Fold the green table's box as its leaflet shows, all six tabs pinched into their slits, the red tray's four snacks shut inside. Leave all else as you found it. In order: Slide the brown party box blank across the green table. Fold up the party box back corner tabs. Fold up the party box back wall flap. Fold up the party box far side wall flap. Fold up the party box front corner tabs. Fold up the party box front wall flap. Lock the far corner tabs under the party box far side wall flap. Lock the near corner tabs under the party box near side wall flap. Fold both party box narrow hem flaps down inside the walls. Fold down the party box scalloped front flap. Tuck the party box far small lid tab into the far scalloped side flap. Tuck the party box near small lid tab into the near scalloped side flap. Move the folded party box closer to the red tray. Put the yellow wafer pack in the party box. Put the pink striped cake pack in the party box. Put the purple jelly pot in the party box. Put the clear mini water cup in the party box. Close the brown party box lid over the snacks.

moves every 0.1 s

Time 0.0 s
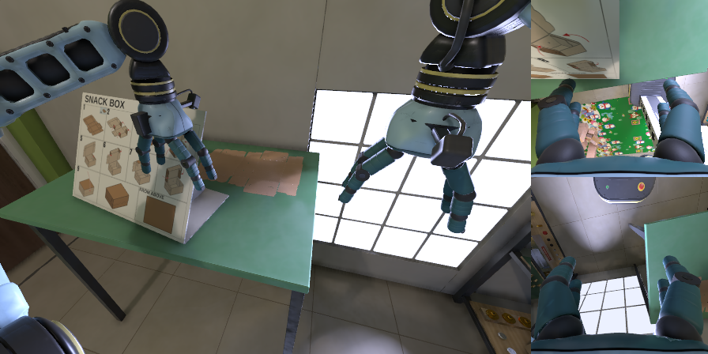C534 R546548305500600500409500542112t519434631i519566631m481566631r481434631e583503238 L458555335500600500591500458112t519566631i519434631m481434631r481566631e400528294 E525535

R500500499 L500499499
R501498499 L500498499
R501494498e500495501 L500494499e500494500
R501488498e500489500 L501488498e500488500
R500482498e500482500 L501481498e500481500
R500476499e500478501 L501476498e501477501
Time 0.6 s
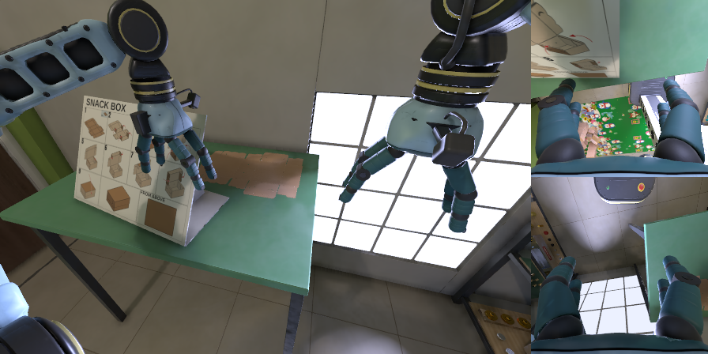C534 R546548305500600500409500542112t519434631i519566631m481566631r481434631e583503238 L458555335500600500591500458112t519566631i519434631m481434631r481566631e400528294 E525535

R500471499e499475501 L500470499e501473501
R500469499e499473501 L500469499e502471501
R500469499e499473500 L500469499e501471500
R501471498e499473500 L501471498e501472500
R501473498e500474500 L501472498e501473500
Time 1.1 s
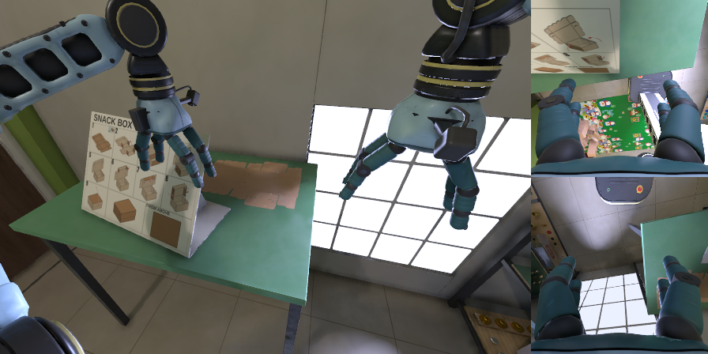C534 R546546305500600500409500542112t519434631i519566631m481566631r481434631e582503238 L458554335500600500591500458112t519566631i519434631m481434631r481566631e400527294 E525535

R501473499e500474501 L501472499e501473501
R500472499e500474501 L500472499e501473501
R500473499e500474501 L500474499e500473500
R500474498e500474501 L500474498e500473500
R501473498e500474500 L501473498e501473500
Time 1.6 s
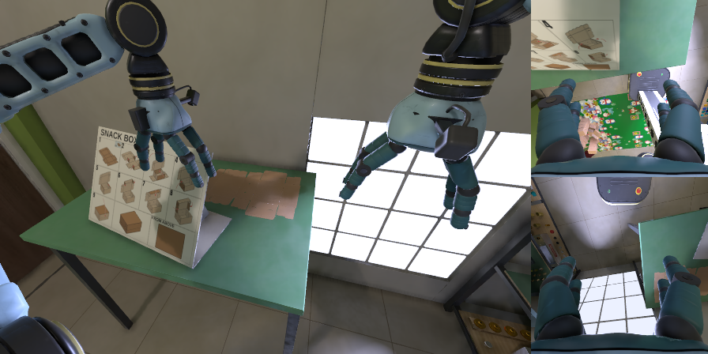C534 R546546305500600500409500542112t519434631i519566631m481566631r481434631e582503238 L458554335500600500591500458112t519566631i519434631m481434631r481566631e400527294 E525535

R501474498e500474501 L501473498e501474501
R501474499e500474501 L501473499e501474501
R500474499e500474501 L500474499e500474501
R500473499e500474501 L500473499e501473500
R500474498e500474501 L500474498e500473500
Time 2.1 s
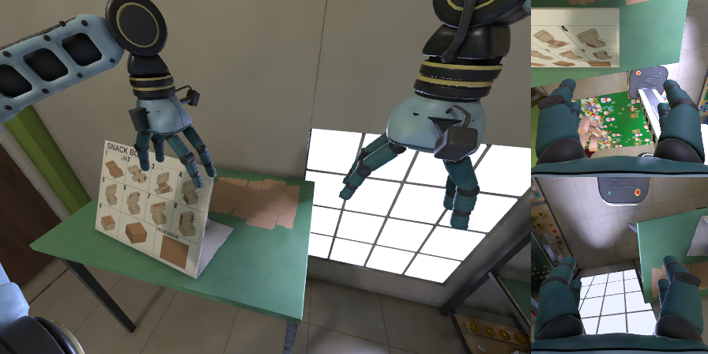C534 R546546305500600500409500542112t519434631i519566631m481566631r481434631e582502238 L458554335500600500591500458112t519566631i519434631m481434631r481566631e400526294 E525535

R501473498e500474500 L501472498e501473500
R501474498e500474501 L501473498e501474501
R501473499e500474501 L501473499e501473501
R500475499e500474501 L500475499e500474501
R500478499e501474501 L500478499e499475500
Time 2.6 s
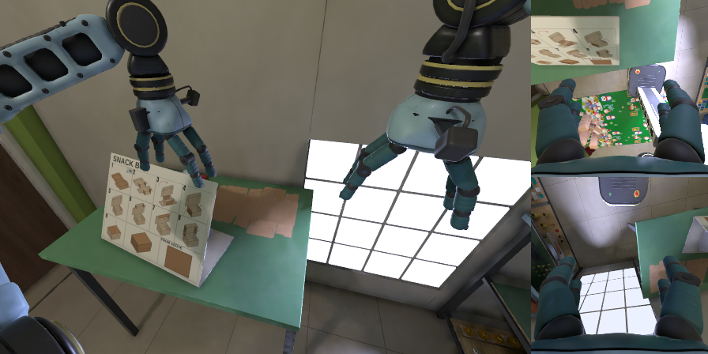C534 R546546305500600500409500542112t519434631i519566631m481566631r481434631e582503238 L458554335500600500591500458112t519566631i519434631m481434631r481566631e400527294 E525535

R500484498e501480501 L500484498e499481500
R501491498e501488501 L501490498
R501496498
hold
hold
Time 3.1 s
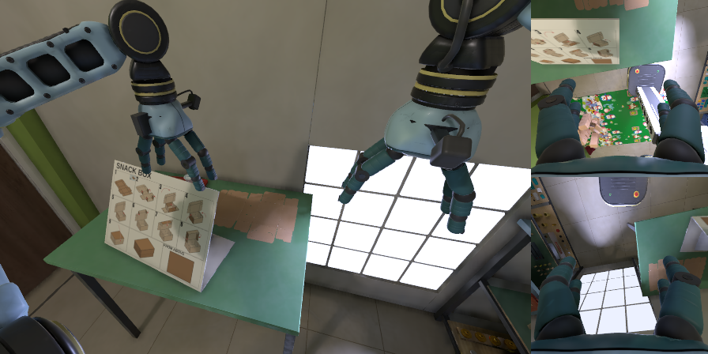C534 R546548305500600500409500542112t519434631i519566631m481566631r481434631e583503238 L458555335500600500591500458112t519566631i519434631m481434631r481566631e400528294 E525535

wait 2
R500500498500499501500
R497502500500497504500
R492506501500492510500
R485510504500487516500e512511507
R478513506501482524500e517516509
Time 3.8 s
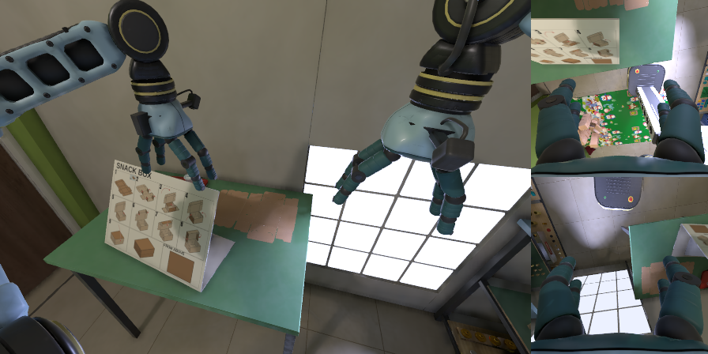C534 R543550305491600499407492535112t519434631i519566631m481566631r481434631e585505239 L458555335500600500591500458112t519566631i519434631m481434631r481566631e400528294 E525535

R473513508503478531500e521521511
R469510510507476538500e528528512
R467505513511476545500e532535512
R470499518517479550500e535542511
R477492525523485554500e537549508
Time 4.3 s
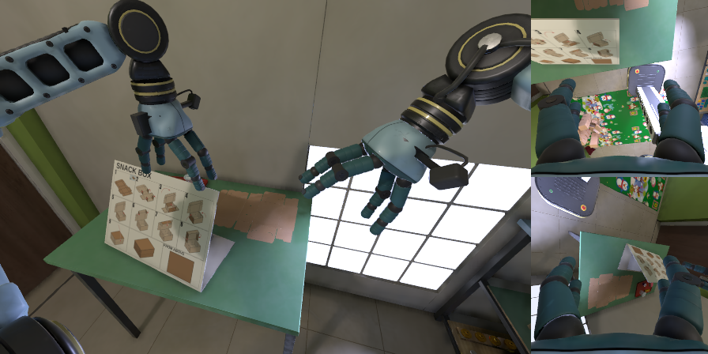C534 R529553311440580497420440500112t519434631i519566631m481566631r481434631e596517244 L458555335500600500591500458112t519566631i519434631m481434631r481566631e400528294 E525535

R490486535530494555500e539556504
R509484545534505554500e538561499
R532489554536519549500e537565492
R558502561535532541500e534568485
R584523563531545530500e532569474
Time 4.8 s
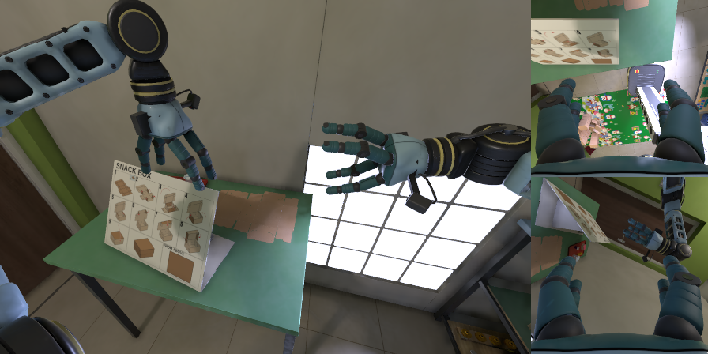C535 R533547331405513529476410463112t519434631i519566631m481566631r481434631e611541243 L458555335500600500591500458112t519566631i519434631m481434631r481566631e399528294 E525535

R606551559523555517500e527567468
R623582546511560503500e523563458
R631610527497561491500e517559455
R632628505482558483500e512549453
R626633486468551477500e507537459
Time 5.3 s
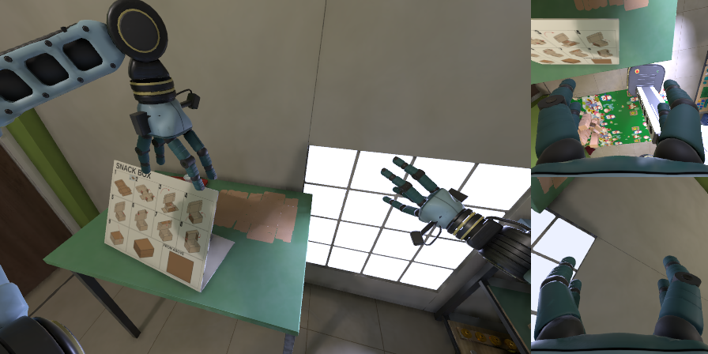C534 R584580351457500590451416477112t519434631i519566631m481566631r481434631e620567227 L458555335500600500591500458112t519566631i519434631m481434631r481566631e399528294 E525535

R612625470456539475500e503526470
R592610456449526477500e500520480
R571592444446511480500e499513488
R558569440448500480500e499507497
R554544442453493480500e499501504
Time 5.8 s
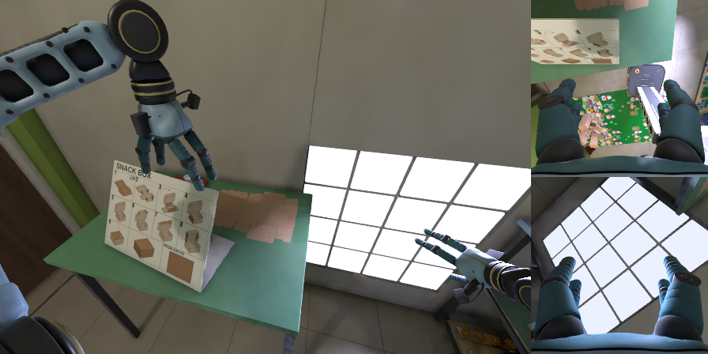C534 R623628333501567574429448548112t519434631i519566631m481566631r481434631e621575217 L458555335500600500591500458112t519566631i519434631m481434631r481566631e399528294 E525535

R550525446457489481500e499498511
R544512447460486485500e498498512
R535504448463486491500e498498512
R526499450467486496500e498498511
R518495455472487500500e498498510
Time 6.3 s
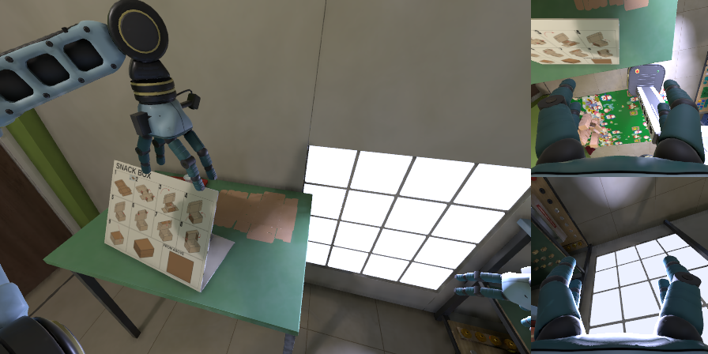C534 R641635310507596528413492549112t519434631i519566631m481566631r481434631e621574220 L458555335500600500591500458112t519566631i519434631m481434631r481566631e399528294 E525535

R512494460476488502500e498499509
R508493467481490503500
R504494475486493503500
R502495483490495503500
hold
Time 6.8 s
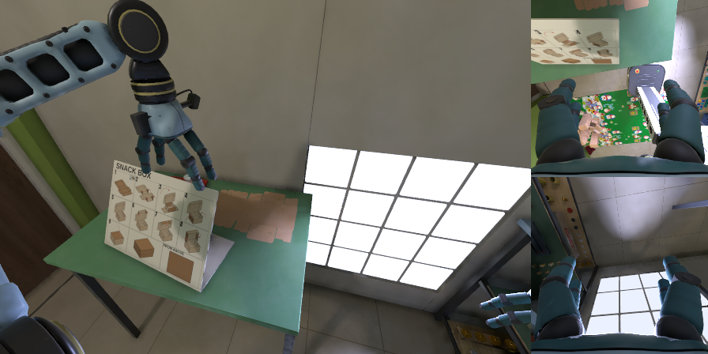C534 R645633296501600503407500537112t519434631i519566631m481566631r481434631e621573221 L458555335500600500591500458112t519566631i519434631m481434631r481566631e399528294 E525535

R500498496
hold
hold
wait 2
R499498498
hold
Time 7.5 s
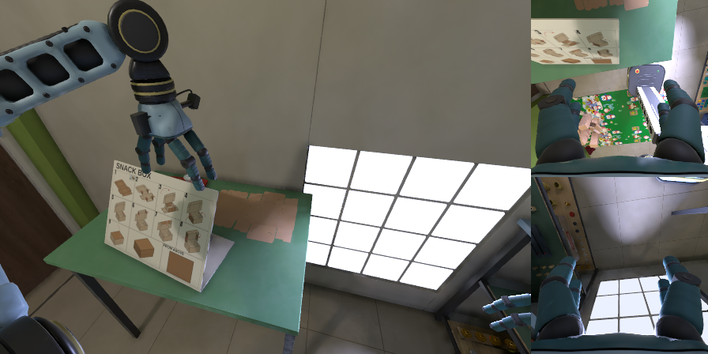C534 R645633295500600500407500536112t519434631i519566631m481566631r481434631e620573222 L458555335500600500591500458112t519566631i519434631m481434631r481566631e399528294 E525535

hold
hold
hold
E490509
E466532
E436560
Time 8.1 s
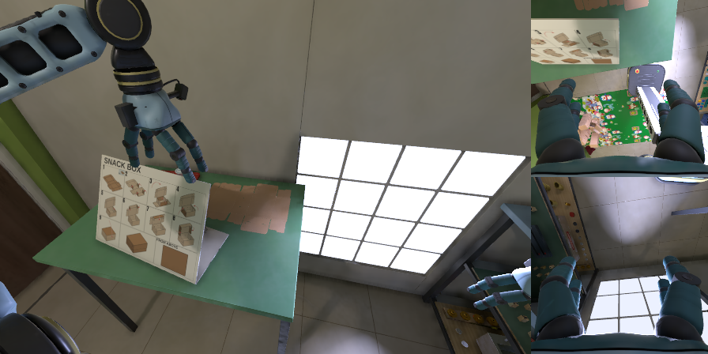C538 R640631305500600500404500529112t519434631i519566631m481566631r481434631e621571231 L451554332500600500593500464112t519566631i519434631m481434631r481566631e395526288 E521538

E415579
E414580
E436559
hold
hold
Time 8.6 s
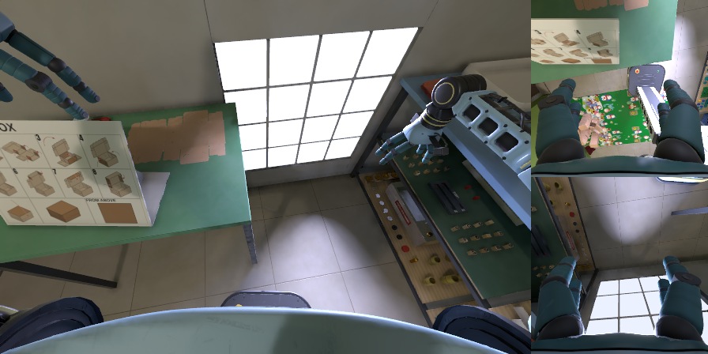C557 R605624352500600500400500495112t519434631i519566631m481566631r481434631e612565276 L418547313500600500600500499112t519566631i519434631m481434631r481566631e381520252 E501557

hold
hold
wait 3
B500499502
B501497507
B501494514
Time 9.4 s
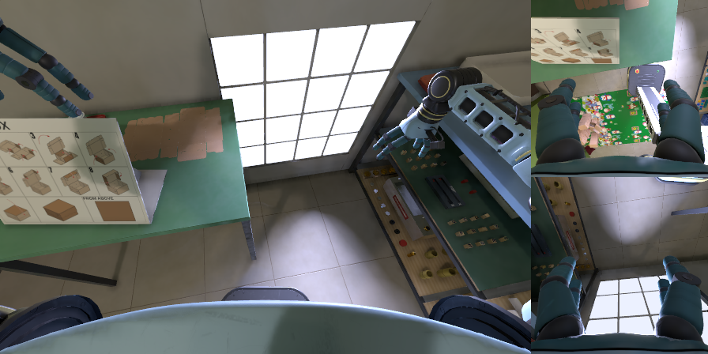C557 R604624353500600500400500494112t519434631i519566631m481566631r481434631e612565277 L417547312500600500600500500112t519566631i519434631m481434631r481566631e381520251 E500557

B502490521
B502487527
B503484533
B504481540
B505478546
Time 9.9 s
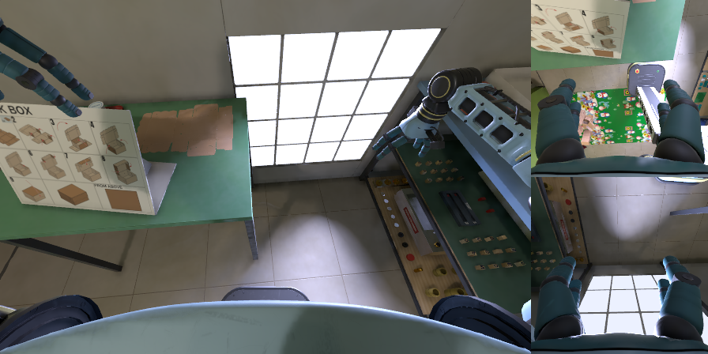C557 R604624353500600500400500494112t519434631i519566631m481566631r481434631e612565277 L417547312500600500600500500112t519566631i519434631m481434631r481566631e381520251 E500557

B505476552
B506474557
B506471562
B507469567
B508467571
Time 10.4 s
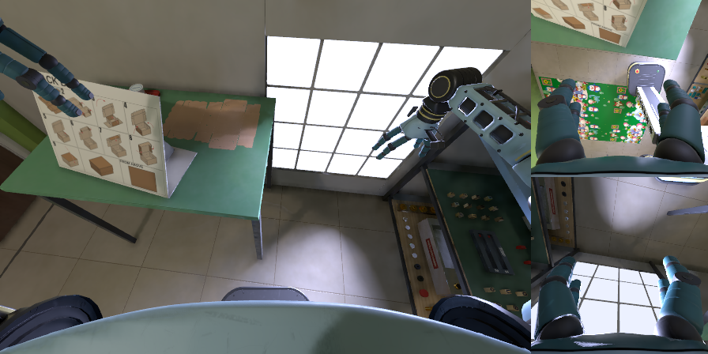C557 R604624353500600500400500494112t519434631i519566631m481566631r481434631e612565277 L417547312500600500600500500112t519566631i519434631m481434631r481566631e381520251 E500557

B509465575
B509463578
B509462582
B509461584
B509460586
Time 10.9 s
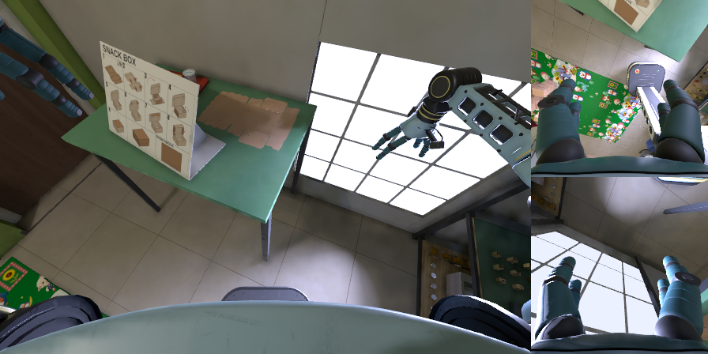C557 R604624353500600500400500494112t519434631i519566631m481566631r481434631e612565277 L417547313500600500600500500112t519566631i519434631m481434631r481566631e381520251 E500557

B510460587
B510459588
B511459588
B510459588
B510460588
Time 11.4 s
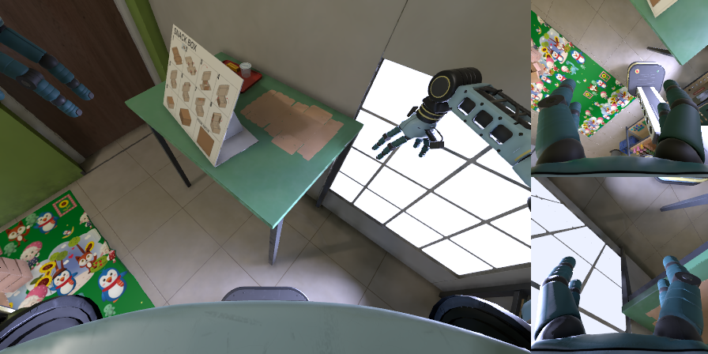C557 R604624354500600500400500494112t519434631i519566631m481566631r481434631e612565277 L417547313500600500600500500112t519566631i519434631m481434631r481566631e381520251 E500557

B510460587
B510461585
B509462582
B509463579
B509464576
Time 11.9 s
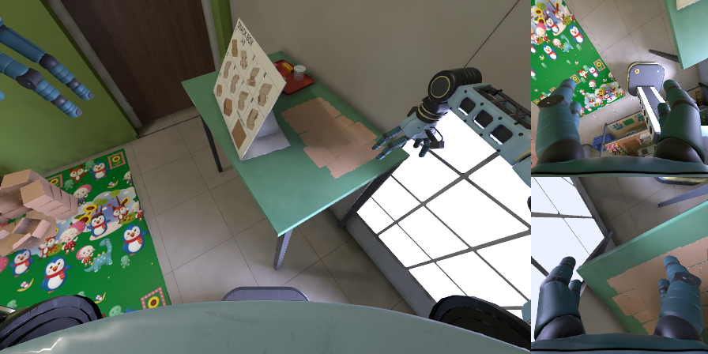C557 R604624353500600500400500494112t519434631i519566631m481566631r481434631e612565277 L417547313500600500600500500112t519566631i519434631m481434631r481566631e381520251 E500557

B508466573
B507468569
B507470564
B506472559
L499500499 B505475554
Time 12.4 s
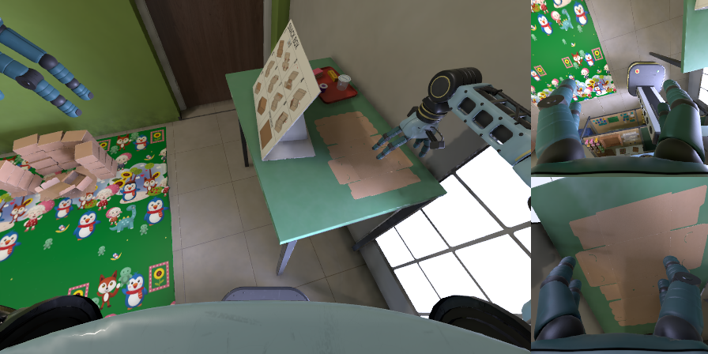C557 R604624353500600500400500494112t519434631i519566631m481566631r481434631e612565277 L417547312500600500600500500112t519566631i519434631m481434631r481566631e381520251 E500557

B505478548
B504480542
B503483537
B503486531
B503489523
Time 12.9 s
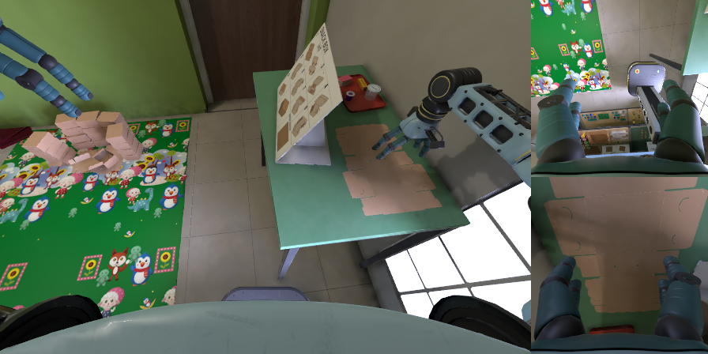C557 R604624353500600500400500494112t519434631i519566631m481566631r481434631e612565277 L417547312500600500600500500112t519566631i519434631m481434631r481566631e380520251 E500557

B501492516
B500495510
hold
hold
hold
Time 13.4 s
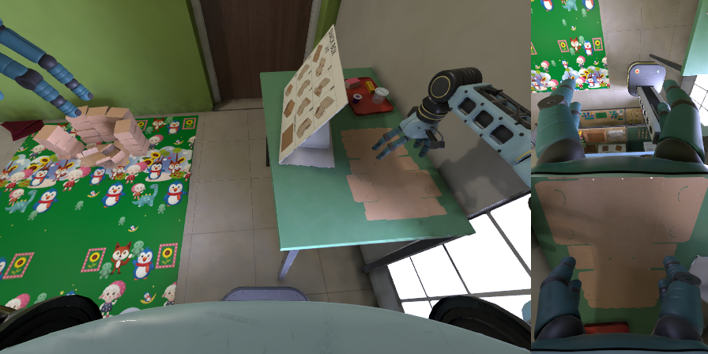C557 R604624353500600500400500494112t519434631i519566631m481566631r481434631e612565277 L417547312500600500600500500112t519566631i519434631m481434631r481566631e380520251 E500557

hold
hold
hold
R499514500t500502500i500498500m500498500r500502500
R498528502t500505500i500495500m500495500r500505500
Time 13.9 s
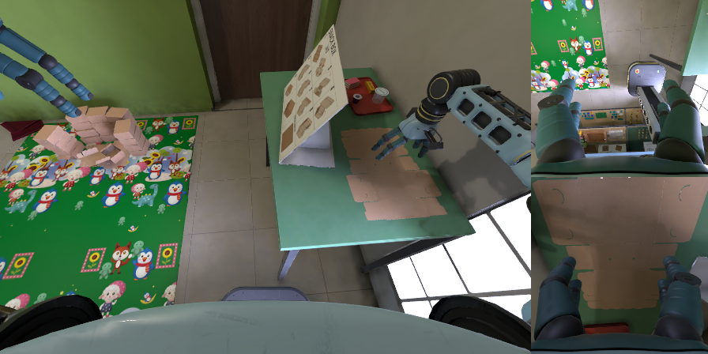C557 R604627354500600500400500494112t519435631i519565631m481565631r481435631e612565277 L417547312500600500600500500112t519566631i519434631m481434631r481566631e381520251 E500557

R497540504t500505500
R497541504t500504501i500493502m500493502r500507502
R497534503t500514503i500478504m500478504r500522504
R497526502t500505501i500493502m500493502r500507502
R499514501t500510501i500484502m500484502r500516502
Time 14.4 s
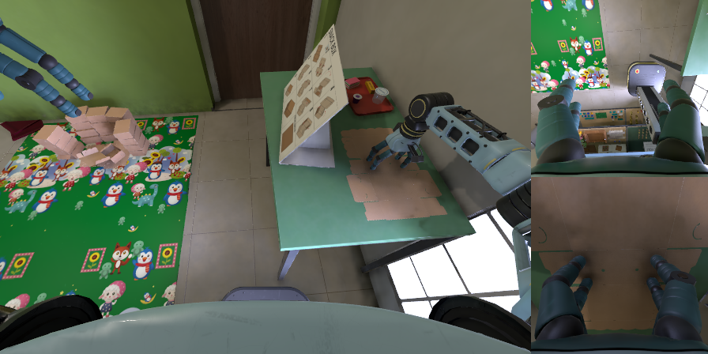C557 R602642355500600500400500494087t519447633i519550634m481550634r481450634e607571280 L417547312500600500600500500112t519566631i519434631m481434631r481566631e381520251 E500557

Rt500492498i500511497m500511497r500489497
R500501499
Rt500492498i500514496m500515496r500486496
Ri500507498m500507498r500493498
Rr500498499
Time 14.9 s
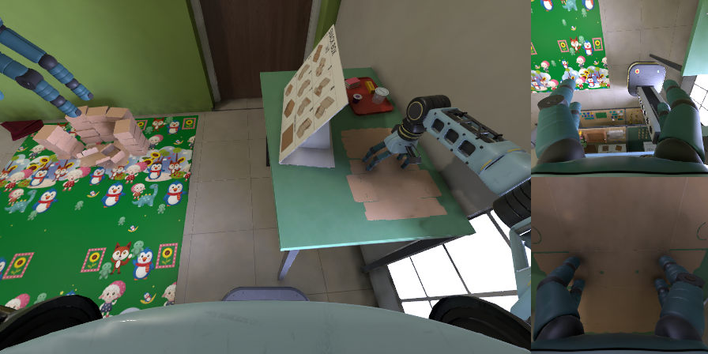C557 R602643355500600500400500494105t519440631i519561631m481561631r481439631e607572280 L417547312500600500600500500112t519566631i519434631m481434631r481566631e381520251 E500557

R500500499
R500501499
R500502499
R500502498
R500502493500499500500i500499500m500499500
R499502487
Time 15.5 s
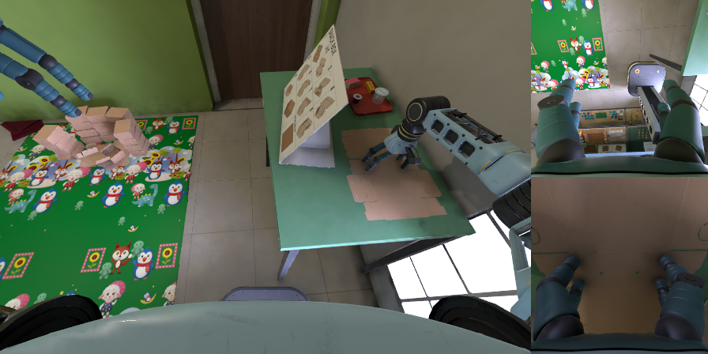C557 R602643355500600500400500493105t519440631i519561631m481561631r481439631e607572280 L417547312500600500600500500112t519566631i519434631m481434631r481566631e381520251 E500557

R499502479
R498502471
R497502464
R496502459
R496502457
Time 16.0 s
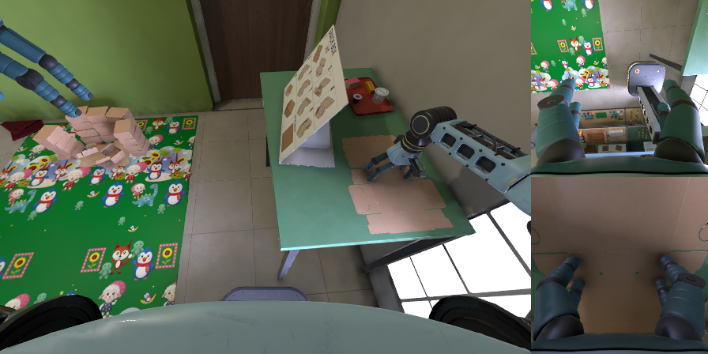C557 R601643344500600501400500493105t519439631i519561631m481561631r481439631e615570270 L417547312500600500600500500112t519566631i519434631m481434631r481566631e381520251 E500557

R496502456
R495502456499499500500
R494502456
R493502455
R492502456499499501500i500498501r500501501
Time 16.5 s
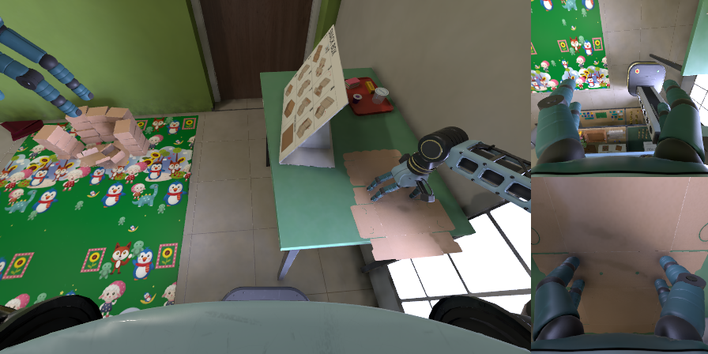C557 R599643326500600501400501492106t519439631i519561631m481561631r481439631e623565257 L417547313500600500600500500112t519566631i519434631m481434631r481566631e381520251 E500557

R488502457
R483502460
R476502466499499500500t500500501
R469502472
R463502479
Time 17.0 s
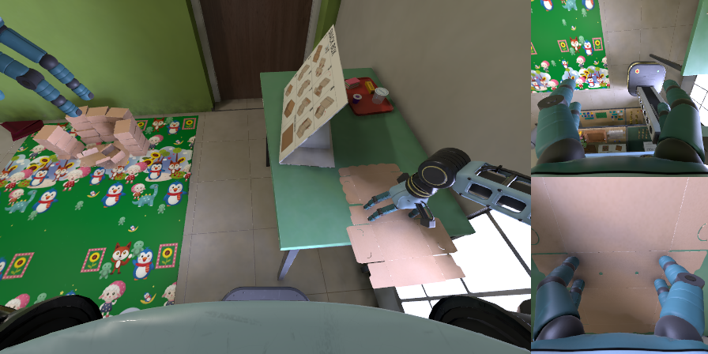C557 R591643311500600501400500491105t519439631i519560631m481560631r481439631e626560249 L417547313500600500600500500112t519566631i519434631m481434631r481566631e381520252 E500557

R460502484t500501500
R458502489499501500500t500502500i500495501m500495501r500504501
R457502492500502500500t500507501i500489502m500489502r500511502
R457502495500504500500t500511502i500482503m500483503r500518503
R457502496500505500500t500508501i500489502m500489502r500513502
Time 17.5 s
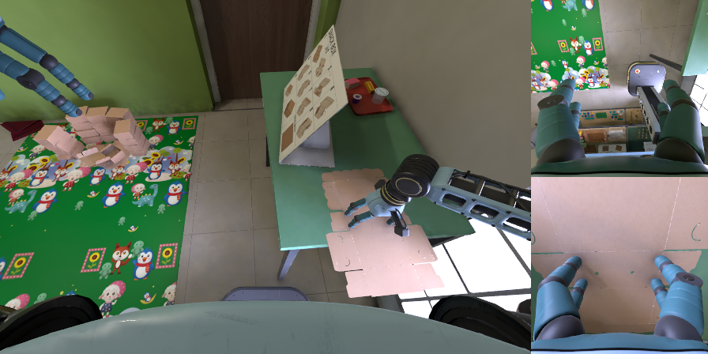C557 R574643307500600500400500493092t519444632i519552633m481552633r481446633e624565254 L417547313500600500600500500112t519566631i519434631m481434631r481566631e381520252 E500557

R457503497500507500500t500502501i500498501m500498501r500505501
R457504498500509500500t500497500i500506500m500506500r500498500
R458503499500511500500t500496499i500510499m500508499r500495499
R459503499500512500500t500496499i500511499m500507499r500495499
R462502500500513499500m500506499r500496499
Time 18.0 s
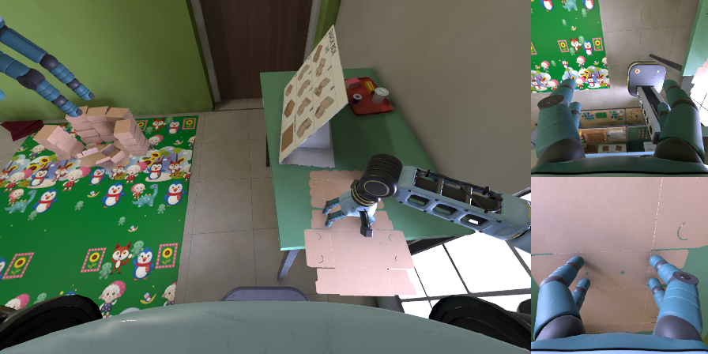C557 R558643306499600500400499505087t519445632i519548633m481552633r481447633e618575263 L417547313500600500600500500112t519566631i519434631m481434631r481566631e381520252 E500557

R466501500500512499500t500498500i500507499m500505499r500496500
R473501500500510500500t500498500i500505499r500497500
R480501500500508500500i500504499m500503499r500497499
R488501499
R494501499
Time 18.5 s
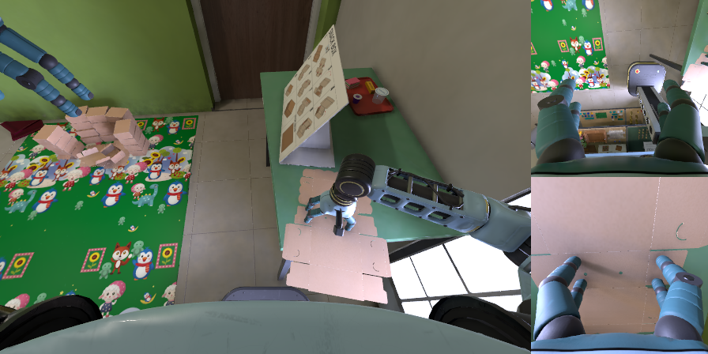C557 R545643306500600500402500521100t519441632i519557632m481557632r481442632e611581269 L417547313500600500600500500112t519566631i519434631m481434631r481566631e381520251 E500557

Rt500501500i500499500m500499500r500501500
hold
Ri500501500m500501500
R501497500t500507500i500491500m500491500r500509501
R506483503t500518501i500474500m500473500r500527501
R511467507t500531499i500454495m500453495r500546496
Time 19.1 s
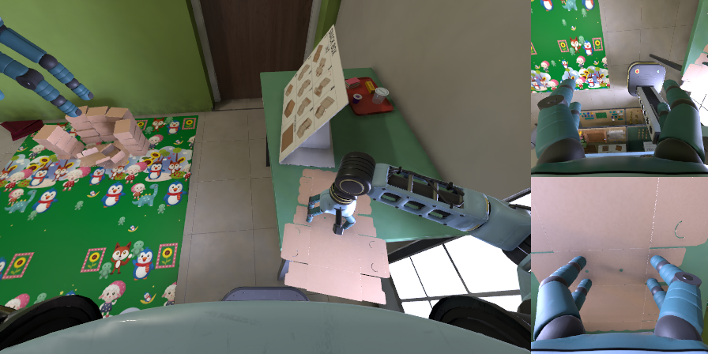C557 R545640307500600500402500521075t519452633i519544633m481543633r481456633e611581269 L417547313500600500600500500112t519566631i519434631m481434631r481566631e381520251 E500557

R515455509t500537496i500446487m500446487r500554488
R516453509t500496498i500504498m500505498r500493498
R512467506t500495499i500510501m500510501r500488500
R506483503500500500500t500502500i500506504m500506504r500492503
R502495501t500512500i500492501m500492501r500511500
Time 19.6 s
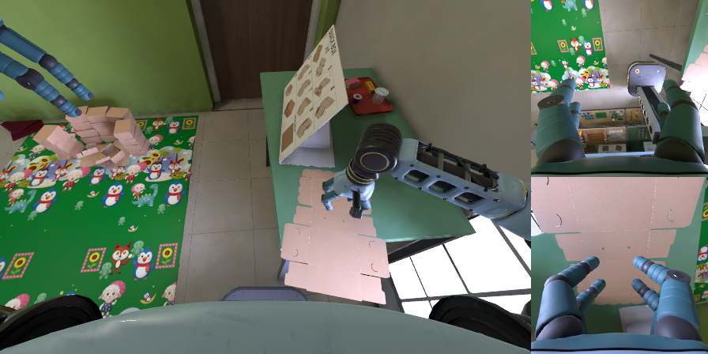C557 R550626310500600500402500521038t519470631i519524631m481523631r481474631e615574269 L417547313500600500600500500112t519566631i519434631m481434631r481566631e381520251 E500557

Rt500512500m500489500r500512500
Rt500512500i500495500m500495500
Rt500510500i500496500m500496500r500505500
Rt500511496i500483493m500483493r500517493
Rt500502500i500498500m500498500r500502500
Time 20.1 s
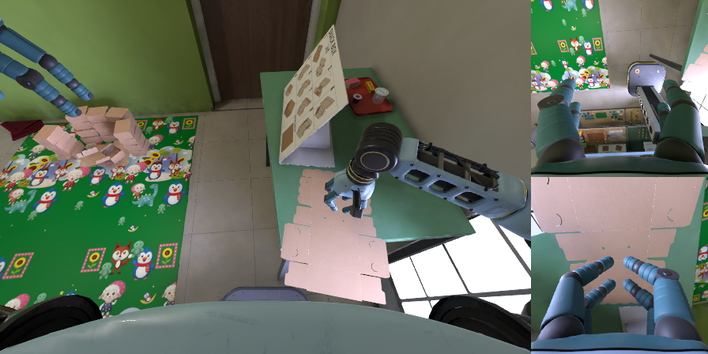C557 R550626310500600500402500521006t519487629i519509629m481509629r481490629e615574269 L417547313500600500600500500112t519566631i519434631m481434631r481566631e381520251 E500557

Rt500506498i500491497m500491497r500509497 B499500498
Rt500497501i500504502m500504502r500496502 B493501488
Rt500499501i500505502m500505502r500496502 B483503473
B472506456
B464508443
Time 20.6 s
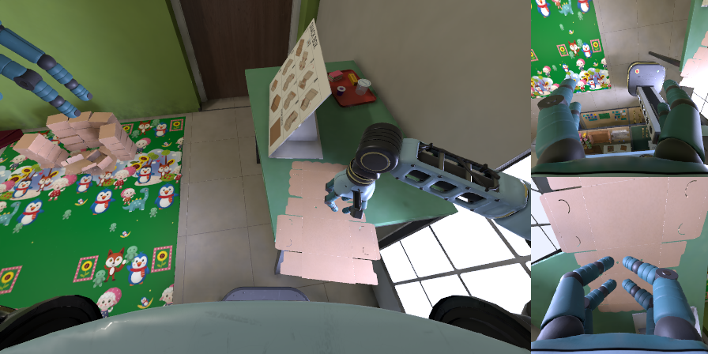C557 R550626309500600500402500521011t519486631i519513631m481512631r481487631e614574272 L417547312500600500600500500112t519566631i519434631m481434631r481566631e380520249 E500557

Rr500498501 B459510434
B457510431
Rm500501500 B458510433
B463509440
B470507452
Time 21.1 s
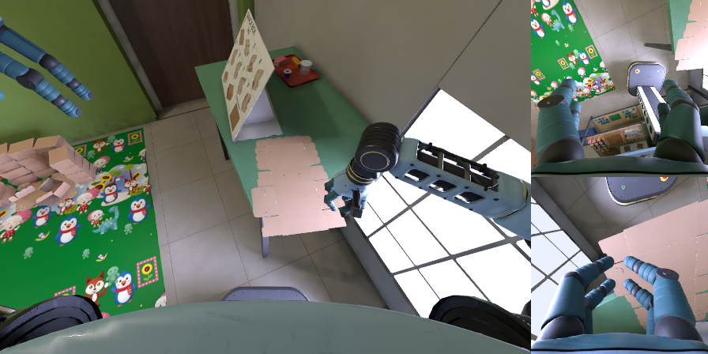C557 R550626311500600500402500521012t519486631i519514631m481514631r481486631e614574273 L417547313500600500600500500112t519566631i519434631m481434631r481566631e380520251 E500557

B480504467
B490502484
hold
hold
hold
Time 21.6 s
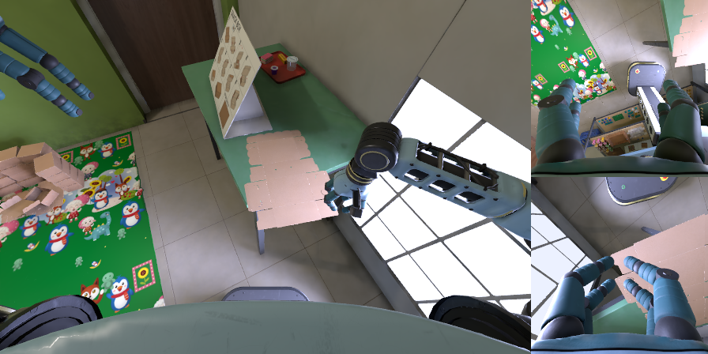C557 R550626310500600500402500521012t519486631i519514631m481514631r481486631e615574268 L417547313500600500600500500112t519566631i519434631m481434631r481566631e381520251 E500557

hold
hold
R499499508500497503500 L516517504500499498500t500489500i500511500m500511500r500489500e499508510
R498500519500495505500 L532535512500498495500t500488500i500512500m500512500r500488500e498516520
R498501528500493507500 L544549517501497493500t500489500i500511500m500511500r500489500e500517525
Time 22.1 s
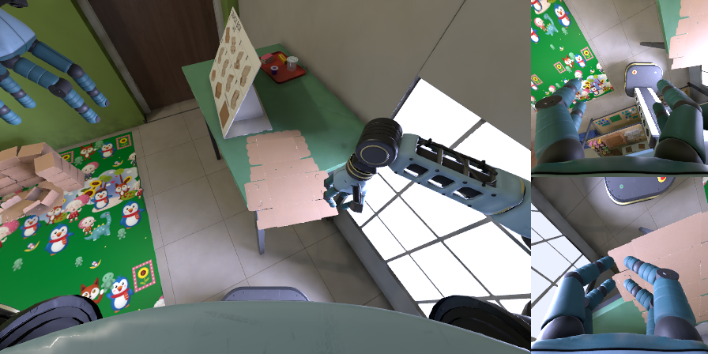C557 R550626314496600500402496518012t519486631i519514631m481514631r481486631e614574270 L423554315503600500600497501097t519556631i519443632m481443632r481557632e381522254 E500557

R498501530501492508500 L547552518501496492500t500489499i500511499m500511499r500490499
R497500528501492508500 L547552516502496491500t500489500i500511500m500511500r500489500
R497499527501492508500 L547552515502496491500t500489500i500511500m500511500r500489500
R497499527501492508500 L547552515502496491500t500488500i500512500m500512500r500488500
R497500529501492508500 L547552516501496491500t500488500i500512500m500512500r500489500e514500528
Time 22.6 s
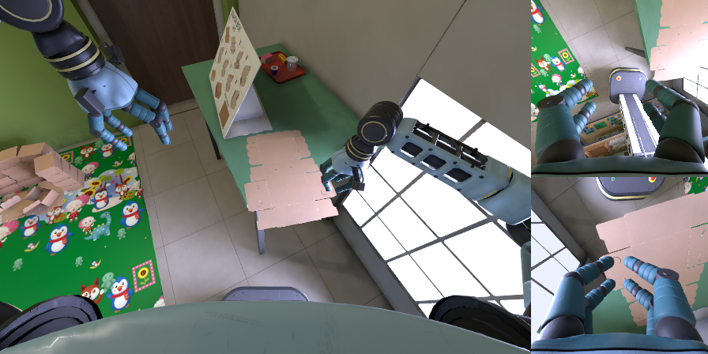C557 R548626327485599499401485506012t519486631i519514631m481514631r481486631e611575273 L443576323514599501599486507065t519540631i519458631m481458631r481542631e383524265 E500557

R498500529501492508500 L548553517502496491500t500488500i500511500m500511500r500489500e517499530
R498500528501493508500 L548552517502496490500t500488500i500512500m500512500r500488500
R497500528501493508500 L547552516502496490500t500488500i500512500m500512500r500488500
R497500527501493508500 L547552516502496491500t500488500i500512500m500512500r500488500
R496500528501492508500 L547553517502496491500t500488500i500513500m500513500r500488500
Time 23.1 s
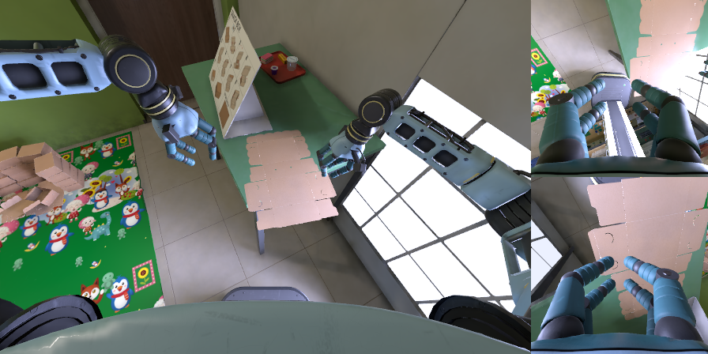C557 R547626339473596496404473495012t519486631i519514631m481514631r481486631e606577278 L464599330525597503596475512031t519522631i519475631m481475631r481526631e392526279 E500557

R497500528501492508500 L547553517502496491500t500495500i500513500m500513500r500487500
R497500528501492507500 L547552517502496491500t500494500i500506500m500506500r500494500e533520536
R497501528501493507500 L546552517503496491500i500506500m500506500r500494500e535523534
R497509527501494505500 L540554522502497493500t500496499i500505498m500505498r500495498e536530532
R496517524501497504500 L531554526502498495500t500491497i500514495m500514495r500486495e535535528
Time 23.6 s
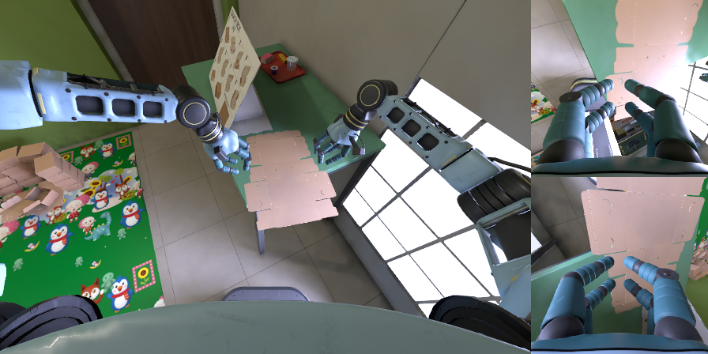C557 R545628351464593493408463484012t519486631i519514631m481514631r481486631e598578285 L483622339535593505592465516011t519514631i519486631m481486631r481515631e406535294 E500557

R496521519 L521547526t500500499i500501500m500501500r500498500
R497518513501500500500 L513536521t500502501
R498510507 L506520513
R499504502 L502509505
hold
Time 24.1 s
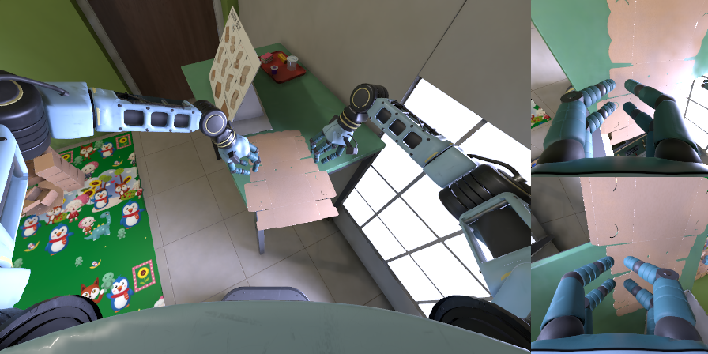C557 R544634356463593493409462483012t519486631i519514631m481514631r481486631e592579288 L488633346537593506591463517011t519514631i519487631m481487631r481513631e415545300 E500557

hold
hold
R499513500 L500513501
R499524501500499500500 L500525502
R498525501 L501526502
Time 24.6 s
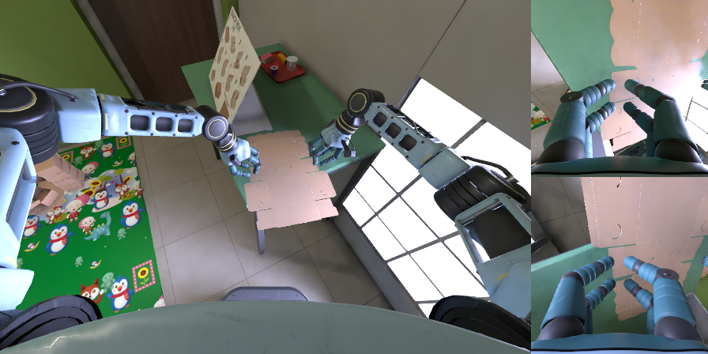C557 R544639357463593493409462483012t519486631i519514631m481514631r481486631e591580288 L488639346537593507591463516012t519514631i519486631m481486631r481514631e416547301 E500557

R498517501 L501517501
L501507500501499500500
R499502498
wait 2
Rr500499500 Li500499500
R499500499t500500501 Lm500498500
R497500499r500498500 L502500499
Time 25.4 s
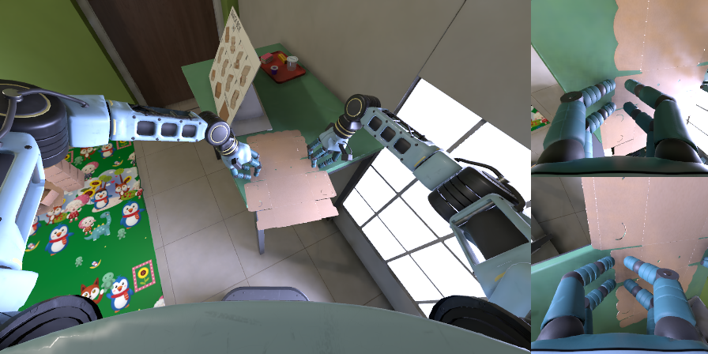C557 R543642357463593493409463483011t519487631i519514631m481514631r481487631e589581289 L488642347537593507591463517011t519514631i519487631m481487631r481514631e418550301 E500557

R495500499t500499501 L504500500i500498501m500498501
R495500498 L505500500m500498501
R495500498 L505500500
hold
Rr500501500 L503501500500500499500i500501500
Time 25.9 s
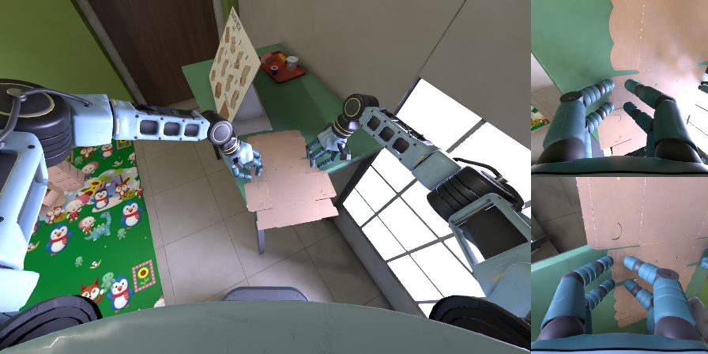C557 R542641357464593493409463482013t518484632i519514631m481514631r481485631e589581289 L490641347536593507591463517013t519514631i519485632m481484631r481514631e419550302 E500557

R497500499 L502500500m500502501
R497498499 L502498500
R497495499 L502496500m500503500
R497493498t500503499 L502494500m500504500
R497491498 L502491500m500506499
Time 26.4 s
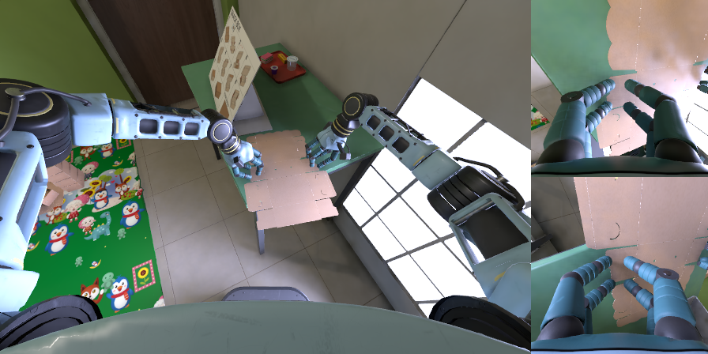C557 R542640356464593493409463482015t519483632i519514631m481514631r481486631e589581289 L490640347537593507591463517012t519514631i519486631m481481633r481514631e419550301 E500557

R496489498t500505498 L503489499m500508498
R494488497t500506498 L505487499m500509497e503493501
R493487497 L507487500m500510497e506493502
R490487497t500507498 L510487501m500512496
R487488497t500508498 L513488501m500514496
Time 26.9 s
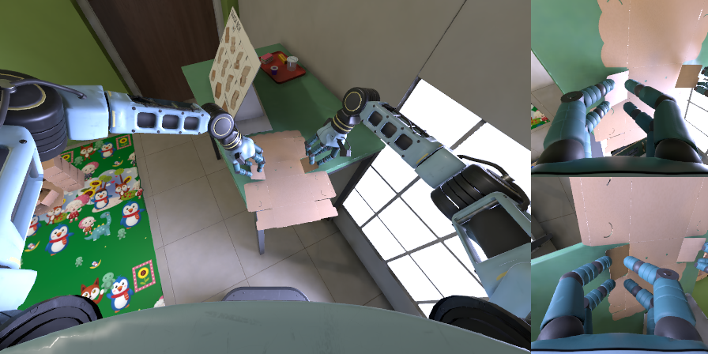C557 R540635356464593493409463482015t518482632i519514631m481514631r481486631e590580289 L491636347536593507591463517012t519514631i519486631m481479633r481514631e419546302 E500557

R482488496499500503500 L517488502501500497500m500515495
R479491495499500506500t500509497e496499502 L520490503501500495500m500518494
R477495495499501508500t500509497 L522494504501499493500
R480495496499501508500t500499500 L520494504502499492500m500501500
R481496495499500507500t500496501 L519496502502499492500m500494502
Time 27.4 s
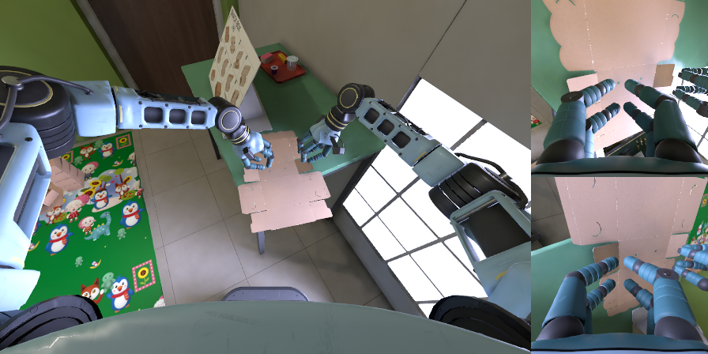C557 R532632354458590492411457483006t518491629i519514631m481514631r481486631e589580289 L499632349542590508589457517012t519514631i519486631m481494628r481514631e422547302 E500557

R482499495499500506500t500495502 L517499501502500493500m500492503
R484502495499500505500 L515503502501500494500
R487504496499500504500 L512504502501500496500
R492503497499500503500 L508503501501500497500
R497499499 L503499499
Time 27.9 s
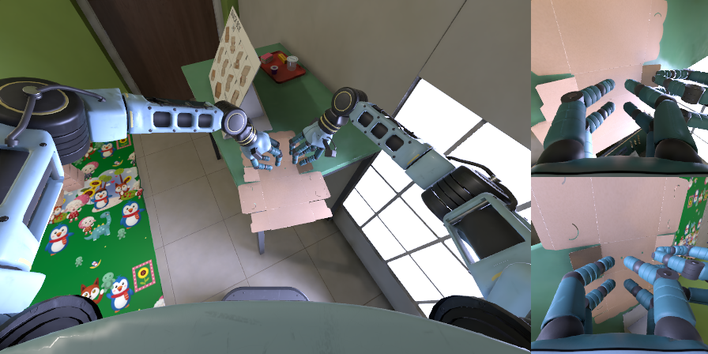C557 R526633353451587491415450484011t518486631i519514631m481514631r481486631e587582289 L506633350549587509585450516012t519514631i519486631m481486631r481514631e424551303 E500557

R505487500 L494487497
R514475501 L485476495
R527476499 L474476489
R534485496 L469484484
R528494496 L475493485e478491491
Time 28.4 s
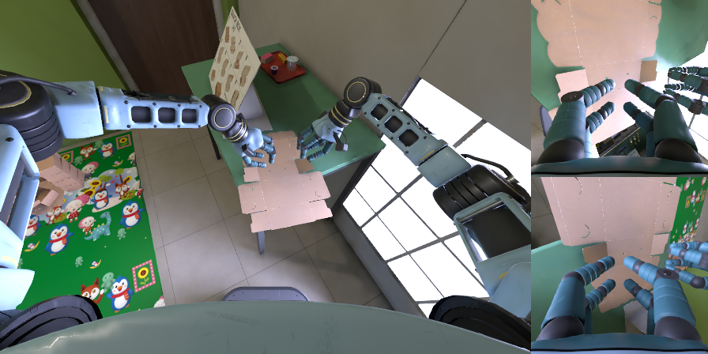C557 R533626353451587491415450484011t518486631i519514631m481514631r481486631e592580288 L499626347549586510585449516012t519514631i519486631m481486631r481514631e416546300 E500557

R515498497
hold
hold
L499500499
hold
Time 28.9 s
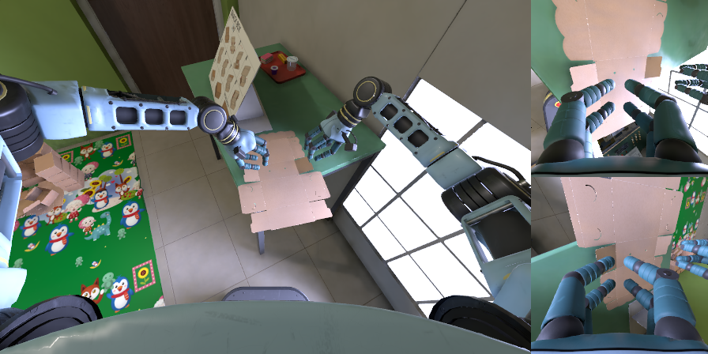C557 R537626353451587490415450484011t518486631i519514631m481514631r481486631e594580287 L496626345549586510585450516012t519514631i519486631m481486631r481514631e413544299 E500557

hold
hold
L499499498
hold
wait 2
R481510498502500492500t500497500i500503500m500503500r500497500 L484508497500499499500t500503500i500497500m500497500r500503500
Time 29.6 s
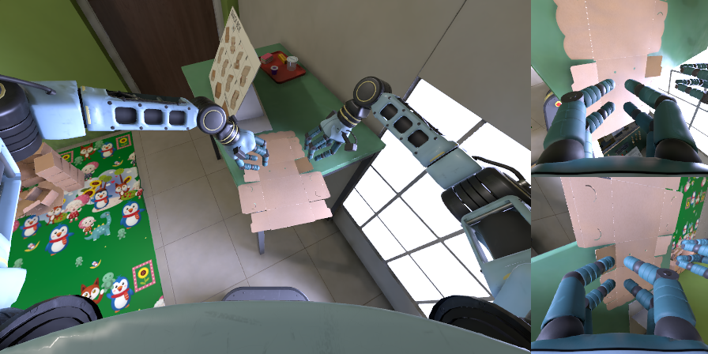C557 R537626353451587491415450484011t518486631i519514631m481514631r481486631e594580287 L495625345549586510585450516012t519514631i519486631m481486631r481514631e412544299 E500557

R463520496504499485500 L468517496500499498500
R450529495505499479500t500497500i500503500 L458527495500499497500r500503500
R451532495505499479500 L459531494500499496500
R465530496504499483500 L472532495500499496500
R480526496503500488500 L485529496501499497500
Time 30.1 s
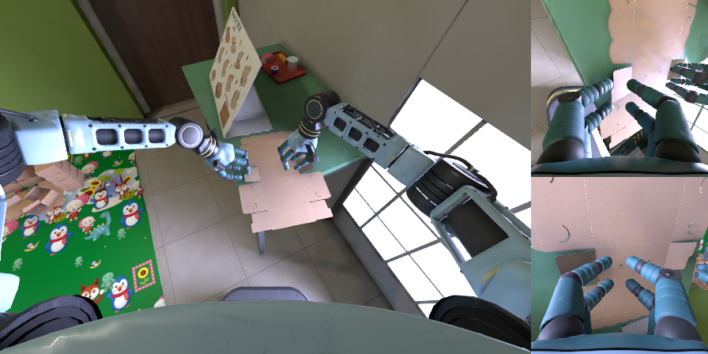C557 R521638352476597495405475481018t518483631i519517631m481517631r481483631e581581293 L481637343554584510582445517018t519517631i519483631m481483631r481517631e403552293 E500557

R493517498 L498519499501500498500
R498510498 L505509500
R500504499 L508502501
L508500500
L507497500
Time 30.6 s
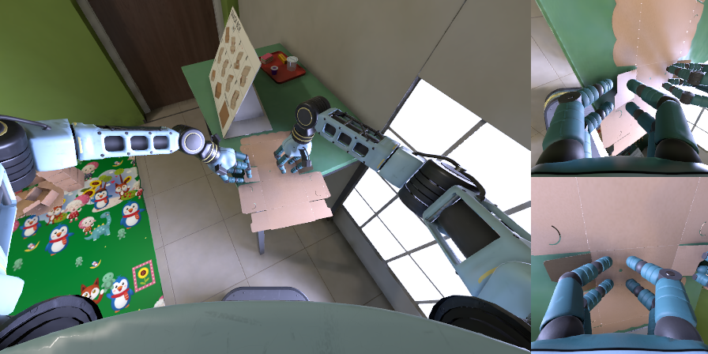C557 R519642352480598496404479481017t518483631i519517631m481517631r481483631e577582294 L483641344555583511581444517018t519517631i519483631m481483631r481517631e403556294 E500557

L505494500
L506491501500500501500
L507491501500500502500e508491506
Re501498501 L509495501499500506500e517487511
L511500501497500512500
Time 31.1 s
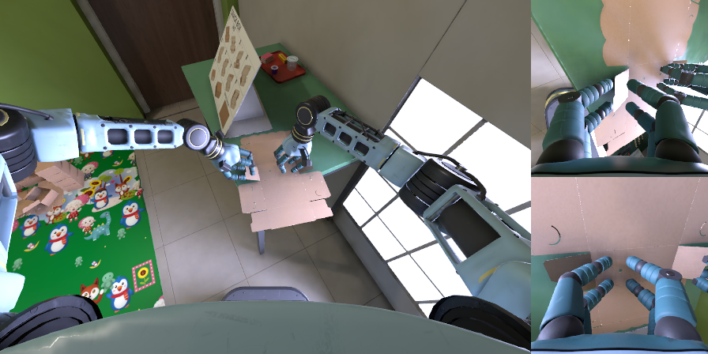C557 R519641352480598496404479481017t518483631i519517631m481517631r481484631e578582294 L485638345551585510584448517018t519517631i519483631m481483631r481517631e406552296 E500557

Rt500499501 L515506502494500524500
L517510503493500534500
L518509504493500539500
L517506504494500538500
R500498498 L513503502495500530500
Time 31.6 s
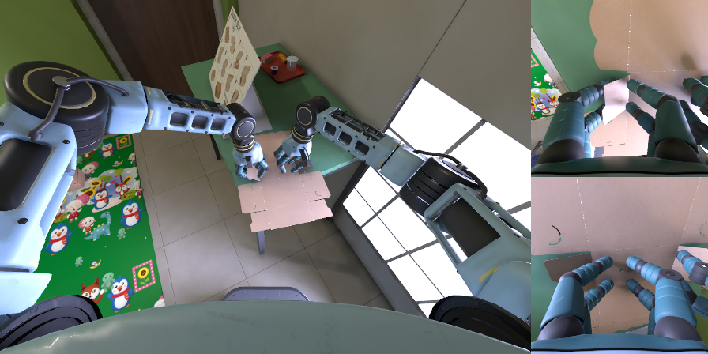C557 R519642352480598496404479481017t519484631i519517631m481517631r481484631e577581294 L491642346507600501598493520018t519517631i519484631m481483631r481517631e433547305 E500557

R502493499500500502500 L508502500496500522500i500499500
R512481501499500509500 L503501499498500513500
R526472504497500518500 L501501498
R545476509495500524500 L500502498500500502500
R556488511494500526500t500500499
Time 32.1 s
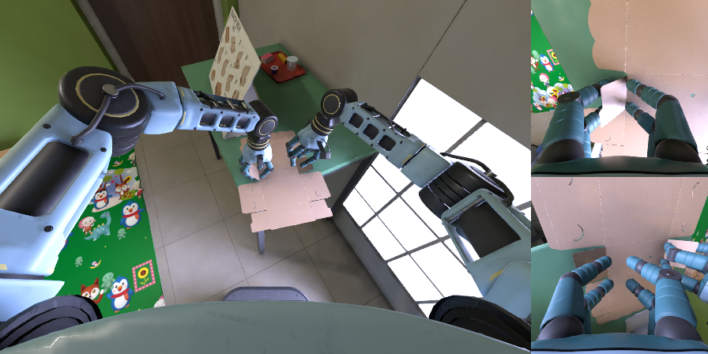C557 R528634353461592492410460482018t518482632i519517631m481517631r481483631e586581291 L492642346492600498598509520017t519516631i519483631m481483631r481516631e446548305 E500557

R552507510496500521500
R539520507497500515500
R520521503499500508500 Lt500502501
R505515500 Lr500502501
R495507498 Lt500503501
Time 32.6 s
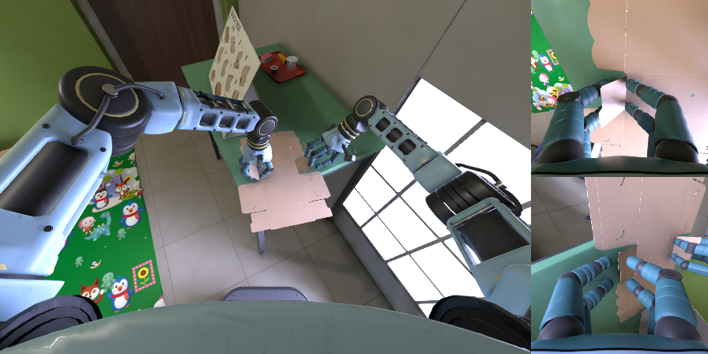C557 R540640356445583489419444483018t518483631i519517631m481517631r481483631e589583288 L492642346492600498598509520017t519516631i519483631m481483631r481516631e445548305 E500557

R491502498
R491499498 Lr500503501
R491497498 Lt500503501
R492495497500500498500 Lt500504501
R491495497501500495500
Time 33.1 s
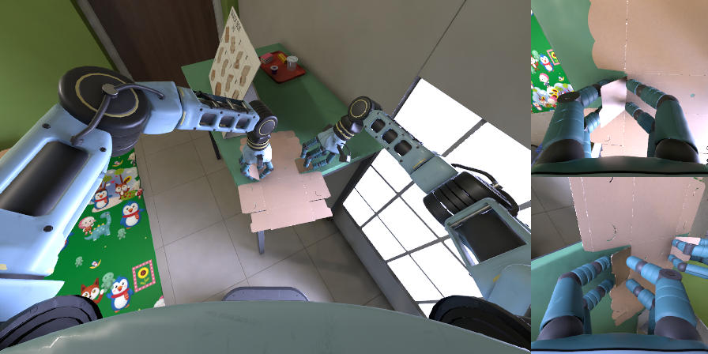C557 R537640355446584490418445483018t518483631i519517631m481517631r481483631e588584288 L492642346491600498598509520017t519516631i519483631m481483631r481516631e445548305 E500557

R489497497503500487500
R486501496504500479500 L499502498r500503501
R482505495506500468500
R479507495508500463500 L499502498500500499500
R479506496507500467500e471489518 L502502499501500493500t500504501r500503501
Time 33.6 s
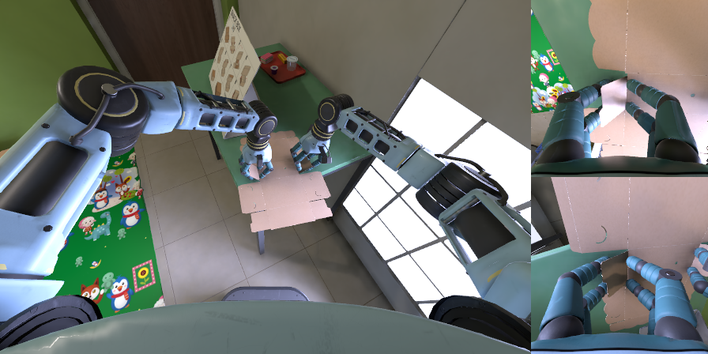C557 R531642354481598496404481480018t518482631i519517631m481517631r481483631e584582291 L492642346492600499598508520018t519517631i519483631m481483631r481517631e445548305 E500557

R482503496505500477500e475491514 L504501499502500488500
R484501497503500488500 L508501500502500489500
R486500496 L510500501501500493500r500503501
R488499497 L511500501
R490499496 L510500501t499500500r500500499e509504500
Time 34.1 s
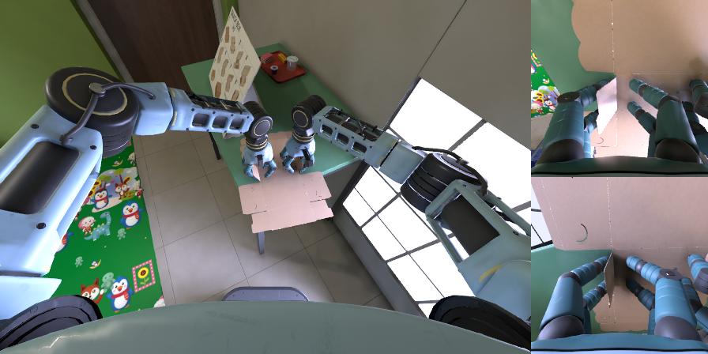C557 R525642353497600500402497480018t518482631i519517631m481517631r481483631e577579295 L496642347503600500598497520022t519520632i519482631m481483631r481520632e442549305 E500557

Lt500498500r500498500e508502500
L503500499t500497499i500501500r500498499
Lr500498500
R500500499 L499500498
R505499500 L495500498
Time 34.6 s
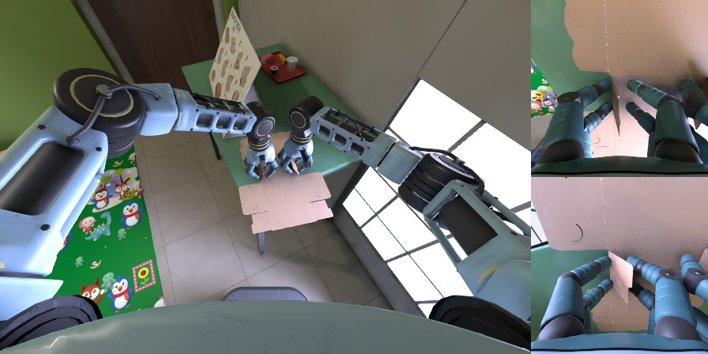C557 R524643352496600500402496480018t518482631i519517631m481517631r481483631e576580295 L497643347503600500598497520018t518517631i519483631m481483631r481517631e444549305 E500557

R510499501 L489499497i500501499
R515497502499500505500 L484498496501500495500
R516496503498500511500 L483496496502500489500
R515494503495500523500 L483494496505500477500i500499500
R514492502493500534500 L486493496506500466500
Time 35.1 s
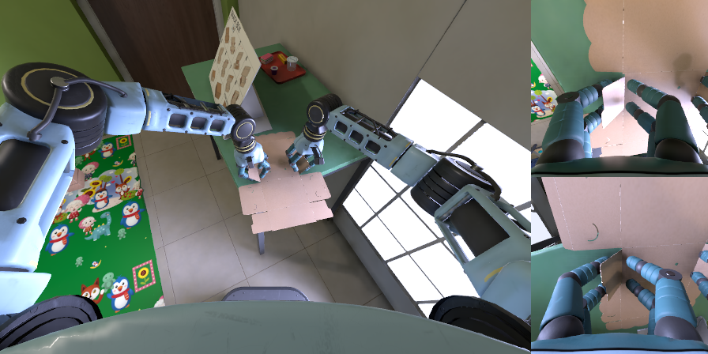C557 R530642354480598496404480480018t518482631i519517631m481517631r481483631e582580293 L491642346520598504596480520018t519517631i519483630m481483631r481517631e432547304 E500557

R516487502492500538500 L488492497500503461500
R518481503494500535500 L489493500494506463500
R520476504496500523500 L491495503488509473500
R521474501 L494498503486509484500
R525474488499500502500 L499499501489507492500
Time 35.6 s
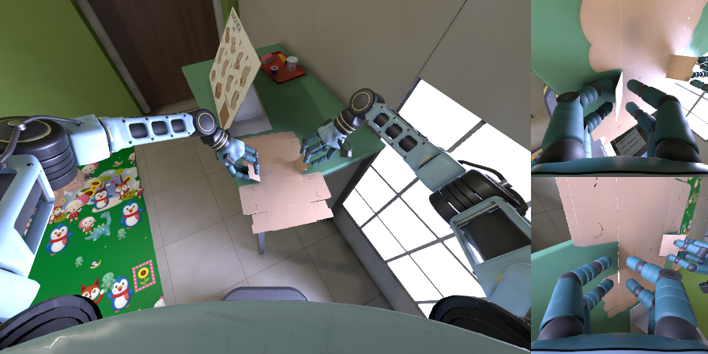C557 R537633355446583490418445483018t518482631i519517631m481517631r481483631e590582288 L489639346557582489582445517018t519517631i519483631m481483631r481517631e413561298 E500557

R531476473500500497500 L501499499
R536484463501500496500
R537494460
R531504467500499498500
R523509475
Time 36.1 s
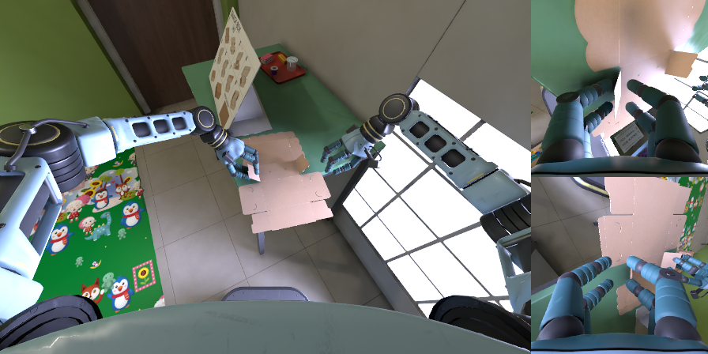C557 R551629341449586491416449482018t518482631i519517631m481517631r481483631e606580276 L489639346558580486581444517018t519517631i519483631m481483631r481517631e414563299 E500557

R513508486
R506504493499500500500
R501501497
hold
hold
L500501498501500496500t500495500i500504500m500505500r500494500
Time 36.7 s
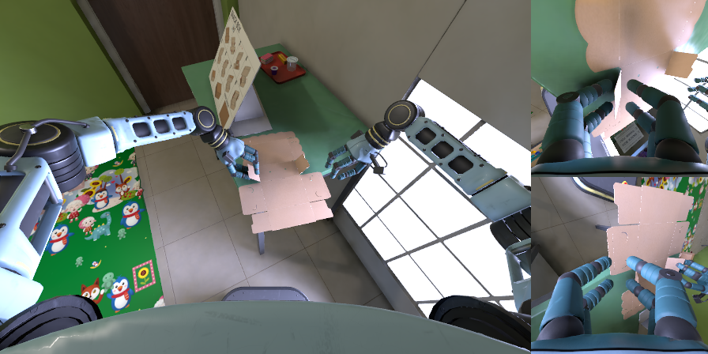C557 R553631339449586490416448483018t518482631i519517631m481517631r481483631e608580272 L489639346558580486581444517018t519517631i519483631m481483631r481517631e414563298 E500557

L500502496501500493500
L500502496501500493500m500505500r500494500
L499501497t500495500i500504501m500505500r500494500
Lt500495500i500504501m500505500r500494500
Li500504500m500505500r500494500
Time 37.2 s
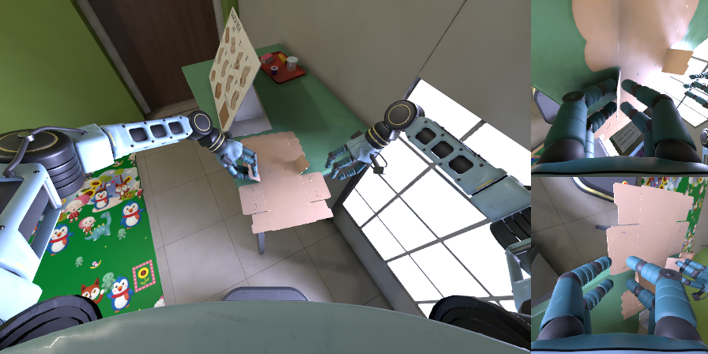C557 R553630339449586490416448483018t518482631i519517631m481517631r481483631e609580272 L489640345563576486577439516004t519509631i519489631m481490631r481508631e412566297 E500557

Lt500495500i500506500m500505500r500495500
Lt500495500i500506500m500505500
Li500505500m500500499r500499499
Lt500496497i500507496m500509495r500490495
Lt500487492i500521487m500524486r500476485
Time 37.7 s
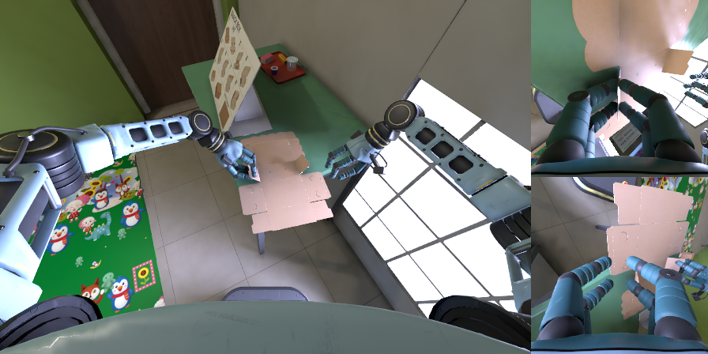C557 R553631339449586490416448483018t518482631i519517631m481517631r481483631e608580272 L489640345563576486577439516000t519506631i519493631m481493631r481505631e412566297 E500557

Lt500479486i500532476m500535476r500465475
Lt500477485i500534474m500536473r500464472
Lt500478486i500533475m500535474r500465473
Rt500494500i500507500m500507500r500493500 L499499499501500500500
Rt500488500i500513500m500513500r500487500 L500499498504500501500
R500499498500499499500i500512500m500512500 L500497497509500502500e492490499
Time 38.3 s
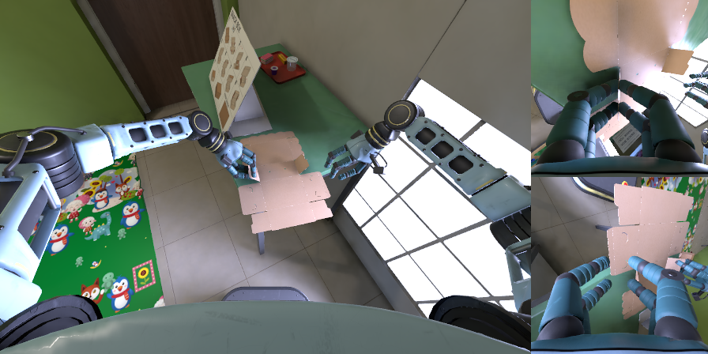C557 R553631339449586490416448483028t518477631i519522631m481522631r481478631e608580272 L489640345563577487577439516000t519504629i519494630m481494630r481504631e412566297 E500557

Re500498503 L501495494515500503500
L500494492521500504500
R500499499500500500500i500501500 L501493489527500506500
L501493488531500507500
L502494487529500506500e497463501
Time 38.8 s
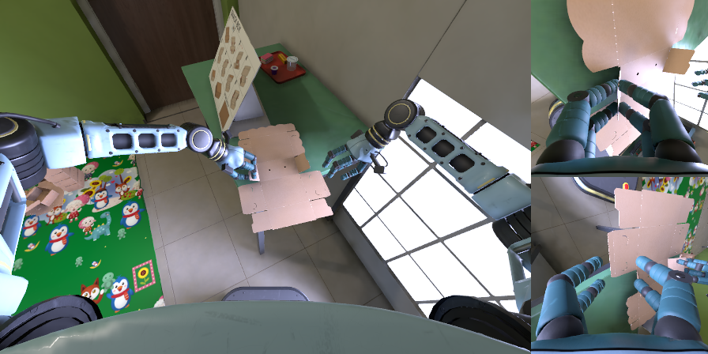C557 R553630339450586490416449482043t518470631i519530631m481530631r481470631e609579273 L489638343557581514582443497000t519504629i519494630m481494630r481504631e406554295 E500557

Re499501501 L505496485525502504500e490493494
L506497485522502503500e477535481
L505497486526501504500e470570466
L501498489531499506500e474585454
L498499490536498507500e484585448
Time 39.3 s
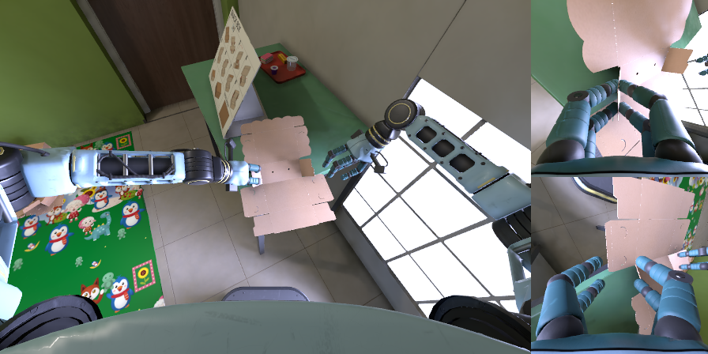C557 R553630339450586490416449482043t518470631i519530631m481530631r481470631e609579273 L492636337553574541585454474000t519504629i519494630m481494630r481504631e397567287 E500557

L497501490538497508500e494576445
L498503488538497507500e502567445
L499504487537498507500e508559444
L499506488535498507500e512553442
L499507489533498507500e518548439
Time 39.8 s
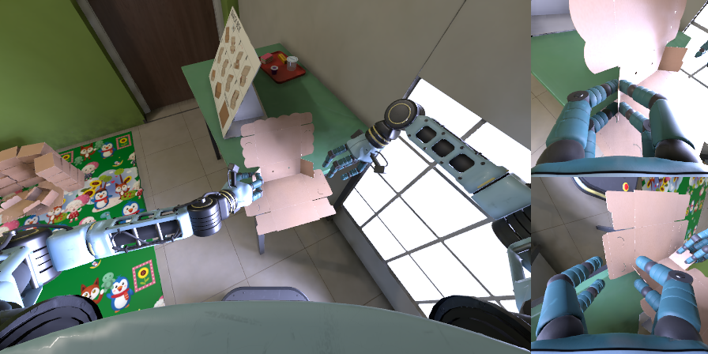C557 R553630339450586490416449482043t518470631i519530631m481530631r481470631e609579273 L493636333547547575588481457000t519504629i519494630m481494630r481504631e397595264 E500557

L499508490528498506500e520540442
L498508492521498505500e520530449
L497507495513498504500e515520464
L496505498
L496503499503499501500
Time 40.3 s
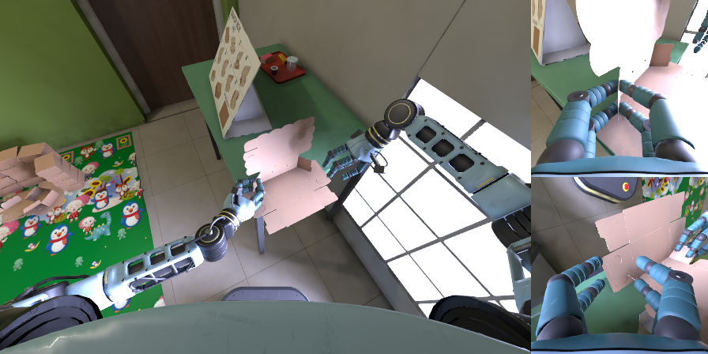C557 R553630339450586490416449482043t518470631i519530631m481530631r481470631e609579273 L493638331543527586589499455000t519504629i519494630m481494630r481504631e404607246 E500557

hold
hold
hold
hold
hold
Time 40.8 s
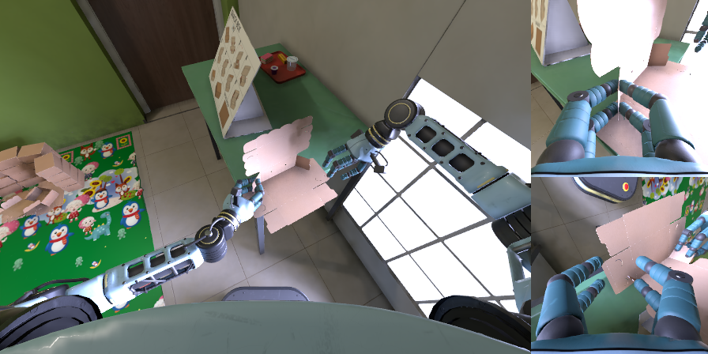C557 R553630339450586490416449482043t518470631i519530631m481530631r481470631e609579273 L492638331543526586590500455000t519504629i519494630m481494630r481504631e404607245 E500557

Lt500479487
L500500500
hold
L500500500
hold
hold
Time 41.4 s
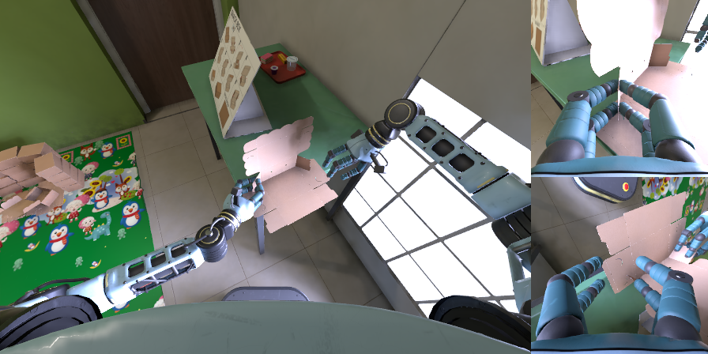C557 R553630339450586490416449482043t518470631i519530631m481530631r481470631e609579273 L492638331543526586590500456000t519504629i519494630m481494630r481504631e404607246 E500557

L499500503500502500500
L500499506500505501500e498498504
L500499511500509501500e497496506
L501499513499511501500e496496508
L501499514499512501500e496495510
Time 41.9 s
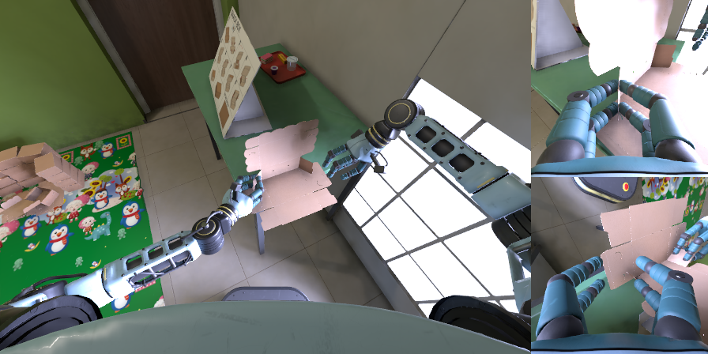C557 R553630339450586490416449482043t518470631i519530631m481530631r481470631e609579273 L493638334550527583586500448000t519504629i519494630m481494630r481504631e403606247 E500557

L501499514500512500500e496495512
L500499511500510500500e497495510
L499499508500508500500e497496509
L499499504e498498505
Le499499503
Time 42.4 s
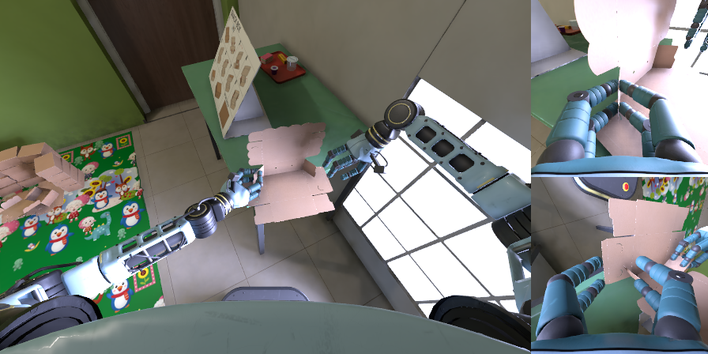C557 R553630339450586490416449482043t518470631i519530631m481530631r481470631e609579273 L493638338561527575578501437000t519504629i519494630m481494630r481504631e402604251 E500557

hold
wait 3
L501499499
hold
hold
hold
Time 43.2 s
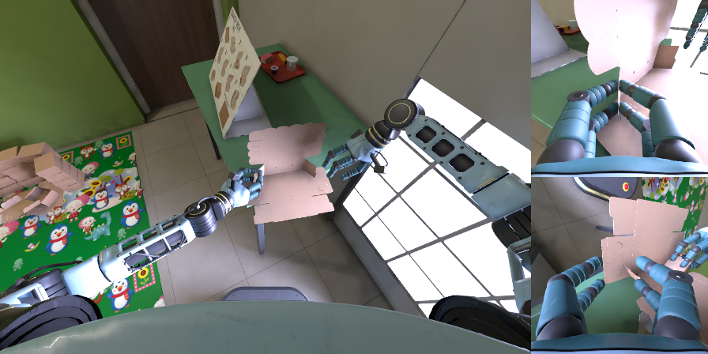C557 R553630339450586490416449482043t518470631i519530631m481530631r481470631e609579273 L494638339561527575577501437000t519504629i519494630m481494630r481504631e402604251 E500557

hold
R503509507500502500500 L500500499501500496500
R506518514500504500500 L499501499501500493500
R503523513 L498502499502500491500
R498521506500502500500 L496503499502500491500
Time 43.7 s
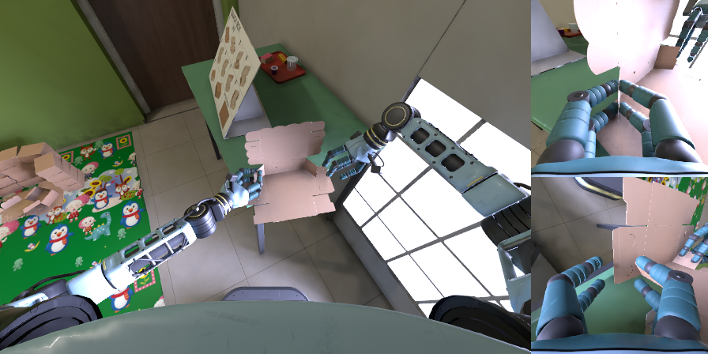C557 R555636343449586491416448485043t518470631i519530631m481530631r481470631e606581275 L494638339563522575577495436000t519504629i519494630m481494630r481504631e405607247 E500557

R495514500 L496503498502500493500
hold
hold
hold
hold
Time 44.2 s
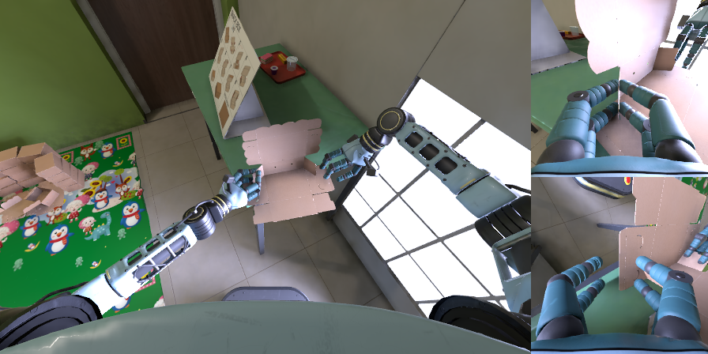C557 R554638343449586491416449485043t518470631i519530631m481530631r481470631e605582275 L493638339564518575577493436000t519504630i519494630m481494630r481504631e408610242 E500557

hold
Lt500480488i500533474
hold
R498499500
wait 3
R494500496500501500500 L498500498500500498500
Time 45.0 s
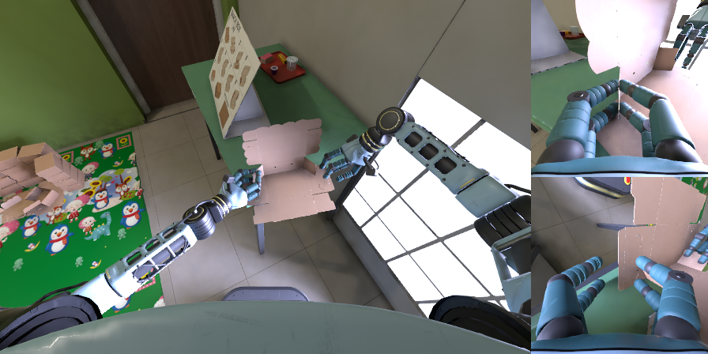C557 R553638343449586491416449485043t518470631i519530631m481530631r481470631e605583275 L493638339564519575577493436000t519505630i519494630m481494630r481504631e408610242 E500557

R487500493500502500500
R481500492 L498499498501500498500
R478500494
R476500495 L499500499
R476500495500500501500
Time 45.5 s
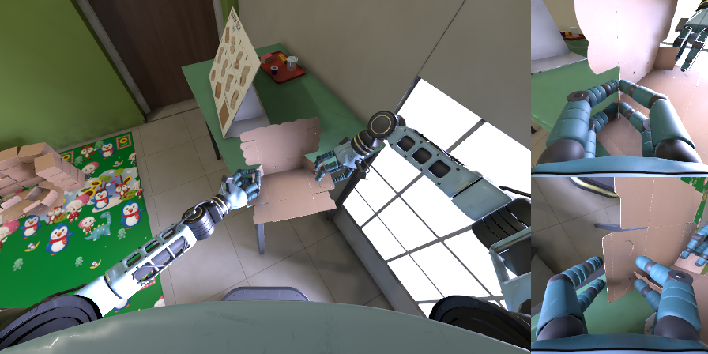C557 R546639341449586492415449487043t518470631i519530631m481530631r481470631e604584275 L493638338564517575577491436000t519505630i519494630m481494630r481504631e409610241 E500557

R485500497499500507500 L501500500500499504500
R494499498498501513500 L502499500499499509500e488491518
R500494499498500516500 L503499500499500511500
R500487499498500515500 L503499500498500511500
R498483498500500515500
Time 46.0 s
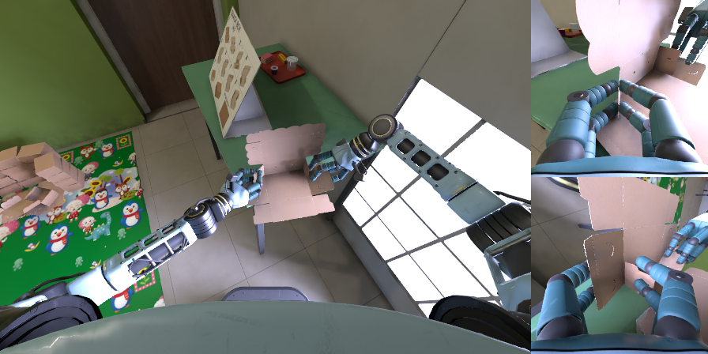C557 R542637340436577490424436488043t518470631i519530631m481530631r481470631e603586274 L494638339561525575578499437000t519505630i519494630m481494630r481504631e405607247 E500557

R496481498502500514500
R492484496504500508500e507498494
R489487496506500499500
R487492496507501487500
R488497496507501479500
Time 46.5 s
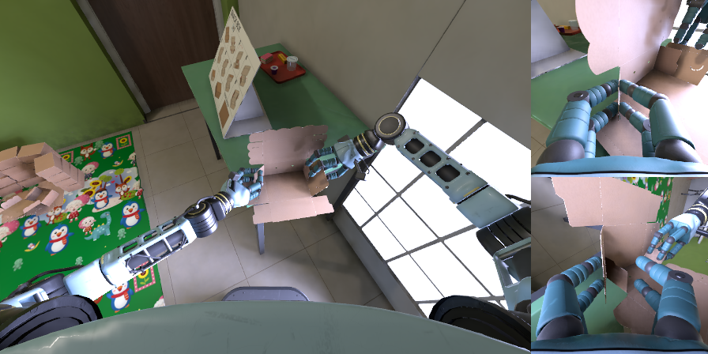C557 R539631339432573495428432485043t518470631i519530631m481530631r481470631e606585272 L494638339560527575578501437000t519505630i519494630m481494630r481504631e403606249 E500557

R489500497507502474500
R490502498508503472500
R491505500509504470500
R491509501510504468500
R492511502511504467500
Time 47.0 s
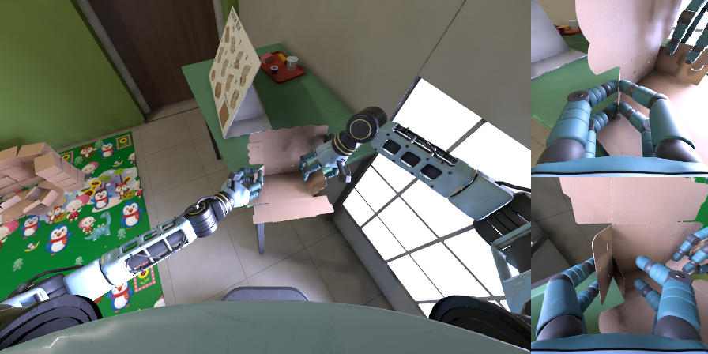C557 R536633339468594506407469482043t518470631i519530631m481530631r481470631e604582277 L494638339560527575578501437000t519505630i519494630m481494630r481504631e403606249 E500557

R492511503511504468500
R494507502508504477500
hold
hold
hold
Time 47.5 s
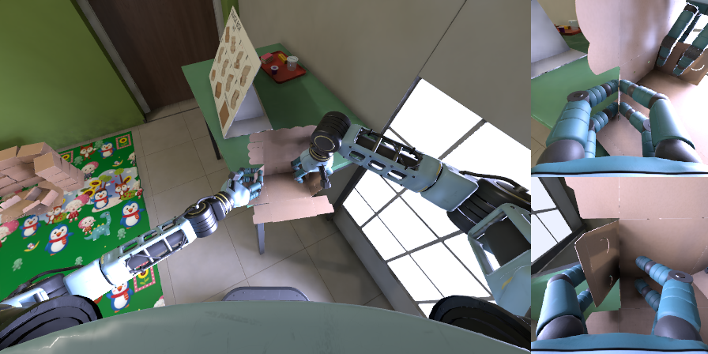C557 R534636340497599517401500485043t518470631i519530631m481530631r481470631e596582284 L494638339561527575578501437000t519505630i519494630m481494630r481504631e404606249 E500557

hold
hold
hold
Rt500505500i500495500m500495500r500505500
hold
Ri500495500
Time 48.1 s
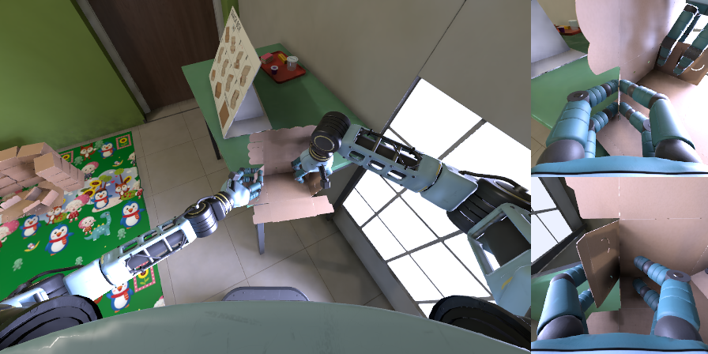C557 R534636340497599517401500485035t518474631i519526631m481526631r481473631e596582284 L494638339561527575578501437000t519505630i519494630m481494630r481504631e403606249 E500557

Rt500504500i500495500m500495500r500505500
Rt500504500i500495500m500495500r500505500
Rt500504500i500495500m500495500
Rt500504500i500495500m500495500r500505500
Rt500504500i500495500m500495500r500505500
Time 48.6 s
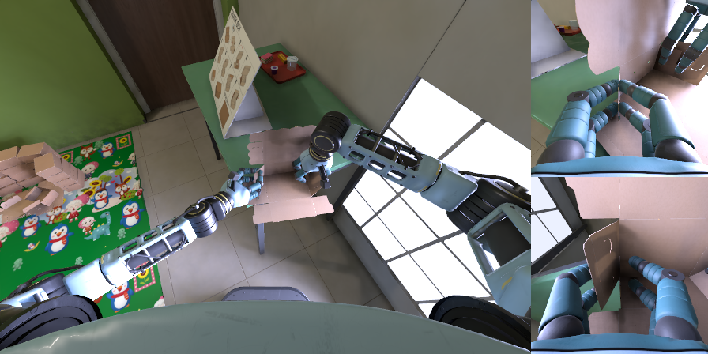C557 R534636340497599517401500485023t518480631i519519631m481520631r481479631e596582284 L494638339561527575578501437000t519505630i519494630m481494630r481504631e403606249 E500557

Rt500504500i500495500m500495500
Rt500504500i500495500m500495500r500505500
Rt500504500i500495500m500495500r500505500
Rt500504500i500495500m500495500r500505500
Rt500504500i500495500m500495500r500505500
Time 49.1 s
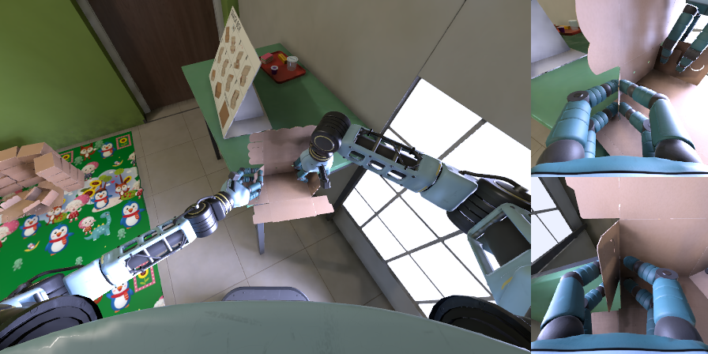C557 R534636340497599517401500485010t518486631i519512631m481513631r481485631e596582284 L494638339561527575578501437000t519505630i519494630m481494630r481504631e403606249 E500557

Rt500504500i500495500m500495500r500505500
Rt500504500i500495500m500495500r500505500
Rt500504500i500495500m500495500r500505500
Rt500504500i500495500m500495500r500505500
Rt500504500m500501500r500505500
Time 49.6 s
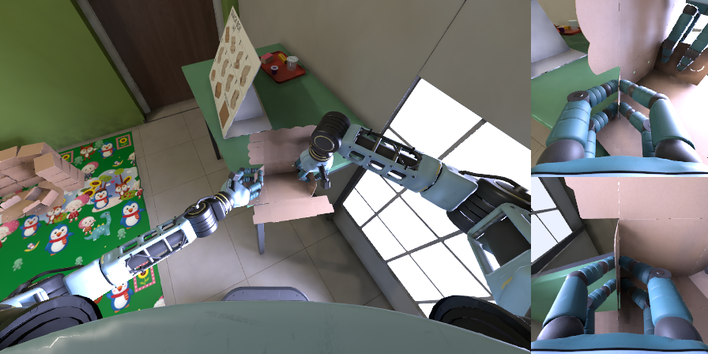C557 R534636340497599517401500485000t518491631i519506631m481508632r481491631e596582284 L494638339561527575578501437000t519505630i519495630m481494630r481504631e403606249 E500557

Rt500505500m500501500r500505500
Rt500502499i500495498m500494498r500504498 L500499499
Rt500503498i500492496m500491497r500506497
Rt500502498i500491496
Ri500492496m500494497
hold
Ri500493497
Ri500494497m500495498
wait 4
R501500499
hold
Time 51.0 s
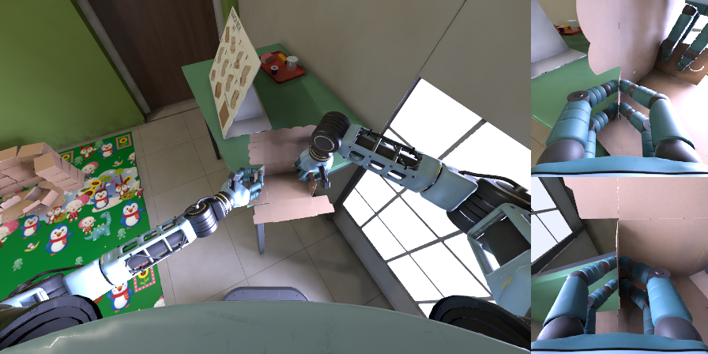C557 R534636340497599517401500485000t518492630i519505631m481507631r481493631e596582284 L494638339561527575578501437000t519505630i519495630m481494630r481504631e403606249 E500557

Lm500535473
R501499499
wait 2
R500497501498500499500 L499497501498500500500
R498494502497500499500 L497494502497500500500e495494508
R492493505496501499500 L492493506496498500500e494493507
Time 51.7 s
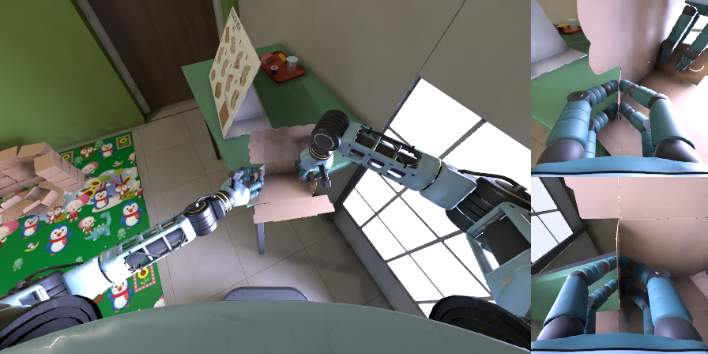C557 R534636340498599515401500485000t518492630i519506631m481507631r481493631e595582285 L494637339561529574577500437000t519505630i519495630m481494630r481504631e402605251 E500557

R486494507497503500500 L487494509496497500500e494494505
R478496510498506500500 L480496515498495500500e495494504
R471497513499507500500 L474498520499493500500
R467499514500508500500 L471500523500492501500
R467500513501508500500 L471501522501492501500
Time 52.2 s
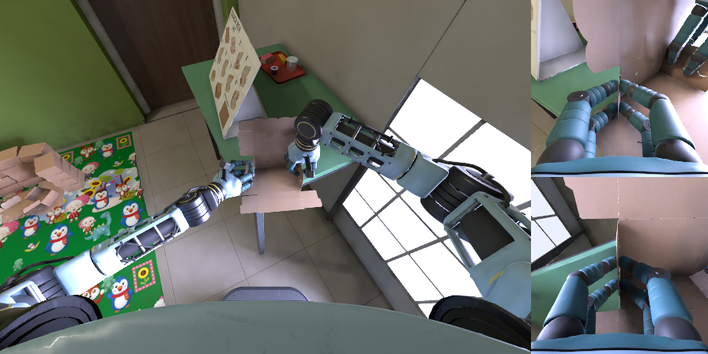C557 R525635345499599512400500493000t518492630i519506631m481507631r481493631e585582291 L486636346555531577582498443000t519505630i519495630m481494630r481504631e400603252 E500557

R473502510503507500500 L477502517502494501500
R481504506504505500500 L484503511503495500500
R490505502505502500500 L492504505504497500500
R496505499 L496504501504498500500
R499503498503500500500 L499503499
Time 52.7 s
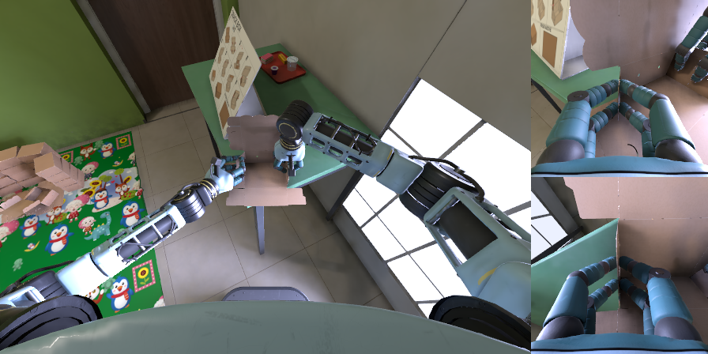C557 R517636348500599516400500500000t518492630i519506631m481507631r481493631e578583293 L479638351550528582585500448000t519505630i519495630m481494630r481504631e402605250 E500557

hold
hold
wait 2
Rt500502499i500494497m500495498r500504498 Lt500484491i500528481m500530480r500471480
Rt500501500i500498499m500498499r500502499 Lt500494497i500512494m500512494r500488494
Rt500499500i500501500m500501500r500499500 Lt500501500i500499500m500499500r500501500
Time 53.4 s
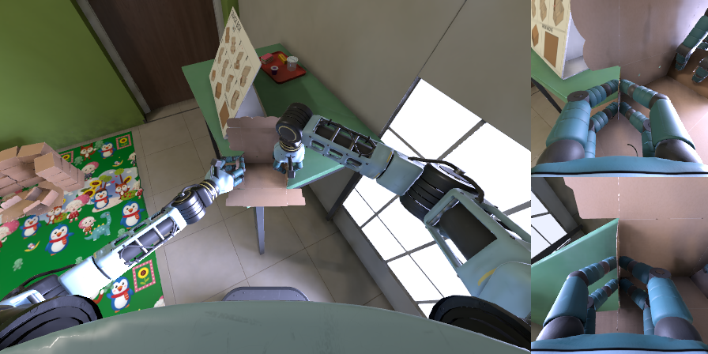C557 R517637348500598517400500500000t518492631i519506631m481507631r481492631e578584293 L479638351550528582585501448000t519506630i519494630m481493631r481505631e403606249 E500557

Rt500497500i500503500m500503500r500497500 Lt500503500i500497500m500497500r500503500
Rt500495500i500505500m500505500r500495500 Lt500504500i500495500m500495500r500505500
Rt500491500i500511500m500510500r500491500 Lt500510501i500490500m500491500r500512500
Rt500494500i500509500m500508500 Lt500510501r500511500
Rr500495500 Lt500507501i500494501r500507500
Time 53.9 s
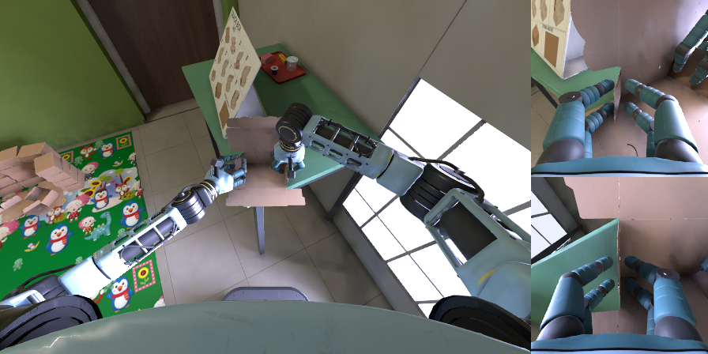C557 R517637348500598517400500500015t518484631i519516631m481516631r481484631e578584293 L479638351550528582585501448015t519516631i519484631m481484631r481516631e403606249 E500557

Rm500502500
Rt500499501 Lm500499500
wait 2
R502477497 L490494483498501502500
R504458494 L481487470495503505500
R510455491 L475480466486507513500e444444514
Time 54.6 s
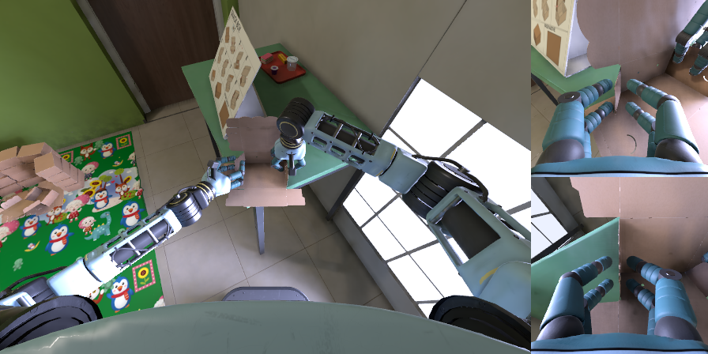C557 R517631347500598518400500499018t518483631i519517631m481517631r481483631e579582293 L476637347550530581585501447018t519517631i519483631m481483631r481517631e398602247 E500557

R516470488 L474478473477512521500e444423539
R521484487499500503500 L472481479471517528500e455415548
R524492484497500506500 L471484482470522531500e472425541
R523497476495499516500 L474485483478533530500
R522500468492498525500 L480484486487546526500
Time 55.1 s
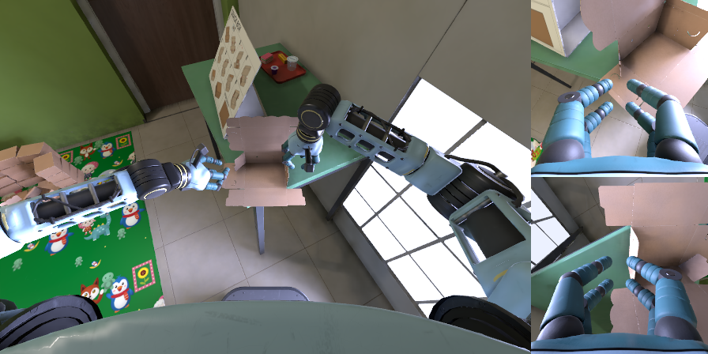C557 R525622341493599516400493499018t518483631i519517631m481517631r481483631e591580288 L464630337547572551567509426018t519517631i519483631m481483631r481517631e381573261 E500557

R521504463491497532500 L484485490493554521500
R521505462490497534500 L487485492496558518500
R520506464491497533500 L490487492499558517500
R517507467492497529500 L494490490503558515500
R512509474494498520500 L501498485512556510500
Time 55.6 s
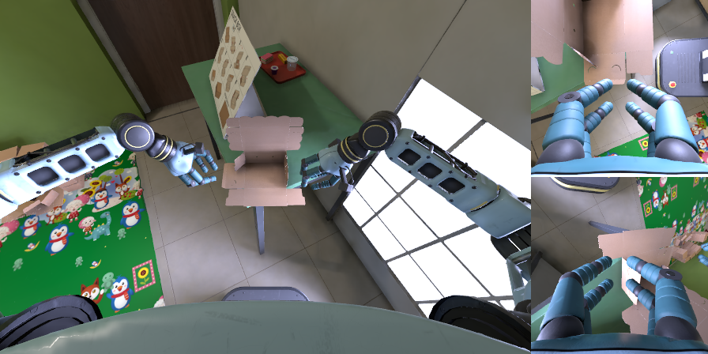C557 R532624326449586503414449499018t518483631i519517631m481517631r481483631e611583267 L458625333547588508489515402018t519517631i519483631m481483631r481517631e383567270 E500557

R506511480497499511500e514496479 L508506479521554502500
R502512485 L512512474527552496500
R500513486 L514513473530551493500
R500514487 L515513472530551493500
R500514488 L515513473530550493500e496502490
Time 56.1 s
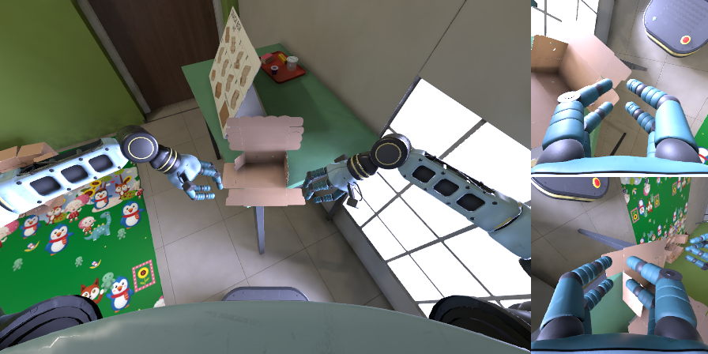C557 R533629319441581500419441499018t518483631i519517631m481517631r481483631e615582260 L463629323552585503427546449018t519517631i519483631m481483631r481517631e382569267 E500557

R500511490 L513512477525543494500
R500508492 L510509483519533495500
R500505494 L506505490512520497500
hold
L501500498
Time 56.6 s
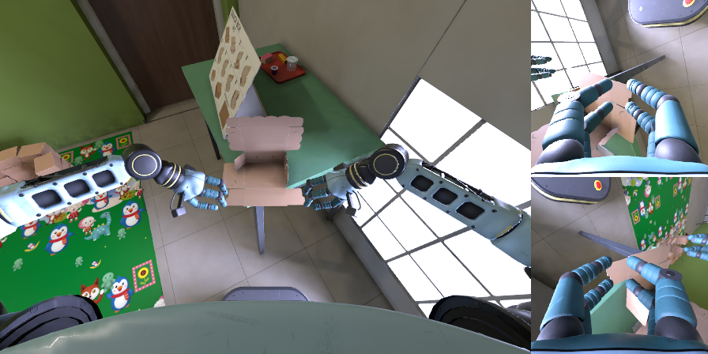C557 R533633316441581500419441499018t518483631i519517631m481517631r481483631e616582258 L467633316559581500419559500018t519517631i519483631m481483631r481517631e381570264 E500557

hold
hold
R501514500499500506500 L500515499500500494500
R501528500499500511500 L501529498500500488500
R500535500499500515500 L502536498500500485500
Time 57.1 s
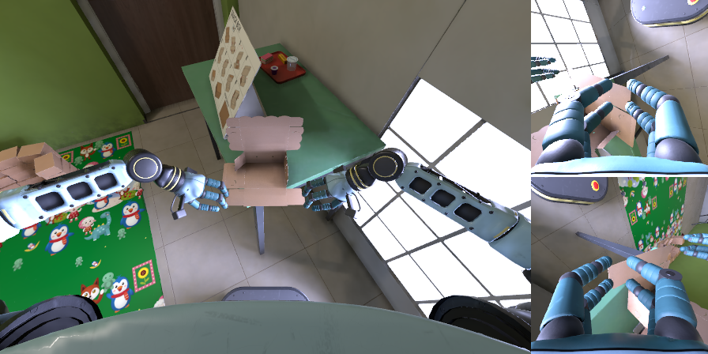C557 R533637316437577499423437500018t518483631i519517631m481517631r481483631e615583257 L468637316563577500423563500018t519517631i519483631m481483631r481517631e382572264 E500557

R497530499500500514500 L504530499500499485500
R492520499501501511500 L509520499500499489500
R486511498 L513512499
R483504499501501499500 L517505499500500501500
R481500499500500492500 L518500499500500507500
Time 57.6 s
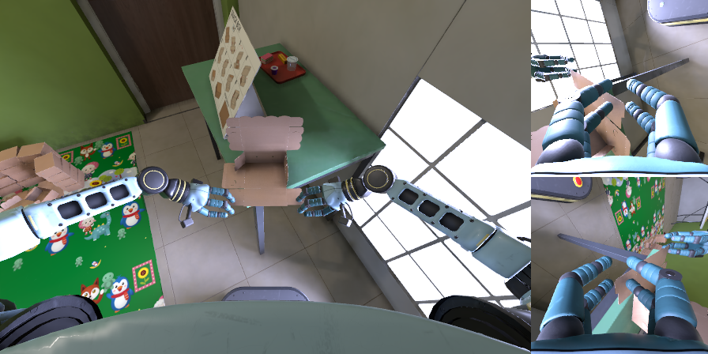C557 R529645316427568500432427500018t518483631i519517631m481517631r481483631e612589255 L472645316573568500432573499018t519517631i519483631m481483631r481517631e384578264 E500557

R484497499500499483500 L516497499500500517500
R487495499500499475500 L513495499500500525500
R491494499500500470500 L510494499500500530500
R491494499501500467500 L509494500500500533500
R489494500501500462500 L512493500500500538500e538497548
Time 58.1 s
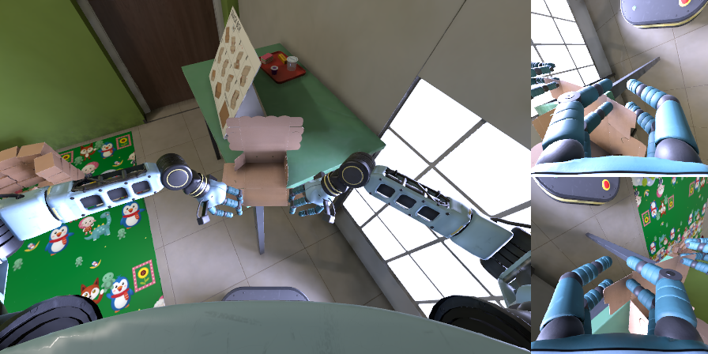C557 R524645316454589499411454500018t518483631i519517631m481517631r481483631e606590266 L477645315547588499412547499018t519517631i519483631m481483631r481517631e390577274 E500557

R485493500501500458500 L515493501501500542500
R483493501501501465500 L517493501501500536500
R482494500501501476500 L518495501501500524500
R483496499 L517497499500500512500
R484498498 L515498498
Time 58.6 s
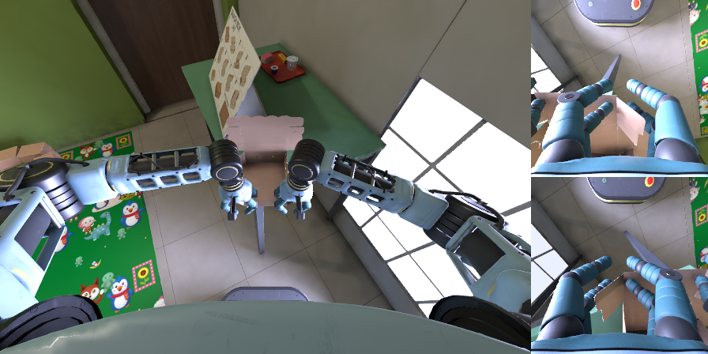C557 R518642316495600500400495500018t518483631i519517631m481517631r481483631e589592281 L483643316505600500400505499018t519517631i519483631m481483631r481517631e409577291 E500557

R488499498 L512499498
R491500499 L509499499
R494500499 L506500499
hold
hold
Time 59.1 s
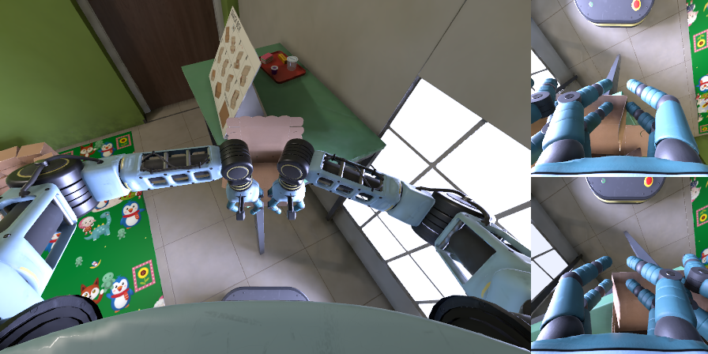C557 R514642316496600500400496500018t518483631i519517631m481517631r481483631e585592283 L487642316504600499400504499018t519517631i519483631m481483631r481517631e412577293 E500557

R501499499 L500499499
R505499499 L495499499
R510499499 L490499499
R515499499500500502500 L485499499500500498500
R516498499500500503500 L484498499500500497500
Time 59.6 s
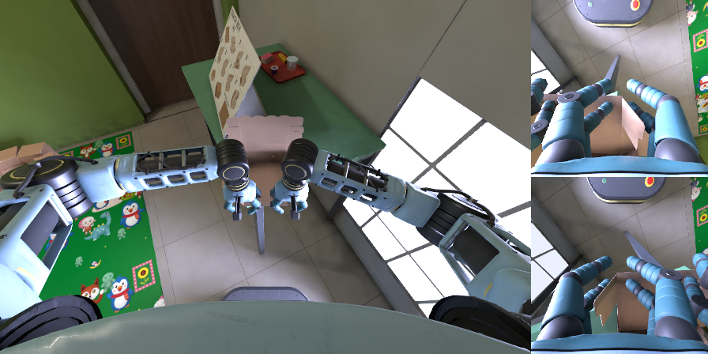C557 R517642316496600500400496500018t518483631i519517631m481517631r481483631e588592282 L484642316504600499400504500018t519517631i519483631m481483631r481517631e410577291 E500557

R512499499500500503500 L488498499500500497500
hold
R502499500
hold
hold
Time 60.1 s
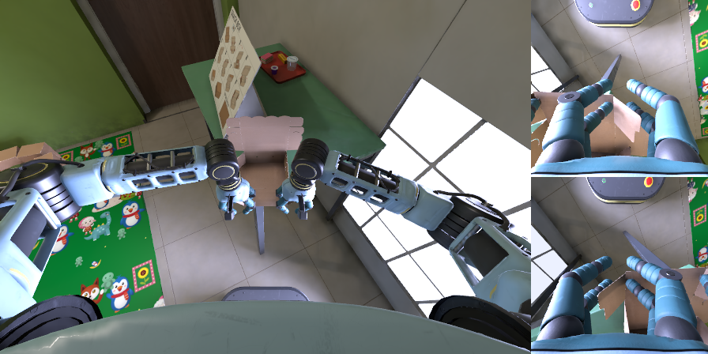C557 R520642316493600500400493500018t518483631i519517631m481517631r481483631e591591280 L481642316507600499400507500018t519517631i519483631m481483631r481517631e406576289 E500557

L498499501501500491500
R500500499 L496497504501499482500
L493496506501499475500
L493496506502499473500
L494496505507497475500
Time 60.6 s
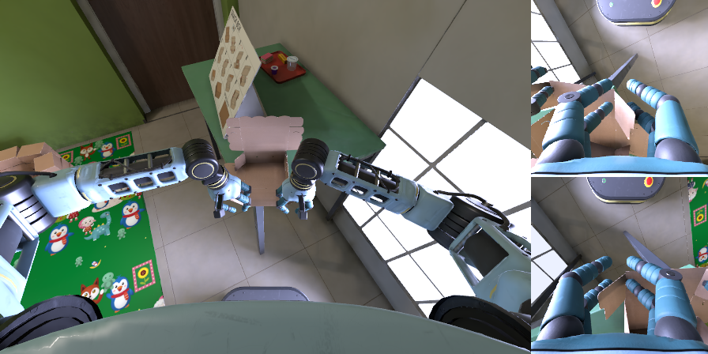C557 R520642316493600500400493500018t518483631i519517631m481517631r481483631e591591280 L480641317531595500405531499018t519517631i519483631m481483631r481517631e397576282 E500557

L495496503513493479500
L496497502517491481500
L496498500519489483500
L498500498525485488500
L500501495530481494500e492522460
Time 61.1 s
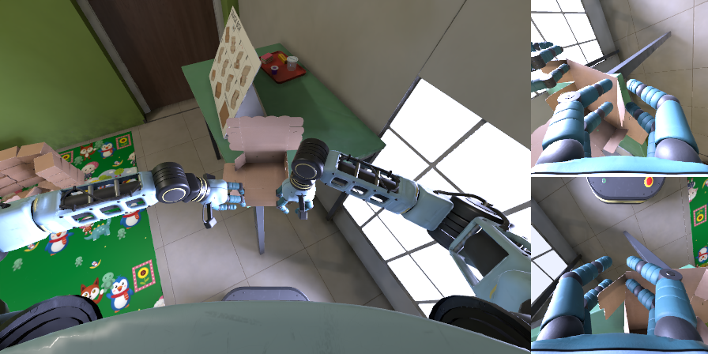C557 R520642316493600500400493500018t518483631i519517631m481517631r481483631e591591280 L479640320552581528417555498018t519517631i519483631m481483631r481517631e386577267 E500557

L504501493536477498500e504543450
L504500494539474499500e517556443
L503499495537474499500
L501498496530478499500
L501499496520485500500
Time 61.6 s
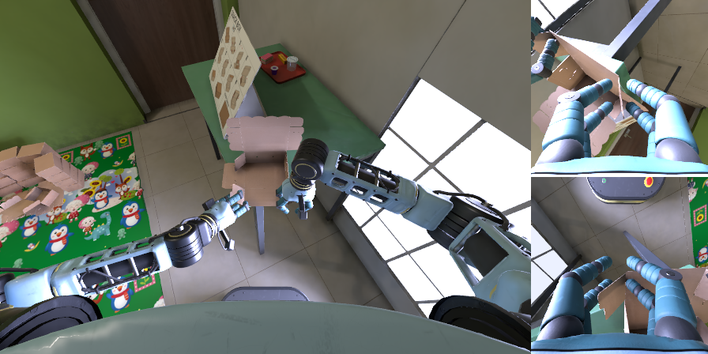C557 R520642316493600500400493500018t518483631i519517631m481517631r481483631e591591281 L479640319536553577418557499018t519517631i519483631m481483631r481517631e391595247 E500557

hold
hold
hold
hold
L500499499t500495500i500506500m500505500r500495500
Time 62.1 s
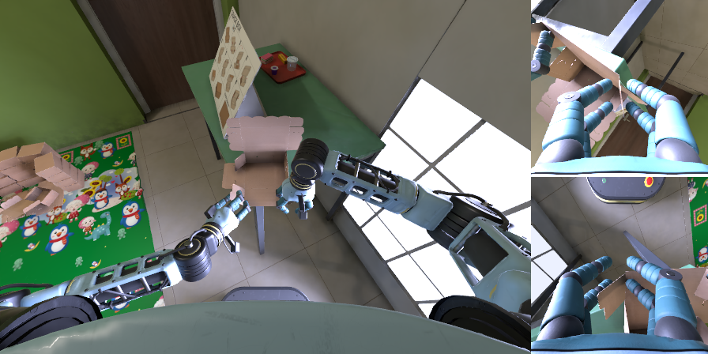C557 R520642316493600500400493500018t518483631i519517631m481517631r481483631e591591280 L479640319530546584418557498018t519517631i519483631m481483631r481517631e394599243 E500557

hold
Lt500495500i500506500m500505500r500495500
Lt500495500i500506500m500505500r500495500
Lt500495500i500506500m500505500r500495500
Lt500495500i500506500m500505500r500495500
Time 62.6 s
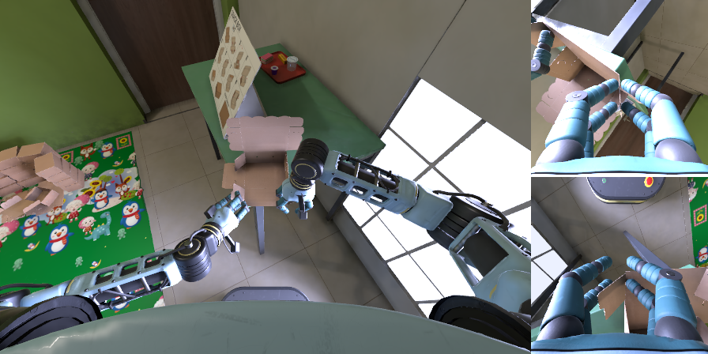C557 R520642316493600500400493500018t518483631i519517631m481517631r481483631e591591280 L479640319530546584418557498001t519509631i519492632m481490631r481510631e394599243 E500557

Lt500495500m500505500r500495500
Li500503498r500496499
Lt500490495i500518491m500515492r500484492
Lt500481488i500530479m500528481r500472481
Lt500477484i500536472m500534474r500466474
Lm500532475
Lr500468476
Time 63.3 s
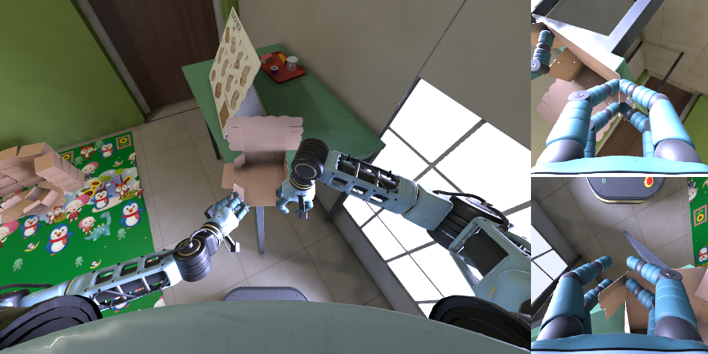C557 R520642316493600500400493500018t518483631i519517631m481517631r481483631e591591281 L479640319530546584418557498000t519505630i519495631m481495630r481505630e394599243 E500557

Li500534474
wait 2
R495497511500494496500t500497500i500503500m500503500r500497500
R490495523501490493500
R489491533501495493500
R492488534501503496500
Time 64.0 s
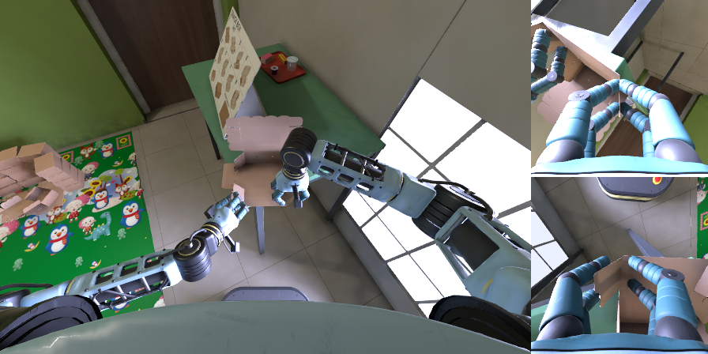C557 R518641324500600500400500493024t518480632i519520631m481520631r481480631e585590286 L479640319530546584418557498000t519505630i519495631m481495630r481505630e394599243 E500557

R495486531501507499500
R496486526501507500500
R495489517500507500500
R493493511500510500500
R493497506501515500500
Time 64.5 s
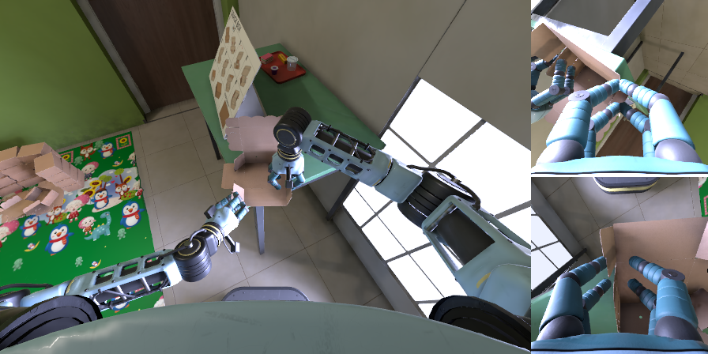C557 R515636333500600499400500506024t518480632i519520631m481520631r481480631e578587291 L479640319530546584418557498000t519505630i519495631m481495630r481505630e394599243 E500557

R494498504501519500500
R497499502501516500500 L500497501495500500500
L500493503488500500500
L500489507480500500500
L501487509475500500500
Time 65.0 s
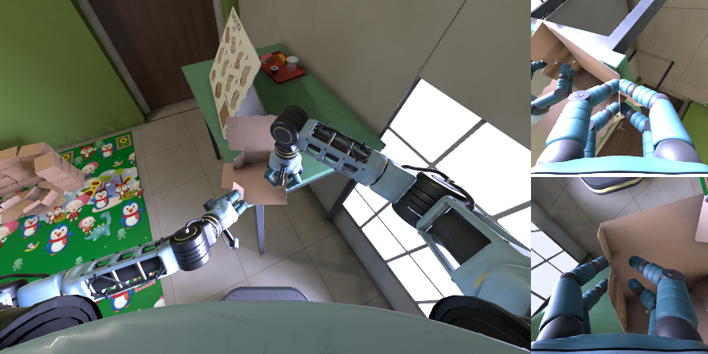C557 R514636335500600500403500522024t518480632i519520631m481520631r481480631e576588291 L479638320530558576418557489000t519505630i519495631m481495630r481505630e393598247 E500557

R500500499 L501486512470500500500
L501485513467500500500
L501486514466500498500
R501500499500498500500 L501487514467499497500
R506499498500488500500 L500490513471497495500
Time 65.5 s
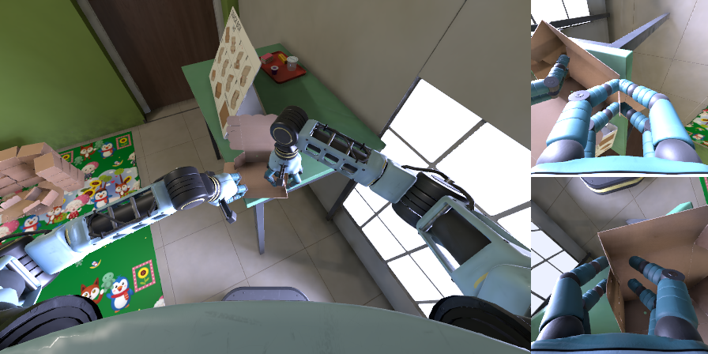C557 R514636334500600500402500521024t518480632i519520631m481520631r481480631e576588291 L479634325531585542420547464000t519505630i519495631m481495630r481505630e395594263 E500557

R510499499500478500500 L499492512474495493500
R510499509500479500500 L498494513475493492500
R507499520501487500500 L497496514473491492500
R502499523506496500500 L497498517468488492500
R501499518510499500500 L496499519464485492500
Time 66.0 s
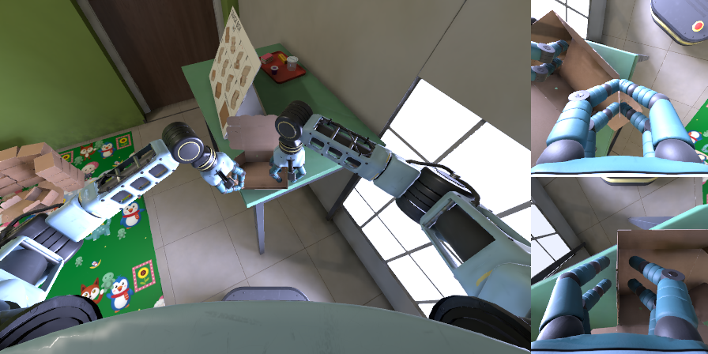C557 R517636340500600503400500500024t518480632i519520631m481520631r481480631e577585292 L478632331538592508431534436000t519505630i519495631m481495630r481505630e401593272 E500557

R500498509510500500500 L497499518463484493500t500479487i500534473r500468475
L498501517464485494500
R500499500 L499503515468488497500
L499503513473492499500
L499502508483496500500
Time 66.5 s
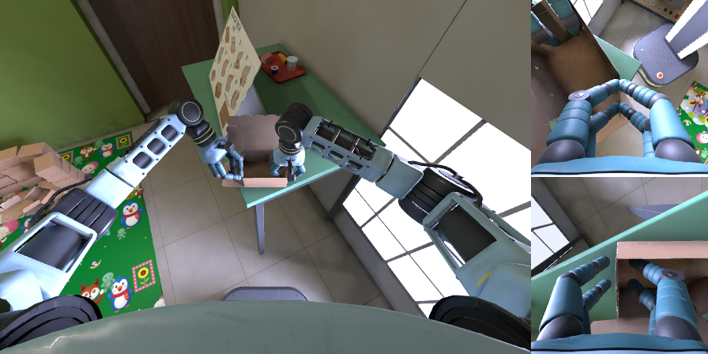C557 R517636342500599510400500500024t518480632i519520631m481520631r481480631e578585291 L477633337546584471446501416000t519505630i519495630m481495630r481505630e414591284 E500557

hold
hold
hold
hold
R502500502t500506500i500495500m500494500r500505500
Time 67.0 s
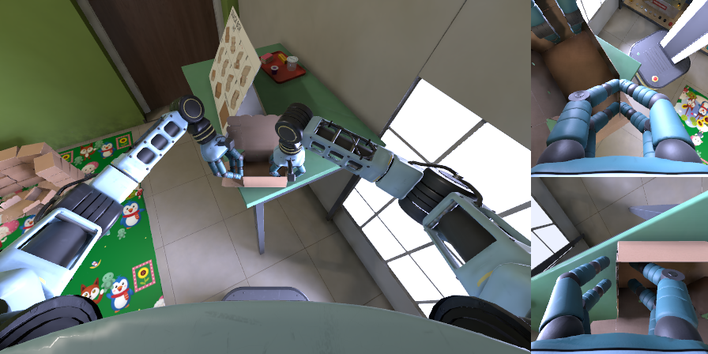C557 R517636342500599510400500500024t518480632i519520631m481520631r481480631e578585291 L477633338546583469446498416000t519505630i519495630m481495630r481505630e417590286 E500557

R503500504500501501500
Ri500495500r500505500
Rt500503499i500497499m500496499r500504499
Rt500501500i500498500m500499500r500502500
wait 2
Rt500506500i500496500m500495500r500505500
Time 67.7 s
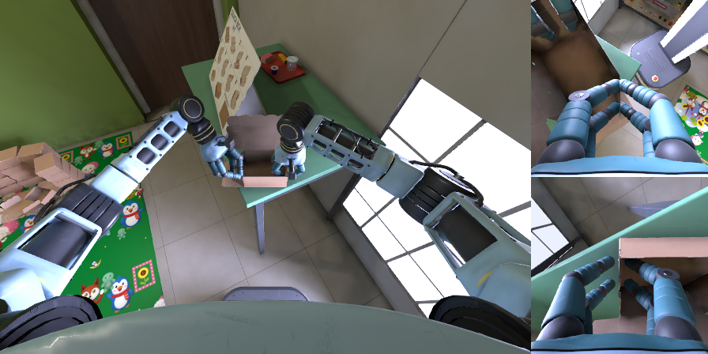C557 R517636343500599510400500501012t518486632i519514631m481514631r481486631e578585291 L477633338546583469446498416000t519505630i519495630m481495630r481505630e417590286 E500557

Ri500495500
Rt500506500i500495500m500495500r500505500
Rt500506500i500495500m500495500r500505500
Ri500495500m500495500r500505500
Rt500501499i500495500m500495500r500505500
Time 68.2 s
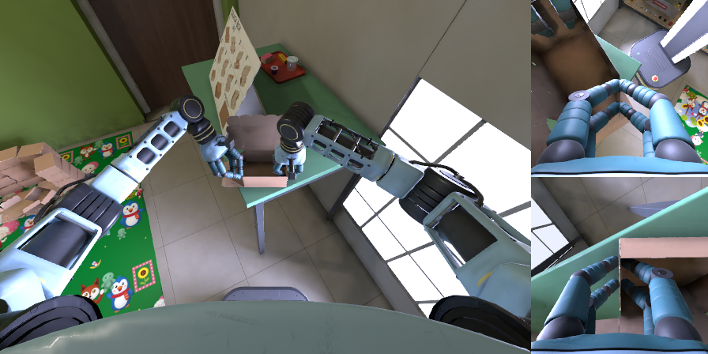C557 R517636343500599510400500501000t518493632i519508632m481508632r481493632e579585291 L477633338546583469446498416000t519505630i519495630m481495630r481505630e417590286 E500557

Rt500504498i500497499m500496498r500503499
Rt500506497i500494497m500493496r500506497
hold
Ri500494497r500505497
Rt500512494i500484491m500483491r500515492 Lt500489494i500519489m500518490r500482489
Rt500521487i500470480m500470480r500528481 Lt500499500i500499500m500501500r500501500
Rt500529479i500461467m500460467r500538468 Lt500502500i500498500m500498500r500502500
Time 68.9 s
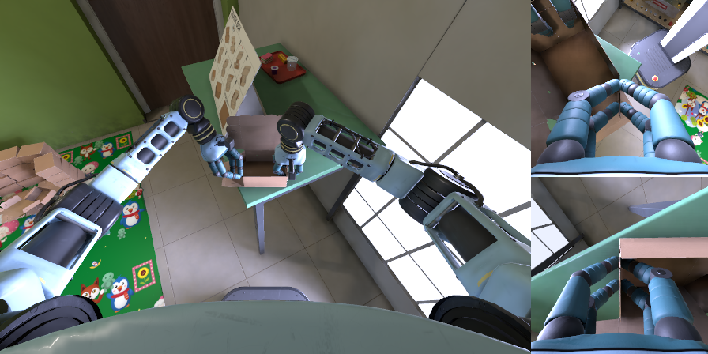C557 R517636343500599510400500501000t518495630i519506630m481506630r481495630e579585291 L477633338546583469446498416000t519506630i519494631m481494630r481507631e417590286 E500557

Lt500504500i500496500m500496500r500504500
Rt500528481 Lt500511500i500489500m500489500r500510500
Rr500536469 Lt500525500i500474499m500475500r500524500
Rt500527481 Lt500520501i500479500m500479501r500520501
Lt500512500i500486500m500486500r500513500
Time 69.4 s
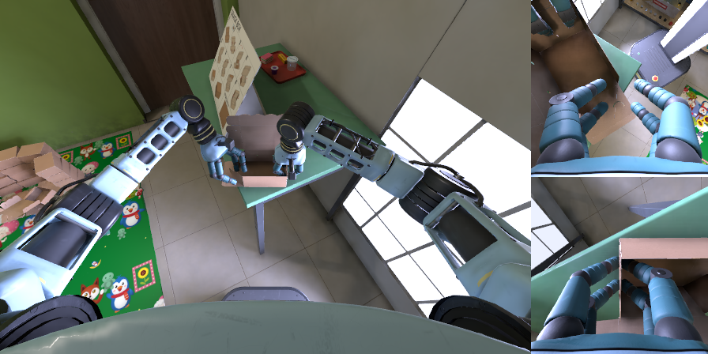C557 R517636343500599510400500501000t519496630i519506630m481506630r481496630e579585291 L477633338546583469446498416040t519529631i519473631m481473631r481527631e417590286 E500557

Lt500503500m500495500
hold
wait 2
L493485504
L485473509502501500500
L482473511510510498500
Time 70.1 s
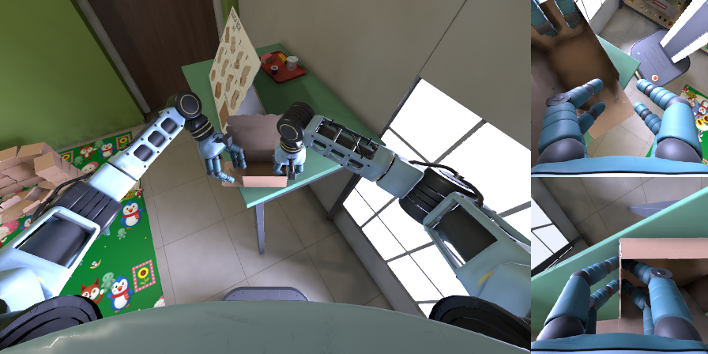C557 R517636343500599510400500501000t519496630i519506630m481506630r481496630e578585291 L475629339546583469446498416043t519530631i519470631m481471631r481529631e416589287 E500557

L483485509519520495500e486490500
L485495507526528493500
L486500507529530492500
L486501506530531492500
L486501506530531492500
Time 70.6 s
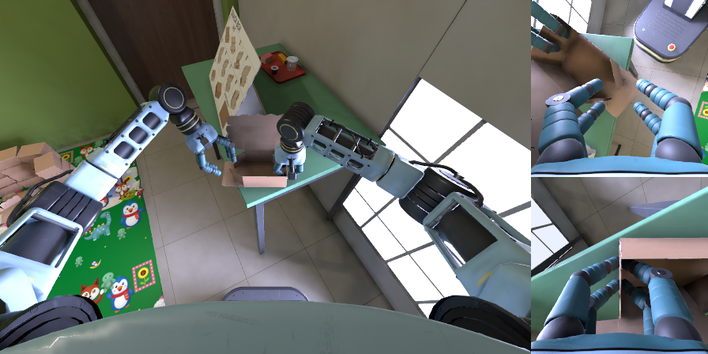C557 R517636343500599510400500501000t519496630i519506630m481506630r481496630e579585291 L468626343545588483422530445043t519530631i519470631m481471631r481529631e409587284 E500557

L486501506530531493500
L486503506529530493500
R502500500501500504500 L490514505524524494500
R504500500501500508500 L494526504518518495500
R505500499500500510500 L499533502510510497500
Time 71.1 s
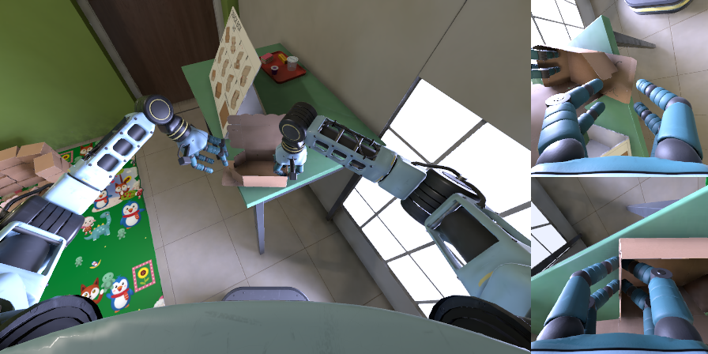C557 R518636343496599511400496501000t519496630i519506630m481506630r481496630e580586290 L463630347551586498414550495043t519530631i519470631m481471631r481529631e403588278 E500557

R506500499500500510500 L502532500
R504499499500500507500 L503521499
hold
hold
L500500499
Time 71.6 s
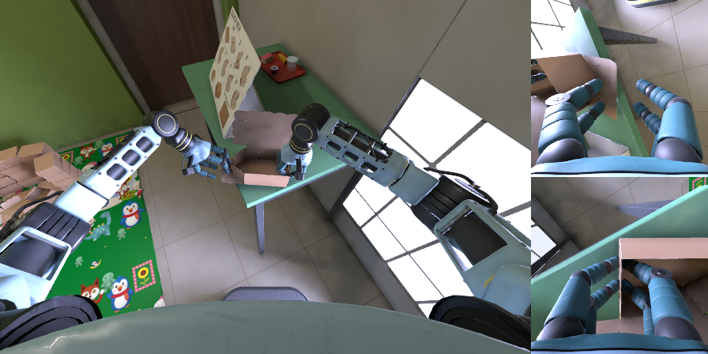C557 R519636343487599511401487501000t519496630i519506630m481506630r481496630e584587288 L464639347552586499414552501043t519530631i519470631m481471631r481529631e404591277 E500557

hold
L502500499
L512499499
Rt500526482i500461467m500461467 L524499499
L533499499
L534500499501501499500
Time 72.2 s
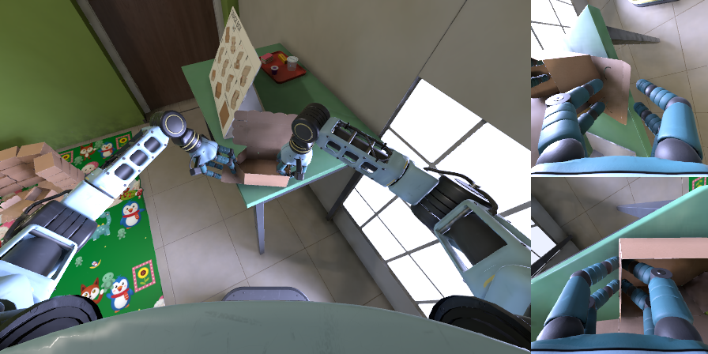C557 R519636343487599511401487501000t519496630i519506630m481506630r481495630e584587288 L470639347551586499414551501043t519530631i519470631m481471631r481529631e407592279 E500557

R499500499500500496500 L523500499500501493500
R497499499500500492500 L509500499500501487500
R495499499500500489500 L501494499500500485500
R495499499500500490500 L499487499501500485500
R497499499500500493500 L502482498502500485500
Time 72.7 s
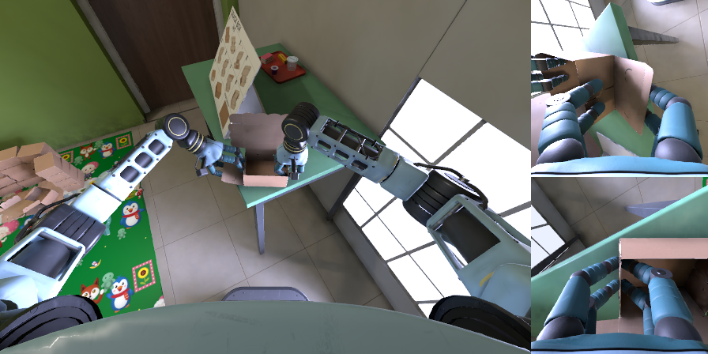C557 R518636343497599510400497501000t519496630i519506630m481506630r481495630e580586291 L476637347564577499423564501043t519530631i519470631m481471631r481529631e409594277 E500557

L504481498504500486500
L509484497505500493500
L512487497506500502500
L514493497505499514500
L512497498504498522500
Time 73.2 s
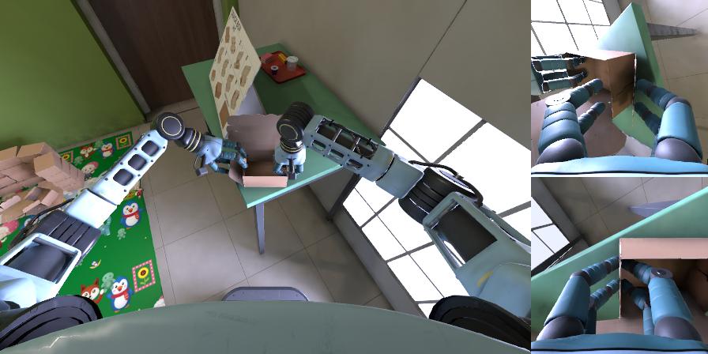C557 R517636343500599510400500501000t519496630i519506630m481506630r481495630e578585291 L479631346568573504427568506043t519530631i519470631m481471631r481529631e407595276 E500557

L511500499503498527500
L510502500504497529500
L509505502505497531500
L508508505506496533500
L508510507506495534500
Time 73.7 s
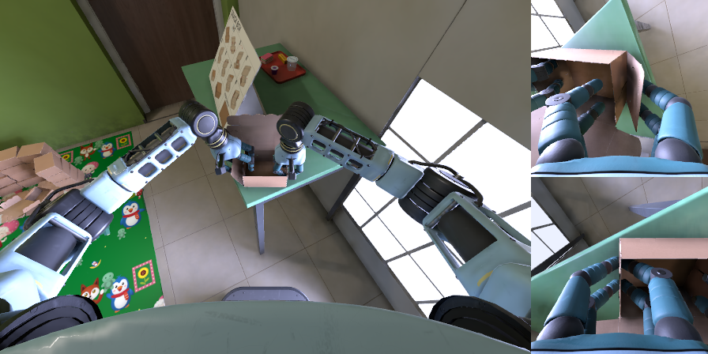C557 R517636343500599510400500501000t519496630i519506630m481506630r481495630e578585291 L482634347531594511405530505043t519530631i519470631m481471631r481529631e414590285 E500557

L508511507506495533500
L506507504505496524500
L503503502
hold
L499500499500500501500
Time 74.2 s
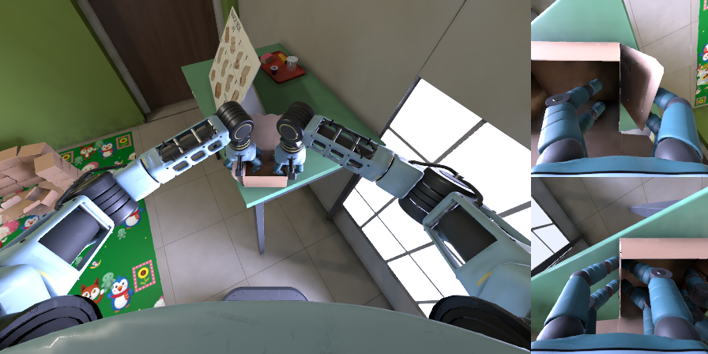C557 R517636343500599510400500501000t519496630i519506630m481506630r481495630e578585291 L483637349500598518400500501043t519530631i519470631m481471631r481529631e424588291 E500557

hold
Lt500496500i500505500m500505500r500495500
hold
Lt500496500i500505500m500505500
Lt500496500i500505500m500505500r500495500
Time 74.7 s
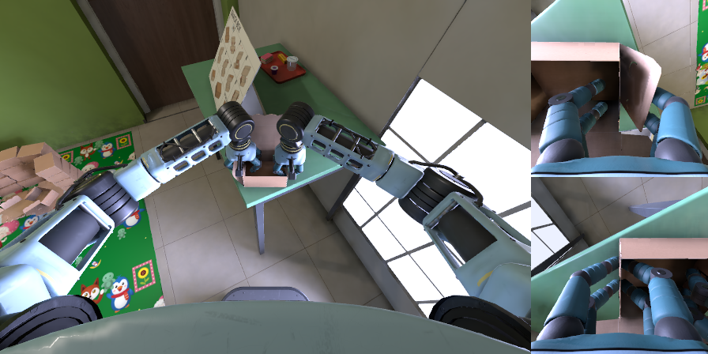C557 R517636343500599510400500501000t519496630i519506630m481506630r481495630e578585291 L483637349500598518400499501036t519526631i519474631m481475631r481526631e424588291 E500557

Rt500526483i500461466m500461466 Lt500496500i500505500m500505500r500495500
Lt500496500i500505500m500505500
Lt500496500i500505500m500505500r500495500
Lt500496500i500505500m500505500r500495500
Lt500496500i500505500m500505500r500495500
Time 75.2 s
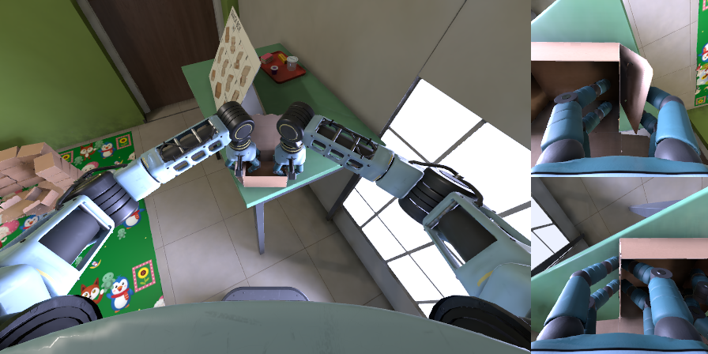C557 R517636343500599510400500501000t519496630i519506630m481506630r481495630e578585291 L483637349500598518400500501023t519520631i519481631m481482631r481520631e424588291 E500557

Lt500496500i500505500m500505500r500495500
Lt500496500i500505500m500505500r500495500
Lt500496500i500505500m500505500r500495500
Lt500496500i500505500m500505500r500495500
Lt500496500i500505500m500505500r500495500
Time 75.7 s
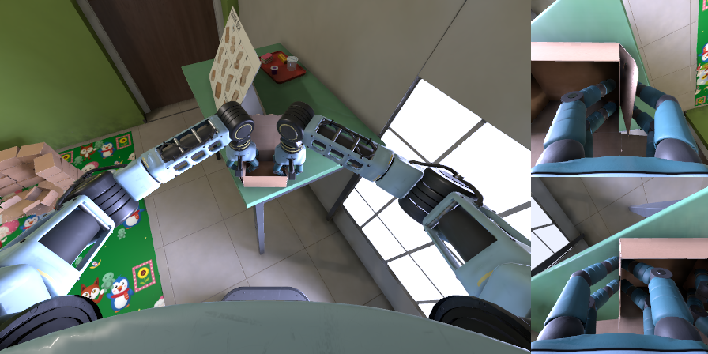C557 R517636343500599510400500501000t519496630i519506630m481506630r481495630e578585291 L483637349500598518400500501011t519515631i519487631m481488631r481514631e424588291 E500557

Lt500496500i500505500m500505500r500495500
Lt500496500i500505500m500505500r500495500
Lt500496500i500505500m500505500r500494500
Lt500496501m500499500r500494500
Lt500496501i500500499m500499500r500499500
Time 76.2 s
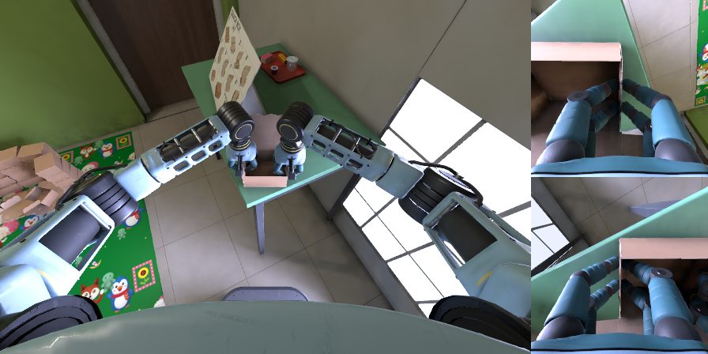C557 R517636343500599510400500501000t519496630i519506630m481506630r481495630e578585291 L483637349500598518400500501000t519509631i519493632m481493632r481508632e424588291 E500557

Lt499500500i500502499m500503499r500497499
Lt500497498i500508497m500510497r500493497
Li500510496m500511496r500492496
Lm500509497
Li500507497
Li500505498m500506498r500494498
Lt500499499i500502499m500502499r500498499
Lt500501500i500499500m500499500r500501500
Lt500503500i500497500m500497500r500503500
Lt500505500i500495500m500495500r500505500
Lt500506500i500492499m500492499r500507499
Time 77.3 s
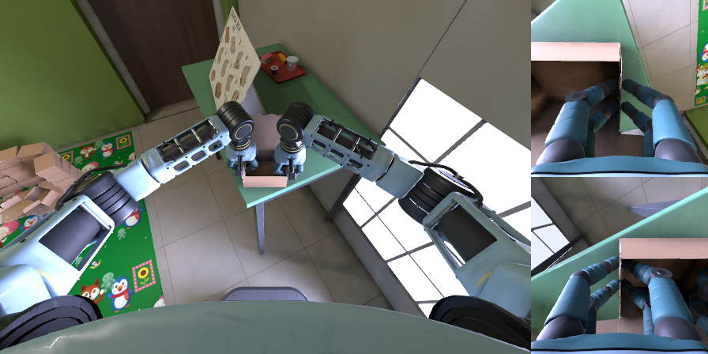C557 R517636343500599510400500501000t519496630i519506630m481506630r481495630e578585291 L483637349500598518400500501005t519511631i519490631m481490632r481511632e424588291 E500557

Lt500504500i500494499m500494499r500505499
Rt500525484i500461465 Lm500497499
L500499497499500500500i500499500r500501500
L500497487496500500500r500499500
L500496479493500500500r500499500
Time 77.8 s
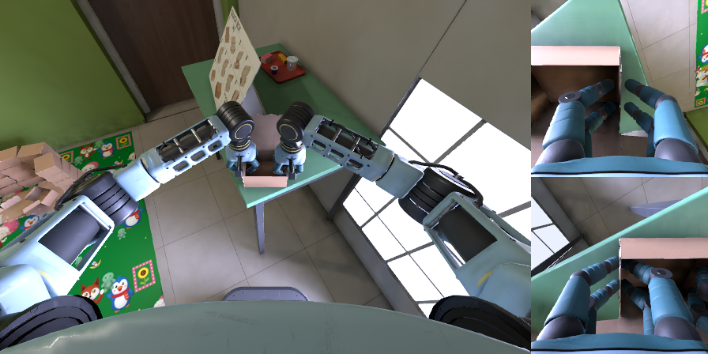C557 R517636343500599510400500501000t519496630i519506630m481506630r481495630e578585291 L483636347500599515400500501013t519514631i519485631m481486631r481514631e424588291 E500557

L500496480493501500500
hold
L500499496498500500500
hold
hold
Lt500495500i500504500m500504500r500496500
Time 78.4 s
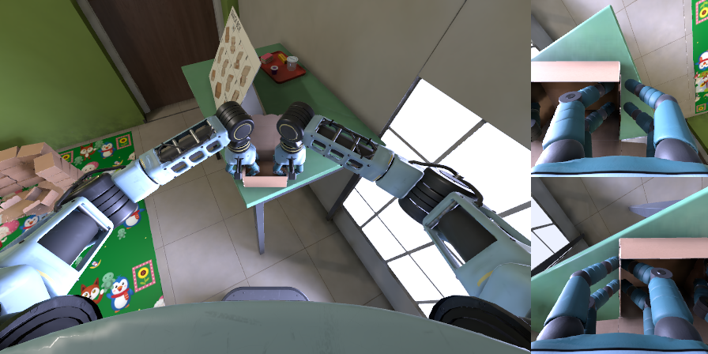C557 R517636343500599510400500501000t519496630i519506630m481506630r481495630e578585291 L483636343500600510400500502013t519514631i519485631m481486631r481514631e423588291 E500557

hold
Li500504500m500504500r500496500
Lt500495500i500504500m500504500r500496500
Lt500495500i500504500m500504500r500496500
Li500504500m500504500r500496500
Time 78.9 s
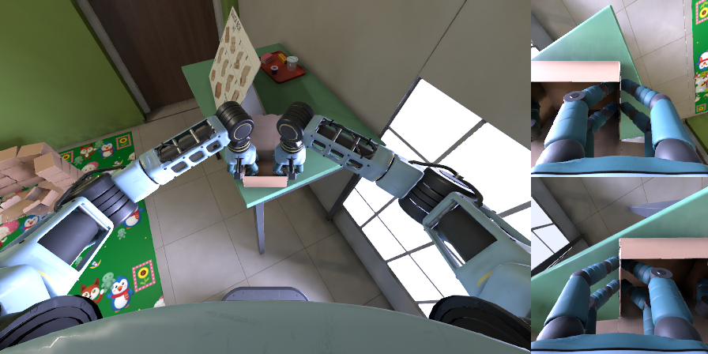C557 R517636343500599510400500501000t519496630i519506630m481506630r481495630e578585291 L483636343500600510400500502001t519508631i519491631m481491631r481509631e424588291 E500557

Lt500501500i500504500m500504500r500496500
Lt500498499i500501499m500501499r500499499
Lt500495497i500506497m500505497r500494497
Lt500494498m500505497
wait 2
Rt500513493i500477485m500477485r500521487 Lt500498499i500503499m500502499r500497499
Rt500501500i500501500m500499500r500499500 Lt500500499i500501500m500499500r500501500
Rt500498500i500502500m500502500r500498500 Lt500502500i500498500m500498500r500502500
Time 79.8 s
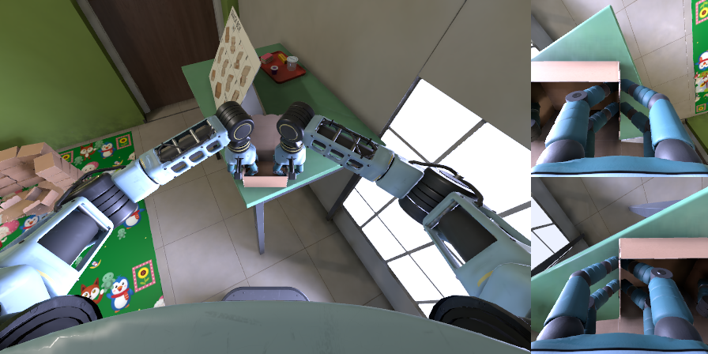C557 R517636343500599510400500501000t519495631i519507630m481506630r481494630e578585291 L483636343500600510400500502000t519507631i519492631m481492631r481507631e423588291 E500557

Rt500496500i500504500m500504500r500496500 Lt500504500i500496500m500496500r500504500
Rt500493500i500506500m500506500r500494500 Lt500506500i500494500m500495500r500506500
Rt500492500i500507500m500507500r500493500 Lt500506500r500505500
Rt500495500i500504500m500504500r500495500 Lt500504500i500497500
Lm500498500
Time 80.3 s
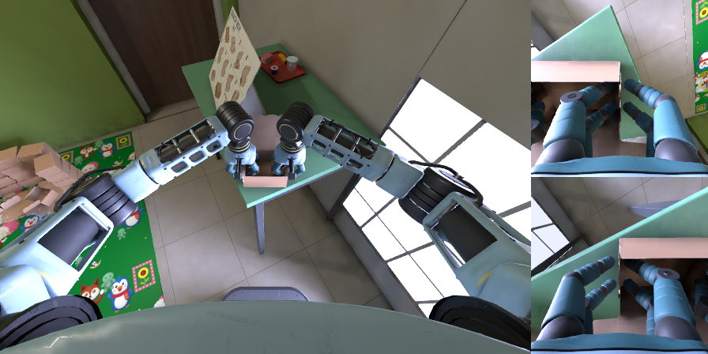C557 R517636343500599510400500501012t519486631i519514630m481514631r481487631e578585291 L483636343500600510400500502011t519514631i519487631m481487631r481513631e424588291 E500557

hold
hold
R501490501504499507500e513497497 L499490501504501493500
R503473504510498519500 L497473504510503480500e466499487
R506464504514496531500 L493463505513505468500
R510466502514493538500 L489466503513508462500
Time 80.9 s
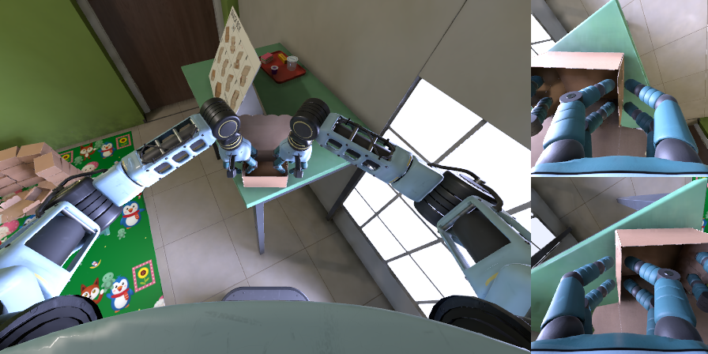C557 R517629344483597519402483498012t519486631i519514630m481514631r481486630e587585287 L483629345518597518402518505012t519514631i519486631m481486631r481514631e414588287 E500557

R514480501512490540500i500500501r500500501 L486480501511510459500
R519496501510488540500 L482497501509511459500
R520507502509489536500 L480507502508510464500
R519510502507492529500 L481510502506508471500
R514508502505495520500 L486507502505505480500
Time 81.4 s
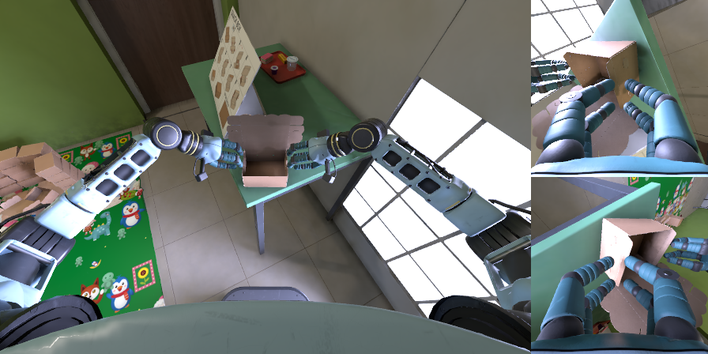C557 R523626345433570524426437478012t519486631i519514631m481514631r481486631e604589270 L478626346568570522427564523012t519514631i519486631m481486631r481514631e398592270 E500557

R508504501503498511500
L497502500
hold
hold
hold
R497502499 L503502499
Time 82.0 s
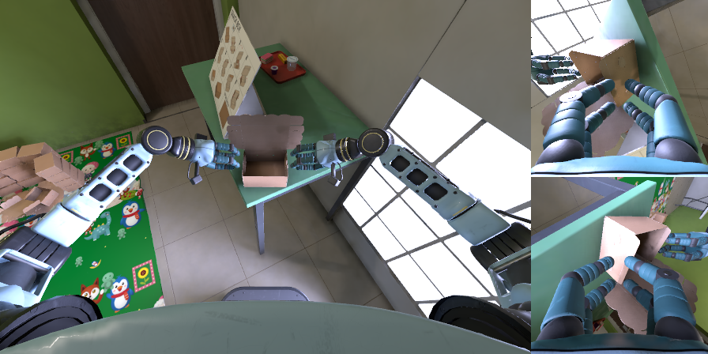C557 R525627346426563524433430475012t519486631i519514631m481514631r481486631e605590267 L476627346575563522434570526012t519514631i519486631m481486631r481514631e398594267 E500557

R494505499 L506504499
R491505499 L509504499
R491503499 L509502499
R491500499 L509500499
R491499499 L509499498
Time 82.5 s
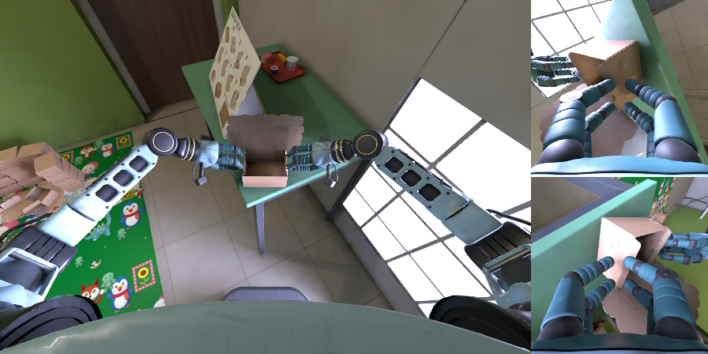C557 R522628346426563525433430475010t519486631i519512630m481514631r481486631e604591268 L479628346575563522433570526010t519514631i519488630m481486631r481514631e399595268 E500557

R491500499 L509500499500501500500i500498501
R492500499i500503501 L507501499i500497501
R494501499 L505502499i500498501
R495502499i500503501 L505503498i500498501
R496504500 L504504499t500499500
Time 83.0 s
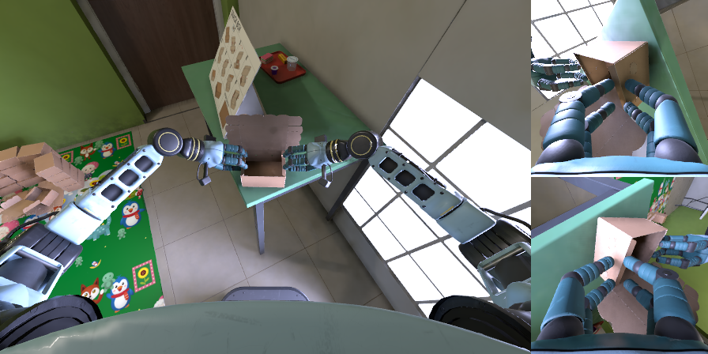C557 R519629346426563524433430475012t519486631i519514631m481514631r481486631e602592269 L482629346575563521434570527013t519515631i519485631m481486631r481514631e401595269 E500557

R498504500 L502505499
R500504499
R500502499 Lt499500500i500501500
hold
R500498499 L500498499
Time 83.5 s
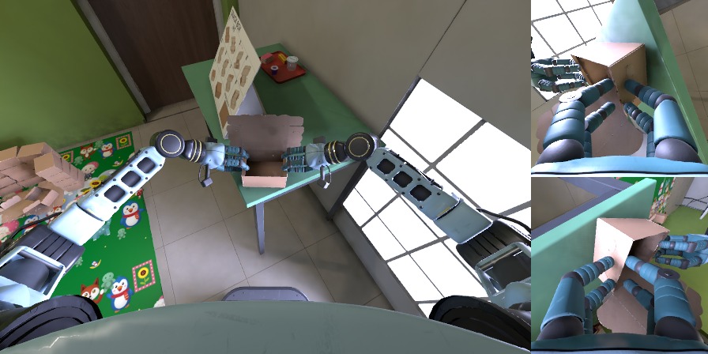C557 R518630346426563524433430476014t519486631i519516632m481514631r481486631e602593269 L482630346575563521434570527013t518514631i519485632m481486631r481514631e401596269 E500557

R502492499i500499500 L499492500
R504485499 L497485500t500500501i500502500
R504486499 L497486499
Lt501500500i500501499
R500497499 L499497499
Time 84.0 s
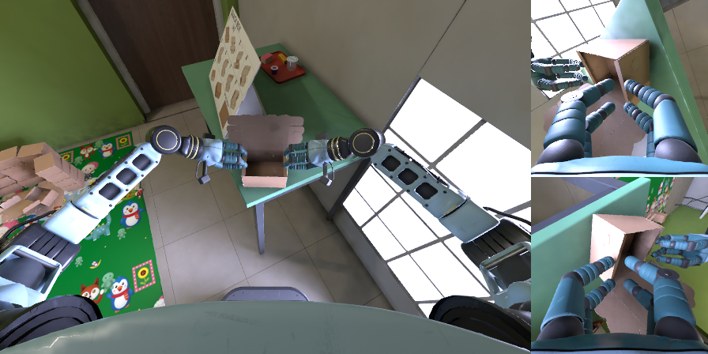C557 R519626346426563525433430476013t519486631i519515632m481514631r481486631e603591269 L481626346575563521434570527011t518514632i519486632m481486631r481514631e400595269 E500557

hold
hold
R508477498511502495500t500494500i500506499m500507500r500494499 L493477498511497504500t500506500i500493500m500494500r500506500
R515456497522504491500t500491500i500508499m500509500r500491499 L486455497523495508500t500509500i500490500m500491500r500509500
R518441498533505491500r500492500 L482441499533494509500
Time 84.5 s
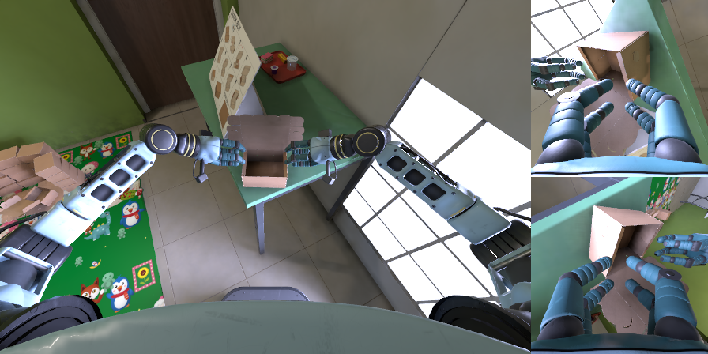C557 R522620345430563533429437470021t519481631i519518631m481518631r481482631e607588266 L479620346571563530430564532020t519518631i519482631m481482631r481518631e396592266 E500557

R516441502537504493500i500505500 L483440503537496506500i500495500
R514445510541502497500 L486446512540498503500
R512451517541500499500 L487452518541500500500
R510461517536499501500 L490461518537500499500
R507471513528499501500 L492470513529500498500
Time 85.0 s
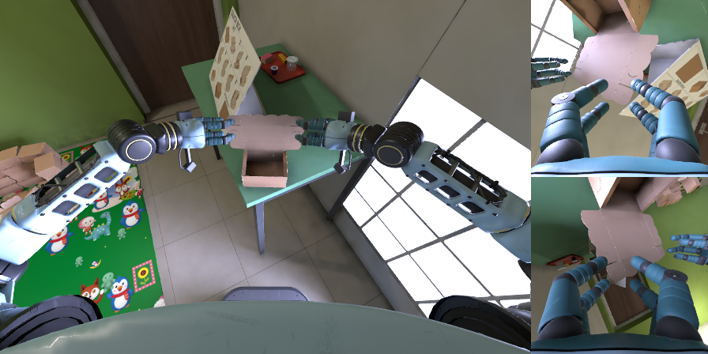C557 R528597351435539565424466444030t519477631i519523631m481523631r481478631e615582259 L473597352567540563426535558029t519523631i519477631m481477631r481523631e388587259 E500557

R505483507517500501500 L496482507517500499500
R502491503509500500500 L498492503508500499500
hold
hold
R500500499
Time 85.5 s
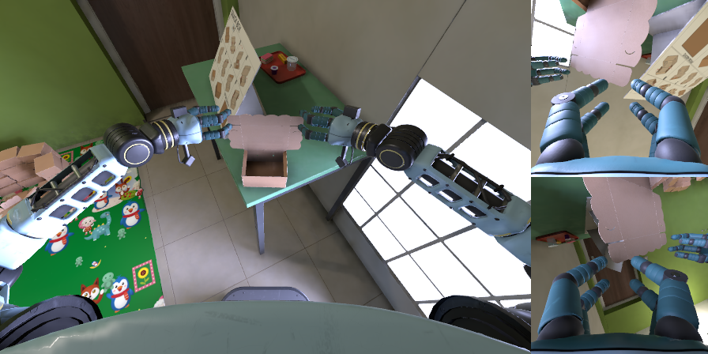C557 R529592353434529570425475439030t519477631i519523631m481523631r481478631e616582258 L472593354568529568426526562029t519523631i519477631m481477631r481523631e387587258 E500557

R500500500500500501500 L500500500501501500500
R499500508501499502500 L501500510502504499500
R497500515502498502500 L503500520503507498500
R492500517 L508499522
R487500513501501499500 L514500515501501500500
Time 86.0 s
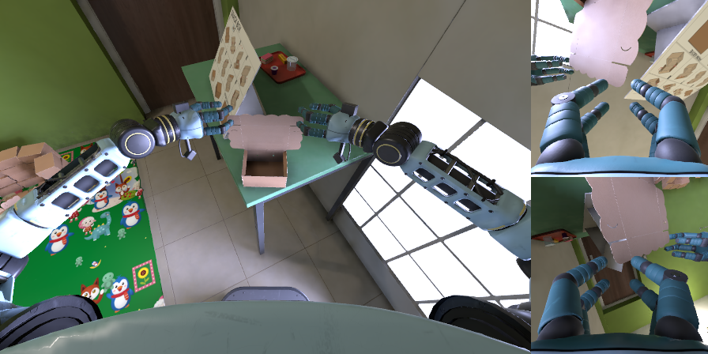C557 R528593357433527569426474438030t519477631i519523631m481523631r481478631e614583261 L473593360572526564431526567029t519523631i519477631m481477631r481523631e389586262 E500557

R481500505501508496500 L519500505500492504500
R479500500501517493500 L522500498500483508500
R482501497500529489500 L519500495501472512500
R487500496500538486500 L514500495501463514500
R491499494500543485500 L509499494502458515500
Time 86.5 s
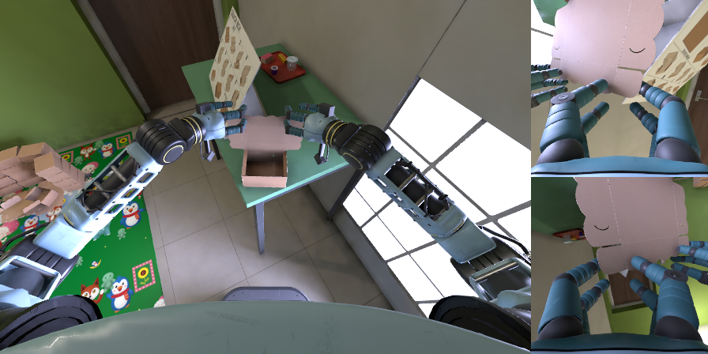C557 R520594359456534583410484459030t519477631i519523631m481523631r481477631e597600263 L481594360550534580414516548030t519523631i519477631m481477631r481523631e403599265 E500557

R492498492501542486500 L507499492501458514500
R490498492501533490500 L509498491501467510500
R487498493501522493500 L512498492501478507500
R486498495 L513498495
R487499497500505498500 L513499497
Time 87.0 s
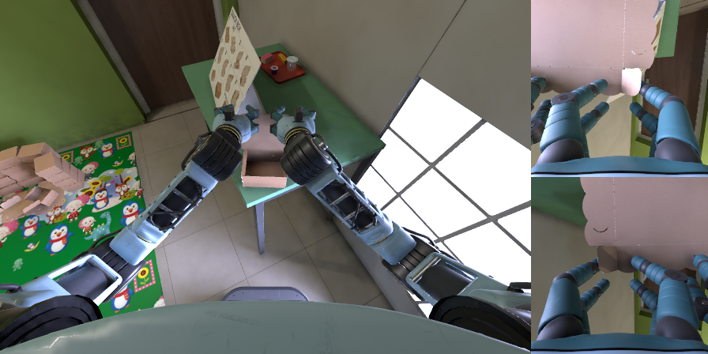C557 R517594357500536593400498500031t519477631i519523631m481523631r481477631e573609267 L484594358507537593400502507030t519523631i519477631m481477631r481523631e426609267 E500557

R489499499 L511499498
R491500499 L510499498
L506500499
L505500499500500500500
Rm500503501 Lm500497501
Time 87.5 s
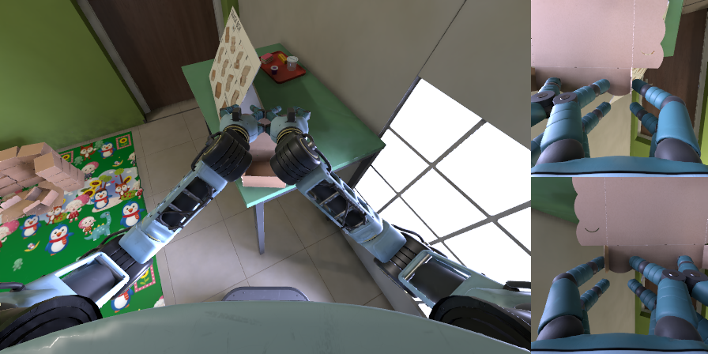C557 R514594357501536593400499501027t519477631i519520631m481520631r481477631e570609268 L487594358507537593400501507027t519523631i519480631m481480630r481523631e428609268 E500557

Rm500504501 L502500498i500496501
R502499498500500500500i500505501m500505501 L498500498m500496501
R508499496500498501500m500505501 L492500497500501499500i500495501m500496501
R515499492500493503500i500505500m500505500 L484500493500507497500i500495500m500496500
R519499487500487505500i500501500m500501500 L480499488500513495500i500499500m500499500
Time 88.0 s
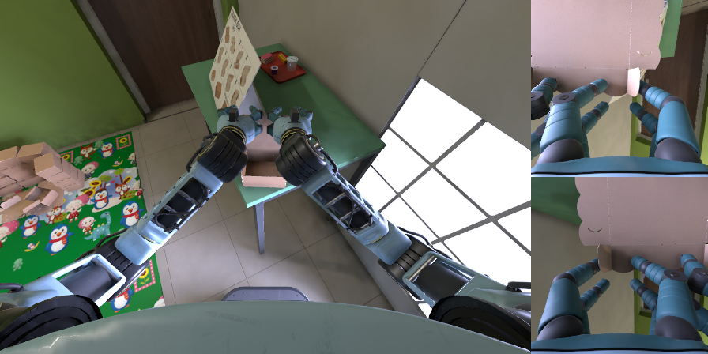C557 R516594356497537593400498498031t519477631i519524631m481524632r481477631e573609267 L485594357509537592400503509031t519523631i519476632m481476632r481523631e425609266 E500557

R514498488500488504500 L485498488500512496500
Ri500499500m500498500 Li500502500m500501500
R502499497i500499500
hold
hold
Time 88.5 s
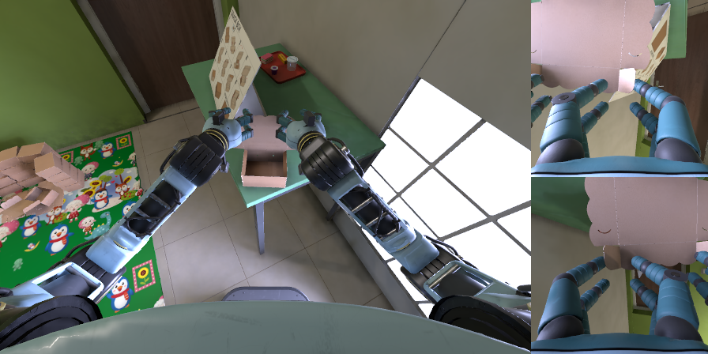C557 R519594353486536592401494488031t519477631i519524631m481523632r481477631e582609263 L481594355520536591402506520030t519523631i519477631m481476631r481523631e416608263 E500557

hold
hold
hold
hold
R511502485501498501500 L500484494499504502500t500499500i500502499m500502499r500499500
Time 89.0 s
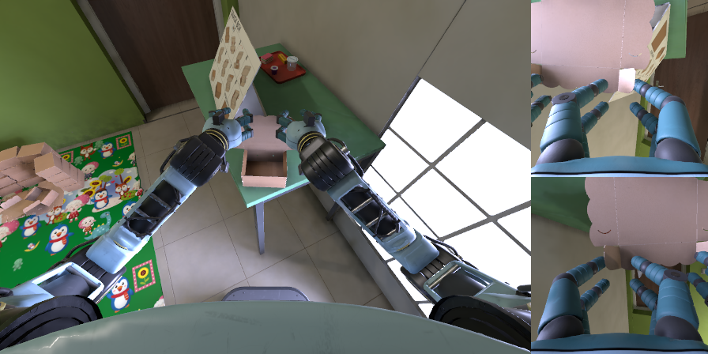C557 R519594353486536592401494488031t519477631i519524631m481523631r481477631e582609263 L481594355520536591402506519030t519523631i519477631m481476631r481523631e417608263 E500557

R520505472501495502500 L501471490497509505500t500496499i500507498m500508498r500494499
R523510473500490504500 L504471493493520511500t500496500i500504500m500504500r500496500e486478527
R519514485500485506500 L508482499489529517500t500497499i500504499m500504499r500496499e482470534
R515518497500482508500 L509491506487536521500t500499501i500500501m500500501r500499501e482463538
R513519501500481508500 L509494509486539523500t500498499i500504499m500504499r500496499e489459541
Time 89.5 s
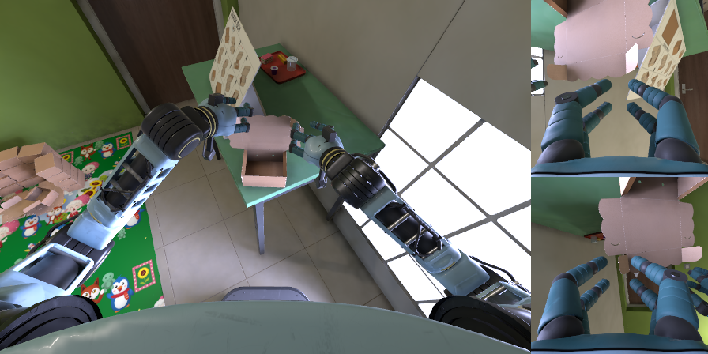C557 R526598346470535589405488473030t519477631i519523631m481523632r481477631e599604251 L484586354537551578412493547021t519519631i519482630m481481630r481519630e411599274 E500557

R513519501500480508500 L509494509485540523500t500501501i500499501m500499501r500501501e499459543
R513518500500480508500 L510494508485540523500t499500500
R513517500500482508500 L511497507485540522500t500501501r500502501
R512514501501484507500 L511501508485540522500m500499500
R510513501500486506500 L511505508485540522500
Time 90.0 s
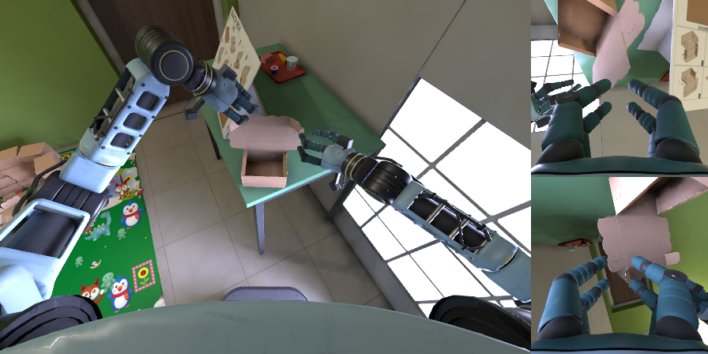C557 R530606346444530577417478448030t519477631i519523631m481523632r481477631e614589248 L489586357549579536457486589022t519519631i519481631m481481631r481519631e415582291 E500557

R509512501500487505500 L511506508486538522500
R508510501500489504500 L509506506489532519500
R507507500500492503500 L507504504492524514500
R505503500 L503502502496514508500
L501500500
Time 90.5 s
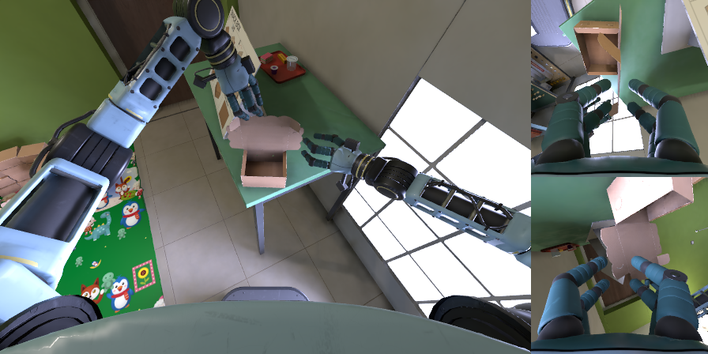C557 R533610346431526568427473437030t519477631i519523631m481523632r481477631e619576253 L492589358535593502503497600022t519519631i519481631m481481631r481519631e429568302 E500557

R499500498
hold
L499500499
R499499499
hold
L498500499
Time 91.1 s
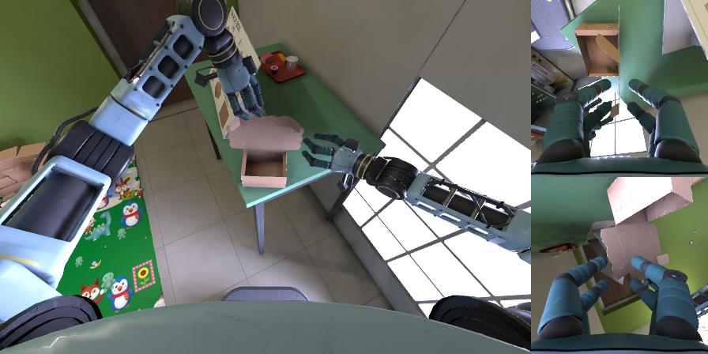C557 R533610346431526568428473436030t519477631i519523631m481523632r481477631e620576253 L492589359535594502504496600022t519519631i519481631m481481631r481519631e430567302 E500557

hold
hold
hold
L499508499
L499516499499500501500
L499523499
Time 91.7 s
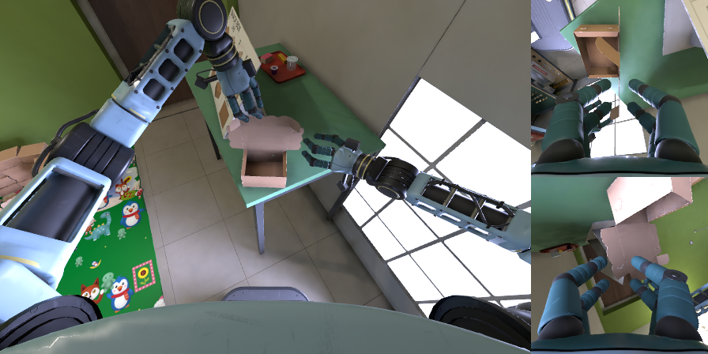C557 R533610346431526568428473436030t519477631i519523631m481523632r481477631e620576253 L492591359534594502504497600022t519519631i519481631m481481631r481519631e429569302 E500557

L499523499
L499517498500501500500
L499509498
hold
hold
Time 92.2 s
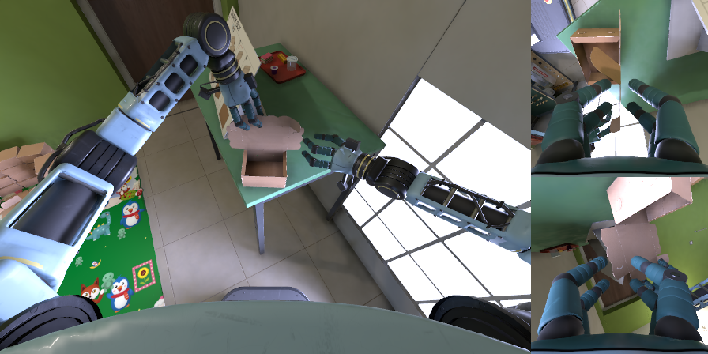C557 R533610346431526568428473436030t519477631i519523631m481523632r481477631e620576253 L492598359534594501505497600022t519519631i519481631m481481631r481519631e429571301 E500557

hold
Lt500494500i500505500m500505500r500495500
hold
Lt500494500i500506500r500494500
Lt500494500i500506500m500505500r500494500
Lt500494500i500506500m500505500r500494500
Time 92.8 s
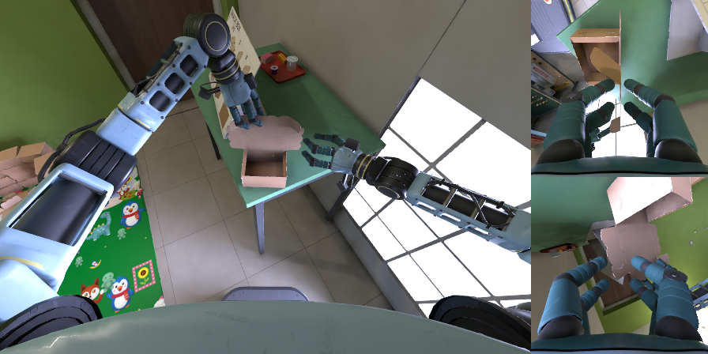C557 R533610346431526568428473436030t519477631i519523631m481523632r481477631e620576253 L492598359534594501505497600009t519512631i519487631m481486631r481513631e429572301 E500557

Lt500494500i500506500m500505500r500494500
Lt500494500i500506500m500505500r500494500
Li500506500m500505500r500494500
Lt500499500i500501500m500505500
Lt500497499i500503499m500501500r500498499
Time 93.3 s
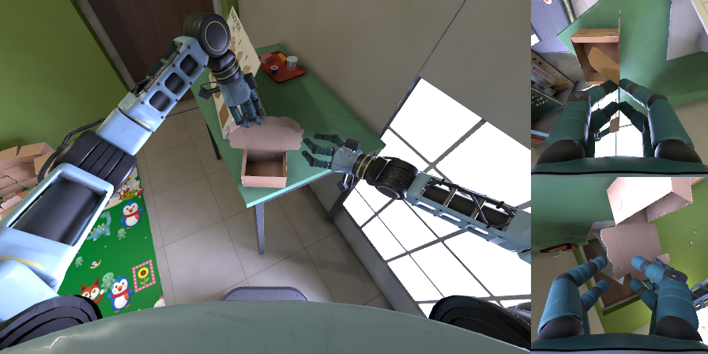C557 R533610346431526568428473437030t519477631i519523631m481523632r481477631e620576253 L492598359534594501505497600000t519506632i519492632m481492632r481506632e429571301 E500557

Lt500488494i500517491m500514493r500485492
Lt500479487i500530480m500527482r500472481
Lt500474482i500537471m500535473r500465472
Lt500476484m500533475r500466474
hold
L499500500501501500500i500536473r500467475
L500501501502501499500
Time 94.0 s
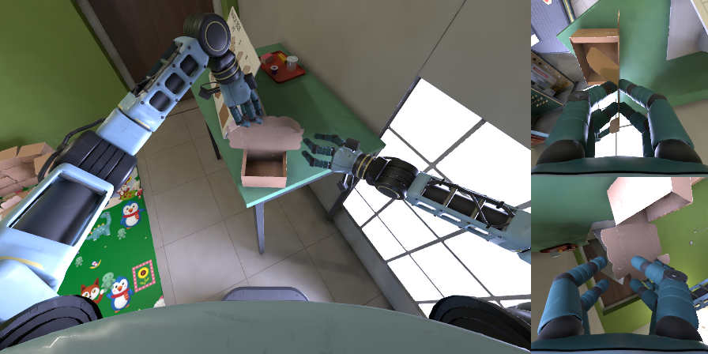C557 R533610346431526568428473436030t519477631i519523631m481523632r481477631e620576253 L492598359534594501506497600000t519504630i519494631m481494630r481504630e429572301 E500557

L500501501505501499500
L499500500509501499500
L499500501515500499500
L499501501519500499500
L499502502522500499500
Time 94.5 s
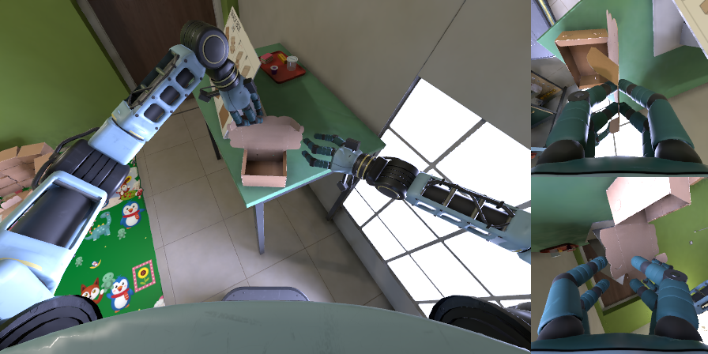C557 R533610346431526568428473436030t519477631i519523631m481523632r481477631e620576254 L492598360535592518506478597000t519504630i519494631m481494630r481504630e424575299 E500557

L499503501525500499500
L499504502527500499500
L499506501530500499500
L499508498534500498500
L499509494539500498500i500536472
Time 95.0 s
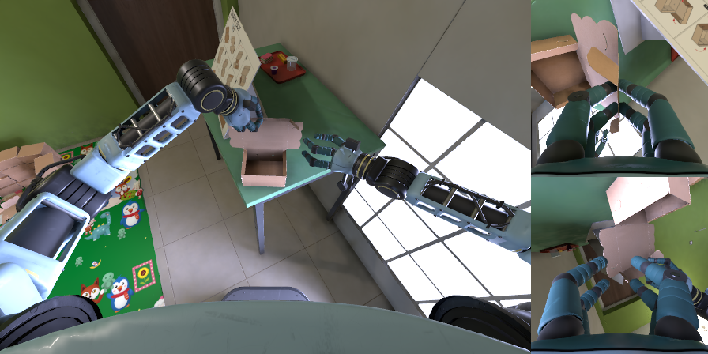C557 R533610346431526568428473436030t519477631i519523631m481523632r481477631e620576254 L492600362536575556505439579000t519504630i519494631m481494630r481504630e414582291 E500557

L499510491541501498500e474530461
R498500501501499501500 L499510490541501498500
R497500512504496502500 L500509491535501498500
R497499524508492503500 L500508493530500498500
R498500533509489503500 L500508496525500498500
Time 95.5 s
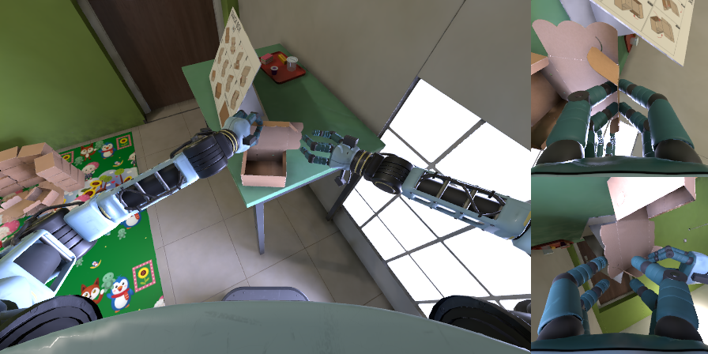C557 R532611352427520565432475431030t519477631i519523631m481523632r481477631e619574259 L492603360538535585504407537000t519504630i519494631m481494630r481504630e406594276 E500557

R498503536508490502500 L500507497522500499500
R497505531506492501500 L500506497518500499500
R497504519
R498501508
hold
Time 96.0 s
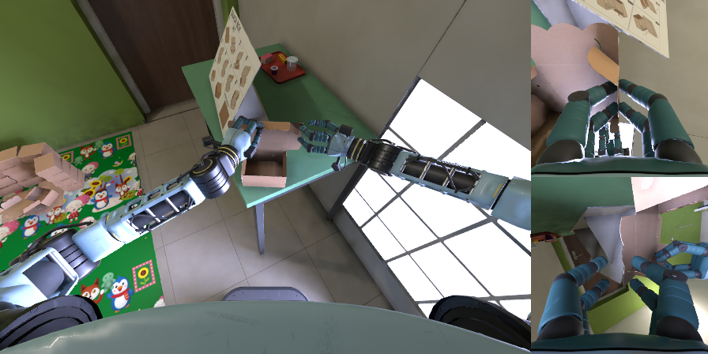C557 R531612361421514559439479423030t519477631i519523631m481523632r481477631e614571272 L492604359539518591503402518000t519504630i519494631m481494630r481504630e407600268 E500557

L499501499
hold
R497501499501501500500
R490502498503501500500
R483504498504501500500
R477507498
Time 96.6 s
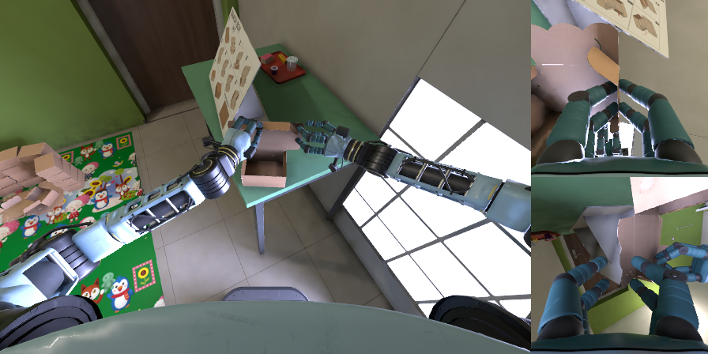C557 R529613361421513560438481424030t519477631i519523631m481523632r481477631e613573272 L492604359539518591503402518000t519504630i519494631m481494630r481504630e406600268 E500557

R478508498500501500500 L499501500501500500500
R485505496496500500500 L499502500502500500500
R493502493489500501500 L499502500503500500500
R496499487478498502500 L499502499
R498498482471497503500m500501500
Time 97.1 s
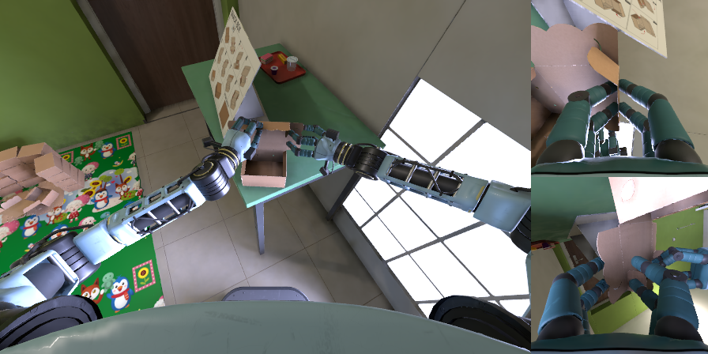C557 R523615359421518558439472426030t519477631i519523631m481522631r481477631e611574273 L492604359539515591503401515000t519504630i519494631m481494630r481504630e407601267 E500557

R498497479469496503500
R499497479477496503500m500503500 Lt500477485i500536471m500533475
R498497481493497501500m500503500
R495497484509500499500m500503500 L499502500500499500500
R492497487520503497500m500501500
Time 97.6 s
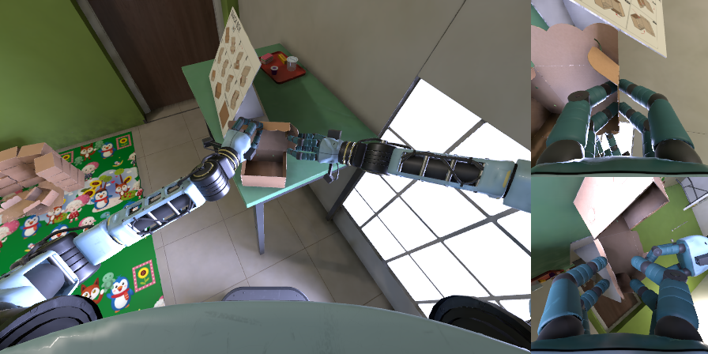C557 R522614351418528550443453433031t519476631i519523631m481523631r481477631e614563275 L492604359539515591503401515000t519504630i519494631m481494630r481504630e407601267 E500557

R490497490523507495500
R491498494519511493500t500501501m500499500
R494499497512516492500 L499502500500500500500
R497500500507520493500t500501500
R499501502505523493500
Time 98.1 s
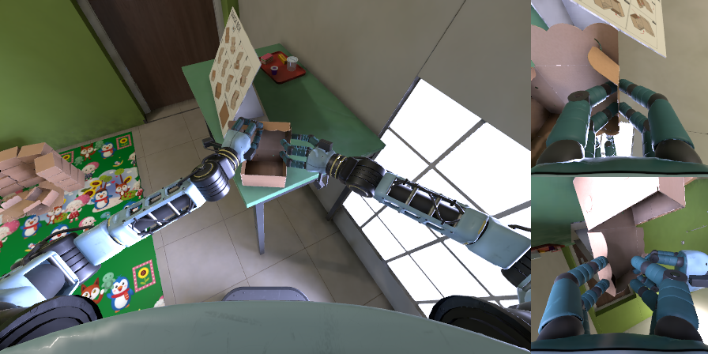C557 R517613349427522565431475432030t519477632i519523631m481523631r481477631e610590258 L492604359539514591503401514000t519504630i519494631m481494630r481504630e407601267 E500557

R497501504503530491500
R495500506501538489500e408572455
R496500508500544487500e389560461
R498499509499545487500
R500499509499540489500t500499500
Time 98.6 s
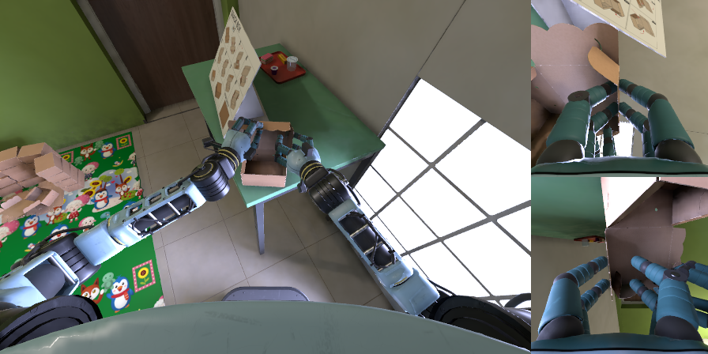C557 R517614353475529592403491476030t519477631i519523631m481523631r481477631e575616242 L492604359539514591502401514000t519504630i519494631m481494630r481504630e407601267 E500557

R500499509499532491500
R499499506500521494500
R499499503
hold
R500499500
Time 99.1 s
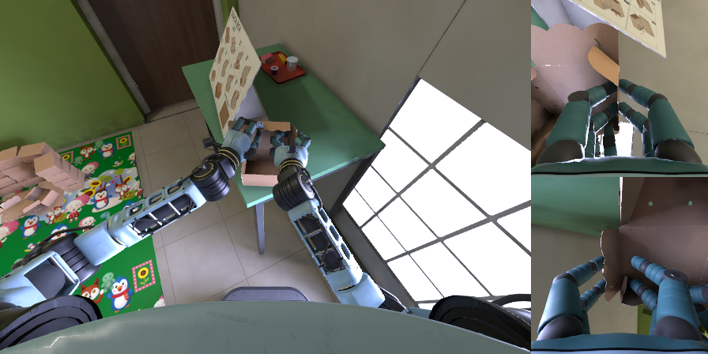C557 R518614355505531595400500506031t519476631i519523631m481523631r481477631e555618241 L492604359539514591502401514000t519504630i519494631m481494630r481504630e407602267 E500557

hold
hold
hold
Rt500505500i500495500m500495500r500505500
hold
Rt500505500i500495500m500495500r500505500
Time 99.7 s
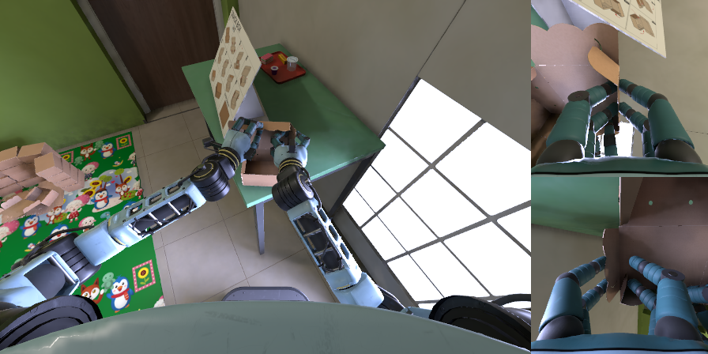C557 R518614355506530595400500506023t519480631i519520631m481519631r481481631e555618241 L492604359539514591502401514000t519504630i519494631m481494630r481504630e407602267 E500557

Rt500505500i500495500m500495500r500506500
Rt500505500i500495500m500495500r500505500
Rt500505500i500495500m500495500r500505500
Rt500505500i500495500m500495500r500505500 Lt500477486
Rt500505500i500495500m500499500r500505500
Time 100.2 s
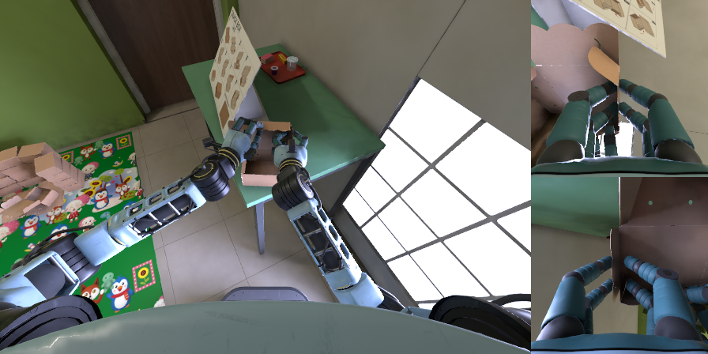C557 R518614355506530595400500506010t519487631i519513631m481514631r481488631e555618241 L492604359539514591502401514000t519504630i519494631m481494630r481504630e407602267 E500557

Rt500505500i500495500r500505500
Rt500505500i500495500m500501500r500506500
Rt500505500i500495500r500506500
Rt500505500i500495500
Rt500502499i500497498m500494498r500504498
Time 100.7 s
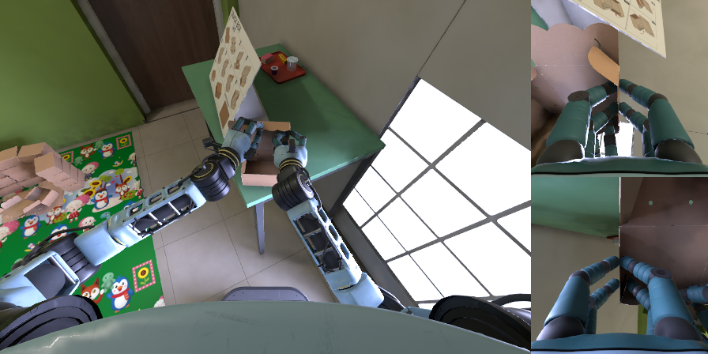C557 R518614355506530595400500506000t519493632i519508632m481515632r481493632e555618241 L492604359539514591502401514000t519504630i519494631m481494630r481504630e407602267 E500557

Rt500503498i500494497m500491497r500506496
hold
Rm500495498
Rm500498499r500505498
L500502501
hold
R500499499
L500500499500500500500
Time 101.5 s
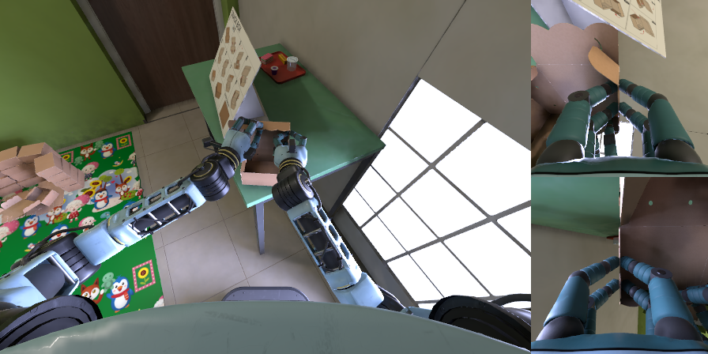C557 R518614355506530595400500506000t519494631i519507631m481509629r481494631e555618241 L492604359539514591502401514000t519504631i519494631m481494630r481504630e407601267 E500557

hold
hold
hold
L501499499
hold
Lt500478486i500535471m500532475
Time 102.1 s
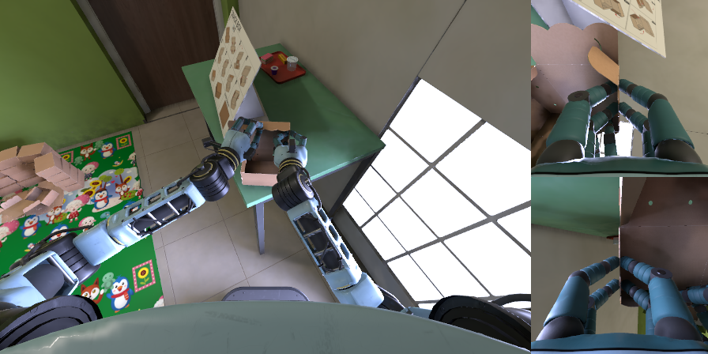C557 R518614355506530595400500506000t519494631i519507631m481509629r481494631e555618241 L492604359539514591502401514000t519504630i519494631m481494630r481504630e407601267 E500557

Lt499479486m500532474r500469475
Lt499480486m500531474
Rt500508496i500485492m500489495r500513493 Lt500490493i500520487m500518488r500483488
Rt500517490i500472482m500476486r500527483 Lt500502500i500499500m500499500r500501500
Rt500526482i500462468m500465473r500538469 L500500499t500505501i500494501m500494501r500505501
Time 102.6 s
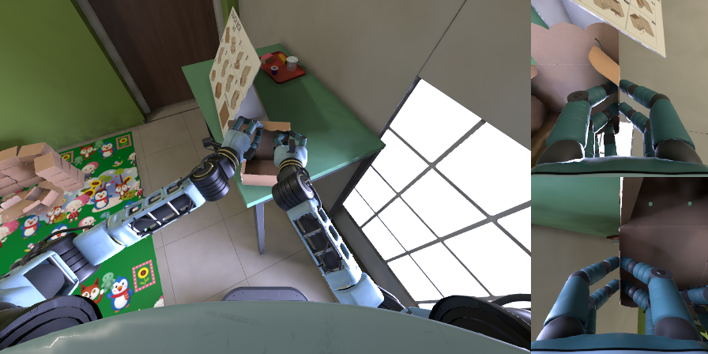C557 R518614355506530595400500506000t519494630i519506630m481508629r481495630e555618241 L492604359539514591502401514000t519505630i519494630m481494629r481505630e407601267 E500557

Ri500462468 Lt500507501i500492501m500492501r500507501
Lt500512500i500488500m500488500r500512500
Lt500517500i500484500m500484501r500517500
Li500488500m500488501
Lt500507501r500508501
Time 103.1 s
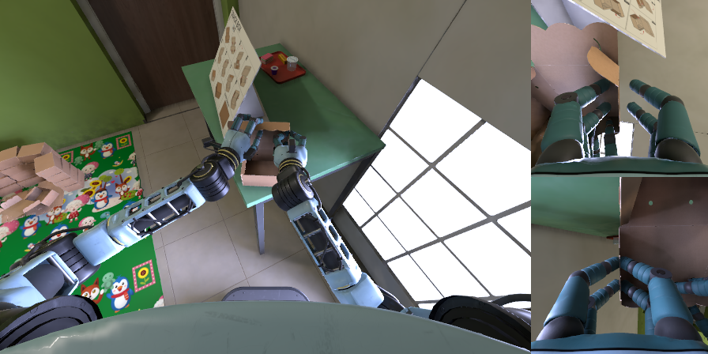C557 R518614355506530595400500506000t519496629i519505630m481507629r481496630e555618241 L492604359539514591502401514029t519523631i519478631m481478631r481521631e407601267 E500557

hold
Li500499500m500499500
Lt500499500i500501500m500501500
Lm500501500
Lr500499500
hold
Lt500499500i500501500m500501500
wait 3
L502499499
L502499499500499500500
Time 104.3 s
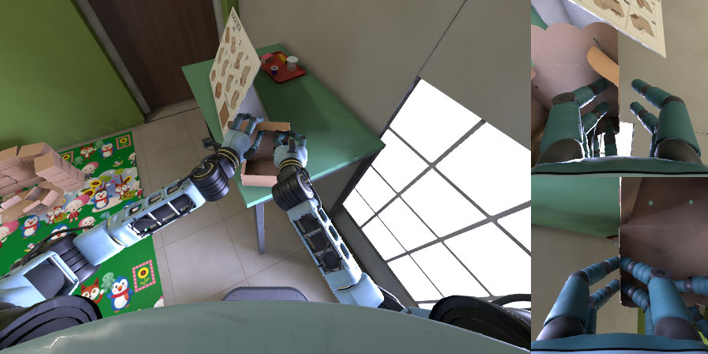C557 R518614355506530595400500506000t519496629i519505630m481507629r481496630e555618241 L492604359539514591502401514030t519523631i519477631m481477631r481524631e407601267 E500557

hold
Rt500523484m500466472r500536470 L501499499
hold
hold
L499496479
L496494462498500498500
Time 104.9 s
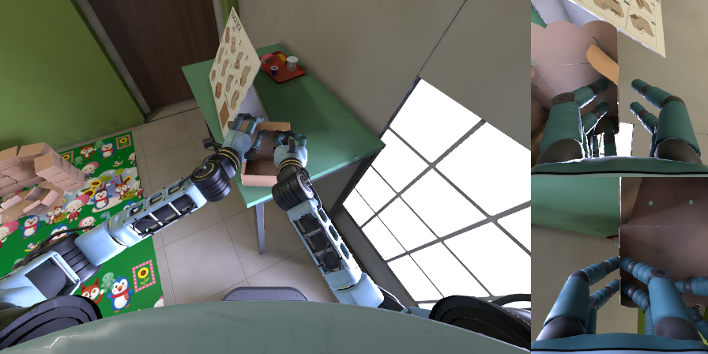C557 R518614355506530595400500506000t519496629i519505630m481507628r481496630e555618241 L492603357538514591502401514030t519523631i519477631m481477631r481524631e407602266 E500557

L490496463490501488500
L483501479481501477500
L479505495475501469500
L477507501472501465500
L476507502472502464500
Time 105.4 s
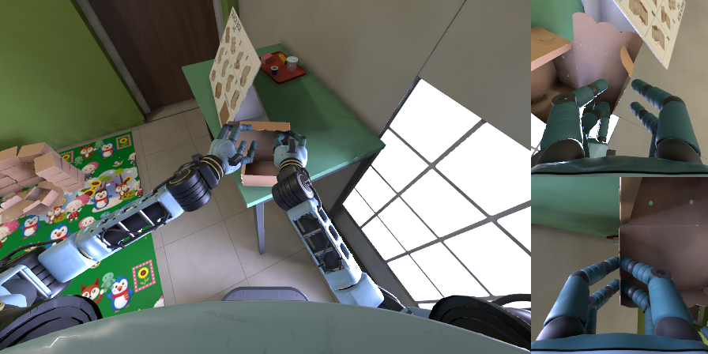C557 R518614355506530595400500506000t519496629i519505630m481507628r481496630e555618241 L486604349546524586472412539030t519523631i519477631m481477631r481524631e398598259 E500557

L476507501471502464500
L476507501471502465500
L476507501471502465500
L476507502471501465500
L477507502472501465500
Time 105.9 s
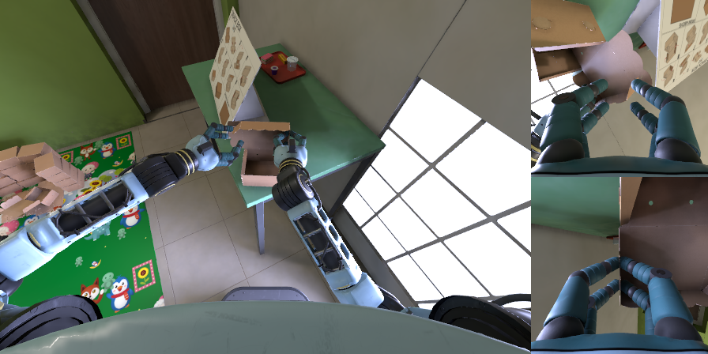C557 R518614355506530595400500506000t519495629i519505630m481507628r481496630e555618241 L476608349563530572439462569030t519523631i519477631m481477631r481524631e387586257 E500557

L479506502474501467500
L480506502477501470500
L481505509481502474500e492448529
Rt500523485i500462467 L486503525489509479500
L496502535497515484500
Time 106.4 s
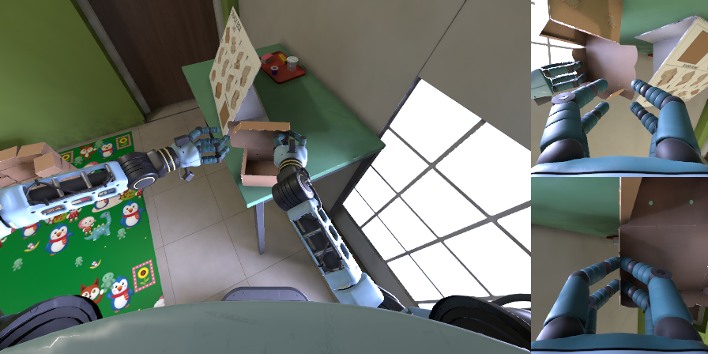C557 R518614355506530595400500506000t519495629i519505630m481507628r481496630e555618241 L468610353576519562436514575030t519523631i519477631m481477631r481524631e382567266 E500557

L505503539503515491500
L508505533504510496500
L506503520
hold
hold
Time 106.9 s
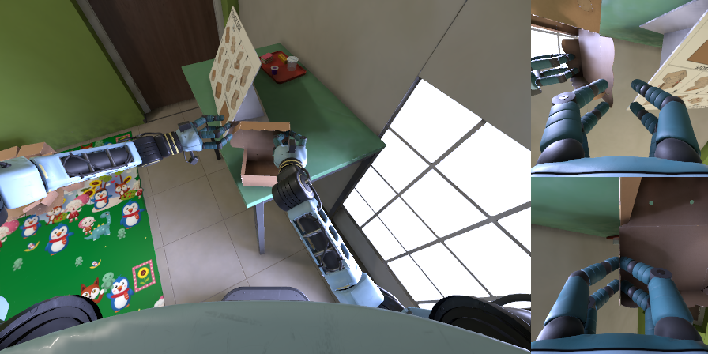C557 R518614355506531595400500506000t519495629i519505630m481507628r481496630e555618241 L470612365586510550449516585030t519523631i519477631m481477631r481524631e391566280 E500557

hold
hold
hold
hold
Le500505498
Le499512494
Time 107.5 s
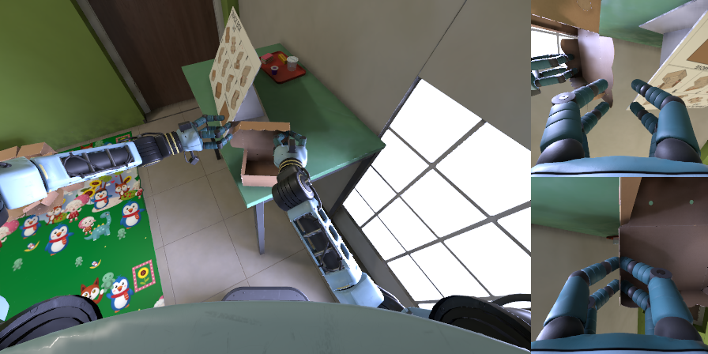C557 R518614355506530595400500506000t519495629i519505630m481507628r481496630e555618241 L470611365586511550449516584030t519523631i519477631m481477631r481524631e390566280 E500557

Le499518491
Le500520491
L501499499e501521490
L505501497e502520490
L512502495501499500500e503518492
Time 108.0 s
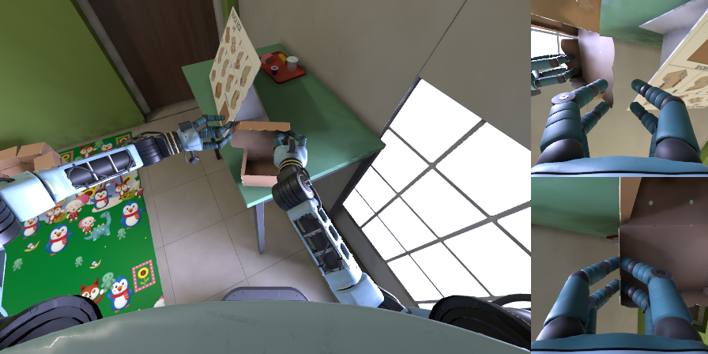C557 R518614355506530595400500506000t519495629i519505630m481507628r481496630e555618241 L470612365586511550449516584030t519523631i519477631m481477631r481524631e390574276 E500557

L518505494501498500500
L522507495
L519507495498499500500
L512505495494500501500
L506501491485501501500
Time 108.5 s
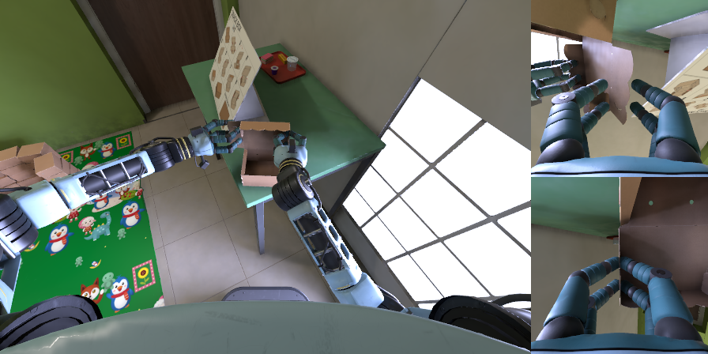C557 R518614355506530595400500506000t519495629i519505630m481507628r481496630e555618241 L477614363585512551447517583030t519523631i519477631m481477631r481524631e392578275 E500557

L502499485475502501500
L501498480469503500500
Rt500522486m500465471 L499498478469504500500
L499498479481504500500
L500498481499503500500
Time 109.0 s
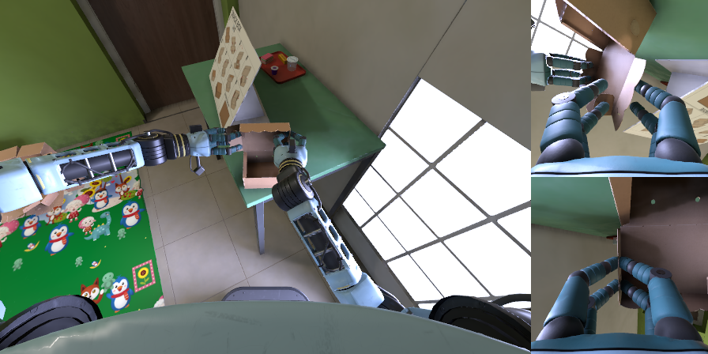C557 R518614355506530595400500506000t519495629i519505629m481506628r481496630e555618241 L477614356587529541450547573030t519523631i519477631m481477631r481524631e388564278 E500557

L504498484515499500500
L508497486524495501500
L511497490524487504500
L512498495518478508500
L513499498512469510500
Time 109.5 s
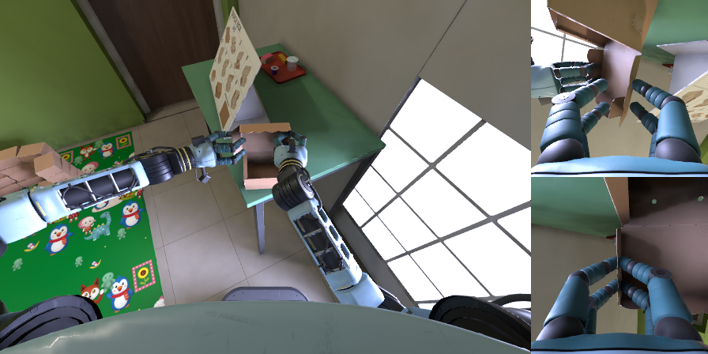C557 R518614355506530595400500506000t519495629i519505629m481506628r481496630e555618241 L481613351580520556440525576030t519524631i519477631m481477631r481524631e387578268 E500557

L511500501506462512500t500499499
L506500504503456513500
L501499507501453512500
L500499509501455511500
L500499510501462509500
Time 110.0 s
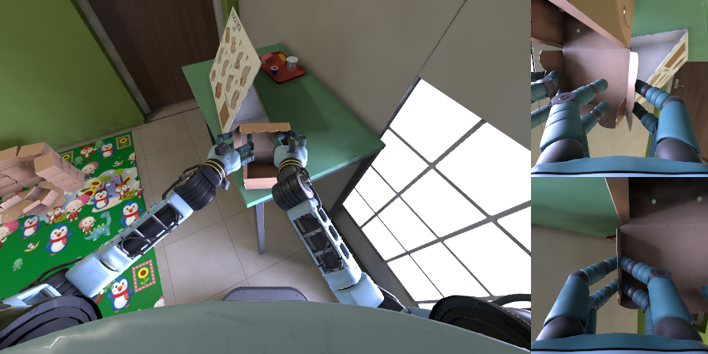C557 R518614355506530595400500506000t519495629i519505629m481506628r481496630e555618241 L483614354532526591405507531030t519523630i519477631m481477631r481523631e411610251 E500557

L500499509501471507500
L501499505500482504500t500500501
hold
hold
hold
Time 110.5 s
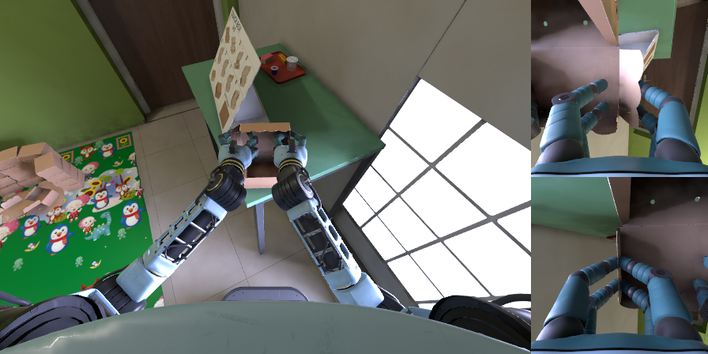C557 R518614355506530595400500506000t519495629i519505629m481506628r481496630e555618241 L482614357506528596400500506030t519523631i519477631m481477631r481523631e427616250 E500557

hold
Lt500494500i500505500m500505500r500494500
hold
Lt500494500i500505500m500505500r500494500
Lt500494500i500505500m500505500r500494500
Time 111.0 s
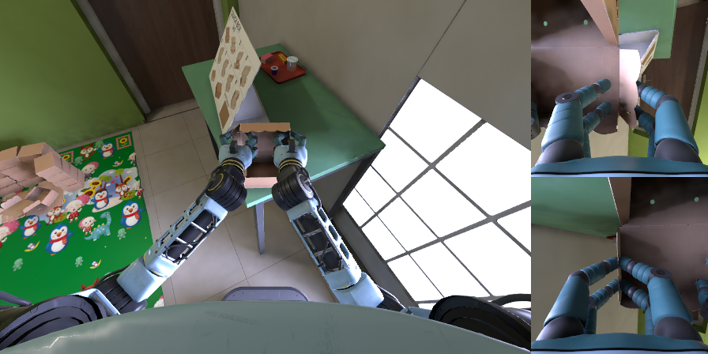C557 R518614355506531595400500506000t519495629i519505629m481506628r481496630e555618241 L482614357505527596400500506019t519517631i519482631m481481631r481518631e428616250 E500557

Lt500494500i500505500m500505500r500494500
Lt500494500i500505500m500505500r500494500
Lt500494500i500505500m500505500r500494500
Lt500499500i500505500m500505500r500494500
Li500505500m500505500r500494500
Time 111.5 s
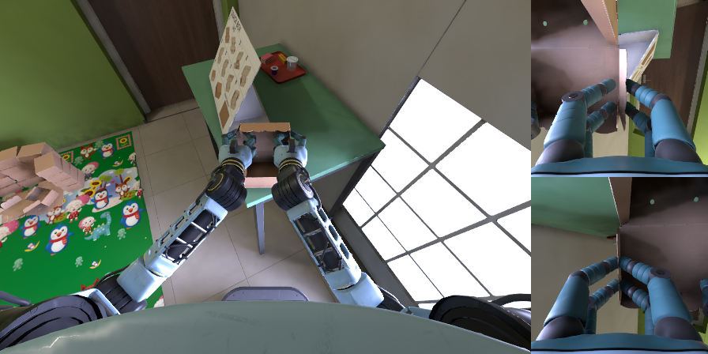C557 R518614355506530595400500506000t519495629i519505629m481506628r481496630e555618241 L482614357505527596400500506006t519511632i519489631m481488631r481510632e428616250 E500557

Li500505500m500505500r500494500
Li500505500m500505500r500499499
Li500505500m500505500r500500499
Lt500497499i500503499m500503499r500495498
Lt500494498i500506497m500506497r500490497
Lr500490497
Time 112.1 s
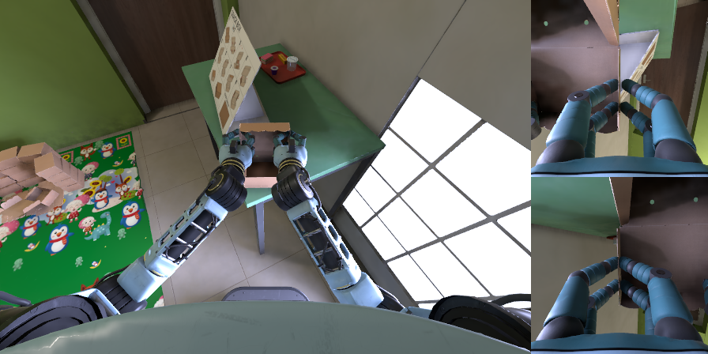C557 R518614355506530595400500506000t519495629i519505629m481506628r481496630e555618241 L482614357505527596400500506000t519509631i519493631m481493631r481507631e428616250 E500557

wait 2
Li500504498m500504498r500495498
Lt500500499i500501500m500501500r500499500
Lt500502500i500499500m500499500r500502500
Lt500504500i500497500m500497500r500504500
Lt500506501i500494500m500495500r500507500
Li500494500m500494500r500507500
Lm500494500
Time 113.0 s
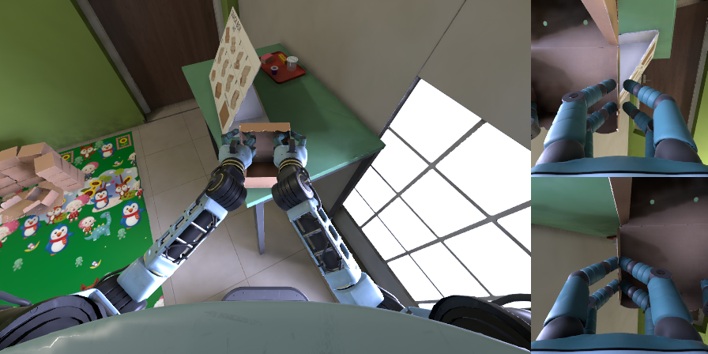C557 R518614355506530595400500506000t519495629i519505629m481506628r481496630e555618241 L482614357505527596400500505009t519513631i519487631m481487631r481513632e428616250 E500557

Lm500495500r500502500
hold
Lt500501500m500499500r500500499
Rt500523485i500464468 Lm500501500
Lm500502500
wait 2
L499496489m500501500
L499493478
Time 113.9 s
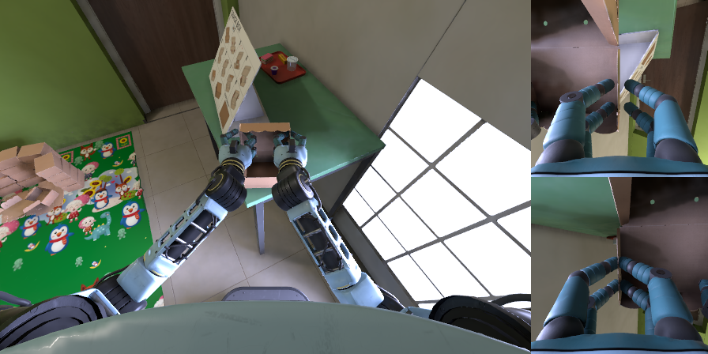C557 R518614355506530595400500506000t518495629i519505629m481506628r481496630e555618241 L482613356505527596400500506012t519514631i519486631m481486631r481514631e427616250 E500557

L498490466
R500499499499499500500 L495489461
R501498503493497500500 L480487467
R501498507486494501500 L462486478499500500500
R501497513478495501500 L451484491492500501500
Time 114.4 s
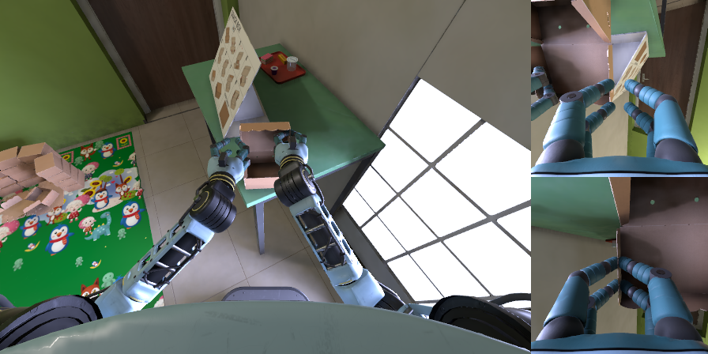C557 R518614356503537593400500503000t518495629i519505629m481506628r481496630e555618244 L476609343506528596400500506012t519514631i519486631m481486631r481514631e419615240 E500557

R500497517472496501500 L450483499483501502500
R500498521467498500500 L453482504477502503500
R499500522464499500500 L456481505474503503500
R499501520465500500500 L456481504473503504500e479481536
R499501517468500500500e481466556 L456480504473503504500
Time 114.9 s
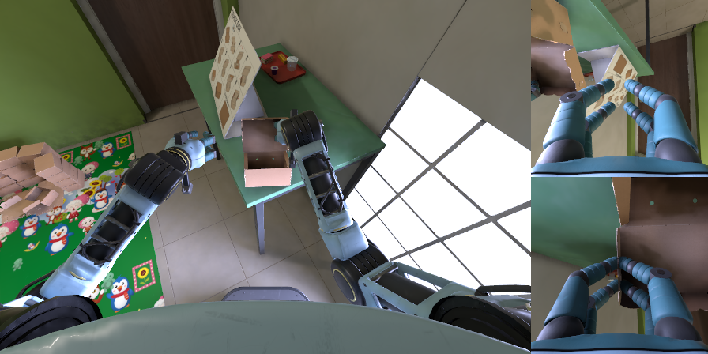C557 R518615364500571570400500500000t518495629i519505629m481506628r481496630e546610267 L458603343507552585400499508012t519514631i519486631m481486631r481514631e405607249 E500557

R499501512475500500500e492470545 L455480504473503503500
R501500508484500500500e500478531 L457479503474503503500
R501498499499500500500 L461475497476503502500e486472536
R502495491513500501500 L466470490479503502500e480465531
R502489483525500501500 L471466484482502502500e473459524
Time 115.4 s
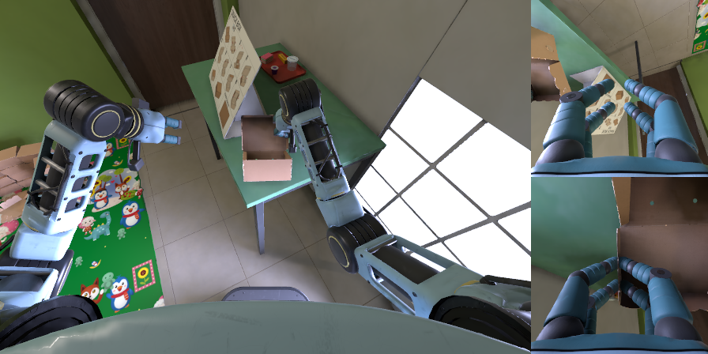C557 R518615366500585553400500500000t518495629i519505629m481506628r481496630e546604275 L438594343507581558401499514012t519514631i519486631m481486631r481514631e399597263 E500557

R501480480529500501500 L473463480484501502500e471454518
R501467483524500500500 L475463479484501502500e471453513
R504457489517499500500 L475463479485501502500e474453509
R519459499509494500500 L475463479485502502500e477453506
R535469506504488500500 L476464480485502502500e478451502
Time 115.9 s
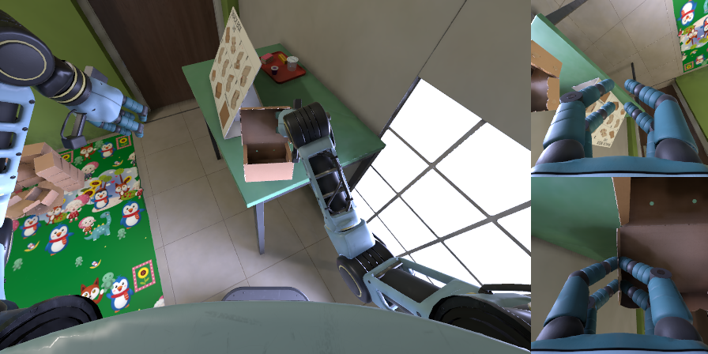C557 R519602362499565576400500498000t518495629i519505629m481506628r481496630e552611266 L427579335506592538401499516012t519514631i519486631m481486631r481514631e387577269 E500557

R540479509501487500500i500464469m500465470 L480469482487501501500e481455498
R534486507501489500500 L486476486490500501500e485464495
R520492503 L491486491e491478495
R509496501500497500500
R503498500
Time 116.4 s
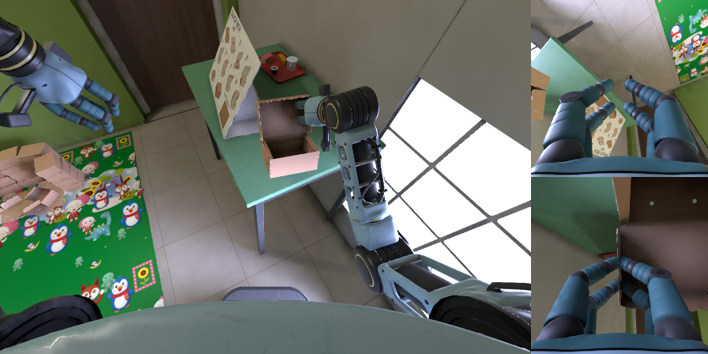C557 R531596364488564576401500484000t518495629i519505629m481506628r481496630e559610269 L421570330504596526401500517012t519514631i519486631m481486631r481514631e381564267 E500557

hold
L501499499
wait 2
R501500498
L502499499
hold
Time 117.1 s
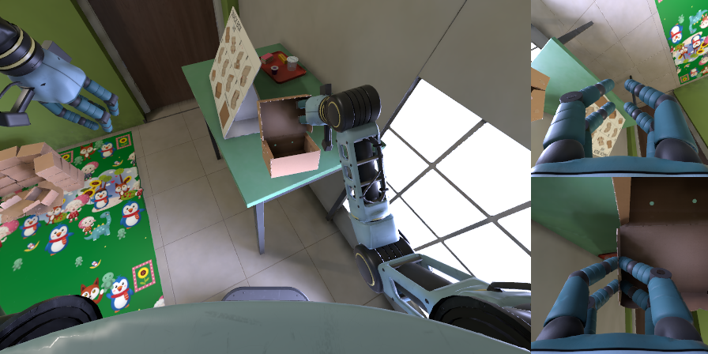C557 R531596365488564576401500484000t518495629i519505629m481506628r481496630e560610269 L420570329505597526401500517012t519514631i519486631m481486631r481514631e381563267 E500557

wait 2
L501499498
hold
R501497499 L501497498
R501491499e500491500 L501490499e501491501
R501481499e500482500 L501481499e501482501
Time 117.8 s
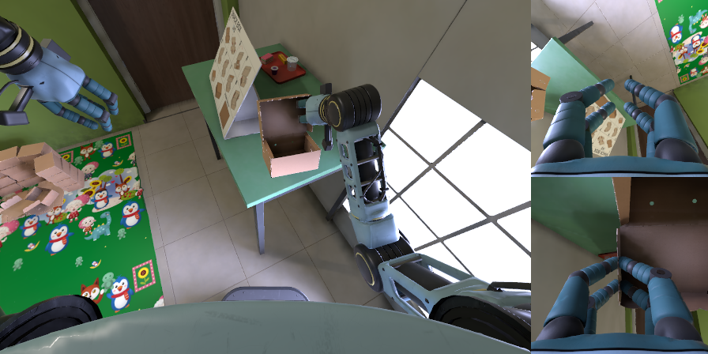C557 R531595364488564576401500484000t518495629i519505629m481506628r481496630e560611269 L421569329505597526401500517012t519514631i519486631m481486631r481514631e381564267 E500557

R501474499e500474500 L501473499e501474501
R501471499e500472501 L501471498e501473501
R501473499e500473500 L501473499e500473500
R501480499e500479499 L501481499e500479500
L501490499
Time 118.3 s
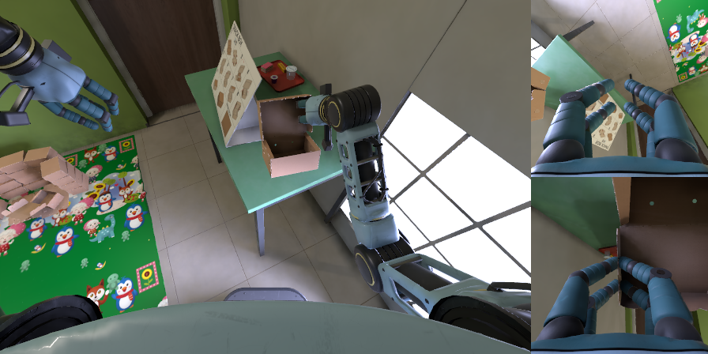C557 R531596365488564576401500484000t518495629i519505629m481506628r481496630e560611269 L421570329505597526401500517012t519514631i519486631m481486631r481514631e381564267 E500557

hold
hold
hold
L502498499500501500500e495489495
Le490477488
Le488469484
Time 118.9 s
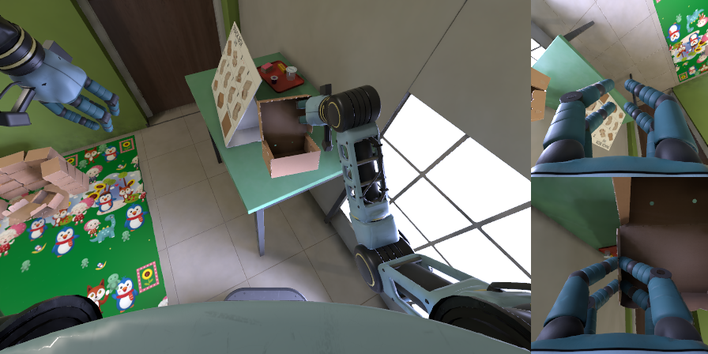C557 R531596364488564576401500484000t518495629i519505629m481506628r481496630e560610269 L421570329504597526402500518012t519514631i519486631m481486631r481514631e380560266 E500557

Le490470485
Le492474487
Re500500501 Le495476488
L500499499e497479489
Le498481490
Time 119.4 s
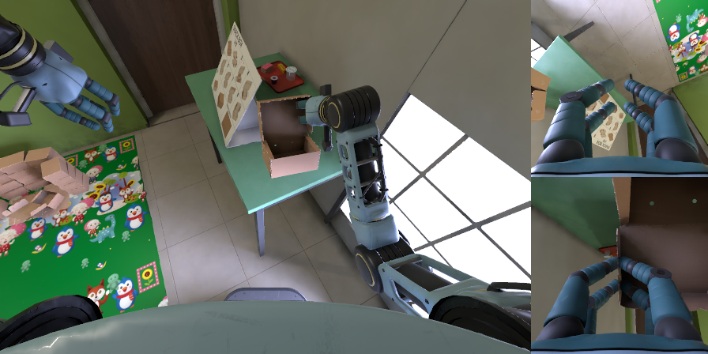C557 R531596365488564576401500484000t518495629i519505629m481506628r481496630e560610269 L421570329504597526402500518012t519514631i519486631m481486631r481514631e377549260 E500557

Le499483492
Le499485493
Le500485494
Le500484494
Le500485494
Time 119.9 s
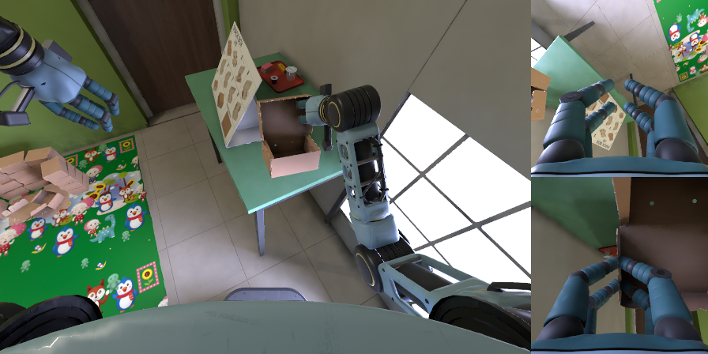C557 R531596365488564576401500484000t518495629i519505629m481506628r481496630e560610269 L421570329505597526402500518012t519514631i519486631m481486631r481514631e376542257 E500557

Le501485495
Le501484494
Le502483495
hold
hold
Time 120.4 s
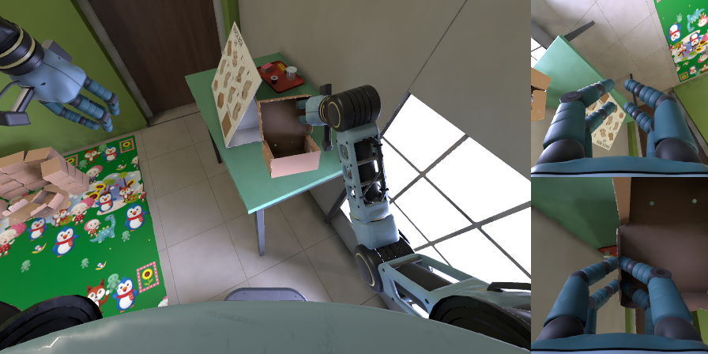C557 R531596365488564576401500484000t518495629i519505629m481506628r481496630e560610269 L421570330505597526402500518012t519514631i519486631m481486631r481514631e376535254 E500557

hold
hold
B500501499
B503507492
B507517479
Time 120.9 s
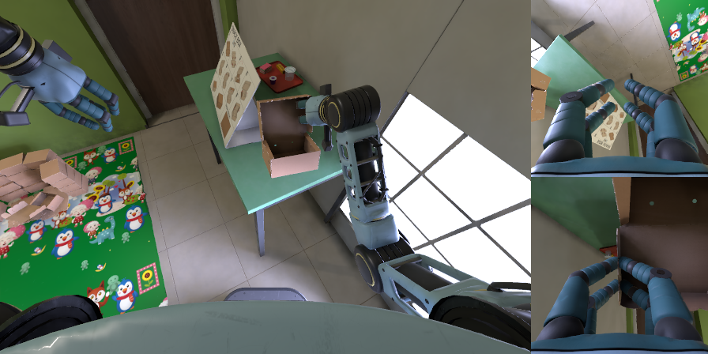C557 R531596365488564576401500484000t518495629i519505629m481506628r481496630e559610270 L421569330505597526402500518012t519514631i519486631m481486631r481514631e376535253 E500557

B512528465
R497500501500500500500 B517538452
B521546441
R498500500 B524553433
L500500499 B527557427
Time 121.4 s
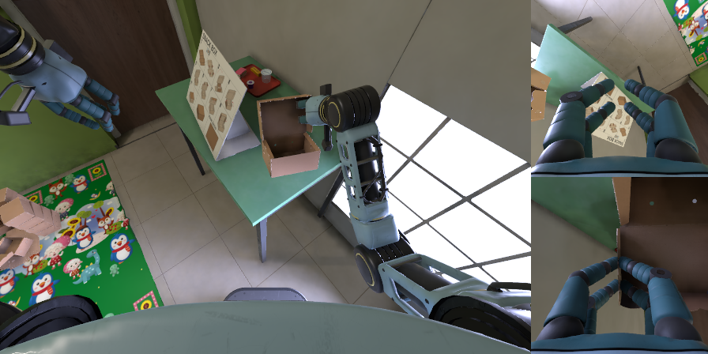C557 R531596365488564576401500484000t518495629i519505629m481506628r481496630e562610270 L421570330505597526402500518012t519514631i519486631m481486631r481514631e379535250 E500557

B528559424
Rt500523486i500464470m500465469 B528559425
B526557428
B524552434
B521545443
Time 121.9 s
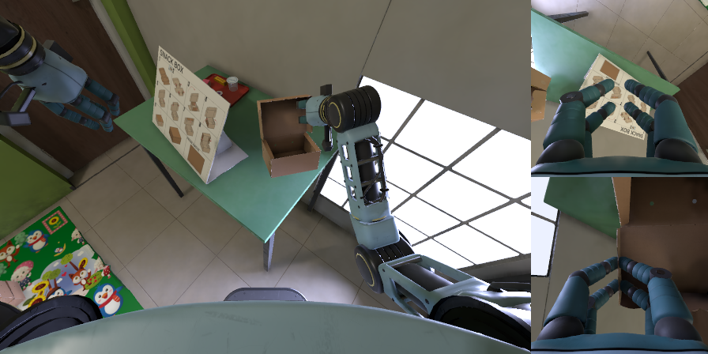C557 R532596365488564576401500484000t518495630i519505629m481506628r481496630e562610269 L421570329505597525402500518012t519514631i519486631m481486631r481514631e379535250 E500557

B516536454
B511526467
B506515481
B503507492
B501507492
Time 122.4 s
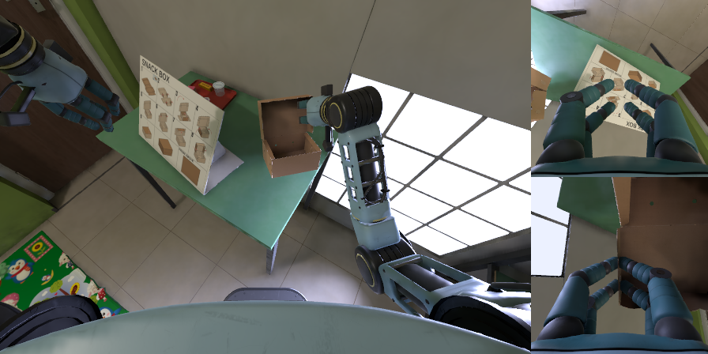C557 R532596364488564576401500484000t518495630i519505629m481506628r481496630e561610268 L421570329505597526402500518012t519514631i519486631m481486631r481514631e377535254 E500557

B501514484
B502524472
B504533462
B506541454
B507547446
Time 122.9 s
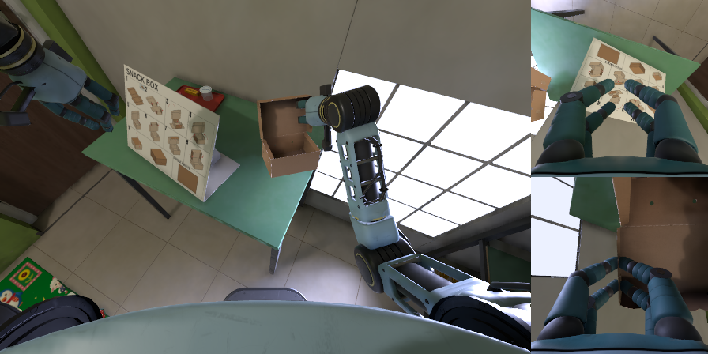C557 R531596365488564576401500484000t518495630i519505629m481506628r481496630e561610270 L421570330505597526402500518012t519514631i519486631m481486631r481514631e378535252 E500557

B509553439
B510557434
B510561430
B510563427
B511565425
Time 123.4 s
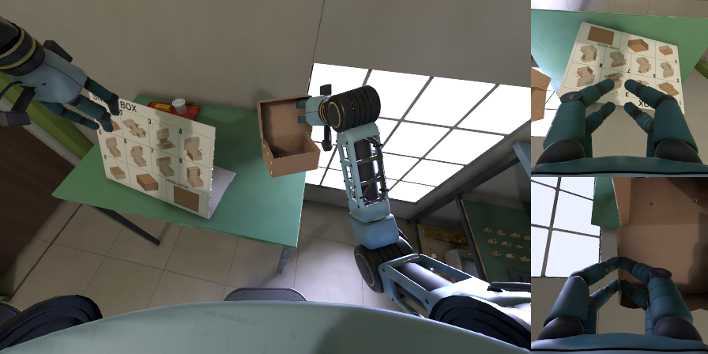C557 R531596365488564576401500484000t518495630i519505629m481506628r481496630e562610270 L421570330505597526402500518012t519514631i519486631m481486631r481514631e379535251 E500557

B511564426
B511563427
B510560430
B509557435
B508552441
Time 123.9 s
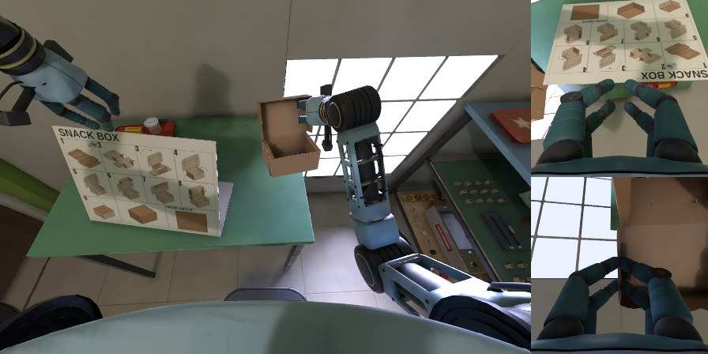C557 R532596365488564576401500484000t518495630i519505629m481506628r481496630e562610270 L421570330505597525402500518012t519514631i519486631m481486631r481514631e379535251 E500557

B507546447
B506538455
B505531464
B503523474
B501514484
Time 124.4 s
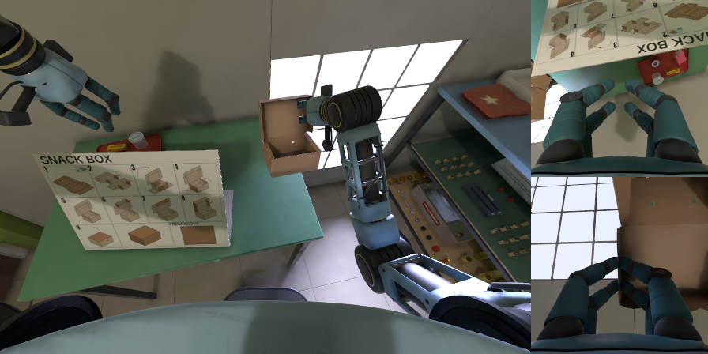C557 R532596365488564576401500484000t518495630i519505629m481506628r481496630e561610268 L421570329505597525402500518012t519514631i519486631m481486631r481514631e377535254 E500557

hold
hold
hold
hold
hold
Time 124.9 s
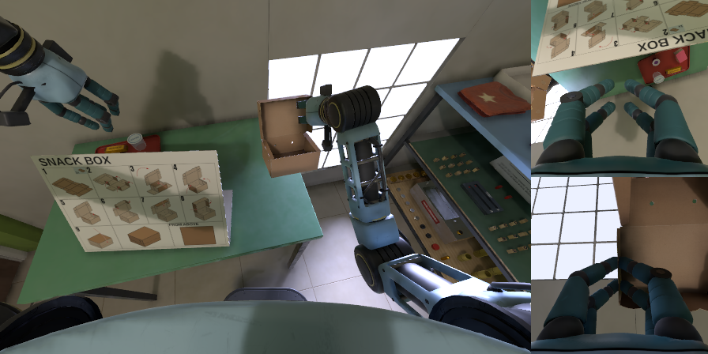C557 R531596365488564576401500484000t518495630i519505629m481506628r481496630e560610269 L421570329505597526402500518012t519514631i519486631m481486631r481514631e376535254 E500557

hold
hold
hold
hold
hold
hold
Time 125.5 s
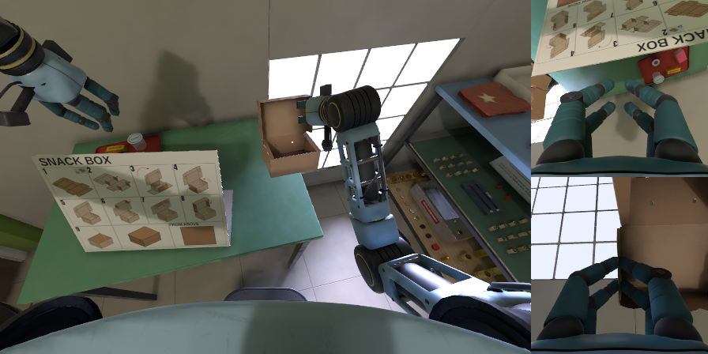C557 R531596365488564576401500484000t518495630i519505629m481506628r481496630e560610269 L421570329505597526402500518012t519514631i519486631m481486631r481514631e376535254 E500557

B500501499
B503508496
B507520491
B512533485
B516544480
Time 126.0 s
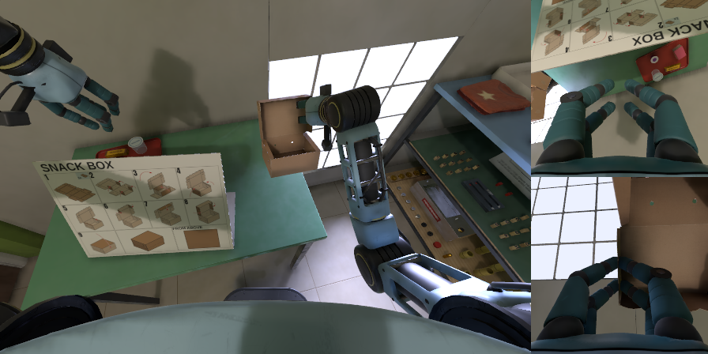C557 R531596365487564576401499484000t518495630i519505629m481506628r481496630e558610270 L420569330504597526402499518012t519514631i519486631m481486631r481514631e374535255 E500557

B520552476
B521556474
B521556474
B519552476
B516544479
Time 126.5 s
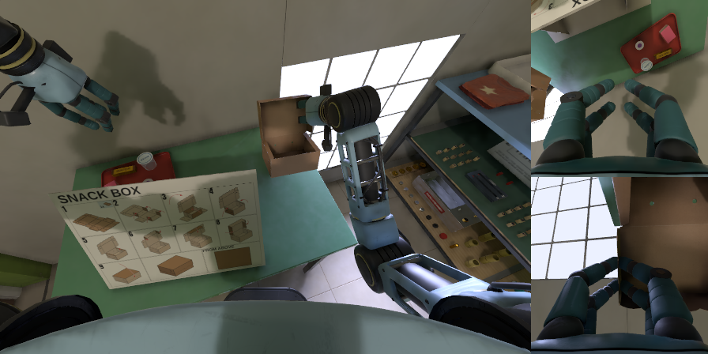C557 R531596365488564576401500484000t518495630i519505629m481506628r481496630e561610269 L421570329505597525402500518012t519514631i519486631m481486631r481514631e377535254 E500557

B512534484
B508521490
B505508496
B510501499
B522500499
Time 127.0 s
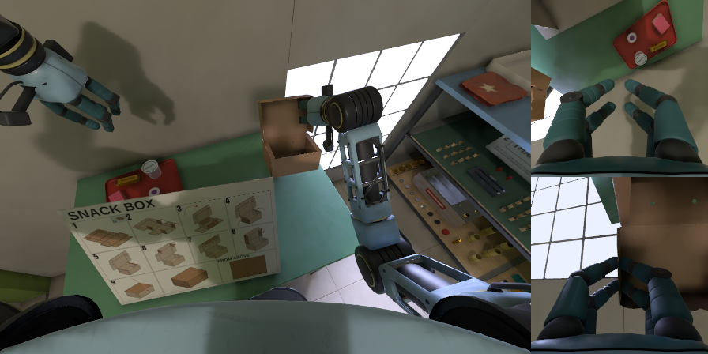C557 R532595365488564576401500484000t518495630i519505629m481506628r481496630e561610269 L422570329505596526402500518012t519514631i519486631m481486631r481514631e377535255 E500557

B535501498
B543502498
B545502498
B541501498
B530501498
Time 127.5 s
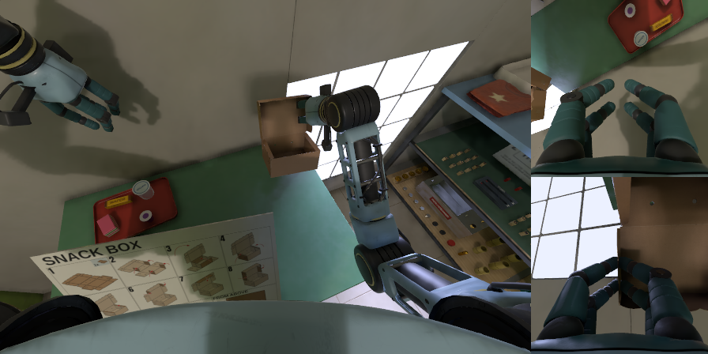C557 R531596364488565575401500484000t518495630i519505629m481506628r481496630e561610267 L421571329505597525402500518012t519514631i519486631m481486631r481514631e377535252 E500557

B515501499
hold
hold
hold
hold
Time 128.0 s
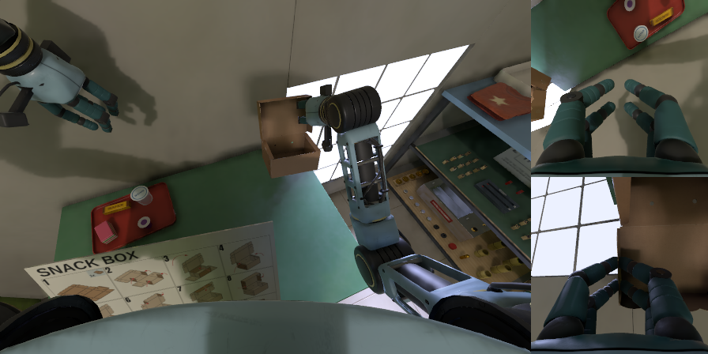C557 R531595365488564576401500484000t518495630i519505629m481506628r481496630e560610270 L421570329505596526402500518012t519514631i519486631m481486631r481514631e376536255 E500557

hold
hold
hold
R490513482500502500500 L482513492499512503500t500503500i500498499m500497500r500502500
R480529467500504500500 L463528489498523507500t500511500i500489499m500489500r500511500
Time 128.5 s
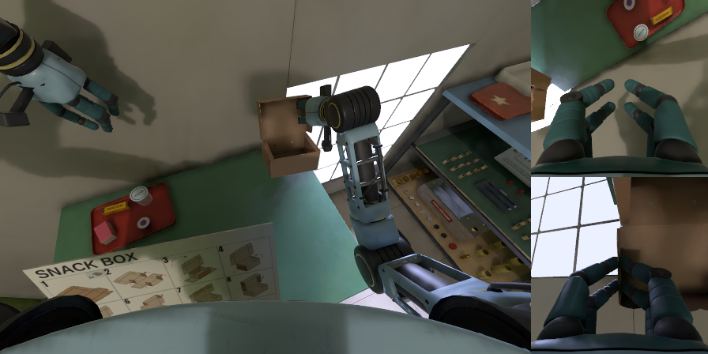C557 R531597364488564576401500484000t518495630i519505629m481506628r481496630e560611268 L420571329505597525402499521013t519514631i519485631m481486631r481515631e376536253 E500557

R472542456500506500500 L448540486497532509500i500490500m500489500
R470545454500506500500 L444542484497534510500
R477551462502504500500 L444542484496535510500
R486554474503502501500 L447543485496534511500r500501500
R495545485504501501500 L459551489497530510500i500499500
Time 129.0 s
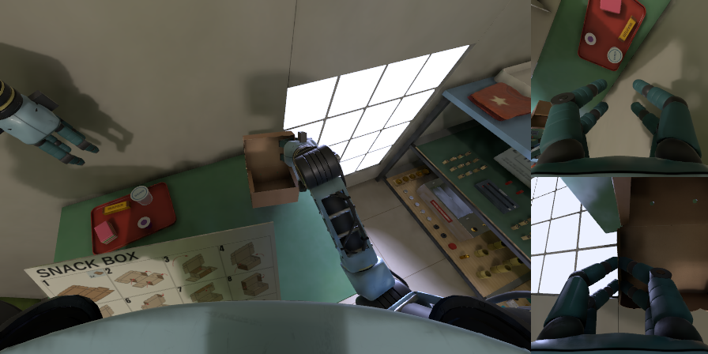C557 R520617348494562578400500492000t518495630i519505629m481506628r481496630e560618247 L397589324503598518424490565033t519525631i519476631m481475631r481525631e373550242 E500557

R499529492503500501500 L472560492498526509500
R500515495503500500500 L482568494498523507500
R500510497503500500500e500501490 L486570495498521507500
Rt501523486i499465471m499465469r499536470 L488571496498521507500
L489568496499520506500
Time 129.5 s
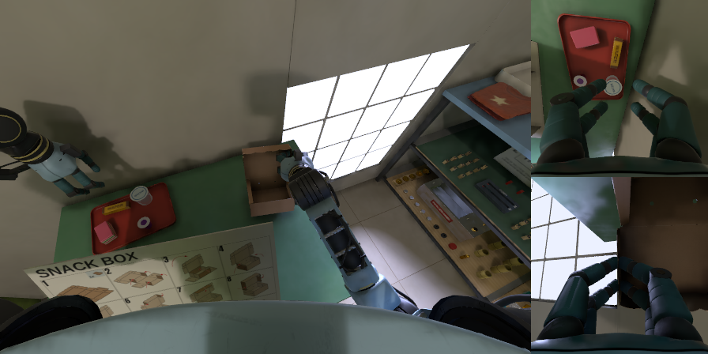C557 R519625346494559581400500492000t519495630i519505629m481506628r481496630e562618240 L387617321499599514453487587034t519525631i519475631m481475631r481525631e373554239 E500557

L491557496499517505500
L493542496500513504500
L497524498
hold
L501502499501501501500
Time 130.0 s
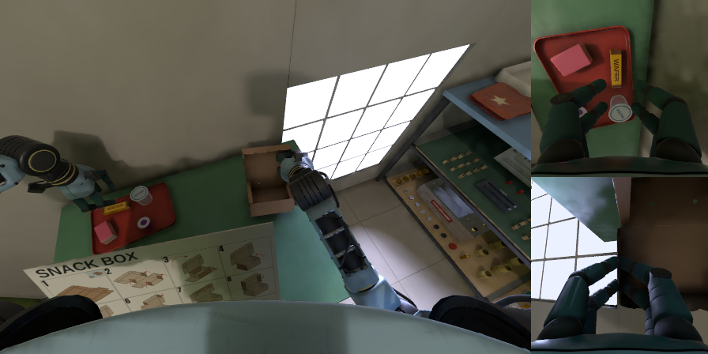C557 R519625346494559581400500492000t519495630i519505629m481506628r481496630e562618240 L384634320496599513470486594034t519525631i519475631m481475631r481525631e373553242 E500557

hold
hold
R501500499t500518490i499471480m500471478r499529479 L499509500498499499500i500501500
Rt500506497i500489494m500489494r500511494 L497518502495498498500t500495499i500508498m500508498r500492498
Rt500499500i500501500m500501500r500499500 L495525502493498498500t500498500i500502500m500502500r500498500
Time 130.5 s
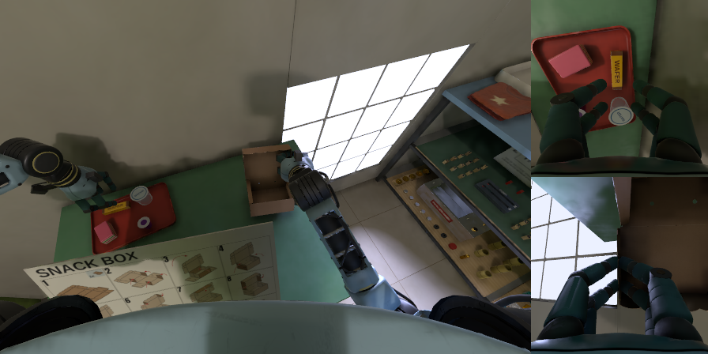C557 R519626346494559581400500492000t519494630i519505630m481506628r481495630e562618240 L383637321497599511469488594032t519524631i519476631m481476631r481524631e373552245 E500557

R501498498t500497500i500503500m500503500r500497500e500500500 L496526503493498498500t500494498i500511497m500511497r500490497e505498529
R502491487500497500500t500496500i500504500m500504500r500496500 L497527501495498499500t500501501i500498501m500498501r500502501e506504524
R504483475500495500500 L499527500497499499500e505507519
R505477465 L501522499e504507514
R509474463i500502500r500498500 L501517498e503507510
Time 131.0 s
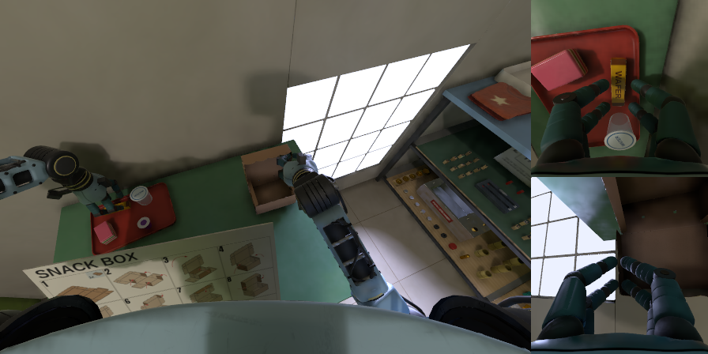C557 R520621339491559580401500488003t519490630i519509630m481511628r481491630e565618236 L382649321499600503467497594028t519523631i519478631m481478631r481522631e375553255 E500557

R521479472t500499500m500499500r500497500 L501510498
R536487487t500498501i500503501m500500502 L501505499i500499500
R548499509t500497501i500503501m500502502r500497501 L502503498
R552508527i500503501 L502503497
R553514538500500500500m500502501 L502504496
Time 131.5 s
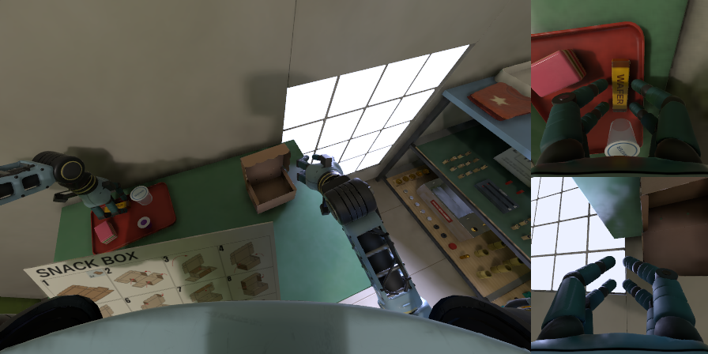C557 R534617336490559580401500487009t519487631i519512631m481512630r481487631e575616232 L382653321499600504467496594030t519523631i519477631m481477631r481523631e376554256 E500557

R553516542m500502501r500499500e526493518 L502504496
R553516542r500499500e524492520
R552516541e522492521
R544513534e519492519
R534510525e514494515
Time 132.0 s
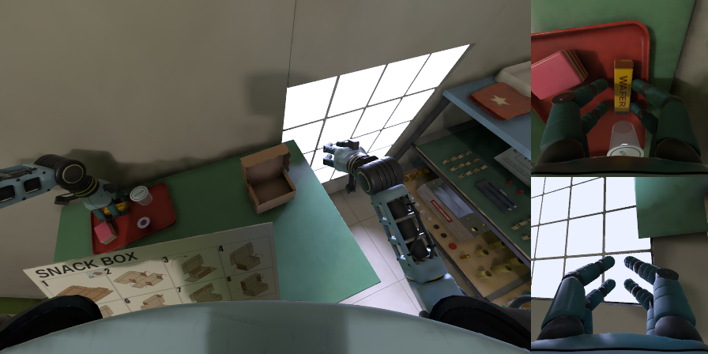C557 R555624354490559580401500487011t519486631i519513631m481514631r481486631e586613240 L382654320499600504467496594030t519523631i519477631m481477631r481523631e375554256 E500557

R520505514e507496509
hold
hold
hold
hold
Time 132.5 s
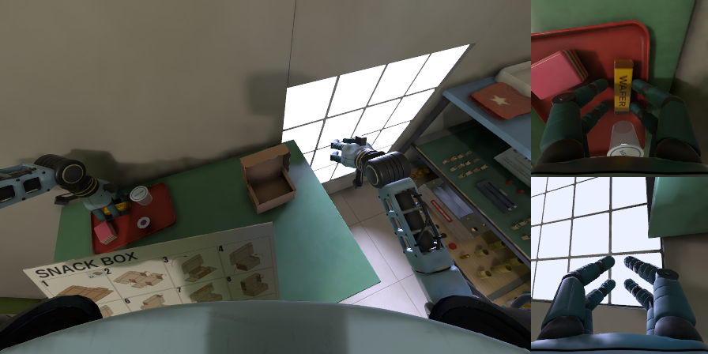C557 R560625358490559580401500487011t519486631i519513631m481514631r481486631e587612242 L382654320499600504467496594030t519523631i519477631m481477631r481523631e375554256 E500557

hold
hold
L500500500
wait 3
Lt500495500i500506500m500505500r500495500
hold
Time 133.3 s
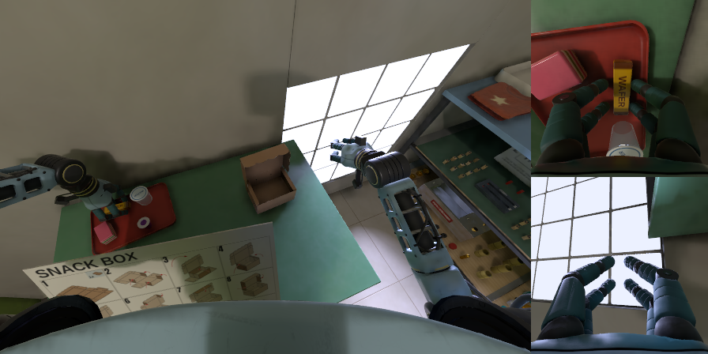C557 R560625358490559580401500488011t519486631i519513631m481514631r481486631e587612242 L382654320499600504467496594026t519521631i519479631m481479631r481521631e375554256 E500557

Lt500494500m500505500r500495500
Lt500494500i500506500m500505500r500495500
Lt500494500i500506500m500505500r500495500
Lt500498499i500503499m500502499r500498499
Lt500496498i500508497m500507498r500494498
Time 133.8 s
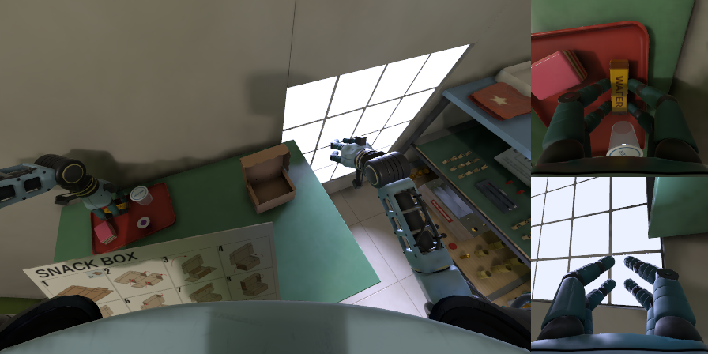C557 R560625358490559580401500488011t519486631i519513631m481514631r481486631e587612242 L382654320499600504467496594019t519517632i519482632m481482632r481518631e375554256 E500557

Lt500493496i500513494m500512495r500489495
Lt500491496i500515494m500514494r500487495
Lm500513495
Li500513495
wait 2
Re511495503
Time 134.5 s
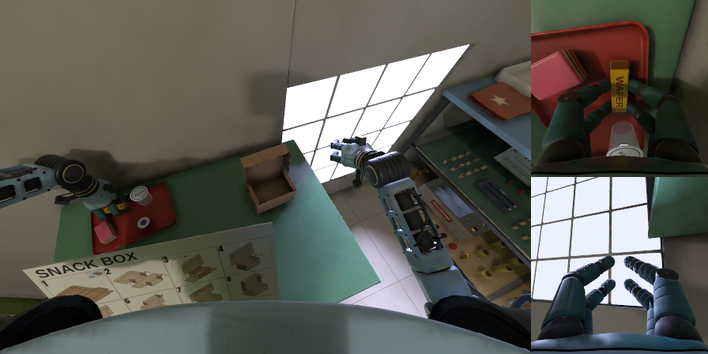C557 R560625358490559580401500488011t519486631i519513631m481514631r481486631e587612242 L382654320499600504467496594017t519516631i519483631m481483631r481517631e375554256 E500557

Re530484508
Re545472513
R501500499e550463517
Re547459519
Re542457520
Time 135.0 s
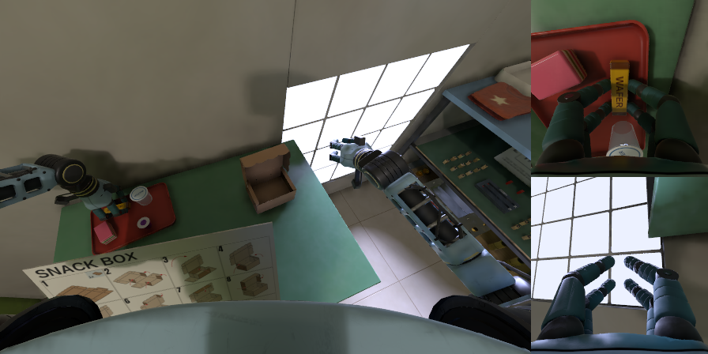C557 R560625358491559581401500488011t519486631i519513631m481514631r481486631e603601247 L382654320499600504467496594017t519516631i519483631m481483631r481517631e375554256 E500557

Re535457521
Re529458521
Re523462519
hold
R502500499
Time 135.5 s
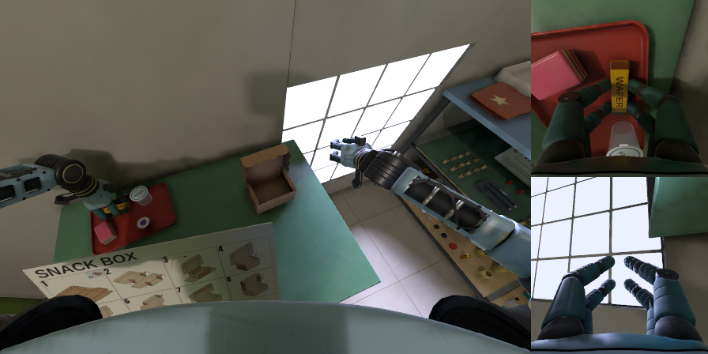C557 R560625358490559581401500488011t519486631i519513631m481514631r481486631e615585255 L382654320499600504467496594017t519516631i519483631m481483631r481517631e375554256 E500557

hold
hold
hold
R482498482510493503500t500495500i500505500m500504500r500496500 L501475497499500500500
R464497464519487506500 L503453495499499500500
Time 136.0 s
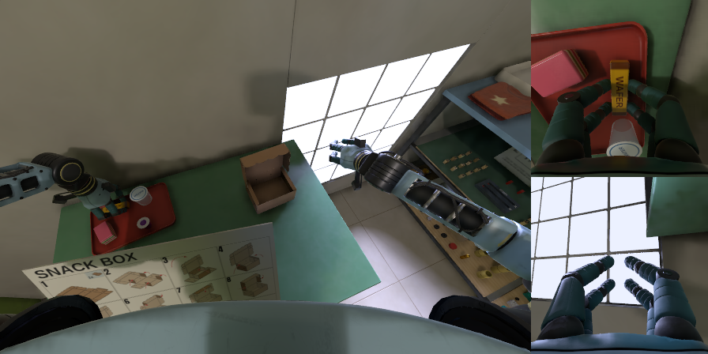C557 R558625355487554583401500484015t519484631i519515631m481515631r481485631e616585254 L382650319499600503467497594017t519516630i519483631m481483631r481517631e375554254 E500557

R449496448527482508500t500496500 L511440493499495500500
R444494445528481509500m500502500r500498500 L522446493500489500500
R440497453524483507500 L540463500500479499500
R438500465518487505500 L555480508500469498500
R444502479511493503500 L566491513500463497500
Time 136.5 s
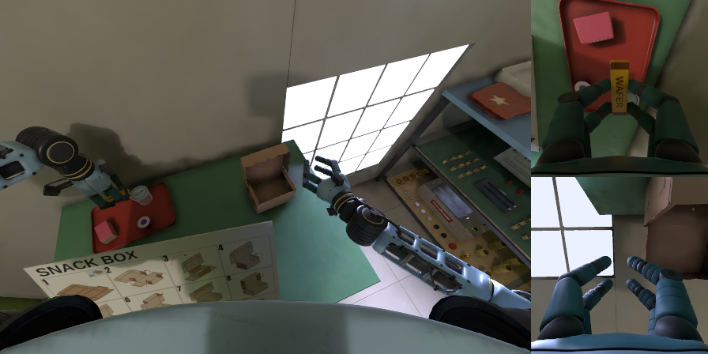C557 R532624337462522590408500461020t519482631i519518631m481518631r481482631e610596237 L396633320499600504443496582017t519516630i519483631m481483631r481517631e373552249 E500557

R455501489 L570495514500460497500
R473500495 L571495513500460498500e512495544
R487499497501499501500 L572495512501460498500e517494546
L572494512501460498500
L570495512501461497500
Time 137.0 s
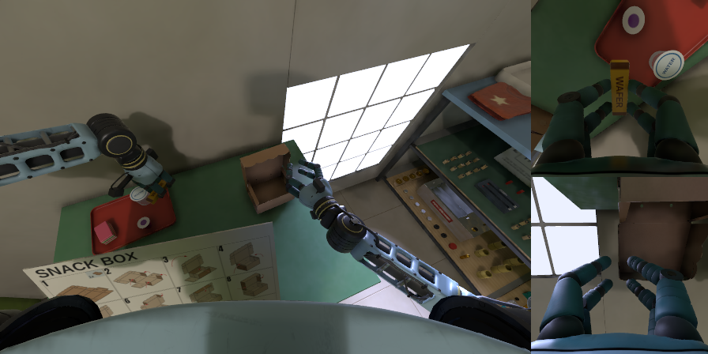C557 R523624335461519590408500460020t519482631i519518631m481518631r481482631e601604235 L427631326499600504407498536017t519516630i519483631m481483631r481517631e379550267 E500557

R501500499 L559496510501467497500
L544497508501475497500
L525498504501485498500
L511498501
hold
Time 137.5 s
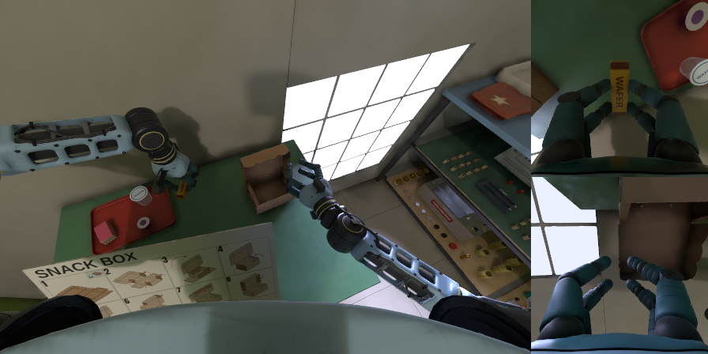C557 R523624335460519590408500460020t519482631i519518631m481518631r481482631e601604235 L441630329500600505400500508017t519516630i519483631m481483631r481517631e386550278 E500557

hold
hold
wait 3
Lt500492498i500514495r500487495
hold
L500500500
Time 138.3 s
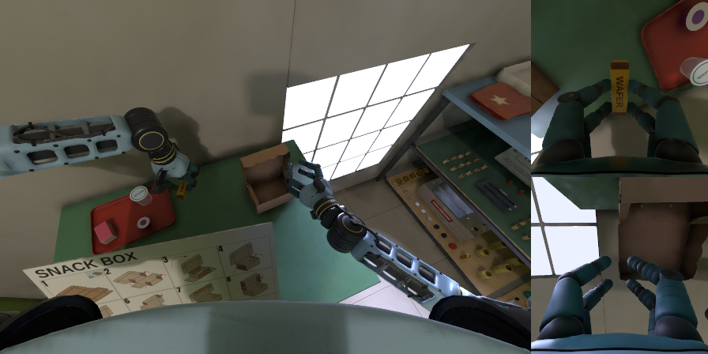C557 R523624335460519590408500460020t519482631i519518631m481518631r481482631e601604235 L441630329501600505400500508017t519517631i519483631m481483631r481517631e386550278 E500557

hold
hold
R495502511500499500500 L500499499
R491505523
R488506529
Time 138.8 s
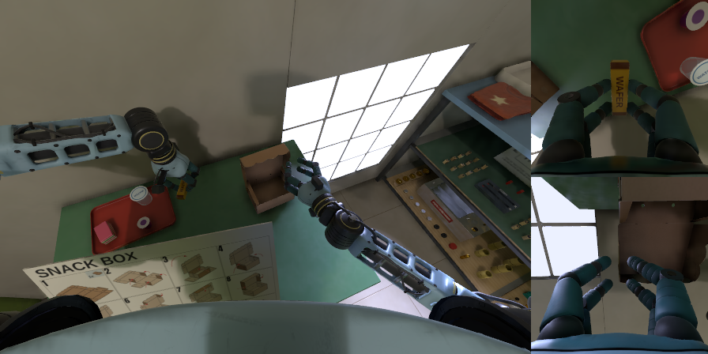C557 R521625339460519590409500459020t519482631i519518631m481518631r481482631e600605238 L441630329500600505400500508017t519517631i519483631m481483631r481517631e386550278 E500557

R488505526500499500500
R491503519
R494502512
R497501506
hold
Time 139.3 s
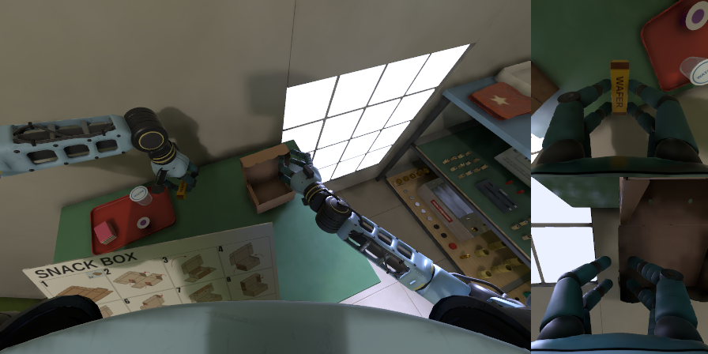C557 R518626347459519589409500459020t519482631i519518631m481518631r481482631e595608245 L441630329501600505400500508017t519517631i519483631m481483631r481517631e386550278 E500557

hold
hold
Rt500505500i500496500m500495500r500505500
hold
Ri500496500m500495500r500505500
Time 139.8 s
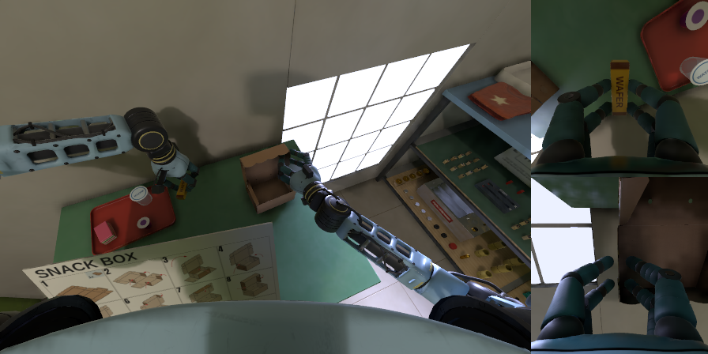C557 R517627347459519589409500458013t519486631i519515631m481514631r481486631e595608245 L441630329501600505400500508017t519517631i519483631m481483631r481517631e386550278 E500557

Rt500505500i500496500m500495500r500505500
Rt500505500i500496500m500495500r500505500
Rt500505500i500496500m500495500r500505500
Rt500505500i500496500m500495500r500505500
Rt500505500i500496500m500495500r500505500
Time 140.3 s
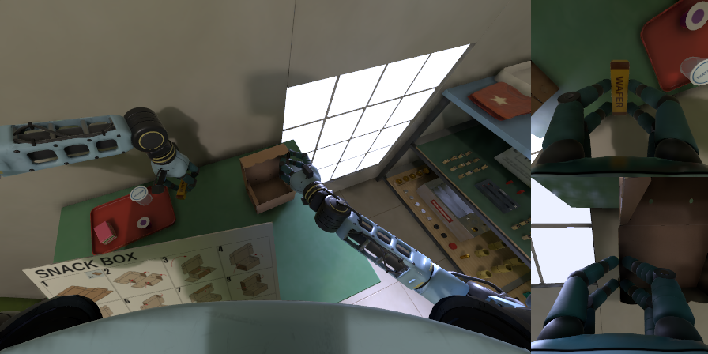C557 R517627347459519589409500458002t519492631i519510631m481508631r481492631e595608245 L441630329501600505400500508017t519517631i519483631m481483631r481517631e386550278 E500557

Ri500496500m500495500r500504500
Rt500499500i500496501m500500499r500501500
Rt500501500i500499500m500497499r500503499
Rt500513494i500483491m500480490r500519490
Rt500524485i500469478m500466476r500534476
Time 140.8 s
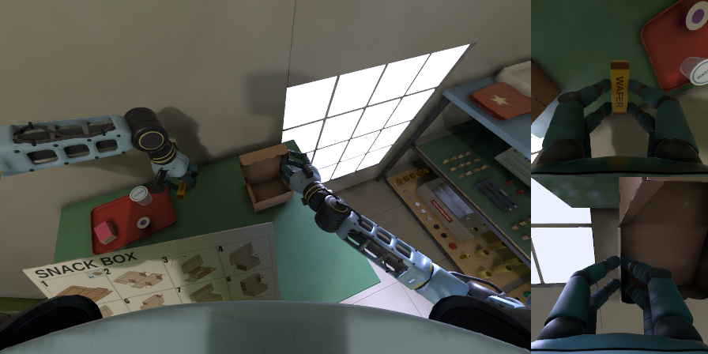C557 R517627347459519589409500458000t519495631i519507631m481507631r481494631e595608245 L441630329501600505400500508017t519517631i519483631m481483631r481517631e386550278 E500557

Rt500529479i500461467m500459465r500541465
Ri500462468
Rt500526482r500539466
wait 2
R501499497500503500500e500500501
R502499495498506500500e498501499
R503499491497510499500e495504496
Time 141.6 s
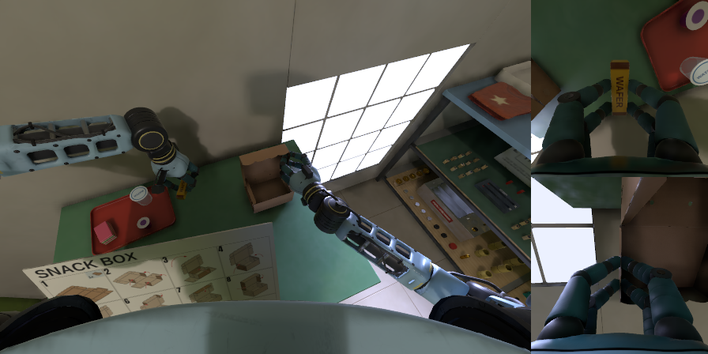C557 R518626346462519590408500461000t519496630i519506630m481506631r481495631e595608245 L441630329501600505400500508017t519517631i519483631m481483631r481517631e386550278 E500557

R503498489496513499500
R503498486495515499500
R503498485495517499500
R503498486495515499500
R502498489495513499500
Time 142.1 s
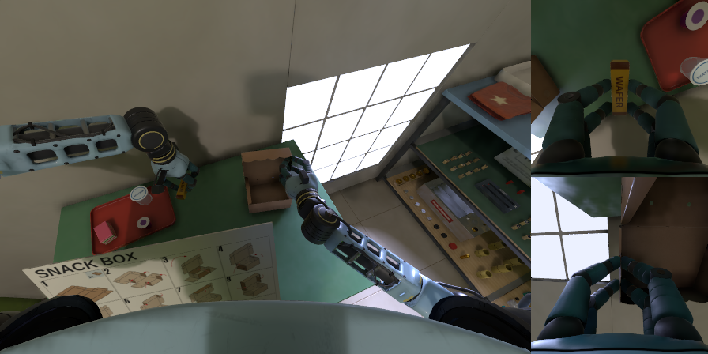C557 R519626341482526595402499481000t519496630i519506630m481506631r481495631e589611241 L441630329501600505400500508017t519517631i519483631m481483631r481517631e386550278 E500557

R502499497491509499500
R501499505485505499500
R501498513478502498500
R499499517472500498500
R499501519468499498500
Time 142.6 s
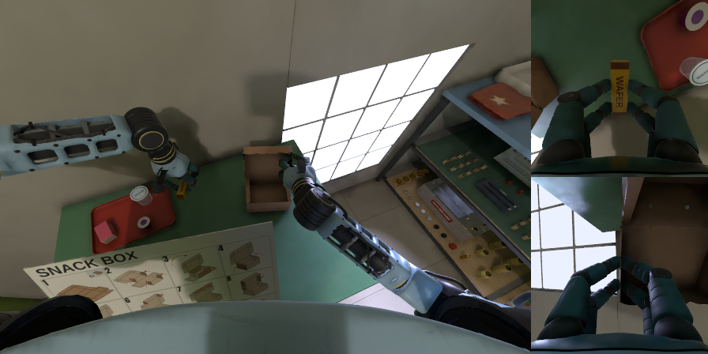C557 R520626344490548587401498490000t519497630i519506630m481506631r481495631e584613249 L441630329501600505400500508017t519517631i519483631m481483631r481517631e386550279 E500557

R499503521466499498500
R499505521466499498500
R498507519467499497500
R499508517470500498500
R499509514474500498500
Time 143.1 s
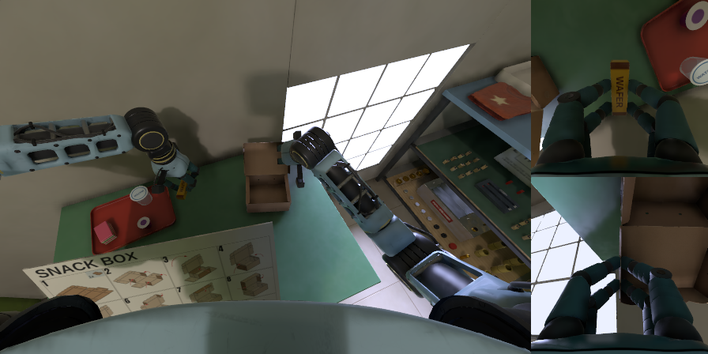C557 R519627352491584554401496490000t519496630i519506630m481506631r481495631e573608270 L441630329500600505400500508017t519517631i519483631m481483631r481517631e386550278 E500557

R500508510480500499500
R500507507485500499500
hold
hold
hold
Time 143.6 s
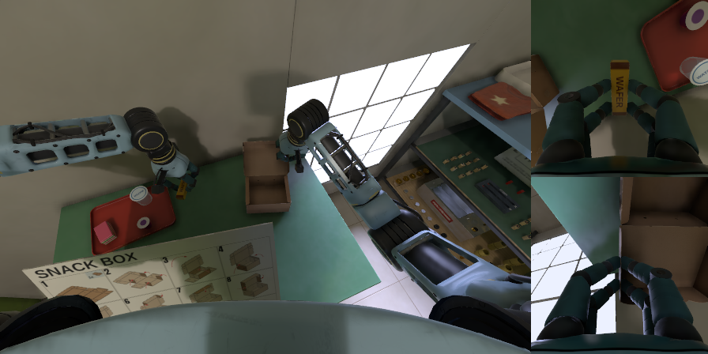C557 R519629354492594534401495490000t519496630i519506630m481506631r481495631e567603278 L441630329501600505400500508017t519517631i519483631m481483631r481517631e386550278 E500557

R502502500500501500500
Ri500462467
hold
R502502499503500500500
R502499494511500500500
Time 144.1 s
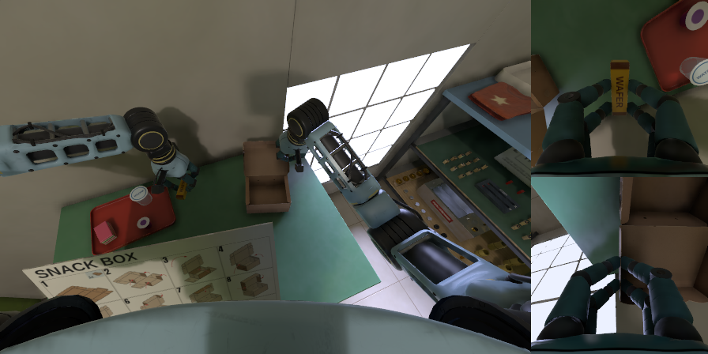C557 R519629354492594534401495490000t519496630i519506630m481506631r481495631e567603278 L441630329501600505400500508017t519517631i519483631m481483631r481517631e386550278 E500557

R503495489520501501500
R503494484526501502500
R503495483529501502500
R503496482529500502500
R503498482529500502500
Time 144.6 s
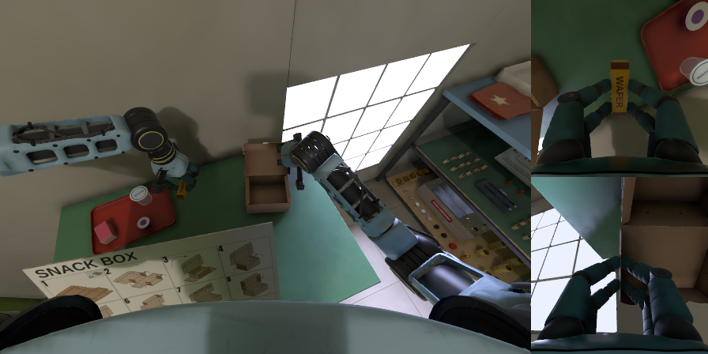C557 R519626350491577563401497490000t519496630i519506630m481506631r481495631e577609265 L441630329501600505400500508017t519517631i519483631m481483631r481517631e386550278 E500557

R502499481530500502500
R502500481528500502500
R501501486520499502500
hold
R500501497504500501500
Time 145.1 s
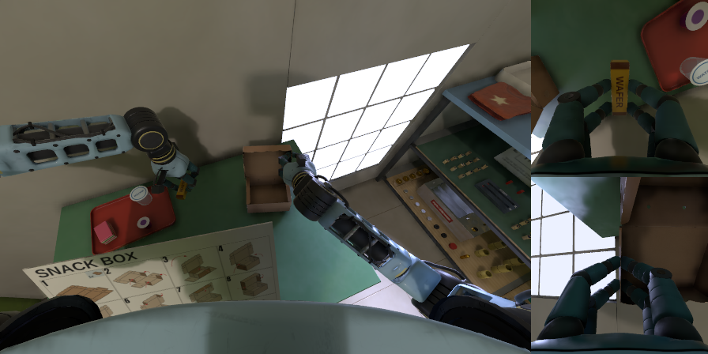C557 R520625344489552585401498488000t519496630i519506630m481506631r481495631e585612251 L441630329501600505400500508017t519517631i519483631m481483631r481517631e386550278 E500557

Rt499525483
hold
hold
R501500499
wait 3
Rt500522486i500466473m500464472r500535472
Rt500510495i500484491m500483491r500517491
Rt500499500i500501500m500501500r500499500
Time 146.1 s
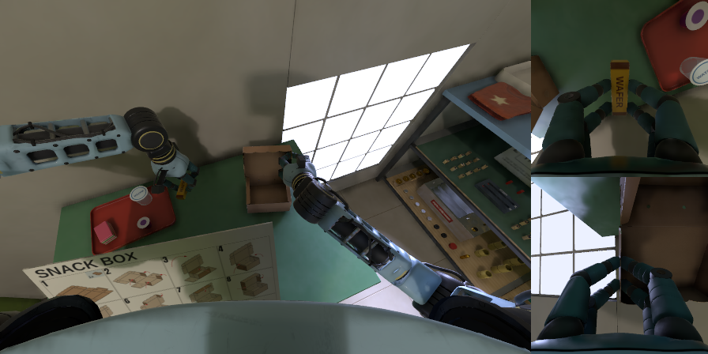C557 R520625344489551585401498489000t519496630i519507630m481506631r481495631e585612250 L441630329501600505400500508017t519517631i519483631m481483631r481517631e386550278 E500557

Rt500496500i500504500m500504500r500496500
Rt500494500i500506500m500505500r500494500
Rt500490500i500509500m500508499r500490499
Rr500492500
Ri500504501m500504500r500495500
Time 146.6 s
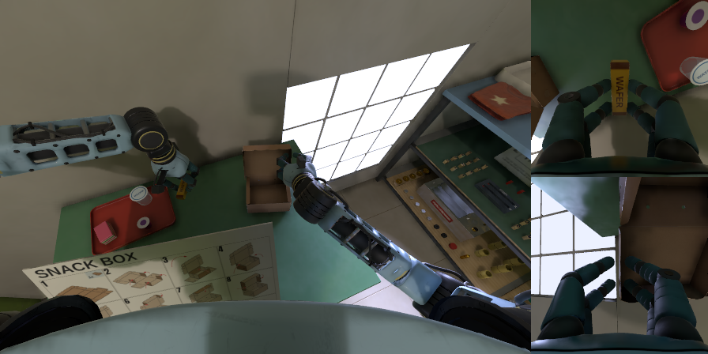C557 R520626344489551585401498489013t519486630i519515631m481514631r481486631e585612250 L441630329501600505400500508017t519517631i519483631m481483631r481517631e386550278 E500557

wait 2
Rt500501501i500499500
hold
R500499499
R501494490 L511500496500498502500
R503487478 L523500492501497504500
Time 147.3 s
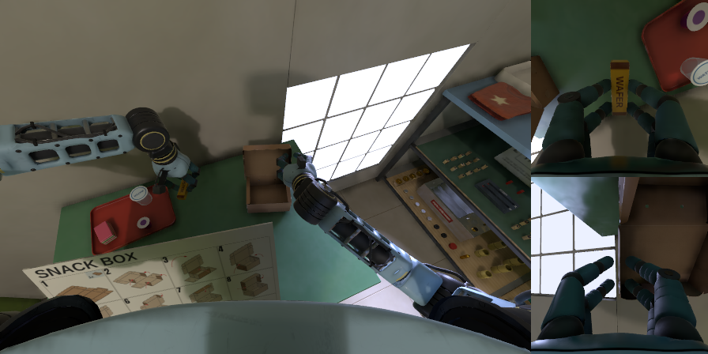C557 R520624342489551586401498489014t519485631i519516631m481516631r481485631e585612250 L443630328499600505400499507017t519517631i519483631m481483631r481517631e387550278 E500557

R505481467 L534501490501495506500
R508478462 L538500489502495507500
R519481468 L539501488501495507500
R534487480 L539501488501495506500
R546497501 L538501489501495506500e534501527
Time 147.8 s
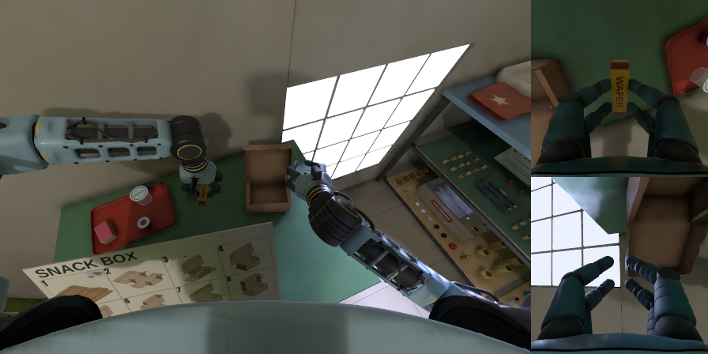C557 R528617330489551585401498489014t519485631i519516631m481516631r481485631e593609242 L458631324489599506401489499017t519517631i519483631m481483631r481517631e397551290 E500557

R552506520 L538501489502495506500e537501526
R553512534 L533500491502496505500e532499521
R553514539 L526500492501497504500
R553513540 L515500495501498502500
R552513539
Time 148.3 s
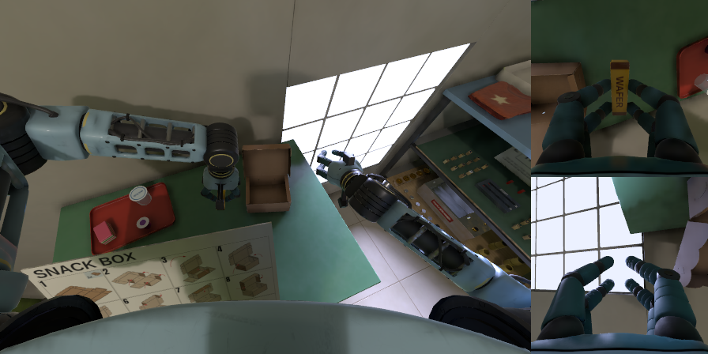C557 R550622345489551585401498489014t519485631i519515631m481515631r481485631e607598242 L469631321482598508402482494017t519517631i519483631m481483631r481517631e409551298 E500557

R545511533
R535509526
R522505515
hold
R503500501
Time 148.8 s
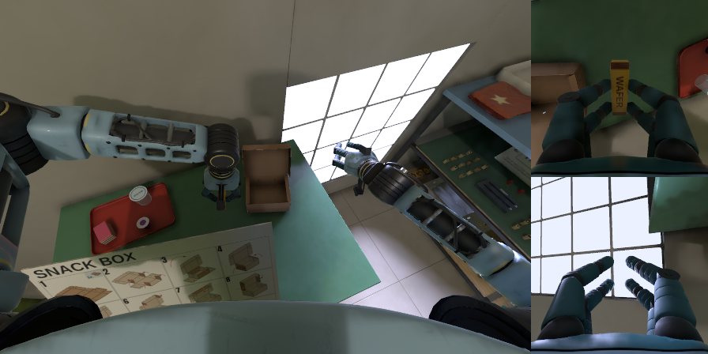C557 R562625353489551586401497489014t519485631i519515631m481515631r481485631e612592244 L469631320482598508402483493017t519517631i519483631m481483631r481517631e409551298 E500557

hold
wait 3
R499499499
R497499499
hold
hold
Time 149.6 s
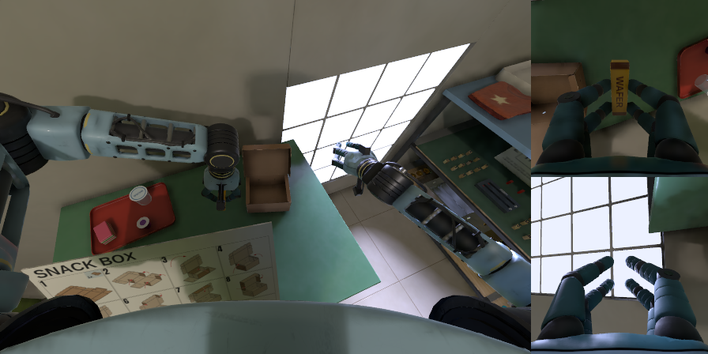C557 R561625354489551586401498489014t519485631i519515631m481515631r481485631e612592245 L469631321482598508402483493017t519517631i519483631m481483631r481517631e410551298 E500557

hold
L500499499
hold
L510499500500499504500
L534500502499499513500
L558502507499499521500
L573504515499499525500
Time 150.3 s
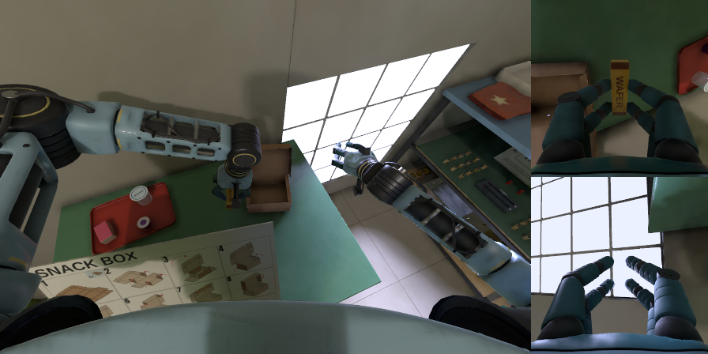C557 R561625354490551586401498489014t519485631i519515631m481515631r481485631e613593245 L478631322470595506405471493017t519517631i519483631m481483631r481517631e425552304 E500557

L568506522500498523500
L547510524501499516500
L523511522502499508500
L506509514
L500504507502501500500
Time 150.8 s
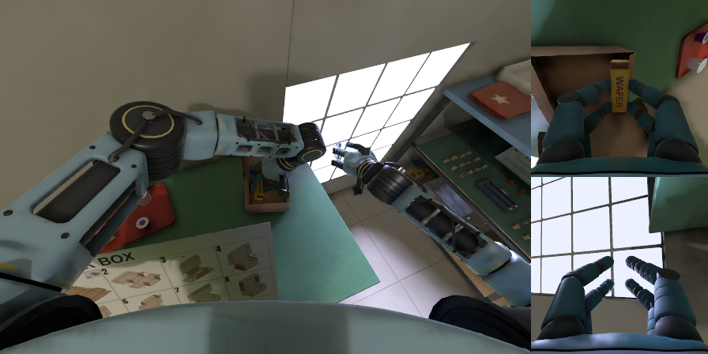C557 R561625354489551586401498489014t519485631i519515631m481515631r481485631e611593245 L496634330449586505414450491017t519517631i519483631m481483631r481517631e456560303 E500557

hold
hold
L499500499501500500500
hold
hold
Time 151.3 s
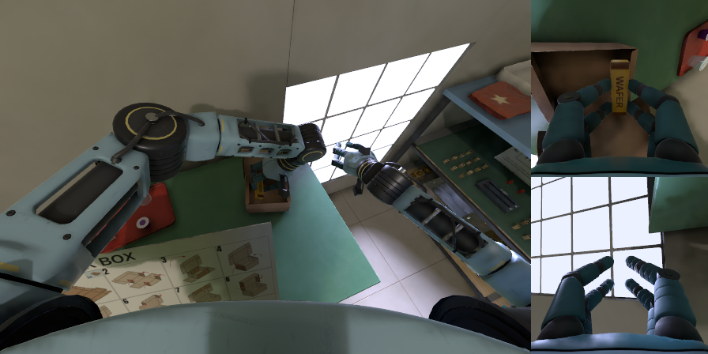C557 R561625354489551586401498489014t519485631i519515631m481515631r481485631e611593245 L496635332449586507414450491017t519517631i519483631m481483631r481517631e457560303 E500557

L499516499499500500500e510508497
L499532500498500501500
L498541500497500501500
L497539500496500501500
L496529499496500500500
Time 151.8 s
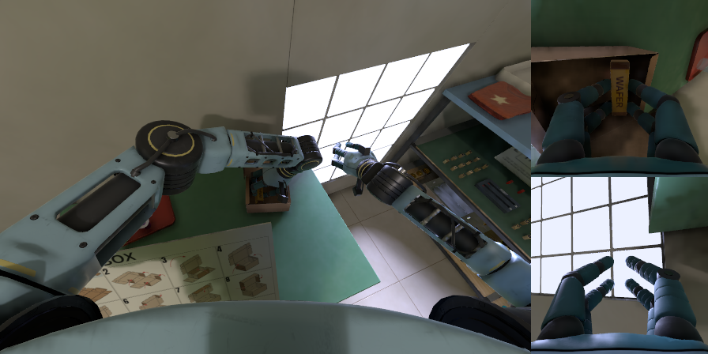C557 R561626354489551586401498489014t519485631i519515631m481515631r481485631e611593244 L496647332448585503415448492017t519517631i519483631m481483631r481517631e462567299 E500557

R499499499 L497520499497500499500
L497510499498500499500
hold
hold
hold
Lt500494498i500511496m500510497r500491497
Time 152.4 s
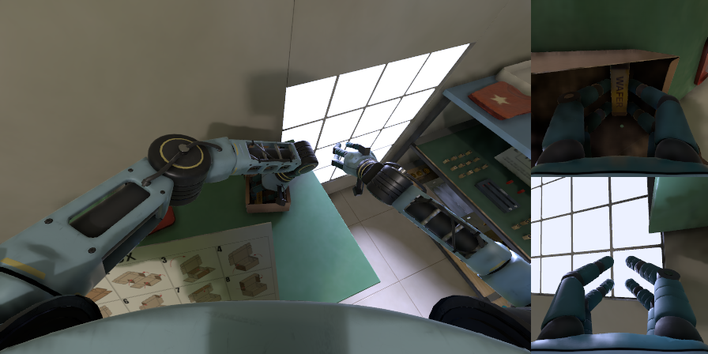C557 R561626354489551586401498489014t519485631i519515631m481515631r481485631e611593244 L495653332448586500415448494017t519517631i519483631m481483631r481517631e464571298 E500557

Lt500498499i500504499m500503499r500497499
Lt500501500i500499500m500499500r500501500
Lt500503500i500497500m500497500r500503500
Lt500504500i500496500m500496500r500504500
hold
Lr500502500
Li500498500
Li500498500
Li500497500
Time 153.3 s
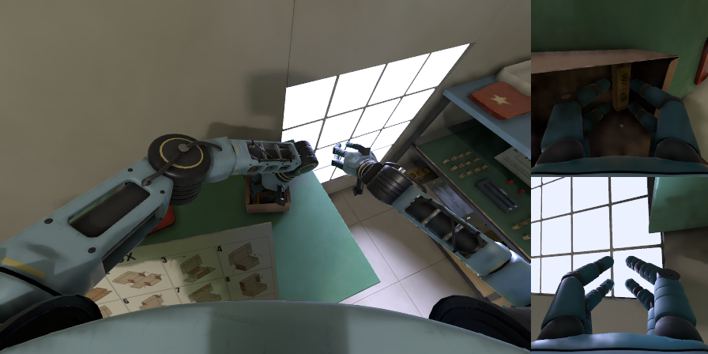C557 R561626354489551586401498489014t519485631i519515631m481515631r481485631e611593245 L495652332448586500415448494026t519522631i519479631m481479631r481521631e464571298 E500557

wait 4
Li500497501
hold
hold
L500493495502500500500
L502486492504500500500
L503478490506500499500
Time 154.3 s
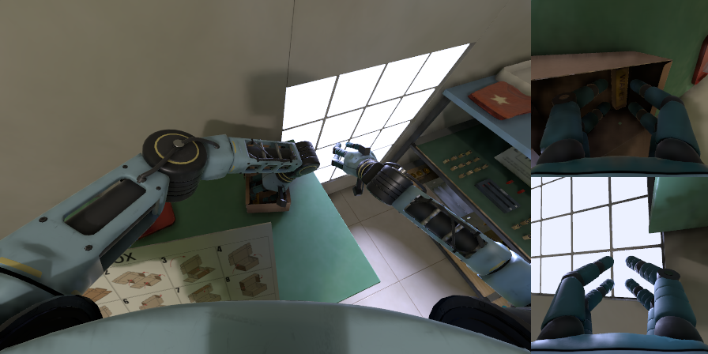C557 R561626354489551586401498489014t519485631i519515631m481515631r481485631e611593244 L496650330448586503414449493029t519522631i519477632m481479631r481521631e462569299 E500557

L502471489506500496500i500501500
L495460483503501487500e457466518
L486450477500501478500
L470454475499502467500
L457465475499503460500r500501500
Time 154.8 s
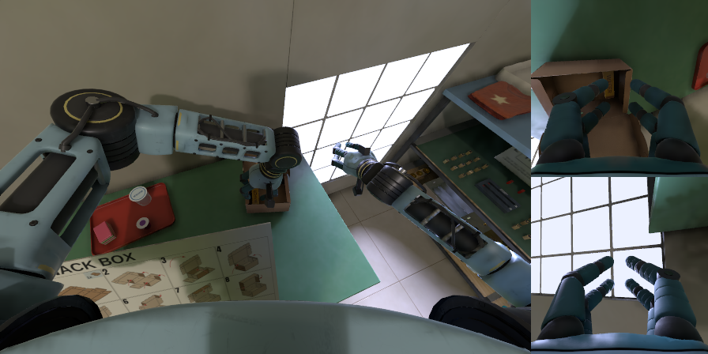C557 R561626354489551586401497489014t519485631i519515631m481515631r481485631e611593244 L491633323475596508403475493028t519522631i519478632m481479631r481521631e439556305 E500557

L443478478498502467500
L434486482498501479500
L428493491497497491500
L426498501497494497500e438493457
L424501511497491500500
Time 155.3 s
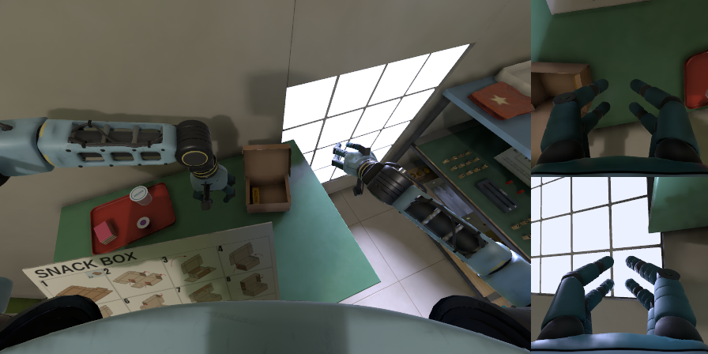C557 R561626354489551586401498489014t519485631i519515631m481515631r481485631e612592245 L464629319500600506400501491028t519522631i519478632m481479631r481522631e398552290 E500557

L424502518498488500500
L423503516498486501500
L424502509499485501500
L425502494499484501500
L426502480499483500500
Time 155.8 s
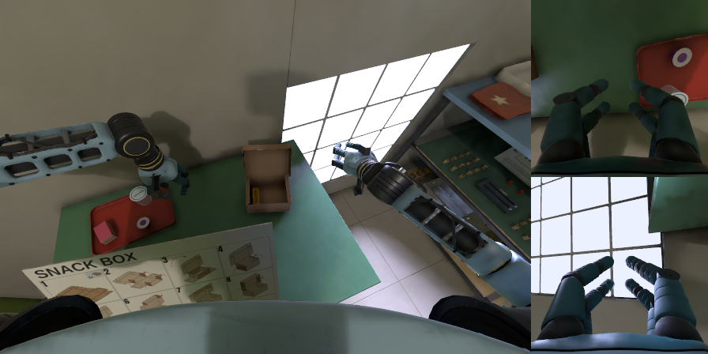C557 R561626354489551586401498489014t519485631i519515631m481515631r481485631e612592244 L432629323500600504404501471028t519522631i519478632m481479631r481522631e382552271 E500557

L427503470498482500500
L428503465498482500500
L428503465498482501500
L428503465498482501500
L428503465498482501500
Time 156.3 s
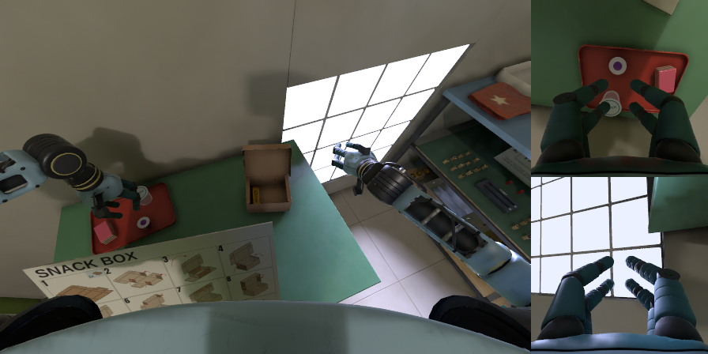C557 R561626354489551586401498489014t519485631i519515631m481515631r481485631e612593245 L401631309500600501415501447028t519522631i519478632m481479631r481522631e373552244 E500557

L430503466498482500500e500502448
L441502471499485500500e503503459
L455502478499489500500
L474501486499494501500
hold
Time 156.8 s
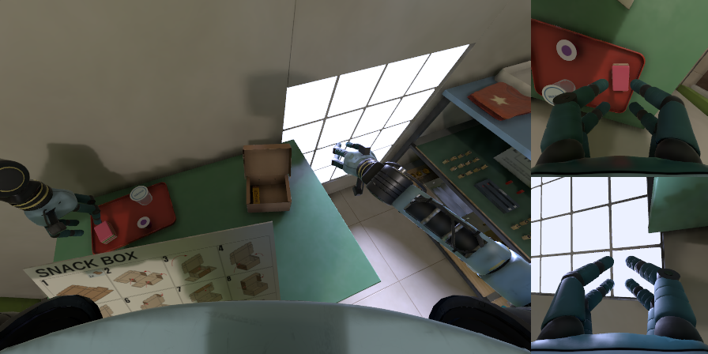C557 R561626354489551586401498489014t519485631i519515631m481515631r481485631e612593245 L381632299500600500426500433028t519522631i519478632m481479631r481522631e373553227 E500557

hold
hold
hold
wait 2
L501499500
L502499500
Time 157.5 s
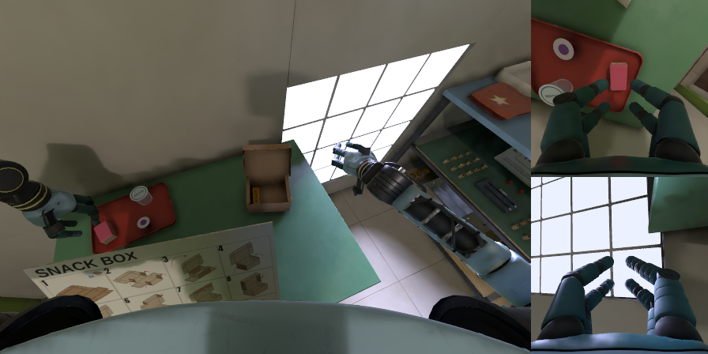C557 R561626354489551586401498489014t519485631i519515631m481515631r481485631e612593245 L380632299500600500426499433028t519522631i519478632m481479631r481522631e373552227 E500557

hold
hold
hold
L500506499t500506500i500495500m500494500r500505500
L500514498t500510500i500491500m500490500r500509500
L500519498501501500500
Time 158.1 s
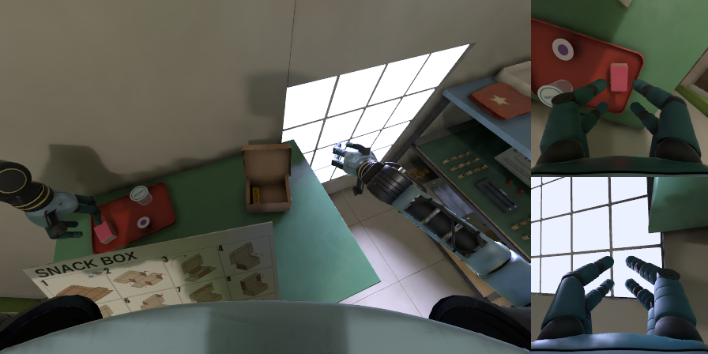C557 R561626354489551586401498489014t519485631i519515631m481515631r481485631e612593245 L380634299500600500426500433036t519526631i519474632m481475631r481526631e373552228 E500557

L501520498r500506500
L501520499
L501520499500501500500
L500520499
L500520499
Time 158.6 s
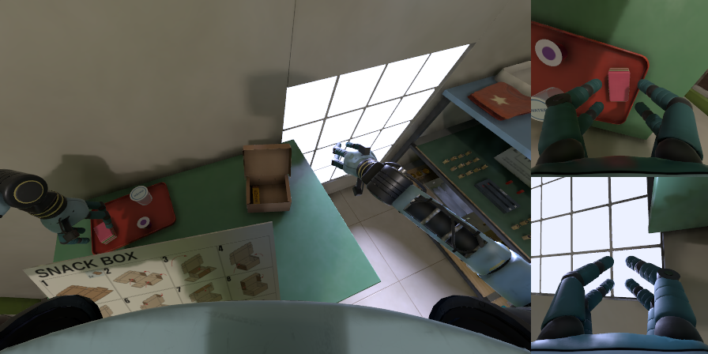C557 R561626354489551586401498489014t519485631i519515631m481515631r481485631e612593245 L381643299500600500425500434046t519531631i519469632m481469631r481531631e373552232 E500557

L500519499
L501517499
L501514499
L501510499
hold
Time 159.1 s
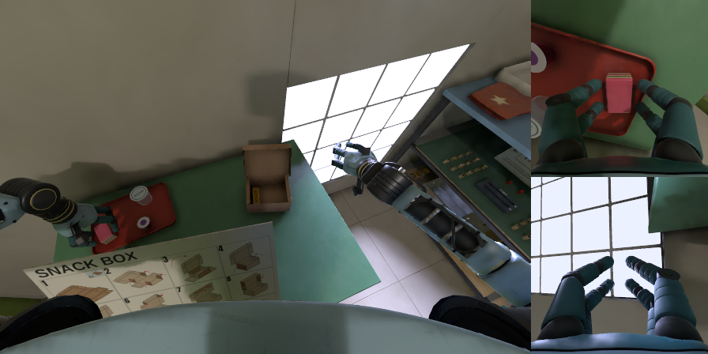C557 R561626354489551586401498489014t519485631i519515631m481515631r481485631e612593245 L381650299500600500425500434046t519531631i519469632m481469631r481531631e373553236 E500557

hold
L501500499
hold
hold
Lt500495500i500506500m500505500r500495500
hold
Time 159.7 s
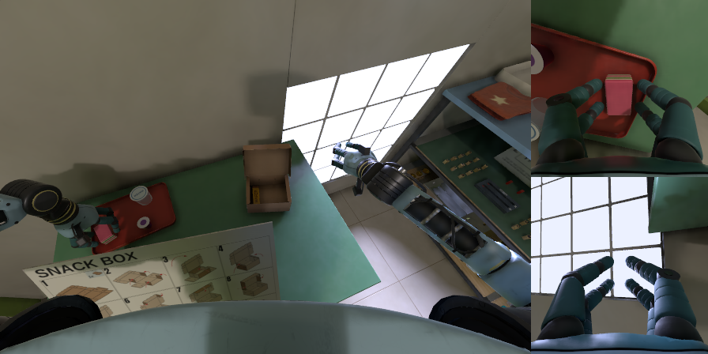C557 R561626354489551586401498489014t519485631i519515631m481515631r481485631e612593245 L381651299500600500425500434042t519529631i519471632m481470631r481530631e373553236 E500557

Lt500495500m500505500r500495500
Lt500495500i500506500m500505500r500495500
Lt500495500i500506500m500505500r500495500
Lt500495500i500506500m500505500r500495500
Lt500499500i500503499m500502500r500498500
Lt500496498i500509497m500507498r500493498
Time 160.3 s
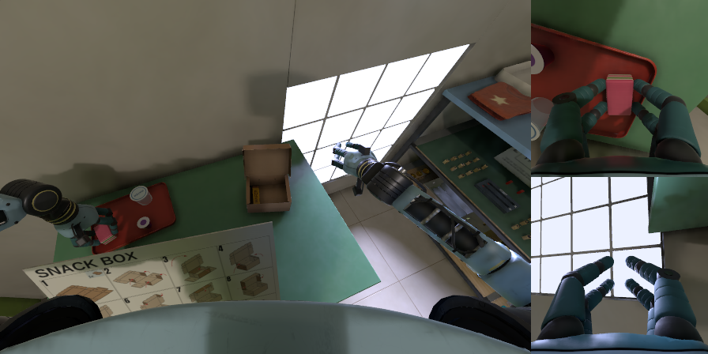C557 R561626354489551586401498489014t519485631i519515631m481515631r481485631e612593245 L381651299500600500425500434033t519525632i519476632m481475632r481525632e373553236 E500557

Lt500492497i500514495m500512496r500488496
Lt500490497i500515495m500514496r500486496
hold
Lt500491498
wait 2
L500473499
L502449500501500499500
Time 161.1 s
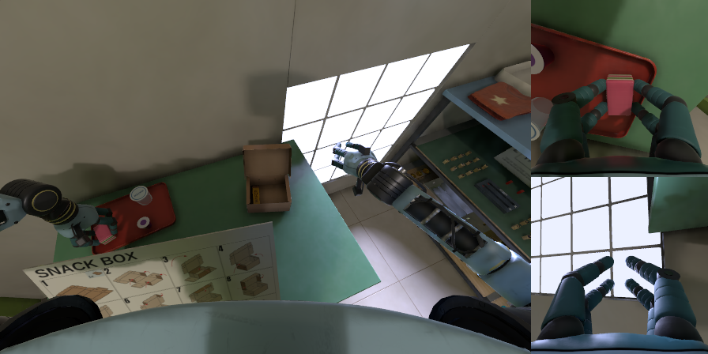C557 R561626354489551586401498489014t519485631i519515631m481515631r481485631e612593245 L381649299500600500425500434031t519524631i519477631m481477631r481524631e373553235 E500557

L513440505501503499500e502498477
L528451512501507499500e501502496
L546470521501512499500
L559485529502515499500
L568494532502517499500
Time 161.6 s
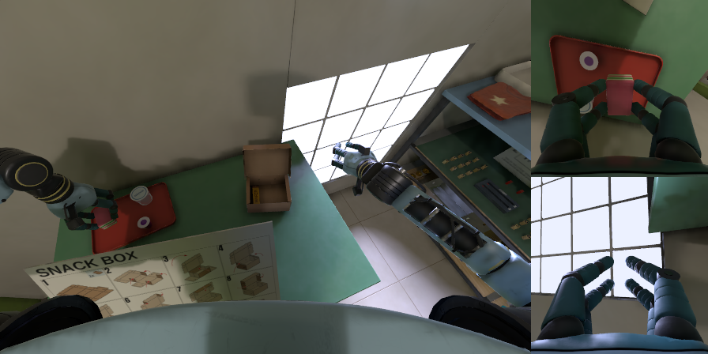C557 R561626354489551586401498489014t519485631i519515631m481515631r481485631e612593245 L394631305501600502418502443031t519524631i519477631m481477631r481524631e373553235 E500557

L571497533503517498500
L572497532503518498500
L572498532503518498500
L572497533503518498500e520497566
L572498531503517498500e525497563
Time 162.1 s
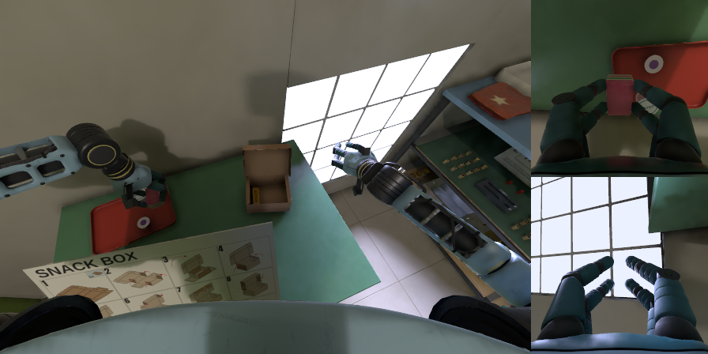C557 R561626354489551586401498489014t519485631i519515631m481515631r481485631e612593245 L424630320504600504406505466031t519524631i519477631m481477631r481524631e377552260 E500557

L573497518503517498500e527498555
L574497504503516498500e527498547
L575497490503515498500
L576498483503514497500
L576499484503512493500
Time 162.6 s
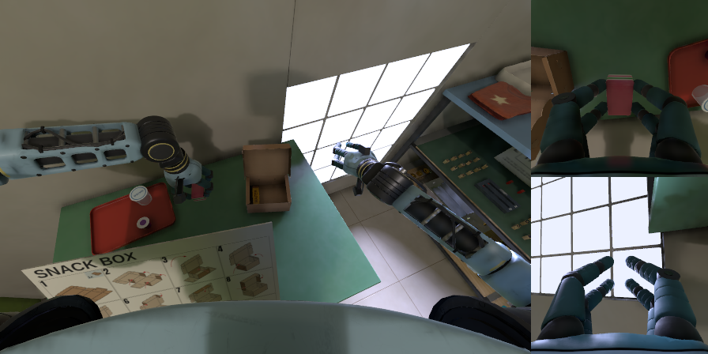C557 R561625354489551586401498489014t519485631i519515631m481515631r481485631e612592245 L455629322507600507401507489031t519524631i519477631m481477631r481524631e389551281 E500557

L576499489502509489500
L576499498502506483500e531510527
L576500505502504478500e529515522
L575501510502502475500e527517518
L572502513501502473500
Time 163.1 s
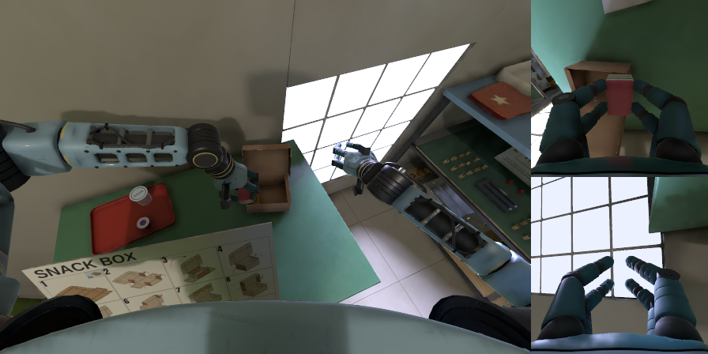C557 R561626354489551586401498489014t519485631i519515631m481515631r481485631e612593245 L488630321530595508405530499031t519524631i519477631m481477631r481524631e402556293 E500557

L558504516501501476500
L541507517502501480500
L521506513502500487500
L508503507
hold
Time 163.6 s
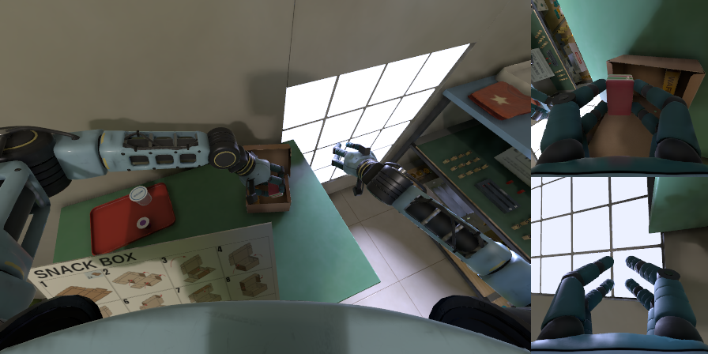C557 R561626354489551586401498489014t519485631i519515631m481515631r481485631e612593244 L506632327552585508415552500031t519524631i519477631m481477631r481524631e409564296 E500557

hold
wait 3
L499500499
hold
hold
L500518498499500499500
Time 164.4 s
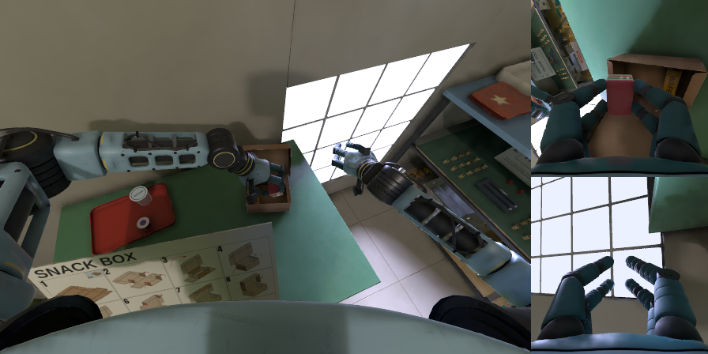C557 R561626354489551586401498489014t519485631i519515631m481515631r481485631e612593244 L506632327553584509415553500031t519524631i519477631m481477631r481524631e408564296 E500557

L502535497498500499500
L503545497498500499500
L503542498498500499500
L502532499e511514500
L501521499499500499500
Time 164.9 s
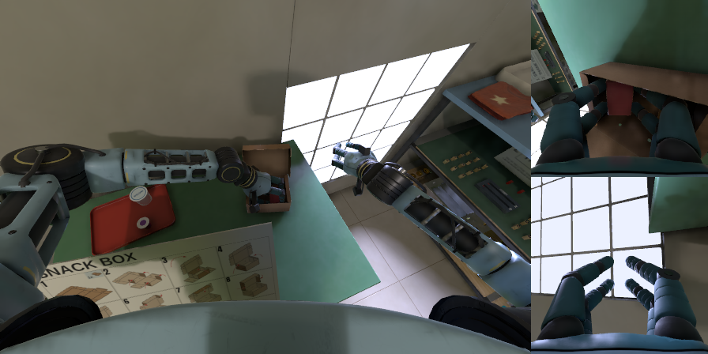C557 R561626354489551586401498489014t519485631i519515631m481515631r481485631e612593244 L507649327554584505416554499031t519524631i519477631m481477631r481524631e413572295 E500557

L500510499
hold
hold
hold
L500501499t500494499i500511497m500510497r500490497
Lt500498499i500504499m500503499r500497499
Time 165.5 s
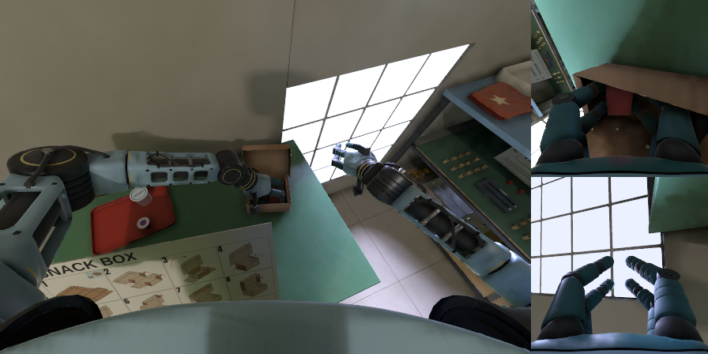C557 R561626354489551586401498489014t519485631i519515631m481515631r481485631e612593245 L508651327555584505416555498031t519524631i519476631m481476631r481524631e413573295 E500557

Lt500501500i500499500m500499500r500501500
Lt500503500i500497500m500497500r500503500
Lt500505500i500495500m500495500r500505500
Lt500507500i500493500m500494500r500507500
Lt500504500i500495500r500505500
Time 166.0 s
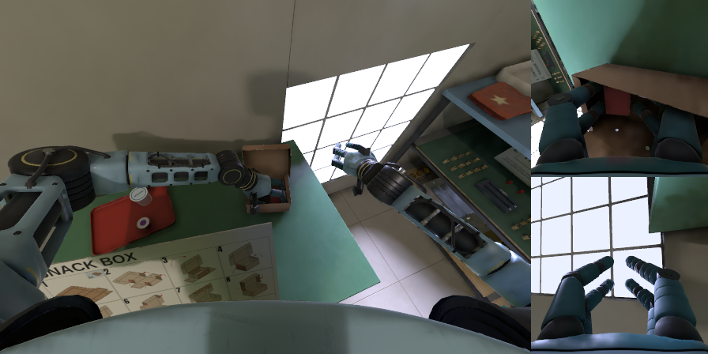C557 R561626354489551586401498489014t519485631i519515631m481515631r481485631e612593244 L508651327555584505416555498043t519530631i519470631m481470631r481529631e414573295 E500557

Li500498500m500498500
Lr500501500
L499498499
L498497500
hold
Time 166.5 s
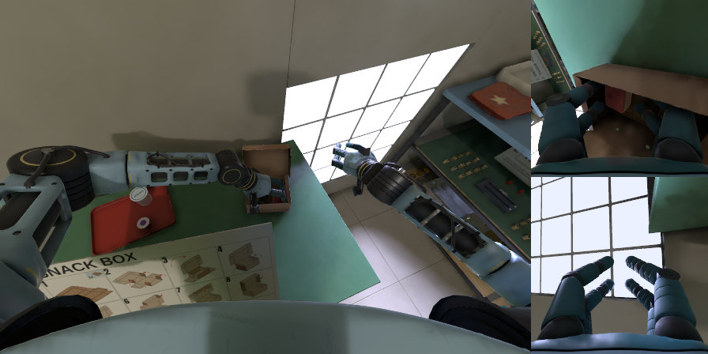C557 R561626354489551586401498489014t519485631i519515631m481515631r481485631e612593244 L507650327555584505416555499045t519530631i519469631m481469631r481531631e413573295 E500557

L498497499
hold
hold
hold
L498495499501499501500
L497489499
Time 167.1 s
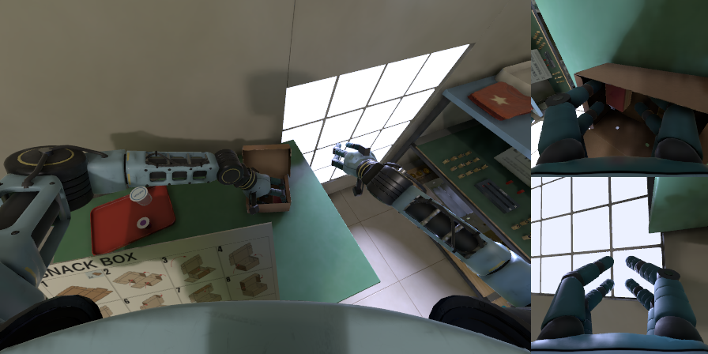C557 R561626354489551586401498489014t519485631i519515631m481515631r481485631e612593244 L507650327554584506416555498045t519530631i519469631m481469631r481531631e413573295 E500557

L497481499501499505500
L497474497500499509500
L488463491500499518500
L474455485500499527500
L455459481500498536500e504452511
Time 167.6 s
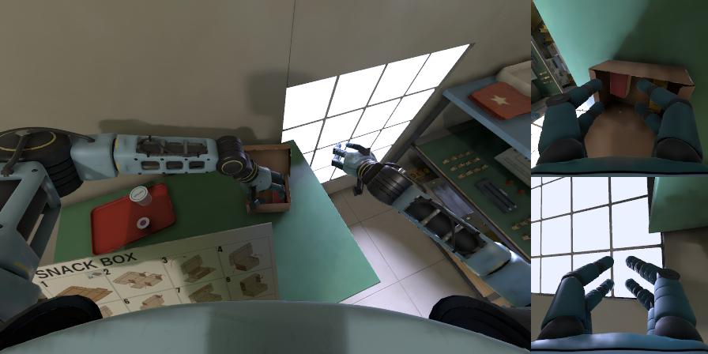C557 R561626354489551586401498489014t519485631i519515631m481515631r481485631e612593244 L503638324539592507408539497045t519530631i519469631m481469631r481531631e412563298 E500557

L440469480499498539500
L430482482498498531500
L424489485497499520500
L422495492497503510500
L422498500497506505500e450492465
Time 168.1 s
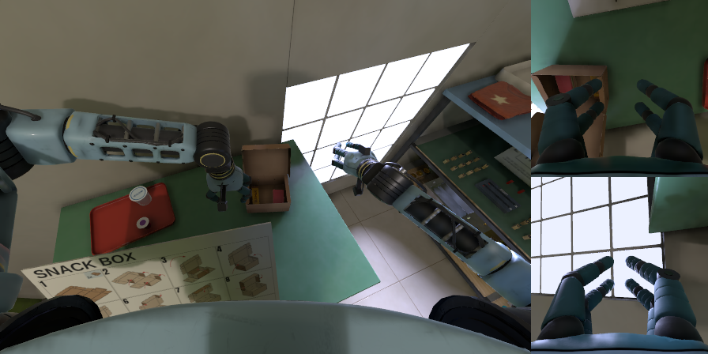C557 R561626354489551586401498489014t519485631i519515631m481515631r481485631e612592244 L473629318501600507400502496045t519530631i519469631m481469631r481531631e402551294 E500557

L423501510497511503500e453494461
L424502516497514502500e459496461
L425503515498516501500e464499460
L426503507498518501500e467500458
L428504489498519501500e467502451
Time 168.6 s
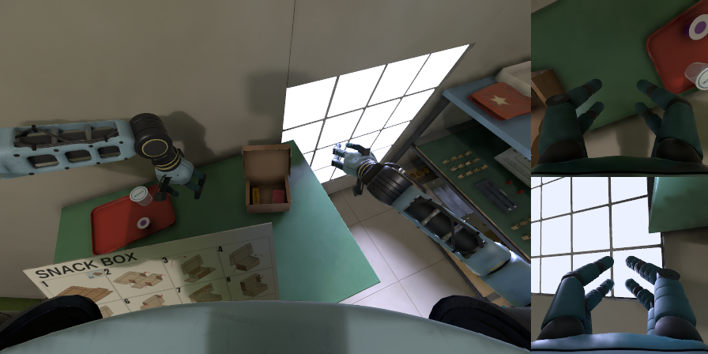C557 R561626354489551586401498489014t519485631i519515631m481515631r481485631e612593244 L442630323501600503401500516045t519530631i519469631m481469631r481531631e385550276 E500557

L431505472498520501500e468504441
L433504460498521501500e471506433
L436504456498521501500
L447503462498518501500
L460503471498513501500
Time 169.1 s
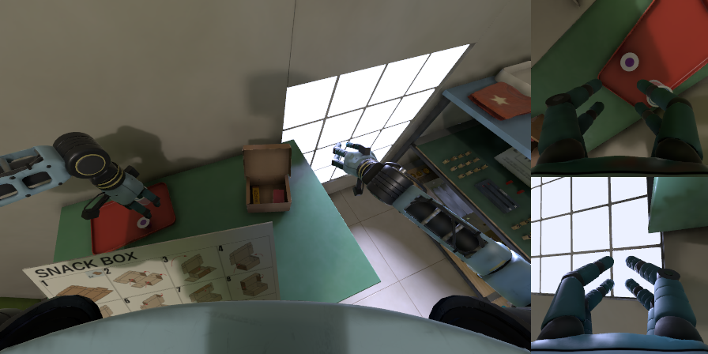C557 R561625354489551586401498489014t519485631i519515631m481515631r481485631e612592245 L414631310501600501410500544045t519530631i519469631m481469631r481531631e374552249 E500557

L477502483
L489501492499503501500
hold
hold
hold
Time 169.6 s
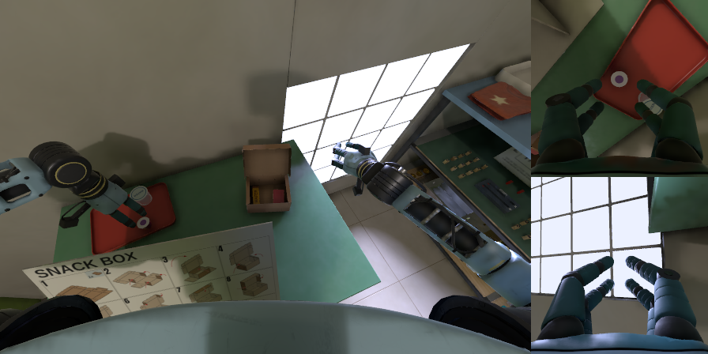C557 R561626354489551586401498489014t519485631i519515631m481515631r481485631e612593245 L408632306500600500413500550045t519530631i519469631m481469631r481531631e373552242 E500557

L501514499500501501500t500499501i500503500m500502500r500498500
L501528499t500496500i500508499m500508499r500493499
L501539500t500499500i500502500m500502500r500498500
L501539500t500495499i500507499m500507499r500493499
L500532499t500500501i500501500m500500501r500500501
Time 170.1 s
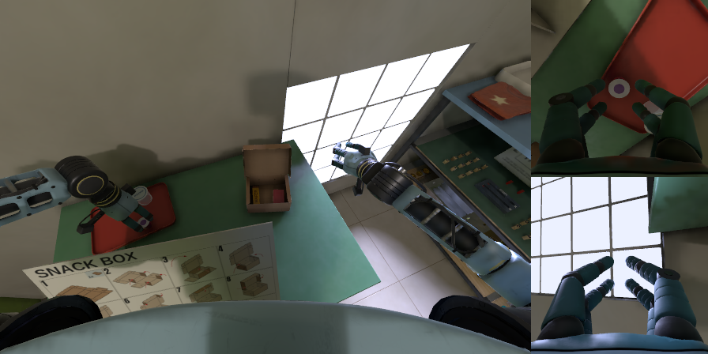C557 R561626354489551586401498489014t519485631i519515631m481515631r481485631e612593245 L408645306499600499414500550036t519527631i519475631m481474631r481526631e373553248 E500557

L500524498t500497500i500506499m500505499r500495499
L500516499t500500501i500499500m500499500r500501500
L501511499t500499500i500498500m500499500
L500506499501500500500
Lr500501501
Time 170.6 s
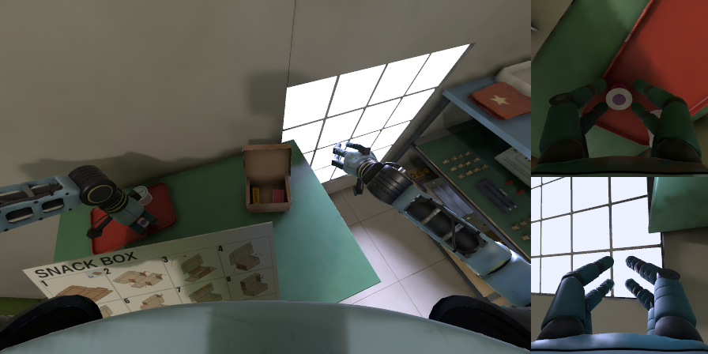C557 R561626354489551586401498489014t519485631i519515631m481515631r481485631e612593245 L408651306499600500414500550035t519526631i519475631m481475631r481526630e374554251 E500557

hold
hold
Lt500494500i500504500m500505500r500495500
hold
Li500504500r500494500
Lt500494500i500504500m500505500r500495500
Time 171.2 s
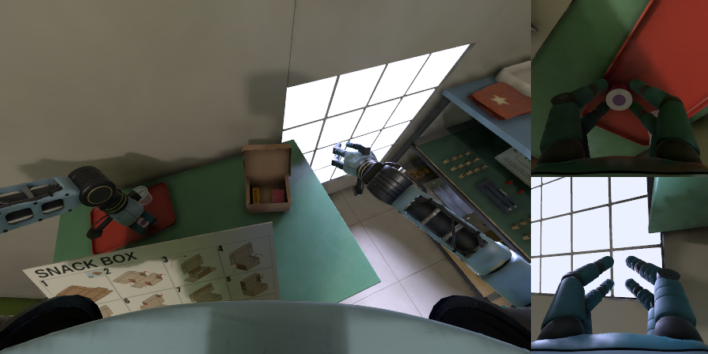C557 R561626354489551586401498489014t519485631i519515631m481515631r481485631e612593245 L408651306499600500414499550027t519521631i519478631m481479631r481522631e374554251 E500557

Lt500494500i500504500m500505500r500495500
Lt500494500i500504500r500495500
Lt500494500i500504500m500505500r500495500
Lt500494500i500504500m500505500r500495500
Lt500499500i500504500m500500501r500495500
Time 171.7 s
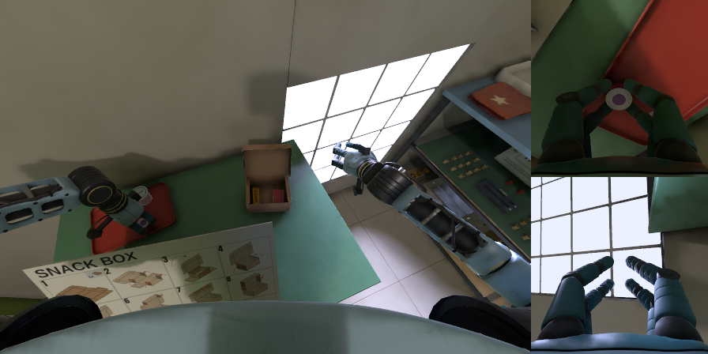C557 R561626354489551586401498489014t519485631i519515631m481515631r481485631e612593245 L408651306499600500414499550013t519512632i519483631m481484631r481516631e374554251 E500557

Li500504501m500499500r500499500
Li500501500
Lt500494498i500503499m500508497r500495498
Lt500490497i500507497m500513496r500489496
Lt500489496i500512495m500516494r500485494
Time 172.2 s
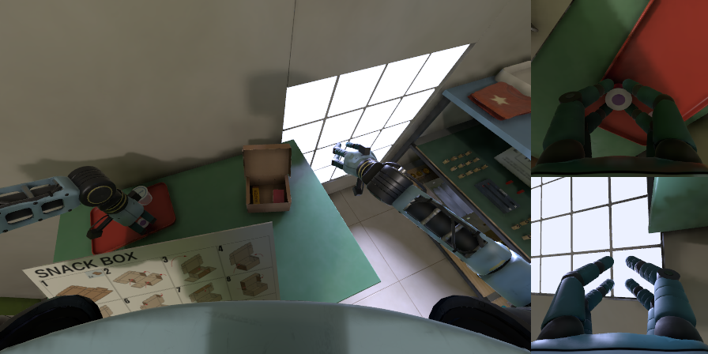C557 R561626354489551586401498489014t519485631i519515631m481515631r481485631e612593245 L408651306499600500414499550010t519511631i519485631m481484631r481514631e374554251 E500557

Lr500487495
Li500512495m500513495r500490496
hold
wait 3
L501499500
hold
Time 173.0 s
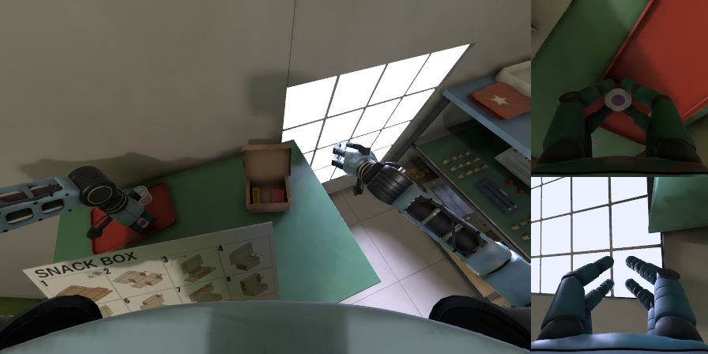C557 R561626354489551586401498489014t519485631i519515631m481515631r481485631e612593245 L408651306499600500414499550006t519509630i519486630m481487631r481511630e374554251 E500557

hold
hold
L501474499
L503451500500499499500
L511442506501497499500
L522451513501494499500
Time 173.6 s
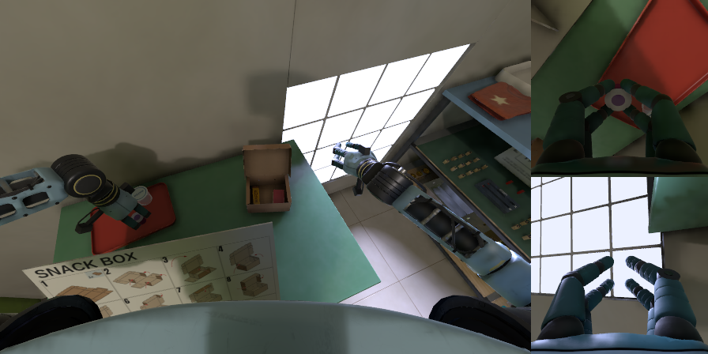C557 R561626354489551586401498489014t519485631i519515631m481515631r481485631e612593245 L409639306500600501413500549006t519509630i519486630m481487631r481511630e373553246 E500557

L538470525501489500500
L551485534501484500500
L559495539502482499500
L563498538502481499500e527496566
L565498528503482499500
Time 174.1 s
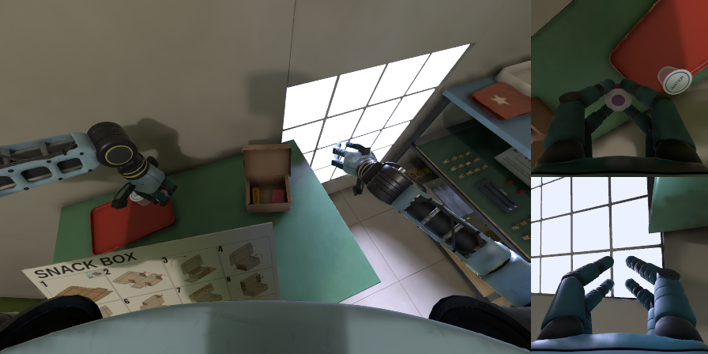C557 R561626354489551585401498489014t519485631i519515631m481515631r481485631e612593245 L429631320500600502404499530006t519509630i519486630m481487631r481511630e379551266 E500557

L567498515503482499500
L570499499503483499500
L571499487503483498500
L572499481503484499500e538503539
L572499482503486499500e544503539
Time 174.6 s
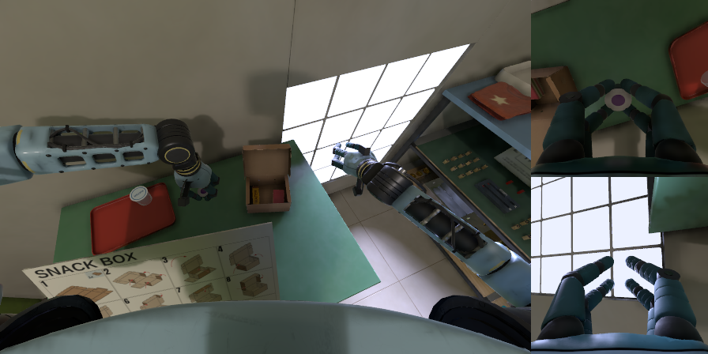C557 R561626354489551586401498489014t519485631i519515631m481515631r481485631e612593245 L459631321499600506400499504006t519509630i519486630m481487631r481511630e394553286 E500557

L573499492503491500500e556504541
L573500502504495502500e565506539
L572502514504498504500e571508534
L568504521504499505500e575509527
L556504522504500504500t499494497i501512494m501512495r501491496e563508517
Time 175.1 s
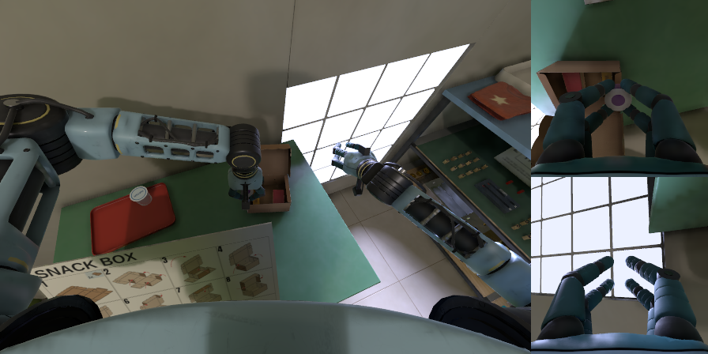C557 R561626354489551586401498489014t519485631i519515631m481515631r481485631e612593244 L487632322495599510400495495006t519509630i519486630m481487631r481511630e421555302 E500557

L541504518504500503500e550505510
L523502511i501512495m501512495r501491496e527502504
Li501511496m501511496r501490496e511503501
hold
hold
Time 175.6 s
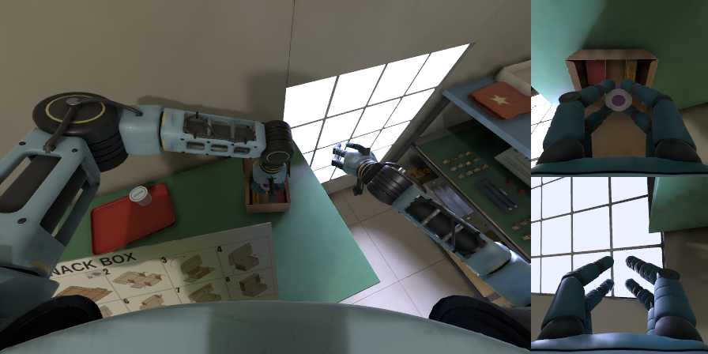C557 R561626354489551586401498489014t519485631i519515631m481515631r481485631e611593244 L500633328491599513401491494006t519509630i519487630m481487630r481511630e434557305 E500557

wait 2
Li501511495m501511496r501490496
Li501511495m501511496r501490496
L498500500i501511495m501511496r501490496
Li501511496m501511496r501490496
Li501511496m501511496r501490496
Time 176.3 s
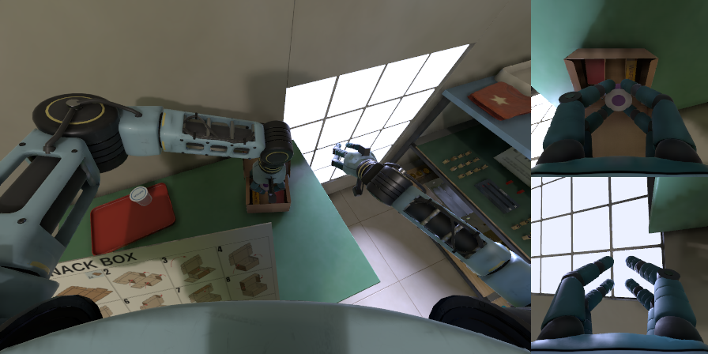C557 R561626354489551586401498489014t519485631i519515631m481515631r481485631e612593244 L500633328491599514401492494006t519509630i519487630m481487631r481511630e434557305 E500557

Li501511496m501511496r501490496
Li501511495m501511495r501490496
Li501511495m501511495r501490496
L499507503501500501500i501511495m501511495r501490496
L499520510501499502500i501511496m501511496r501490496
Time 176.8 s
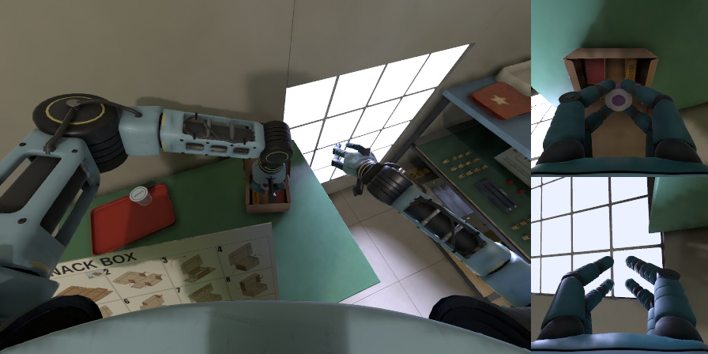C557 R561626354489551586401498489014t519485631i519515631m481515631r481485631e612593244 L500634328491599514401491494006t519509630i519487630m481487630r481511630e434557305 E500557

L499533515501499503500t498494498i501511496m501511496r501490496
L499538516i501511495m502511496r502490496
L499534513500500502500i502511495m502511496r502490496
L499525509i502511496m502511496r502490496
L499515504500500500500i502511496m502511496r502490496
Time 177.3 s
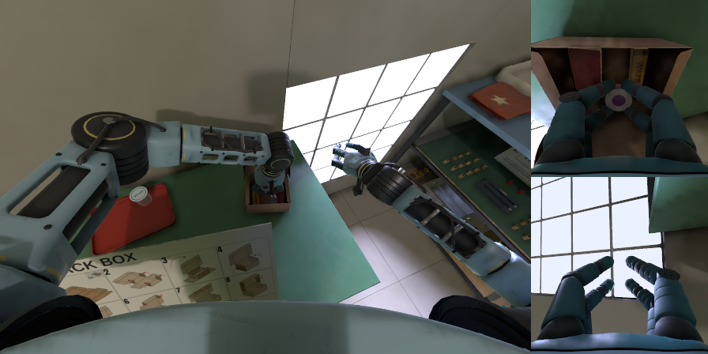C557 R561626354489551586401498489014t519485631i519515631m481515631r481485631e611593244 L500648334487598513401488494006t519510631i519487630m481487631r481511630e440565303 E500557

Li502511496m502511496r502490496
Li502511495m502511495r502490496
Li502511495m502511495r502490496
Li501511495m502511495r502490496
Li501510496m502511496r502490496
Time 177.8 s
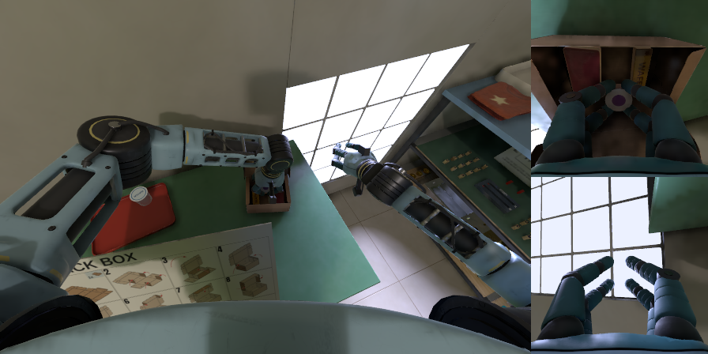C557 R561626354489551586401498489014t519485631i519515631m481515631r481485631e612593244 L500650335487598513401488493006t519510631i519487630m481487630r481511630e440566303 E500557

L499499499500500500500t500496499i501505498m501506498r501495498
Lt500499500i500499500m500500501r500499500
Lt500502500i500498500m500498500r500502500
Lt500505500i500496500m500496500r500504500
Lt499514500i500490500m500489499r500511500
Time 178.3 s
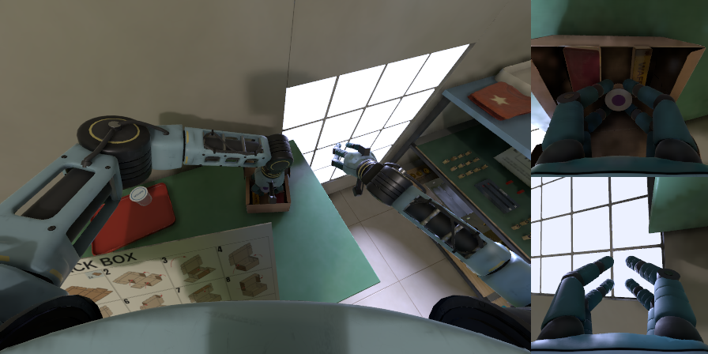C557 R561626354489551586401498489014t519485631i519515631m481515631r481485631e612593244 L500649335487598513401488493013t519513631i519484630m481484631r481514631e440566303 E500557

Lt499515500i500487501m500488500r500513500
Lt500510500i500487501m500491500r500510500
Lt500503500i500492501m500498500r500504500
Li500498500
Lt500499500
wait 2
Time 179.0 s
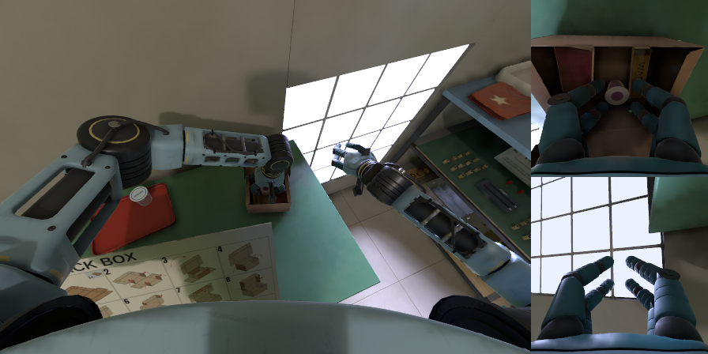C557 R561626354489551586401498489014t519485631i519515631m481515631r481485631e612593244 L500649335487598513401488493035t519524631i519473631m481475631r481524631e440566303 E500557

R499497500496500499500 L500493498501500499500e499493502
R498496502491500499500 L501485496502500498500i500499501
R498494503488501498500 L501473491501500498500i500500501
R497494503486501498500 L497465484499500497500i500503500
R497494502486501498500 L481463475496501495500i500504500
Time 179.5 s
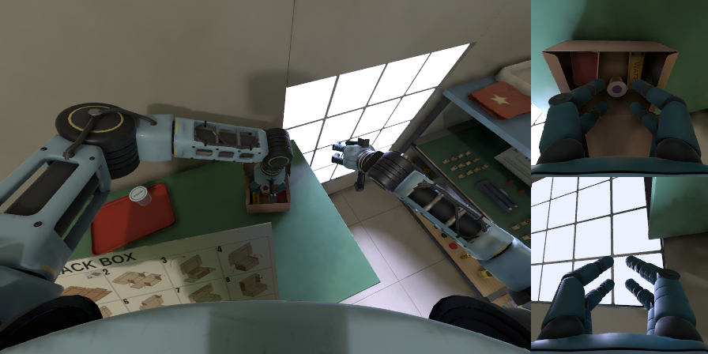C557 R561625355491562578400498490014t519485631i519515631m481515631r481485631e612591250 L500640331490599514401491494034t519524631i519474631m481475631r481524631e437561304 E500557

R497493502486500498500 L462466467494501493500
R496493502486500498500 L447471464494501493500
R496493503486500498500 L439476466494500494500e428484477
R497494503486501499500 L434484473495500496500e431486470
R498494503487501499500 L430491481495500498500e436489464
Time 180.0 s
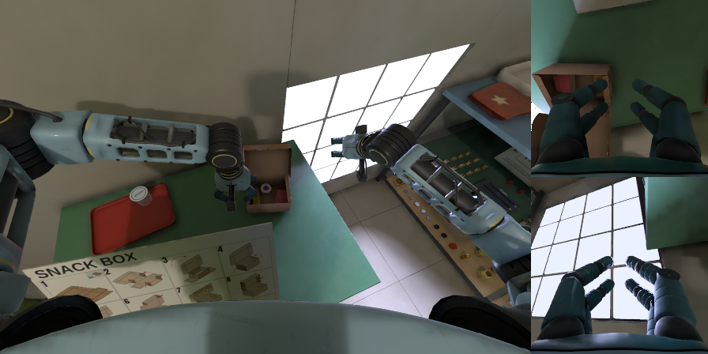C557 R560623356493577563400498491014t519485631i519515631m481515631r481485631e610589259 L478629318500600508400500495032t519524631i519476631m481475631r481524631e409554298 E500557

R498494503487501499500 L428496496497502500500e443492461
R498494503487501498500 L428498509498504501500
R498494503486501498500 L428499518499506501500
R498494503486501498500 L428500521500506501500
R498494503486501498500 L427500519500506501500
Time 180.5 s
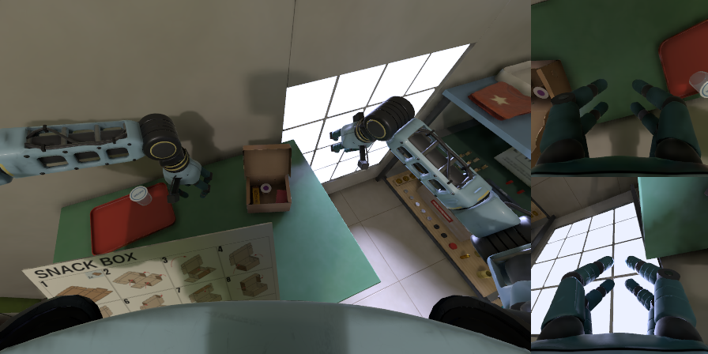C557 R559621357496588546400499493014t519485631i519515631m481515631r481485631e605589269 L447629323501600506400501502032t519524631i519476631m481475631r481524631e388551280 E500557

R498494503487501498500 L427499514501506501500
R498494503487500498500 L426499508501507501500
R498494502487500499500 L425499504501507501500
R498494502487500499500 L425499501500508501500
R499495503487501498500 L427499501500507501500
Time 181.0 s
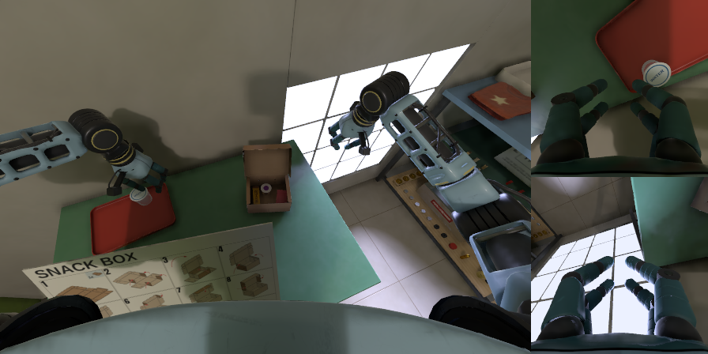C557 R559619358497596528400499493014t519485631i519515631m481515631r481485631e599586278 L416628327501600506401501512032t519524631i519476631m481475631r481524631e377552262 E500557

R498495503486501498500 L439500500500506501500
R498495503487501498500 L454500500501504501500
R499496502491501499500 L474499499
L488499499
hold
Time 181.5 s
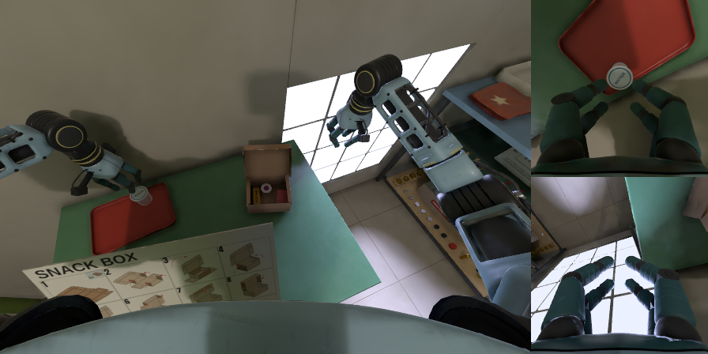C557 R558617359500599514400500495014t519485631i519515631m481515631r481485631e593583286 L400629327502600507401500517032t519524631i519476631m481475631r481524631e375552254 E500557

hold
hold
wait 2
R502500499 L502499499
L503499499
hold
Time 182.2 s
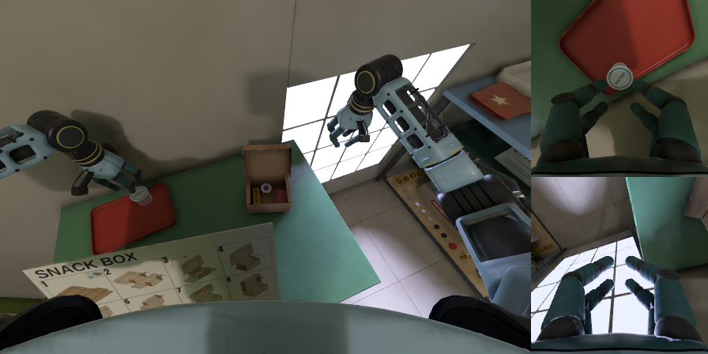C557 R558617359500599514400500495014t519485631i519515631m481515631r481485631e593583286 L401629327501600507401500517032t519524631i519476631m481475631r481524631e375552254 E500557

R502500499
hold
hold
hold
L500506500499500500500t500511500i500489500m500489500r500511500
L500512500498499500500e502500510
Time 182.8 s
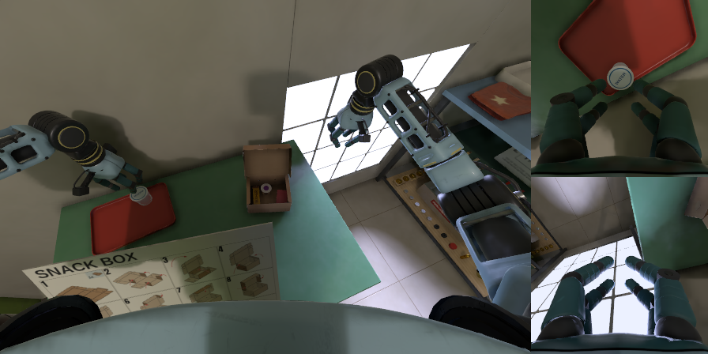C557 R559617359500599514400500495014t519485631i519515631m481515631r481485631e593583286 L401630328501600506401500517040t519529631i519472631m481472631r481528631e375552255 E500557

L499518500497499500500e504501513
L499519500e504501514
L500520500498499500500
L500519499
L500519499i500499500
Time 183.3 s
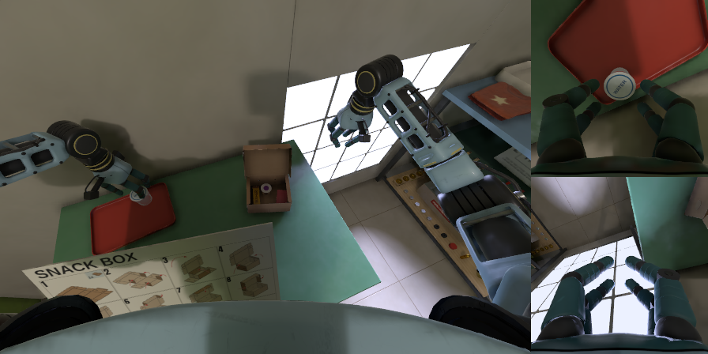C557 R559617359500599514400500495014t519485631i519515631m481515631r481485631e593583286 L400637328501600503401501516053t519535631i519466631m481465631r481535631e376552259 E500557

L500519499
L501518499
L501517499
L500514499
L501511499
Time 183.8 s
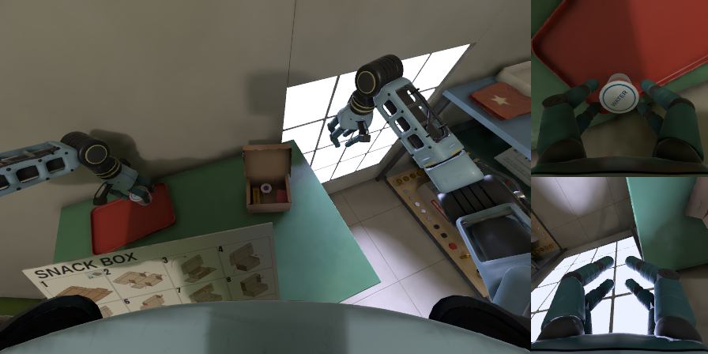C557 R559617359500599514400500495014t519485631i519515631m481515631r481485631e593583286 L400645328501600503401501515054t519535631i519465631m481465631r481535631e378554262 E500557

hold
hold
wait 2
Lt500495500i500505500m500505500r500495500
hold
Lt500495500i500505500
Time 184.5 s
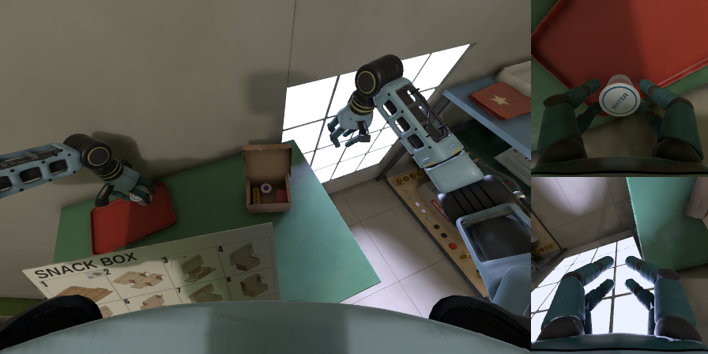C557 R559617359500599514400500495014t519485631i519515631m481515631r481485631e593583286 L400647328501600503401501515048t519532631i519468631m481467631r481532631e378555262 E500557

Lt500495500i500505500m500505500r500495500
Lt500495500i500505500m500505500r500495500
Lt500495500i500505500r500495500
Lt500495500i500506500m500505500r500495500
Lt500499500i500502500m500501500r500499500
Lt500496499i500506498m500506499r500494499
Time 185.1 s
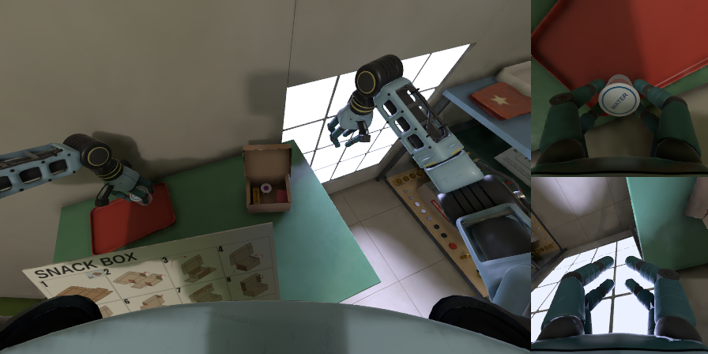C557 R559617359500599514400500495014t519485631i519515631m481515631r481485631e593583286 L400647328501600503401501515036t519526631i519473632m481472631r481527631e378555262 E500557

Lt500493498i500511497m500511497r500489497
Lt500491497i500514496m500514496r500486496
hold
hold
hold
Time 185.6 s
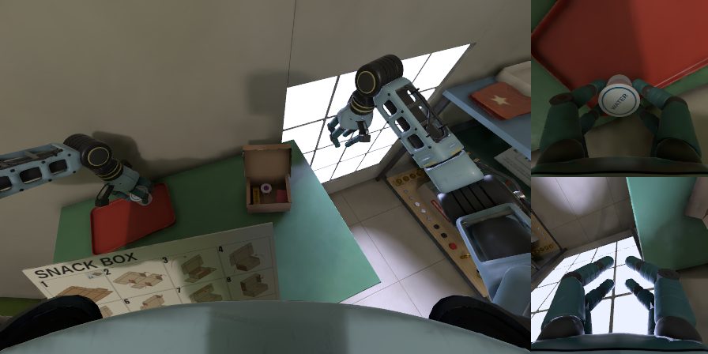C557 R559617359500599514400500495014t519485631i519515631m481515631r481485631e593583286 L400647328501600503401501515033t519524630i519475631m481474631r481525631e378555262 E500557

L500474498501499501500
L502450498m500513497
L514441498501498501500
L529451497500497501500
L549470498500496500500
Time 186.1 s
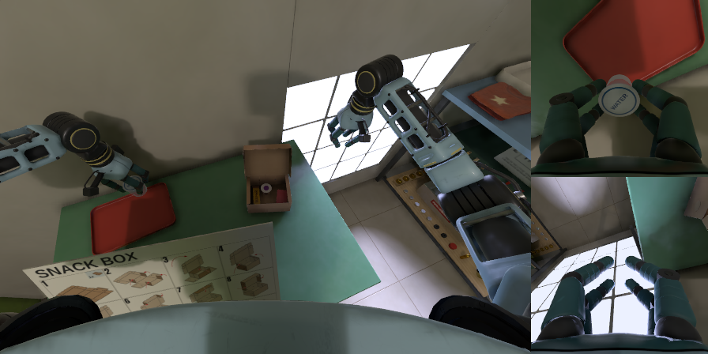C557 R559617359500599514400500495014t519485631i519515631m481515631r481485631e593583286 L406630327500600504401499513033t519524630i519475631m481474631r481525631e376552258 E500557

L564485498500495500500e510495527
L574494498500495500500e515495538
L577498496500494500500e520496542
L577499492500494499500e523498542
L576498489500494499500
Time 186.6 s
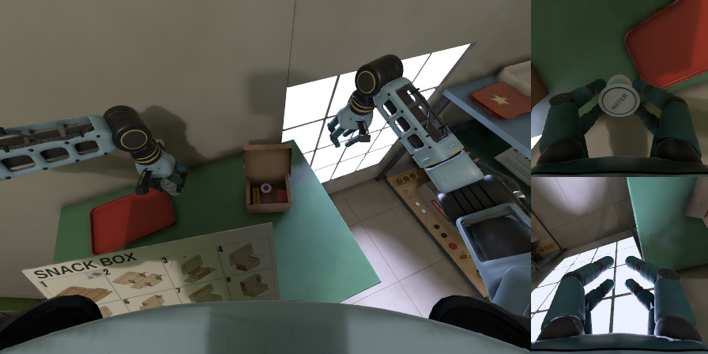C557 R559617359500599514400500495014t519485631i519515631m481515631r481485631e593583285 L436627326499600505400499504033t519524630i519475631m481474631r481525631e382550272 E500557

L575498484501494499500
L575499481501495499500
L574499479501495499500
L574499481500495499500e545503541
L575499489e554504541
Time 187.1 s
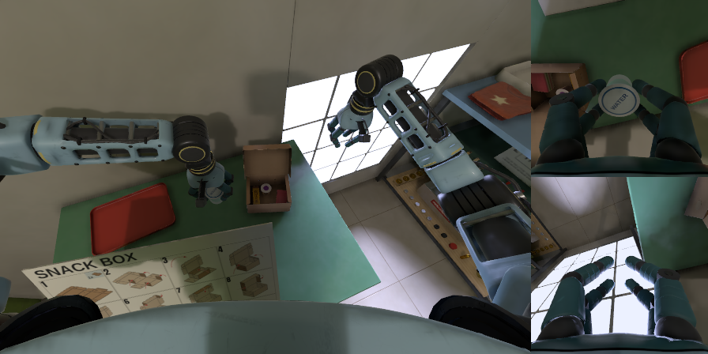C557 R559617359500599514400500495014t519485631i519515631m481515631r481485631e593583286 L468627319498600505400499496033t519524630i519475631m481474631r481525631e397551289 E500557

L575500499e563505539
L575502509499500499500e568507534
L572504515497500499500
L560505516496500498500
L545504513
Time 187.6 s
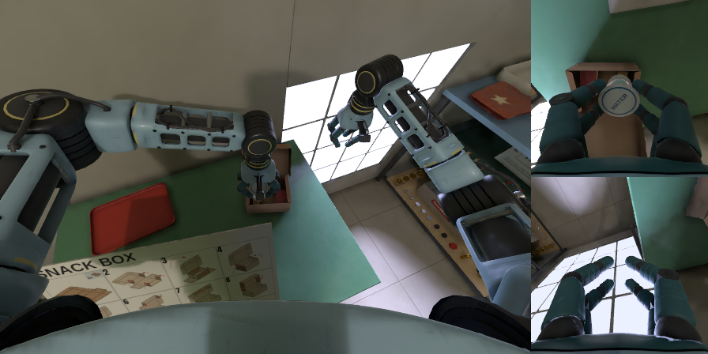C557 R558618359500599514400500495014t519485631i519515631m481515631r481485631e592583285 L497629323498600501400498495033t519524630i519475631m481474631r481525631e424554303 E500557

L525502508
L511500503500500499500
hold
hold
L499500500
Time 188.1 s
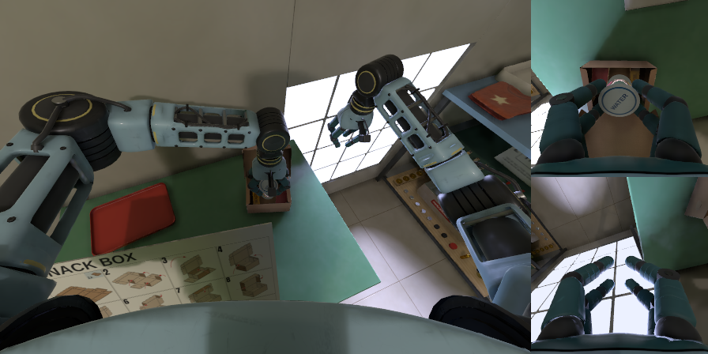C557 R559617359500599514400500495014t519485631i519515631m481515631r481485631e593583285 L502629324499600500400499495033t519524630i519475631m481474631r481525631e431556304 E500557

L499501500
L498510500500500499500
L497519500
L497529500500501499500
L499533500
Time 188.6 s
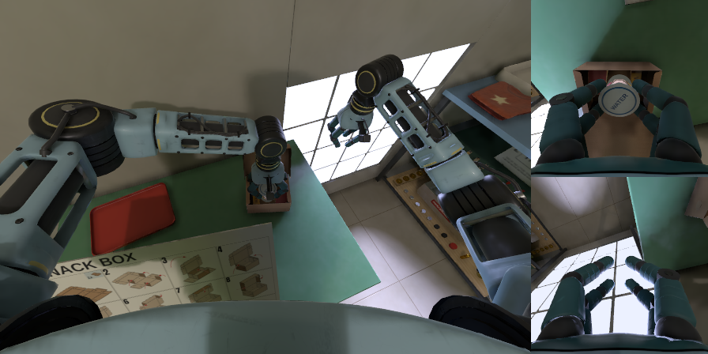C557 R559617359500599514400500495014t519485631i519515631m481515631r481485631e593583285 L502636325500600500400500496033t519524630i519475631m481474631r481525631e431559304 E500557

L500529500
L501524500
L500518499e505507499
L500514499
L500511499
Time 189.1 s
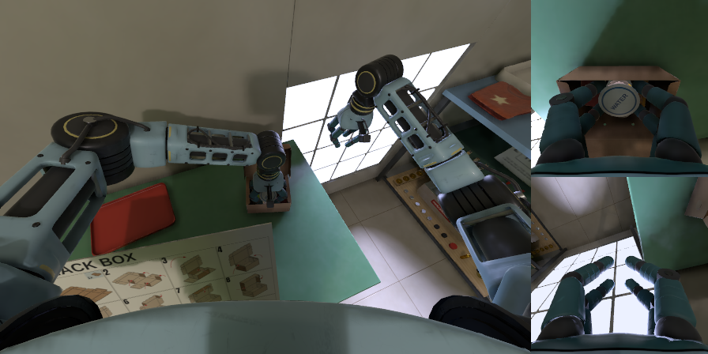C557 R559618359500599514400500495014t519485631i519515631m481515631r481485631e593583285 L502646325500600500400500496033t519524630i519475631m481474631r481525631e433564303 E500557

L500508499
Lt500494499
L499501499
hold
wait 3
L498499499
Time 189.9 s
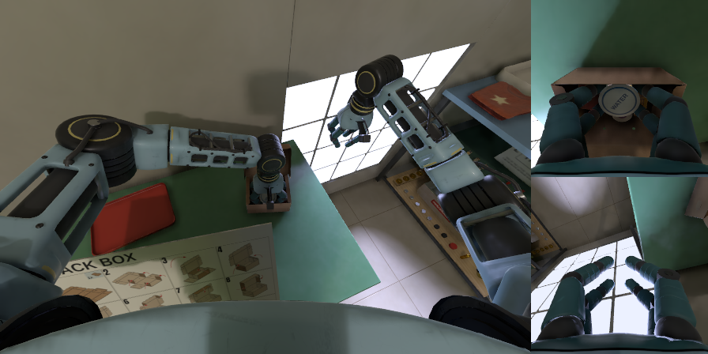C557 R559618359500599514400500495014t519485631i519515631m481515631r481485631e593583285 L502648325500600500400500496033t519524631i519475631m481474631r481525631e434565303 E500557

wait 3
Lt500495499i501510498m501510498r501491498
Lt500498499i500503499m500503499r500497499
Lt500501500i500499500m500499500r500501500
Lt500503500i500497500m500497500r500503500
Lt500505500i500495500m500495500r500505500
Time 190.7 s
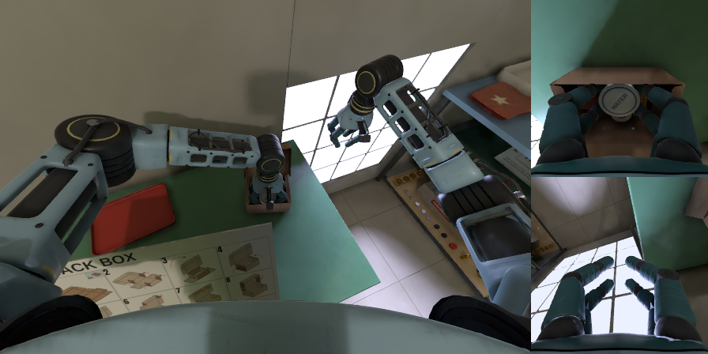C557 R559618359500599514400500495014t519485631i519515631m481515631r481485631e593583285 L502648325500600500400500496038t519527631i519473631m481472631r481528631e434565303 E500557

Lt500507500i500493500m500494500r500506500
Li500495500
Lm500498500
Lr500501500
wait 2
L500479498500499500500
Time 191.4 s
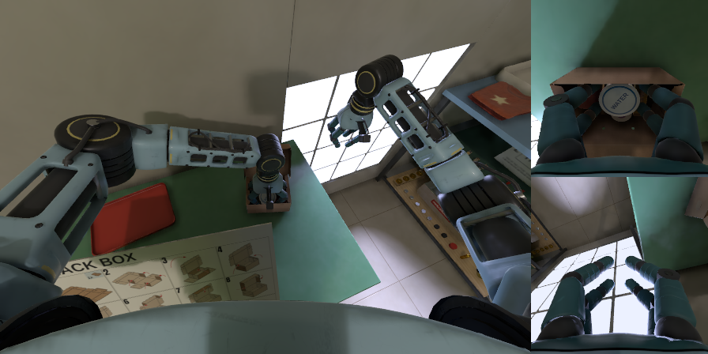C557 R559618359500599514400500495014t519485631i519515631m481515631r481485631e593583285 L502648325500600500400500496049t519533631i519468631m481467631r481533631e434565303 E500557

L497461496
R499499498 L479453490502499500500
R497499498 L457461484505500500500e451472493
R486501500 L442471481505500500500
R472504504500501500500 L439479481504500501500
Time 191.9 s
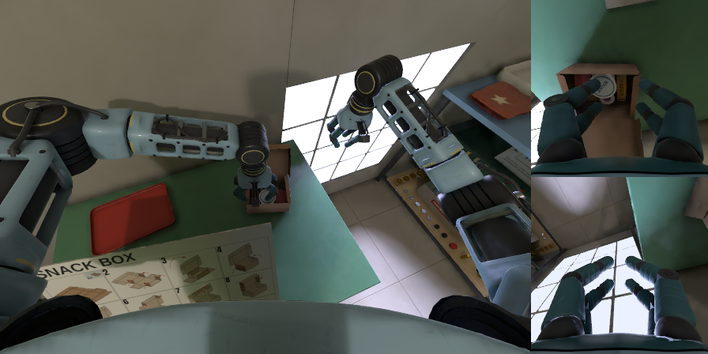C557 R557618359499599514400500495014t519485631i519515631m481515631r481485631e592583286 L491632321501600505400501495049t519533631i519467631m481467631r481533631e419555301 E500557

R454509510 L442486484501500501500
R441513514 L446492488
R431513513 L447493491500500498500
R426510510 L445490494502500496500
R424506503 L441484496505501492500e442491445
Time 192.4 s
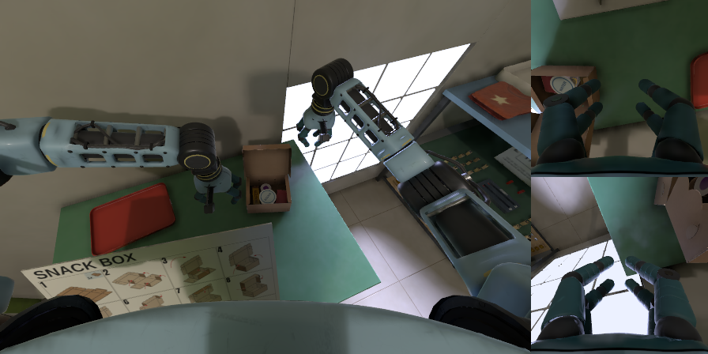C557 R534623364500599513400500496014t519485631i519515631m481515631r481485631e575583293 L468628316503600508400503495049t519533631i519467631m481467631r481533631e396552288 E500557

R425502499 L440479497508502490500
R437499496 L449480498508501490500
R453499496 L462484499507501492500
R473499497 L479490500
L492495500502500498500
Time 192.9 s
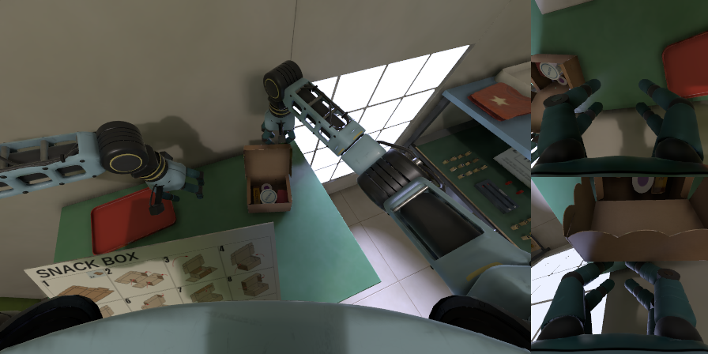C557 R510624364500599514400501496014t519485631i519515631m481515631r481485631e558580298 L449621317517597518401517498049t519533631i519467631m481467631r481533631e379550265 E500557

hold
L501500499500500500500
L500500499
hold
hold
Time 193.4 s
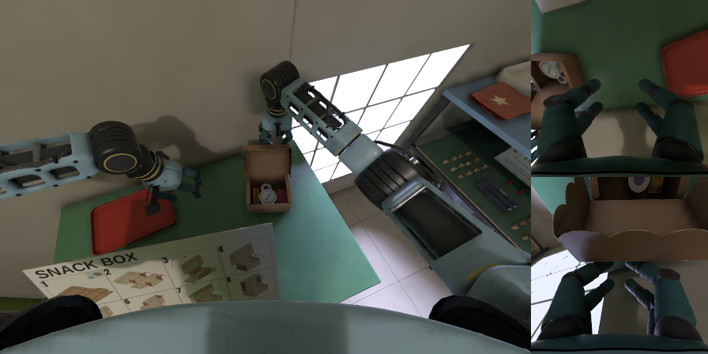C557 R508624364500599514400500496014t519485631i519515631m481515631r481485631e557580297 L448620317517597518402518498049t519533631i519467631m481467631r481533631e378550263 E500557

hold
hold
L502499499
L503499499
hold
hold
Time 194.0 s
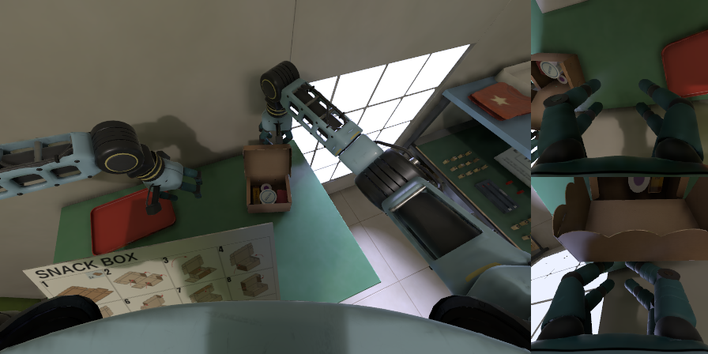C557 R508624364500599514400500496014t519485631i519515631m481515631r481485631e557580297 L448620317517597518402518498049t519533631i519467631m481467631r481533631e378550264 E500557

hold
R498493489
R495487477
R493484459
R492485447
R493494442
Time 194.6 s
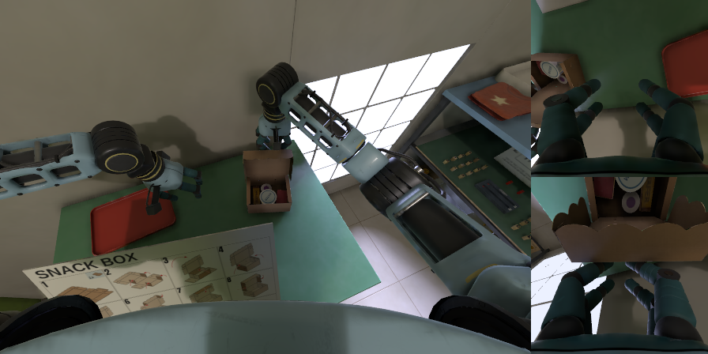C557 R506619353499599515400500496014t519485631i519515631m481515631r481485631e561585295 L448620317517597518402518498049t519533631i519467631m481467631r481533631e378550263 E500557

R493503445e515518488
R494514451e515514489
R494522456e513514489
R497527463
R499530469
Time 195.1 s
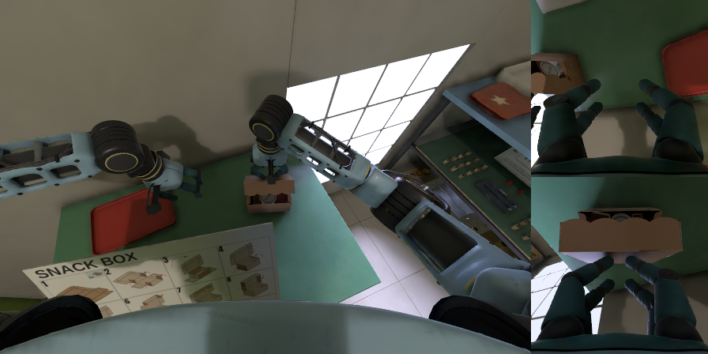C557 R503624333500599515400500496014t519485631i519515631m481515631r481485631e567592289 L448620317517597518402518498049t519533631i519467631m481467631r481533631e378550264 E500557

R501530477
R501528483
R501522488
R501517493
R502512495
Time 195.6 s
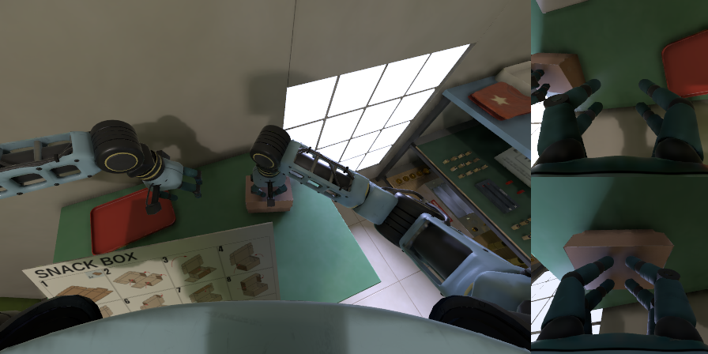C557 R503635326500599514400500496014t519485631i519515631m481515631r481485631e570597285 L448620317517597518402518498049t519533631i519467631m481467631r481533631e378550264 E500557

R501508497
R501504498
R501503499
hold
hold
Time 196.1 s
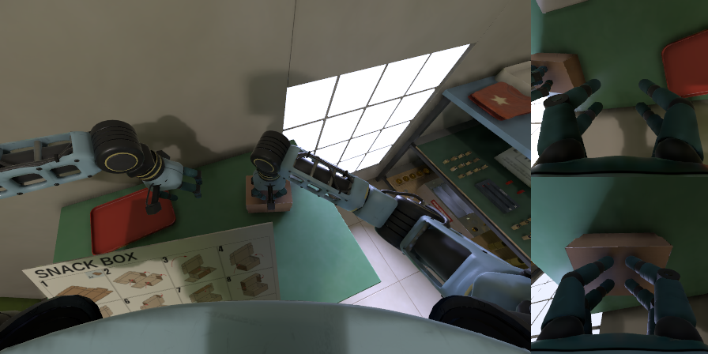C557 R503638326500599514400500496014t519485631i519515631m481515631r481485631e570598284 L448620317517597518402518498049t519533631i519467631m481467631r481533631e378550264 E500557

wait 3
R501500499
R501501499
hold
R501501499
R501502499
hold
R500501499
hold
Ri500499500
Rt500500499
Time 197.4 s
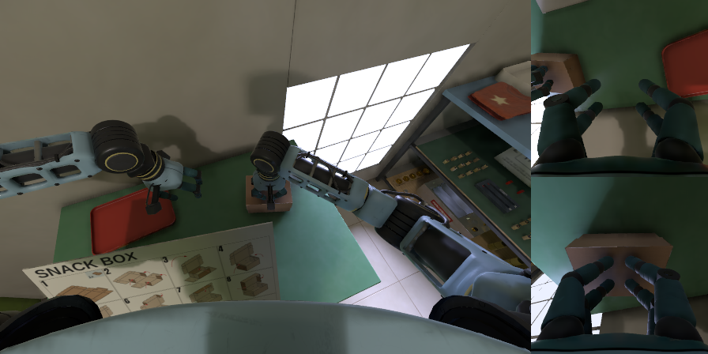C557 R503638326500599514400500496014t519485631i519515631m481515631r481485631e570598284 L448620317517597518402518498049t519533631i519467631m481467631r481533631e378550264 E500557

hold
hold
hold
Rt500500501i500501500
hold
hold
hold
R501501500
Rt500499500
hold
hold
hold
hold
Ri500501501
hold
Rt500499501
hold
Rt500499501
hold
Rt500498500
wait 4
Ri500502500
hold
hold
Rt500500501i500502501
hold
R501501499
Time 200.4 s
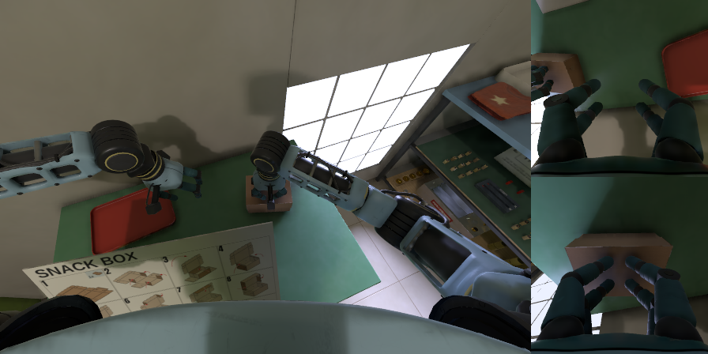C557 R503638326500599514400500496014t519485631i519516631m481515631r481485631e570598284 L448620317517597518402518498049t519533631i519467631m481467631r481533631e378550264 E500557

R501501499
hold
Rt500499500
hold
hold
R501500499
Ri500501500
R501501499
hold
hold
hold
hold
Ri500500501
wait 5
Rt500501500
hold
hold
R501500499i500500499
hold
R501501499
hold
hold
Rt500499499
hold
Rt500499500i500500501
hold
Rt500502499i500497499m500495498r500505498
Rt500506498i500490496m500488496r500511496
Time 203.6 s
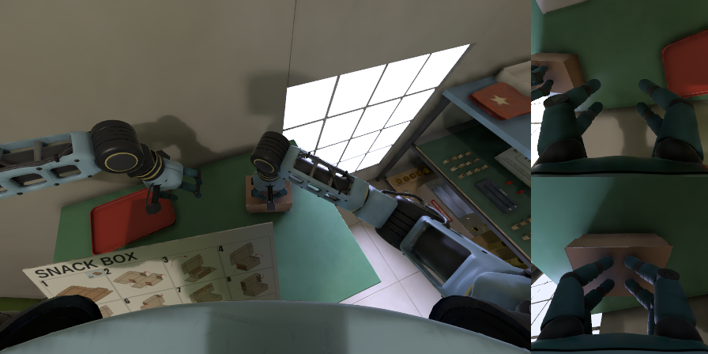C557 R503638326499599514400500496013t519485631i519514631m481515631r481485631e570598284 L448620317517597518402518498049t519533631i519467631m481467631r481533631e378550264 E500557

Rt500509497i500486494m500485494r500515494
R501498499t500506498i500490496m500490496r500510496
R501495499t500495502i500508503m500508503r500492503
R501493499
R501494500
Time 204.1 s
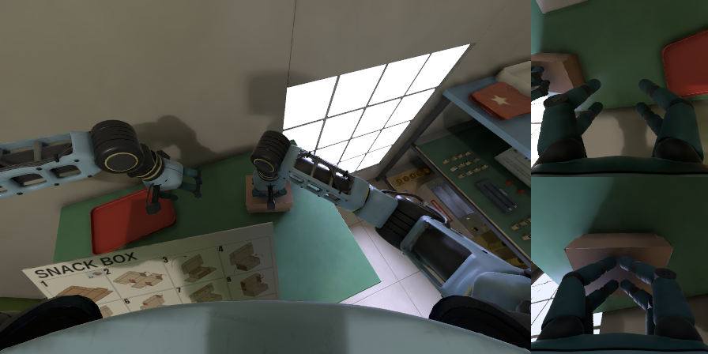C557 R503638326500599514400500496007t519487630i519510629m481511630r481489630e570598284 L448620317517597518402518498049t519533631i519467631m481467631r481533631e378550264 E500557

hold
hold
R501499499
R503494499
R509478499
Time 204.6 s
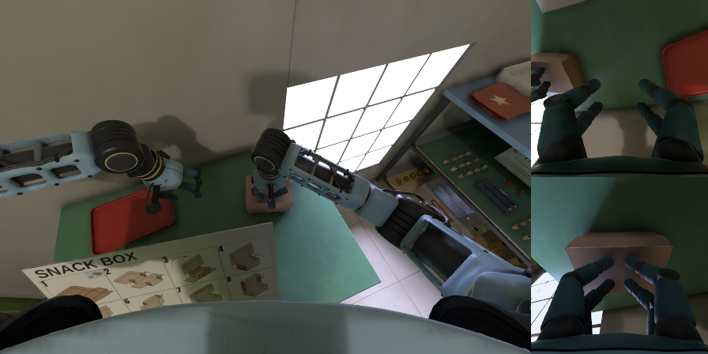C557 R503636326500599514400500496014t519485631i519515631m481515631r481485631e570598284 L448620317517597518402518498049t519533631i519467631m481467631r481533631e378550264 E500557

R519464500e516485510
R530461501e529476513
R540467502e541470511
R549475502e549468505
R554481502e550473495
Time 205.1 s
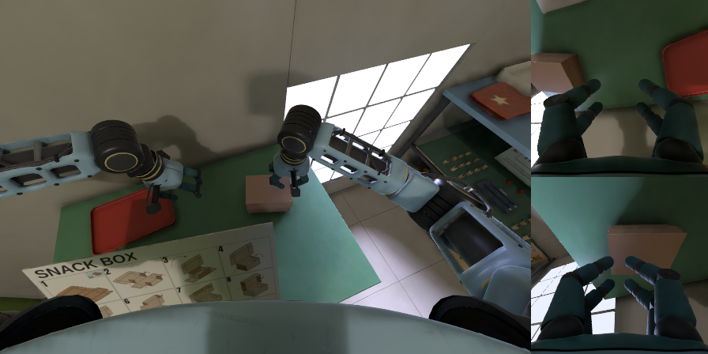C557 R518622327499599515400500496014t519485631i519515631m481515631r481485631e583588288 L448620317517597518402518498049t519533631i519467631m481467631r481533631e378550264 E500557

R557484502
R554486501
R545489501
R533492500
R519496500
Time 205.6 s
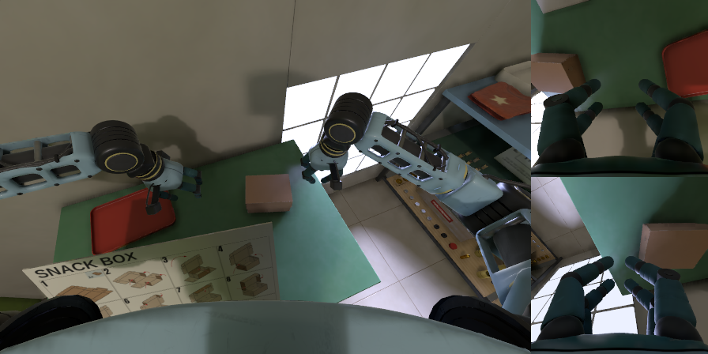C557 R537617327499599514400500496014t519485631i519515631m481515631r481485631e600582281 L448620317517597518402518498049t519533631i519467631m481467631r481533631e378550264 E500557

hold
hold
hold
R480505498
R460511497
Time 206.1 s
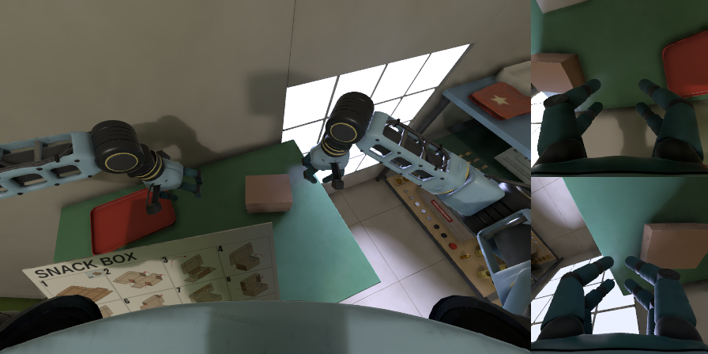C557 R535618327499599514400500496014t519485631i519515631m481515631r481485631e600582281 L448620317517597518402517498049t519533631i519467631m481467631r481533631e378550264 E500557

R444515496
R441517495
R442520495
R446525495
R454534496
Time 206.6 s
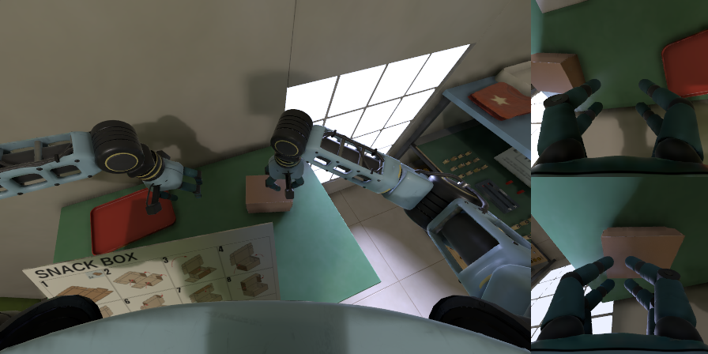C557 R511627326500599513400501496014t519485631i519515631m481515631r481485631e581588289 L448620317517597518402517498049t519533631i519467631m481467631r481533631e378550264 E500557

R464540497
R478533498
R490521498501499501500
R498509498
R501505498
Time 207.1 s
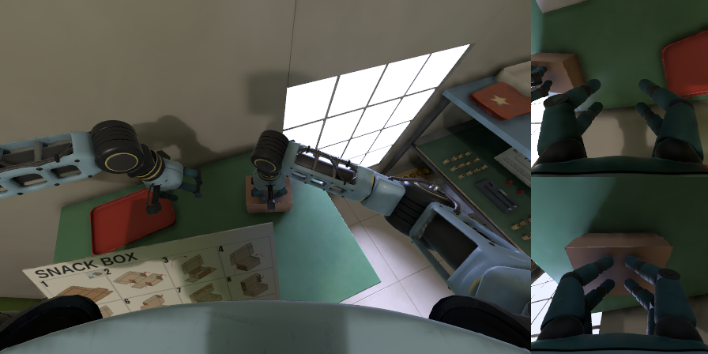C557 R503638326500599514400500495014t519485631i519515631m481515631r481485631e573592289 L448620317517597518402518498049t519533631i519467631m481467631r481533631e378550264 E500557

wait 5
R501500499
R501501499
hold
R501502499
hold
hold
R501501499
hold
Rt500500501
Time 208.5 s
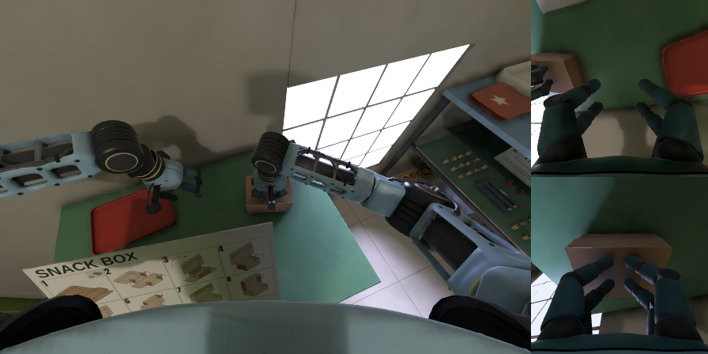C557 R503639326499599514400500495014t519485631i519515631m481515631r481485631e574592288 L448620317517597518402518498049t519533631i519467631m481467631r481533631e378550264 E500557

R501501499500500500500i500500501
hold
hold
hold
R501501499
hold
hold
hold
hold
Rt500499500
hold
Rt500499499
hold
Ri500501500
hold
Rt500501500
Ri500501500
hold
hold
hold
R501501499
hold
hold
hold
Rt500500501
hold
hold
hold
Rt500499500
hold
hold
Ri500501501
Rt500499501
hold
hold
hold
Rt500498500
hold
hold
R501501499
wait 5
Rt500500501
hold
hold
Ri500502500
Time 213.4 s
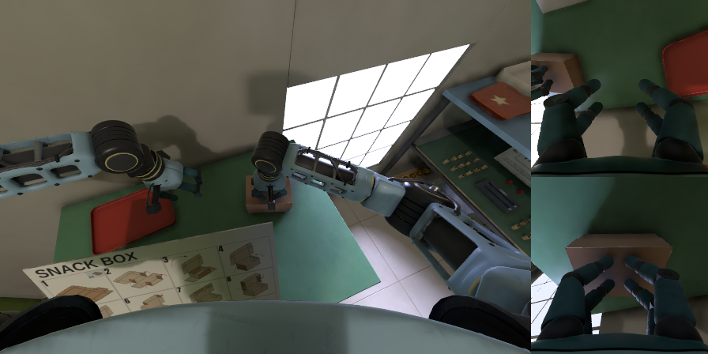C557 R503638326500599514400500495015t519485632i519516631m481515631r481485631e573592289 L448620317517597518402518498049t519533631i519467631m481467631r481533631e378550264 E500557

Rt501500500
hold
Rt500500499i500501500
Ri500499500
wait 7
R501498499t500487500i500513500m500513500r500487500
R501496499t500477500i500528499m500523500r500477500
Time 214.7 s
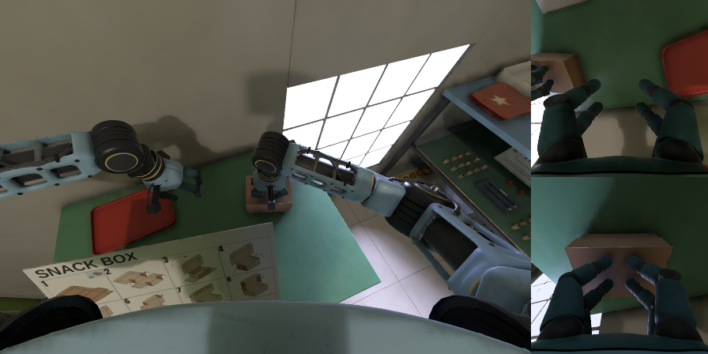C557 R503638326499599514400500495024t519479631i519520631m481520631r481480631e574592288 L448620317517597518402518498049t519533631i519467631m481467631r481533631e378550264 E500557

R501493499i500531499
R502490499i500516500
R508477500i500503500
R516463500
R528459501i500497500
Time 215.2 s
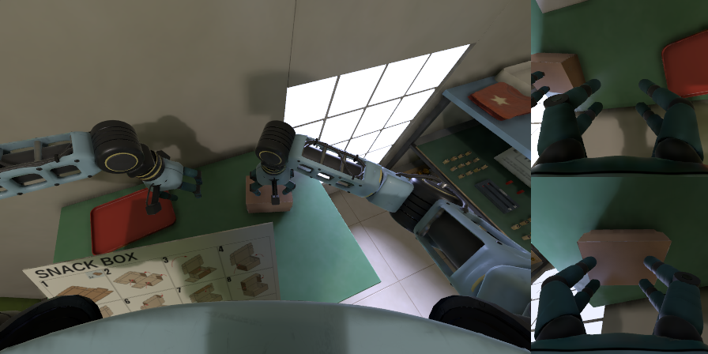C557 R506629326499599514400500495061t519462631i519540631m481537631r481463631e575590289 L448620317517597518402518498049t519533631i519467631m481467631r481533631e378550264 E500557

R538464501m500501500
R547474502e538483496
R553480502e545478492
R556484502e547478487
R555485502
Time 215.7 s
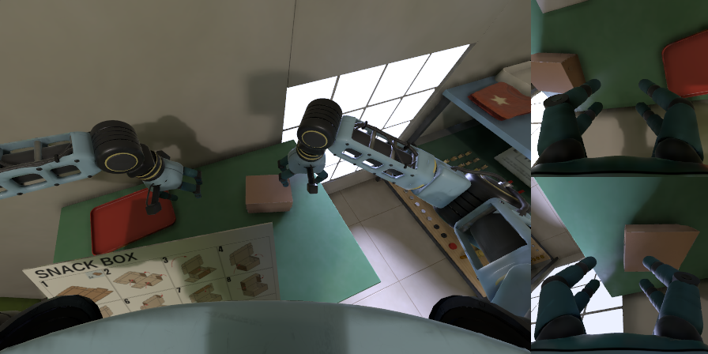C557 R526619327499599514400500495060t519462631i519539631m481538631r481462631e592583287 L448620317517597518402518498049t519533631i519467631m481467631r481533631e378550264 E500557

R547488501
R536491501
R521495500
hold
hold
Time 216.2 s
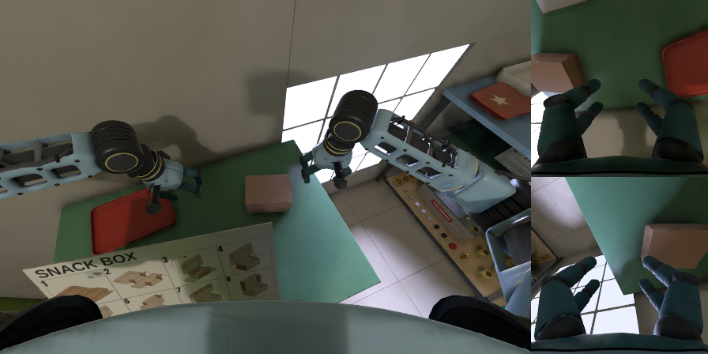C557 R538616327499599514400500495060t519462631i519539631m481538631r481462631e602579281 L448620317517597518402517498049t519533631i519467631m481467631r481533631e378550264 E500557

hold
hold
hold
hold
hold
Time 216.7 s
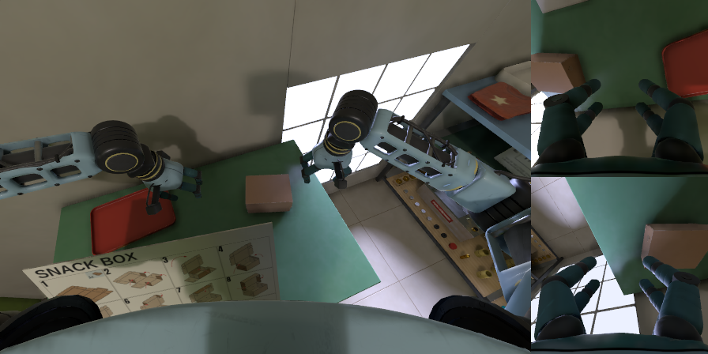C557 R538616327499599514400500495060t519462631i519539631m481538631r481462631e602578281 L448620317517597518402517498049t519533631i519467631m481467631r481533631e378550264 E500557

hold
hold
hold
hold
hold
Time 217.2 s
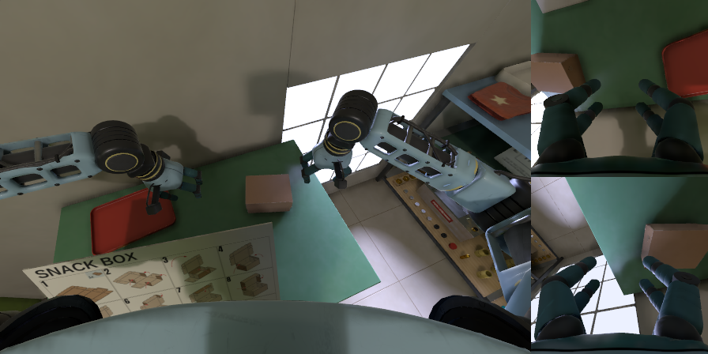C557 R538616327499599514400500495060t519462631i519539631m481538631r481462631e602578281 L448620317517597518402517498049t519533631i519467631m481467631r481533631e378550264 E500557

done
